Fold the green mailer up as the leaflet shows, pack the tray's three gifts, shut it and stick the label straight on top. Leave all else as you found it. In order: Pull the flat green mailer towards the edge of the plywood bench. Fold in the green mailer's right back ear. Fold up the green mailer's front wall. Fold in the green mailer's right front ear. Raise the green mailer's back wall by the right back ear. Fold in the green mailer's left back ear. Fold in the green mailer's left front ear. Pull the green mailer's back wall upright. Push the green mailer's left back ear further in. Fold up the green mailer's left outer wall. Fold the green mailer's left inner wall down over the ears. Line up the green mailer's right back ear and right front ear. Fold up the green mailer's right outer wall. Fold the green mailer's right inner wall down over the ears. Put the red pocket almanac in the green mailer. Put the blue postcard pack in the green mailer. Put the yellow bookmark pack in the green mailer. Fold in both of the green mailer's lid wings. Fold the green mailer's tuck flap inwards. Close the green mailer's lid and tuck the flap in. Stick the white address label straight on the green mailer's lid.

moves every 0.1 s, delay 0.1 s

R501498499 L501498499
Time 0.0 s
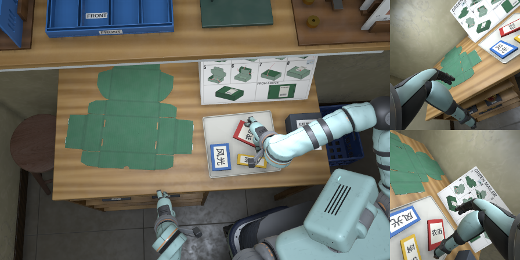C573 R549783329500600500469500595081t513490603i518589604m503590605e626723329 L480786272500600500531500405081t513510603i518411604m503410605e481772182

hold
L501500501501500499500
L501502503501499498500e497506505
L501503506501499496500e494512508
R502499500 L501505509502499494500e494513509
L501507512503499493500e493516513
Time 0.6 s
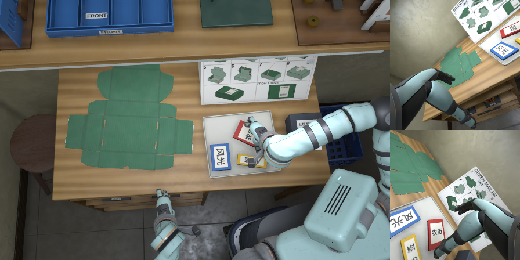C573 R549783329500600500469500595081t513490603i518589604m503590605e626723329 L480788274505600502532500405081t513510603i518411604m503410605e479776185

Re499502501 L502509515503500491500e492521517
L504510519503500490500e491524522
L507511523502500490500e490523526
L510512528502501489500e490522531
L513511532501502489500e490522536
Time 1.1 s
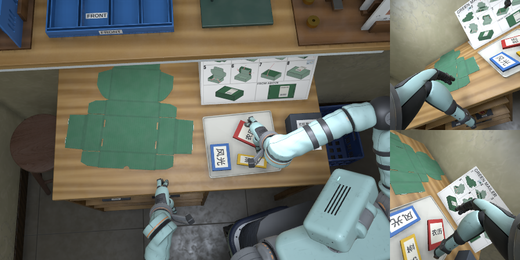C573 R549783329500600500469500595081t513490603i518589604m503590605e627723329 L482794285524597506532498405081t513510603i518411604m503410605e474788198

L517510535500504490500e490521542
L522509538500505491500e491518546
L526508540499505492500e493514549
L529505541498506494500e495509552
L532502541497506496500e497503554
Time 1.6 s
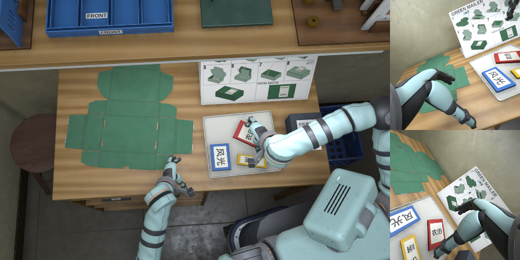C573 R549783329500600500469500595081t513490603i518589604m503590605e626723329 L493800307541591501523491403081t513510603i518411604m503410605e469796223

L534500539496506498500e499497555
L535497537496506501500
L534496534497506504500
L532494531497505506500e505482548
L529493527497503508500e506475544
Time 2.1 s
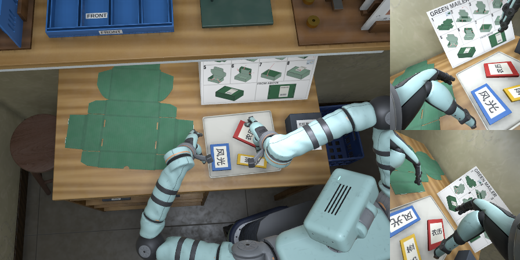C573 R549783329500600500469500595081t513490603i518589604m503590605e626723329 L511801328539591488512483402081t513510603i518411604m503410605e469788252

L524492524497502509500e508473539
L520490521498501510500e510471534
L516489518499500511500e510471528
L511490515500500511500e510472523
L508490513500499510500e509474519
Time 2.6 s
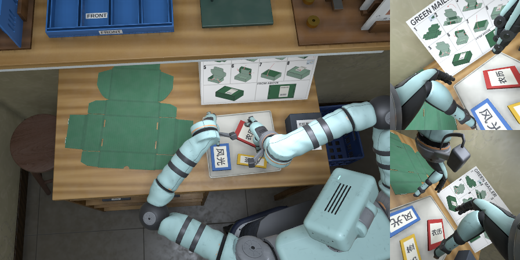C573 R549783329500600500469500595081t513490603i518589604m503590605e626723328 L520797340520596482513479403081t513510603i518411604m503410605e473771269

L505490511501498509500e509477515
L502490509501498508500e508480511
L501490506501498507500e508483510
L501493504501498505500e505488506
L501495503501499503500
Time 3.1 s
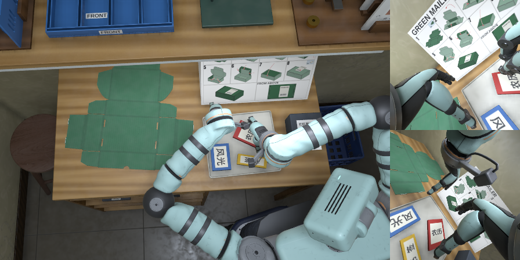C573 R549783329500600500469500595081t513490603i518589604m503590605e626723328 L521793346506598482519482404081t513510603i518411604m503410605e476760275

L501496501
L501498499500500501500
L501498499
hold
hold
hold
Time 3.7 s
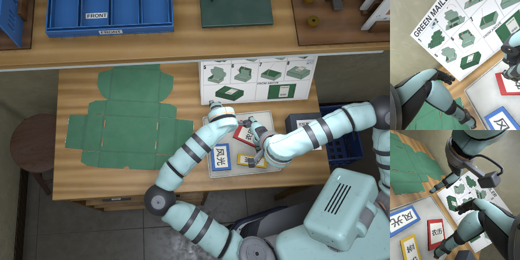C573 R549783329500600500469500595081t513490603i518589604m503590605e626723328 L521792347504598483520482404081t513510603i518411604m503410605e477759275

hold
L502497498
L503497498
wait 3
R500500497499500501500
R499503491494501504500e502503503
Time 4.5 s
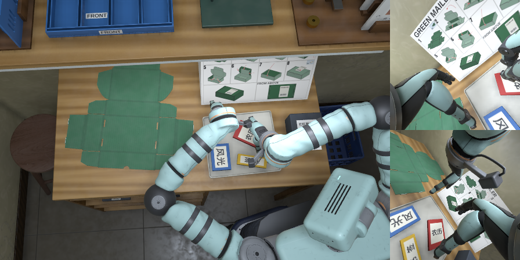C573 R548783329500600499469501595081t513490603i518589604m503590605e626723329 L521792346504598483520482404081t513510603i518411604m503410605e477759275

R497507483487504507500e503504504
R494511472478507511500e503507506
R491512461470510515500e505509508
R490508452461515517500e507511510
R489499445453521517500e510513512
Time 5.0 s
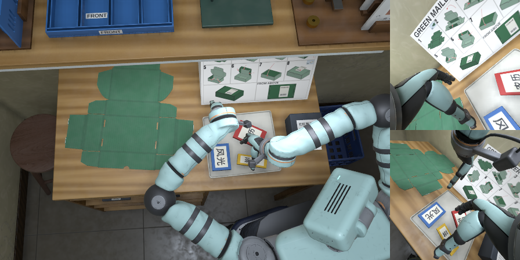C573 R544789313479590462478533592081t513490603i518589604m503590605e628725331 L521792346504598483520482404081t513510603i518411604m503410605e477759275

R488488444446527515500e509515512
R487477448439533511500e511515512
R486466457434537507500e512516512
R486460471432539502500e512519513
R487459487431539498500e512521513
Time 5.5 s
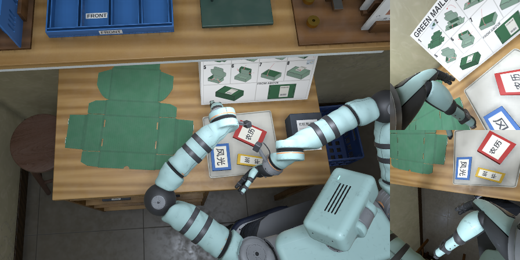C573 R534773284423505436504600502081t513490603i518589604m503590605e634732337 L521792346504598483520482404081t513510603i518411604m503410605e477759275

R489462502433538495500e513519512
R492469513438534492500e512518511
R495478519444529492500 L501497499
R498487521452525493500
R500492520463519494500
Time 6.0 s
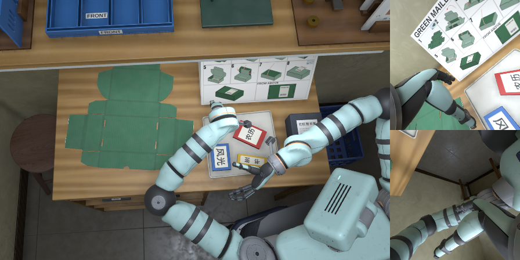C573 R529758293401485506487545412081t513490603i518589604m503590605e639739341 L521792346504598483520482404081t513510603i518411604m503410605e477759275

R501496515474513496500
R501498507485508498500
R501498502
hold
R501499499500500500500
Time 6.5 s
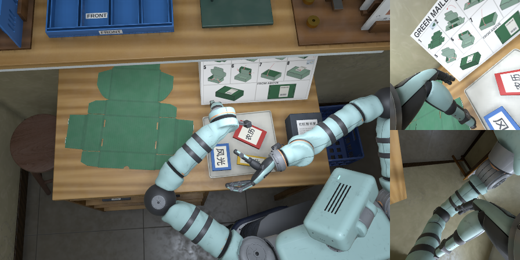C573 R529758298403494523477522405081t513490603i518589604m503590605e641741342 L521792346504598483520482404081t513510603i518411604m503410605e477759275

hold
R502498499
R502498501497502499500
R502499506489506498500
R502501513479511496500
R504504521468517494500
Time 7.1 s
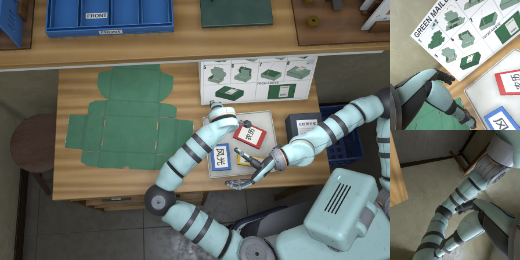C573 R529759302405503532468507405081t513490603i518589604m503590605e642742343 L521792346504598483520482404081t513510603i518411604m503410605e477759275

R508509528458523493500e508510504
R513516533451529491500e510509504
R520525535446534490500e511510504
R528534536443539491500e512512504
R536541533444543491500e513512504
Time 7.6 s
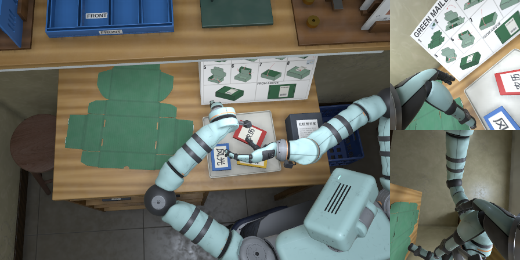C573 R538773321438562548422448466081t513490603i518589604m503590605e647747345 L521792346504598483520482404081t513510603i518411604m503410605e477759275

R545546527448546491500
R552546521454547490500
R555542513462546490500e512509502
R556536507471543489500e510512502
R553529502479538489500e508509501
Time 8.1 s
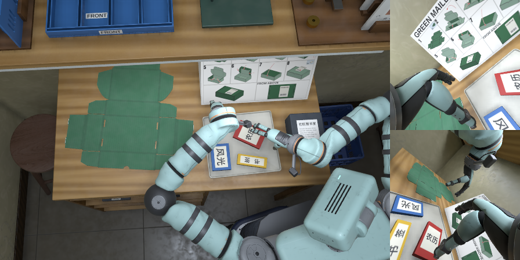C573 R567799332483598514433478571081t513490603i518589604m503590605e655754346 L521792346504598483520482404081t513510603i518411604m503410605e477759275

R547521499485532490500e507506500
R538514498490525491500e505505500
R528509498494518493500e504505501
R518504498497510495500e502504500
R508501499499504497500e500502500
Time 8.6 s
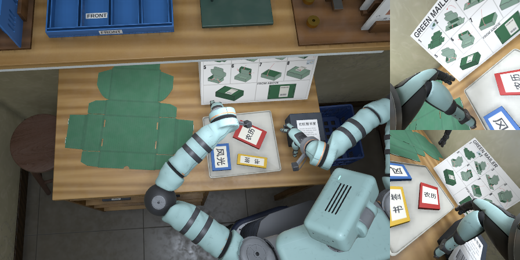C573 R586807331499600500468500595081t513490603i518589604m503590605e658756347 L521792346504598483520482404081t513510603i518411604m503410605e477759275

Re499501500
hold
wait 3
R501498499
R501497498
hold
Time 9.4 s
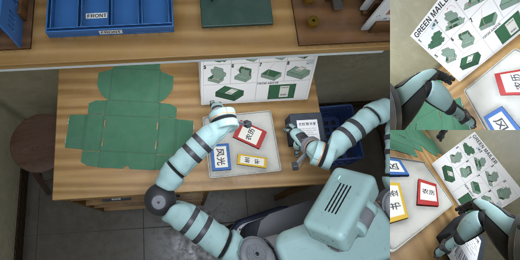C573 R587807331500600500468501595081t513490603i518589604m503590605e658755346 L521792346504598483520482404081t513510603i518411604m503410605e477759275

hold
hold
R501495498e502496499 L501495499
R501489498501500500500e502480494 L501489498501500500500e502488498
R501482498e503468490 L501481497e504478495
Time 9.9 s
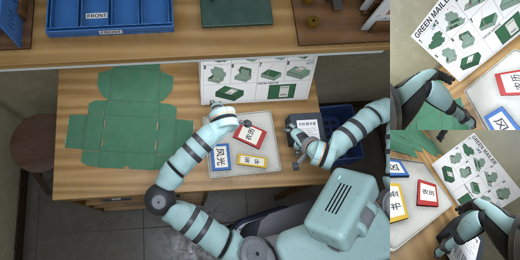C573 R587805331500600500468500595081t513490603i518589604m503590605e658750345 L521790347503598483520483404081t513510603i518411604m503410605e477757275

R501476497e504464488 L502475497e506472495
R501473497e505464488 L502472498e507472496
R501473499e505468489 L501473499e507474497
R501478501500500501500e504475491 L500479500e506478497
R501483501e503481493 L500483500e505482497
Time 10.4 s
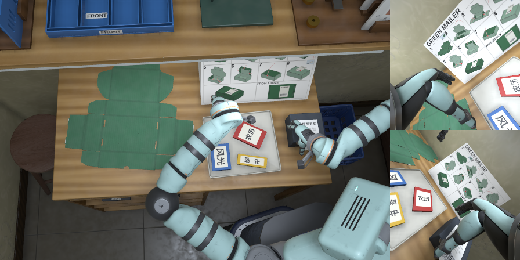C573 R587791330500600501468499595081t513490603i518589604m503590605e661731339 L522776346504599483520483404081t513510603i518411604m503410605e480741271

R500482500e502481493 L500482500e505482497
R501479499e502477492 L501479499e506479497
R501478498e502476492 L501478498e506478497
R501477498e502476492 L501477499e506477497
R501478500e501477493 L501479500e506478498
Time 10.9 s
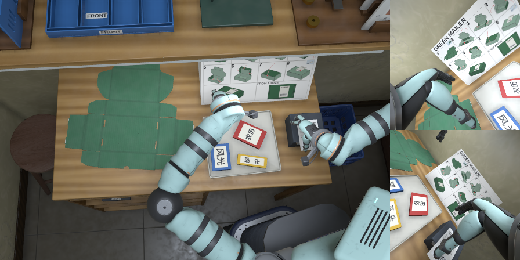C573 R587780330500600501468499595081t513490603i518589604m503590605e662717334 L521765346504599483520483404081t513510603i518411604m503410605e483728269

R500479501e501478493 L501480500e506479499
R500483500e500481494 L500483501e505483499
R500488500499500500500e500485496 L500488500e505486500
R500493500e499490498 L500494500e503491500
L501498499500500500500
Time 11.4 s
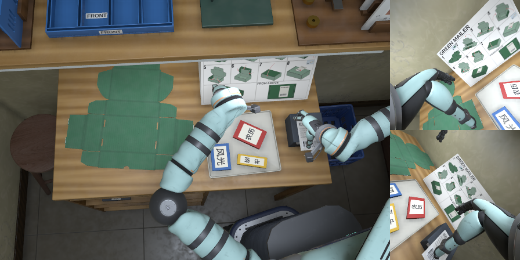C573 R586773331500600500468500595081t513490603i518589604m503590605e662706331 L521757347504599483520483404081t513510603i518411604m503410605e485719268

L501500499
R501498500
hold
hold
B500502500
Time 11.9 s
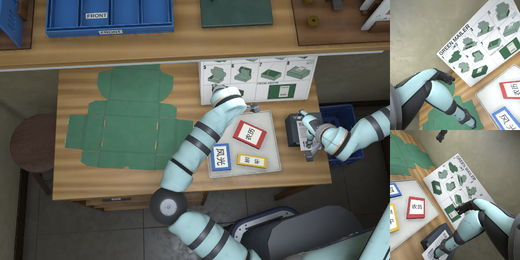C573 R587773331500600499468500595081t513490603i518589604m503590605e662707331 L521758347504598483520483404081t513510603i518411604m503410605e485719268

B500507498
B500514497
B501521496
B501527494
B501534492
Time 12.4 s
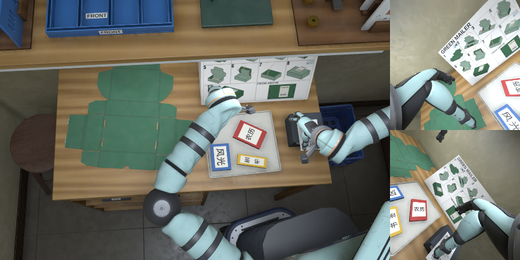C573 R580773329499600499470500595081t513490603i518589604m503590605e655707328 L515758345503598483519483403081t513510603i518411604m503410605e477719267

B502540491
B502545490
B502550489
B502555488
B503559487
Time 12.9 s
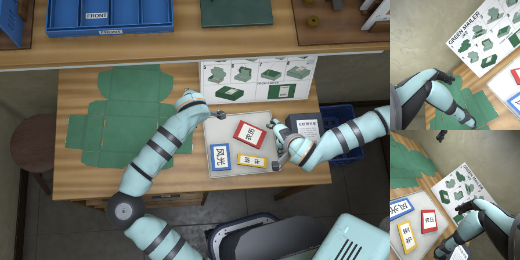C573 R559773323499600500474500596081t513490603i518589604m503590605e634707318 L495758342503598483515483403081t513510603i518411604m503410605e454719265

B503563486
B503566486
B503568486
B503569485
B503570484
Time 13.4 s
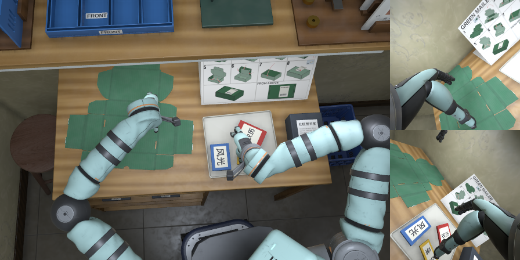C573 R528773316500600500479500598081t513490603i518589604m503590605e603707307 L465758339502598483510483402081t513510603i518411604m503410605e420719264

B503571484
B503570485
B503568485
B503567485
B502565486
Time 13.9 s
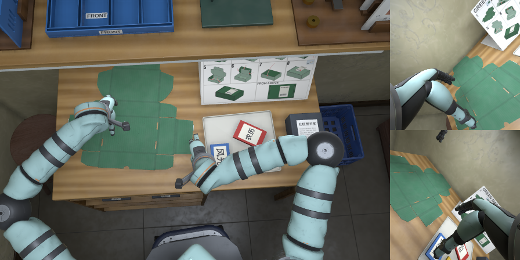C573 R496773310500600500485500599081t513490603i518589604m503590605e571707297 L434758337501598483504483402081t513510603i518411604m503410605e385719265

B502561487
B503557487
B503553488
B502549490
B501543491
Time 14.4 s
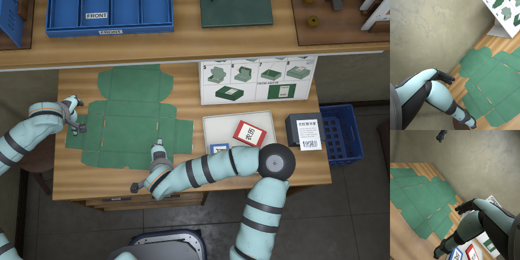C573 R469773307500600500490500599081t513490603i518589604m503590605e544707291 L409758337500598483499483402081t513510603i518411604m503410605e357719268

B501537492
B501532493
B501525494
B501518496
B500512498
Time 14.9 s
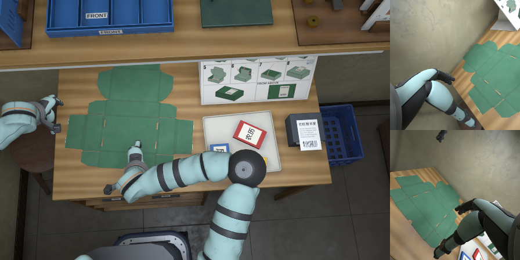C573 R456773306500600500492500600081t513490603i518589604m503590605e530707288 L396758337500599483496483402081t513510603i518411604m503410605e343719270

hold
hold
hold
hold
hold
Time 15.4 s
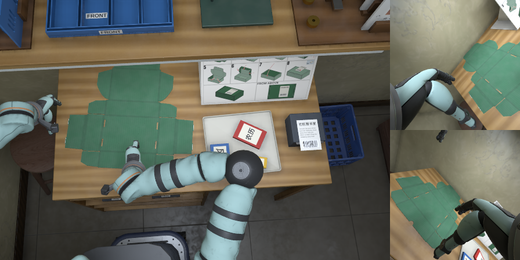C573 R456773306499600500492500600081t513490603i518589604m503590605e529706288 L396758337499599483496483402081t513510603i518411604m503410605e342719269

hold
R509511514499501500500t500505501i500495501m500495500 L498515505
R520523529497502500500t500510501i500490501m500489500 L498531510
R524527535497502500500t500511501i500488501m500488500 L498537514
R525527536497502500500t500513500i500488500m500488500 L499537514
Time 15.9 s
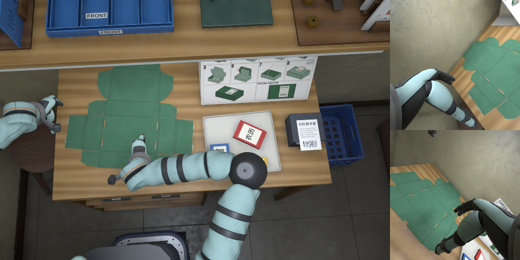C573 R461781317500600496495504600069t513498605i518579606m503580605e534715288 L394769341500598482496482402081t513510603i518411604m503410605e343726271

R524526535497502500500t500512500i500489500m500488500 L497536513
R523525534498503500500t500511500i500489500m500488500 L496535512
R522525534498503500500i500493500 L496535512
R523525535497502500500t500511499i500494499m500497499 L497536513
R523525535497502500500t500501500i500498500m500498500 L497537514
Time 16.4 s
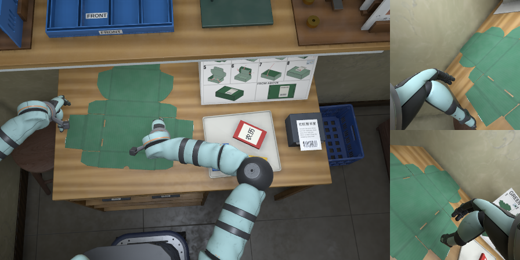C573 R474796337500599489499511599040t513513605i518565605m504566605e539726287 L392790349500598482496482402081t513510603i518411604m503410605e347738274

R523526535498502500500t500503500i500497500m500496500 L497537514
R522527534498502500500t501511498i500491499m500495499 L497536512
R522529533498503500500t500501500i500498500m500499500 L497536511
R520532530498503500500t500509499i500494499m500497500 L498536509501501500500
R516533525t499496501i500503501m500500501 L498535507
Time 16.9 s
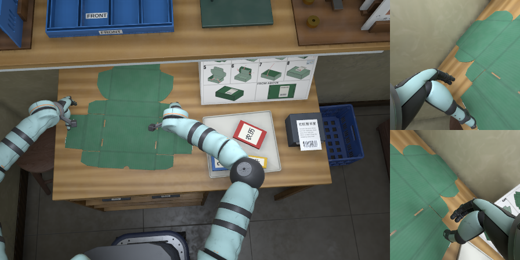C573 R486813356500599483504517598029t513520604i518560605m504563605e533739289 L391812357500598482496482402081t513510603i518411604m503410605e355750276

R509520513500501500500 L499520503
R502505503 L500505500
L500498498
hold
hold
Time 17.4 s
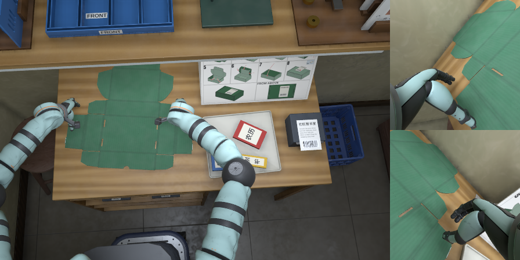C573 R488819360500598483505517598032t512517605i518562606m504562605e531743290 L390817358499599483495483402081t513510603i518411604m503410605e358753277

hold
hold
R499498500 L499498499
R499498499
hold
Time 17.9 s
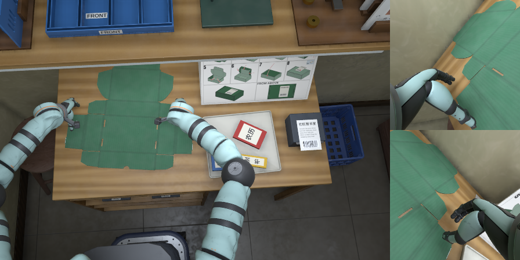C573 R487819360500598483505517598032t512517605i518562606m504562605e530743290 L390818358499599483496483402081t513510603i518411604m503410605e358753277

hold
hold
R501512500 L501510500
R502525501e488516501 L502520501
R502523500 L501519501
R501516499 L501513500
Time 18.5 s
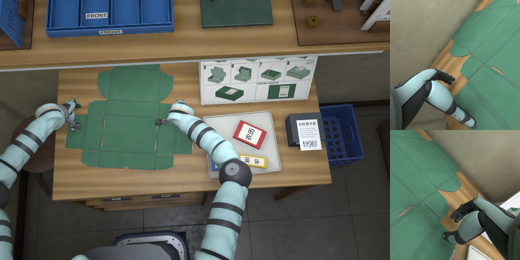C573 R488826361500598482505518598033t512517605i518562606m504562605e527748290 L390824358500598482495482402081t513510603i518411604m503410605e361757277

R500513498 L501509498
R500512497 L500508498
R500513496i500503500m500501500 L500505499
hold
Ri501504501
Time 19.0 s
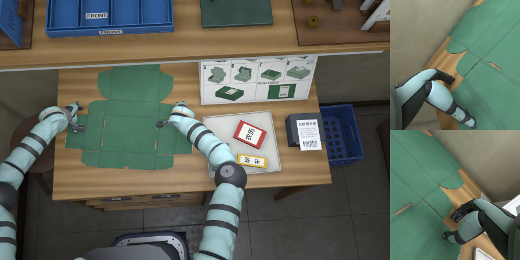C573 R488829361499599485505515599032t512517605i517560604m503561604e526750290 L391828358500599484495484401081t513510603i518411604m503410605e364759277

Rm500502501
R500510495i501505502 L500501499
R500504491i501506502m500503502 L501499496
R500498487i501506502m500503502 L501497492m500500501
R500498485 L500497488
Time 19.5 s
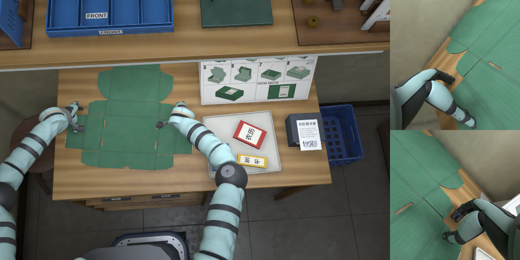C573 R488829360499599485505515599035t512517605i518564605m503563605e529749290 L391828358499599484496484401081t513510603i518411604m503409605e361759276

R500499484m500499500 L499497485
R500500481498499500500i500497501 L500497480499499500500m500503501e485495495
R500500479i500496500 L500498475m500503501
R500500478499498500500i500495500m500499499 L500498474499499500500m500502500
R500500479i499495499 L501498474499498500500m500501500
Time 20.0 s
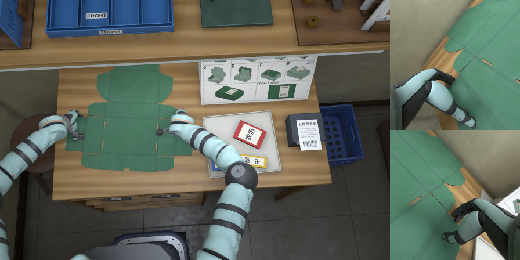C573 R488828352499599484503516599035t512516605i518566606m503563606e535747287 L391827348499599483497483401081t513510603i518411604m503410606e350757272

R500500480499498500500 L501498475
R501500479499498500500i499497500e508495497 L500499475500498500500
R500499479499498500500i500498500 L500499474
R500499479 L501499475499498499500
R500499480499499500500 L501499475m500500499
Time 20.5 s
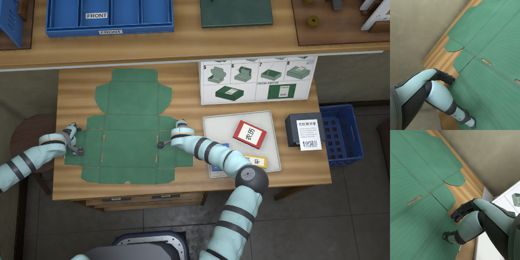C573 R489828341500599483500517599033t512516605i518562606m504562605e541744285 L391827334500599484500484401081t513510603i518411604m503410605e342757266

R500499481500498500500 L501499475499499500500
R500499480500498500500i500499499 L501500475499498500500
R500499480499498500500 L500499475
R500499480499498500500i500500499 L500499474500499500500
R500499480500498500500i500501500 L501499474500498500500m501501501
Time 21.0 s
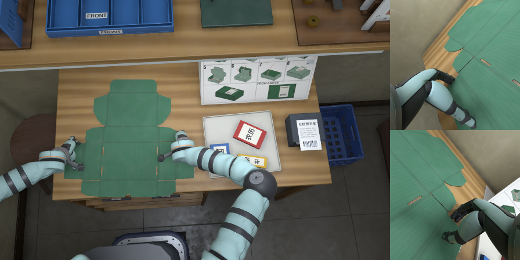C573 R489828331501599483497517598032t512516605i518561605m504562605e547744282 L392827321501599483503483401081t513510603i518411604m503410604e336757260

R499499480 L501499475499498500500m500501501
R500499481500499500500i500501501 L501499475499498500500
R500499481500498500500 L500499475e494498494
R500499481499498500500 L500500475499499500500
R500499480499498500500 L501499475499498500500
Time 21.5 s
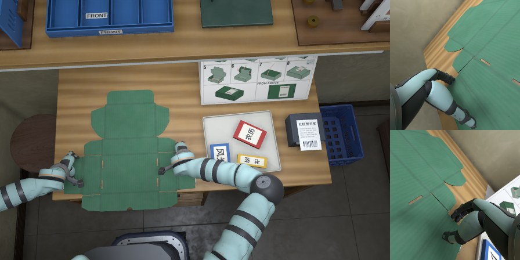C573 R489828320501599483493517598033t512516605i518563606m504562605e551744279 L393827307501599483506483402081t513510603i518411604m503409605e331757255

R500499481 L501499476
R500499486 L501500483m500502500
R499500492 L501500491
R499499496 L501499496
R500497498 L501497498
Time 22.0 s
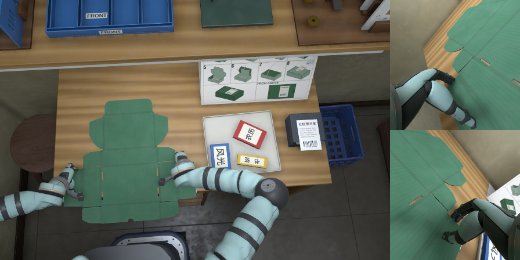C573 R489828313501599483492517598033t512516605i518563606m503562605e553745278 L393827298501599483508483402081t513510603i518411604m503410605e329757252

R501491500 L499491500m501501501
R501485501e501487501 L498485501
R501488500 L499488500m500499500
hold
hold
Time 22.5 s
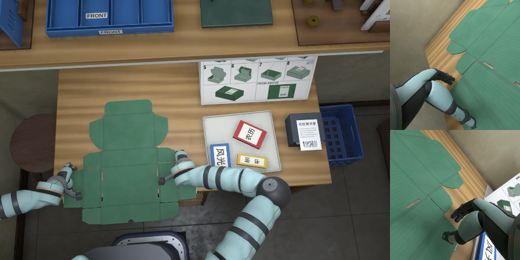C573 R489824313501598483492517598033t512516605i518562606m503562605e553741278 L393823298502598482508482402081t513510603i518411604m504411606e329755252

hold
L500498500
hold
R500498499 B496500500
B484499500
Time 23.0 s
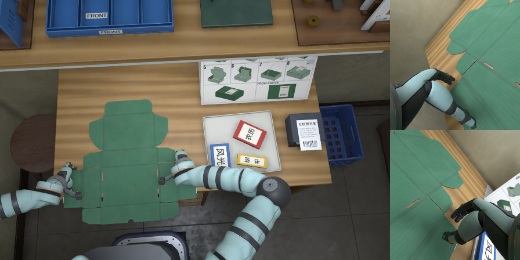C573 R489824313502598482492518598033t512516605i518562606m503562605e553741277 L393823299502598482508482402081t513510603i518411604m503410605e329754252

B468498500
B457498500
B453498499
B456498499
B466498500
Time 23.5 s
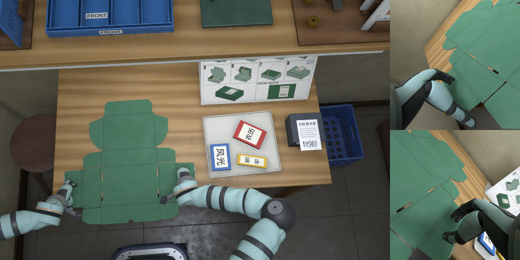C573 R492823292501599483492517598033t512516605i518562606m503562605e556741255 L396822277501599483508483402081t513510603i518411604m503410605e331754230

B482499500
hold
hold
hold
hold
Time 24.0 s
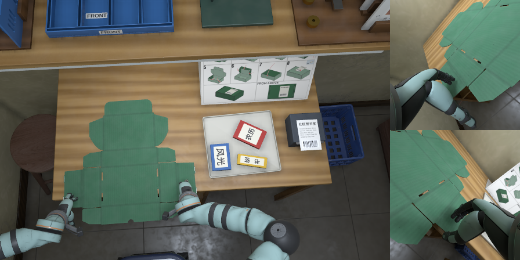C573 R493825287501598482492518598033t512516605i518562606m503562605e556741251 L396823273502598482508482402081t513510603i518411604m503410605e332755226

hold
hold
hold
hold
hold
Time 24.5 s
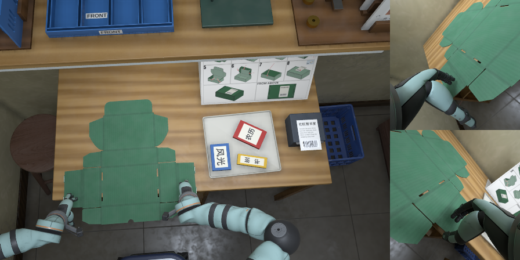C573 R493824286501598483492517598033t512516605i518562606m503562605e557741251 L396823272502598482508482402081t513510603i518411604m503410605e332754226

R500498502501499500500 L501498501
R499493515506495501500 L508495511502500500500
R499489530510490503500 L516492524503500500500
R499489537512488504500 L520491530504500500500
R499489538513487503500 L522492529505500501500
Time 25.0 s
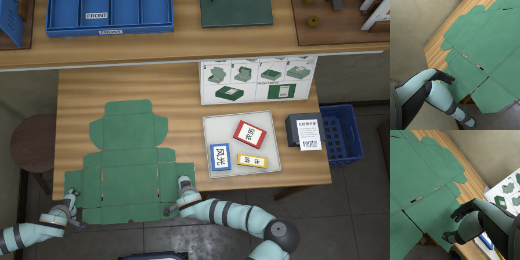C573 R492821296500600492482507598033t512516605i518562606m503562605e557741250 L401821280501599485508485401081t513510603i518411604m503410605e338756232

R499489538513487503500 L526493524506500501500
R498488537513488504500e497501502 L529494519507500500500
R498489532514488505500e498504501 L533496511508501500500
R497492525513487505500 L535497503509501500500
R497496518512487506500 L536500496510500500500
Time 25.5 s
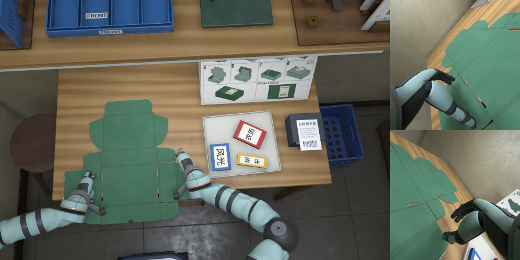C573 R490816317491598515459482590033t512516605i518562606m503562605e556742251 L417819291500600497507497400081t513510603i518411604m503410605e351761241

R498498512512487507500 L537502491510500500500e528516508
R497499508511488508500 L537502489509500500500
R497500505511488508500 L536502488509500501500
R496501504511487508500 L535503488509500500500
R496502504511487508500 L533504488508500500500e530516501
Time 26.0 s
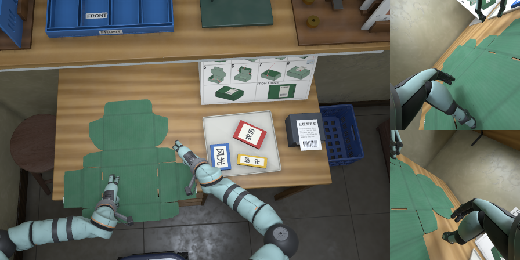C573 R488816323472591531443458571033t512516605i518562606m503562605e558755245 L437820288499599515507515401081t513510603i518411604m503410605e368772244

R496504503510488509500 L525508491507500500500
R496506503510488509500 L517511494505500500500
R494509503510489508500 L509511496
R493513503508490507500 L502510498501500500500
R493515502505493506500 L500510498
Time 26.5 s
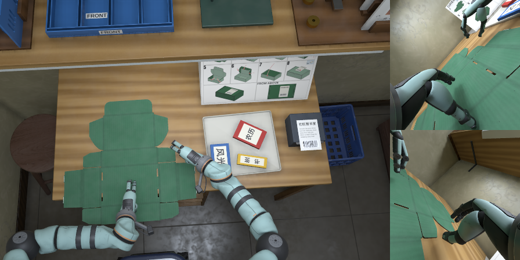C573 R485820326450578537438438548033t512516605i518562606m503562605e552771242 L448826285498597524507524403081t513510603i518411604m503410605e377777243

R494513501503495504500 L499509499
R496507500 L499505499
hold
hold
hold
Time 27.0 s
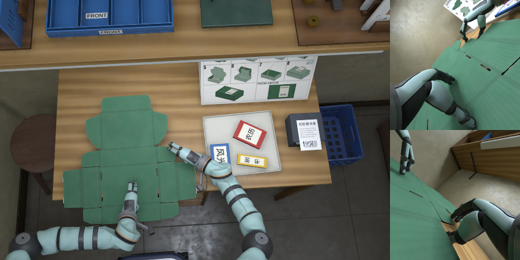C573 R483826327444574537438433541033t512516605i518562606m503562605e547774243 L448829285498597524507524403081t513510603i518411604m503410605e377778243

hold
hold
R493498501 L499499498
R487498503
R485498504
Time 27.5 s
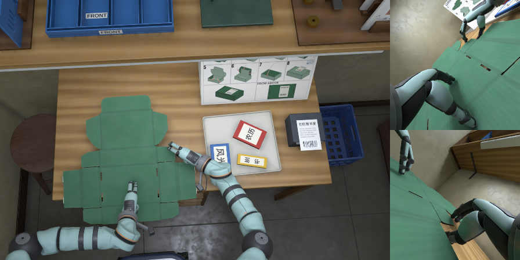C573 R481826327444574537438433542033t512516605i518562606m503562605e545775244 L448829285498597524507524403081t513510603i518411604m503410605e377778242

R486498503 L499498499
R490498501501500500500 L499491502495500500500e499491506
L499485506489501499500e497484511
R499497499t501500500 L497488513487505500500
L495495518487509500500
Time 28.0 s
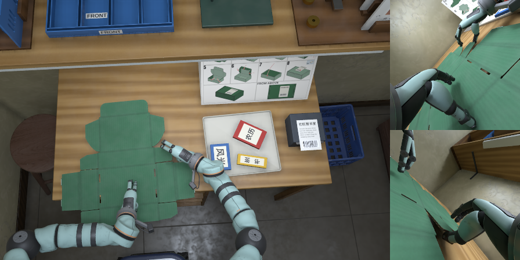C573 R477826329444574537438433541033t512516605i518562606m503562605e542775245 L448826287499599513506513401081t513510603i518411604m503410605e376773246

R500495499 L493503513487512500500
R499493498 L493508505489513500500
R497491497 L493506501494514500500
R496489495 L493502501498516500500
R490483495499500498500 L492501501500517501500
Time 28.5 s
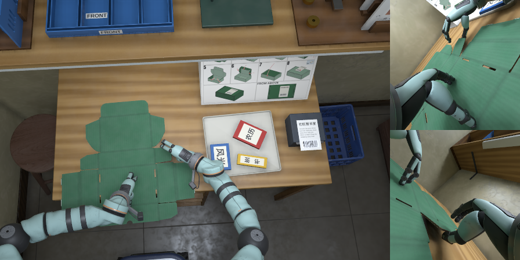C573 R476823328444574537438433541034t513516605i518562606m503562605e545774245 L445828291499600495481495402081t513510603i518411604m503411605e370766248

R484479495498500497500 L492501501500517501500
R480481494497500497500 L492501502500518501500e490488502
R477485494497500496500 L493501502500518501500
R475491494497500496500t501501499 L493501503500518501500
R474496495497500497500 L493500503500518502500m501498500
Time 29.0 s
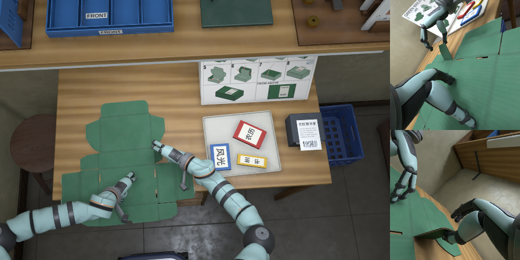C573 R466815325449579534434439544034t512516605i518562606m503562605e546767249 L441828293496600497449496414081t513510603i518411604m503412605e364760249

R475501496497499497500 L493500503500518502500m501497500
R477505497498499496500 L494501504500518501500
R479510498498500496500 L495501504500518501500
R482513498497500496500t501501501 L495500504500518501500m500497501
R487513499497500496500 L495500505501518502500
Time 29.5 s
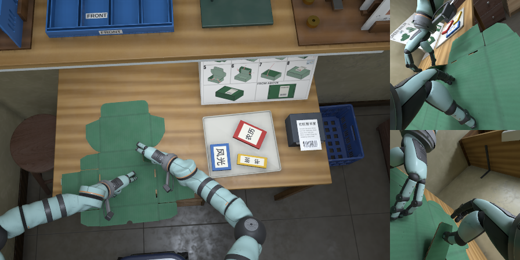C573 R454818324455584530430446547033t513517604i518562606m503562605e537765255 L437828295494600501423496437081t513510603i518411604m504411605e362753250

R491512500498500497500t501500501 L496501505501518502500
R494507500499500498500 L497501505501518501500m500498500
R499501499 L497501505501518501500
R508488499 L497501505500518502500
R518476500 L498501505500518502500
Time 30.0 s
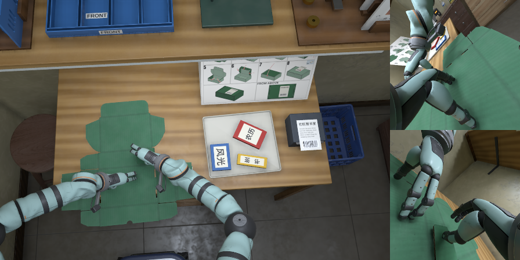C573 R451823323458587528428450548033t513517605i518562606m503562605e535763256 L435828299494600506406496466081t513510603i518411604m504410606e363751252

R528475501 L499501505501518501500m499499499
R535481502t500499500 L500501504501517501500
R534489504t499500500 L500500502500511501500
R529496504 L500500499500504501500
R517499502
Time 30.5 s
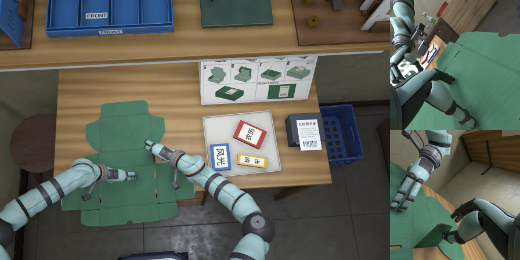C573 R467814326458587528428450548033t513517605i518562606m503562605e547755254 L435829302495599509400496493081t513510603i518411604m503409605e366756251

hold
Lm501500500
hold
Lm501501501
hold
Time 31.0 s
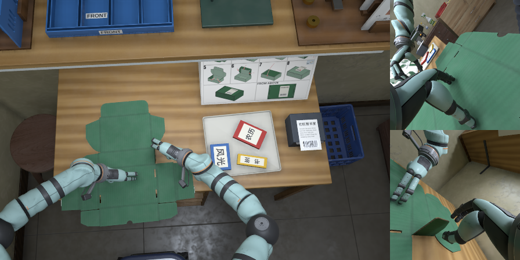C573 R470814326458587528428450548033t513517605i518562606m503562605e547755254 L435829302495599509400496493081t513510603i518411604m503409605e366756251

R499498498
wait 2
Lm501501501
hold
Lm502502500
R504495487500502500500 L500501498
R510490467500505500500 L500503498500500501500
R511489453500507501500 L499505497501500501500
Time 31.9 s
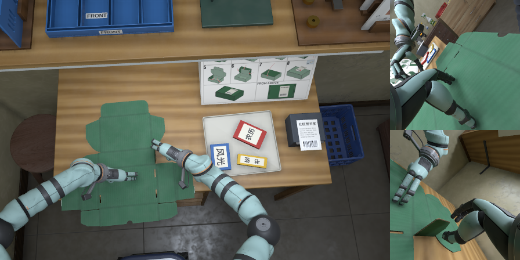C573 R471812322459587529429450550033t513517605i518562606m503562605e554754249 L435829303495599509400496492081t513510603i518411604m504410605e366756251

R508492448501507501500 L499507497
R502497447502507502500 L499507498
R494503448503507503500e516535458 Lm501502502
R490507449504507504500e507541456
R488509449504508505500e501544453
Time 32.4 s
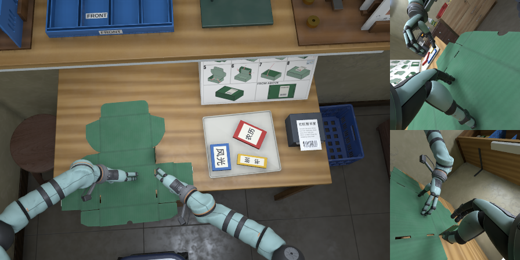C573 R473811294461584537438446557033t513517605i518562606m503562605e566769227 L435829302497599511400498492081t513510603i518411604m504410604e366757250

R487509449504508505500
R487509450505507504500 Lm501502502
R488512456504507503500 Lm501503503
R488517465503506503500
R488522476502504502500e479525463
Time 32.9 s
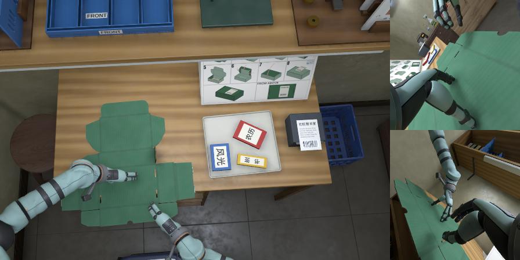C573 R467817268461578549451437561033t513517605i518562606m503562605e561791198 L435829302497599511400498492081t513510603i518411604m504410605e366758250

R489525488501503501500e480519476
R490524497500502500500
R492521503
R494515510500501500500
R497506517
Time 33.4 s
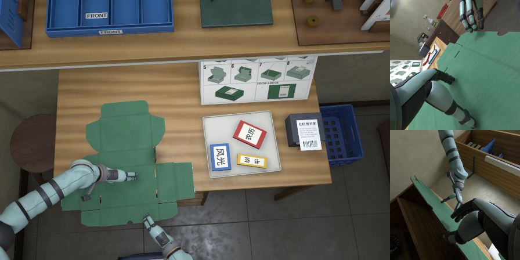C573 R462830264462576552455435562033t513517605i518562606m503562605e551799190 L435829303498599511400498492081t513510603i518411604m504410606e366758250

R499494516
R500481508 Lm500504501
R500473505499500500500
R500471509499500499500
R499474514498500498500t499504499e510487533
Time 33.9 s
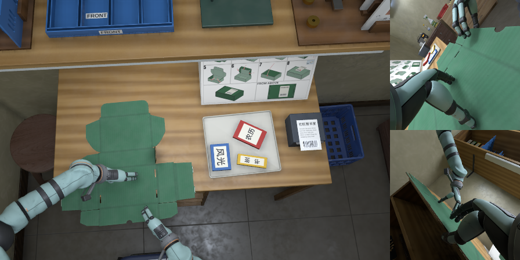C573 R461823270462577552455436562037t514513605i518562606m503562605e553796200 L435829302498599511400499492081t513510603i518411604m503410605e366758250

R498477519497500498500t498506499
R498482524496500498500t498508499
R497487526496500497500t498509499 Lm502504502
R497492527496500497500t498511499
R497497527497499497500t498512499
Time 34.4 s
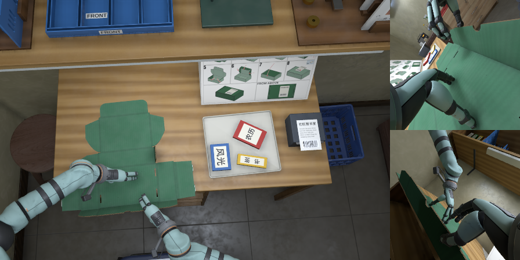C573 R460814281466582547453442567039t514510605i518562606m503562605e554790218 L435829303498599511400499492081t513510603i517411604m502410605e366758250

R498502526497500497500t497513498
R498506523496500497500t497513498 Lm503505502
R498509519497500498500t498512498e494491519
R498510515497500498500t498510498e494493516 Lm504505503
R499509511497500497500t499507499
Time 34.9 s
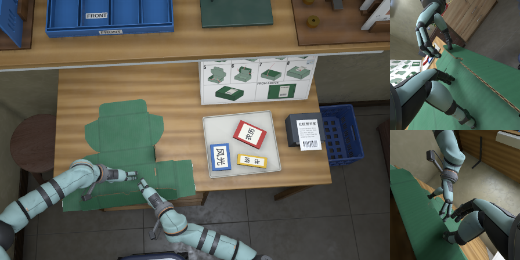C573 R458818293470586541450449570031t512519604i518562606m503562605e551785229 L435829303497599511400498492081t513510603i518411604m502409605e366758250

R499508508498500498500 Lm505506502
R499508507499500499500t498506500
hold
R499502503t498504500 Lm506505502
R500496497501498501500t498503500
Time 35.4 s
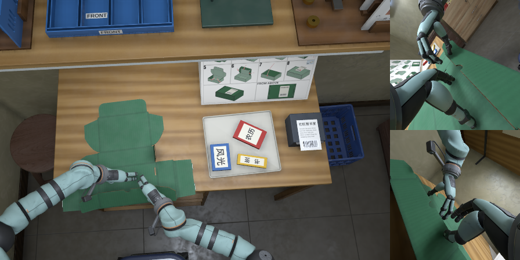C573 R458819294473588538449453572029t513520604i518562606m503562605e550784231 L435829302497599512400498492081t513510603i518411604m503411605e366758250

R501491490501497501500t498502500 Lm504505502
R503488482499496499500t498501500
R508490475497494497500t499499501
R513497473495492496500t499498501 Lm502505501
R519505476493491495500t499497501 Lm501505501
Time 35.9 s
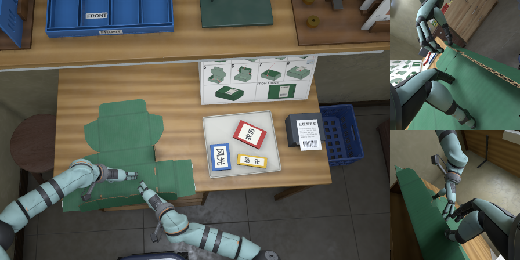C573 R461815285472590533442456569029t512521604i518562606m503562605e558778230 L435829303498599511400499492081t513510603i518411604m505410605e365758250

R527512483493491494500t500497500
R524512489494493495500t501497500
R512506495
L498507497m501504502
hold
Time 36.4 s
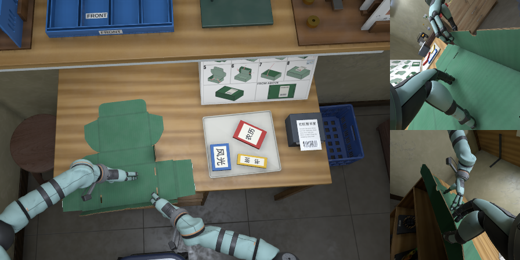C573 R471820278476594522432467565033t512517605i518562606m503562605e565769229 L435829303497599511400498492081t513510603i518411604m504411605e366758250

hold
hold
hold
R500500500
hold
Lm501504503
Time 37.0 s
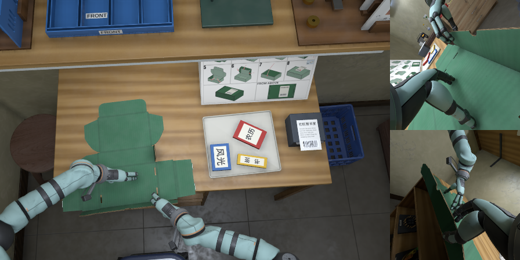C573 R471820278476594522432467565033t512517605i518562606m503562605e565769229 L435829303497599511400498492081t513510603i518411604m504411605e366758250

R499499500
hold
R502500501500498499500
R512505507497493497500
R520509514495487495500 Lm502504501
R513504519496484495500
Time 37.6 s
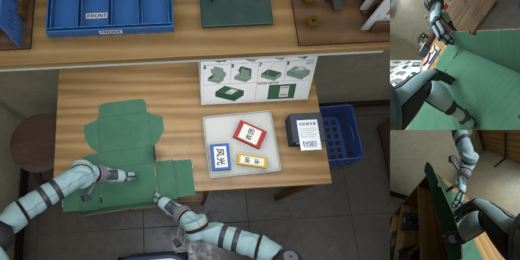C573 R475823281478596516423473558033t512517605i518562606m503562605e566760235 L435829302498599511400498492081t513510603i518411604m503411606e365758250

R501496520497482496500
R492493517498482497500
R488492515499482499500 Lm501503502
R486492513500482499500t500501499
R485493511500482499500 Lm501503502
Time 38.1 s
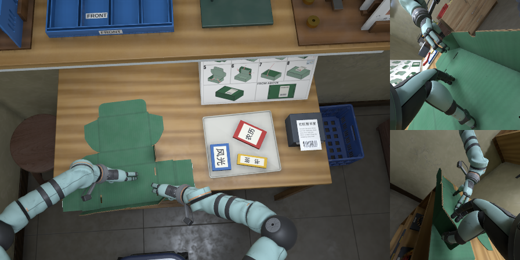C573 R472821290478597507407477529035t513515605i518562606m503562605e549733257 L435829303497599511400498492081t513510603i518411604m504411605e365758250

R482495506500482499500t499502499
R480496503500482499500
R479497499500482499500
R479498495500482500500t499503500
R479500492500486500500
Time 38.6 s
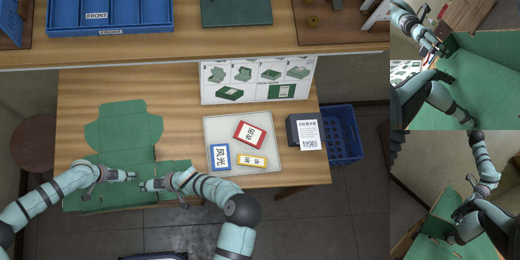C573 R461819291477597499403477496034t512515604i518562606m503562605e526724266 L435829303498599511400498492081t513510603i518411604m504410605e365758250

R480501489499490500500
R483502487499495500500
R486503486 Lm501503501
R490503487500500500500
R495502490
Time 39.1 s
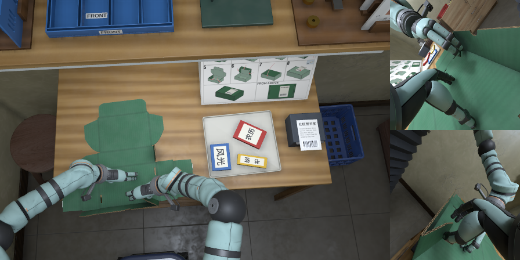C573 R453821284478597497403478487033t512517604i518562606m503562605e521725267 L435829303498599511400498492081t513510603i518411604m503410605e365758250

R498501495t501501500
R501499500
R509496512501500497500
R518494523502500494500e495490500 Lm501504502
R527499527505501493500t501500500e505494498
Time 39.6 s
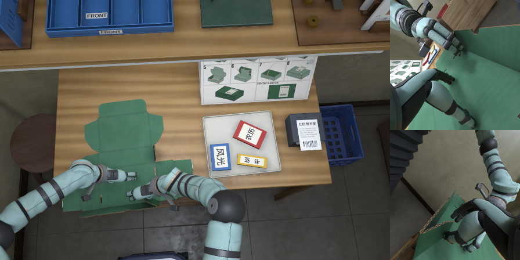C573 R456820288482598498403482487032t512518604i518562606m503562605e520723267 L435829303497599511400498492081t513510603i518411604m503410605e365758250

R533504528509501493500t501499500e509499498
R525503527509501493500t500499500e504500499
R514498527508501493500e497500501 Lm502504503
R508497526507500493500
R506497524506500494500
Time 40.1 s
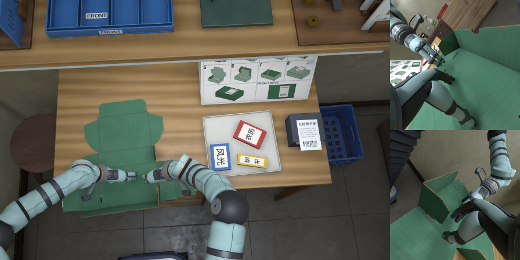C573 R468821304495599513401496486033t513517604i518562606m503562605e521722267 L435829303497599511400498492081t513510603i518411604m503410605e365758250

R503498514504500497500
R501499504
R501499500
hold
Lm501504501
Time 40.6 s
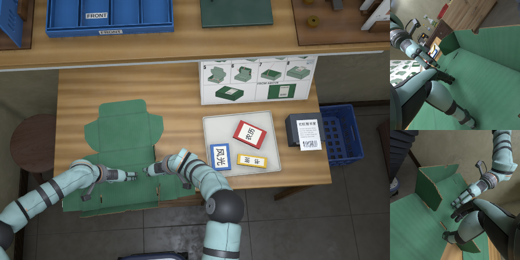C573 R468820308497599517401499486033t513517604i518562606m503562605e519722267 L435829303498599511400499492081t513510603i518411604m504410606e365758250

hold
R499499506501500499500t500505500i500494499m500496500e497504501
R497497517502500497500e490506502
R495496524503500496500i500494500m500496500e486509503
R494496526504500496500t500504500i500496500m500496500e485511503
R495496526504501496500t500504500i500496500m500496500e484511502
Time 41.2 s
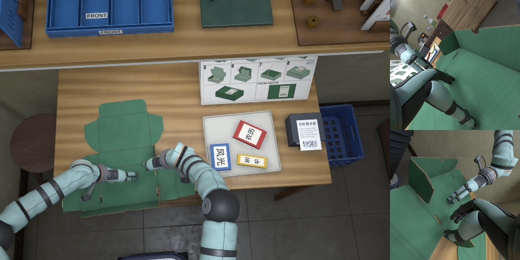C573 R467820316501598520401504486023t513521604i518556605m504558605e514725268 L435829303498599511400498492081t513510603i518411604m503410605e365758250

R495495526504500496500i500495500m500496500e483513502
R496496519503500496500t500504500i500496500m500496500e486512502
R497498508t500504500i500496500m500496500e495507500
R498498501t500504500i500495500m500496500e500504500
R499499499t500504500i500495500m500496500e501503500
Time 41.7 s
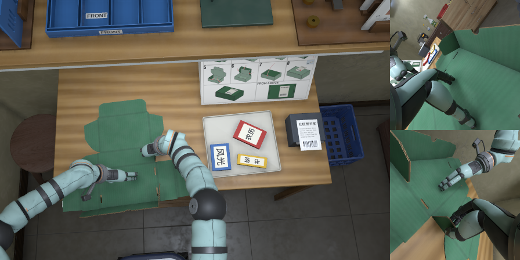C573 R464818326507597525401511487012t513527604i518550605m504552605e510729268 L435829303498599511400498492081t513510603i518411604m504410605e365757250

R498499499t500504500i500495500m500496500e501504500
R498500499t500504500i500495500m500496500
R499499500t500505500i500495500m500495500
Rt500505500m500495500
Rt499500500i500499499m500495500
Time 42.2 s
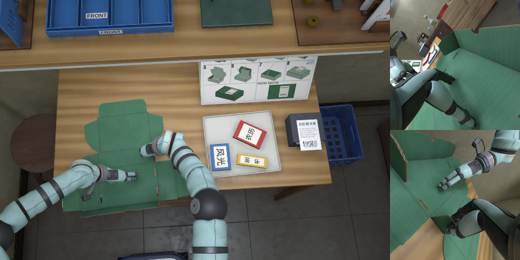C573 R463818325507597525401511487002t513531605i518545606m504547605e510730268 L435829303497599511400498492081t513510603i518411604m503410605e365758250

Rt500505498i499495498m500500499
Rt501513495i499491496m500499498
Rt502521491i499489495m500497497 Lm501505502
Rt502522491i499489495
Rt502521491
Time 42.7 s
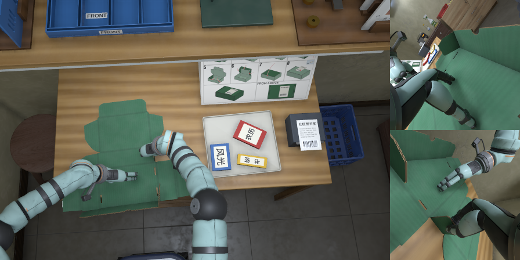C573 R463818325507597525401511487000t513531605i518541605m503543603e510730268 L435829303498599511400498492081t513510603i518411604m503410605e365758250

hold
Rm500499500
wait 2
R502498496
R502496493
R502495490
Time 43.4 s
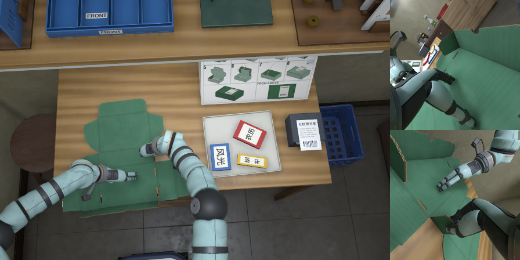C573 R464818325507597525401511487000t514531605i521541605m503542603e511728268 L435829303498599511400498492081t513510603i518411604m503410605e365758250

R501495488
R502495486 Lm501505503
R502495485
R501496485
R501497484
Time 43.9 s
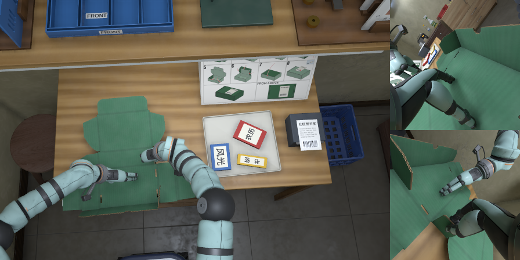C573 R465816319507596526401511488000t514531605i521541605m503542603e515723268 L435829302498599511400499493081t513510603i518411604m507409605e365758250

R501498483 Lm498507502
R501501482i495489494 Lm497508502
R501503482
R501505483 Lm497508502
R501508484t505522491 Lm496508502
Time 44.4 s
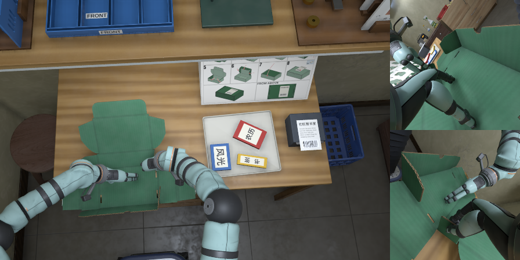C573 R466817311507596526401511488000t511531605i520541605m503542603e519720267 L435829302498599511400499493081t513510603i518411604m507409605e365758250

R501510485 Lm496508502
R501511486 Lm496509502
R501512489 Lm496509502
R500508493 Lm495509502
R500504497
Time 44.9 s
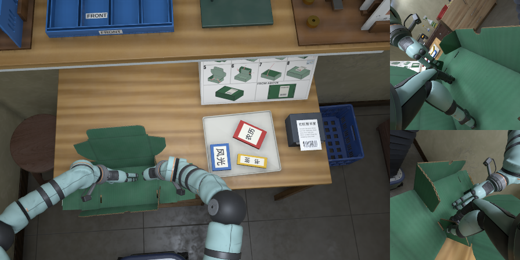C573 R466821305507596526401510488000t512531605i520540605m503542603e520721267 L435829302498599511400499493081t513510603i518411604m505409605e366758250

Lm495509502
hold
R499502498499500500500t506522491m501499499
R498503497499505500500
R497504496498510500500
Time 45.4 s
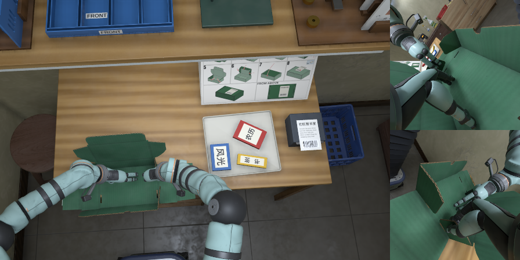C573 R466822305507596525401510489000t513531605i520540605m504542603e520722267 L435829302498599511400498493081t513510603i518411604m501412605e366758250

R497505495497511500500
R497506495496512500500
R495507497494513500500 Lm500505502
R494508499492514501500
R494509501492513502500
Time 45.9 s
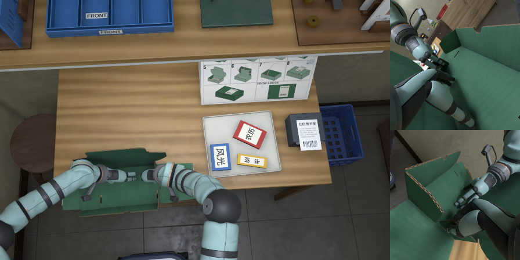C573 R465825303512598516401510511000t512531605i520540605m504542603e515722268 L435829302497599511400498493081t513510603i518411604m500412605e366758250

R495512501493511502500t507522490 Lm501504503
R496514501494508501500 Lm503504503
R497514500495504501500t503523491i498493496 Lm503503502
R498512501492502502500 Lm504502502
R498510502487502504500 Lm503502501
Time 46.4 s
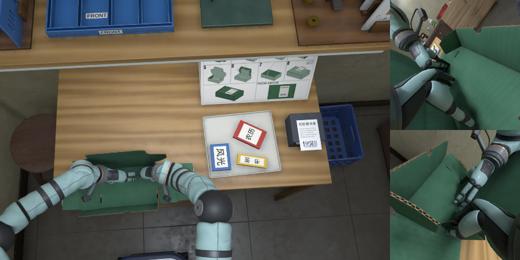C573 R463828303511599502404510525000t511527605i516535603m504541602e511725268 L435829302497599512400498492081t513510603i518411604m500412606e366758250

R499508503484502505500
R500508503483501505500e497526501 Lm504502501
R500507503482501506500e501532500
R500507503483502505500e499533498 Lm504502501
R500507502490501503500 Lm505502501
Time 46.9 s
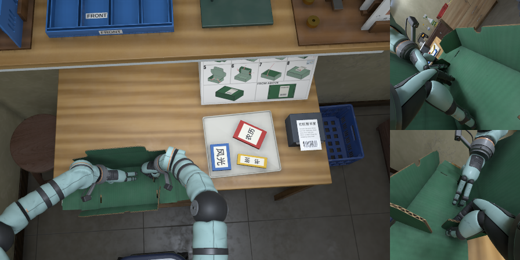C573 R463829304503596472404511526000t510526605i516534602m504541602e510736268 L435829302497599512400498492081t513510603i518411604m501411605e366758250

R501507500496500502500
R502508500 Lm506502501
hold
R502508500497500500500 L499505498498501503500
L497498493494498500500m506503502
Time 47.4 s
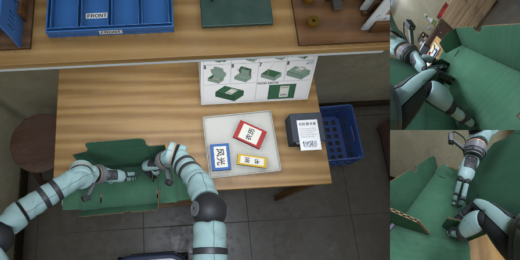C573 R462828304501595468404510526000t510526605i515535603m504541602e510737268 L434829302497599511400498492081t513510603i518411604m503410605e366758250

L491490488491494496500m506504502
L479487489493491495500m501501500
L466490490496489495500m497499499e463490485
L457495491498488496500m496498499
L452500492499488498500m497498499
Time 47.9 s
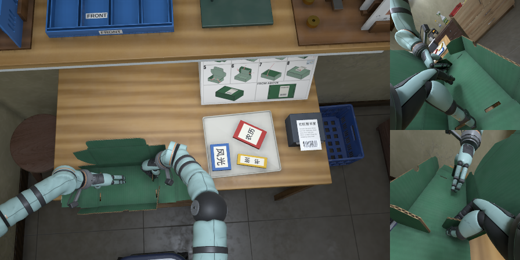C573 R462829304501595468404510526000t510527605i515535603m504541602e510737268 L420824296505600503404506474081t513510603i518411604m505412606e349754243

L451501493500488498500
L451501493500488498500
L452501493500488498500e471492473
L453501495500487498500
L457501506500487499500
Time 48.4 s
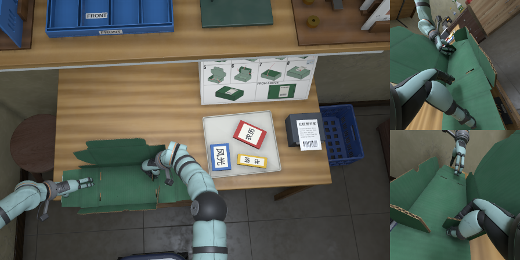C573 R462829304501595468404510526000t509527605i515536603m504541602e510737268 L393825291509600505413510451081t513510603i518411604m504410605e332750227

L464501518500488500500
L475502529500490500500
L487502534500492500500
L503501527500494500500
L517500516
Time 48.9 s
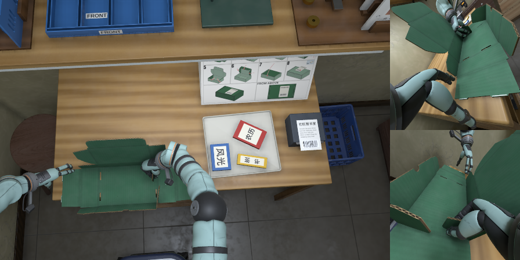C573 R462829304501595468404510526000t509527605i515536603m504541602e510737268 L381826304509599506423511437081t513510603i518411604m504410605e334754228

L525500506501499501500
L526500498e507492511
L518499486500500500500e499487504
L510499476
L508500475
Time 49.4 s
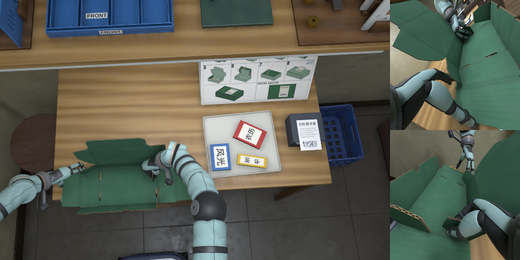C573 R462829304501595468404510526000t509527605i515536603m504541602e510737268 L391826300508599507424511436081t513510603i517411604m504410605e335748232

L510500477
L515499481
L519500484i501500500
L522500488
L524499492
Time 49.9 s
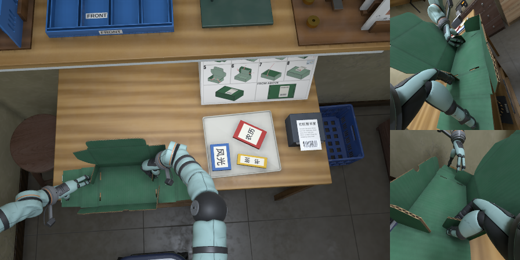C573 R462829304501595468404510526000t509528605i515536603m504541602e510737268 L398826291508599507424511436081t513510603i517411604m504410605e334744232

L524499498
L523499503
L522500507
L520499510
L516499512
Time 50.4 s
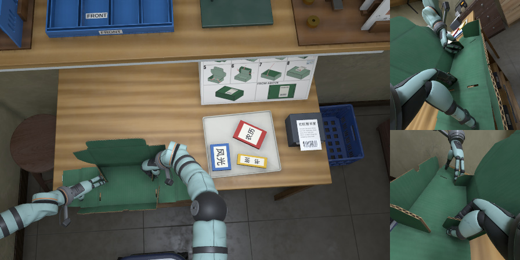C573 R462829304501595468404510526000t509528605i515536603m504541602e510737268 L412826292508599507424511436081t513510603i518411604m503411605e339751236

L512500512
L507500507
L501499501
L494499493m500499500
L487499486500499500500
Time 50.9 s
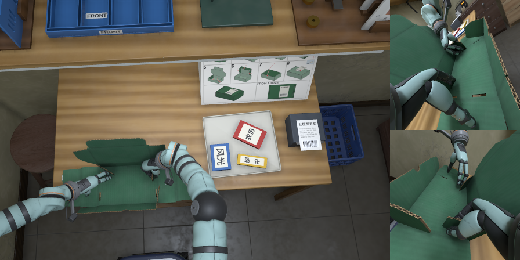C573 R462829304501595468404510526000t510528605i515537603m504541602e510737268 L414826294508599507424511436081t513510603i518411604m504411605e341751237

L480499482500497500500
L475498480500496500500
L472498477500495500500
L470499475500494500500
L469500473500494499500
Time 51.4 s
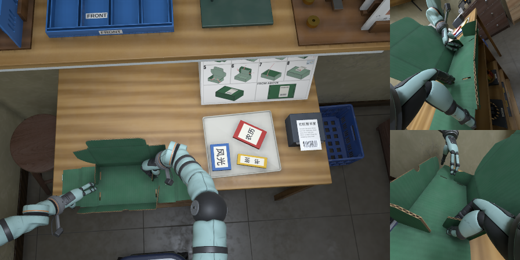C573 R462829304501595468404510526000t509528605i515537603m504541602e510737268 L399826282508599508430511430081t513510603i518411604m504410605e328751222

L470501475500494499500
L482501484
L495500495500499500500
hold
hold
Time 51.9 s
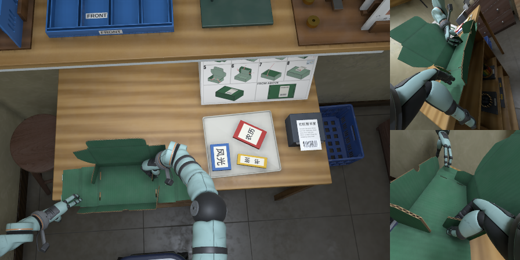C573 R462829304501595468404510526000t509528605i515537603m504541602e510737268 L391826274508599509434512426081t513510603i518411604m504410605e323750212

hold
hold
L501500502
hold
hold
L501499501
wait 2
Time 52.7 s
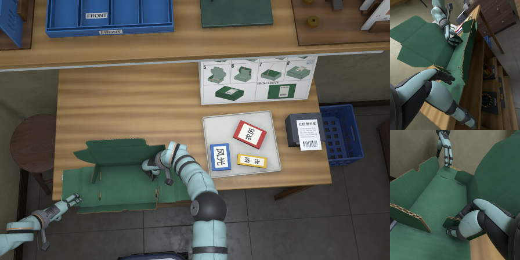C573 R462829304501595468404510526000t509528605i515537603m504541602e510737268 L391826274508599509434512426081t513510603i518411604m504410605e323750212

L485502490501499499500
L472505479503498498500
L482508469503496497500
L499510466503495496500
L512507475503495497500
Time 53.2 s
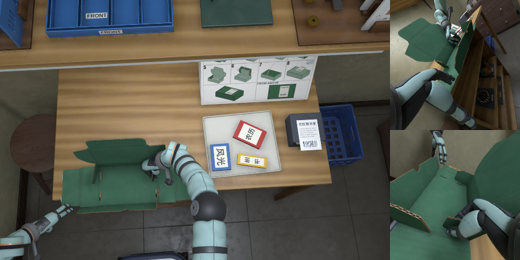C573 R462829304501595468404510526000t509528605i515537603m504541602e510737268 L384830262512598514439519423081t513510603i518411604m504410605e319754196

L522503488502497499500
L526500499501499500500
L525498507
L516493516
L507488524
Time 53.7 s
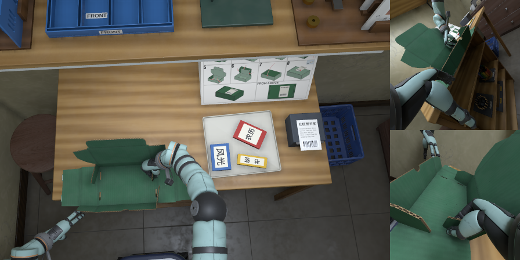C573 R462829304501595468404510526000t509528605i515537603m504541602e510737268 L395829263512598517441521422081t513510603i518411604m503410605e322764196

L506487526498500501500
L509488523496500503500
L513488519496500504500
L517489516496500503500
L520491513497500502500m500499499
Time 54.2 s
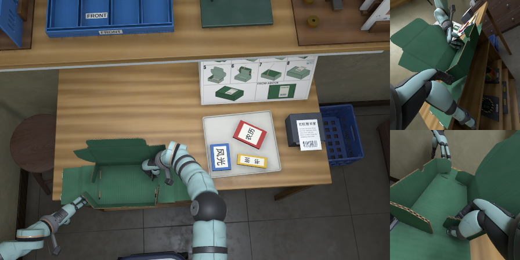C573 R462829305501595468404510526000t510528605i515537604m504541602e510737268 L400823274508599511440514421081t513510603i518412604m504411606e326761210

L522494510
L523497505i500498499
L524499501
L523501497i500497499e512513508
L521503493e510512505
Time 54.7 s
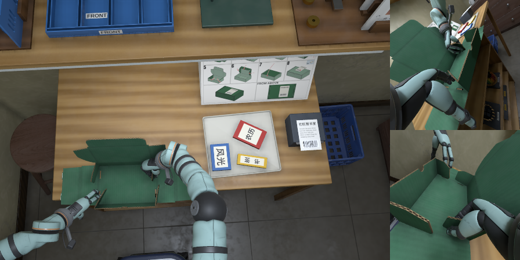C573 R462829305501595468404510526000t510528605i515537604m504541602e510737268 L412823276507599510440512421081t513510603i518411604m504410605e333767218

L517503491
L513504490
L510504491
L507503492
L505501495
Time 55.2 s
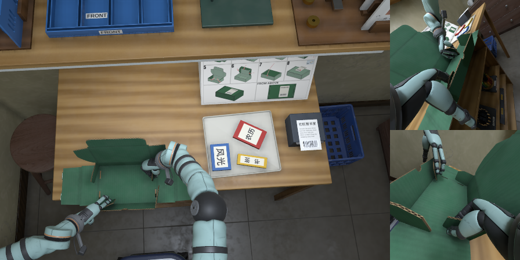C573 R462829305501595468404510526000t510528605i515537604m504541602e510737268 L419825271507599510440512421081t513510603i517409604m504410605e336773217

L500499501i501501500
L491495511
L481493519500499500500
L474498520500495500500i500501500
L470506515501490500500
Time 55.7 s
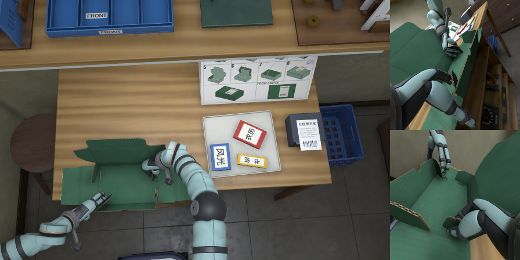C573 R462829305501595468404510526000t510528605i515537604m504541602e510737268 L412824277507599510443512419081t513510603i518411604m504410605e333768217

L471507498504486499500m500500501
L476505483507485498500
L482505480511486497500
L488507484513487497500
L491508487514487497500
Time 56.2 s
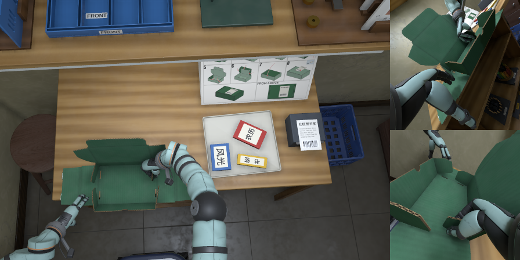C573 R462829305501595468404510526000t509528605i515537604m504541602e510737268 L399827271507596527466528410081t513510603i518411604m503410606e330777196

L492508488514488497500
L492508488514488497500e516525453
L492509488514487497500e521524453
L493509488514487497500
L493508488515488497500
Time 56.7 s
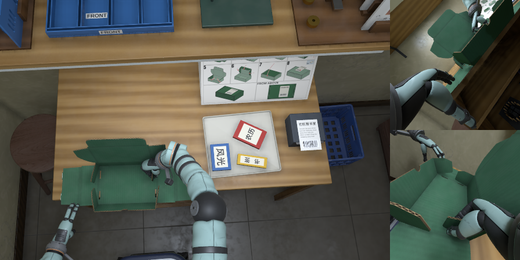C573 R462829305501595468404510526000t509528605i515537604m504541602e510737268 L395832266504587550488550414081t513510603i518411604m503410606e337789175

L492509488515488497500
L493508489513489498500e532514466
L496505494508493499500
L499501499
hold
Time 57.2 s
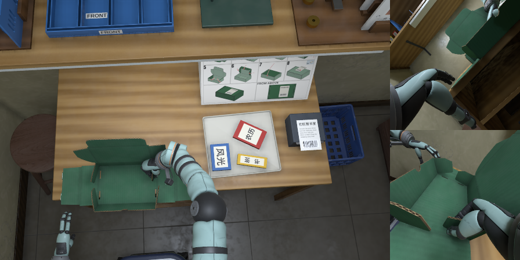C573 R462829304501595468404510526000t509529605i515537604m504541602e510737268 L391835261497574567504567426081t513510603i518411604m503410606e353797156

hold
L496513505505500501500
L492526508510501501500e505506510
L494524511509502500500
L497517515506501500500
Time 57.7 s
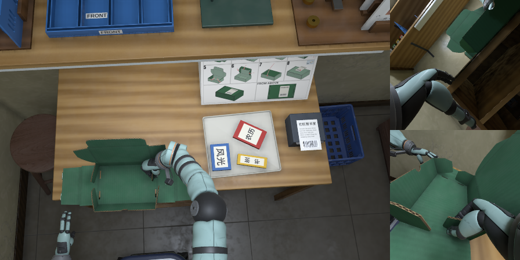C573 R462829304501595468404510526000t509529605i515537604m504541602e510737268 L388843264497566575503575434081t513510603i518411604m503410606e355799160

L499509519503500500500
L499500521
L497487513
L497474504
L502466500499500500500m500500499
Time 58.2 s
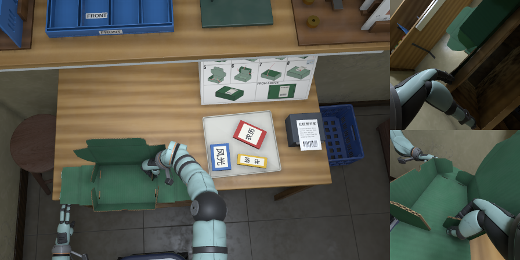C573 R462829305501595468404510526000t510529605i515537604m504541602e510737268 L387840271497564576503576436081t513510603i518411604m504411606e355800165

L507463500498500500500m500499499
L513464501497500500500m500498499
L518466501496500500500i500498500m500497499e500500501
L523470501495500500500e500502508
L526474503494501500500i503497499m500499500e503505513
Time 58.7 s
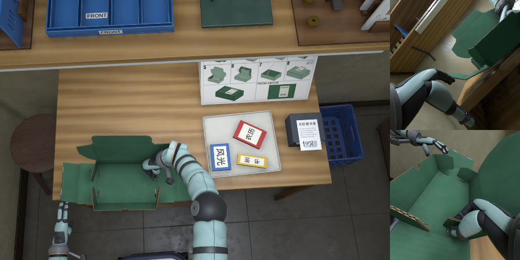C573 R463828305500594467404510527000t510529605i515537603m504541602e510737268 L394822271497570572504572431081t513510603i515413605m503410605e355800163

L528479505493501500500i503496499m500501501e507507518
L529483507493501501500e512509522
L529487511493501501500i504495498e517511526
L526491515494500500500e518511528
L518495516496500500500i502500500e514507524
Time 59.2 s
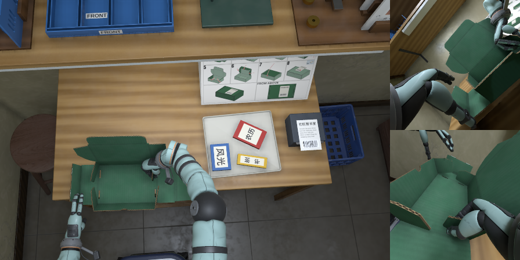C573 R463829305501594467404510526000t510529605i515538604m504541602e510737268 L409814276498578563503563422081t513510603i519411604m503411606e362805175

L508498515i499500500
L502499509
L500499503
hold
hold
hold
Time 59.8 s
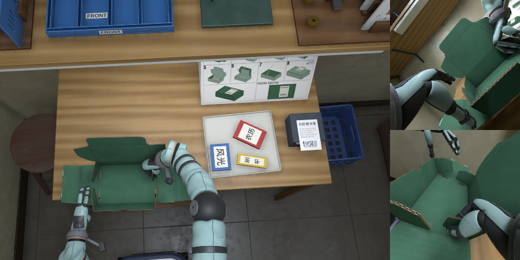C573 R463829305501594467404511526000t510529605i515538604m504541602e510737268 L410814280498579562503562421081t513510603i518412605m503411606e364806180

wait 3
L500499500
hold
hold
L503498499499493500500
L506498498498485500500
L507498498497482500500
L507497498497483500500e537507503
L510497500499486500500e525503511
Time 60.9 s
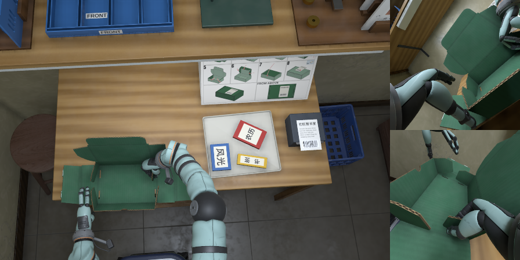C573 R463829305501594467404511526000t510529605i515538604m504541602e510737268 L412813279485581557520559422081t513510603i518412605m503411606e381810179

L513496503501491500500e517501514
L510497507501499500500e499499517
L505498511501507500500e484497517
L503499512501510500500
L503499512500511500500e484497509
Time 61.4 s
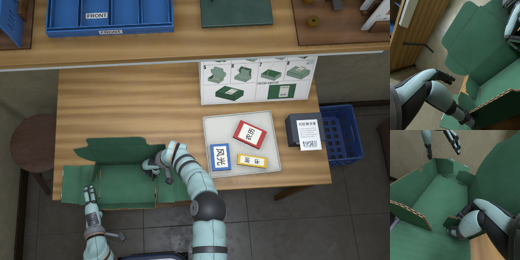C573 R463829305501594467404511526000t510529605i515538604m504541602e510737268 L417812283483580557523560423081t513511603i518412605m503411606e380809187

L504500508498514500500e481496508
L504500504497516500500
L504500503496516500500
L504501503494515500500t501498501
L505502503490514500500
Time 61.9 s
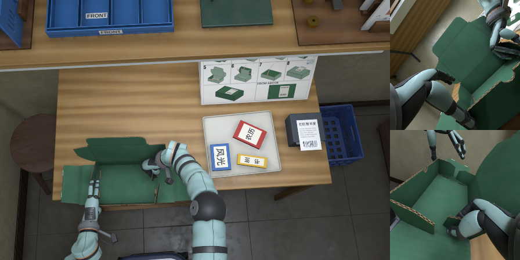C573 R463829305501594467404511526000t510529605i515538604m504541602e510737268 L419813286498583555501556417081t512512603i518412605m503411606e367806192

L504503504487512501500e483489523
L504504505485511502500
L504504505484510502500
L504504504486507502500
L503504503487504502500
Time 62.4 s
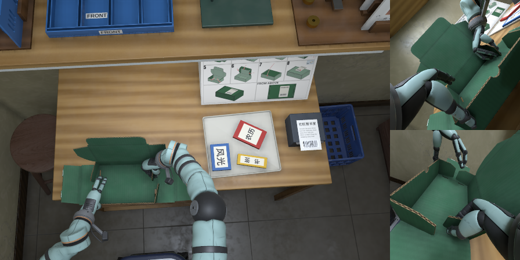C573 R463829305501594467404511526000t510529605i515538604m504541602e510737268 L422815288506595532481532407081t513511603i518412604m503411606e362801205

L502504503487502503500t500498501
L502505503487501503500
L501508503486499503500
L499510504487496503500e511497515
L498511503492493502500
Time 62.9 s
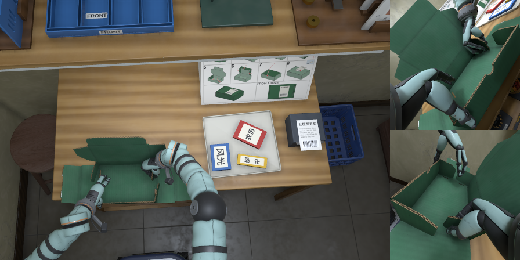C573 R463829305501594467404511526000t510529605i515538604m504541602e510737268 L422820288502600506479507402081t513510603i518412604m503411606e366799214

L496511500497490501500
L496509496499489500500
L496507493499491500500
L495503493499502501500t500499500
L493501495499513501500t499500500
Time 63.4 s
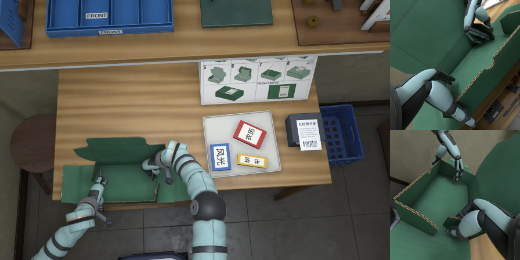C573 R463829305501594467404511526000t510529605i515538604m504541602e510737268 L420825286500600500494500400081t513509604i518412604m503411606e368801211

L492499498500517500500t500501500
L491499501500518500500
L491500502500518500500
L492500503499518500500t499500500
L493499504499518499500
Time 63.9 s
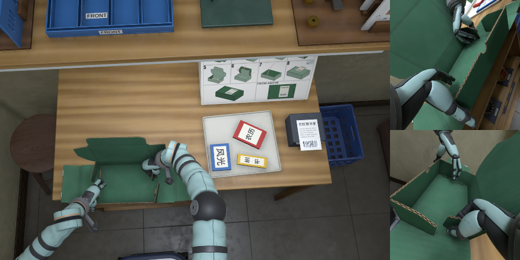C573 R463829305501594467404511526000t510529605i515538604m504541602e510737268 L415825286499600500462500407081t513510603i518412604m503411606e356794212

L493499505500517499500
L495499504500510500500
L499499502500503500500
hold
hold
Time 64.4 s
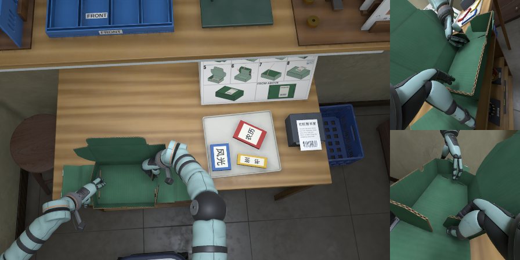C573 R463829305501594467404511526000t510529605i515538604m504541602e510737268 L413825287500600500444500417081t513510603i518412604m503411606e352791214

L499499503502506503500t500498501i500503501m500503500
L498499506505512505500t500495501i500505501m500505500
L498499507506513506500i500505501
L499499507506513506500t500494501i500503500m500504500
L499499507506513505500t500494500i500499499m500504500
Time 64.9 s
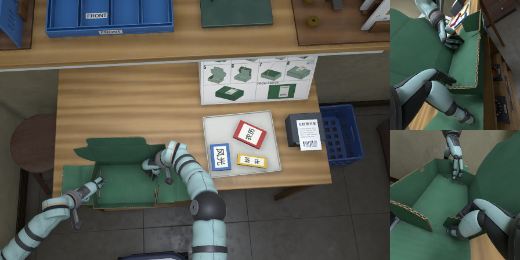C573 R463829305501594467404511526000t510529605i515538604m504541602e510737268 L412825290492599509430501429075t513505604i518420607m503416606e350788217

L499499507507513505500m500504500
L499499506507513505500t500496500m500504500
L499499506507513504500t500496500i500497498m500504500
L499499507507513504500t500495500i500492498m500504500
L500499506507513504500m500504500
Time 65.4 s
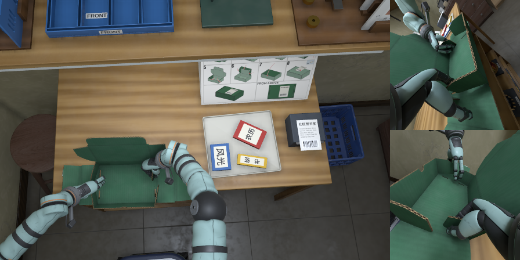C573 R463829305501594467404511526000t510529605i515538604m504541602e510737268 L410825295487596525414502449064t513498605i517420607m504422606e348785219

L501500506508513503500t500495500m500505500
L500500506508512502500t500495500m500505500
L500499505508513502500m500505500
L501499505508513502500t500496500m500505500
L501499506508513502500t500496500m500505500
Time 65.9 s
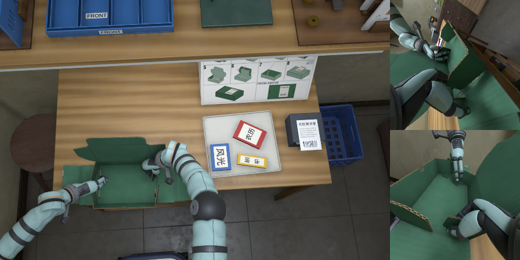C573 R463829305501594467404511526000t510529605i515538604m504541602e510737268 L411825298491590542404503473058t513492605i518413605m504429606e346782220

L501499505508513501500t500496500m500505500
L500500504508513501500t500496500m500505500
L500500504508512501500m500505500
L501499504508507500500t500497500m500506500
L501499502508502500500t500497500m500506500
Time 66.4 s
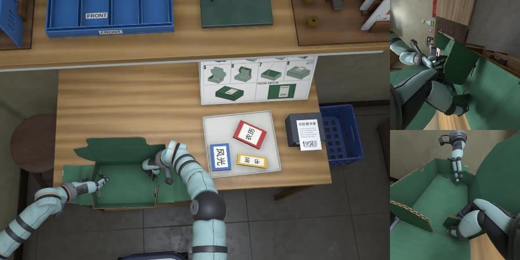C573 R463829305501594467404511526000t510529605i515538604m504541602e510737268 L411824301499582557400503494049t513487605i518413605m504436606e344781220

L501500501509500500500m500506500
L501500501508500500500t500497500m500506500
L500500500505500500500m500506500
Lt500497500m500506500
L501499500t500497500m500506500
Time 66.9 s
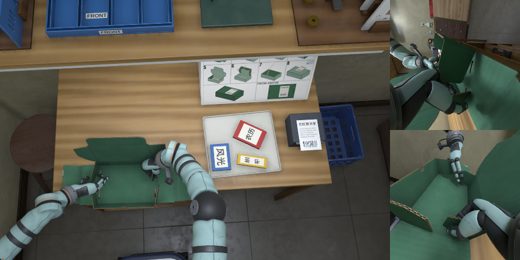C573 R463829305501594467404511526000t510529605i515538604m504541602e510737268 L411824302499575566400504495041t513483605i518413605m504445606e344783216

Lm500506500
Lt500497500m500506500
Lt500497500m500506500
Lt500497500m500506499
Lt500497500m500506499
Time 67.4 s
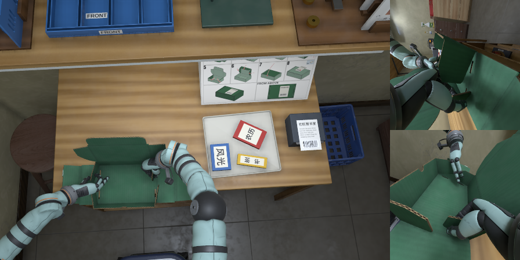C573 R463829305501594467404511526000t510529605i515538604m504541602e510737268 L411824302499575566400504495033t513479605i518413605m504454606e344783216

Lt500496500
hold
Lt499496500
Lt500501500
Lt501486495i500510502m500505497
Lt503473487i499521503m500510494
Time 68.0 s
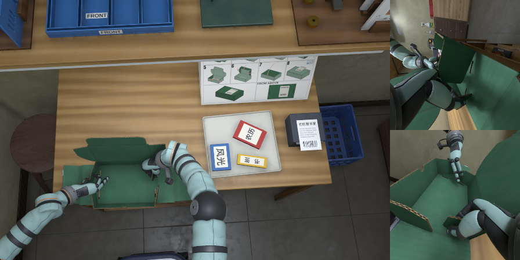C573 R463829305501594467404511526000t510529605i515538604m504541602e510737268 L411824302499575566400504495028t513476605i518413605m504458605e344783216

Lt505464480i499529502m501513491
Lt504470483m500516490
Lt503475486i499515499m498519488
Lt504470485i500515493m501527486
Lt504469485
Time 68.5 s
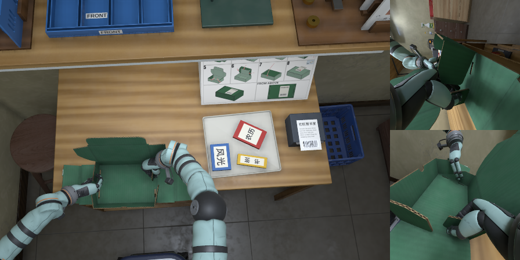C573 R463829305501594467404510526000t510529605i515538604m504541602e510737268 L412824302500575566400504495003t513464601i517444607m504453606e344783216

Lm502527485
Lt505469481i500500499m503530481
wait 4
Li500500501m504531479
hold
hold
L498503502t505474486i500498500m503526485
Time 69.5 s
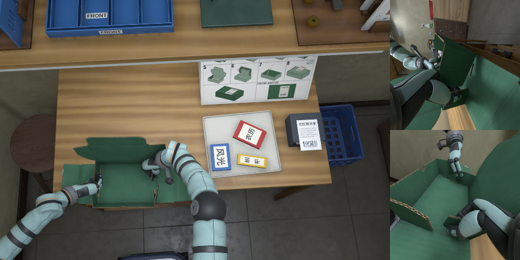C573 R462829305501594467404510526000t510529605i515538604m504541602e510737268 L412824301500575566400504496000t512462603i517451603m502452609e344783217

L498507502t504476487i500496500m503525485
L498509501t504480490i500495501m503525486
L497511502499498501500t504482491i500495501m503524486
L497512502t504483492i500496501
L497512502t505478488m502520490
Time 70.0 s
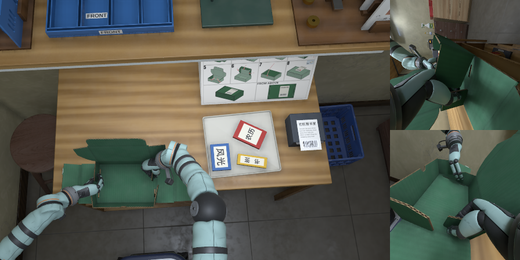C573 R463829304501595468404510526000t509530604i515539604m504542602e510737268 L412826301500575567400504495002t510463603i517445604m502452608e345784216

L497512503i500498500m503519491
L497512503t506479489
Lt507481490i500498500
Lt507482491
hold
hold
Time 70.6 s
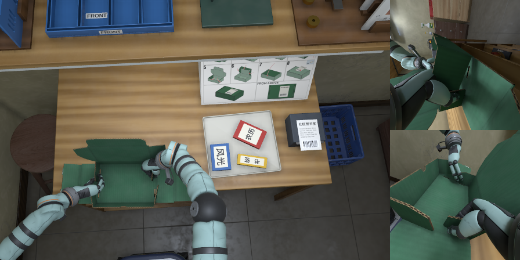C573 R463829304501595468404510526000t509530604i515539604m504542602e510738268 L412827301500575566400504495001t508460602i517442604m500450609e345784216

L497511504
L497512504
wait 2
R500504498t504516495i502491496 L497503504t506487494m504516493
R501500498499499500500t501505499i501497499m500499500 L498495504t502495498m502506498
R501491497506499498500t500499500i499501500m500501500e512483500 L499494504t500501500m499500500
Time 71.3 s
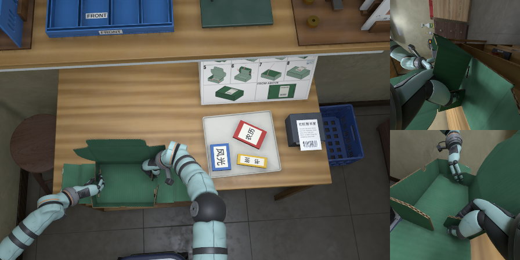C573 R463829304501595468404510526000t510530605i517539604m504542602e510737268 L412826301500575566400504495002t508460602i517442604m501449610e345784217

R501480494513498496500t500499500 L500494501t499501500i500498500m499499500
R502472492517499496500t500499499i498503501m500502500 L502486497t499502500i500497500m499499499
R503470491517500496500t501499499i499505501m500503500 L502478495499500500500t500502500i500497500m500498499
R503468491516503496500t502497499i498513502m500508501 L502472498493499500500t501509500i500494500m500495498
R505468490516507497500t503491500i500519501m500514502 L503471502487497500500t503518502i500488501m502489497
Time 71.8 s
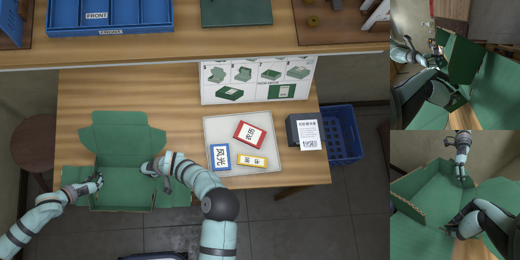C573 R464817303508600494405509529004t509526604i515541605m504545603e517714266 L412819301499577564400503494008t507463602i517439604m500447609e343780219

R510476487513511500500t503487500i500520501m500514502 L508477502485496499500t504516502i501490501
R515485483509514503500t502484500i501521499m499515501 L515484501484497499500t504512502i501495501m503495498
R519493480506516505500t501483500i501521499m499516501 L524493501484497499500i501501500
R520498478504517506500t500482500i501521499m499519501 L530501500484497500500i500503500m501501499
R520501477503517506500t501482499i503520499m500523500 L527513499484497500500i500504500
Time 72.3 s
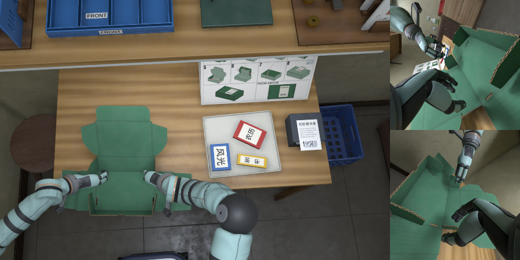C573 R471808295505599512415498553049t512507605i515569606m504568605e530705261 L420811302498592538401503487034t512481604i518430605m503438606e350772233

R520501478503517507500t500485499i502516499m500519500e538518490 L521522499485497499500t501501500i500504500m500501500
R519501478503517507500i502510499e543526486 L517529499485497499500i500505500e516504507
R519501478503516507500e540528485 L513531499487497499500i500505500e527511507
R519502478504516507500 L508524500492499500500i500505500e523513502
R519502478504517507500 L503516499497500500500i500504500
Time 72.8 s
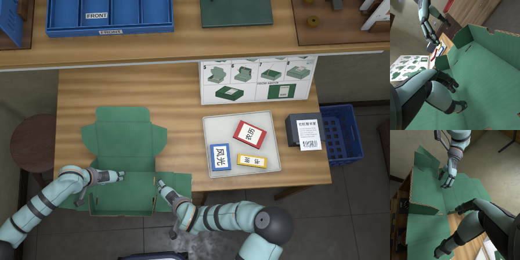C573 R482809283496598517438484577081t512490603i518589604m503590606e551717253 L430825302498599512402500481032t513482604i518436605m503439606e362776238

R516506478505517506500 L500512498
R514509480507516506500 L499508499
R511513482508515506500 L498508499
R508516485510514505500e505543495
R505519488512513504500e498549496
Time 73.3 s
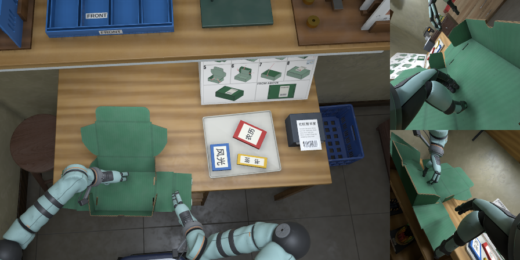C573 R490814273491595531467468589081t512490603i518589604m503590606e560737248 L431829301499599511402501481030t512482604i517440605m503439606e364777238

R501522489513513504500e499559489 Li501499501
R499524489514512503500e499564480
R499525490515512502500e496564473
R499525491515512502500e494561466
R499524491514510502500e493553464
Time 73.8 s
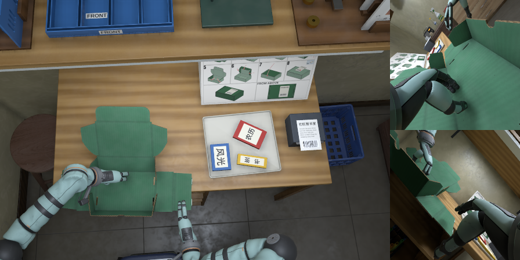C573 R491827268495583556492444582081t512490603i518589604m503590606e558771236 L431829302499599511402501481030t513483604i518440605m503439606e364777238

R499515494509506501500e494531476 Lt500499501i501498501
Re498510492
hold
Lt500499500i501498501
hold
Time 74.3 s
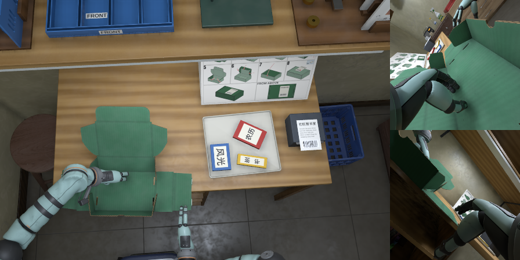C573 R491832266499576565499435576081t512490603i518589604m503590606e557779230 L431829302499599511402501481030t513482605i518440605m503439606e364777238

hold
Li500497501
hold
R499499501
Li501497500
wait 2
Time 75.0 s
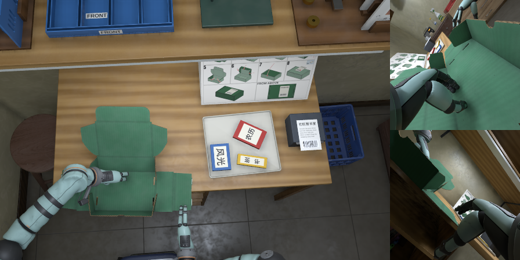C573 R491832266499576565499435576081t512490603i518589604m503590606e557779230 L431829301499599511402501481030t513482605i518440605m503439606e364777238

R495501488500502500500e499513486 L498500499
R491505477500503500500e495523476 L498492498i501497501
R493511482500502500500 L499486496500500500500t500501500
R496514492 L499485492500499500500i500501500
R499511502 L499489488500493500500
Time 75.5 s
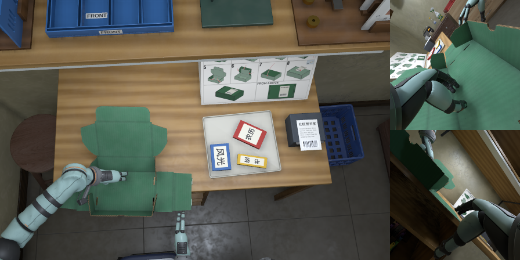C573 R489835260501577564501436577081t512490603i518589604m503590606e555785223 L430826301498599510402500481031t513481605i519437606m503439606e362776239

R500505510 L498493486500487500500i499503500
R500501515 L498497490500491500500i499502500
R500499516
R501499516 L500499499
R501498514e498494511
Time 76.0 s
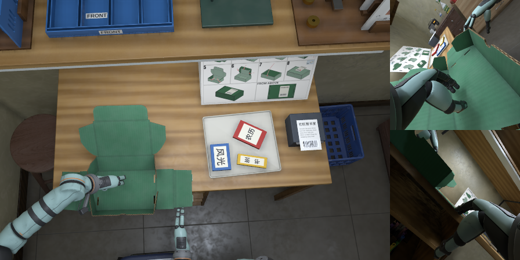C573 R489838267501576564501436576081t512490603i518589604m503590606e554785226 L430823296497599510405500469030t513482605i518440606m503439606e357776236

R500495507
R500491498499500500500
R497477492496500500500
R495466489494500500500e509489502
R497476493496500500500
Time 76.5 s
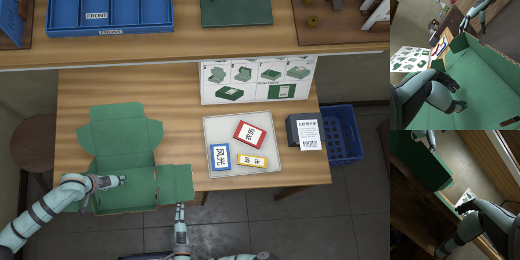C573 R488831268501579561501439579081t512490603i518589604m503590606e556781228 L430823296497599510405500469030t513482605i518440606m503439606e357776236

R499492498
hold
hold
hold
hold
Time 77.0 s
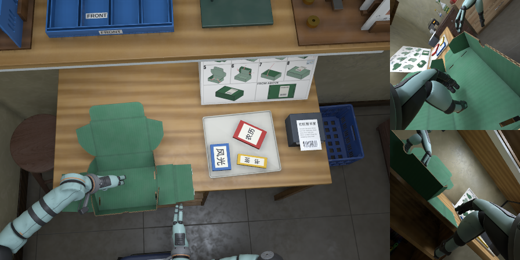C573 R487828267501581559501441581081t512490603i518589604m503590606e557780228 L430823296497599510405500469030t513482605i518440606m503439606e357776236

R500499498
L499498498
hold
hold
hold
R487483505495498496500t500510502i500494501m500494500 L502504501500493500500
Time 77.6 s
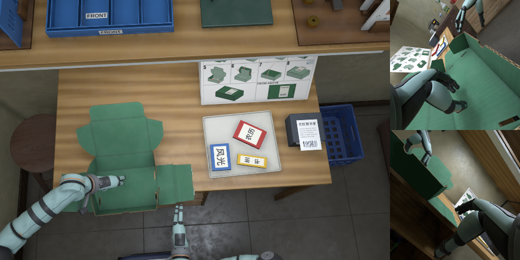C573 R488828266501581559501441581081t512490603i518589604m503590606e557780228 L430823296497599510405500469030t513482605i518440606m503439606e357776235

R474467511491495491500t500515502i500489501m500489500 L504510503500488500500
R470465516490493489500t500515501i500489501m500489500e482491529 L502511502500492500500
R471469520489492489500t500510500i500493499m500489500e479486534 L500510500
R473472522489491490500t500508499i500493499m500489499e481481533 L500509499
R477473522489491491500t500510499i500491499m500489499e483476531 L500507498
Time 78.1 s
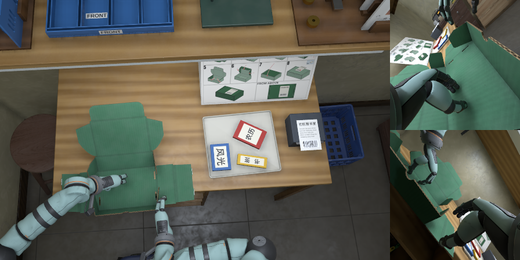C573 R473811275511589544480459589055t512507605i517574606m503574605e547774243 L431829297496599509409500458029t513482605i517440605m503439606e359779234

R480474523490490491500t500505500i500489500m500488500e486469531 L499506498i500499500
R482477525490488492500t500504500i500495500m500495500 L499507498
R484479526490487493500t500503500i500495500m500495500
R487479526490486493500t500503500i500497500 L499507499i501498500
R490482525491486494500t501500500i500499500m500499500
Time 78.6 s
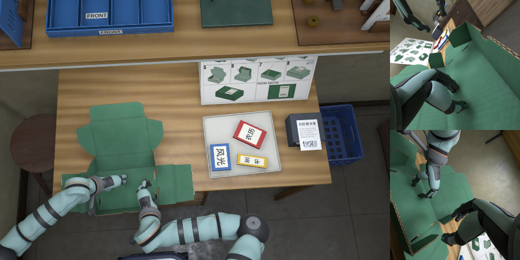C573 R463799288518594529454482587037t512514604i517564605m503563605e541755257 L431829297496599510409500458029t512482604i517440605m503439606e360780234

R493485523492486495500t501507499i500495499m500497499 Li501498501
R495487521493485496500t500501500i500498500m500499500 L499507498500500500500i501498501
R496489520494485496500t500508499i500494499m500497500
R498492518495484497500t500499501i500501501m500501501
R500495517495483497500i500502500 Li502497501
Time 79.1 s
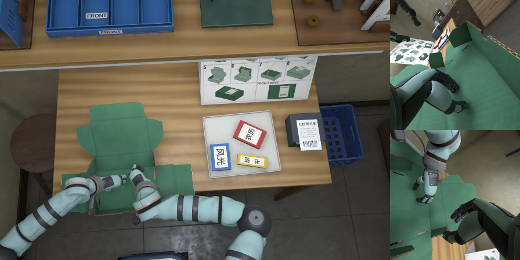C573 R460794300519596522430497571028t513520604i517559605m504561605e541744260 L431829297496599510409501458029t512482604i517440605m503439606e359780234

R501498515495483497500 Lt501501500
R502500512496483497500
R504502510497483498500
R505504509497482498500
R505507507497482498500
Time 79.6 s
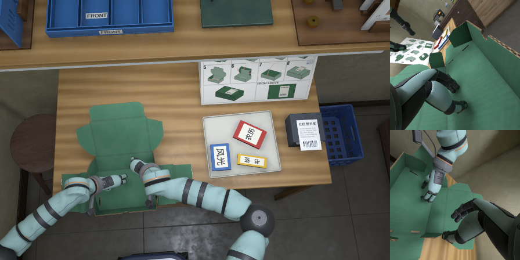C573 R461795307517596521411506544033t513517605i517562605m503563605e542741260 L431829297497599510409501458030t513482604i518440605m503439606e359780234

R505509505498482498500
R506511503499482499500
R506513501499483499500 Lt500500501i501496502
R506516500499483499500
R506519499500482499500
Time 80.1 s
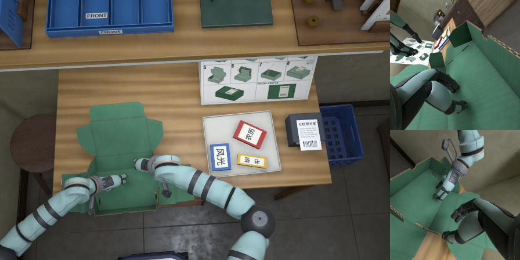C573 R464802308512597523401509512033t513517605i517562605m503563605e542745259 L431829297497599510409501458029t513482605i518441606m503439606e359780234

R506524498500482499500 Li501495501
R505526499500484499500
R503516500500491499500
R501505499 Li501494500
hold
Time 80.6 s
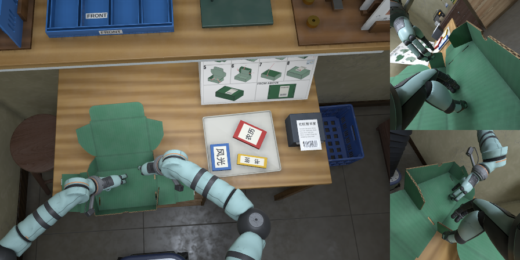C573 R466812308508597525401510490033t513517605i517562605m503563605e541752258 L431829297497599510409501458029t513482605i518440606m503439606e359780234

Lt500501500
Lt501502500
hold
R501499501
hold
R500499501
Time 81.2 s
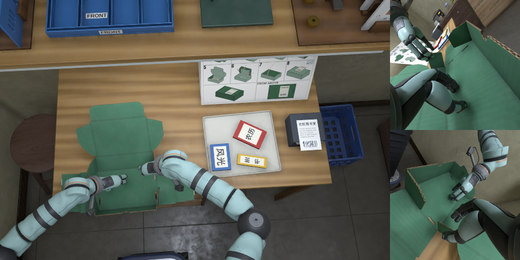C573 R466812308508597525401511490033t513517605i517562605m503563605e541752258 L431829297496599510409501458030t512482604i518440605m503439606e359780234

Lt501502500
hold
hold
R500506507t500507500i500496501m500495500
R500513512
R499509509t500507500i500495500m500494500
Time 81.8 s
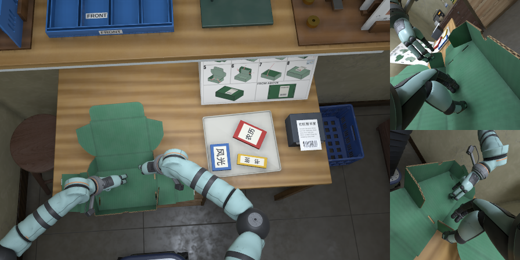C573 R466814311508597525401511490029t513519605i517561606m504560606e538754259 L431829297497599510409501458030t512482604i518440605m503439606e359780234

R498502503t500506500i500493500m500494500 Lt501502501i502495502
R497499500t500506500i500493500m500494500
R497499499t500506500i500494500m500494500
R498499499t500506499i500493499m500494499
R498499499t499506499i500493499m500494499 Li501494501
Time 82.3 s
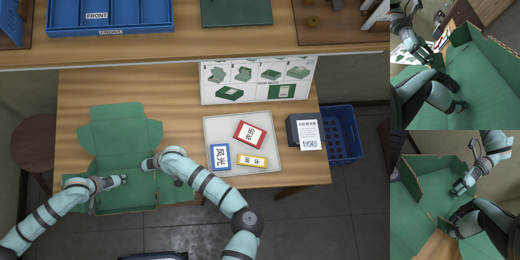C573 R465816312508597525401511490011t513528605i517552606m504552606e537755259 L431829297497599510409501458030t513482605i518440606m503439606e359780234

Rt499506500i500494500m500495500
Ri500495500m500496500 Li501493501
Rt500502500i500495500m500495500
Rt501504499i500497499m500499500
Rt501512495i500493497m500498498
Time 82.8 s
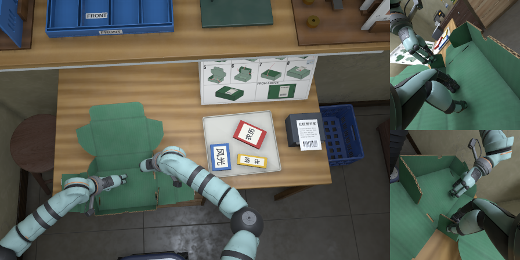C573 R464816312508597525401511490000t512532605i518545606m503545606e537755259 L431829297497599510409501458030t513482605i518440606m503439606e359780234

Rt502520492i499490495m500496497
R500499500t502521491i499488494m500495497 Li501493500
Ri499487494 Lt501502500
R500499499
R500500494
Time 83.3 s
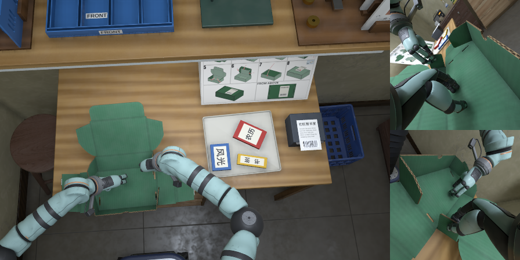C573 R464816312508597525401511490000t513535605i519545605m503545605e537755259 L431829297496599510409501458030t513481604i518439605m503439606e359780234

R501501489
R501503487e507498497 Lt501503501
R501505485
R501507486
R501509487 Li500494502
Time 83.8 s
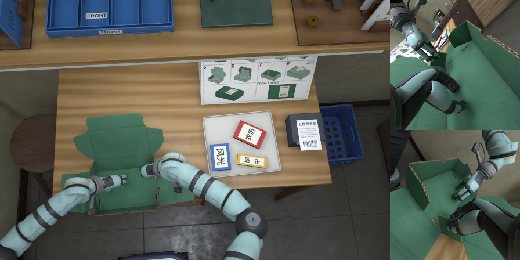C573 R465818306508596525401510490000t512534605i520545605m503544604e541755257 L431829297496599510409501458030t513481604i518439605m503439606e359780234

R501510488
R501511489
R500508493
hold
hold
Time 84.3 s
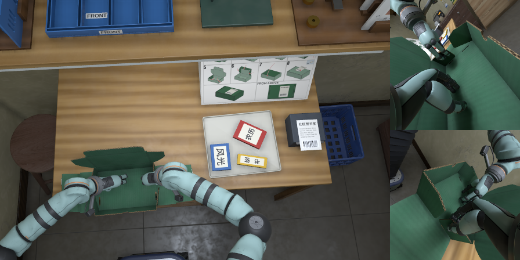C573 R465822301508596525401510490000t512534605i520545605m503544604e542757256 L431829297497599510409501458030t512482605i518440606m503439606e359780234

R500500499 Li501492501
hold
R498502499499504500500t504520491i497486494m501497499
R497504500498508500500
R496505500497509500500 Lt502503500
R496505500496510500500i494486493
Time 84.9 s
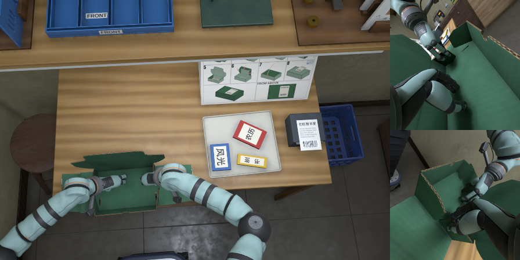C573 R465823301509597523401510498000t513534605i522544605m504544604e541757256 L431829297497599510409501458030t512482605i518440606m503439606e359780234

R495508501494511500500
R494511501492513501500 Li501492500
R493513502492513501500t504523490m500499500
R494515502492512501500t503524491i496495498m500497499
R495515501494508501500 Lt502501501
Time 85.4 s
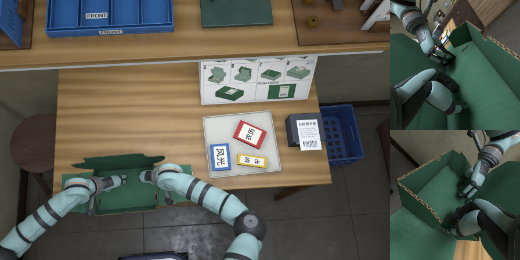C573 R463826302512599509402510520000t511530605i520538603m504542603e537758257 L431829297496599510409501458031t513483604i518439605m503439606e360780234

R497515501496504501500 Lt501496499i500500501m500502499
R499512502492502502500t505523491i497492496 Lt501489498i500506499m500504498
R500509503487502503500 Lt501483496i500511498m500506498
R500507503484502504500 L499507500t501486497
R500507503483502505500 Lt500495499i500508499m500501500
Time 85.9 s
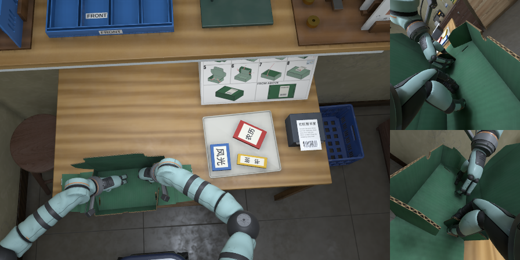C573 R462829302509599491404511525000t510531605i516540604m504542603e532761258 L432829297497599510409501458016t513471602i517441604m503444604e360780234

R501507503482502505500 Lt499513503i501498501m500495501
R501507503483501505500 Li501497502m500495502
R500506502489501503500 Li501497501
Lt500508501i501497501
Lt500507501i501498501
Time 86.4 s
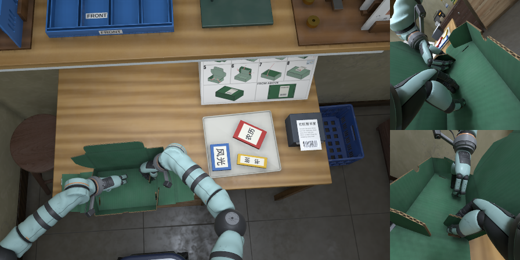C573 R461828302502595468404510525000t510532605i515541604m504542603e526763259 L431829297497599510409502458025t513478604i517440605m503440605e360780234

Lt500508501
L498504499
L495489498t500507501
L493470496500501500500
L491458496501501498500t500499500i500501500
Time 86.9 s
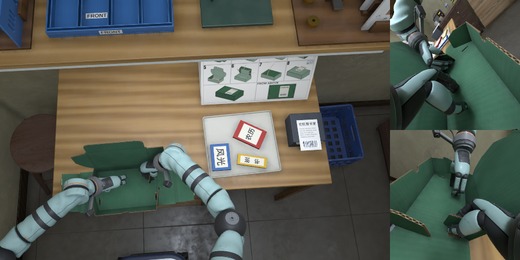C573 R461829303501595468404510525000t510532605i515541604m504542603e526763259 L430825296496599510409501458034t512485605i518438606m503440606e356777234

R502507499 L485459496501501498500t500497500
L471470496501500497500t500496500
L458482496501500496500
L451492497501500496500
L450501498501500496500
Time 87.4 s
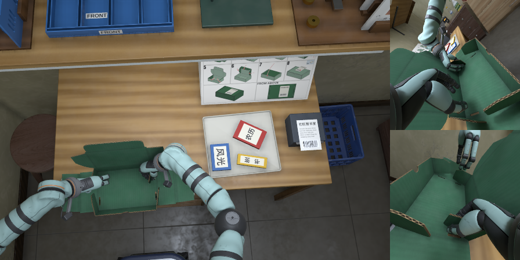C573 R461828302501595468404510525000t510532605i515541604m504542603e526763259 L415809293502599513409508459030t513482605i518439606m503440606e340769226

L460513500501500497500
L473524503500500498500
L487531505
L499531504
L511522500501500501500
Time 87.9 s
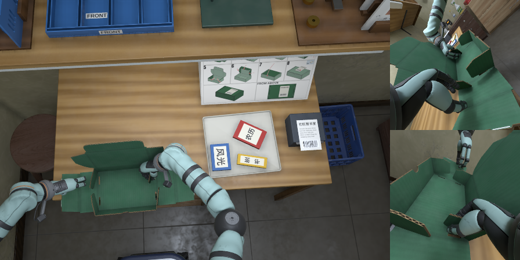C573 R461829302501595468404510526000t510532605i515541604m504542603e526763259 L399820294507599514410512459030t513482605i518439606m503440606e338774218

L519512496
L524505495502499502500e510511501
L527501498503499503500
L527499502503499503500
L524499506502499502500
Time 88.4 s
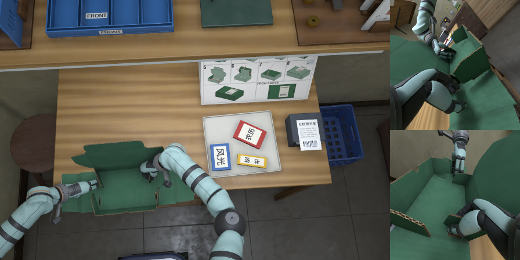C573 R461829302501595468404510526000t510532605i515541604m504542603e526763259 L410825293503598518410511458030t513482605i518439606m503440606e344779221

L520499510502499502500m501499500
L517499512502499502500i500501499m501499499
L513500512
L509500511500500501500
L506499510
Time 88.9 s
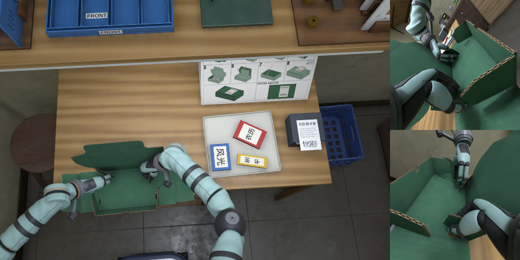C573 R461829303501595468404510525000t510532605i515541604m504542603e526763259 L419825298500598520410509457030t513482605i518440605m504440605e351780227

L504499508
L503499505m499499501
L501499503
hold
hold
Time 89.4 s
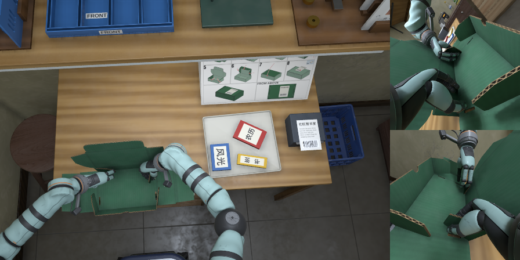C573 R461828303501595468404510526000t510532605i515541604m504542603e526763259 L420825301500598521410509458030t513482605i518440605m504439605e353780229

hold
hold
L501500501
L501501502
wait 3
Le494489506
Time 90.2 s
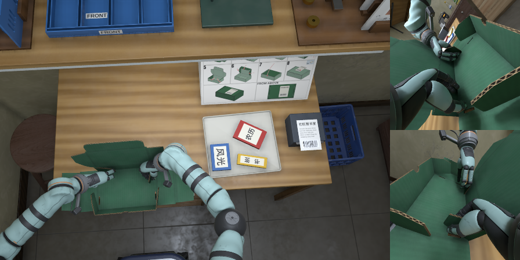C573 R461828303501595468404510526000t510532605i515541604m504542603e526763259 L421825302500598521410509458030t513482605i518440605m503439605e353780229

Le489475514
L501499501500500500500e489468517
Le492467517
L500499501e495466517
Le498467517
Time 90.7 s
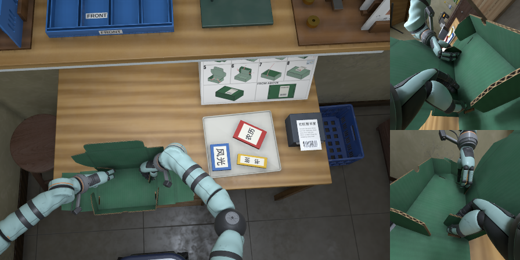C573 R461828303501595468404510526000t510532605i515541604m504542603e526763259 L421825302500598521410509458030t513482605i518440605m503439605e348764237

R502507499498499500500 Le501468517
Le503475513
hold
hold
L500500500
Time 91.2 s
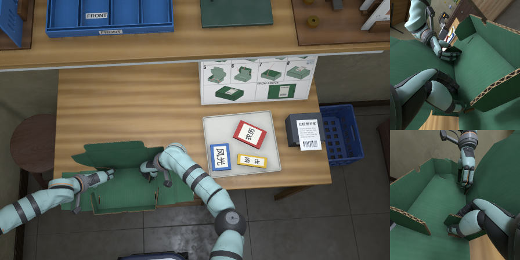C573 R461829303501595468404509525000t510532605i515541604m504542603e526763259 L420825302500598521410509458030t513482605i518440605m503439605e348754242

hold
Lt500501500i500498501
L500500502t500507499i500493500m500493499
L500500503t500512500i500488500m500485499
L499499502t500517500i500484500m500479499
L498499500t500518500i500482500m500472498
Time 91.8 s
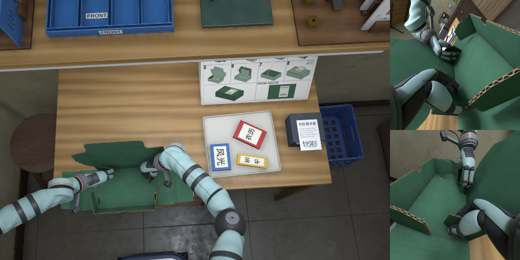C573 R461829303501595468404509525000t510532605i515541604m504542603e526763259 L420826302500598521410509458045t512490605i518431605m504432605e348754242

L496498495499498500500t500518499i500483499m499471496
L493497489498496499500m499474495
L487494483498493498500i500495499m499485497
L479490480497489498500m500500501
L475484480497487497500m500507504
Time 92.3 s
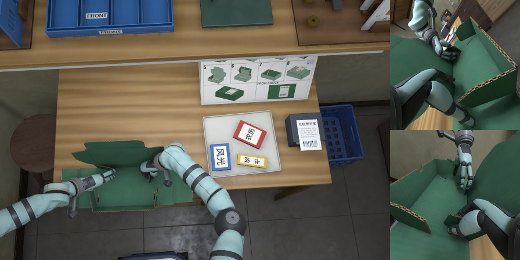C573 R461829303501595468404509525000t510532605i515541604m504542603e526763259 L415824296500598518414509450081t512510603i518411604m503397601e340754235

L473481481498486495500m500511504
L474481481499485493500m500509503
L477483479500485492500m500506501
L481489476501485492500
L484495475503485491500
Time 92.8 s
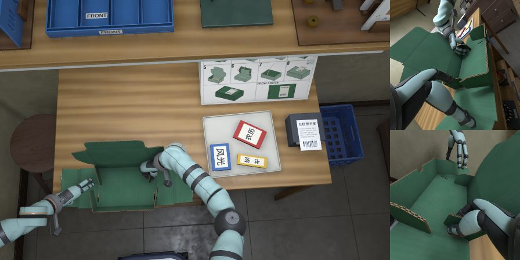C573 R461829303501595468404509526000t510532605i515541604m504542603e526764259 L401814285507598518433518428081t512510603i518411604m503409605e326754216

L489499478504488492500
L494502482504490494500
L497504484503491495500
L498504485503492495500
L499505485504492496500
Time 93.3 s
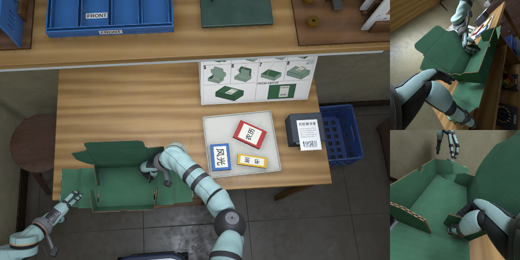C573 R461829303501595468404509525000t510532605i515541604m504542603e526764259 L397815274514595527453530417081t512510603i518411604m503410605e323764197

L500506486505491497500
L501506486505491498500
L501507486505491498500
L502508487506491498500e513525470
L503510488506491498500
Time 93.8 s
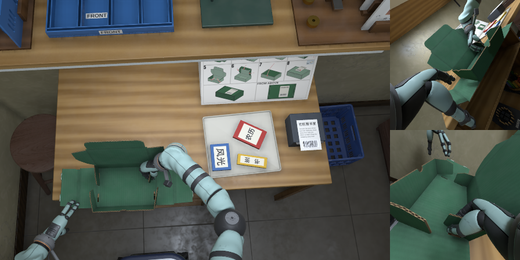C573 R461829303501595468404509525000t510532605i515541604m504542603e526764259 L396818266514591538469541414081t512510603i518411604m503410605e328777181

L504511489506491498500
L504510489507491499500
L504511489507491499500
L504512491507491499500
L505513493507491499500
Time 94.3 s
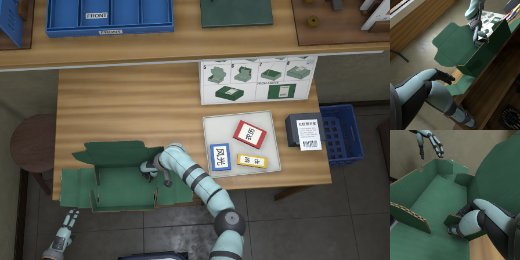C573 R461829303501595468404509525000t510532605i515541604m504542603e526764259 L398824260509585552485552416081t512510603i518411604m503410605e343791162

L505513493506491499500
L505513494506491500500
L505514497507492500500e535513480
L506514498507492500500e534511484
L505513498506492500500
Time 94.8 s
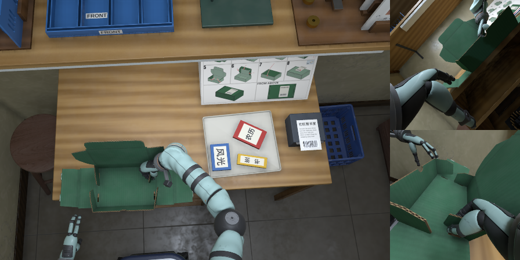C573 R461829303501595468404509525000t510532605i515541604m504542603e526764259 L400832257500578563500563422081t512510603i518411604m503410605e363799150

L504508499504495500500
hold
hold
hold
L500499500
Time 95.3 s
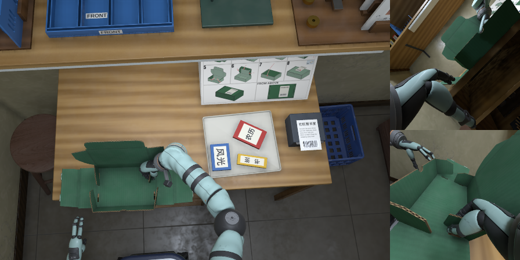C573 R461829303501595468404509525000t510532605i515541604m504542603e526764259 L402835257497575567504567426081t512510603i518411604m503410605e368801148

L498505502502502501500
L494519507507507500500
L493529512509510500500
L495528516508507500500
L497519520506503499500
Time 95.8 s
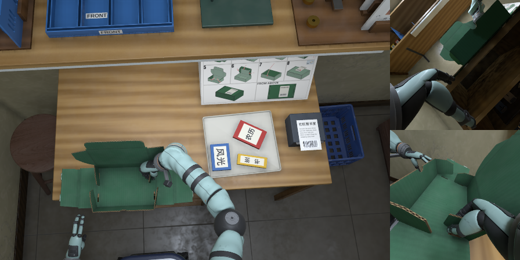C573 R461829303501595468404510525000t510532605i515541604m504542603e526764259 L399846262503566575496575434081t512510603i518411604m503410605e361802158

L500506525
L501495524
L499487513
L498481503500500500500
L499480500
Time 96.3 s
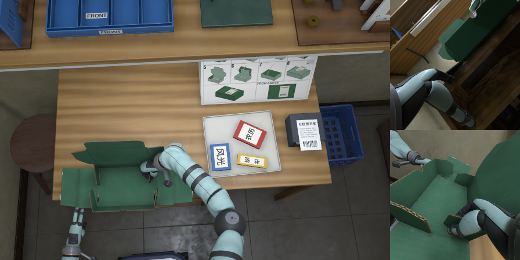C573 R461829303501595468404509525000t510532605i515541604m504542603e526764259 L398843270505564576496577436081t512510603i518411604m503411605e361803164

L502480500499500500500
L505479500497500500500
L507478500496500501500
L508478501495500501500i500497499
L510479503494500501500
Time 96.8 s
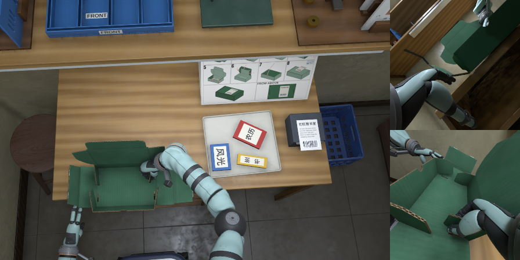C573 R461829303500595468404509526000t510532605i515541604m504542603e526764259 L400832270504569572496572431081t512510603i518414605m503410605e365803159

L512480505492500501500i500495498
L514482507489500501500i500495498
L515485509488500501500
L514488511488501501500i501495498
L510491514488501501500
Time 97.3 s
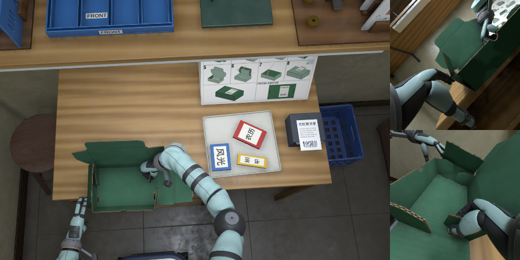C573 R461829303501595468404510525000t510532605i515541604m504542603e526763259 L407824274503582558495558419081t512510603i517412605m503410605e360804171

L505493512490500501500
L502496506
hold
L501499501i502495498
hold
L501499501499501500500
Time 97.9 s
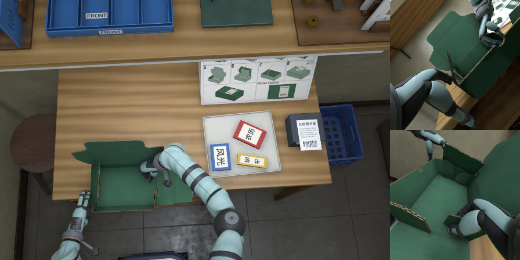C573 R461829303501595468404510525000t510532605i515541604m504542603e526763259 L408822277503586550495550414081t512510603i517411604m503410605e360804177

Li502496498
L501499500500500500500
L501498502499498500500
L502495506494495500500
L503492509489493501500
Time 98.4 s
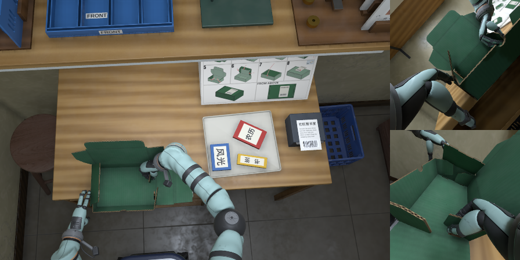C573 R461829303501595468404510525000t510532605i515541604m504542603e526763259 L408822278502588548497548412081t512510603i518411604m503410605e362805179

L504490510488492501500e522507523
L505491509490492500500e526507520
L506492506492490500500e532508513
L507493503494488500500e533506509
L507494503496487500500e528503511
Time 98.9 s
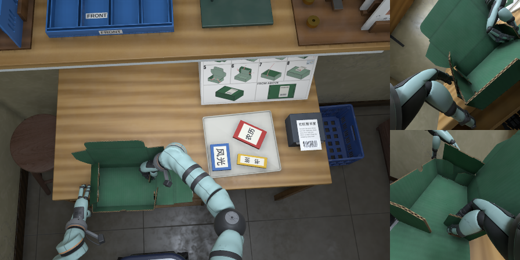C573 R461829303501595468404510525000t510532605i515541604m504542603e526763259 L410818281496595531513531406081t512510603i518411604m503410605e377809188

L508494504498488500500e518501514
L509493509503491501500e507498517
L510494511506496502500t501500500e499497516
L509496506507501502500i501497499e493498509
L508498501505505502500t502500500e491499501
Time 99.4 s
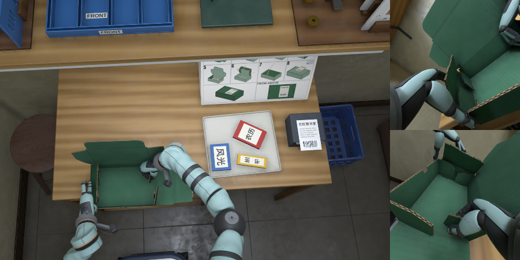C573 R461829303501595468404510525000t510532605i515541604m504542603e526763259 L414815285490594533527535410081t512511603i518410604m503410605e380808196

L507498500503509501500i501498499e489498499
L506499500501512500500t502499500i501500499e484496501
L505499501500513500500i501501500
L504499501499513500500i501502500
L504500501497512499500t501498500i501502501
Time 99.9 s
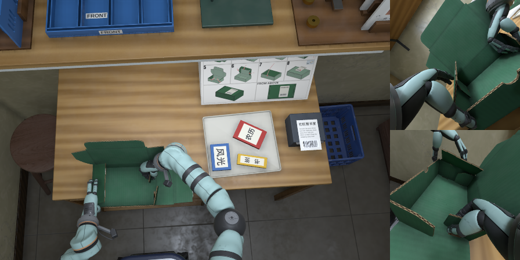C573 R461829303501595468404510525000t510532605i515541604m504542603e526763259 L418815285496592538508539408081t513511603i518408602m503410605e371806197

L505501502494512500500i501503501
L505502502493512500500t500498500i500503502
L505502502493511500500t500497501
L504502502491509501500t500497501
L504503503490507502500t500496501i501503501
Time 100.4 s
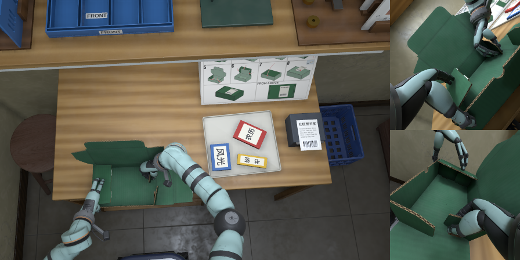C573 R461829303501595468404510525000t510532605i515541604m504542603e526763259 L420816286503596528488528405081t513510603i518410604m503409605e365803203

L504504503489507502500t500495502m501502501
L503506503488505502500t500494502i500501500e501494518
L501510504486501503500t500494501i499499499e507495518
L499512503487496503500m501504501
L497513502492492501500t500496500i500498500
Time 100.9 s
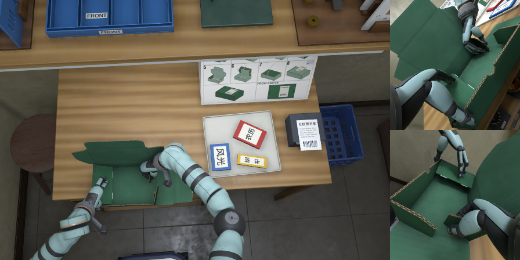C573 R461829303501595468404510525000t510532605i515541604m504542603e526763259 L421819286501600506481506402081t513508603i518412604m504408605e368800211

L496513501497490501500t500498500i500499500
L496511496498489501500t499501499m499504501
L495508493m498504501
L493504493499504500500t499502500
L491501495499513500500t500503501m497505501
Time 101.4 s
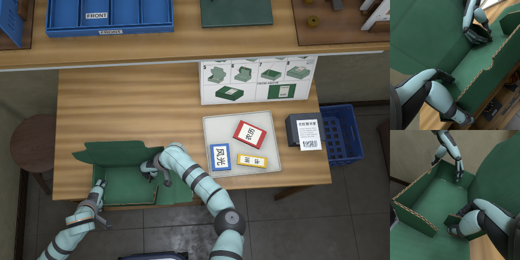C573 R461829303501595468404510525000t510532605i515541604m504542603e526763259 L420825284500600501493501400081t513506603i518411604m506408605e369802208

L489500498499517500500t500503501
L489500500499517501500t500503500m496507501
L490500502500517501500m496508501
L490500503500518500500m496508501
L490500504499517500500m496508501
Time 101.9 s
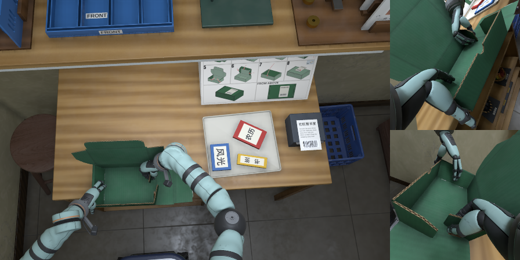C573 R461829303501595468404510525000t510532605i515541604m504542603e526763259 L415825284500600501460500408081t513511603i518411604m505409605e356796209

L491500505499514500500m496508501
L494500503500507500500
Lm496508501
hold
hold
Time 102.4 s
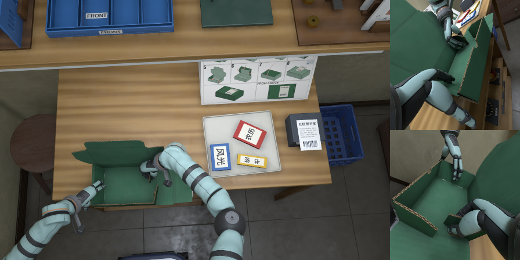C573 R461829303501595468404510525000t510532605i515541604m504542603e526763259 L413825285501600500445500417081t513511603i518411604m504410605e352793211

L495500503502505503500t500496501i500508501m498504501
L493500506505510506500t500495501i500509501m499502500
L494500508506512507500i500508501m499501500
L495500508506512506500t500493500i500506500
L497500508506512506500i500506500
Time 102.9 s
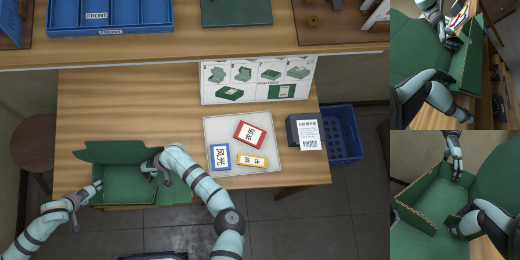C573 R461829303501595468404510525000t510532605i515541604m504542603e526763259 L411825288493599509430501428077t513505604i518421605m505410605e350790213

L498500508507512506500t500494500i499500500
L497499507508513505500t500494500i499498500
L498499507508513505500t500493500i499498500
L499499507507513505500t500494500
L499500507507513504500t500494500
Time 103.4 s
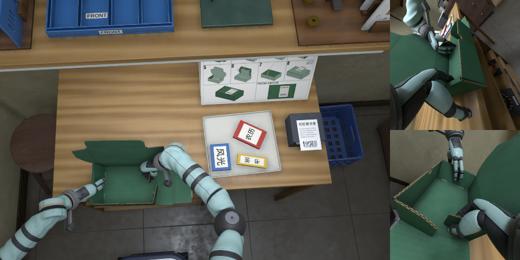C573 R461829303501595468404510525000t510532605i515541604m504542603e526763259 L410825292487596525414502448068t513495604i518419605m503410605e348786216

L499500507508512503500t500494500
L500499506508512503500t500494500
L500499506508513503500t499494500
L500500506508513502500t499494500
L500500505508513501500
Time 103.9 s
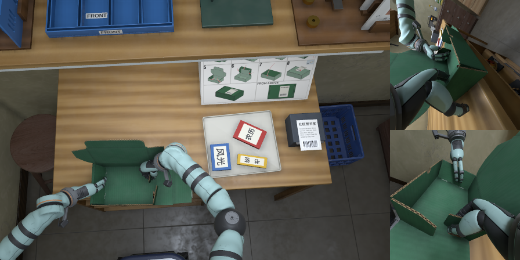C573 R461829303501595468404510525000t510532605i515541604m504542603e526763259 L410825296490590542404503472060t513487604i518419605m503410605e345784217

L500500505508513501500t500496500
L500500505509512501500t500497500
L500500505509511501500t500497500
L500500503508507501500
L500500502508503501500
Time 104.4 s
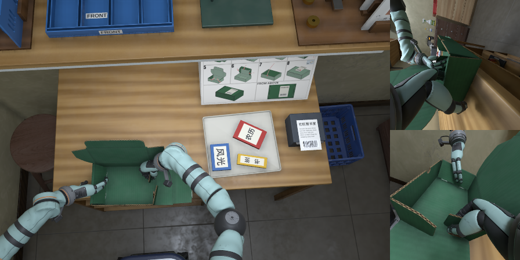C573 R461829303501595468404510525000t510532605i515541604m504542603e526763259 L410825298499582557400504493055t513482604i518419605m503410605e343782216

L500500502508500500500t500499500
L501499501508499500500t500499500
L501499501i500505501m500503501
Lt501487497i499514501m500508501
Lt503473490i499524500m500513501
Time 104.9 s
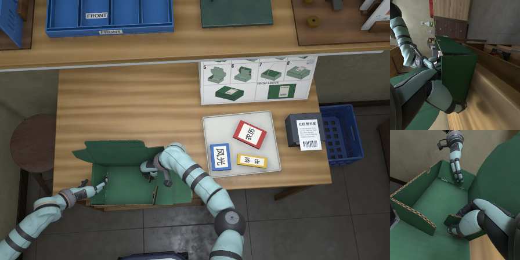C573 R461829303501595468404510525000t510532605i515541604m504542603e526763259 L410824299498576565400504493049t513479604i518421605m503413606e344784213

Lt504466484i499530497m500515500
Lt503476487i499524497
Lt502482491i499528493m500513498
Lt502482491i499529492m500510498
Lt503481490i500530492m500509498
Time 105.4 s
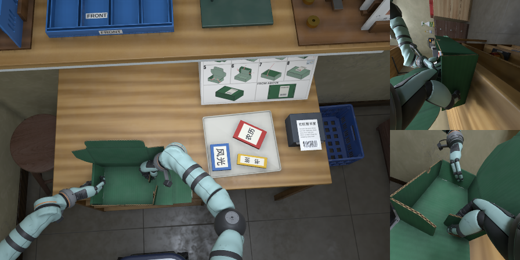C573 R461829303501595468404510525000t510532605i515541604m504542603e526763259 L410824299499576565400504493015t514459598i517431605m503431605e344784213

Lt503479488i500531492m500508499
Lt503478487i500528492m500507499
Lt503479487i500523492m500507498
Lt503478487i500523492
Lt502480488i499522493m500505499
L502503500t502483490i499520494m500503499
L502507500t501485491i499519494m500502499
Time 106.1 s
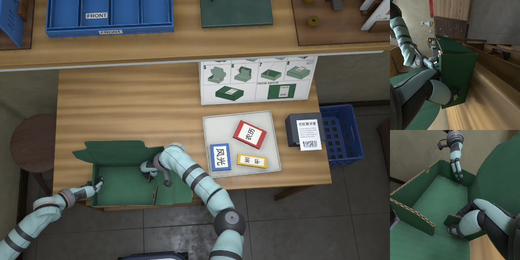C573 R461829303501595468404510525000t510532605i515541604m504542603e526763259 L409824299498576566400504493004t515455599i518439605m503437604e343784213

L502509501t502487492i500517495
L502511501t502488494m501502500
L502512501t503489495
L502513501t503490495i500516496
L501513501m500501500
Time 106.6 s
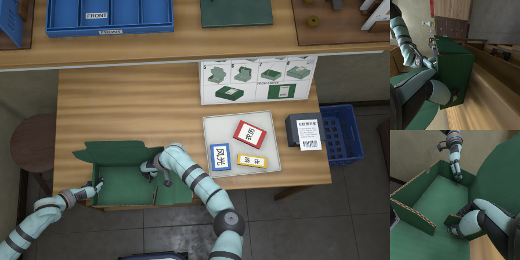C573 R461829303501595468404510525000t510532605i515541604m504542603e526764259 L410826299499575566400505493005t511456600i517440605m504437604e344785213

hold
L500512502i500514496
hold
hold
hold
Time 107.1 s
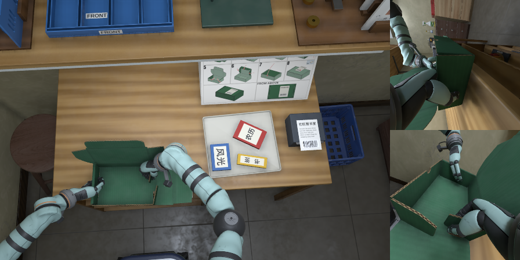C573 R461829303501595468404510525000t510532605i515541604m504542603e525764259 L410826299500576565400506493005t510457600i517441605m504438604e344785213

hold
R501504499t504517494i501493497m500498500 L500507501
R501499498499500500500t501506498i501498499m500499500 L500503501
R502489496505501498500t500499500i500501500m500501500
R503478494512502495500t500498500
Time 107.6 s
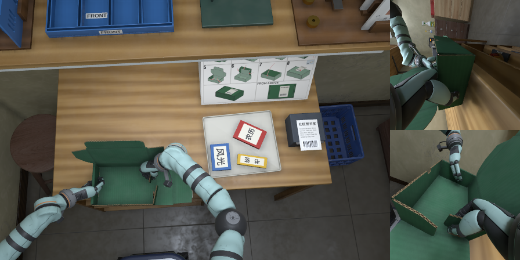C573 R462827302502596471404510526000t509531605i516543604m504544604e530762259 L410826299499576565400505493005t511457600i517441605m504438604e344785213

R504471492515504495500t501498500i499502500m500501499e530470500
R504470492515507496500t501498500i499502500m500502500e526469499
R504473492512512497500t501495499i499506500m500506500
R505477493508515498500t502490499i501512501m500514501 L500504500
R506484495505517500500t502487500i500517501m500518502
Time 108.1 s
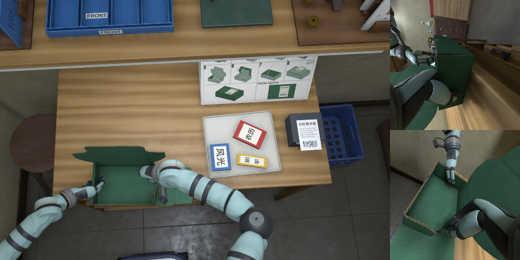C573 R464813299507600495411508546012t510525605i515548604m504550604e544747258 L410826299499576565400504493005t511457600i517441605m504437604e344785213

R507489496504518500500t502484500i500520501m500519502
R508494496503518500500t502483500i502520500m500519501
R508497496502518501500t501482500i503520500m500519500
R508498497501518502500t501482500i503519500m500519500
R508500497501518502500t500484498i501514499m500515499
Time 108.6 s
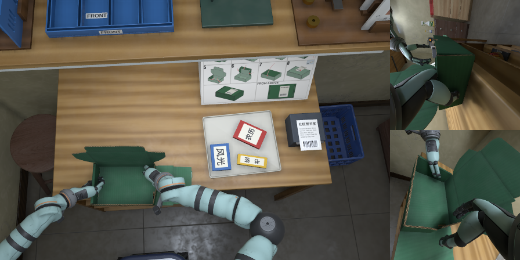C573 R468809298504600499432504573068t512500605i517580606m504580606e549746255 L410826299499576565400504493005t511457600i517441605m504437604e344785213

R508502498501519502500i500509498
R508504497501519501500m500504500
R507505497501518501500
R506507498501518502500
R504511498500519501500
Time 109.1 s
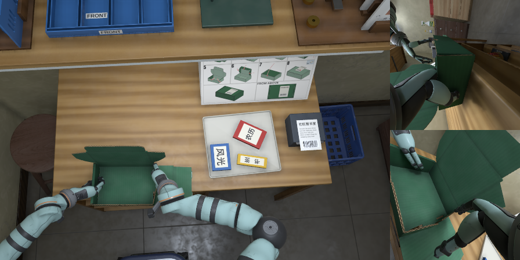C573 R473812296501600500462500593081t512490603i517585605m504589605e551752252 L410826299499576565400504493005t511457600i517441605m504437604e344785213

R503515498500519501500
R501521499500518500500
R497525499500517500500
R489522500501514500500
R482516499501509500500
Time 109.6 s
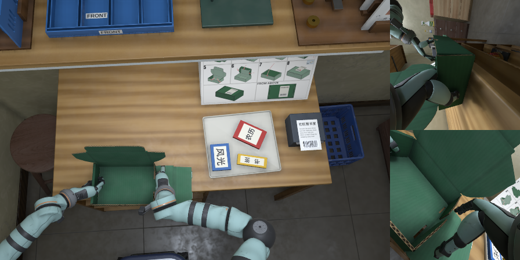C573 R471824296500600500494500600081t512490603i517585605m504589605e543763252 L410826299499576565400504493005t511457600i517441605m504438604e344785213

R478508499500504500500e476510508
R476502500i501505499
R475499501i501505498 Lt503488494
R475498501t502500500i501505498
R478498502t503499500i501504499
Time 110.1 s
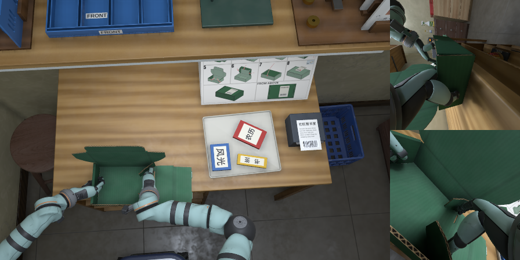C573 R458826296500600500498500600081t511491603i517589604m504589605e531768256 L410826299499576565400504493005t511457600i517441605m504437604e344785213

R482499503i501503499
R489499503
R495499503t502499499i500499500
Ri500498501m500501499
R500499499
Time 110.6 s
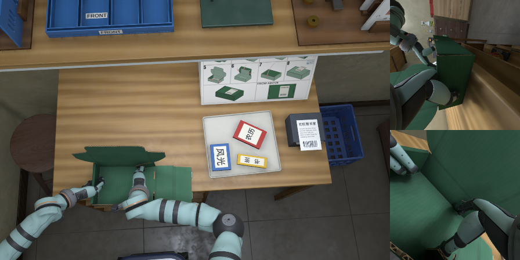C573 R453826298500600500498500600081t514490603i518591603m503588606e525768257 L410826299499576565400504493005t511457600i517441605m504437604e344785213

R500499494t501500500m500502499
R500499490t502502501
R500499492t500503501m500502500
Rt500504501
Rt499503501m500501500
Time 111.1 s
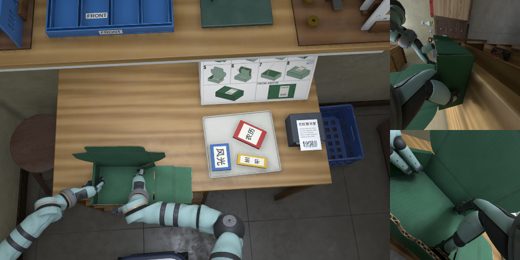C573 R453826294500600500498500600081t515493604i518589604m503590605e526769256 L410826299499576565400504493005t511457600i517441605m504437604e344785213

Rt499502500m500499500
Rt499501500
Rt499499499
hold
Rt499499500
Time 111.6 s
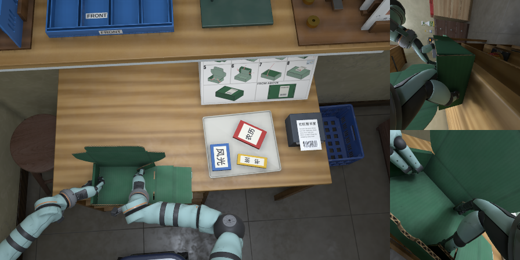C573 R453826295500600500498500600081t514496603i518589604m503590605e526769256 L410826299499576565400504493005t511457600i517441605m504437604e344785213

hold
hold
hold
hold
hold
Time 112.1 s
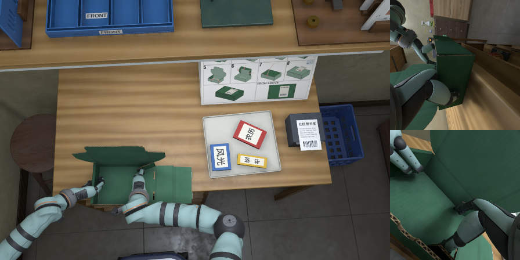C573 R453826295500600500498500600081t513495604i518589604m503590605e526769256 L410826299499576565400504493005t511457600i517441605m504437604e344785213

Rt500499499
hold
hold
Ri499500500
hold
hold
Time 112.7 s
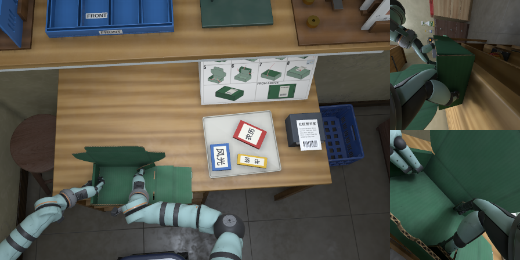C573 R453826295500600500498500600081t513495603i518589604m503589605e526769256 L410826299499576565400505493005t511457600i517441605m504437604e344785213

hold
Ri501500500
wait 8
Rt501499500
hold
hold
hold
hold
hold
Rt500499500
hold
hold
hold
hold
hold
hold
R500499495500501500500
R499499492
R499499494500501500500e498499501
R501499497
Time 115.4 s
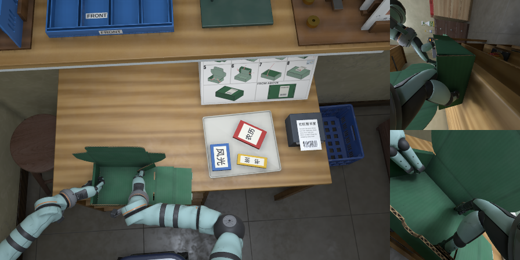C573 R453826293500600500499500600081t514495604i518589604m503589605e526770256 L410826299499576565400505493005t511456600i517440605m504437604e344785213

R509499503
R519498507t499499499
R527497507 Lt503489494i500516496m501502499
R532497504
R532496501t499496500
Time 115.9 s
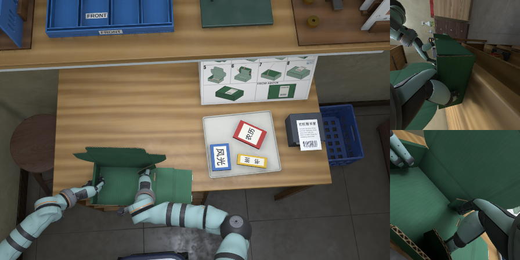C573 R462825295500600500499500600081t513495603i518588604m503589605e536767254 L410826299499576565400505493005t511456600i518440605m504437604e344785213

R528495499t500495500e524489494
R517496499
hold
hold
hold
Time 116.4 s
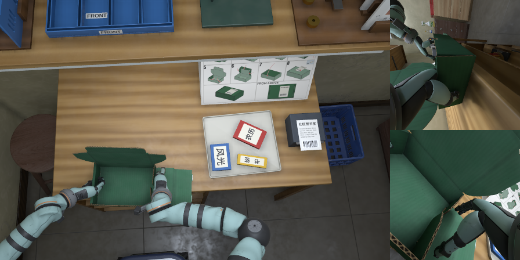C573 R471824295499600500499500600081t513490603i518589604m503589605e542764253 L410826299499576565400505493005t511456600i518440605m505437604e344785213

hold
hold
hold
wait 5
R509496489507500499500 L500501500t502493497i499509498m500501500
R518493478514500499500 L500498500t500499500i500501500m500501500
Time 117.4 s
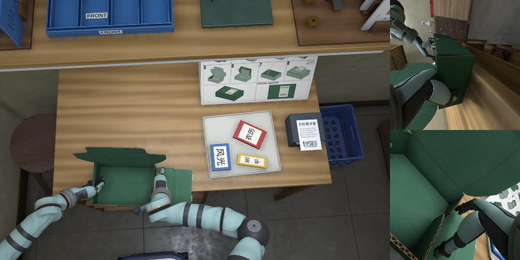C573 R472824295500600502499498600081t513490603i518589604m503589605e544764251 L410826299499576565400505493005t511456600i518440605m505437604e344785213

R521494473516500500500 L501497499t500501500i500499500m500499500
R519496472516500500500 L503495499501500501500t500501500i500499500m500498500
R517499471516500500500 L503487498t500502500i500498500m500497500
R515502470516500500500e514514476 L502477498499500500500t500502500i500498500m500497500
R513505470516500499500e510515477 L502471500493499500500t500503500i500497500
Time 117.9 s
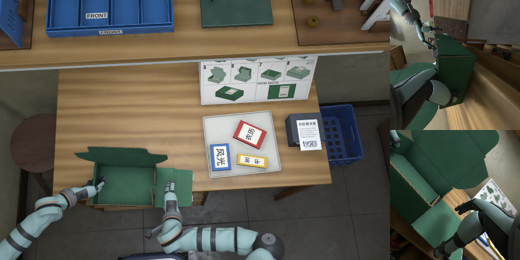C573 R482822282499595531499469595081t513490603i518589604m503589605e556771238 L411822299498576565400504493010t511459601i518437605m505435604e343783214

R512508470516500499500e507518476 L502470502487498500500i500499500m500501500
R510512472515500500500e504518476 L508476503485498499500t500509502
R509516475514501500500e501518477 L516484502484497499500t501516503i500502500m499502501
R508518476513500499500e499518479 L523493501484497500500t501517503i500503500m499502501
R507517477512500499500e498517481 L528502500484498499500t501513502i500503500m499503501
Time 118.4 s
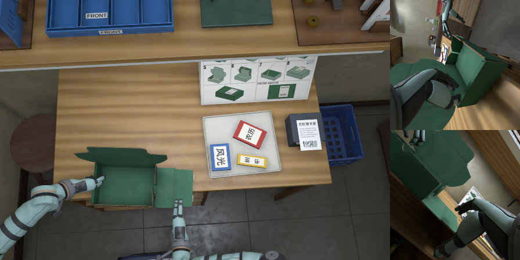C573 R488828268500582557500443582081t513490603i518589604m503589605e559781225 L416811300497590544401503488022t511470603i518437605m504435604e346775228

R504510486508500500500 L526512499484498499500t501508501m500504500
R501502495 L521521499484497499500m500503500
L516529499485497499500t501503500
L513531499487498499500
L508524499492499500500
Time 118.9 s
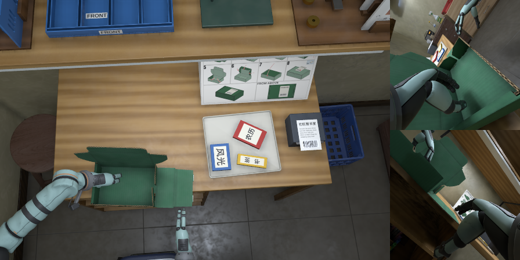C573 R490832263499576564499436576081t513490603i518589604m503589605e558783222 L428823299498599515402501483029t512481604i518439605m504439605e359777237

L502516499
L500511499
L500508499
L498508499
L498508499
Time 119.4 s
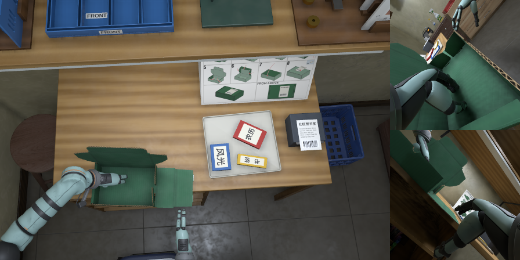C573 R490832263499576565499435576081t513490603i518589604m503589605e558783222 L430829299499599511402501482030t512482604i517441604m504439605e362778237

Lt501496500i500501501m500501500
Lt501489498i500505499m500503499
Lt502483496i500509498m500505498
Lt502483496m500505499
Lt501492498i500506499m500502500
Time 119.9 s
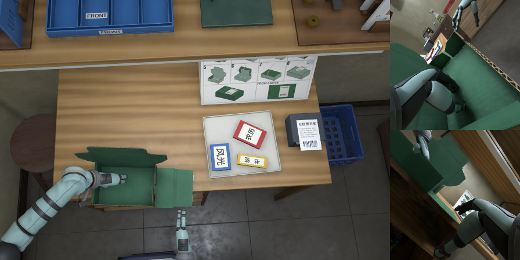C573 R490832263499577564499436577081t513490603i518589604m503589605e558783222 L430829299499599511402501482016t513472602i517443604m504443604e362778237

Lt499513503i501496502m500496502
Lt499515504i501494503
Li501493503
Lt500509502
Lt500508501i502494502
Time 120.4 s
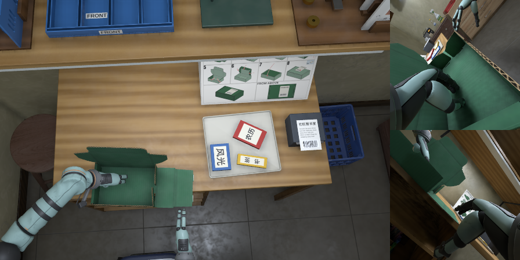C573 R490832263499576564499436576081t513490603i518589604m503589605e558783222 L430829299499599511402501482024t513477604i517442605m504440605e362778237

Lt500509501i502494502
Lt500509501i502493502
hold
Lt500506501i501492502
Li501492501
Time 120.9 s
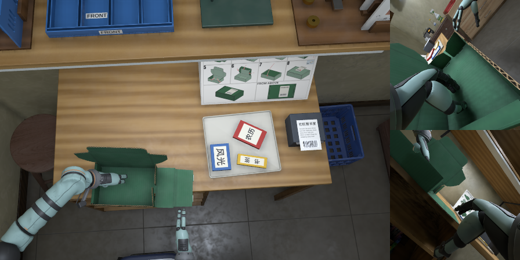C573 R490832263499576564499436576081t513490603i518589604m503589605e558783222 L430829299499599511402501482031t512484605i518442606m504440605e362778237

Lt501504501i501491501
Lt501503500
Lt501503500i501491501
Lt501502500i501491501
hold
Li501490502
Lt501501501
hold
Li501490501
Lt501501500
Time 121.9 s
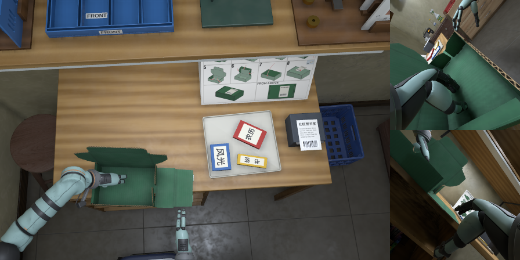C573 R490832263499576564499436576081t513490603i518589604m503589605e558783222 L429829299499599511402501482030t512483605i518440605m504440605e362778237

Li501490501
Lt501501500i501490501
hold
Lt502500500
Li501489501
hold
Lt502500500
hold
Lt502500500
Lt502499500
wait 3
R499514498505502500500
R499528495510504500500
R499529497510503500500
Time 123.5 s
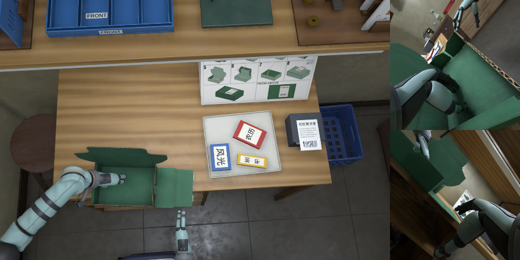C573 R490836263501573569501431573081t513490603i518589604m503589605e554789219 L429829299499599511402501482030t512483604i518439605m504440605e362778237

R500525502509501500500
R501516510506500500500 Li502490501
R501507516 Lt502498501
R501503519
R501499518500500500500 Li501490501
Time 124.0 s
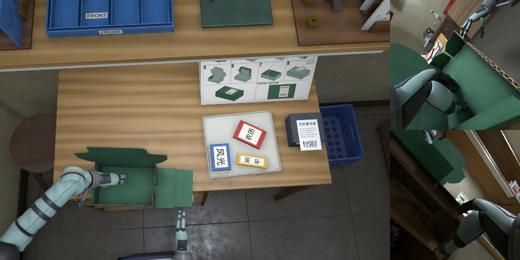C573 R490846268502564577502423564081t513490603i518589604m503589605e549793218 L429829299499599511402501482030t513482605i518439605m504440605e362778237

R503487511 Lt502499500
R504475504
R501469501499500500500m500501500
R496467500498500500500 Li501491501
R490467500497500500500
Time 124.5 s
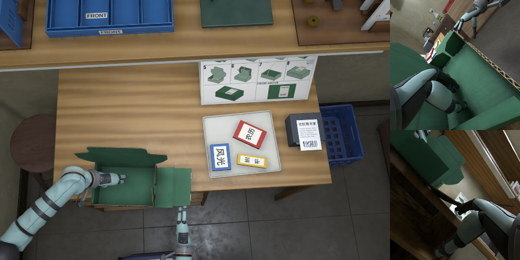C573 R490835271502565576502424565081t513490603i518589604m503588605e554788220 L429829299498599511402500482030t513482605i518439605m504440605e362778237

R486468500496500500500m500502500e501494509
R483470502495500500500
R479473503494499500500i500502499
R477477505494499500500 Lt502499499
R476481508494500500500m500499500
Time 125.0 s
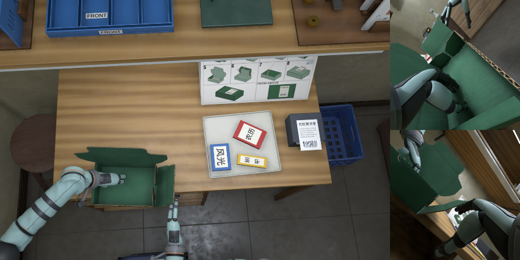C573 R481819272502572569502431572081t513490603i518587605m503590605e551787225 L429829299498599511402500482030t513482605i518439605m504440605e362778237

R476485511493500501500i500504499e480506514
R477488513494500501500i500505498e480503515
R485493514497500500500i501505498e486500513 Lt501499500i501491502
R493497514499500500500i501504499
R498498509
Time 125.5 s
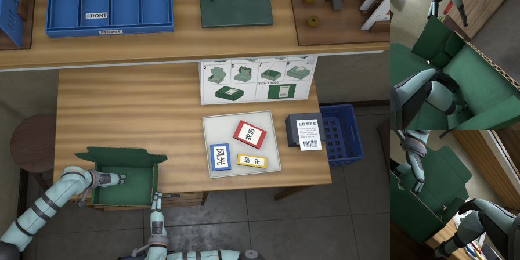C573 R470814278502579562502438578081t513490603i518590604m503590605e543789232 L429829299499599511402501482029t514482604i518439605m504440605e362778237

Lt500500501
Ri500499500 Lt499501501
hold
Lt498501500
Ri501501500 Lt498502500i501490501
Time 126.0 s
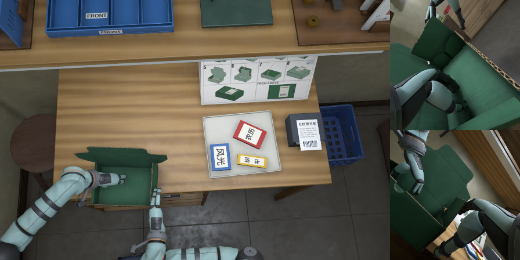C573 R469813279502579562503438579081t513490603i517588604m503590605e543788232 L429829299499599511402501482028t514481605i518440606m504440605e362778237

R500500500
R500501500i501502499
R500500500 Li501489501
hold
Lt498502500
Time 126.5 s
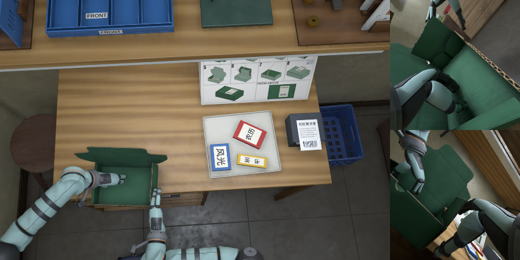C573 R469814279502579562503438579081t513490603i518590604m503590605e543789232 L429829299499599511402501482029t512482604i517440605m504440605e362778237

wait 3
Lt500502501
hold
Li501489501
hold
Ri500499500
hold
Ri500498500 Lt501502500i502489501
Ri500497501
Ri500496501 Lt501503500
Ri500495502
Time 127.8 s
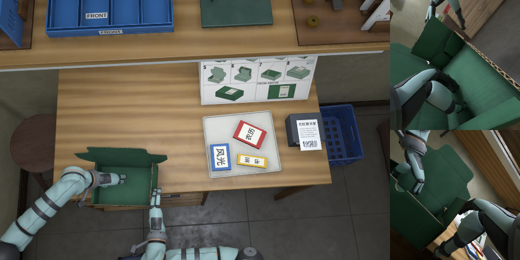C573 R469814279502579562503438579081t513490603i518587604m503590605e543789232 L429829299499599511402501482029t512482604i518440605m504440605e362778237

Ri500495502
Ri500495501
Ri500495501 Li501488501
Lt501502500
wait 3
Ri501498500
hold
Lt502502501
Ri500498501
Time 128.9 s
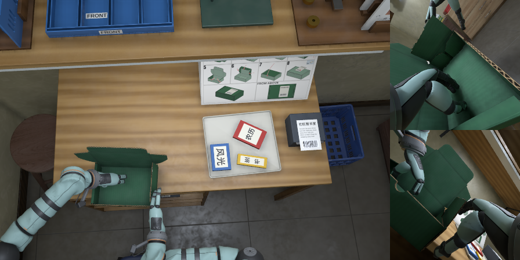C573 R469814279502579562503438579081t513490603i518579606m503590605e543789232 L429829299499599511402501482030t512482604i518439605m504440605e362778237

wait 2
Ri500499500
Ri500501500
Ri500502499
hold
Ri501502499
Lt502503500
Ri501501500
Ri500500501
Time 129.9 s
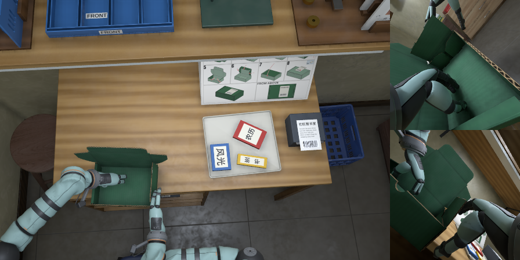C573 R469814279502579562502438579081t513490603i518580606m503590605e543789232 L429829299499599511402501482030t513482604i518439605m504440605e362778237

Lt502503501
Ri501500500
Li500489502
R500499501499502500500i501501499
R497499504498509500500i500502499
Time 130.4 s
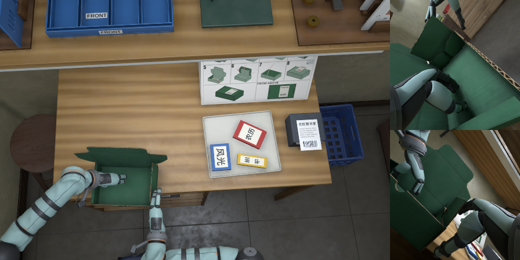C573 R469814279502579561504439579081t513490603i518580606m503590605e542789232 L429829299499599511402501482030t513483605i517440606m504440605e362778237

R494498507498515500500 Li501488501
R494498507497518500500i500501500 Lt502501500
R493497507498517500500i500499501
R490497506500514500500e464513494 Lt501501500
R488497504501508499500 Lt501501500i501488500
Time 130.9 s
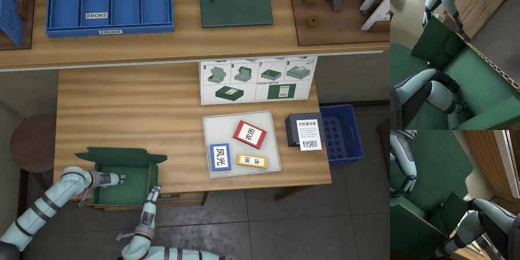C573 R466813282519581555527441576081t513490603i518582606m503590605e524800225 L429829299499599511402501482030t513483605i517439606m504440605e362778237

R492497502501499499500i499499500
R496498500501492500500 Lt501501500
R497499500501489500500i500501499 Lt501501500
R497500500500488500500 Li501490501
R496500502498486500500
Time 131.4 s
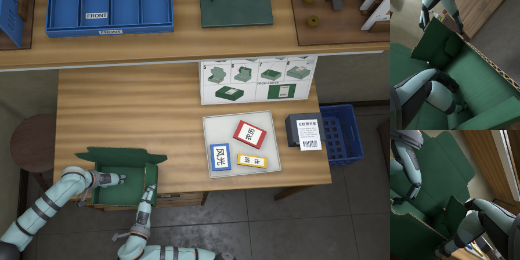C573 R462812283513580559518440578081t513490603i516581606m503590605e527797229 L429829299498599511402500482031t513483604i518439605m504440605e362778237

R495500502496484500500e522479520
R495500502495484501500i502499501e522475522
R495501503493484501500i503498501 Lt500500501
R496503504489486500500
R496504504485487499500 Lt500499501i501490502
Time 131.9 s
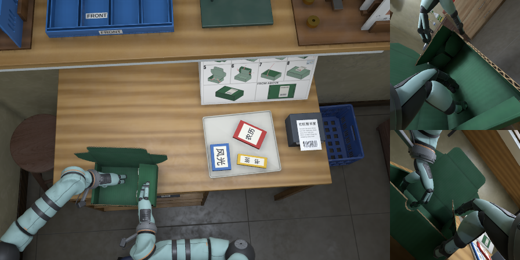C573 R459813284497586550495450586081t513490603i517581606m503589605e537785239 L429829299498599511402500482031t513483605i518438605m504440605e362778237

R496504505484488498500i503498500
R496504505485490498500 Lt500499500
R497505504486494498500e503482514
R498505504486497498500 Li502491501
R499504504486498498500
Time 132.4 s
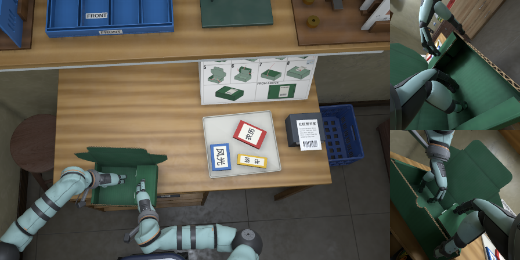C573 R457817285495597524479476595081t513490603i519580606m503589605e539775247 L429829299499599511402501482031t513483605i518438606m504440605e362778237

R500505503486499498500i500499501
R501509503486501497500i499502500 Lt500499499i501492501
R502511503487504498500i499508499
R504512502492508499500i499509498
R505511501497511500500
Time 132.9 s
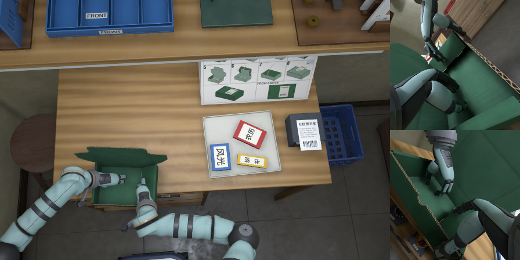C573 R458821286499600502484498599081t513490603i518586605m504591605e536774250 L429829299500599511402502482030t513482604i518439606m504440605e362778237

R505510498498511500500 Li501493501
R505508496498507499500m499498501
R507505495499497499500i500501500m499497501e508496499
R509502495500487500500t499500500m499496501
R510500497500483500500m498495501
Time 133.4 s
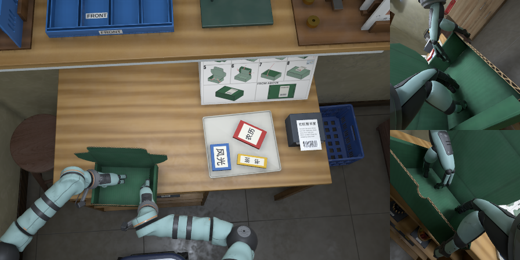C573 R461825284500600501484500599081t513490603i518589604m505592605e538774248 L429829299500599511402502482030t513481604i518439606m504440605e362778236

R511500500500482500500 Lt499501501
R511500502499482500500m497494501 Li501493501
R510499503499483500500
R510500504500483500500 Li501494500
R509500505500484500500m497494501
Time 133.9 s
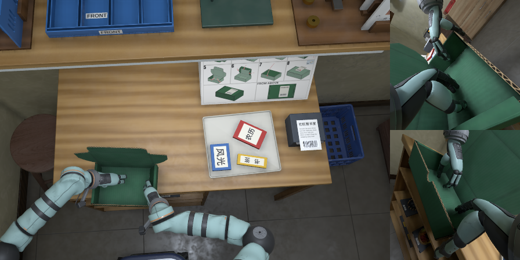C573 R465825285500600500451500587081t512489603i518589604m505591605e548766248 L429829299499599511402501482029t513481605i518438606m504440605e362778237

R506500503
R504500501500498500500m496495501 Li501495501
R503500501m496496500 Lt499502500
hold
Li501496501
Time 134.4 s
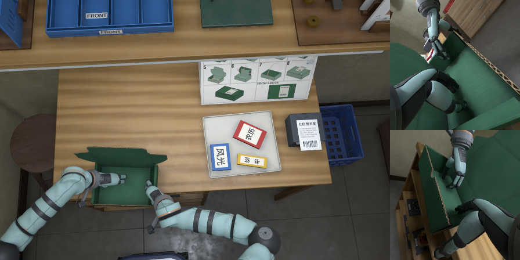C573 R466825285500600500444500583081t512489603i518589604m504589605e550764248 L429829299499599511402501482030t513481604i518438605m504440605e362778237

Lt499502500
hold
Rm496496501 L499508499500500501500
hold
Lt499502501i501496502
hold
Rm496497501
L499509499i501496501
hold
hold
Rm497496500 Lt498502500
hold
Li501496500
Rm497497500
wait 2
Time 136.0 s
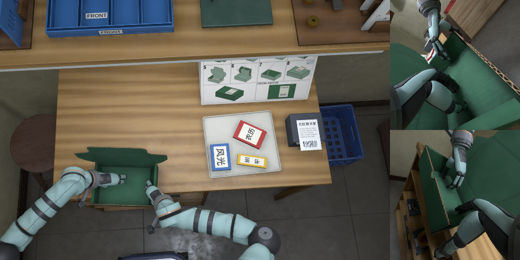C573 R466825285500600500444500583081t512489603i518589604m503589605e550764248 L430829299499599511402501481030t513482604i518439605m504440605e362778237

hold
Lt498503500
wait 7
R505500505502496497500t501505501i500496501m498497500
R508500508505490494500t501511502i500492501m499499500
R508500509506488493500t500511502m499500501 Li501497502
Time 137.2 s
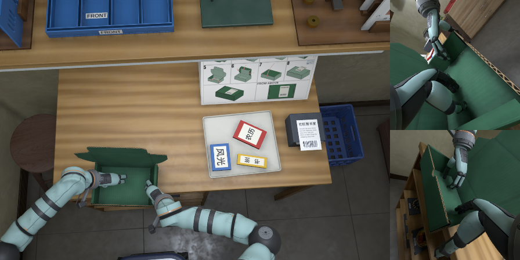C573 R467825287503600504437499578081t513494604i518585605m505589605e550762249 L430829299499599511402501481030t513482604i518439605m504440605e362778237

R506500509506488494500t500508501i500494500m499500500e500489506
R504500508506488494500t500506500i500495500 Lt499502501
R503500508507487494500t500504500i500495500 Lt500500501i501496501
R502500508507487494500t500504500i499500500 Lt501498500
R502500506507487495500t500506500
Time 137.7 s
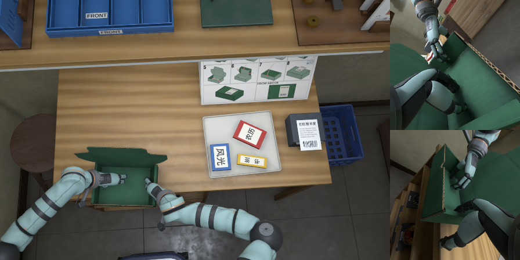C573 R469825291511598518420499560068t513504605i519578605m504589605e550757251 L430829299500599511402502482031t511484605i518440606m504440605e362778237

R502499506508487495500 Lt502498500
R501500506508487495500t500505500i499500500 Lt502498500
R501500507507488496500t500504500
R501499506507488497500t500504500 Lt502497500
R500499505508487497500t500504500
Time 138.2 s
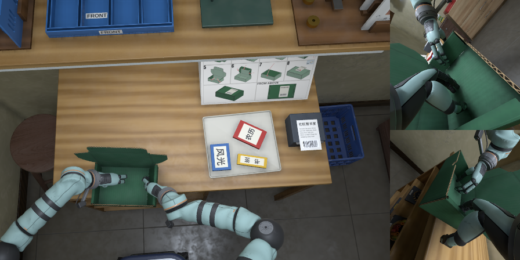C573 R470825295512593535407498538062t513511605i518581605m504589605e550755252 L430829299500599511402501482031t512483605i518440606m504440605e362778237

R500500505508487498500 Lt503497499i501496500
R501500505508487498500t500503500
R502500505508487498500 Lt503497499
R502500504508487499500t500502500 Li500497501
R501500504508488500500t500502500 Lt503496500
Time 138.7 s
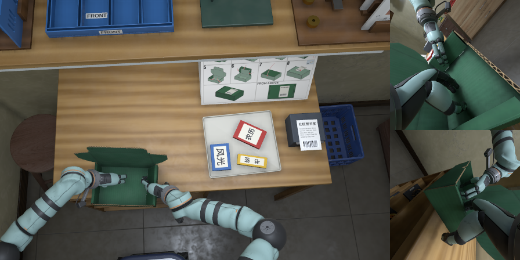C573 R470825298503586552401497512059t513514605i518582605m504589605e552753251 L429829299499599511402501482031t512483604i518439605m504440605e362778237

R501500503508493499500t500502500
R501500502508499499500t500502500
R500500502509501499500
R500500502508501499500t500502500 Lt503497500
R501500501505500500500
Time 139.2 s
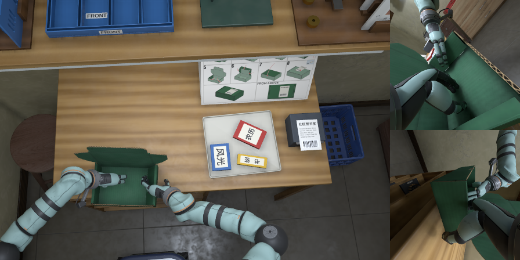C573 R470824300501576564400497506057t513516605i518582605m504589605e554759248 L430829299499599511402501482030t512482604i518439605m504440605e362778237

Rt500502500
R500499500
Rt500502500 Lt504497500i500498501
hold
Rt499502500
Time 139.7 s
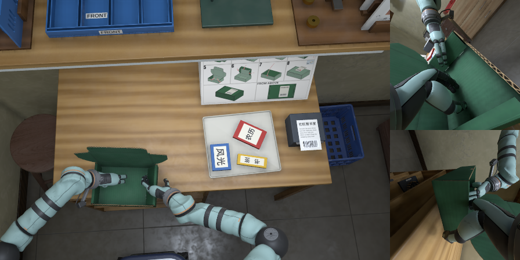C573 R470824300501575566400496506053t513520605i518582605m504589605e554760247 L430829299499599511402501482029t513482604i518439605m504440605e362778237

hold
Rt500502500
Rt500502500
Rt500502500
Rt500502500
Rt500502500 Lt501498501
Rt500502500 Lt500499501
Rt500502500
Rt500502500 Li501498501
Rt500502500 Lt499500500
Rt500502500 Lt499501500
Lt498501500
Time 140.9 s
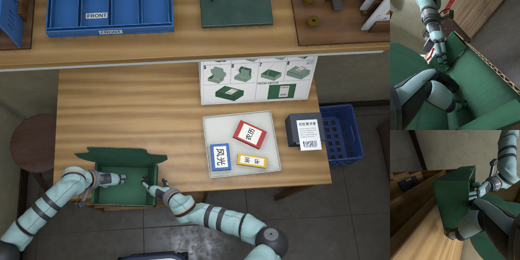C573 R470824300501575566400496506048t513525605i518582605m504589605e554760247 L430829299499599510402501482028t515481605i518440606m504440605e362778237

Rt500500499i500495501m500497501
Rt501513495i500486501m500492501
Rt503526488i500475500m500487501 Lt497501500
Rt504532482i499470498m500485500
Rt503522486
Rt502519489i499473494m500490498 Lt496502500
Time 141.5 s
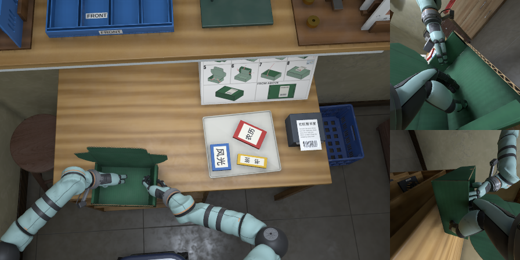C573 R470824300501575566400496506018t515543598i518572606m504575606e554760247 L430829299499599510402501482028t514481605i518440606m504440605e362778237

Ri500471494m500492499
Rt503520489i500470493m500493499
Rt503522487i500470493m500493499 Lt496502500
Rt503523486m500494499
Rt503524485i499473492m500494498 Li501496501
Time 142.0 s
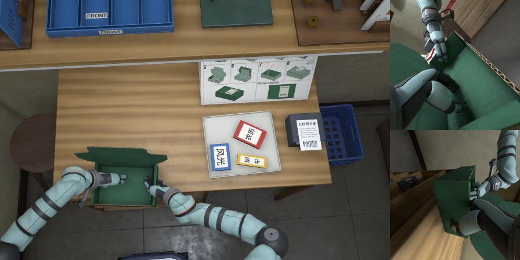C573 R470824300501575566400496506007t515546598i518564605m504566605e554760247 L430829299499599511402501482029t512482605i518440605m504440605e362778237

Rt503523486m500494499
Rt503524485
Rt503524483i498477492 Li502495501
Rt504524482 Lt499500499i502494500
R498502501t503521486i499479494m500496499
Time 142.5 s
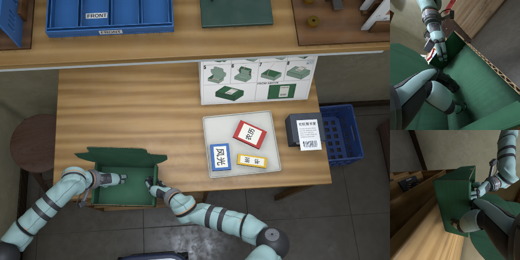C573 R470824300501575566400496506004t514547600i517563605m504565604e554760247 L430829299499599511402501481030t511482604i518441605m504440605e362778237

R497506501t503518488i500481495m500497499
R497508501t503516490i500483495m500498499
R498510501t503515491 Lt500500501
R498512502t504514492i501484496m500499500 Li501495502
R498512502t504513493 Lt501500501
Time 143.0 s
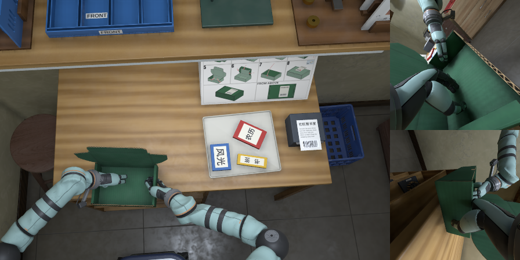C573 R470826299500575566400495506004t511547600i516562605m504565604e554761246 L430829299499599511402501481030t511482604i518439605m504440605e362778237

R498513502i501485497
R498513502t505513493i500486497
Lt503500500
R499512503t506513493
hold
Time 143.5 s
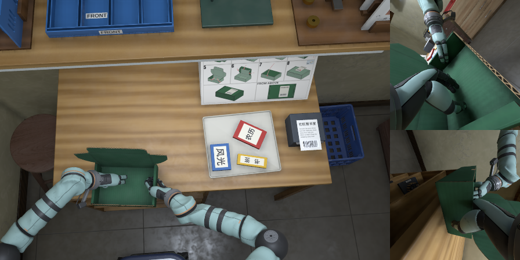C573 R470826299499576564400494506005t509546600i516562605m504565604e554762246 L430829299499599511402501482030t512482604i518438605m504440605e362779237

Lt503500500
Li501497501
R499507503 L498500501
R499499503 L498485501
R499496502 L499471501t500500501i501499501
Ri501485496m500498499 L499463500t499500500i500503499
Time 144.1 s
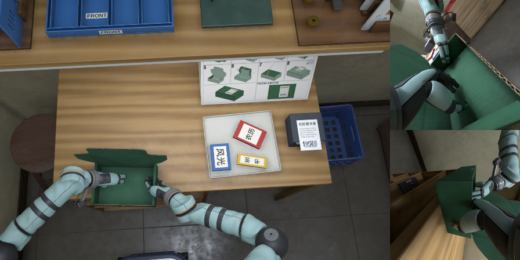C573 R470826300500576564400495506005t511546600i517562605m504565604e554761247 L429823300498599510402500482032t514482605i519436606m504440605e360776238

Rt504515493 L500462497i499504499
L500463497
L500474498
L500489499
hold
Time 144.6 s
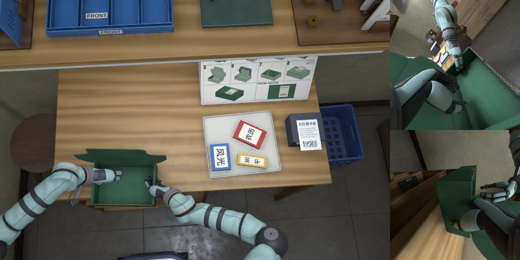C573 R470825300501576566400496506005t512547601i518562605m504565604e554761246 L429808299498599511402500482030t513482604i518439605m504440605e356768241

Rt502515492i499483496m500497500
hold
hold
L500500498
R499499499 L500499497
hold
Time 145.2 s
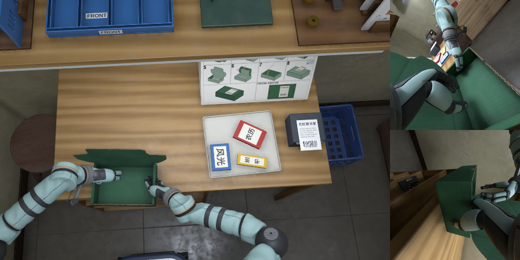C573 R470825300501576566400496506005t511547601i518563605m504565605e554761246 L429808299498599511402500482030t513482604i518439605m504440605e356768241

hold
R500499499
B505498500
B517493500
B530487500
B537484500
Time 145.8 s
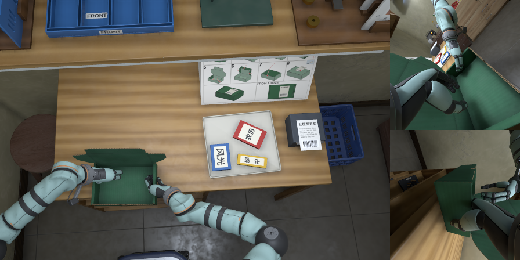C573 R471824304501575566400496506005t511547602i518562605m504565605e556761254 L430807302498599511402500482030t513482604i518439605m504440605e359768248

Rt502509496i499488498m501499500 B535485500
Ri499489498 B525489500
Rt504512494i499488497
Rt504515493i499486497m500497500
Rt505517491i500485496m500496499
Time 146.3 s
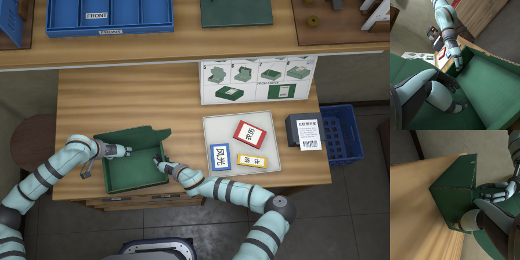C573 R477826320500576565400496506006t509546602i517562605m505566605e561761264 L436809318498599510402499482030t513482604i518439605m504440605e362768258

Ri500485496
Rt505517492i500484496m500495499
Rt505519490i499482496m500494499
Ri499483496
Rt505519490m500495499 L499498497
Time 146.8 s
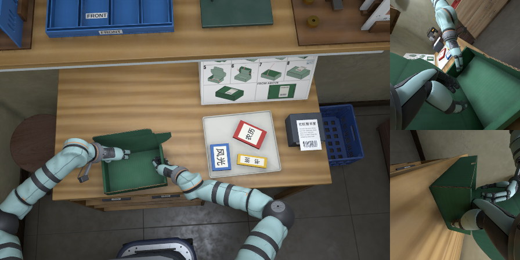C573 R476826319501576565400496506005t510546602i518562605m505565605e560761265 L436808318498599510402500482030t513482604i518439605m504440605e363768259

Rt505520489i499482495
hold
Rt505517491i499486496
Rt504506497i500496498m499500499
Rt501477505i500520498m499515499
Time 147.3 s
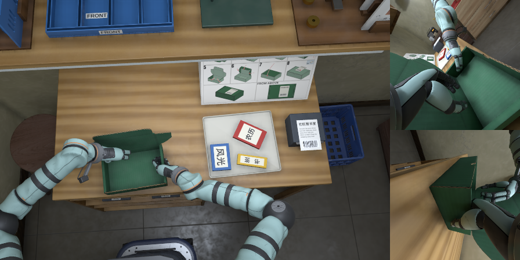C573 R476825318501576566400496506005t510546602i517562605m505565605e560761264 L435808317498599510402500482030t513482604i518439605m504440605e362768259

Rt501443499i500536492m499531494
Rt501430489i500543486m499538489
Rt501443484i500530487m500532487
Rt501468484i501516491
Rt501487491i501507495
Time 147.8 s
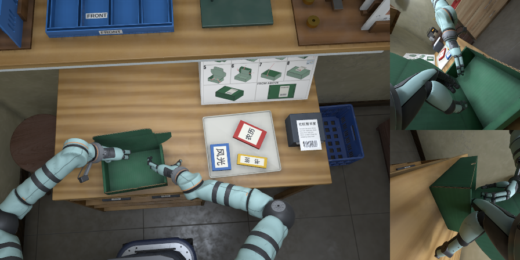C573 R476825318501576566400496506081t512477596i517606593m504606594e560761264 L435808317498599510402500482030t513482604i518439605m504440605e362768259

Rm500503498
Rt500502503i500496504m500496504 L494498498
R499498499t500510507i500490508m500489508 L475497495501500500500
R498498499t500511508i500488509m500488509 L459497493
R497497498t500509506i500488508m500489508 L452497492502500499500
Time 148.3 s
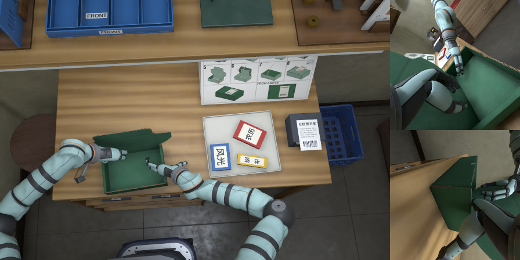C573 R476825318501576566400496506081t512475595i518604595m504604597e560761265 L428808316498599511402500482030t513482604i518439605m504440605e355768254

R497494498i500495503m500495503 L451497491
R497485498t500503502i500496502m500496502 L453497491501501500500
R498478497t500500501 L455497493
R500476497t500500499i500494503m500495502 L454497495501501501500
R501478497t500497498i500499501m500499501 L453496496500501501500
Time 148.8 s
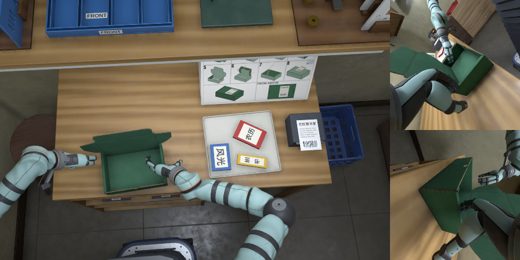C573 R475818317501575566400496506081t513482600i518595601m504595602e561756266 L402807311499599514401501483030t513482604i518439605m504440605e340764240

R501478497t500503501i500501500 L453496496
R501481497t501502501i500502499m500502499 L453497497498500500500
R500489498 L453497498
Rt500501501 L453497498498499501500
Rt499500500 L453497497
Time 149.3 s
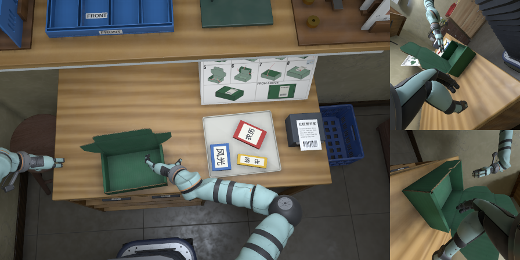C573 R475810316501576566400496506081t513484600i518594601m504595602e563750267 L375805309499599512401501483030t513482604i518439605m504440605e333759232

L454497496499499501500
L454497495
L460497496
L478497497
hold
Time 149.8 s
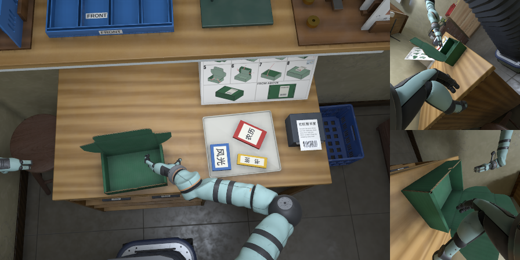C573 R474810316501576566400496506081t512484600i518594601m504595602e563750267 L351805307499599511402501482030t513482604i518439605m504440605e330755229

hold
hold
hold
R501498499
L502498500
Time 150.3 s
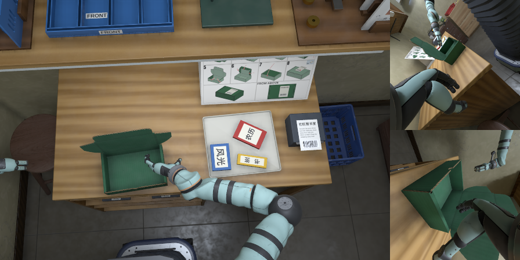C573 R475810316501576566400496506081t512484600i518594601m504595602e563750267 L351805307498599511402500482030t513482604i518439605m504440605e330755229

R502498499
hold
hold
hold
L501498499 B498495507
B493485521
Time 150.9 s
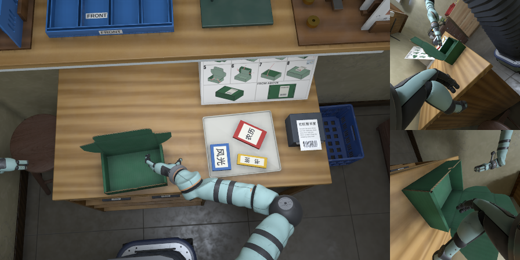C573 R475810316501576566400497505081t512484600i518594601m504595602e563750267 L351805307498599511402500482030t513482604i518439605m504440605e331755228

B488476534
B487474535
B491482524
hold
hold
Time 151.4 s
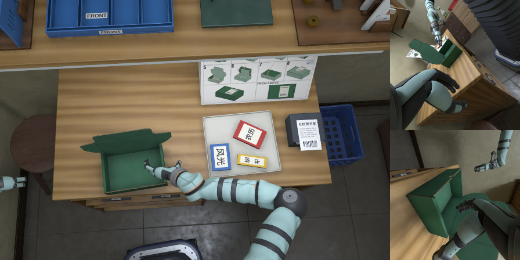C573 R475809312494575566400496495081t512484600i518594601m504595602e566750273 L353803290496599511404499472030t513482604i518439605m504440605e338756212

hold
hold
hold
R505497496
hold
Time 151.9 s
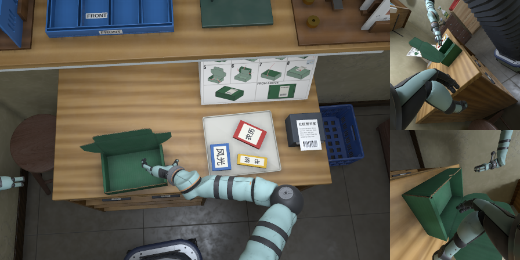C573 R473810314495576565400497496081t512484600i518594601m504595602e566750273 L350805292497599511404500472030t513482604i518439605m504440605e338755212

hold
hold
hold
R511498503498507503500
R522498506497515505500
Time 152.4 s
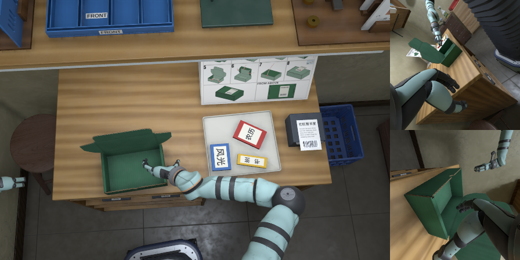C573 R473810314495576565400496497081t512484600i518594601m504595602e567751272 L351805292497599510404500472030t513482604i518439605m504440605e338755212

R526499507496517506500
R526499508496517507500
R524498509496517506500
R523498509496516505500
R523498508497516506500
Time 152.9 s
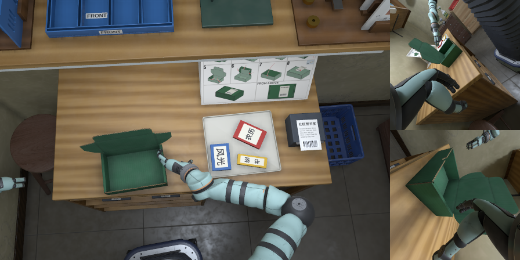C573 R487810319506581558406486530081t512484600i518594601m504595602e574755265 L351804292497599511404500472030t513482604i518439605m504440605e338755212

R524498508497517506500
R524497508496517506500
R525497508496517506500
R525498509496517506500e505498495
R525498509496517506500
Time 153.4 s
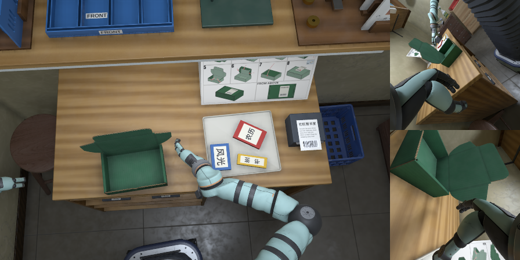C573 R501810324514587548422479559081t512484600i518594601m504595602e578755260 L351804292497599511404500472030t513482604i518439605m504440605e338755212

R525497509496517506500
R525497509496517506500
R524497509496517505500
R524497508496516505500
R524497508496516506500
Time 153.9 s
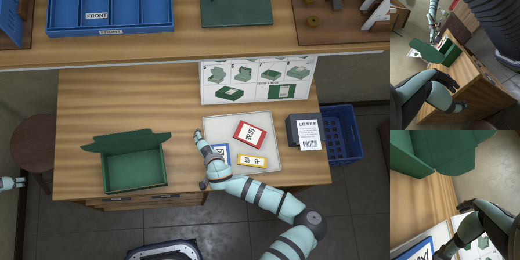C573 R514809330517592535448478583081t512484600i518594601m504595602e581755257 L351804292497599511404500472030t513482604i518439605m504440605e338755212

R525497509496517506500
R525497509496517505500
R525497508496517505500
R525498508496516506500
R523498508497515505500
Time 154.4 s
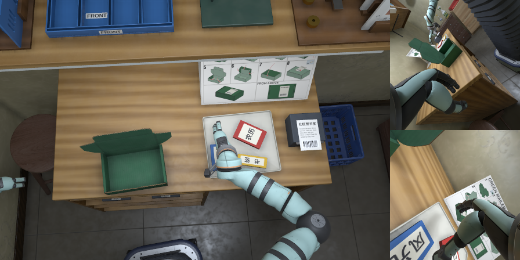C573 R528808335515596521480482596081t512484600i518594601m504595602e582753256 L351804292497599511404500472030t513482604i518439605m504440605e338755212

R519498506497513504500e499496503
R515499505498511504500
R513498505498509503500
R514498504498509503500
R518499505497512504500
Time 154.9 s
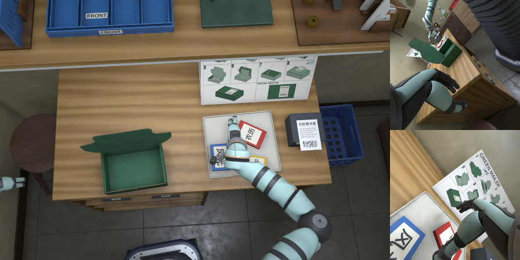C573 R537808338511599513503487599081t512484600i518594601m504595602e582752257 L351804292497599511404500472030t513482604i518439605m504440605e338755212

R523500507496515505500
R525501508496516505500
R525503509496517506500
R524508509496516506500
R522513507497514505500
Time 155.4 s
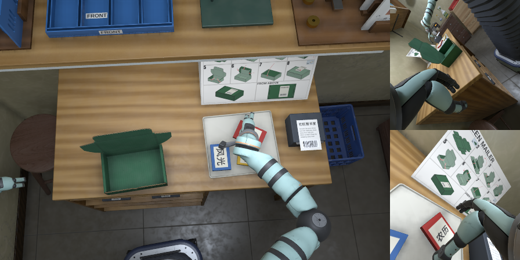C573 R549810343503600503533497594081t512484600i518594601m504595602e581753258 L351804292497599511404500472030t513482604i518439605m504440605e338755212

R514509503499509502500
hold
hold
R500498499500500500500
hold
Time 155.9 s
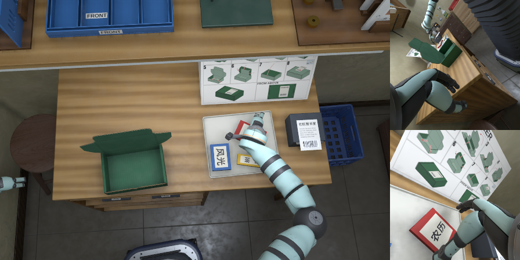C573 R554814345500600500543500590081t512484600i518594601m504595602e580754259 L351804292497599511404500472030t513482604i518439605m504440605e338755212

hold
R500512500
R500524500
R500524500
R500519500
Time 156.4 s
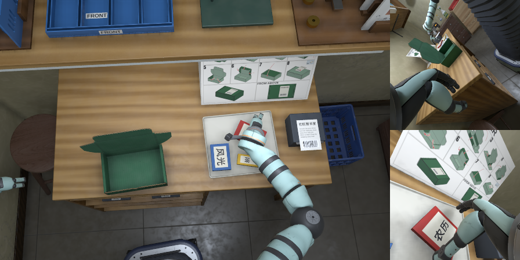C573 R554819345500600500543500590081t512484600i518594601m504595602e578757259 L351804292497599511404500472030t513482604i518439605m504440605e338755212

R500516499
R501513499
R500507499
hold
hold
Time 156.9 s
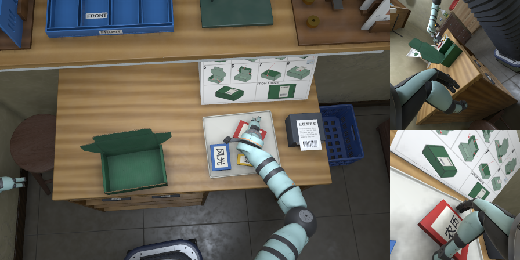C573 R554828345500600500543500590081t512484600i518594601m504595602e576762260 L351804292497599511404500472030t513482604i518439605m504440605e338755212

hold
Rt500506503i500496503m500495503
hold
Ri500494503
Rt501506502i500493502m500495501
Ri500494502m500495501
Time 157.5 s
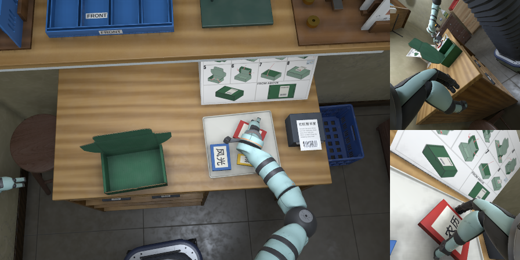C573 R554828345500600500543500590081t512490603i518588605m504590605e576762260 L351804292497599511404500472030t513482604i518439605m504440605e338755212

Ri500497501m500495500
Ri500494500m500495500
Rt500503500i500495500m500496500
Rt500506500m500495500
Rt500504500i500501500m500495500
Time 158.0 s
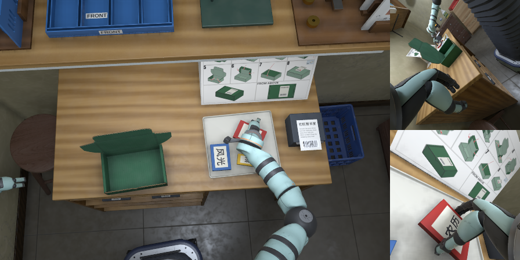C573 R554828345500600500543500590074t513495604i518581605m504582605e576762260 L351804292497599511404500472030t513482604i518439605m504440605e338755212

Rt499500500i500501500m500495500
Rt500504501i500497500m500499500
Rt500511502i500493501m500498500
Rt500517502i500491501m500497500
R500496499t500517501i500491501m500496500
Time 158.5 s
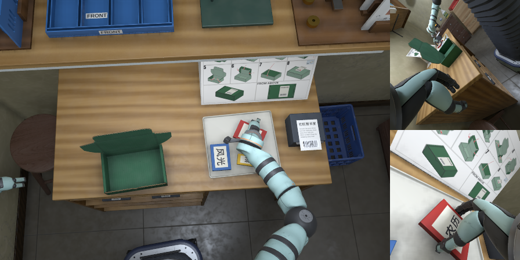C573 R554828345500600500543500590071t513497605i518581605m504581605e576762260 L351804292497599511404500472030t513482604i518439605m504440605e338755212

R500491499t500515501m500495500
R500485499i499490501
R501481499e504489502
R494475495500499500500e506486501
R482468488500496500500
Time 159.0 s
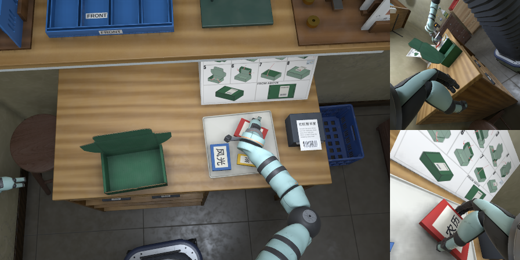C573 R553820345500600500542500591070t513498605i517581605m504581605e578757259 L351804292497599510404500472030t513482604i518439605m504440605e338755212

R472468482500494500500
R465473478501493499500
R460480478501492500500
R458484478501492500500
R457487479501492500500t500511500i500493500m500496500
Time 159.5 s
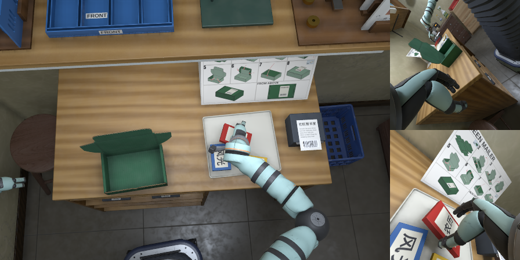C573 R533807333501600503530497595053t513509606i517572606m504577605e581753259 L351804292497599511404500472030t513482604i518439605m504440605e338755212

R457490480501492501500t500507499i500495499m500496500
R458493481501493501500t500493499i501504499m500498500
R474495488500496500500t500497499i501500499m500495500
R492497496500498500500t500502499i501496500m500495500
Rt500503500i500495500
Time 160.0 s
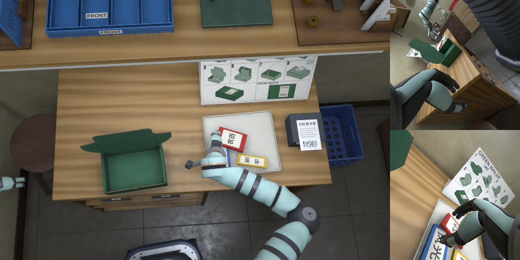C573 R517804326501600504520496598047t513510605i518570605m504571605e577756262 L351804292497599511404500472030t513482604i518439605m504440605e338755212

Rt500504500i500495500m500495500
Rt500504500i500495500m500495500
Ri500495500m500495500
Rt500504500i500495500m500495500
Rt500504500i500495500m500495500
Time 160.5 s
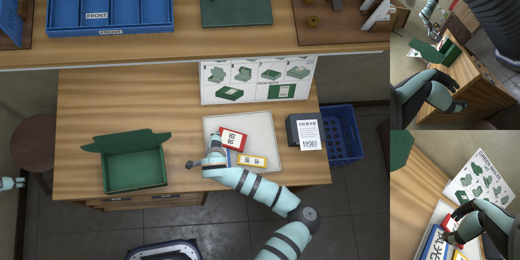C573 R517804326500600504520496598034t513516605i518562605m504564605e577756262 L351804292497599511404500472030t513482604i518439605m504440605e338755212

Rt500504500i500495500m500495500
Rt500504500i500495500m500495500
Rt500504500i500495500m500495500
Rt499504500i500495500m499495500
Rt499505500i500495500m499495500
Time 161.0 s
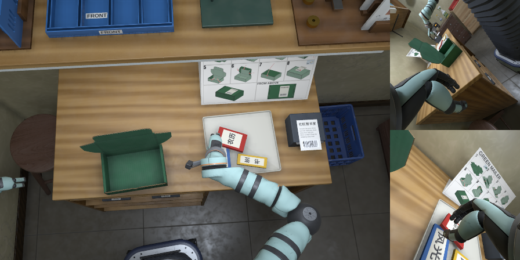C573 R517804326500600504520496598021t513522605i518554605m504557605e577756262 L351804292497599511404500472030t513482604i518439605m504440605e338755212

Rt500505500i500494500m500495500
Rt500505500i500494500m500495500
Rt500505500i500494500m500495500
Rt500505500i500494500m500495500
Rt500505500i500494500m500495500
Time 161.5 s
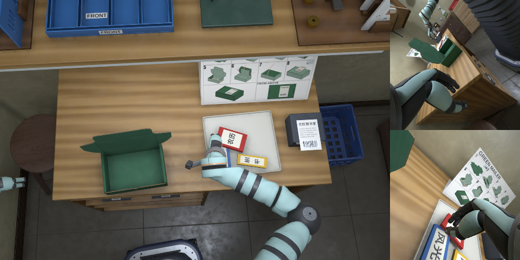C573 R517804326500600504520496598006t513529605i518546606m503549605e577756262 L351804292497599511404500472030t513482604i518439605m504440605e338755212

Rt500505500m500495500
R504499501t500498500i500504500m500503500
R520502509499502500500t500491500i500515501m500510500
R536504517498503500500t500485500i500518500m500514500
R542504520498503500500t500482500i500520500m500516500
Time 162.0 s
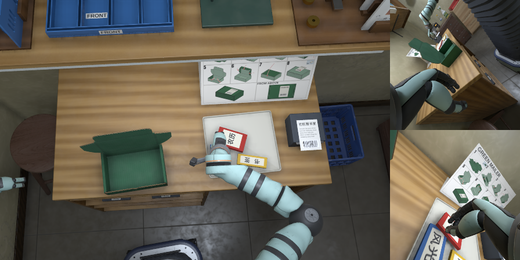C573 R525806330500600502522498597017t513525605i518554606m503554605e579754260 L351804292497599511404500472030t513482604i518439605m504440605e338756212

R542507519499504500500t500481500i500519499m500517500
R535515516499503500500t500481499i500519499m500520499
R527521513499502500500t500481499i500519499m500520499
R515514506t500481498i500518498m500520499
R504503501501501500500t500482496i500516496m500518498
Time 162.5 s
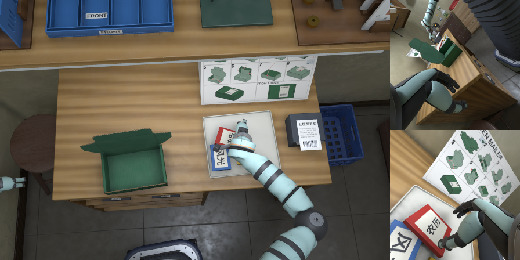C573 R541814339500600499527501596074t513496604i518584605m503583605e580755258 L351804292497599510404500472030t513482604i518439605m504440605e338756212

hold
Rm500506498
hold
R500499499
hold
hold
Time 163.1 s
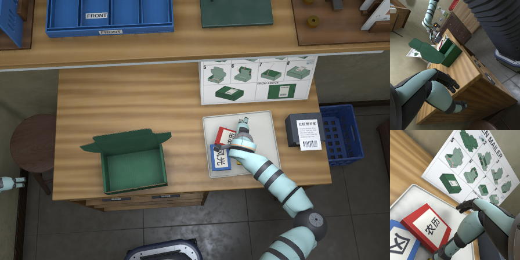C573 R541814339500600500527500596081t513485601i518594602m503595603e580755258 L351804292497599510404500472030t513482604i518439605m504440605e338755212

R499501499t500501500m500499500
R499512500500502500500t500504502i500496502m500497501
R500522501500504500500t500505502i499498501m500498501
R500523501500504500500t500501501i500499501
R500520500t500502501i500499500
R501517499t500505501i500496501m500498500
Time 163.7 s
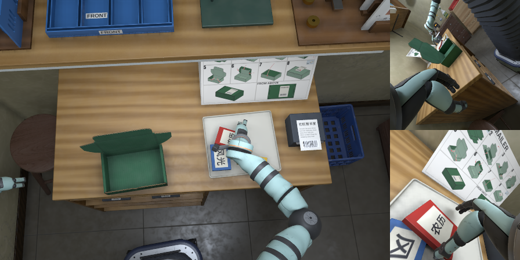C573 R541823340500600500532500595081t513488602i518592603m503593604e577761259 L351804292497599510404500472030t513482604i518439605m504440605e338756212

R500513499t500502501i500499501m501500500
R500506499t500505501i500498501m500498500
Rt500508502i500495502m500497501
Rt500513503i500490503m500493502
Rt500496499i500501500m500499501
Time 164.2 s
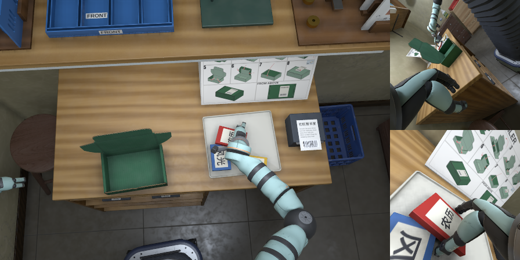C573 R541828340500600500532500595081t513495604i518587605m503590604e576764258 L351804292497599511404500472030t513482604i518439605m504440605e338755212

Ri500504499m500501501
Rt500491497i500505498
Rt500496499i500502499
hold
Ri500498501m500499500
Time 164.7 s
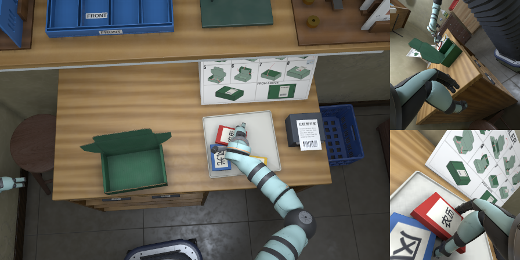C573 R541828340500600500532500595081t513489603i518587605m503590605e576764258 L351804292497599511404500472030t513482604i518439605m504440605e338755212

Rt500505502i500496501m500495500
Ri500496500
Rm500495500
Rt500504501i500501500m500495500
Rt500501500i500502500m500495500
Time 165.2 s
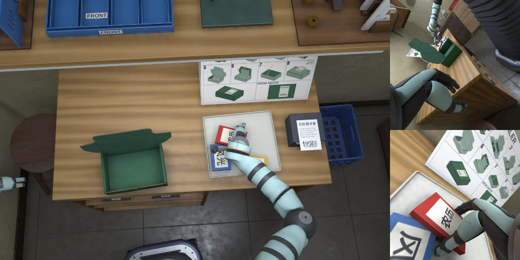C573 R541828340500600500532500595079t513493604i518583605m503584605e576764258 L351804292497599511404500472030t513482604i518439605m504440605e338755212

Rm500495500
Rt500504501i500496500m500499500
Rt500511502i500493501m500499500
Rt500516503i500490502m500497500
Rm500495500
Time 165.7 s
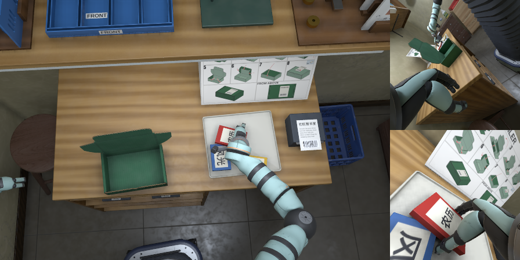C573 R541828340500600500532500595074t513496605i518582606m503583605e576764258 L351804292497599511404500472030t513482604i518439605m504440605e338755212

R501495499t500513501i500490501m500494500
R501491499t500512501
R500485499m500493500
R500480499e503488503
R492475493500498501500
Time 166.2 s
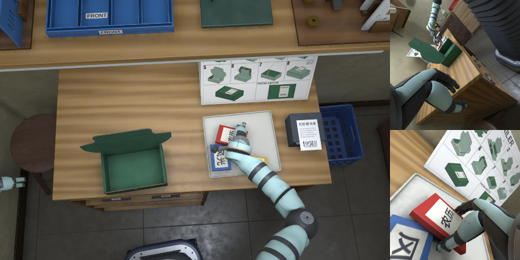C573 R541824340500600500532500595072t513497605i518581606m503582605e577760259 L351804292497599510404500472030t513482604i518439605m504440605e338755212

R479471485500495501500
R469474479500494501500
R462481477500493501500
R457488478500492501500
R456491479499492501500
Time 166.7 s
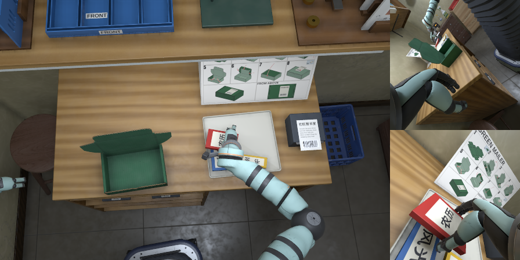C573 R526812330499600501522500598072t513497605i518581606m503582605e578758259 L351804292497599511404500472030t513482604i518439605m504440605e338755212

R455492481498492501500
R454492482498492500500
R453492484499493500500e477507519
R453493485499493500500
R453493487499493500500
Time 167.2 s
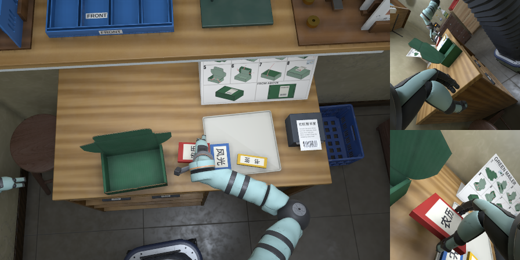C573 R501808320499600498508502600072t513497605i518581606m503582605e567762268 L351804292497599510404500472030t513482604i518439605m504440605e338756212

R453493488499493500500
R454494489499493500500
R453495490500493500500
R453496491501493500500
R453496491501493501500
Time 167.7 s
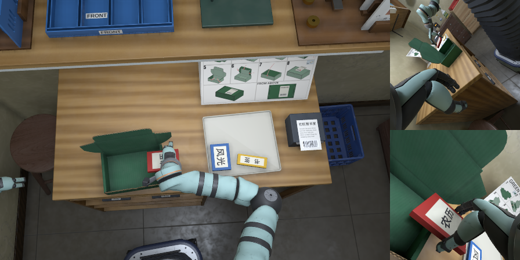C573 R474806314500600497494503600072t513497605i518581606m503582605e547767276 L351804292497599510404500472030t513482604i518439605m504440605e338755212

R454500492501493501500
R456506493502494501500
R470506495502496501500
R489501498
R500499499
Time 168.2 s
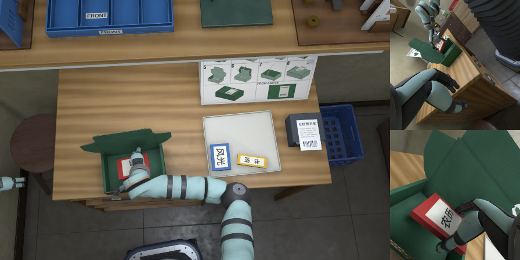C573 R452808310500600500484500599072t513497605i518581606m503582605e531769278 L351805292497599511404500472030t513482604i518439605m504440605e338755212

hold
hold
hold
hold
R502498499
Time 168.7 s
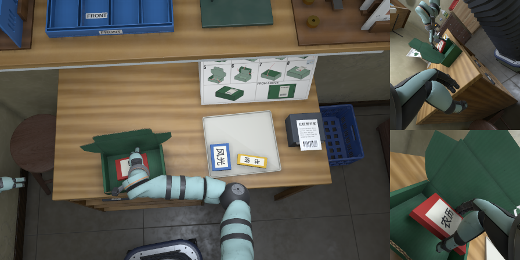C573 R452808310500600500484500599072t513497605i518581606m503582605e531770278 L351804292497599511404500472030t513482604i518439605m504440605e338755212

hold
hold
Ri499492501
hold
R501502500
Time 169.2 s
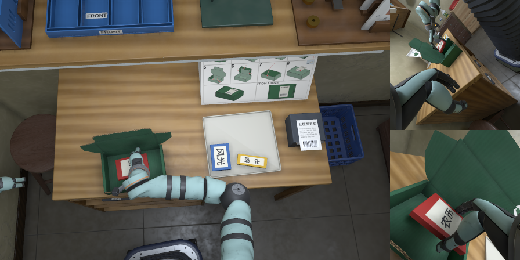C573 R453808310500600500484500599072t513497605i518581606m503582605e531770278 L351804292497599511404500472030t513482604i518439605m504440605e338755212

R500514501e498502499
R500524502
R501527501
R502527500
R502523499
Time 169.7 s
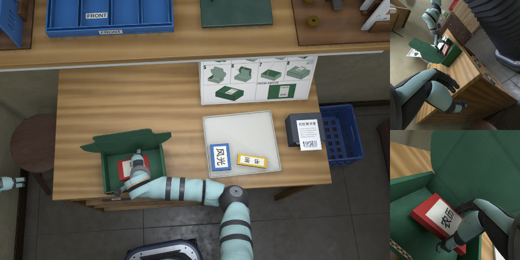C573 R452821311500600500484500599072t513497605i517581606m503582605e531774276 L351805292497599511404500472030t513482604i518439605m504440605e338755212

R501519498
R501514499
R501508499
R501503499
hold
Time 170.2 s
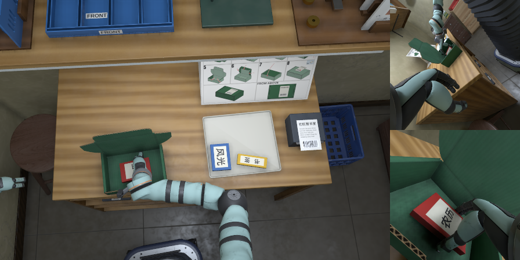C573 R452829311500600500484500599072t513497605i517581606m503582605e530777274 L351804292497599511404500472030t513482604i518439605m504440605e338755212

hold
Rt500508501i500495501m501497500
Rt500502500i500499500m500499500
Rt500499500i500501500m500501500
Rt500499500i500501500m500502500
Rt500498500i500502500m500502500
Rt500498500i500502500m500503500
Rt500494498i500507498m500508499
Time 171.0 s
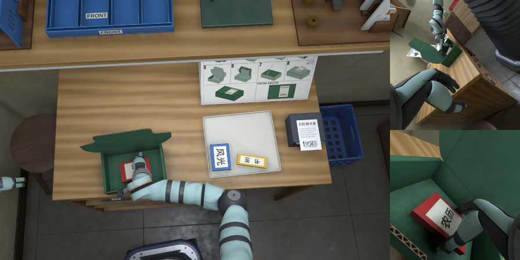C573 R452829311500600500484500599078t512493604i518584605m503584605e530777274 L351804292497599511404500472030t513482604i518439605m504440605e338755212

Rt500491496i500510496m500511497
hold
hold
hold
hold
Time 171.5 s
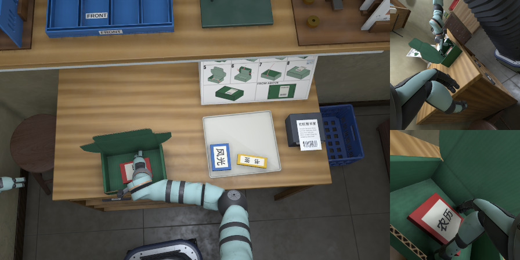C573 R452829311500600500484500599081t513485601i518594601m503595602e530777274 L351804292497599511404500472030t513482604i518439605m504440605e338755212

R501495499
R501484498
R501474498e501490507
R501471498e501488508
R501471498e500489507
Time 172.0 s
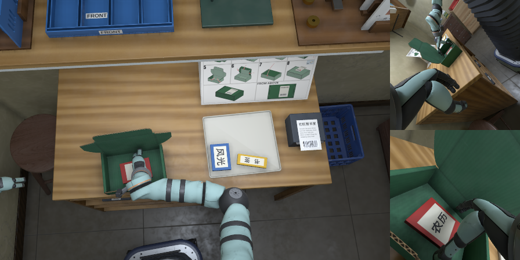C573 R452819311499600500484500599081t512485600i518594601m503595602e531773276 L351804292497599511404500472030t513482604i518439605m504440605e338756212

R501471498
R507472497
R524477497501502500500
R540484499501504500500
R549492501499505501500
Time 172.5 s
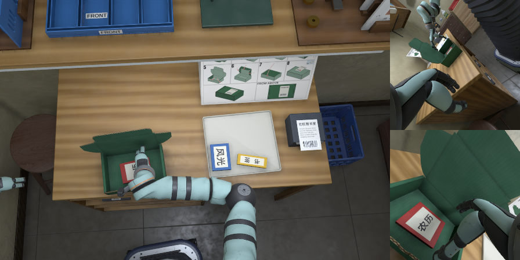C573 R462807310499600501487499599081t512485600i518594601m503595602e540769277 L351805292497599511404500472030t513482604i518439605m504440605e338756212

R552498503498505501500
R551501506497504501500e541489487
R549502508496504500500
R548503510496504500500
R549503512497503500500
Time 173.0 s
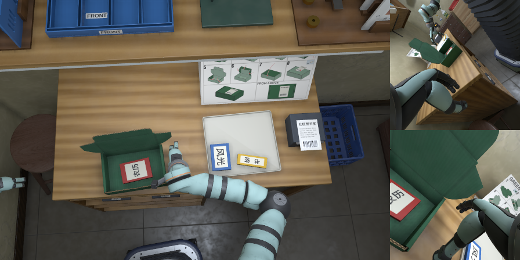C573 R489808315497600495495505600081t512485600i518594601m503595602e563763269 L351804292497599511404500472030t513482604i518439605m504440605e338756212

R549502513499502500500
R549503512
R549504511502500499500
R548506510504499498500
R544512508506497498500
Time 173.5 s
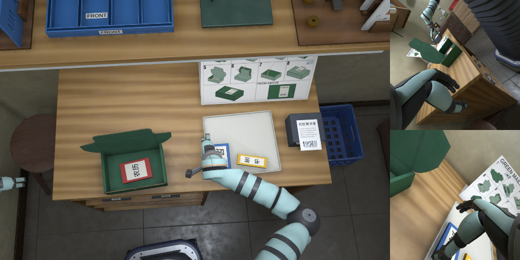C573 R516811322499600497496503600081t512485600i518594601m503595602e580757258 L351804292497599511404500472030t513482604i518439605m504440605e338756212

R537515505507497499500
R520508502
R506501500
R500499499500500499500
hold
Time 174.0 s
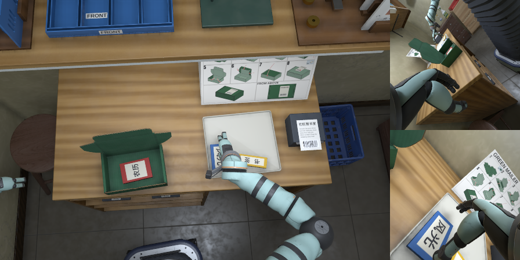C573 R526815324500600503493497600081t512485600i518594601m503595602e584756252 L351804292497599511404500472030t513482604i518439605m504440605e338756212

hold
hold
R500507499t500498499i500502499m500501499
R499516499t500493496i500507495m500507495
R499517500t502491495i500509494m500508495
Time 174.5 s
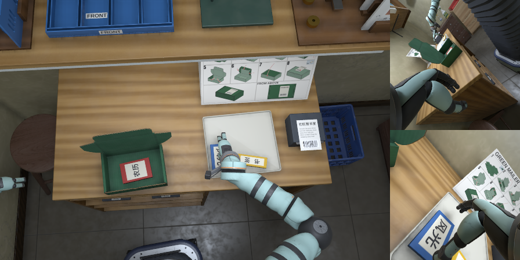C573 R526819324500600503493497600081t512482600i518596600m503597601e583758252 L351804292497599511404500472030t513482604i518439605m504440605e338756212

R500514500t500493495
R500512499
R501511499t499499499
R500509498m500501499
R501508499e497503502
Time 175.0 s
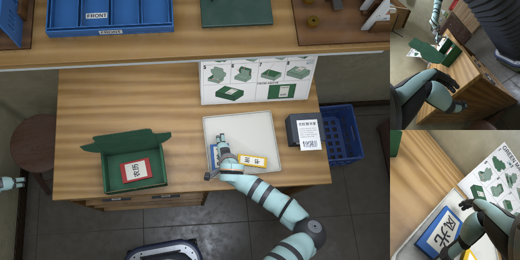C573 R525826324500600503493497600081t513476595i518603595m503603597e582763252 L351804292497599511404500472030t513482604i518439605m504440605e338756212

R501507499
R500506499
R500504499
hold
hold
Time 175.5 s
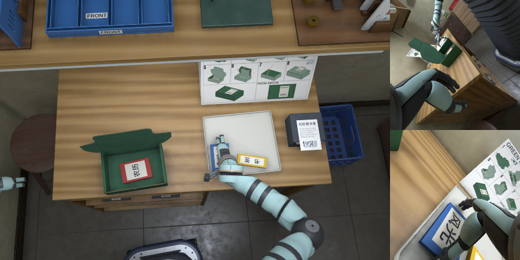C573 R525829324500600503493497600081t512475595i518603595m503604596e581764252 L351804292497599511404500472030t513482604i518439605m504440605e338756212

Rt500503502i500497502m500498502
Rt500505503i500495503m500495503
Ri500495503m500495503
Rt500500501i500496503m500495503
Rt500497498i500497502m500496503
Ri500496503m500496503
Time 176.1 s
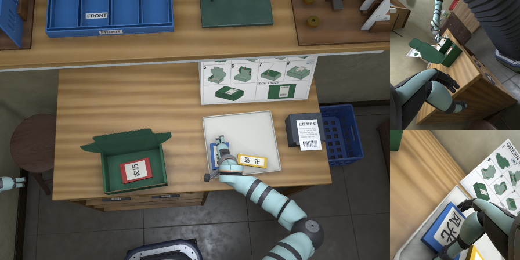C573 R525829324500600503493497600081t512478597i518597599m503598600e581764252 L351804292497599511404500472030t513482604i518439605m504440605e338756212

Ri500495503m500496503
Ri500495503m500495503
Ri500494503m500495503
Ri500495503m500494502
Ri500495502m500494501
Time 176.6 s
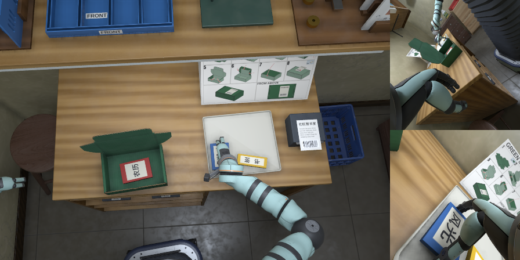C573 R525829324500600503493497600081t512476595i518591603m503592604e581764252 L351804292497599511404500472030t513482604i518439605m504440605e338755212

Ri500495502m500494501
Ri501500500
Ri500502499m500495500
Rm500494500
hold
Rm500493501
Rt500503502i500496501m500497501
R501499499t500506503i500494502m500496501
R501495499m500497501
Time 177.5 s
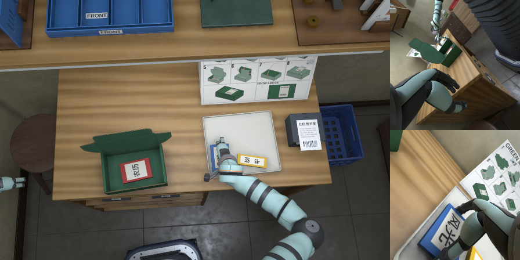C573 R525829325500600503493497600081t513476595i518587605m503585605e581764252 L351804292497599511404500472030t513482604i518439605m504440605e338756212

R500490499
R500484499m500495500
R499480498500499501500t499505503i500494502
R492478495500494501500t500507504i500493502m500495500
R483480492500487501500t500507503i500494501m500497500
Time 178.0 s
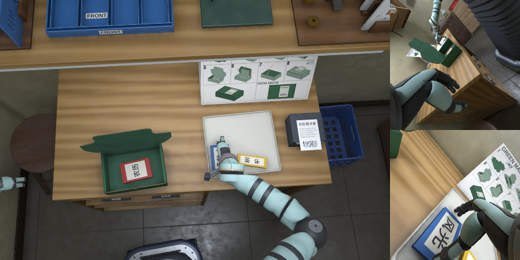C573 R525822324499600503491497600081t512481598i518583606m503581605e583759252 L351804292497599511404500472030t513482604i518439605m504440605e338755212

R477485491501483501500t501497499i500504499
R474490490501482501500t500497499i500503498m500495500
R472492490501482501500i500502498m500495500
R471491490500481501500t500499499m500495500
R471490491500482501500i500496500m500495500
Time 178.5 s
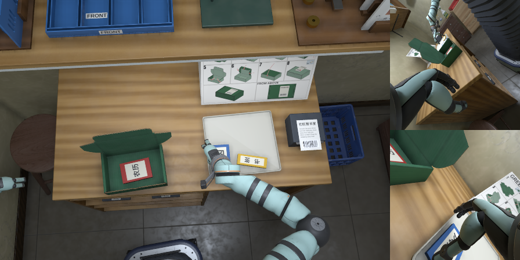C573 R511816319497600504459495591081t513481599i518581605m503575605e582757255 L351804292497599511404500472030t513482604i518439605m504440605e338756212

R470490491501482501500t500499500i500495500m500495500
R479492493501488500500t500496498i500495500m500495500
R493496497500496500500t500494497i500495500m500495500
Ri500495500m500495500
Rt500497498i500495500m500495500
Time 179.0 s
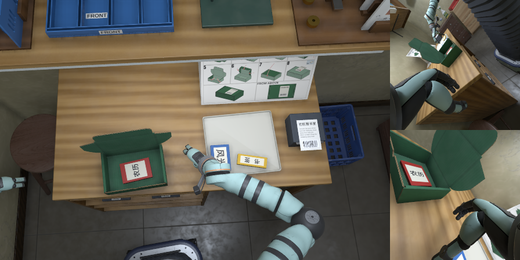C573 R500812316496600504441495580081t513477596i517575605m504568605e579756259 L351804292497599511404500472030t513482604i518439605m504440605e338755212

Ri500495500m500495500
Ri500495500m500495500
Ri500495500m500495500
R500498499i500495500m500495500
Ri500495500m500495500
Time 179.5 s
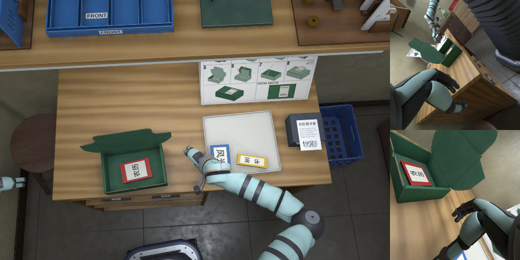C573 R500813316496600503441495580076t513475595i517567605m504561605e579756259 L351804292497599511404500472030t513482604i518439605m504440605e338755212

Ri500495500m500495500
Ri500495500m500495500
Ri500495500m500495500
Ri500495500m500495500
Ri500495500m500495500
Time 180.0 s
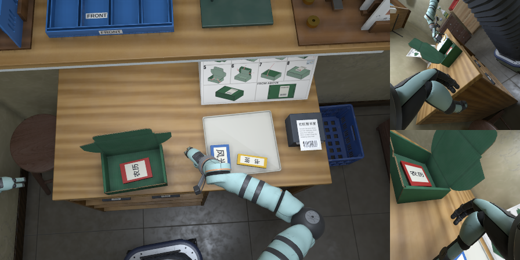C573 R500812316496600504441495580069t513475595i517560605m504553605e579756259 L351804292497599511404500472030t513482604i518439605m504440605e338755212

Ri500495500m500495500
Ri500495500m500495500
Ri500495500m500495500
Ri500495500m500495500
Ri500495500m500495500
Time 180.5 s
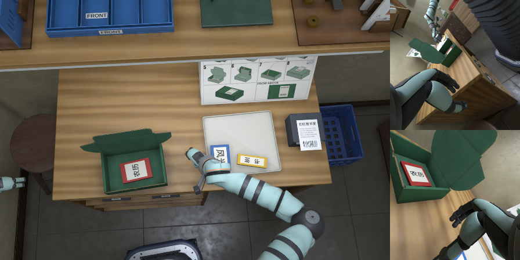C573 R500812316496600504441495580062t513475595i517552605m504546606e579756259 L351804292497599511404500472030t513482604i518439605m504440605e338755212

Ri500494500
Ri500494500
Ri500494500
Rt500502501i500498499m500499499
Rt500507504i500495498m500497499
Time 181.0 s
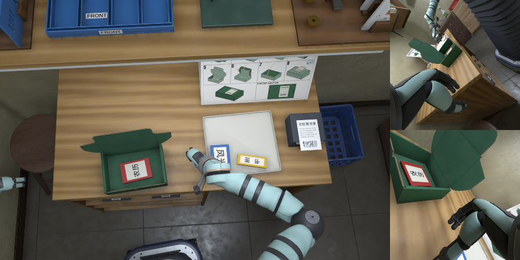C573 R500812316496600504441495580056t513475595i517545606m504542606e579756259 L351804292497599511404500472030t513482604i518439605m504440605e338755212

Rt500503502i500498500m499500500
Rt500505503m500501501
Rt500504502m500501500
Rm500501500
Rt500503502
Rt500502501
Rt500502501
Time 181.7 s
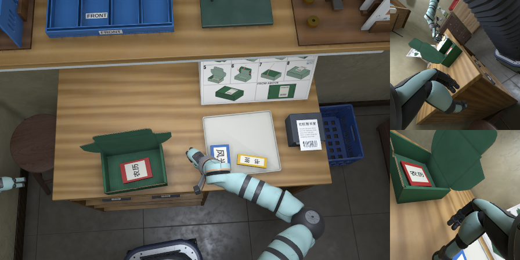C573 R500812316496600504441495580045t513484600i517542605m503542605e579756259 L351804292497599511404500472030t513482604i518439605m504440605e338755212

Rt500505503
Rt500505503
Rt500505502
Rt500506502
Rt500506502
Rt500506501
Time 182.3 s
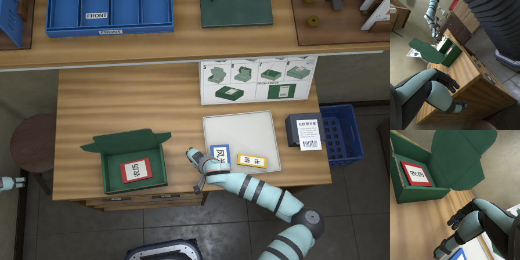C573 R500812316496600504441495580038t513491604i517542605m503542605e579756259 L351804292497599511404500472030t513482604i518439605m504440605e338755212

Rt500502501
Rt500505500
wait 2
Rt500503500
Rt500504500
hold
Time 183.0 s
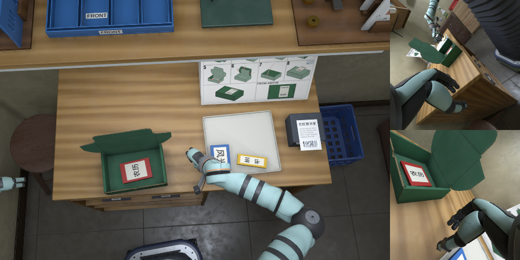C573 R500812316496600504441495580029t513500605i517542605m503542605e579756259 L351804292497599511404500472030t513482604i518439605m504440605e338755212

R501500499t500515500i501506501m500509501
R508506499501506500500t500508499i500525500m500523500
R515513500501512501500t500500499i500529500m500527500
R518517504501514501500t500489500i500531499m500527500
R520517509500515501500t500483500i500525499m500524500
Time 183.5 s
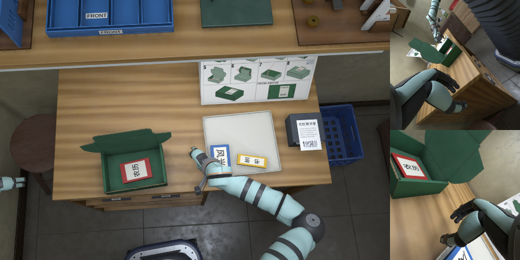C573 R505818317496600505453494588050t513506604i518570606m503568606e580760255 L351804292497599511404500472030t513482604i518439605m504440605e338755212

R521509514499515500500t500482498i500521498m500523499
R522498518499515499500t500482494i500519494m500521495
R523489517499515498500t501483492i500517491m501519492
R525484513499515498500t500486492i500513492m501514492
R525485505499515499500t498492495i500509493
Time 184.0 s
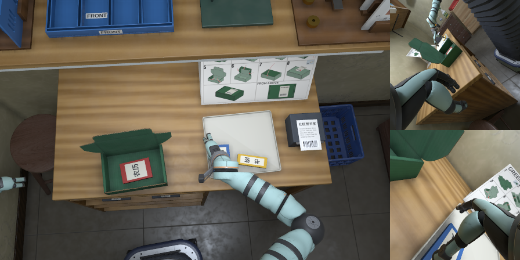C573 R518817326498600503481496598081t514479598i518597601m504600599e581760255 L351804292497599510404500472030t513482604i518439605m504440605e338755212

R523490498500513499500t499497497
R514495497500508499500i500502497
R505498499
hold
hold
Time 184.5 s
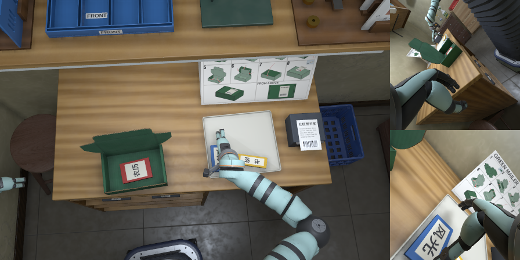C573 R524815326500600503493497600081t511477595i518602596m504603597e583758254 L351804292497599511404500472030t513482604i518439605m504440605e338756212

hold
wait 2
R500499498
hold
hold
R497512498
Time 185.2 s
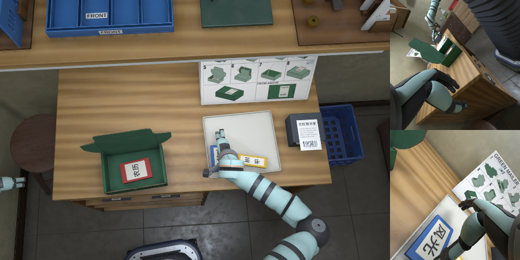C573 R524815326500600503493497600081t511477595i518602596m504603597e583758254 L351804292497599511404500472030t513482604i518439605m504440605e338755212

R494524498500501500500
R496524498
R498519499
R499516499
R500513499
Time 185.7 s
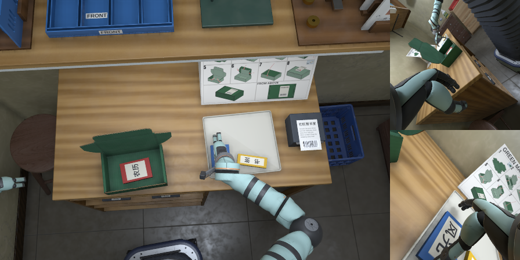C573 R522826325500600503494497600081t511477595i518602596m504603597e579766253 L351804292497599511404500472030t513482604i518439605m504440605e338755212

R500507499
Rt502500500
hold
Rt503500500
Rt502502502i500497502m500497502
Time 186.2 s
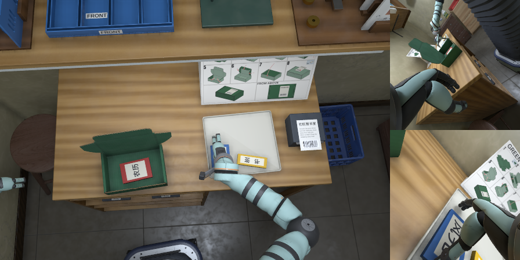C573 R522828325500600502494498600081t511476595i518602596m504603597e578766253 L351804292497599511404500472030t513482604i518439605m504440605e338756212

Rt502505503i500495503m500495503
Ri500495503m500495503
Rt501505503i500496503m500495503
Ri500497502m500496503
Ri500496503m500496503
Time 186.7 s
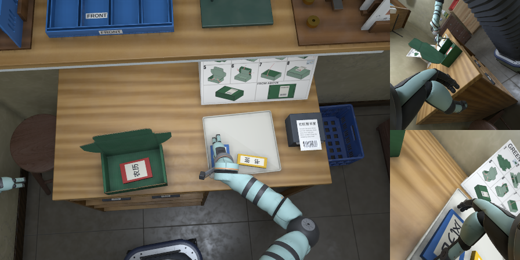C573 R522828325500600501494499600081t511476596i518597600m504597601e578766254 L351804292497599511404500472030t513482604i518439605m504440605e338756212

Rt502505503i500495503m500496503
Rt502506503i500495503m500495503
Ri500494503m500495502
Rt501506503i500494502m500494501
Rt501506503i500495502m500495501
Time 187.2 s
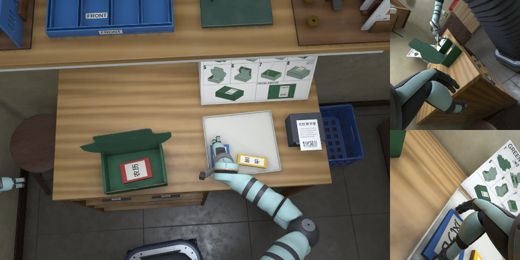C573 R522828325500600501494499600081t512479598i518590604m504591605e578766254 L351804292497599511404500472030t513482604i518439605m504440605e338756212

Rt501507503
Rt501508504i500495500m500494500
Ri500495500
R502504500t502509505i500496500m500495500
Rt502512505i500495500m500495500
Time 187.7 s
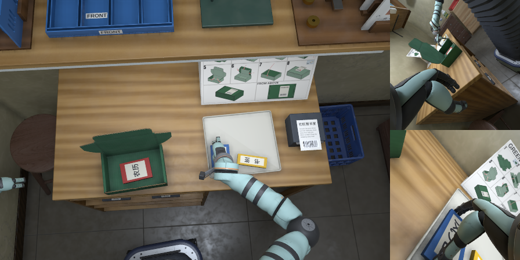C573 R522828325500600501494499600081t511479598i517582605m504583605e578766254 L351804292497599511404500472030t513482604i518439605m504440605e338756212

Rt502514506i500494500m500495500
Rt501516506m500495500
Ri500501500m499500500
hold
hold
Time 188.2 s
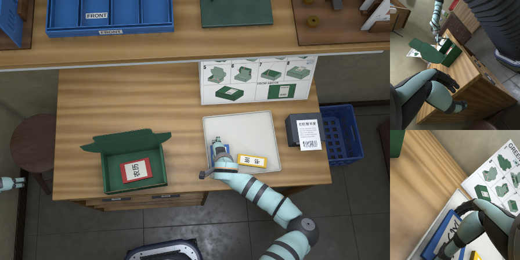C573 R522828325500600500494500600081t511480599i518581605m504581605e578766254 L351804292497599511404500472030t513482604i518439605m504440605e338756212

Rm500499500
Rm500499500
Rt502510504i500497501
Rt502515505i500493501m500497500
Rt502521506i500490501m500495500
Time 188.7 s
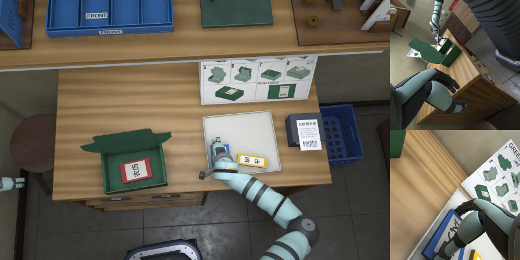C573 R522828325500600500494500600081t511480599i518581605m503582605e578766254 L351804292497599511404500472030t513482604i518439605m504440605e338756212

R502504500t501523507i500489501m500494500
R502500500t501524507
R501495500
R501488499
R500483498503499500500t502517504i500492500e505490500
R492479495502493501500t501513502i500491499m500495500
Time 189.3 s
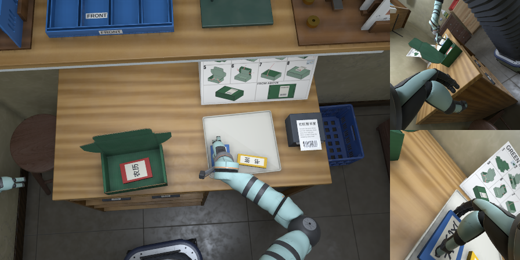C573 R522824325500600502494498600063t512499606i518573606m503577605e580763254 L351805292497599510404500472030t513482604i518439605m504440605e338756212

R483479491501486502500t501508501i500494499m500495500
R479485490501484501500t500492498i500501499m500498500
R486492494501489501500t500492498i500498500m500495500
Rt500493498i500495500m500495500
Rt500499499i500495500
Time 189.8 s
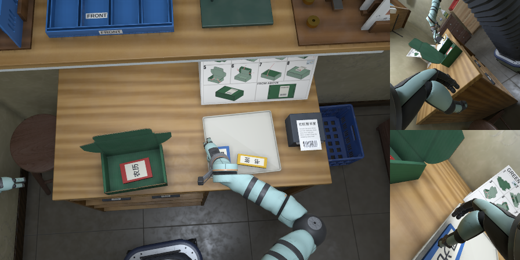C573 R514817322498600503474496596056t513500605i518567605m503571605e581759255 L351804292497599511404500472030t513482604i518439605m504440605e338755212

R501499499500500500500t500502499i500495500m500495500
Rt500503499i500495500m500495500
Rt500504500m500495500
Rt500506500i500495500m500495500
Rt500506500i500495500m500495500
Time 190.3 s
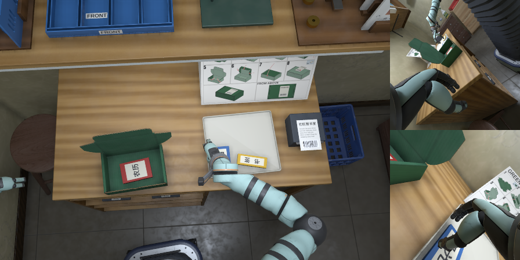C573 R514817322498600503474496596045t513503604i518559605m503563605e581759255 L351804292497599511404500472030t513482604i518439605m504440605e338755212

Rt500506500m500495500
Rt500506500i500495500m500495500
Rt500506500i500495500m500495500
Rt500506500i500495500m500495500
Rt500506500i500495500m500495500
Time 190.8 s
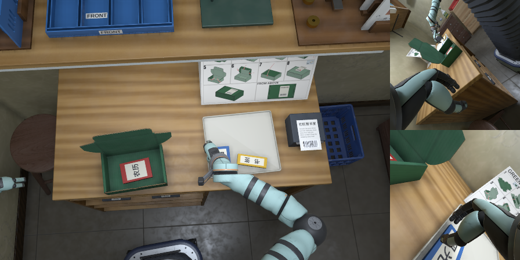C573 R514817322498600503474496596029t513512604i518552605m504556605e581759255 L351804292497599511404500472030t513482604i518439605m504440605e338755212

Rt500506500i500495500m500495500
Rt500506500i500495500m500495500
Rt500506500i500495500m500495500
Rt500506500i500495500m500495500
Rt500506500m500495500
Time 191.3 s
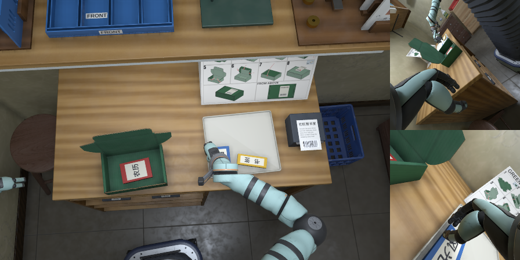C573 R514817322498600503474496596013t513521604i518545606m504548605e581759255 L351804292497599511404500472030t513482604i518439605m504440605e338755212

Rt500506500m500495500
Rt500506500m500495500
Rt499505500i500501500m500499500
R501498499500496500500t499498500i500512500m500511500
R503498499500490500500t500491500i500514500m500513500
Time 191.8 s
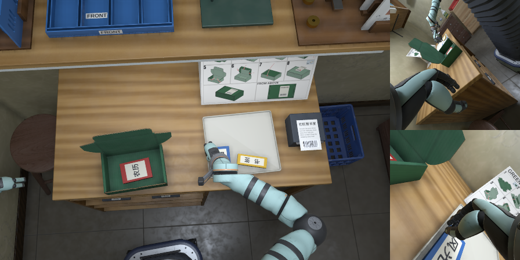C573 R514817322497600503473496596001t513529605i517542605m504543605e581759255 L351804292497599511404500472030t513482604i518439605m504440605e338755212

R505499498500486500500t500485500i500522500m500516500
R505499498500485500500t500482500i500522500m500516500
R505499498500485499500t500481500i500521500m500518501
R505499499500485499500t500481500i500519499m500521500
R505499499500485500500t500483499i500516499m500520499
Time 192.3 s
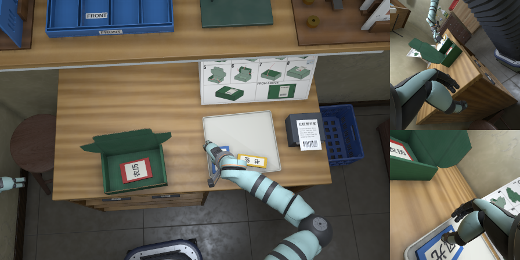C573 R516817321498600502448497585050t513507605i518572606m503568606e584753254 L351804292497599511404500472030t513482604i518439605m504440605e338755212

R505499498500485500500m500514499
R505498498500486500500i500505500
R505499498500486499500t500498500
R505499499500485499500
R505499499500485500500
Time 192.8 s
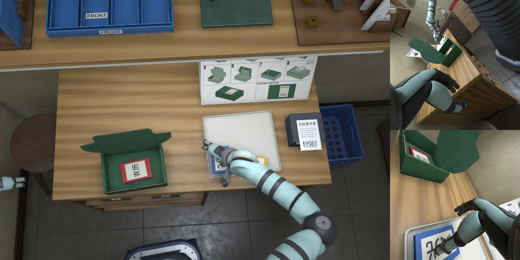C573 R519817321498600502426497568080t512493604i518586605m503585605e585748255 L351804292497599511404500472030t513482604i518439605m504440605e338755212

R504499499500485500500
R504499498500485499500
R505498498500485499500
R504499498500485500500
R504499498500485500500
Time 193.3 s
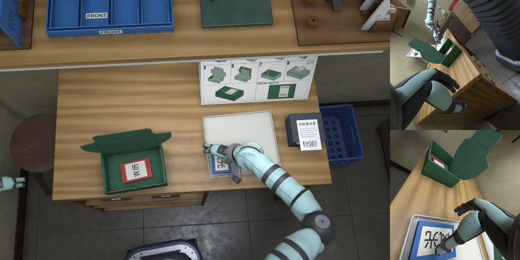C573 R521817321498600501410498544080t512493604i518585605m503585605e583750256 L351804292497599511404500472030t513482604i518439605m504440605e338755212

R505499498500485499500
R504499498500485499500
R504499499500485499500
R505499499499486499500
R505499498499486500500
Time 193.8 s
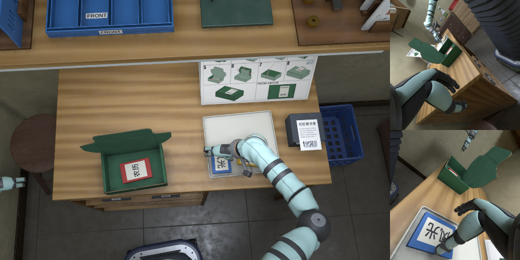C573 R524818320499600501401499516080t512493604i518585605m503585605e581753258 L351804292497599511404500472030t513482604i518439605m504440605e338755212

R505498498500485500500
R504498498500485499500
R503499499500490499500
R501499499500496500500
hold
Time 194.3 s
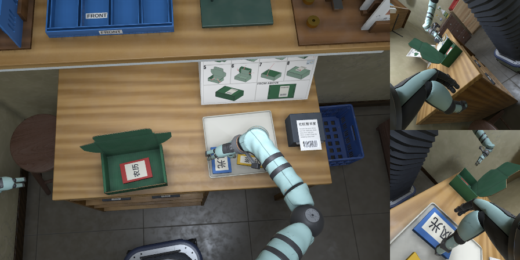C573 R526818320500600500400499493080t512493604i518585605m503585605e578755261 L351804292497599511404500472030t513482604i518439605m504440605e338755212

hold
R502511498
R503522497
R503521498
R501515499
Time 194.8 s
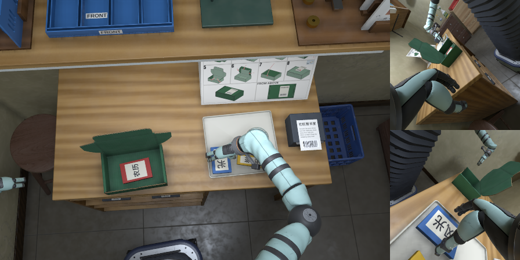C573 R526824320499600500400499493080t512493604i518585605m503585605e576759261 L351804292497599511404500472030t513482604i518439605m504440605e338755212

R501511499
R502508499
R502507498
R502508498
hold
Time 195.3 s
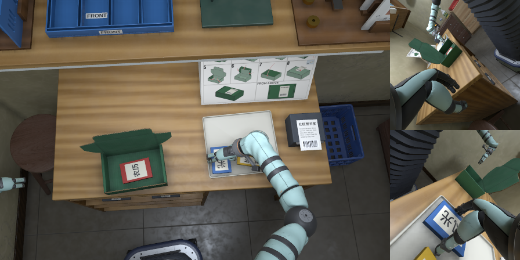C573 R527828320498600500400498493081t512493604i517588605m503585605e575761260 L351804292497599511404500472030t513482604i518439605m504440605e338756212

Ri501496501
hold
Ri501494501
Rt500503500i501497501m500497500
R500504499t500505500m500495500e499496503
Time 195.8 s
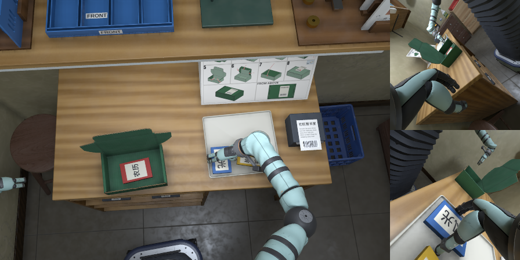C573 R527828320496600500400496493081t512493604i517589604m503585605e575762260 L351804292497599511404500472030t513482604i518439605m504440605e338756212

R500501499t500505500i501498501m500495500
Rt500504500m500495500
R500501499t500505500i500498501m500495500
Rt500505500m500495500
Rt500499500i500497501m500501500
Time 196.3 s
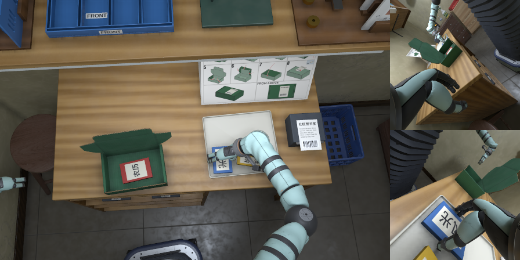C573 R527828320498600500400498493072t513500604i518588605m503579605e576760261 L351804292497599511404500472030t513482604i518439605m504440605e338755212

Ri500495501
hold
Ri500494501
Ri500492501
hold
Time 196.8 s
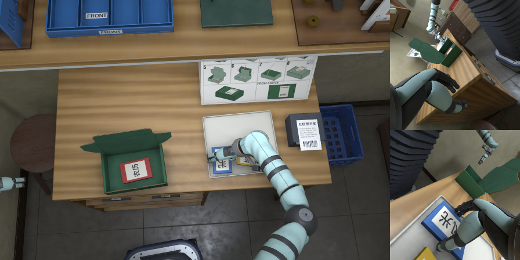C573 R527828320498600500400498493073t513498604i518587604m503580605e576760261 L351804292497599511404500472030t513482604i518439605m504440605e338755212

Ri500492501
Ri500491501
Ri500490501
Rt500498500i500496502m500502500
R503501499t500496500i500498502m500504500
R504499500i500498502
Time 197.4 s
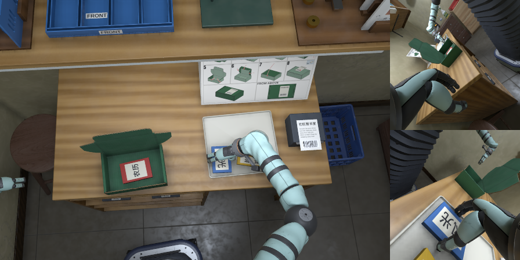C573 R527827320498600500400498493074t513497605i518586604m503581605e576760261 L351804292497599511404500472030t513482604i518439605m504440605e338755212

R504499502i500496502m500502500
R505499503
R504500501i500499500
R502502500
hold
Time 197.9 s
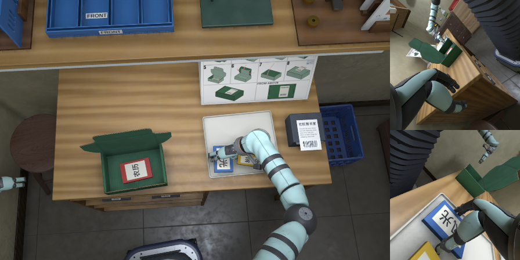C573 R529828321499600500400499493077t513494604i518583606m503584605e575760261 L351804292497599511404500472030t513482604i518439605m504440605e338755212

R500500499i500502498
Rt500504501i500504499m500499500
Rt500501500m500501500
Rt500501500i500505498m500498500
Rt500504499i500499499m500495500
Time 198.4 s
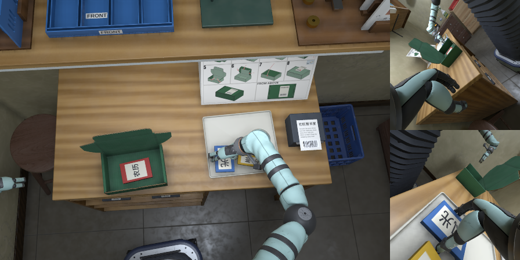C573 R529829321499600500400499493076t513496605i517584606m503584605e575760261 L351804292497599511404500472030t513482604i518439605m504440605e338755212

Ri500498499
Rt500504500m500494500
Rt500499500i500506498m500494500
hold
Rm500495500
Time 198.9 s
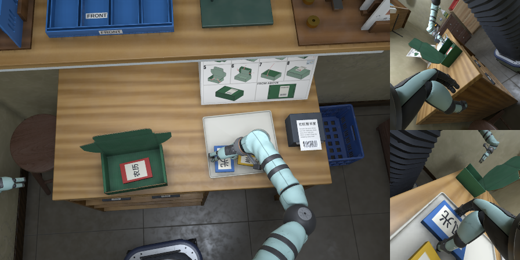C573 R529829321499600500400499493070t513497604i517582606m503578605e575760261 L351804292497599511404500472030t513482604i518439605m504440605e338755212

Rt500506501i500503500m500499501
Rt500513501i500498500m500498500
Rt500518501i500494501m500496500
R500499499m500495500
R500495499i500495501m500491500
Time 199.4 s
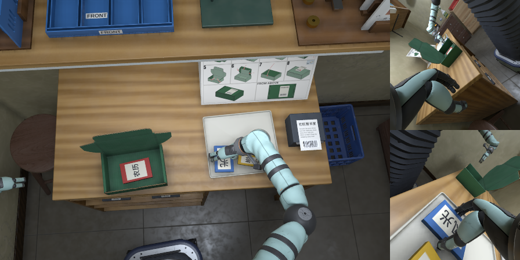C573 R529829321499600500400499493066t513501605i517581606m503579605e575760261 L351804292497599511404500472030t513482604i518439605m504440605e338755212

R500490499
R500484499
R500480499
R491474498500505500500
R478469496500511500500
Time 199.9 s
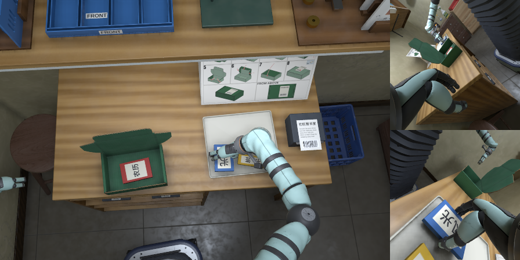C573 R528821321500600500400500494066t513502605i517581606m503579605e578755261 L351804292497599511404500472030t513482604i518439605m504440605e338755212

R471474495500515500500
R468482495500517500500
R466487495500518501500
R466490495500518501500
R467491494500517500500
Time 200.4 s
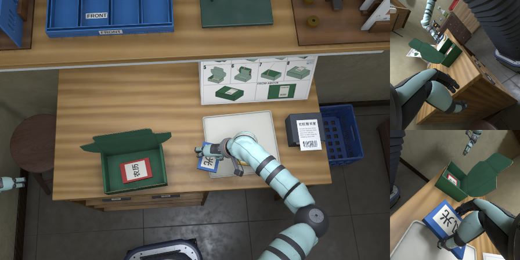C573 R511811318500600500403500525066t513502605i517581606m503579605e579749261 L351804292497599511404500472030t513482604i518439605m504440605e338755212

R467492494500517500500
R467494494500517501500
R467494495500518501500
R466494495500518500500t498513500
R466494495500518500500
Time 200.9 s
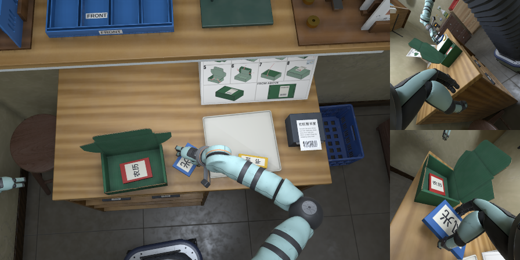C573 R493808315500600500416500555066t513502605i517581606m503579605e573749268 L351804292497599511404500472030t513482604i518439605m504440605e338755212

R466495494500519500500
R466495494500519501500
R467495495501518501500
R467496495501518500500
R467497494500518500500
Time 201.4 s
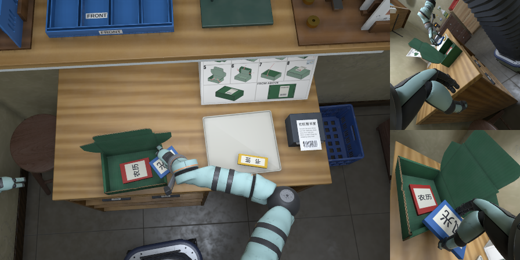C573 R473806313500600500440500580066t512502605i517581606m503579605e557757276 L351804292497599510404500472030t513482604i518439605m504440605e338755212

R467497494500518501500
R467498495500518501500e459507513
R467499495500517500500t501513500m501490500
R468503494500517500500
R469508494500517500500
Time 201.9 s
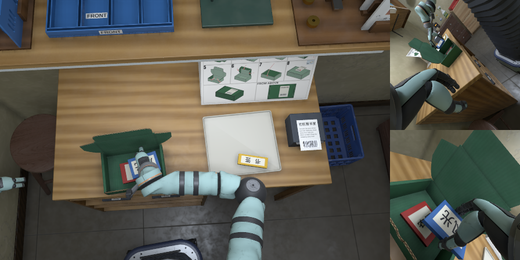C573 R454806310500600500471500596066t512501605i517581606m503579605e534762281 L351804292497599511404500472030t513482604i518439605m504440605e338755212

R480505496501511500500
R494501498501504500500
hold
hold
hold
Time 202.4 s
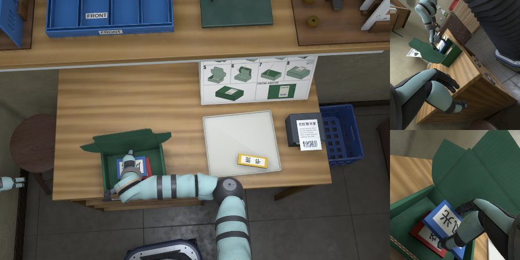C573 R447808308501600500484500599066t513501605i517580606m504579605e526764281 L351804292497599511404500472030t513482604i518439605m504440605e338755212

hold
R500514501
R501528502
R501531501
R502528500
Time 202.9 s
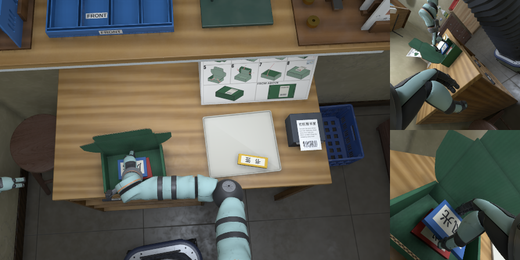C573 R447817309501600500484500599066t513501605i517580606m504579605e526768279 L351805292497599511404500472030t513482604i518439605m504440605e338755212

R501520499
R501512499
R502505499
R501501499
hold
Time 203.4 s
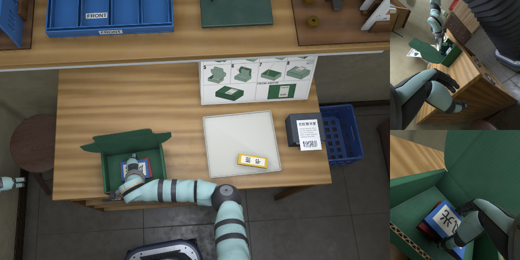C573 R447826309501600500484500599066t513501605i517580606m504579605e525771277 L351804292497599511404500472030t513482604i518439605m504440605e338755212

R501499499
Rt500510501i500497501m500493500
Rt500503500i500499500m500498500
Rt500499500i500501500m500501500
Rt500499500i500501500
Rt500498500i500502500m500502500
Rt500498500i500502499m500502500
Rt500493500i500506498m500507500
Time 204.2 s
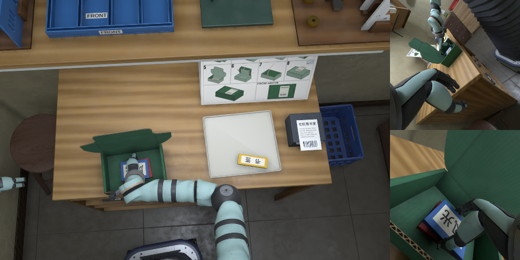C573 R447826309500600500484500599071t513498605i517583606m503581605e525772277 L351804292497599511404500472030t513482604i518439605m504440605e338755212

Rt500490498i500513494m500510499
Ri500515492
Ri500508496
Ri500500499
Ri500496502
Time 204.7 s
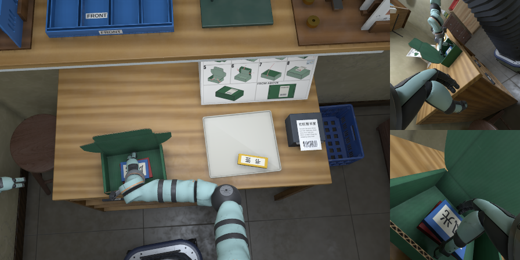C573 R447826309500600500484500599081t513489603i517595601m503591604e525772277 L351804292497599511404500472030t513482604i518439605m504440605e338755212

Ri500496503
hold
R501496499
R501483498e501491505
R502469498e503486508
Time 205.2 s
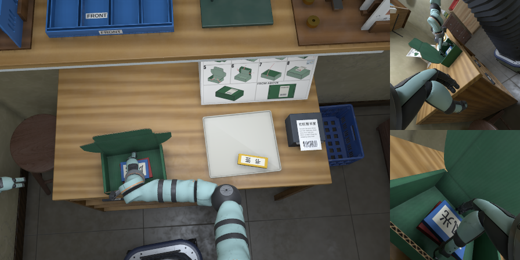C573 R447823309500600500484500599081t513488603i517591604m503591604e525770278 L351804292497599511404500472030t513482604i518439605m504440605e338755212

R502464497e503485508
R503463496499501500500
R513464494499505496500
R524466491498509491500
R532470491496511489500e505477509
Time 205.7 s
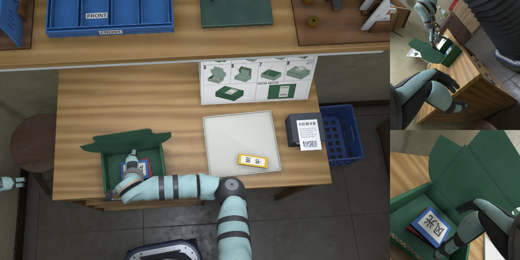C573 R453804307506600499491502600081t513488603i517591604m503591604e528762282 L351804292497599511404500472030t513482604i518439605m504440605e338755212

R537475492494511488500
R542479493493510488500
R546481495492509489500
R548484498491507491500
R549488501491505492500e531481496
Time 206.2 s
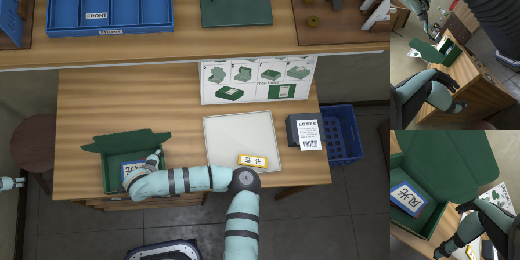C573 R476793304524596484509514599081t513488603i517591604m503591604e539745285 L351804292497599511404500472030t513482604i518439605m504440605e338755212

R549493503492504494500e535492491
R549496504493502496500e536497488
R549500506494501497500e537502484
R550503508495500498500e535507481
R548505508e535511478
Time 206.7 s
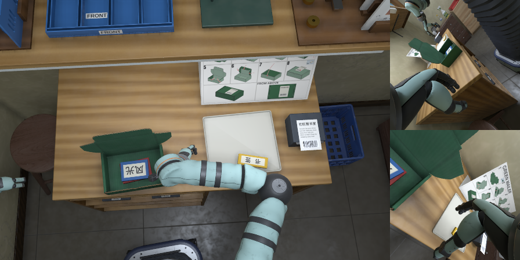C573 R503791307530591472514525596081t513488603i517591604m503591604e560744278 L351804292497599511404500472030t513482604i518439605m504440605e338755212

R547508508499499500500
R547511510501499501500
R547513510503499502500
R546515509505499502500
R545516509508500501500
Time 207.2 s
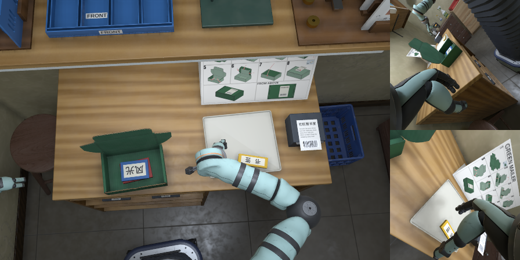C573 R529799314528593475511523597081t513488603i517591604m503591604e578750263 L351804292497599511404500472030t513482604i518439605m504440605e338756212

R544518508510501501500
R542521507511502501500
R538526506513503500500
R532528504513503500500
R519517502508502500500
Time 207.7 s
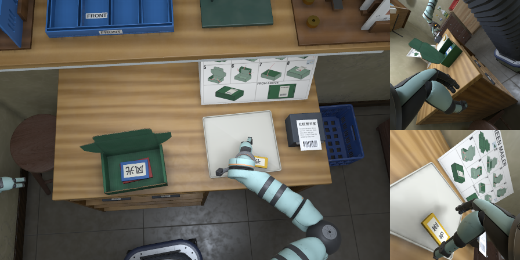C573 R551812319526596494515502599081t513488603i517591604m503591604e589752248 L351804292497599511404500472030t513482604i518439605m504440605e338756212

R506505500
hold
hold
hold
hold
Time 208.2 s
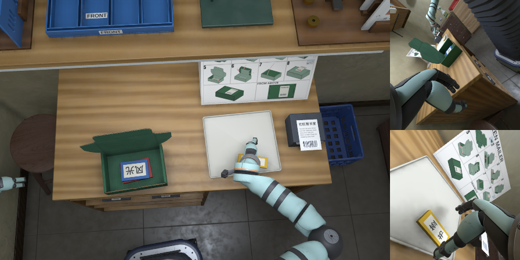C573 R552814320526596496516500599081t513488603i517591604m503591604e589753247 L351804292497599511404500472030t513482604i518439605m504440605e338756212

R501502499501500504500t500505502i500494502m500495501
R503505499501500507500t500510502i500489502m500489501
R503506500501500508500t500511502i500489502m500489501
R503507500502500508500t500511500i501490500m500488500
R503507499502500508500t500502500i500501500m500500499
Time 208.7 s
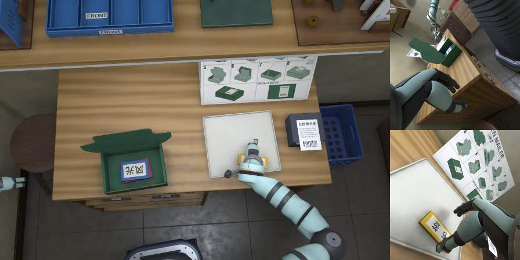C573 R553817320515599497516500599067t513500605i517578606m503579605e591752244 L351804292497599511404500472030t513482604i518439605m504440605e338756212

R504508499502500508500t500506500i500497500m500499500
R503509499502500507500t500503500m500496500
R502509499501499506500t500504500i500498500
R502509499501499505500i500498499
R501507500501500503500i500498499
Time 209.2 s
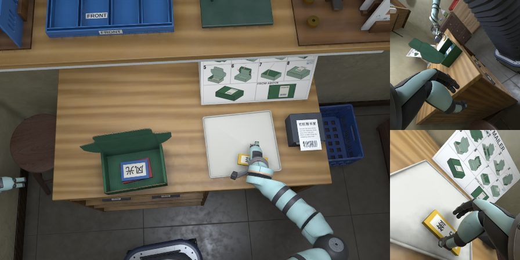C573 R554823320502600500515500599058t513504605i517576606m504574605e592754240 L351804292497599511404500472030t513482604i518439605m504440605e338756212

R501506499t500499500i500501500
R501506499500500501500t500506500i500499500m500498500
R500506499t500501500m499500500
R500505499m500501500
R500505499m500501500
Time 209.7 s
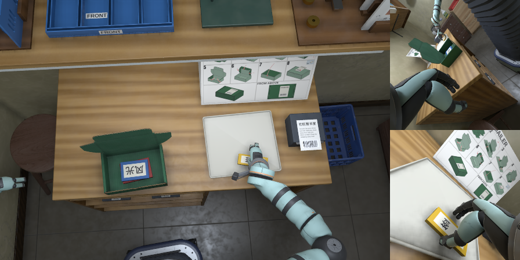C573 R554827320500600500515500599054t513507605i517574605m503573605e591756240 L351804292497599511404500472030t513482604i518439605m504440605e338756212

R500505499
Rt500499500
hold
R500499499
hold
Rt500502500i500497500m500497500
Rt500504500i500495500m500495500
Ri500495500
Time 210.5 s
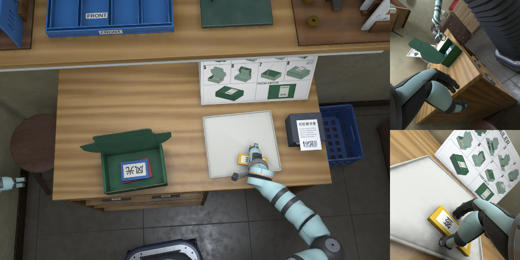C573 R554828320500600500515500599052t513507605i517571605m503572605e591757240 L351804292497599511404500472030t513482604i518439605m504440605e338756212

Rt500504500i500495500m500495500
Rt500504500i500495500m500495500
Rt500504500i500495500m500495500
Rt500504500i500495500m500495500
Rt500504500i500495500m500495500
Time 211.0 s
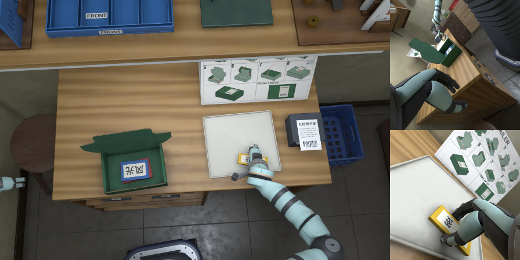C573 R554828320500600500515500599040t513512605i517564605m503565605e591757240 L351804292497599511404500472030t513482604i518439605m504440605e338756212

Rt500504500i500495500m500495500
Rt500499500i501500500m500498500
Rt500505499i500497499
Rt500511498i500495499m500498499
R500498499t501516498i500492499m500497499
R500494499t501514498i500492499
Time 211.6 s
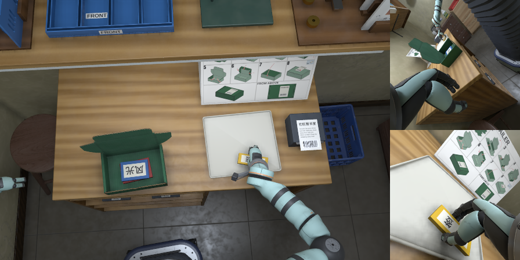C573 R554828320500600500515500599036t513514604i518562605m503562605e591757240 L351804292497599511404500472030t513482604i518439605m504440605e338756212

R501489500t501514498i500490499m500494499
R501483500i499490498
R497479499
R480479500501502498500
R462482501501504495500
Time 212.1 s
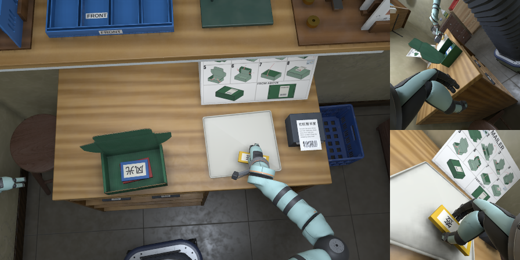C573 R550820320502600501516499599035t513514605i517562605m503562605e591754241 L351804292497599511404500472030t513482604i518439605m504440605e338756212

R453487502501505494500
R450492501502504494500
R449494499502502495500
R450494498501501495500
R450493497501499496500
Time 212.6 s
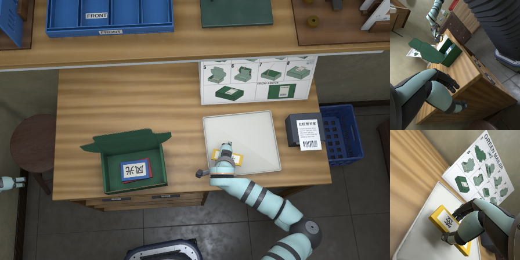C573 R523816320512599503522495597035t513514605i517561605m503562605e576769255 L351804292497599510404500472030t513482604i518439605m504440605e338756212

R449491496501498497500e463517524
R450490494500496498500
R452489492500495499500
R454488491499493501500
R454487491499492502500
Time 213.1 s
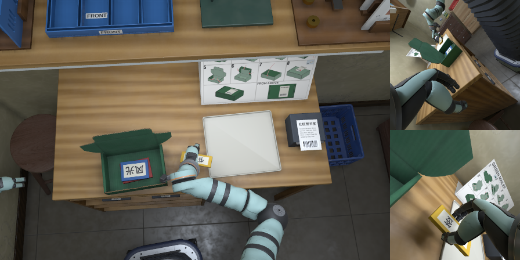C573 R495811317515599504513494599035t513514605i517561605m503562605e556777265 L351805292497599510404500472030t513482604i518439605m504440605e338755212

R453487490499491503500e469502515
R453487490498490504500
R453488490498489505500
R454490491498489505500
R453495491498491505500
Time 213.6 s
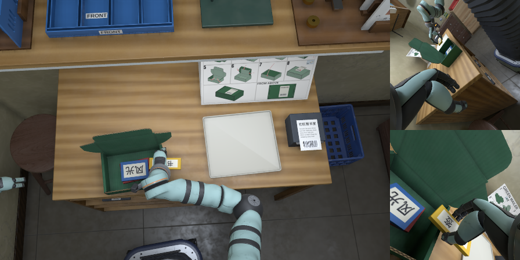C573 R471805312508600503496497600035t513514605i517561605m503562605e542778270 L351804292497599511404500472030t513482604i518439605m504440605e338755212

R453499492498492505500
R454505495498493505500e468497506
R459511497498495504500e471497504
R476508498499497503500e483499501
Re496499500
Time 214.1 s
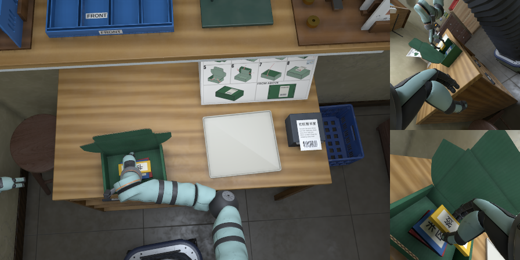C573 R445808308501600500484501599035t513514605i517561605m503562605e523777273 L351805292497599511404500472030t513482604i518439605m504440605e338755212

hold
hold
hold
hold
hold
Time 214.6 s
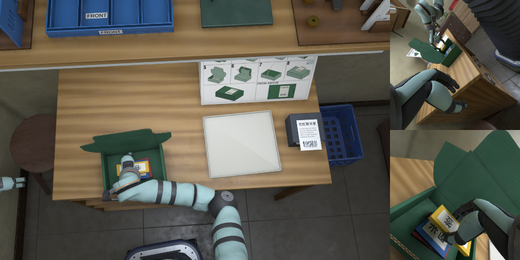C573 R446808308500600500483500599035t513514605i517561605m503562605e523777273 L351804292497599511404500472030t513482604i518439605m504440605e338755212

Rt500514497
hold
hold
R500512502
R499525503
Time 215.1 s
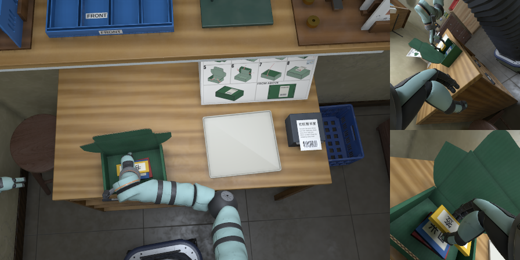C573 R445811309500600500483500599035t513514604i517561605m503562605e523778273 L351804292497599511404500472030t513482604i518439605m504440605e338755212

R500526502
R501521500
R502516499
R502510499
R501505499
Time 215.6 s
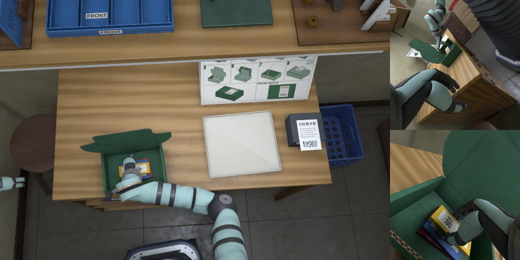C573 R445822309500600500483500599035t513514604i517561605m503562605e523781270 L351804292497599511404500472030t513482604i518439605m504440605e338755212

hold
R501500499
hold
Rt500511499i500494499m500496499 Lt499503500i500497500m500497500
Rt500504500i500498500m500499500 Lt499506500i500494500m500494500
Rt500499500i500501500m500501500 Lm500494500
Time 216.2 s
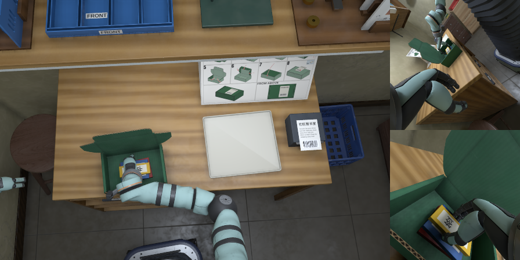C573 R445822309500600500483500599036t513513605i517561605m503561605e523781270 L351804292497599511404500472035t513484604i518437605m504437605e338755212

Rt500499500i500502500m500502500
Rt500499500i500502500m500502500
Rt500498500i500503500m500503500
Rt500495500i500508500m500508500
Rt500489500i500515500m500515500
Rt500488500i501516500m501515500
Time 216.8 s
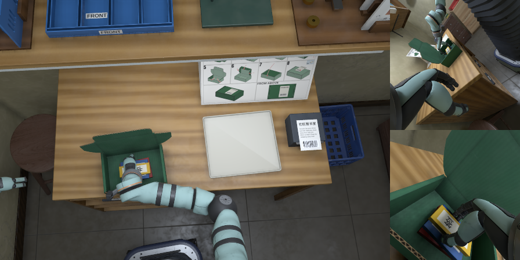C573 R445823309500600500483500599048t512508605i517568605m503569605e523781270 L351804292497599511404500472042t512488604i518434605m504433605e338755212

Ri501514499m501513499
R502498499t500499500i501505500m501509500 L503497500
R501486498t500503500i500498500m500500501e500495504 L510494502501503500500
R501474497i500495501m500495501e499492506 L518490503503506500500
R502470497e498493506 L521489504503507500500
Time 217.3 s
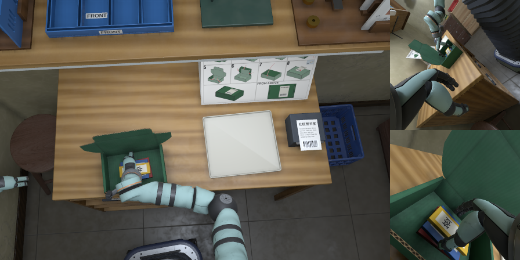C573 R445817309500600500483500599063t512502605i518578605m504579605e523779271 L355803293497599513403500477042t512488604i518434605m504433605e338755213

R502469497501499500500e499493506 L522488504503507499500
R504470499502493499500i500499500e505489508 L523488505503507499500
R507472502503487499500 L523488505503508499500
R509479503504484499500 L522489505503508500500
R510484503504482499500 L522489505504507500500
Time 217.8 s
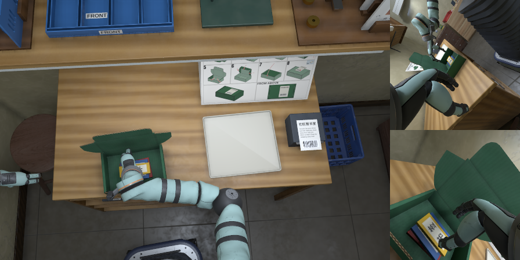C573 R448803309501600505467496594060t512503605i518575606m504576605e529774275 L367797297500598518400502491042t512488604i518434605m504433605e340755217

R510486502504482499500 L522489505503507499500
R509487502504482499500 L522488504503507499500
R509488502504482498500 L521489504503507499500
R510489502504482498500 L521489505503507500500
R510490503504482499500 L521489505503507500500
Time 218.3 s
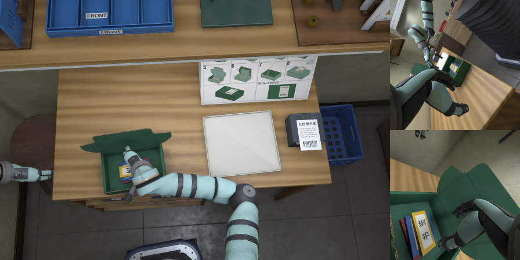C573 R452797311501599512439491579060t512503605i518575606m504576605e538769277 L377792300504597523400503504042t512488604i518434605m504433605e342756222

R510490503504482499500 L522488505503507499500
R510490502504483499500 L523488505503508499500
R509490502504483499500 L522488505504508500500
R509491502504483499500 L522489505504507500500
R509491502504483499500 L521489504503507499500
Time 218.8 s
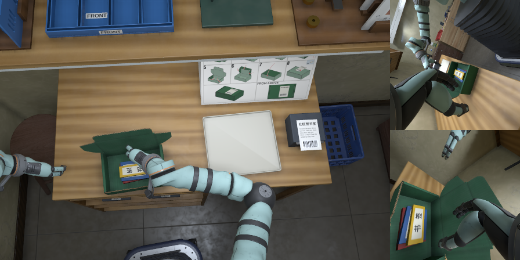C573 R457792314497598521414487550060t512503605i518575606m504576605e550762277 L390786304508595529402503519042t512488604i518434605m504433605e346756230

R509491503504482499500 L521489504503507499500
R510491503504482499500 L521489505503507500500
R510491502504482499500 L521489505503507499500
R510491502504482499500 L521489505503507499500
R509491503504482498500 L522489505503507500500
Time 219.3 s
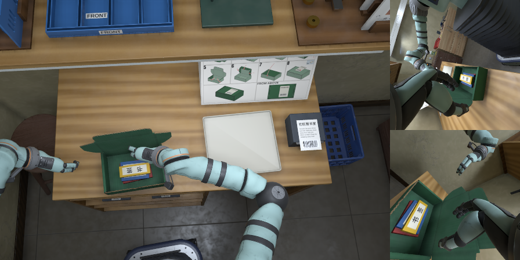C573 R462788316491596526402486517060t512503605i518575606m504576605e557756276 L402781308514593533406502533042t512488604i518434605m504433605e351755237

R509491503504482498500 L522488505503507500500
R509491503504482499500 L521489504504507499500
R510491502504482499500 L521489504504508499500
R509491502504483498500 L521488505503507499500
R509491502504483498500 L519490504502506499500
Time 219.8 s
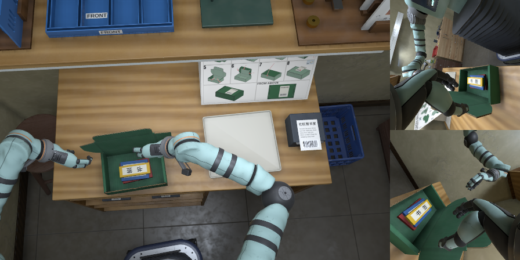C573 R466783318484594529402489482060t512503605i518575606m504576605e559752276 L414775312519591536411501546042t512488604i518434605m504433605e358753245

R507492502504486499500 L511494502502504500500
R505493501503489499500 L503497500
R504494501502490499500
R505494501502490499500
R507493501503487499500
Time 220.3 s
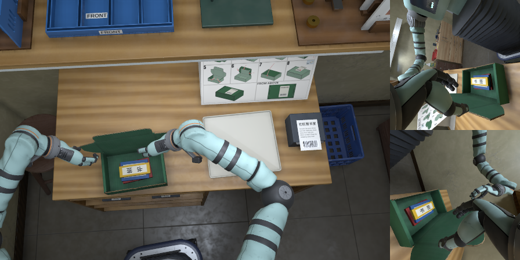C573 R470780320478593530409492459060t512503605i518575606m504576605e558751277 L417774313521591537413500549042t512488604i518434605m504433605e360752247

R508491502504484499500
R509490503504483499500 L501498499
R509490503504483498500
R509489503505483498500
R508490502504484499500
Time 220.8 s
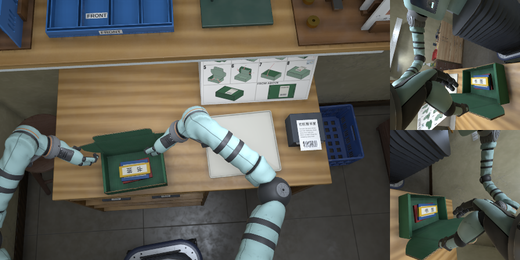C573 R474775322470591529427498432060t512503605i518575606m504576605e555748279 L417774313521591537413500549042t512488604i518434605m504433605e360752247

R505493501502490499500
hold
hold
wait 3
R499499498 L499499498
hold
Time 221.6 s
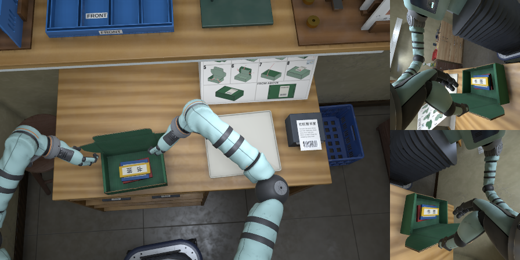C573 R475774322468591528433500426060t512503605i518575606m504576605e554747280 L417774313521591537413500549042t512488604i518434605m504433605e360752247

hold
hold
Re496507500
Re490519500
Re485527499
Re482528498
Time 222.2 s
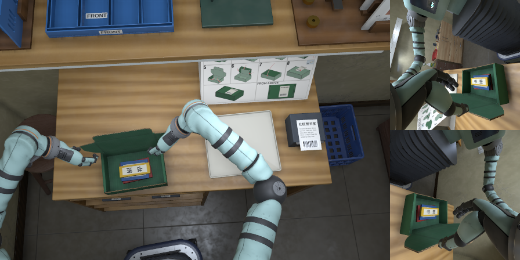C573 R475774322468591528433500425060t512503605i518575606m504576605e550754280 L416774313521591537413500549042t512488604i518434605m504433605e360753247

R500498499e480526498
Re479523498
hold
L500498499
hold
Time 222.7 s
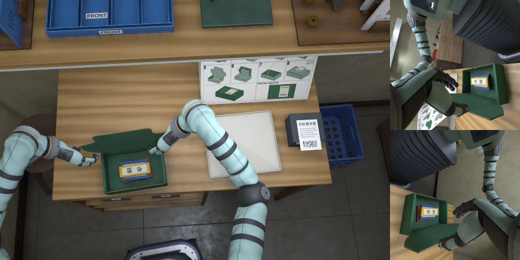C573 R475774322468591528433500426060t512503605i518575606m504576605e544763278 L416774313521591537413500549042t512488604i518434605m504433605e360752247

hold
R500507507t500504500i500496500m500495500 L499507507
R499515515 L498515515
R498518516t500504500i500496500m500495500 L499518517
R498517514t500504500i500496500m500495500 L499517514
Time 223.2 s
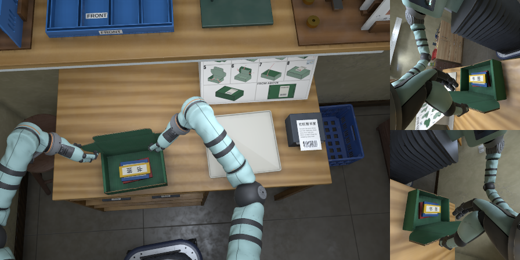C573 R474780328468591527433499425052t512506605i518572606m504571605e540764279 L416780318521591537413500549042t512488604i518434605m504433605e364754250

R499516510t500504500i500496500m500495500 L499516509
R499514505t500504500i500496500 L499514505
R500513503t501500500i500500499m500499500 L499513503
R500512502501502500500t500505500i500497500m500498500 L499512503500499500500
R499507500501508500500t500501500i500499500m499500500 L501507500500493500500
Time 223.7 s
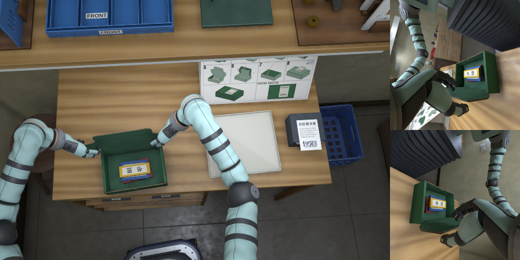C573 R474789332469591528432500426044t513510605i518568605m504567606e536767278 L415789322521591537413500549042t512488604i518434605m504433605e368758251

R499501497500514500500t500504499i500497500m500499499e504514492 L503501497501486500500
R500498494500517500500t500500499i501500500m500501500 L503498494501483500500
R499498493500517500500t500499500i500501500 L502498494500482500500
R499498493500518500500t500499500i500501500 L503498494500482500500
R498499494500519500500t500500501 L504499494500482500500t501500500
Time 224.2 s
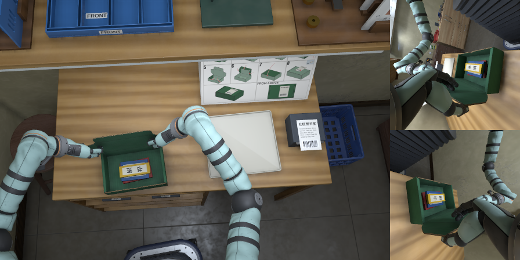C573 R473789330479591536413500451043t512511604i518567605m504567605e541774273 L416789321508591542402500520042t512488604i518434605m504433605e361762244

R497499494500519500500 L505499495500481500500
R497499493500519500500 L505498495500481500500
R496499493500518500500t502502500m499500500 L505499495500482500500t502498500m499500500
R495498494501516501500i500499500m499499500e498510493 L506499495500483500500
R495499494501516501500t502507500i500496500m499498500e496509493 L507498495500484499500t502497500
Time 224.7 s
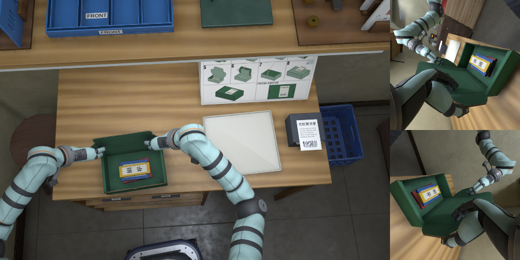C573 R472789327493591542401500483044t511510605i518567605m504566605e544779269 L418789318493591541401499485043t512490604i518434605m504434605e358763240

R495498494500516500500t502513498i500492499m500497499e496507495 L507498495501484499500
R494498494500515500500t502515498i500492499m500496499 L508498496501485500500t502496500m499498500
R493499494500513500500t502509499i500496500m500498500 L509498496500487500500t502496500
R492499494500512500500t501496501i500507501m500503501 L509498497500488500500
R491499494500511500500t501493501i500508501 L509499497500488500500t502495500
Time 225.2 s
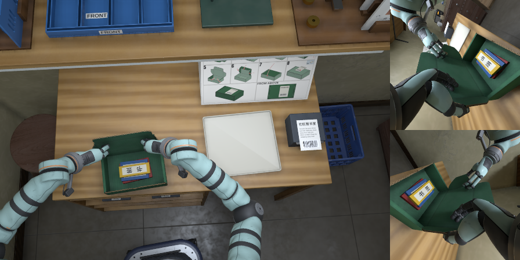C573 R469789325504591542401500511033t512516604i518560605m504563605e542782267 L422789317483591539409500459044t513490604i518434605m503433605e358764240

R491498495500508500500t502493500 L509499497500491500500
Rt502497500 L506498498m501500500
Rt503500500
Rm499502500
Rt503503500 Lt501496500
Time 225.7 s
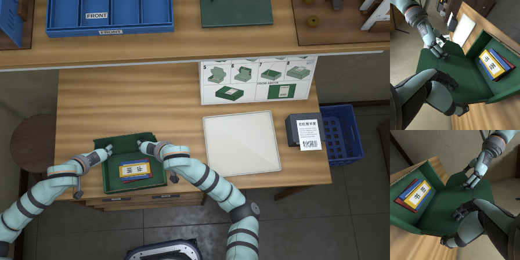C573 R467789324507591542402499518045t512508604i518567606m504565605e540783267 L424789316480591537413501451042t513488605i518434605m504433605e360764241

R497499497500504500500 L504499499500499500500
R492500494500509500500t503504500m499503500 L509500500500497500500
R488500494500507500500 L513500501500498501500
R486499496500501499500t503504500 L515500501500501501500
R486499497500496499500t503505500 L515499501500504500500
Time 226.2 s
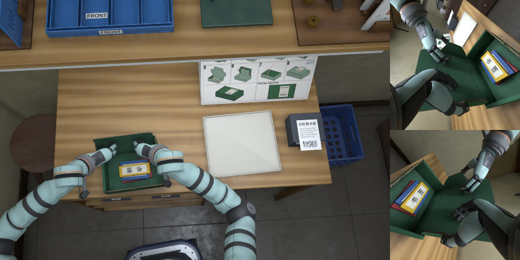C573 R463790322511591541403500525045t512509604i518567606m503567605e536784267 L429790317479590537413500450042t513488605i518434605m504433605e364765244

R487499498500493500500 L513499501500508500500
R489498499500492501500t503506500 L510499501500509500500
R492498499500492500500t503506500m501499500 L508498501500508500500
R495498499500494500500t502506500 L505498500500505499500
Rt502506500
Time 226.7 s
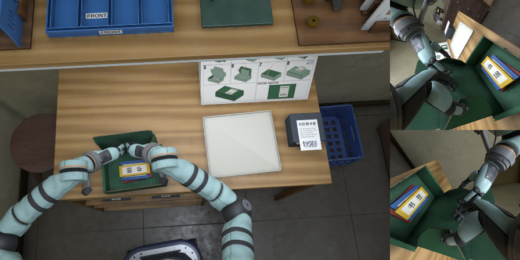C573 R458789322505591542401500512041t514511605i518567606m503563605e534782269 L433790318484591539408500462040t513488605i518434605m504438605e366764246

R504499498500505500500t501506500m501504500 L497498498500495500500t500497500m500495501
R512499498500513500500m501505500 L489498496500487501500m500494501
R519499500500513499500t500504500 L482499496500487501500t500497499
R522499501501507499500t499502500m499500500 L479499497m500499500
R521494499501499500500m500499500 L480494495500501500500m500501500
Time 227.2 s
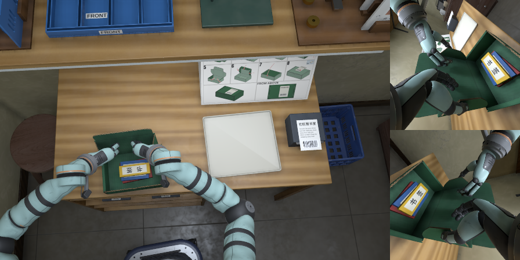C573 R465790322511590541404500527039t515516605i518567606m504568605e538783267 L426790317479591536414500449040t513486604i518434605m504432606e362764243

R519487496500492500500t498500500m500499500e515496499 L483487491500507500500t500499500
R512488495500493500500t499498500 L490488492500507500500t500502501
R505494497500497500500t499497500 L497494496
Rt499497500 Lt499503501
Lt500501500
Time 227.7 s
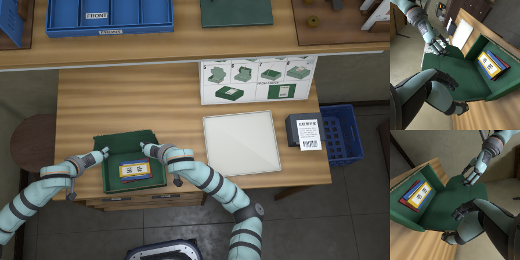C573 R470786321507590542402499519041t513513605i518567606m504567605e543782267 L421786314482591538410500456041t513487605i518434605m504433606e357761240

R500499499
hold
R499495498 L501497495503501501500
R497484497 L506492485509503503500
R495473495 L510489478514505504500
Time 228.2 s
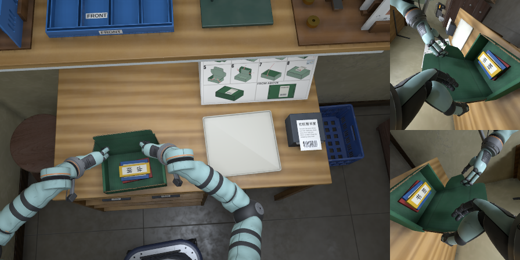C573 R469783321507591542402499519042t512512605i518567606m504567605e542781268 L423785312480588544409501458041t513488605i518434605m504433606e356762238

R494469495 L511490479516505504500
R491470497499499500500 L511493485517505505500
R487473501497497500500 L512497491517506505500
R484477506495496500500 L512500496516506504500
R480481510494495501500e477481515 L512501499516505505500
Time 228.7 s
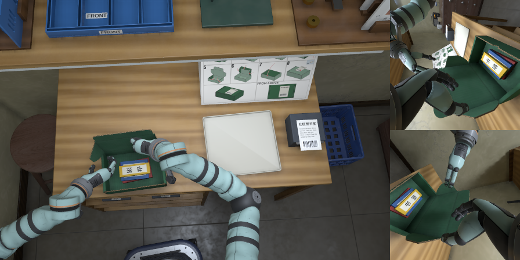C573 R463769321506592538401501515042t512512605i518567606m504567605e537769277 L429782306479568571405504468041t513488605i518434605m504433606e356770233

R478484513493493501500e473483513 L512502500517505505500
R478486513493493501500 L512502500517505504500
R477486513493493501500 L512503501517505505500
R477486514493493501500 L513503502517506505500
R479489513493493501500 L512503504517506505500
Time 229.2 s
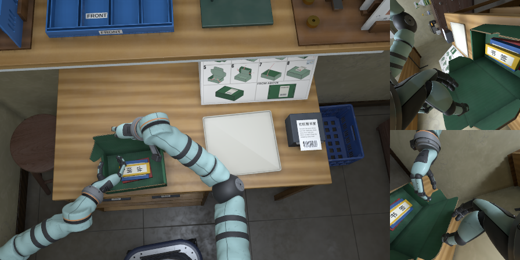C573 R450761328501597524400501502042t512512605i518567606m504567605e522757284 L436783308482540590402503479041t513488605i518434605m504433606e360780228

R482497511494494501500 L511503508517505505500
R486503509496496501500 L510503512515504504500
R493508504 L506502518510503502500
R499512500 L501501522505502501500
R501512499 L500499523
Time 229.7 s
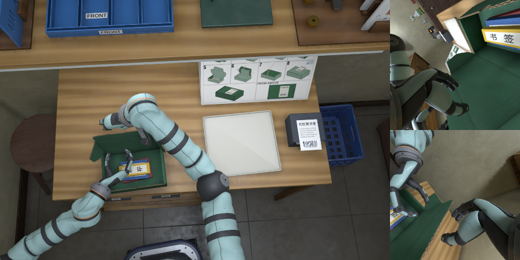C573 R443764332499598517400500495042t512512605i518567606m504567605e514754284 L439784317487517598401500486041t513488605i518434605m504433606e364783228

R501511497 L499499519
R501506493 L499500510
R502501487 L500500502
R503500479 L500501495
R504503473 L501503491
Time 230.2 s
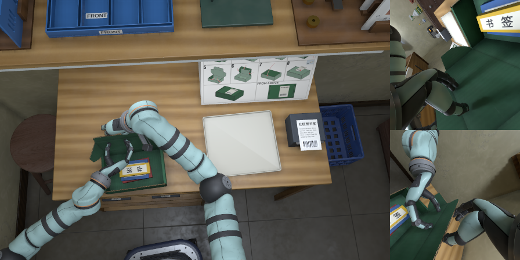C573 R444768327499598518400500496042t512513605i518567606m504567605e517759283 L439785322487517598401500487041t513488605i518434605m504434605e365782231

R504507470t501499500 L501504490
R504511469499499500500e510521491 L501505489m500499500
R504515471 L500507490
R503518475t503499500 L500508493
R502518482i502500500 L500507497m500498501
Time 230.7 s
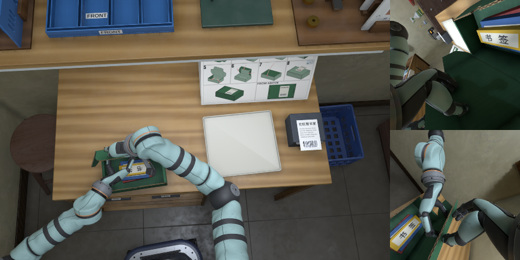C573 R446774311499598518400499495042t511512605i517567605m504567605e524769278 L440789315487517598401500487041t513488605i518434605m504434604e365786226

R502518488 L500507499
R501516493 L500510500m500498502
R501514497 L500512497m500498502
R501512500t499500500 L501515488
R500510503i501500500 L503515479
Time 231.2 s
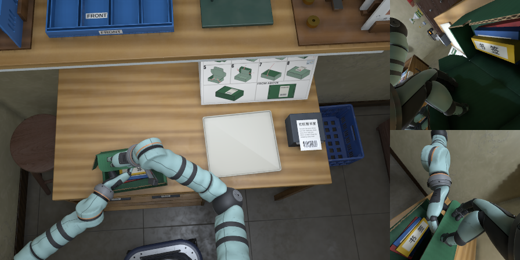C573 R446782308498598518400499495042t514512605i518567605m504567604e526775275 L440795313487517598401500487042t513488605i518434605m503432606e367790221

R500510507 L504508472m500501500
R500509511i499500500 L504501471m500501499
R500508514m499501502 L503497478
R500507515 L502495486
R500506513m499502502 L501493492
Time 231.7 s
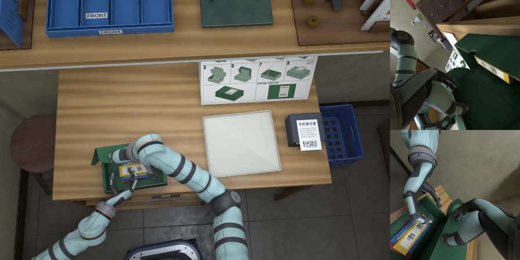C573 R446786313498598517400499494042t513512605i518567605m503565605e524775275 L442797300487517598401500486041t513487605i518434605m504433605e367795212

R500504509 L497491496499499499500
R501502505 L486489497495497494500
R501499501m500502501e496501499 L476488498491495490500
R501492498m500502501 L471488498489494488500
R501485496m500502501 L470489498489494488500
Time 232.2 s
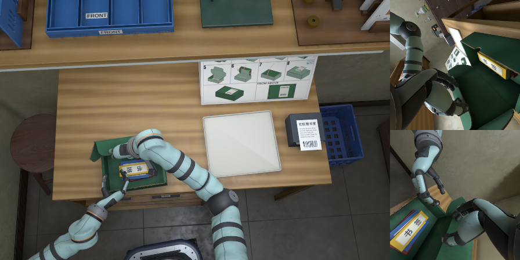C573 R446785315499598518400500495042t513512605i518567605m503566606e523775275 L432792298483531594403511479041t513487605i518434605m504433605e360791209

R500479497 L471489498489494488500
R500475501 L472488498489494489500
R500472505 L472488498489494489500
R500473507m500500499 L475490499491494490500
R501484504m500499499 L486494499495496494500
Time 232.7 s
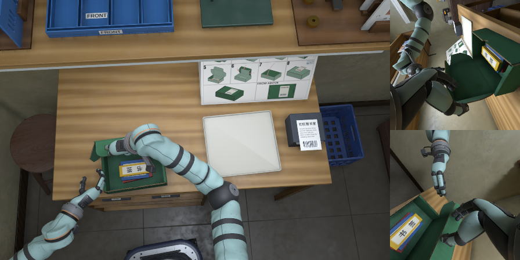C573 R445772317499598517400500495043t513512605i518567605m503568606e522766280 L416787297483553583410527465041t513487605i518434605m504433605e350782204

R501494500
hold
hold
hold
R501499499
hold
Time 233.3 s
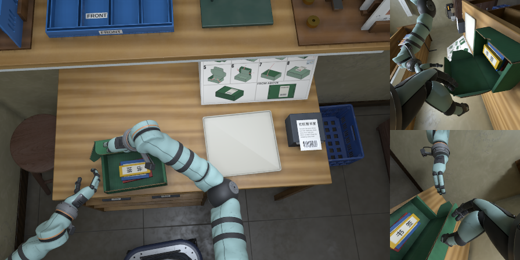C573 R445771317499598517400500495043t513512605i518567605m503567606e522765280 L415787297483554582411528463041t513487605i518434605m504433605e350782204

L501499500
hold
hold
R509492502500507503500 L496492503495497495500
R517486504500513507500e514506497 L492485507490494490500
R520486505500515508500e515509495 L491483509488493488500
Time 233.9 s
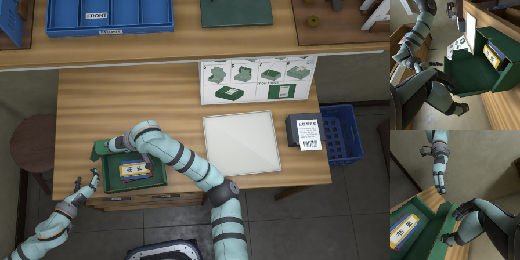C573 R448769318497598518400497502043t513512605i518567605m503567606e525766280 L414786298484559579414531459041t513487605i518434605m504433605e349779207

R520489505499515507500 L490483510488493488500
R519492505499515507500 L490483510488493488500
R519496506500516508500 L490484509488493488500
R519500507500515507500 L491484510489493488500
R519504507500515507500 L493485511489493488500
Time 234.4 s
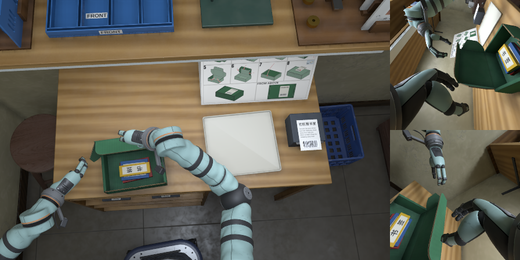C573 R458766322488598519407482531043t513512605i518567605m503567606e534771276 L408778303491579561429538441041t513487605i518434605m504433605e346771214

R519507506500515507500 L497486513488493487500
R520508506500515507500 L501488515488493487500
R520508507500515508500e507519485 L508492518489493488500
R519509507500515507500e504519484 L515495521489493489500
R518509507499515507500 L521498525488493488500
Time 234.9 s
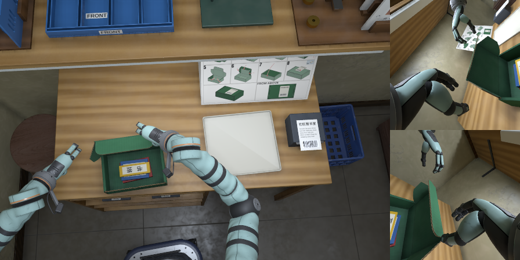C573 R468770326480595522423470556043t513512605i518567605m503567606e540781268 L409773312505591542448538423041t513487605i518434605m504433605e350767227

R517507506500515507500 L524499525489494489500
R511504503500509504500 L516500514494496494500
R504500500 L506499503
L500498499501500499500
hold
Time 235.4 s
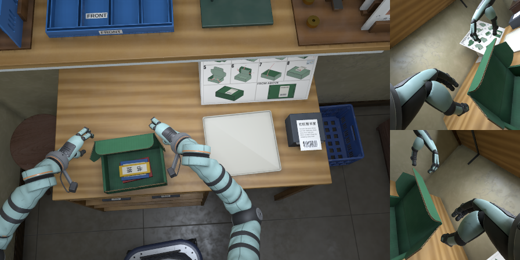C573 R474773329476594525436465569043t513512605i518567605m503567606e542785264 L417773321514594531459534415041t513487605i518434605m504433605e356767235

hold
L501499499
hold
R500505499 L500505499
R499515499 L499515499
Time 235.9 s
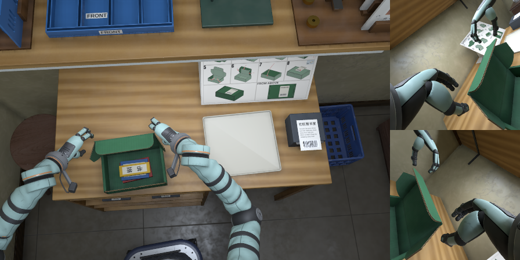C573 R473774329477594525436466569043t513512605i518567605m503567606e542786264 L417774321515594531459535416041t513487605i518434605m504433605e356768235

R499520499 L499520499
R500521499 L499520499
R500518499 L500519499
R500516499 L501516499
R498511497501497501500 L503511498501503500500
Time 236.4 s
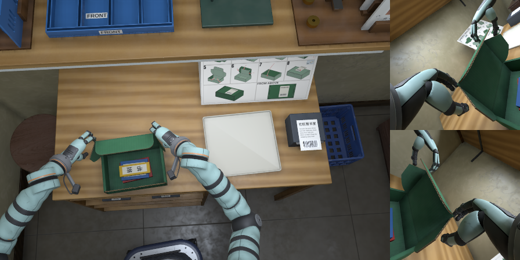C573 R473785329477594525436466569043t513512605i518567605m503567606e542791258 L416785321515594531459535416041t513487605i518434605m504433605e358774231

R493504493502490502500 L508505496502510499500
R491500491502489502500 L511501494503511498500
R491500491503493503500 L511500494503507498500
R492502489504496505500 L511501491505504496500
R494504485506495508500t501501500e499516479 L510503486508505494500
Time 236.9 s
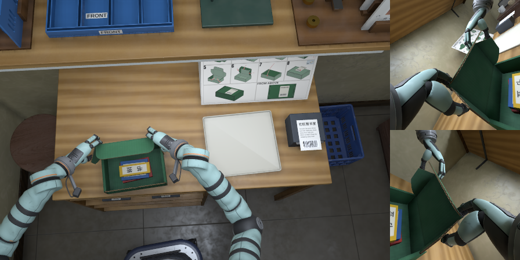C573 R469788326469592526429460558043t512511605i518567605m503567606e543793255 L421788319522592533449540424042t513488605i518433605m504433605e357776229

R497506482508494510500t501502500 L508506483510506493500
R500507482508493510500 L506507483510507492500
R501509483507491510500 L504509483509510492500
R503512484507488511500 L503512483509512491500
R504511487506489510500t502502500 L500511486508511492500e488494488
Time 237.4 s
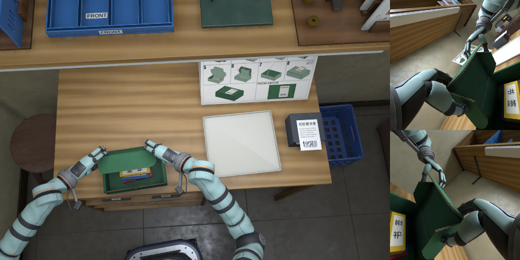C573 R467792317449580531431440541043t512511605i517567605m503567606e548800241 L425792310540580544446560441043t512489605i517433605m504433605e353780217

R503509491503491508500t502503500 L499509491505509494500e497501492
R502508493502492506500 L500508493504508495500e506512492
R502507493502492505500 L500507493504508496500i500502500
R502508492502489505500i501499500 L500508492504510496500
R502511491502485506500 L500511491504514494500
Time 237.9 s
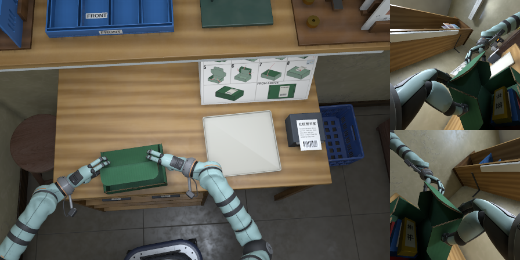C573 R469797312434571525434429525042t513513605i518567605m503567606e551800238 L425797306555571544444570456043t512488605i518432605m504433605e357786212

R502512492502483507500i501498500 L501512491503517494500i500502499
R502512493502482506500t501501500i500498500 L501511492503518495500
R501508495501486504500 L500508495502514496500t501499499
R500503497t500500499 L500503497501507498500i501502500
R500499498i500498500 Li501501500
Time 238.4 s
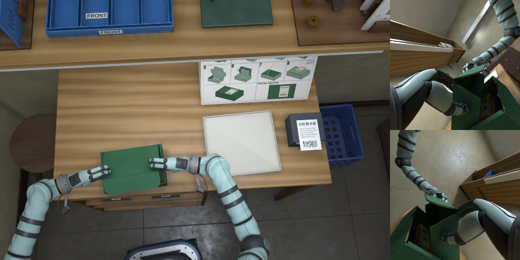C573 R469803309423563507437422505042t513513605i518567605m503567606e549800242 L426803302572563529442578477042t513488604i518434605m504433605e364792215

Li500501501
Lt500499500
Rt500500501i499498500
Lt500499501
R501498498500502497500 Lt500498501
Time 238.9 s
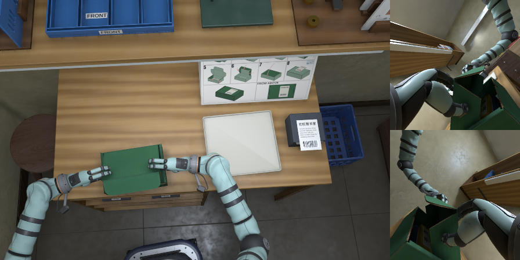C573 R469803308423563507437422505043t513512604i518567605m503567606e549799242 L426803301572563529442578477042t513488604i518434606m504433605e364792215

R503495496499505493500
R504493494498507490500t500501500
R505493493498508489500
R504493494498508488500i501499500
R500493495497508488500
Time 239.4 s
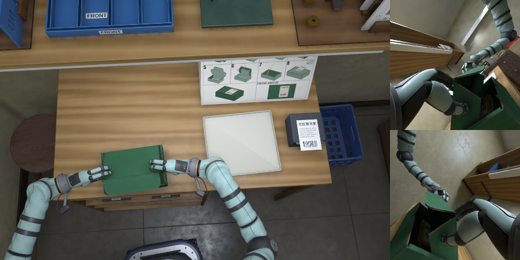C573 R471801306435575513426434515042t513512605i517566606m503567606e558796241 L426803301572563529442578477042t513487605i518433606m504433605e364792215

R498493495496507488500i501500500e510490508 Li500501499
R498493495496507488500
R498493495496507488500i500501500
R498493495496507488500 Lt499500500
R498493495495508489500
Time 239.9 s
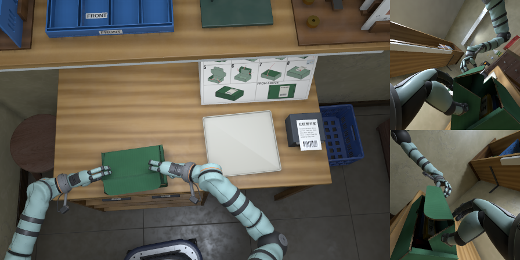C573 R471799304455588515417452529042t513512605i518566606m503567606e562791245 L426803301572563529441578477041t513487605i518433605m504433605e364792215

R498494495494510489500
R497494496493510489500
R497494496493510490500
R497494496493510490500
R497494496493510489500
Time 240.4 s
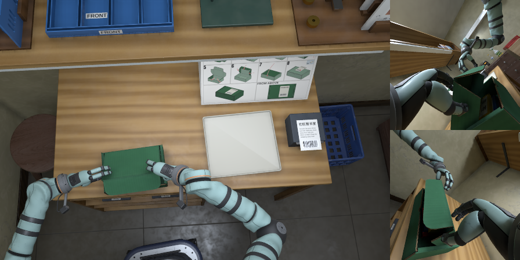C573 R471796302479597511416477550042t513512605i518566606m503567606e559785256 L426803301572563529441578477042t512487605i518433605m504433605e364792215

R497494496493511489500 Li500501501
R497494496493511490500 Lt500501499
R495495496495511493500
R491497496498513497500
R488499496500515500500e481506504 Li501502500
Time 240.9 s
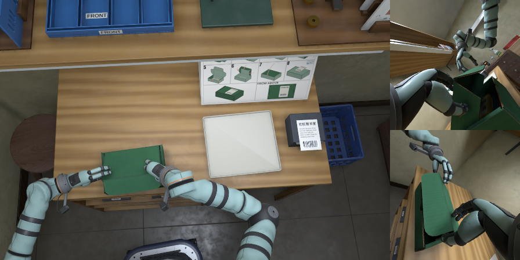C573 R469794300498600502427497568042t513512605i518566606m503567606e551780265 L426803301572563529442578477043t512488604i518433606m504433605e364792215

R487499496501515501500
R483500495502513502500 L498492502500500501500t500500501
R475503494504509503500 L491479507500500503500
R474504495505502503500 L492477512500500507500
R478502499504494502500 L502486516500500512500i499499499
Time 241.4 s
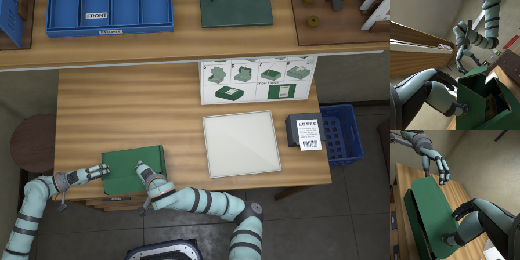C573 R458795298495600507444492583042t513512605i518567606m503567606e539785265 L423797304570565529439576477042t512489605i519435606m504433605e361787219

R487500501502492501500 L510494517500499516500
R495499500 L514498516500499517500i499499500
L515500515500500517500
R501499499 L515501515500500517500
L515502515500499517500e504476528
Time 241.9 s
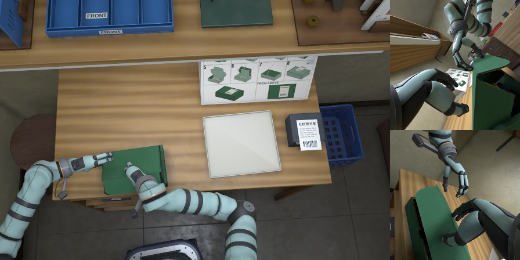C573 R453796298494599509438489578043t513512605i518567606m503567606e538784266 L428797313547584528419554476042t512488605i517433605m504433605e360775233

L514502515500499517500
L514502515500500517500
L515502515500500517500
L515505515500499517500
L515508515500499517500
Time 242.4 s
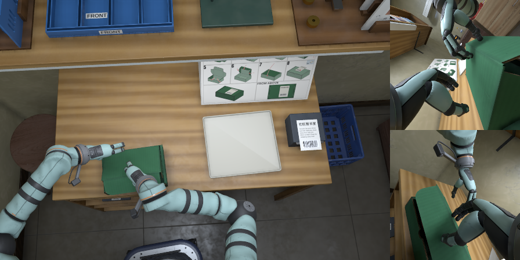C573 R453796298494599509438489578042t513512605i518567606m503567606e538784266 L435800323518595527406525475042t512488605i517434606m504433605e367764247

L514513515500499516500
L511519513500500514500
L508522509500500510500
L505522505501500505500
L502522503501500502500
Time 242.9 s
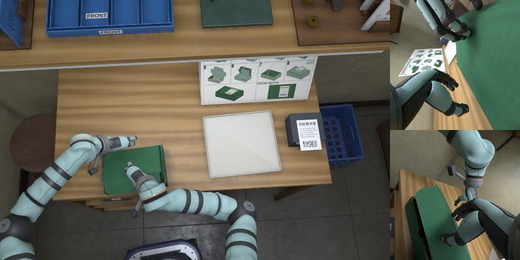C573 R453796298494599509438489578042t513512605i518567606m503567606e538784266 L440810330494596526403501474042t512488605i517434606m504433605e379762255

R500499499 L500522502
Ri499500499 L500517500
L500507499
hold
hold
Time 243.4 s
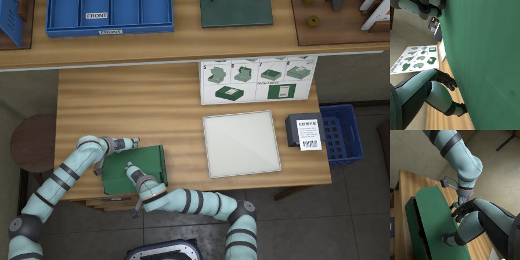C573 R453796298494599509438489578042t513512605i517567605m503567606e538784266 L440819331493596527403500474042t512488605i517434606m504433605e382766255

Ri501500501
hold
hold
Rt499500500 L500497499
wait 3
R500502499504505503500 L502499497
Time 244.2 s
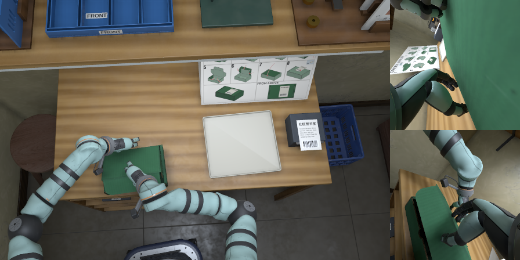C573 R453796298493599509438489578042t513512605i518567606m503567606e538784266 L440819331493596527403500474042t512488605i517434606m504433605e382766255

R499505500507512505500 L503499496500501500500
R498505501506516504500 L502498496
R497505504504517502500 L501498498
R496505505503511501500t501502500
R496505506
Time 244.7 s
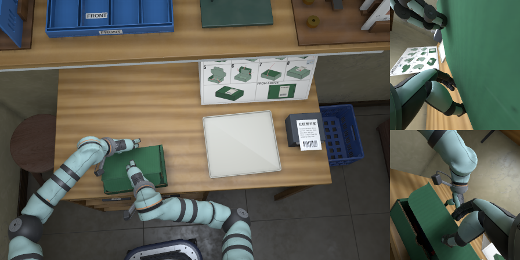C573 R452799300491598520460479589044t511511604i518567606m503567606e533791261 L441819330493596527403500475042t512488605i517434606m504433605e382766255

R496504506500497500500
R496503506499491500500 Lt501499500
R497502503501488501500t502504500
R498502501502489501500
R498501500501493501500t502505500
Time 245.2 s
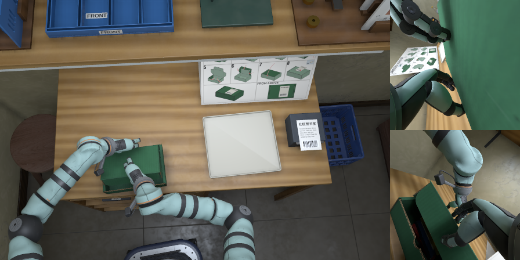C573 R450801303488598519448478582045t512509605i518567606m503567606e537787264 L441819331493596527403500475042t512488605i517434606m504433605e382766255

R499500500t502506500 Lt502499500
R500500500501499500500t502506499
Rt502507499i500500499 Lt502499499
R499499500
R499500500t501507500 Lt502499500
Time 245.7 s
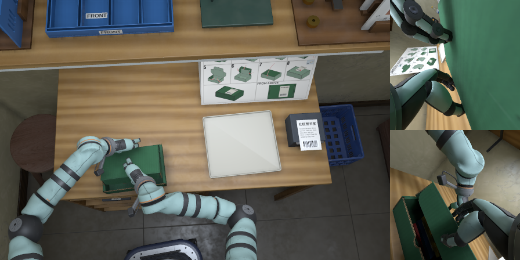C573 R450801303488597519446477581044t513511604i518567605m503567606e538787264 L441819331493596527403500475042t512488604i517434606m504433605e382766255

R498503499503500502500i500499500 Lt503500500
R496506498506500504500
R498507496506501504500t500507500
R500507495505503503500i500499501
R501508494506505503500i500498501
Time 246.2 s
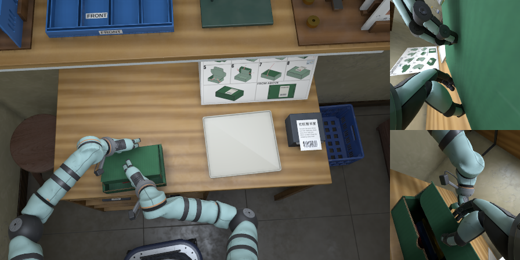C573 R449804302483595527449468580043t513512604i518568605m503567606e539791260 L441819331493596527403500475042t512488604i517434606m504433605e382766255

R502509494507507504500 Lt503499501
R502508494507508504500
R502508493506507503500i500496500
R501507493504502502500e504503493
R500505493502498501500t501504499i499495499m500498499e507497500 Lt503499500
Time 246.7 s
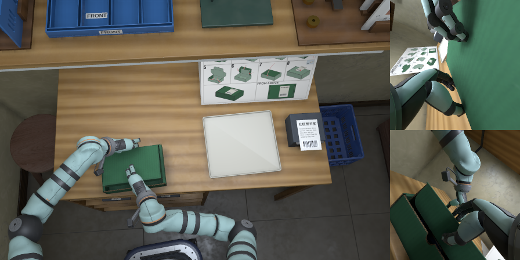C573 R450808299480590540460456580043t513513605i518569606m503569606e540796252 L440819331493596527403500475042t513488605i517434606m504433605e382766255

R500503494497498498500i499494499m501497499
R500501496493500496500i499493499
R499499497491501496500t500504500m501496500
R499499497490502496500i500493500m501495500
R500501497490501495500t499504500 Lt499500500
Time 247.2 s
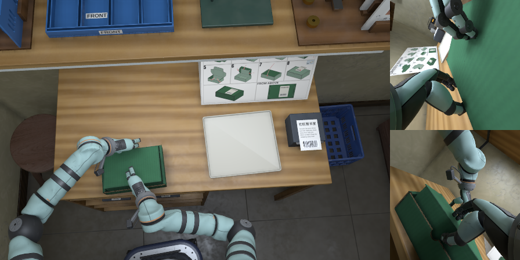C573 R450809297486595529459468585043t514513604i517567605m504568605e537796252 L441819331493596527403500475041t515487605i517434606m504433605e382766255

R500502498489500494500i500494500m500495499
R500502498491500496500i500495499
R500502498494500498500t499501500 Lt499501500
Ri501496499
Rt499500500i501498500
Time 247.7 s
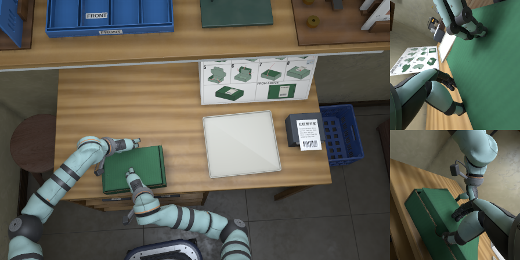C573 R450811296492598516457482589036t513515604i517564605m504564605e532797253 L441819331493596527403500475042t514488605i517434606m504433605e382766255

R501499499500500499500t500498500m500501500
Ri500499500
Rt500497500i500500501m500502501
R500500499t500498500m500502501 L500497499
R500502499497500499500i500501500 L500491502
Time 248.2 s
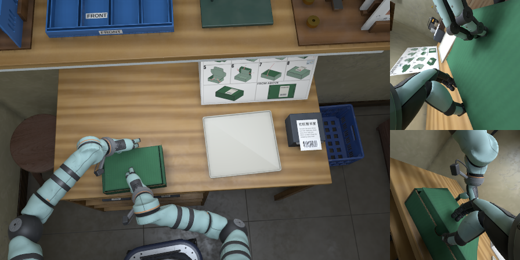C573 R450811296493598516457483589040t513513604i518564606m504566605e532797253 L441819331493596527403500475042t513488605i517434606m504433605e382766255

R500505499495500498500i500502500 L499483505
R500506500494500497500 L497474502
R500506499494500497500i500502500 L496468497
R500505499i500502500 L496466494
R500504499e502498504 L496468494
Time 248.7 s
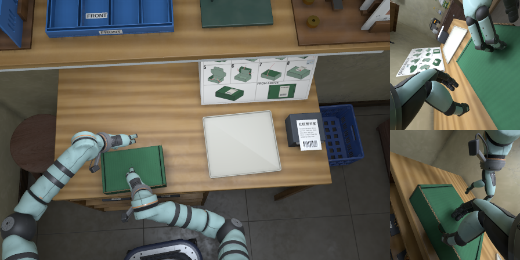C573 R450814296497600507456492590042t512512604i518566605m504567605e530797253 L439805331493596527403500475042t513488605i517434606m504433605e377759256

Re502498504 L497480496
hold
L501498500
hold
hold
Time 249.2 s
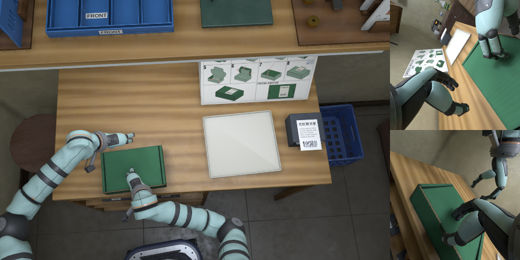C573 R450814296497600508457492590042t512512604i518566605m504567605e530796254 L438800330493596527403500475042t513488605i517434606m504433605e376757256

L500499499
hold
Ri500501500
R500497499t500506500i500495500m500495500 L489499497
R500490499t500511500i500489500m500489500 L468500492
R500478500t500505500i500497500m500499500 L452501489
R499467499t501518496i499489498m500495499 L448500487
R499471498t500501500i500497500m500498500 L449500487e471497479
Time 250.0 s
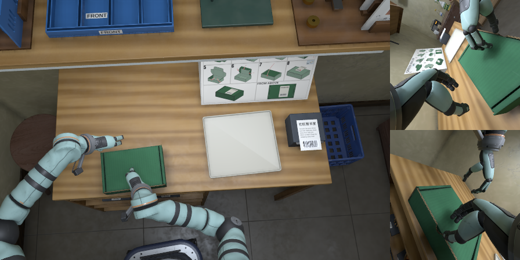C573 R450808296497600507456492590028t513520604i518560605m504561605e527796255 L423801327493596527403500475042t513488605i517434606m504433605e363757248

R501485498t500502500i500496500m500495500 L450501488
Rm500496501 L451501489
R501499500t501511497i500492498m500496499 L452502489
Rt500500501i500500501m500498500 L452501489
Rt501508498i500494499m500496499 L451501488
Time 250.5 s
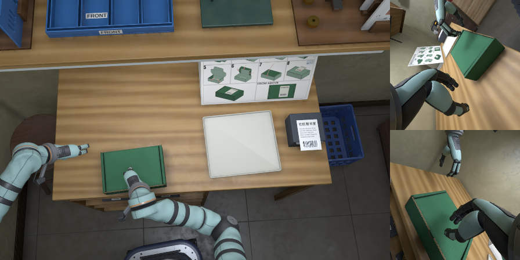C573 R450803296497600507456493590013t513528603i518552604m504555605e526795256 L395802320493596527403501475042t513488605i517434606m504433605e350756235

Rt500495502i500504501m500500501 L451501488
Rt500496501m500501500 L451501488
L451500488
Rm500501500 L451500489
L451501489
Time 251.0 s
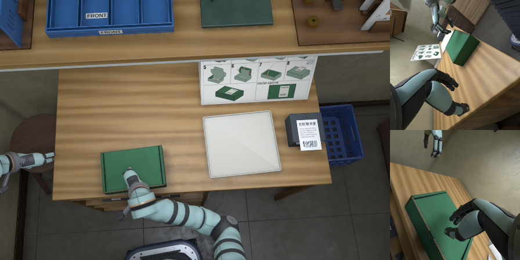C573 R450803296497600507456492590018t513525605i518555605m504555605e526795256 L367803313494596527403501475042t513488605i517434606m504433605e343755225

L451501488
L463500490
L484499495
hold
hold
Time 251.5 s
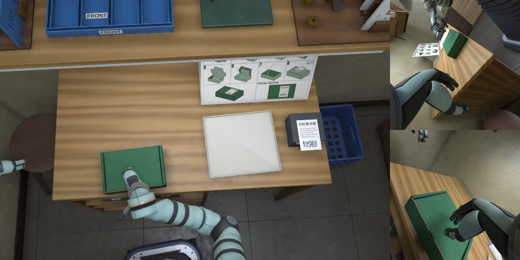C573 R450803296497600507456492590019t513524605i518555605m504555605e526795256 L348804308494596527403501475042t513488605i517434606m504433605e342755223

hold
hold
hold
L502498499
hold
hold
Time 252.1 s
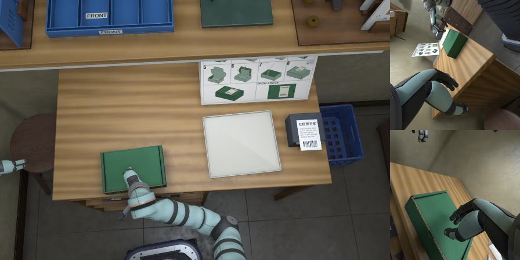C573 R450803296497600507456492590019t513524605i518555605m504555605e526795256 L349804308493596527403500475042t513488605i517434606m504433605e342755223

hold
R501496499 L501496499
R501489499e491498489 L501489499e504497502
R501481499e485494479 L501480499e508493502
R501475498e483488477 L502474498501500500500e509488502
R502473497e481486479 L502472498e509486503
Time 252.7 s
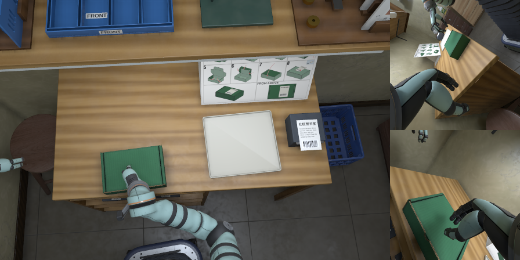C573 R450795296497600507456493590019t513524605i518555605m504555605e520793248 L349797309493596528403501475042t513488605i517434606m504433605e344751223

R501476499e485484483 L501476499e509485504
R501480500e489482486 L501480500e509485505
R501480500e488482485 L501480500e509484504
R501479500e486482484 L501479499e508484504
R501481499e485483482 L502481499e509485504
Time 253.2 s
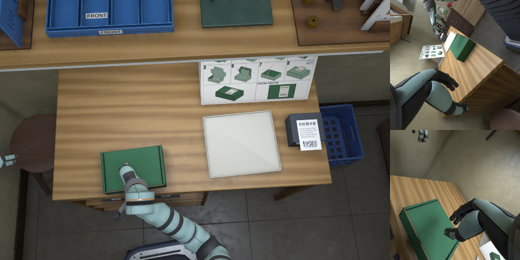C573 R450783296497600507456493590019t513524605i518555605m504555605e512783239 L348785309494596528403501475042t513488605i517434606m504433605e348742224

R501488498e487484481 L502487499499500501500e510487505
R501495499500500500500e487491483 Le508494505
Re491498491
hold
hold
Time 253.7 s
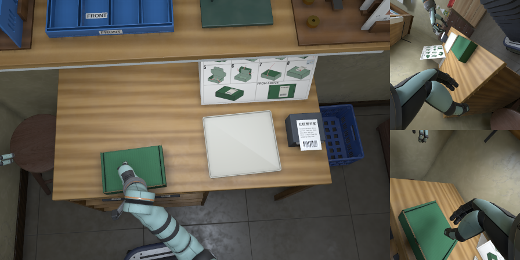C573 R450780296497600506456493590019t513524605i518555605m504555605e507779231 L349782309493596527403500475042t513488605i517434606m504433605e351739225

R501497499 L501497499
hold
Re505499506
Re509498510
hold
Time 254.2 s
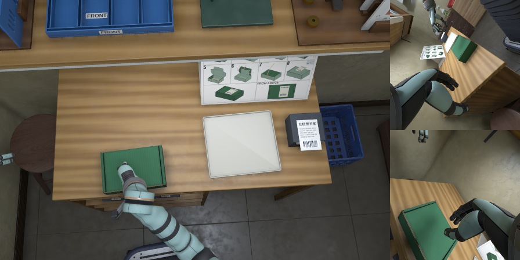C573 R450780296497600507456493590019t513524605i518555605m504555605e509779233 L348782308493596527403500475042t513488605i517434606m504433605e351739225

hold
hold
hold
B500500498
B501497487
B503493472
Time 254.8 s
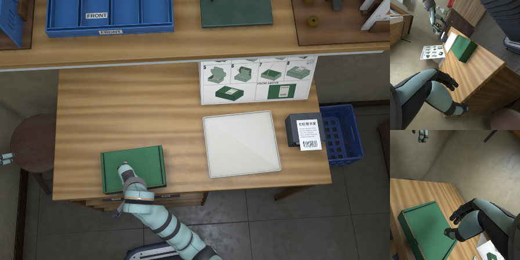C573 R450780296497600507457493590019t513524605i518555605m504555605e510779233 L349782309493596527403500476042t513488605i517434606m504433605e352739227

L503497500500500500500 B504490462
B504491464
L503498500 B502494478
hold
hold
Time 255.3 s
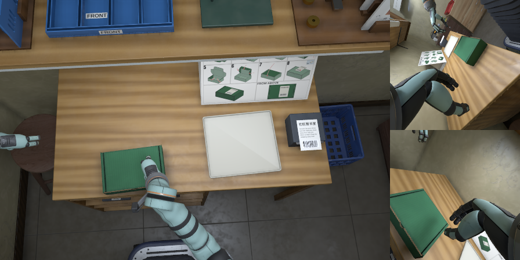C573 R468781300497600506467493594019t513524605i518555605m504555605e518779231 L368782325496596527401500486042t513488605i517434606m504433605e360739240

hold
hold
hold
hold
hold
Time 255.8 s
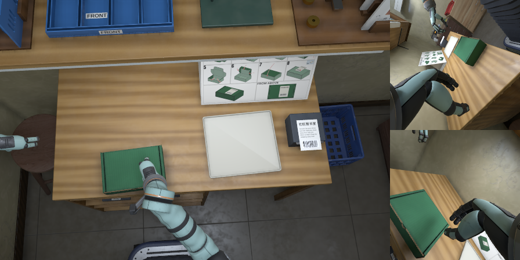C573 R466780299498600507467493594019t513524605i518555605m504555605e518779231 L366782323496596527401500486042t513488605i517434606m504433605e360739240

hold
hold
R502499498500501501500
R513501500499505506500e513503498
R525504502498510511500e526505497
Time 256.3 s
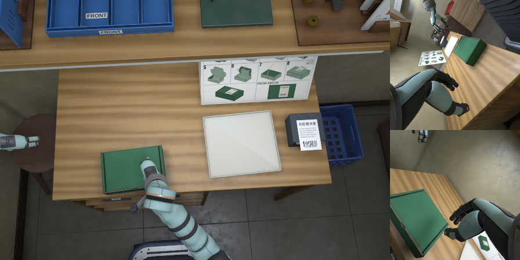C573 R467780299496600506468493595019t513524605i518555605m504555605e520780230 L366782323496596527401500486042t513488605i517434606m504433605e359739240

R530505502498512513500e533505496
R530505501498512513500e536503496
R524503500498510511500e532500498
R518503500498508508500e527498500
R515502500499506507500e524498499
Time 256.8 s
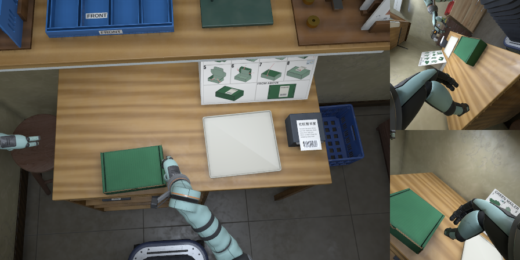C573 R480783301475597505490492599019t513524605i518555605m504555605e538781229 L367782323496596527401500486042t513488605i517434606m504433605e359739240

R515502500499506507500e517500495
R516502500499507507500e511502491
R516502500499507507500
R517503499499506507500
R518503499499507507500
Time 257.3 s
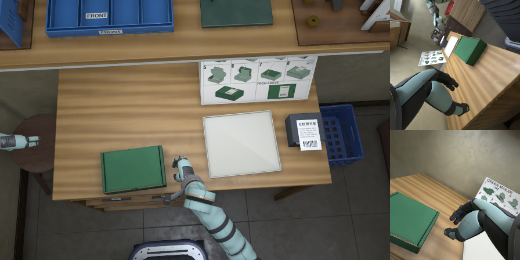C573 R488785302463593506504495600019t513524605i518555605m504555605e545782224 L367782323496596527401500486042t513488605i517434606m504433605e359739240

R521504500498509509500
R526505500498511512500
R529506500498512513500
R529506499498512513500
R528506499498513513500
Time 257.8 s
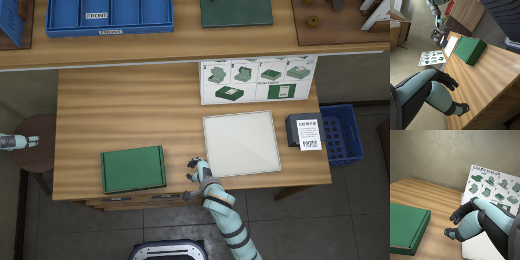C573 R501788302446584511523502597019t513524605i518555605m504555605e550784213 L367782323496596527401500486042t513488605i517434606m504433605e359739240

R529506500498513513500
R529507500498512513500
R529507499497513513500
R529507499497513514500
R528507499498513514500
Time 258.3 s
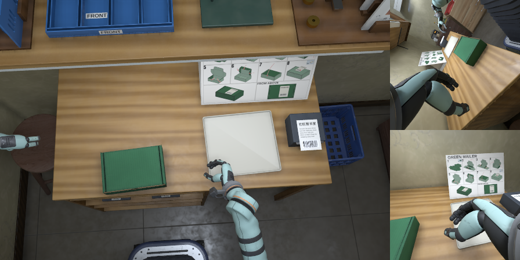C573 R516792303431568522544516588019t513524605i518555605m504555605e552784203 L367782323496596527401500486042t513488605i517434606m504433605e360739240

R529507499498513513500
R529507499498513513500
R528506499498513513500
R528506499498513513500
R528507499498513513500
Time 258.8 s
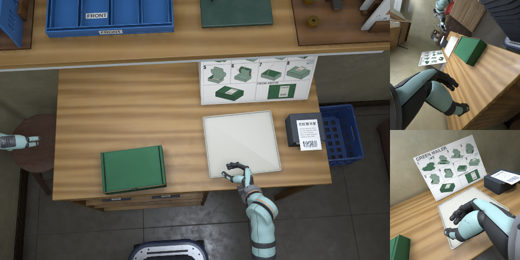C573 R531796304422550538558534574019t513524605i518555605m504555605e552785197 L367782323496596527401500486042t513488605i517434606m504433605e360739240

R527507499498512513500
R517503499498507508500
hold
R500499499
hold
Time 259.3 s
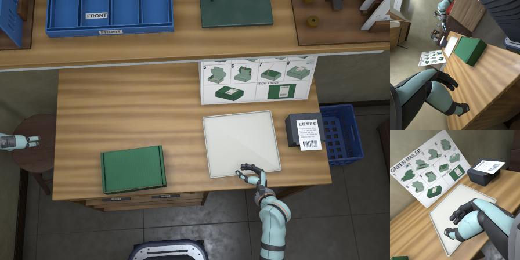C573 R540798305421540547561545565019t513524605i518555605m504555605e553784196 L367782323496596527401500486042t513488605i517434606m504433605e360739240

R502499499500501501500
R512502499499506506500
R523505499498511511500
R527506499498512513500
R528507499498513513500
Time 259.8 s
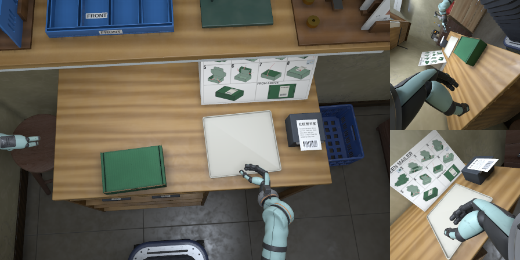C573 R547799305423532555562554557019t513524605i518555605m504555605e553784195 L367782323496596527401500486042t513488605i517434606m504433605e360739240

R527507499498513513500
R525506499498512513500
R521505499498510511500
R517503499498508508500
R515502499498507507500
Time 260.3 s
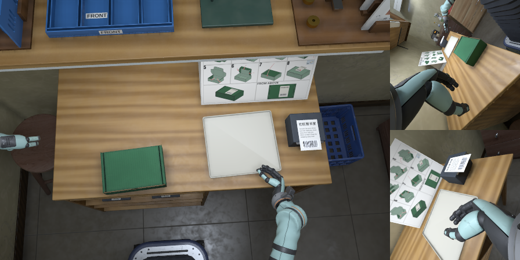C573 R560803306430518569558570541019t513524605i518555605m504555605e553784195 L367782323496596527401500486042t513488605i517434606m504433605e360739240

R516503500499508507500
R519504500499509509500
R523505499498511512500
R525506499497512513500e499500507
R526506500497513513500
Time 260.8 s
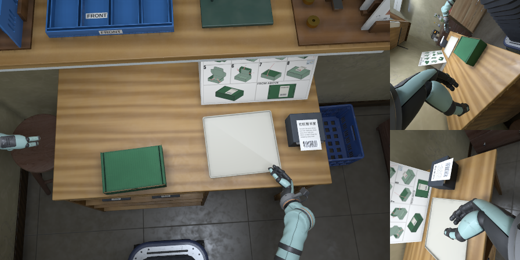C573 R572805306441509580550582528019t513524605i518555605m504555605e553784197 L367782323496596527401500486042t513488605i517434606m504433605e360739240

R526506501498513513500
R526506500498513513500
R525506500497512513500
R524505501497512512500
R521504501498511510500
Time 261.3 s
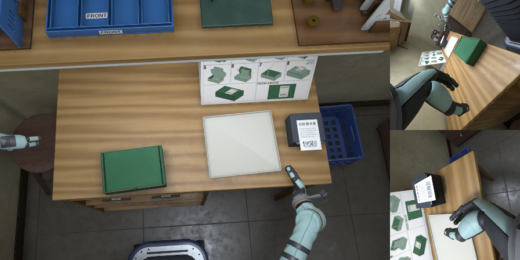C573 R586809308460501592533594513019t513524605i518555605m504555605e556783202 L367782323496596527401500486042t513488605i517434606m504433605e360739240

R516503501499508508500
R514502501499507507500
R514502501498507508500
R518503503498509510500
R523504505498511511500
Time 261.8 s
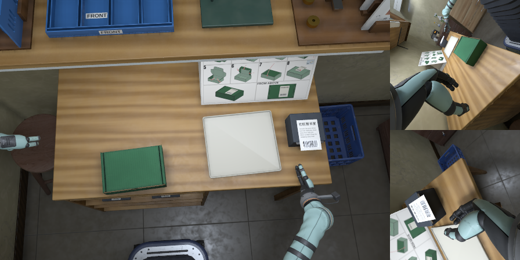C573 R596811310476498597518598506019t513524605i518555605m504555605e558782207 L367782323496596527401500486042t513488605i517434606m504433605e360739240

R524505510497512512500
R523505513497512512500
R514502509498508508500
hold
hold
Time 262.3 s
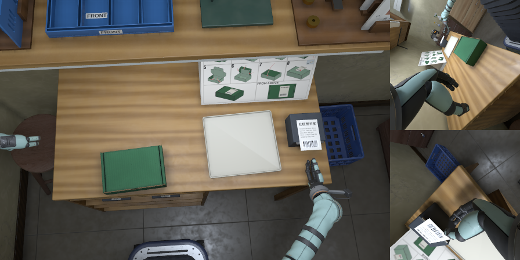C573 R607814315494500600500600500019t513524605i518555605m504555605e562779215 L367782324496596527401500486042t513488605i517434606m504433605e360739240

hold
R500498499
hold
R501499500
hold
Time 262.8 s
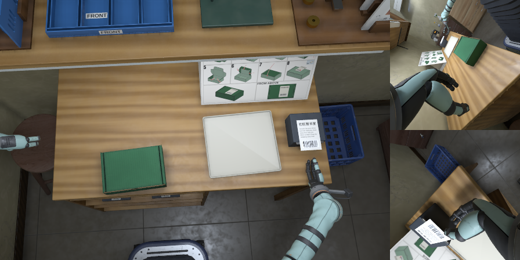C573 R607814315494500600500600500019t513524605i518555605m504555605e562779215 L367782323496596527401500486042t513488605i517434606m504433605e360739240

hold
R500498499
hold
R500498501
R500499510
R500499519
R500499520
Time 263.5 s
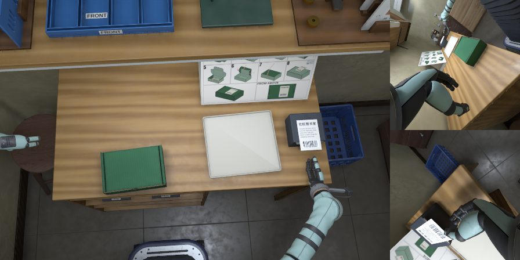C573 R607814318494500600500600500019t513524605i518555605m504555605e563778220 L367782323496596527401500486042t513488605i517434606m504433605e360739240

R500499517
R500498514
R500498510
R500498505
hold
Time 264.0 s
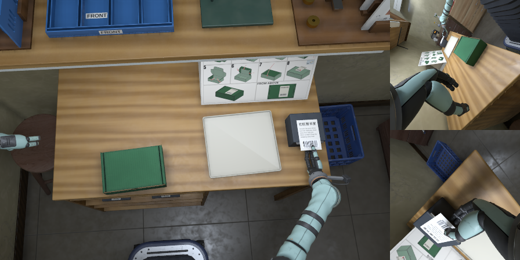C573 R607814327494500600500600500019t513524605i518555605m504555605e564774227 L367782323496596527401500486042t513488605i517434606m504433605e359739240

hold
R500498499t500504500i500497500m500497500
Rt500506500i500495500m500495500
Ri500495500m500495500
Rt500505500i500494500m500495500
Rt500505500i500494500m500495500
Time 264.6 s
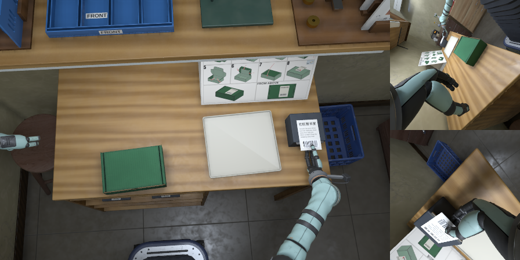C573 R607814327494500600500600500009t513529605i518551606m504551605e564774227 L367782323496596527401500486042t513488605i517434606m504433605e359739240

Rt500505500i500494500m500495500
Rt500505500i500494500m500495500
Rt500501500m500495500
R500498499t500505498i500497498m500499499
R500495499t501512495i499493496m500498498
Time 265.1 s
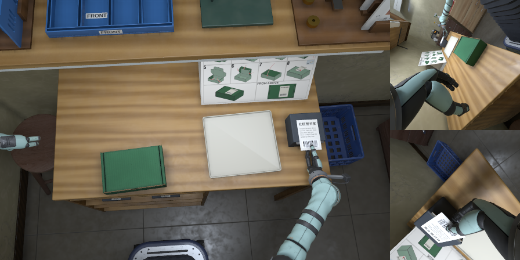C573 R607814327494500600500600500000t513533605i518544606m504544606e564774227 L367782323496596527401500486042t513488605i517434606m504433605e359739240

R500492499t502520491i499489494m500496497
R500490499i499488494m500495497
R500488498t502518492i499487494
R500486498
R500483499i496489495m501494497
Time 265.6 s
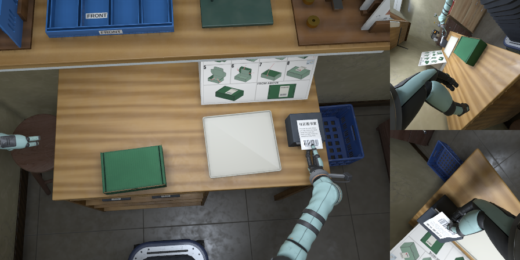C573 R607810327494500600500600500000t514535604i522542604m503545605e564775225 L367782323496596527401500486042t513488605i517434606m504433605e359739240

R500479499
R500478499
R500485499
hold
hold
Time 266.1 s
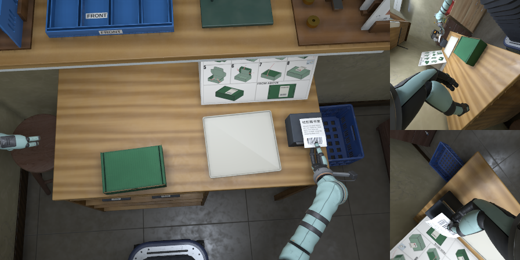C573 R607801327494500600500600500000t513536604i518543605m504545605e565775224 L367782323496596527401500486042t513488605i517434606m504433605e360739240

hold
B499502498
B497508491
B494517480
B490526470
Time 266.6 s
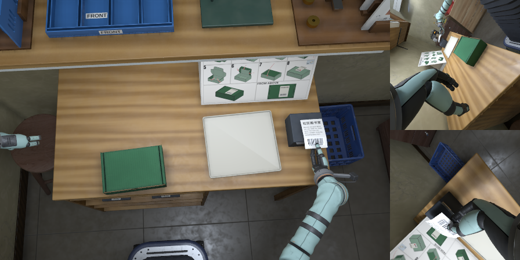C573 R608802325495500600500600500000t513536604i518543605m504545605e564775222 L368782324496596527401500487042t513488605i517434606m504433605e359739241

R495494498 B487534461
B485541453
B484548446
B482554439
B480558433
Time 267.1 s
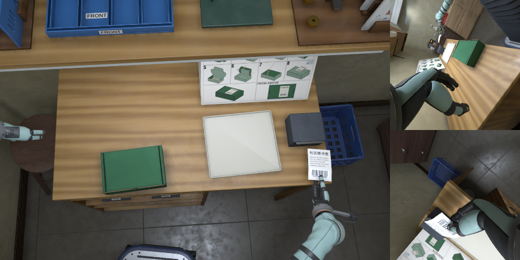C573 R607801289513500599500600500000t513536604i518543605m504545605e542775193 L371782332501596528400500506042t513488605i517434606m504433605e346739254

B480561430
B480563429
B479564427
B479563428
B480561431
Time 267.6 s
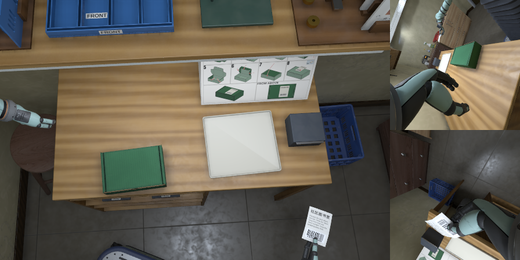C573 R594801238540500592500600500000t513536604i518543605m504545605e505775163 L379782344509596526406500533042t513488605i517434606m504433605e333739276

Rt504517492m500493496 B481558434
B482554439
B483548446
B485541453
B488533461
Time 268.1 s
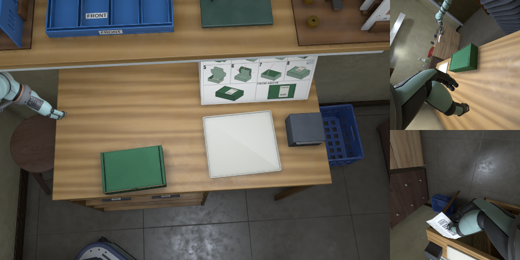C573 R571801198560500580500600500000t513536604i518543605m504544604e470775146 L387782352515596523416500554042t513488605i517434606m504433605e328739295

B491525471
B494517481
B497508491
hold
hold
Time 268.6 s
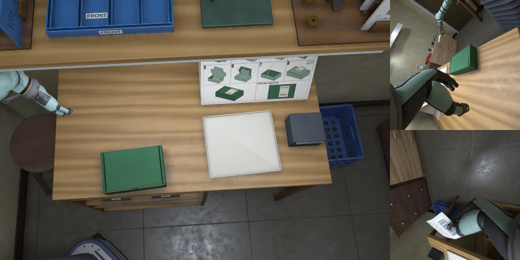C573 R562801186567500575500600500000t513536604i518543605m504544604e459775143 L391782354517596522421500561042t513488605i517434606m504433605e327739301

hold
hold
hold
hold
hold
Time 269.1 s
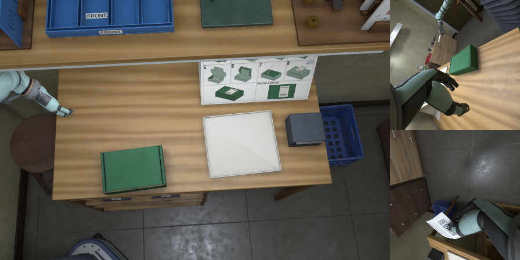C573 R562801186567500575500600500000t513536604i518543605m504544604e459775143 L391782354517596522420500561042t513488605i517434606m504433605e327739301

hold
hold
R486498514500497500500 L508500492499496501500
R471497530500493500500 L516502487498492502500
R466496536500491499500 L518502486498492502500
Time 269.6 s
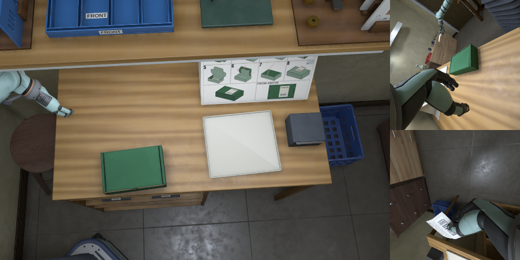C573 R558801190564500577500600500000t513536604i518543605m504544604e455778144 L394782352514597521418500557042t513488605i517434606m504433605e327740300

R465496538500490499500 L518502486497492502500
R466497538501489500500 L519502486497491502500
R467497537501489500500 L520502485498491502500
R468497536501488499500 L520502485498492502500
R468497536502487499500 L519502485497492502500
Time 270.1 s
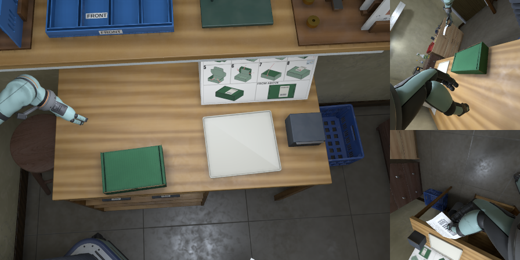C573 R538800212548500588501600500000t513536604i518543605m504544604e446782148 L405785344507598519410498543042t513488605i517434606m504433605e330743299

R469498536503488500500 L518502485497492502500
R470498535502488500500e497501506 L519501486498492502500
R470498536502487500500e502499501 L519501486498492502500
R470499536502486500500 L519502485498491502500
R469500536502486500500 L519502485498491502500
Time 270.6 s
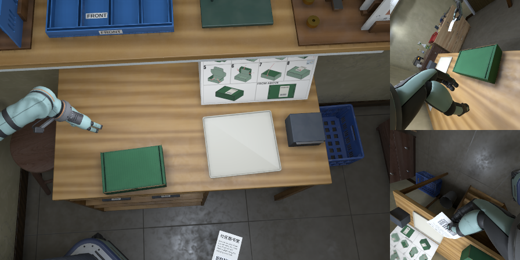C573 R520799232526496596501600504000t513536604i518543605m504544604e444783152 L415787337500599514404496528042t513488605i517434606m504433605e335744298

R468500537502487501500e506498507 L519502486497492502500
R468500538502487501500e508497508 L519502486497492502500
R468500538502487501500e506497514 L519502485498491502500
R468499537501488501500e509495512 L519502485498491502500
R469499536500489500500e508495514 L518502486498492502500
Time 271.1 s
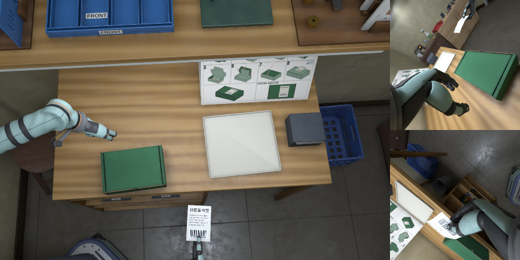C573 R501800254502493600498600507000t513536604i518543605m504544604e447781157 L427789329493599509401493512042t513488605i517434606m504433605e343744297

R468499535499490500500e507495516 L519502486498492502500
R466498535499492500500e508494517 L519502486498491502500
R466498535498493500500e509493517 L518502485497491502500
R466498535497494500500e507492520 L519501485497492502500
R465497535497496500500e500494525 L519502486498492502500
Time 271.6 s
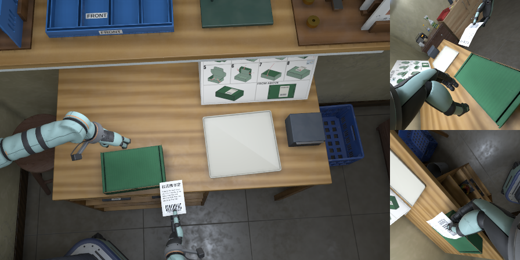C573 R481800274486495599497600504000t513536604i518543605m504544604e450778167 L437791322488599502401488495042t513488605i517434606m504433605e353744295

R463496535496497499500t502517493i499487494m500494497 L517501487498492501500
R463496534495498499500 L509501491499495501500
R463496532494500498500
R461498532493503497500 L499498499
R463499529493504497500 L499498499
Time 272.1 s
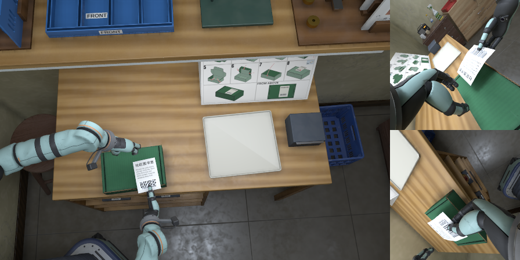C573 R463800291482503598499600496000t511535604i514543605m503544604e445776179 L444792318486599498402486487042t513488605i517434606m504433605e358744293

R478499517496503498500
R493499504
hold
hold
hold
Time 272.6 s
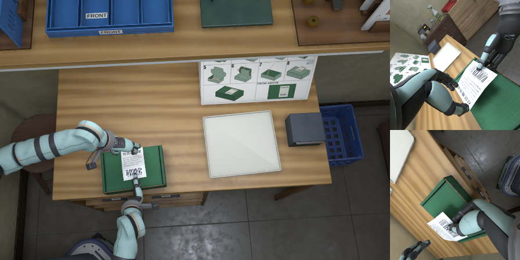C573 R453800299487510599501599490000t511535604i514543605m503544604e439774187 L444792318486599498402486487042t513488605i517434606m504433605e358744293

hold
hold
L498499500
hold
Ri502486493m500496498
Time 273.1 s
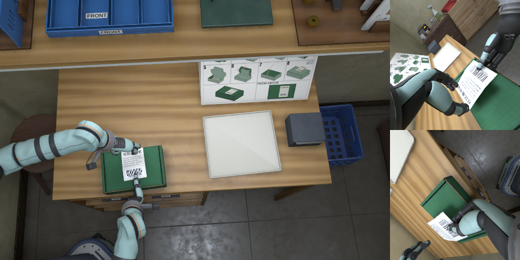C573 R453800299487510599501599490000t511535604i514543605m503544604e439774187 L443792318486599498402486487042t513488605i517434606m504433605e357744293

hold
hold
R501502500498502499500i499488494e494498506 L501507499
R502506501495503498500e488497510 L501516500
R502508501494503497500t502518492i498490495e487497512 L501519501
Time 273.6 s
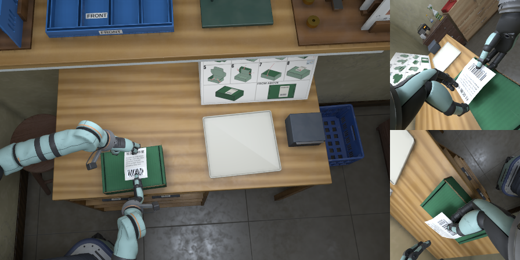C573 R453801299489513599502599488000t514535604i521541604m503544604e436774189 L444795318486599498402486487042t513488605i517434606m504433605e359745292

R501508500495503497500i495493497e488497510 L501518501500501500500
R500504499497502499500e493497506 L501510500
R500500499i496491496m501494497
Ri498487494
hold
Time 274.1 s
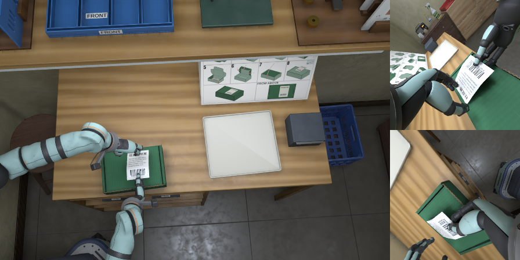C573 R454805300492519598504598481000t513536604i518544605m503545604e433773191 L444801319486599498402486488042t513488605i517434606m504433605e361746290

hold
R500495499500500501500
R500493499501499503500
R499495499501498506500e509499500
R499499498501497508500e515498499
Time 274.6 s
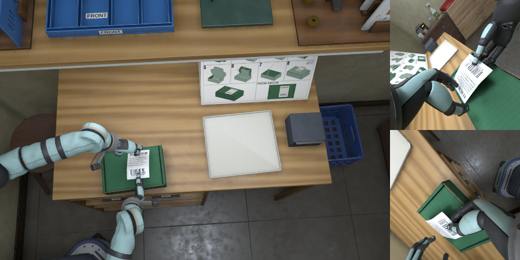C573 R454803300491518598501598482000t513536604i518543605m503545604e434773192 L444801319486599498402486488042t513488605i517434606m504433605e361747290

R500501498502497509500
R500500499502497508500e512495500
R501500498501498504500
hold
hold
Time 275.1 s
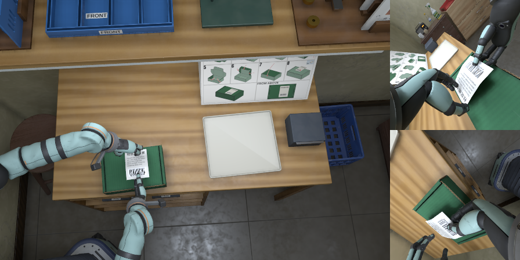C573 R454804300484515598490598484000t513536604i518543605m503545604e439772191 L444801319486599498402486488042t513488605i517434606m504433605e360747290

R499498499
hold
hold
R500500499499500500500 L499503499
R499502500498500499500e506497502 L499507499
R499502500498500498500e506497502 L500508498
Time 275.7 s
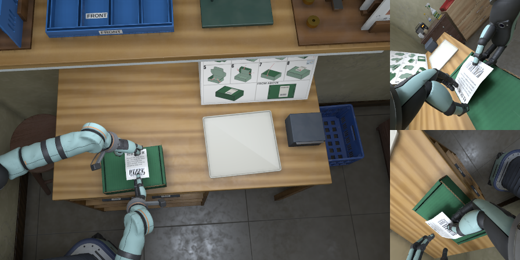C573 R454805300484516597490598482000t513536604i518543605m503545604e440771191 L444803319486599498402486488042t513488605i517434606m504433605e361747290

R500502500498500497500e503497503 L500507498
R499501500498501498500e499497504 L499507499
R499501500498501498500e497497504 L499507499
R499501499 L499504499
hold
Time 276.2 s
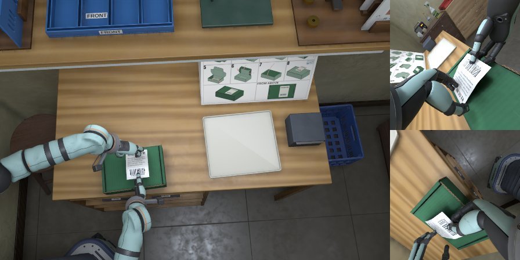C573 R454807301486520597494598479000t513536604i518543605m503545604e439771193 L444808319486599498402486488042t513488605i517434606m504433605e362748288

hold
R500498499
hold
hold
L500501498
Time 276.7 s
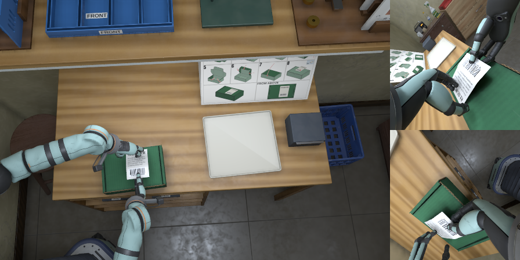C573 R454807301486520597494598479000t513536604i518543605m503545604e439770193 L444808319486599498402486488042t513488605i517434606m504433605e362748288

L500504498
L499505499
L499504499
Rt503516493 L500504499
L499505499
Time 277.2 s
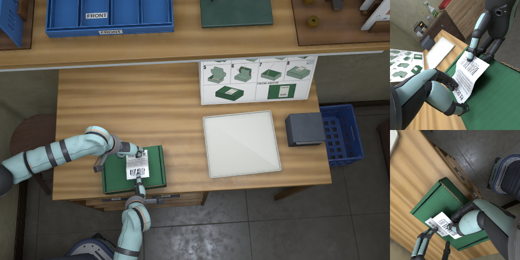C573 R454807301486520597494598479000t513536604i518543605m503545604e439770193 L444811319486599498402486488042t513488605i517434606m504433605e364749287

L499505498
L499505498
hold
L498505498i501498500
hold
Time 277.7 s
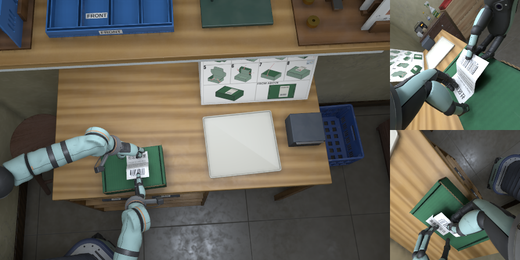C573 R454807300486520597494598479000t513536604i518543605m503545604e439770193 L445812319487599498402487487041t513488605i517435605m503434605e364749287

Lm500499501
Rt502513495i499490496m500495498 L498504499i501497501
Rt501504499i500497499m500498500 Li500496501m500497502
Rt500499500i500501500m500501500
Ri500502500m500502500
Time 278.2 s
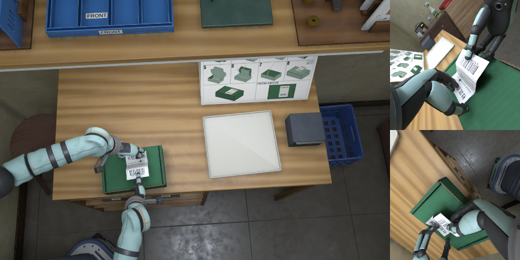C573 R453807300486520597494598479000t513534605i518543605m503545605e439770193 L445812319487599498402487488040t513488605i518435605m503435605e364750286

Rt500499500i500503500m500502500 Li500496500m500496501
Rt500498500i500503500m500503500 Lm500495501
Rt500494500i500507500m500506500 Li500495501
Rt500494500i500509500m500507500
Rt500495500i500509500m500505500 Li499495501m500495502
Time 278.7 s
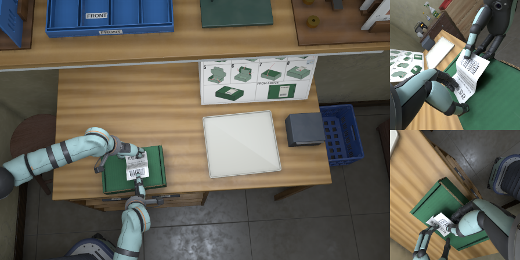C573 R454807300486520597494598479006t513530604i518548605m503550605e439770193 L444812319487599499402487488041t513488605i518435605m503435605e364750286

Rt500497500i499507500 Lm500495502
Ri499505500
R500497499t500499500i500500501 Li499494500
R501496496i500497500 Lm500494502
R501496492e493507494
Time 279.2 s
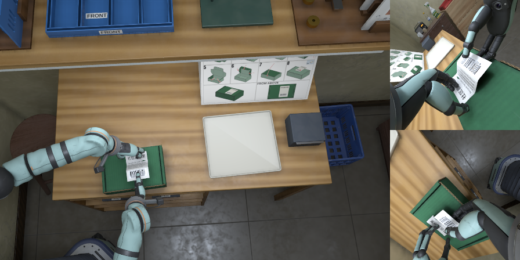C573 R454806300486520597494598479016t513527604i517556605m503554605e439771192 L444812319487599499402487488041t513488605i518434605m503434605e364750286

R501497487e490509491
R502498483m500498500e491510487
R502498483e493510486
R501498489e496506491 Li500495500m501494501
Lm501493501
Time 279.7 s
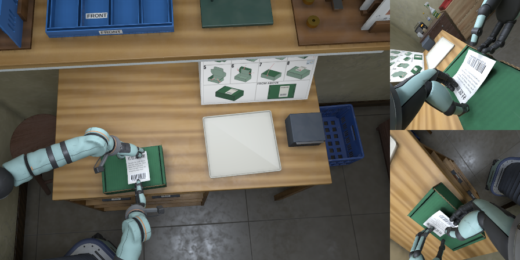C573 R455805292486520597494598479014t513526604i517553605m503553605e435776186 L444812319487599499402487488042t513488605i517433605m503434605e364750287

hold
hold
hold
Li500496500
R501500500 Lm500493502
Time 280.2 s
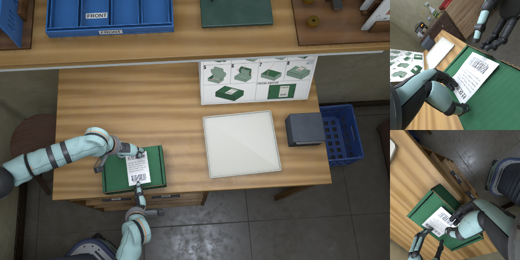C573 R455805292486520597494598479014t513526604i517553605m503553605e435776186 L444812319487599499402487488042t513488605i518433605m504434605e364749286

R501500501
hold
Li500497501
hold
hold
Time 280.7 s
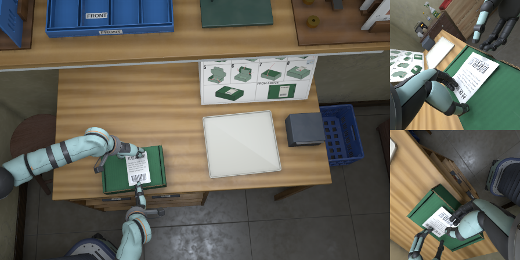C573 R455805292486520597494598479014t513526604i517553605m503553605e435775186 L444812319487599499402487488042t513488605i518433605m504434605e364749286

R512490495 L499497499m499493502
R525482492 L499490496
R535481495 L502489484i500501500
R542482498 L502492472i500503500m500504499
R546483500 L501500475m501506499
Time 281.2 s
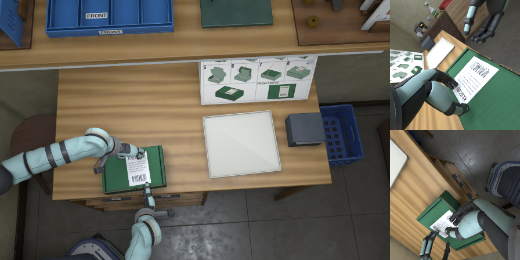C573 R467799291486520597494598479014t513526604i517553605m503553605e444772187 L445810315486599498402486488047t513488605i518431606m503427607e360751288

R547484502 L500506485m501506499
R547486503 L500508493i500501499m500503499
R544487503 L500508497
R527491502 L499505499
R508496500 L498501500
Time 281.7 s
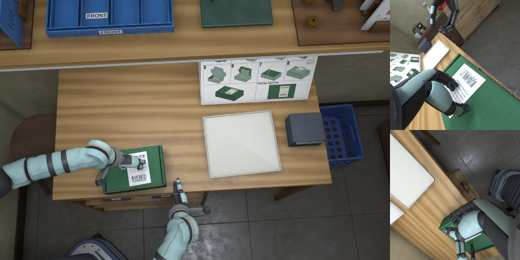C573 R492792293486520597494598479014t513526604i517553605m503553605e458759195 L446813309486599498402486488041t513488605i518434605m503435605e361753286

L497496500m500498501
L498491497i500499501m500498501
L500489485
L502492474
L502499477
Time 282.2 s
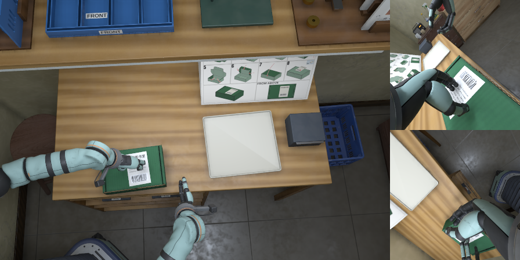C573 R493792294486520597494598479014t513526604i517553605m503553605e458759194 L446810305486599498402486488042t513488605i518433606m503433606e359754286

L501506485
L500509493
L499508498
L499504500
L498502500
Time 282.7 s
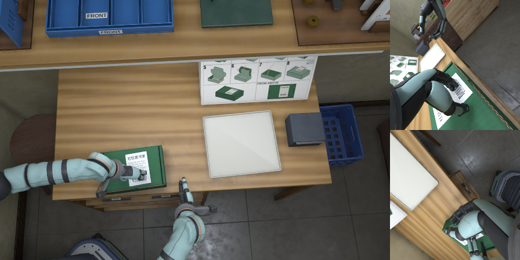C573 R493792293486520597494598479014t513526604i517553605m503553605e458759195 L447813300486599498402486488042t513488605i518434606m503434605e359756284

L498497500i500499500
L498489499
L496474497
L489464493
L475468489
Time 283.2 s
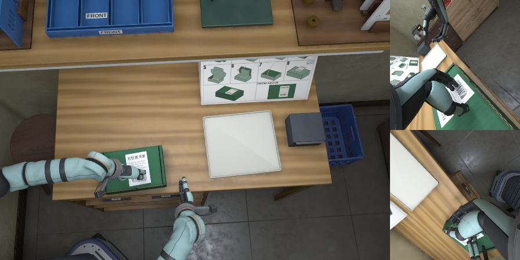C573 R493792294486520597494598479014t513526604i517553605m503553605e458759194 L446806299486599498402486488043t513488605i518433606m503433606e355754288

L462477487
L456484485e459499513
L454486485
L454487486
L458487486
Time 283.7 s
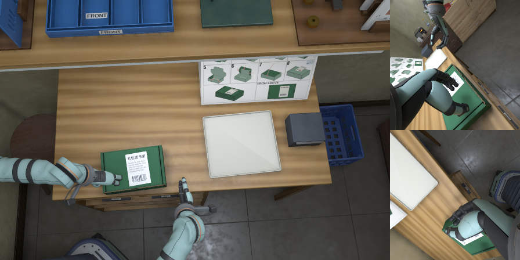C573 R492792293486520597494598479014t513526604i517553605m503553605e458760195 L424795292487599499402487487043t513488605i518433606m503433606e332753293

L474492490
L491497496
hold
hold
hold
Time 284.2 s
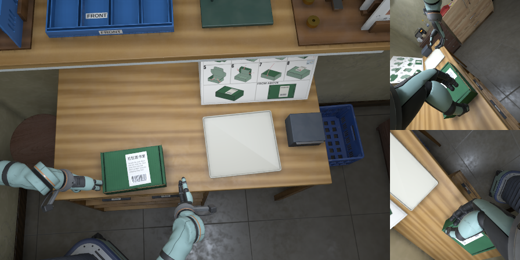C573 R493792293486520597494598479014t513526604i517553605m503553605e458760195 L415793288486599498402486488043t513488605i518433606m503433606e326752294

hold
R498498498
R498497497
hold
hold
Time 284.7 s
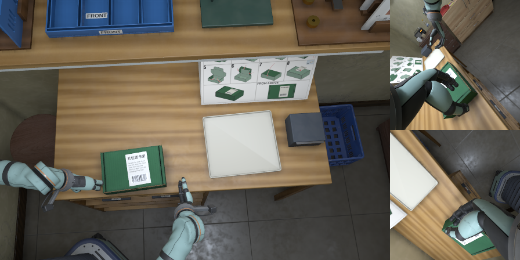C573 R492791293486520597494598479014t513526604i517553605m503553605e458760194 L415793288486599498402486488043t513488605i518433606m503433606e326752294

hold
hold
hold
hold
hold
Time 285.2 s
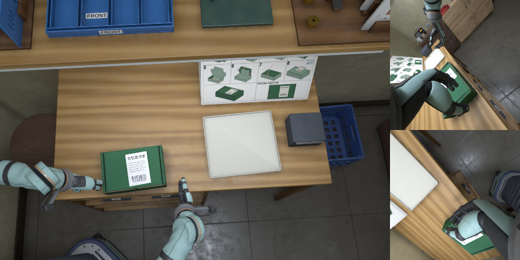C573 R492791293486520597494598479014t513526604i517553605m503553605e458760194 L415793288486599498402486488043t513488605i518433606m503433606e326752294

hold
hold
hold
hold
hold
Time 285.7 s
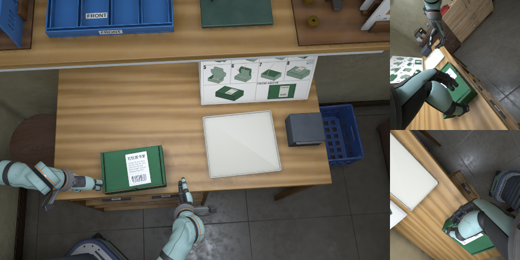C573 R492791293486520597494598479014t513526604i517553605m503553605e458760194 L415793288486599498402486488043t513488605i518433606m503433606e326752294

done
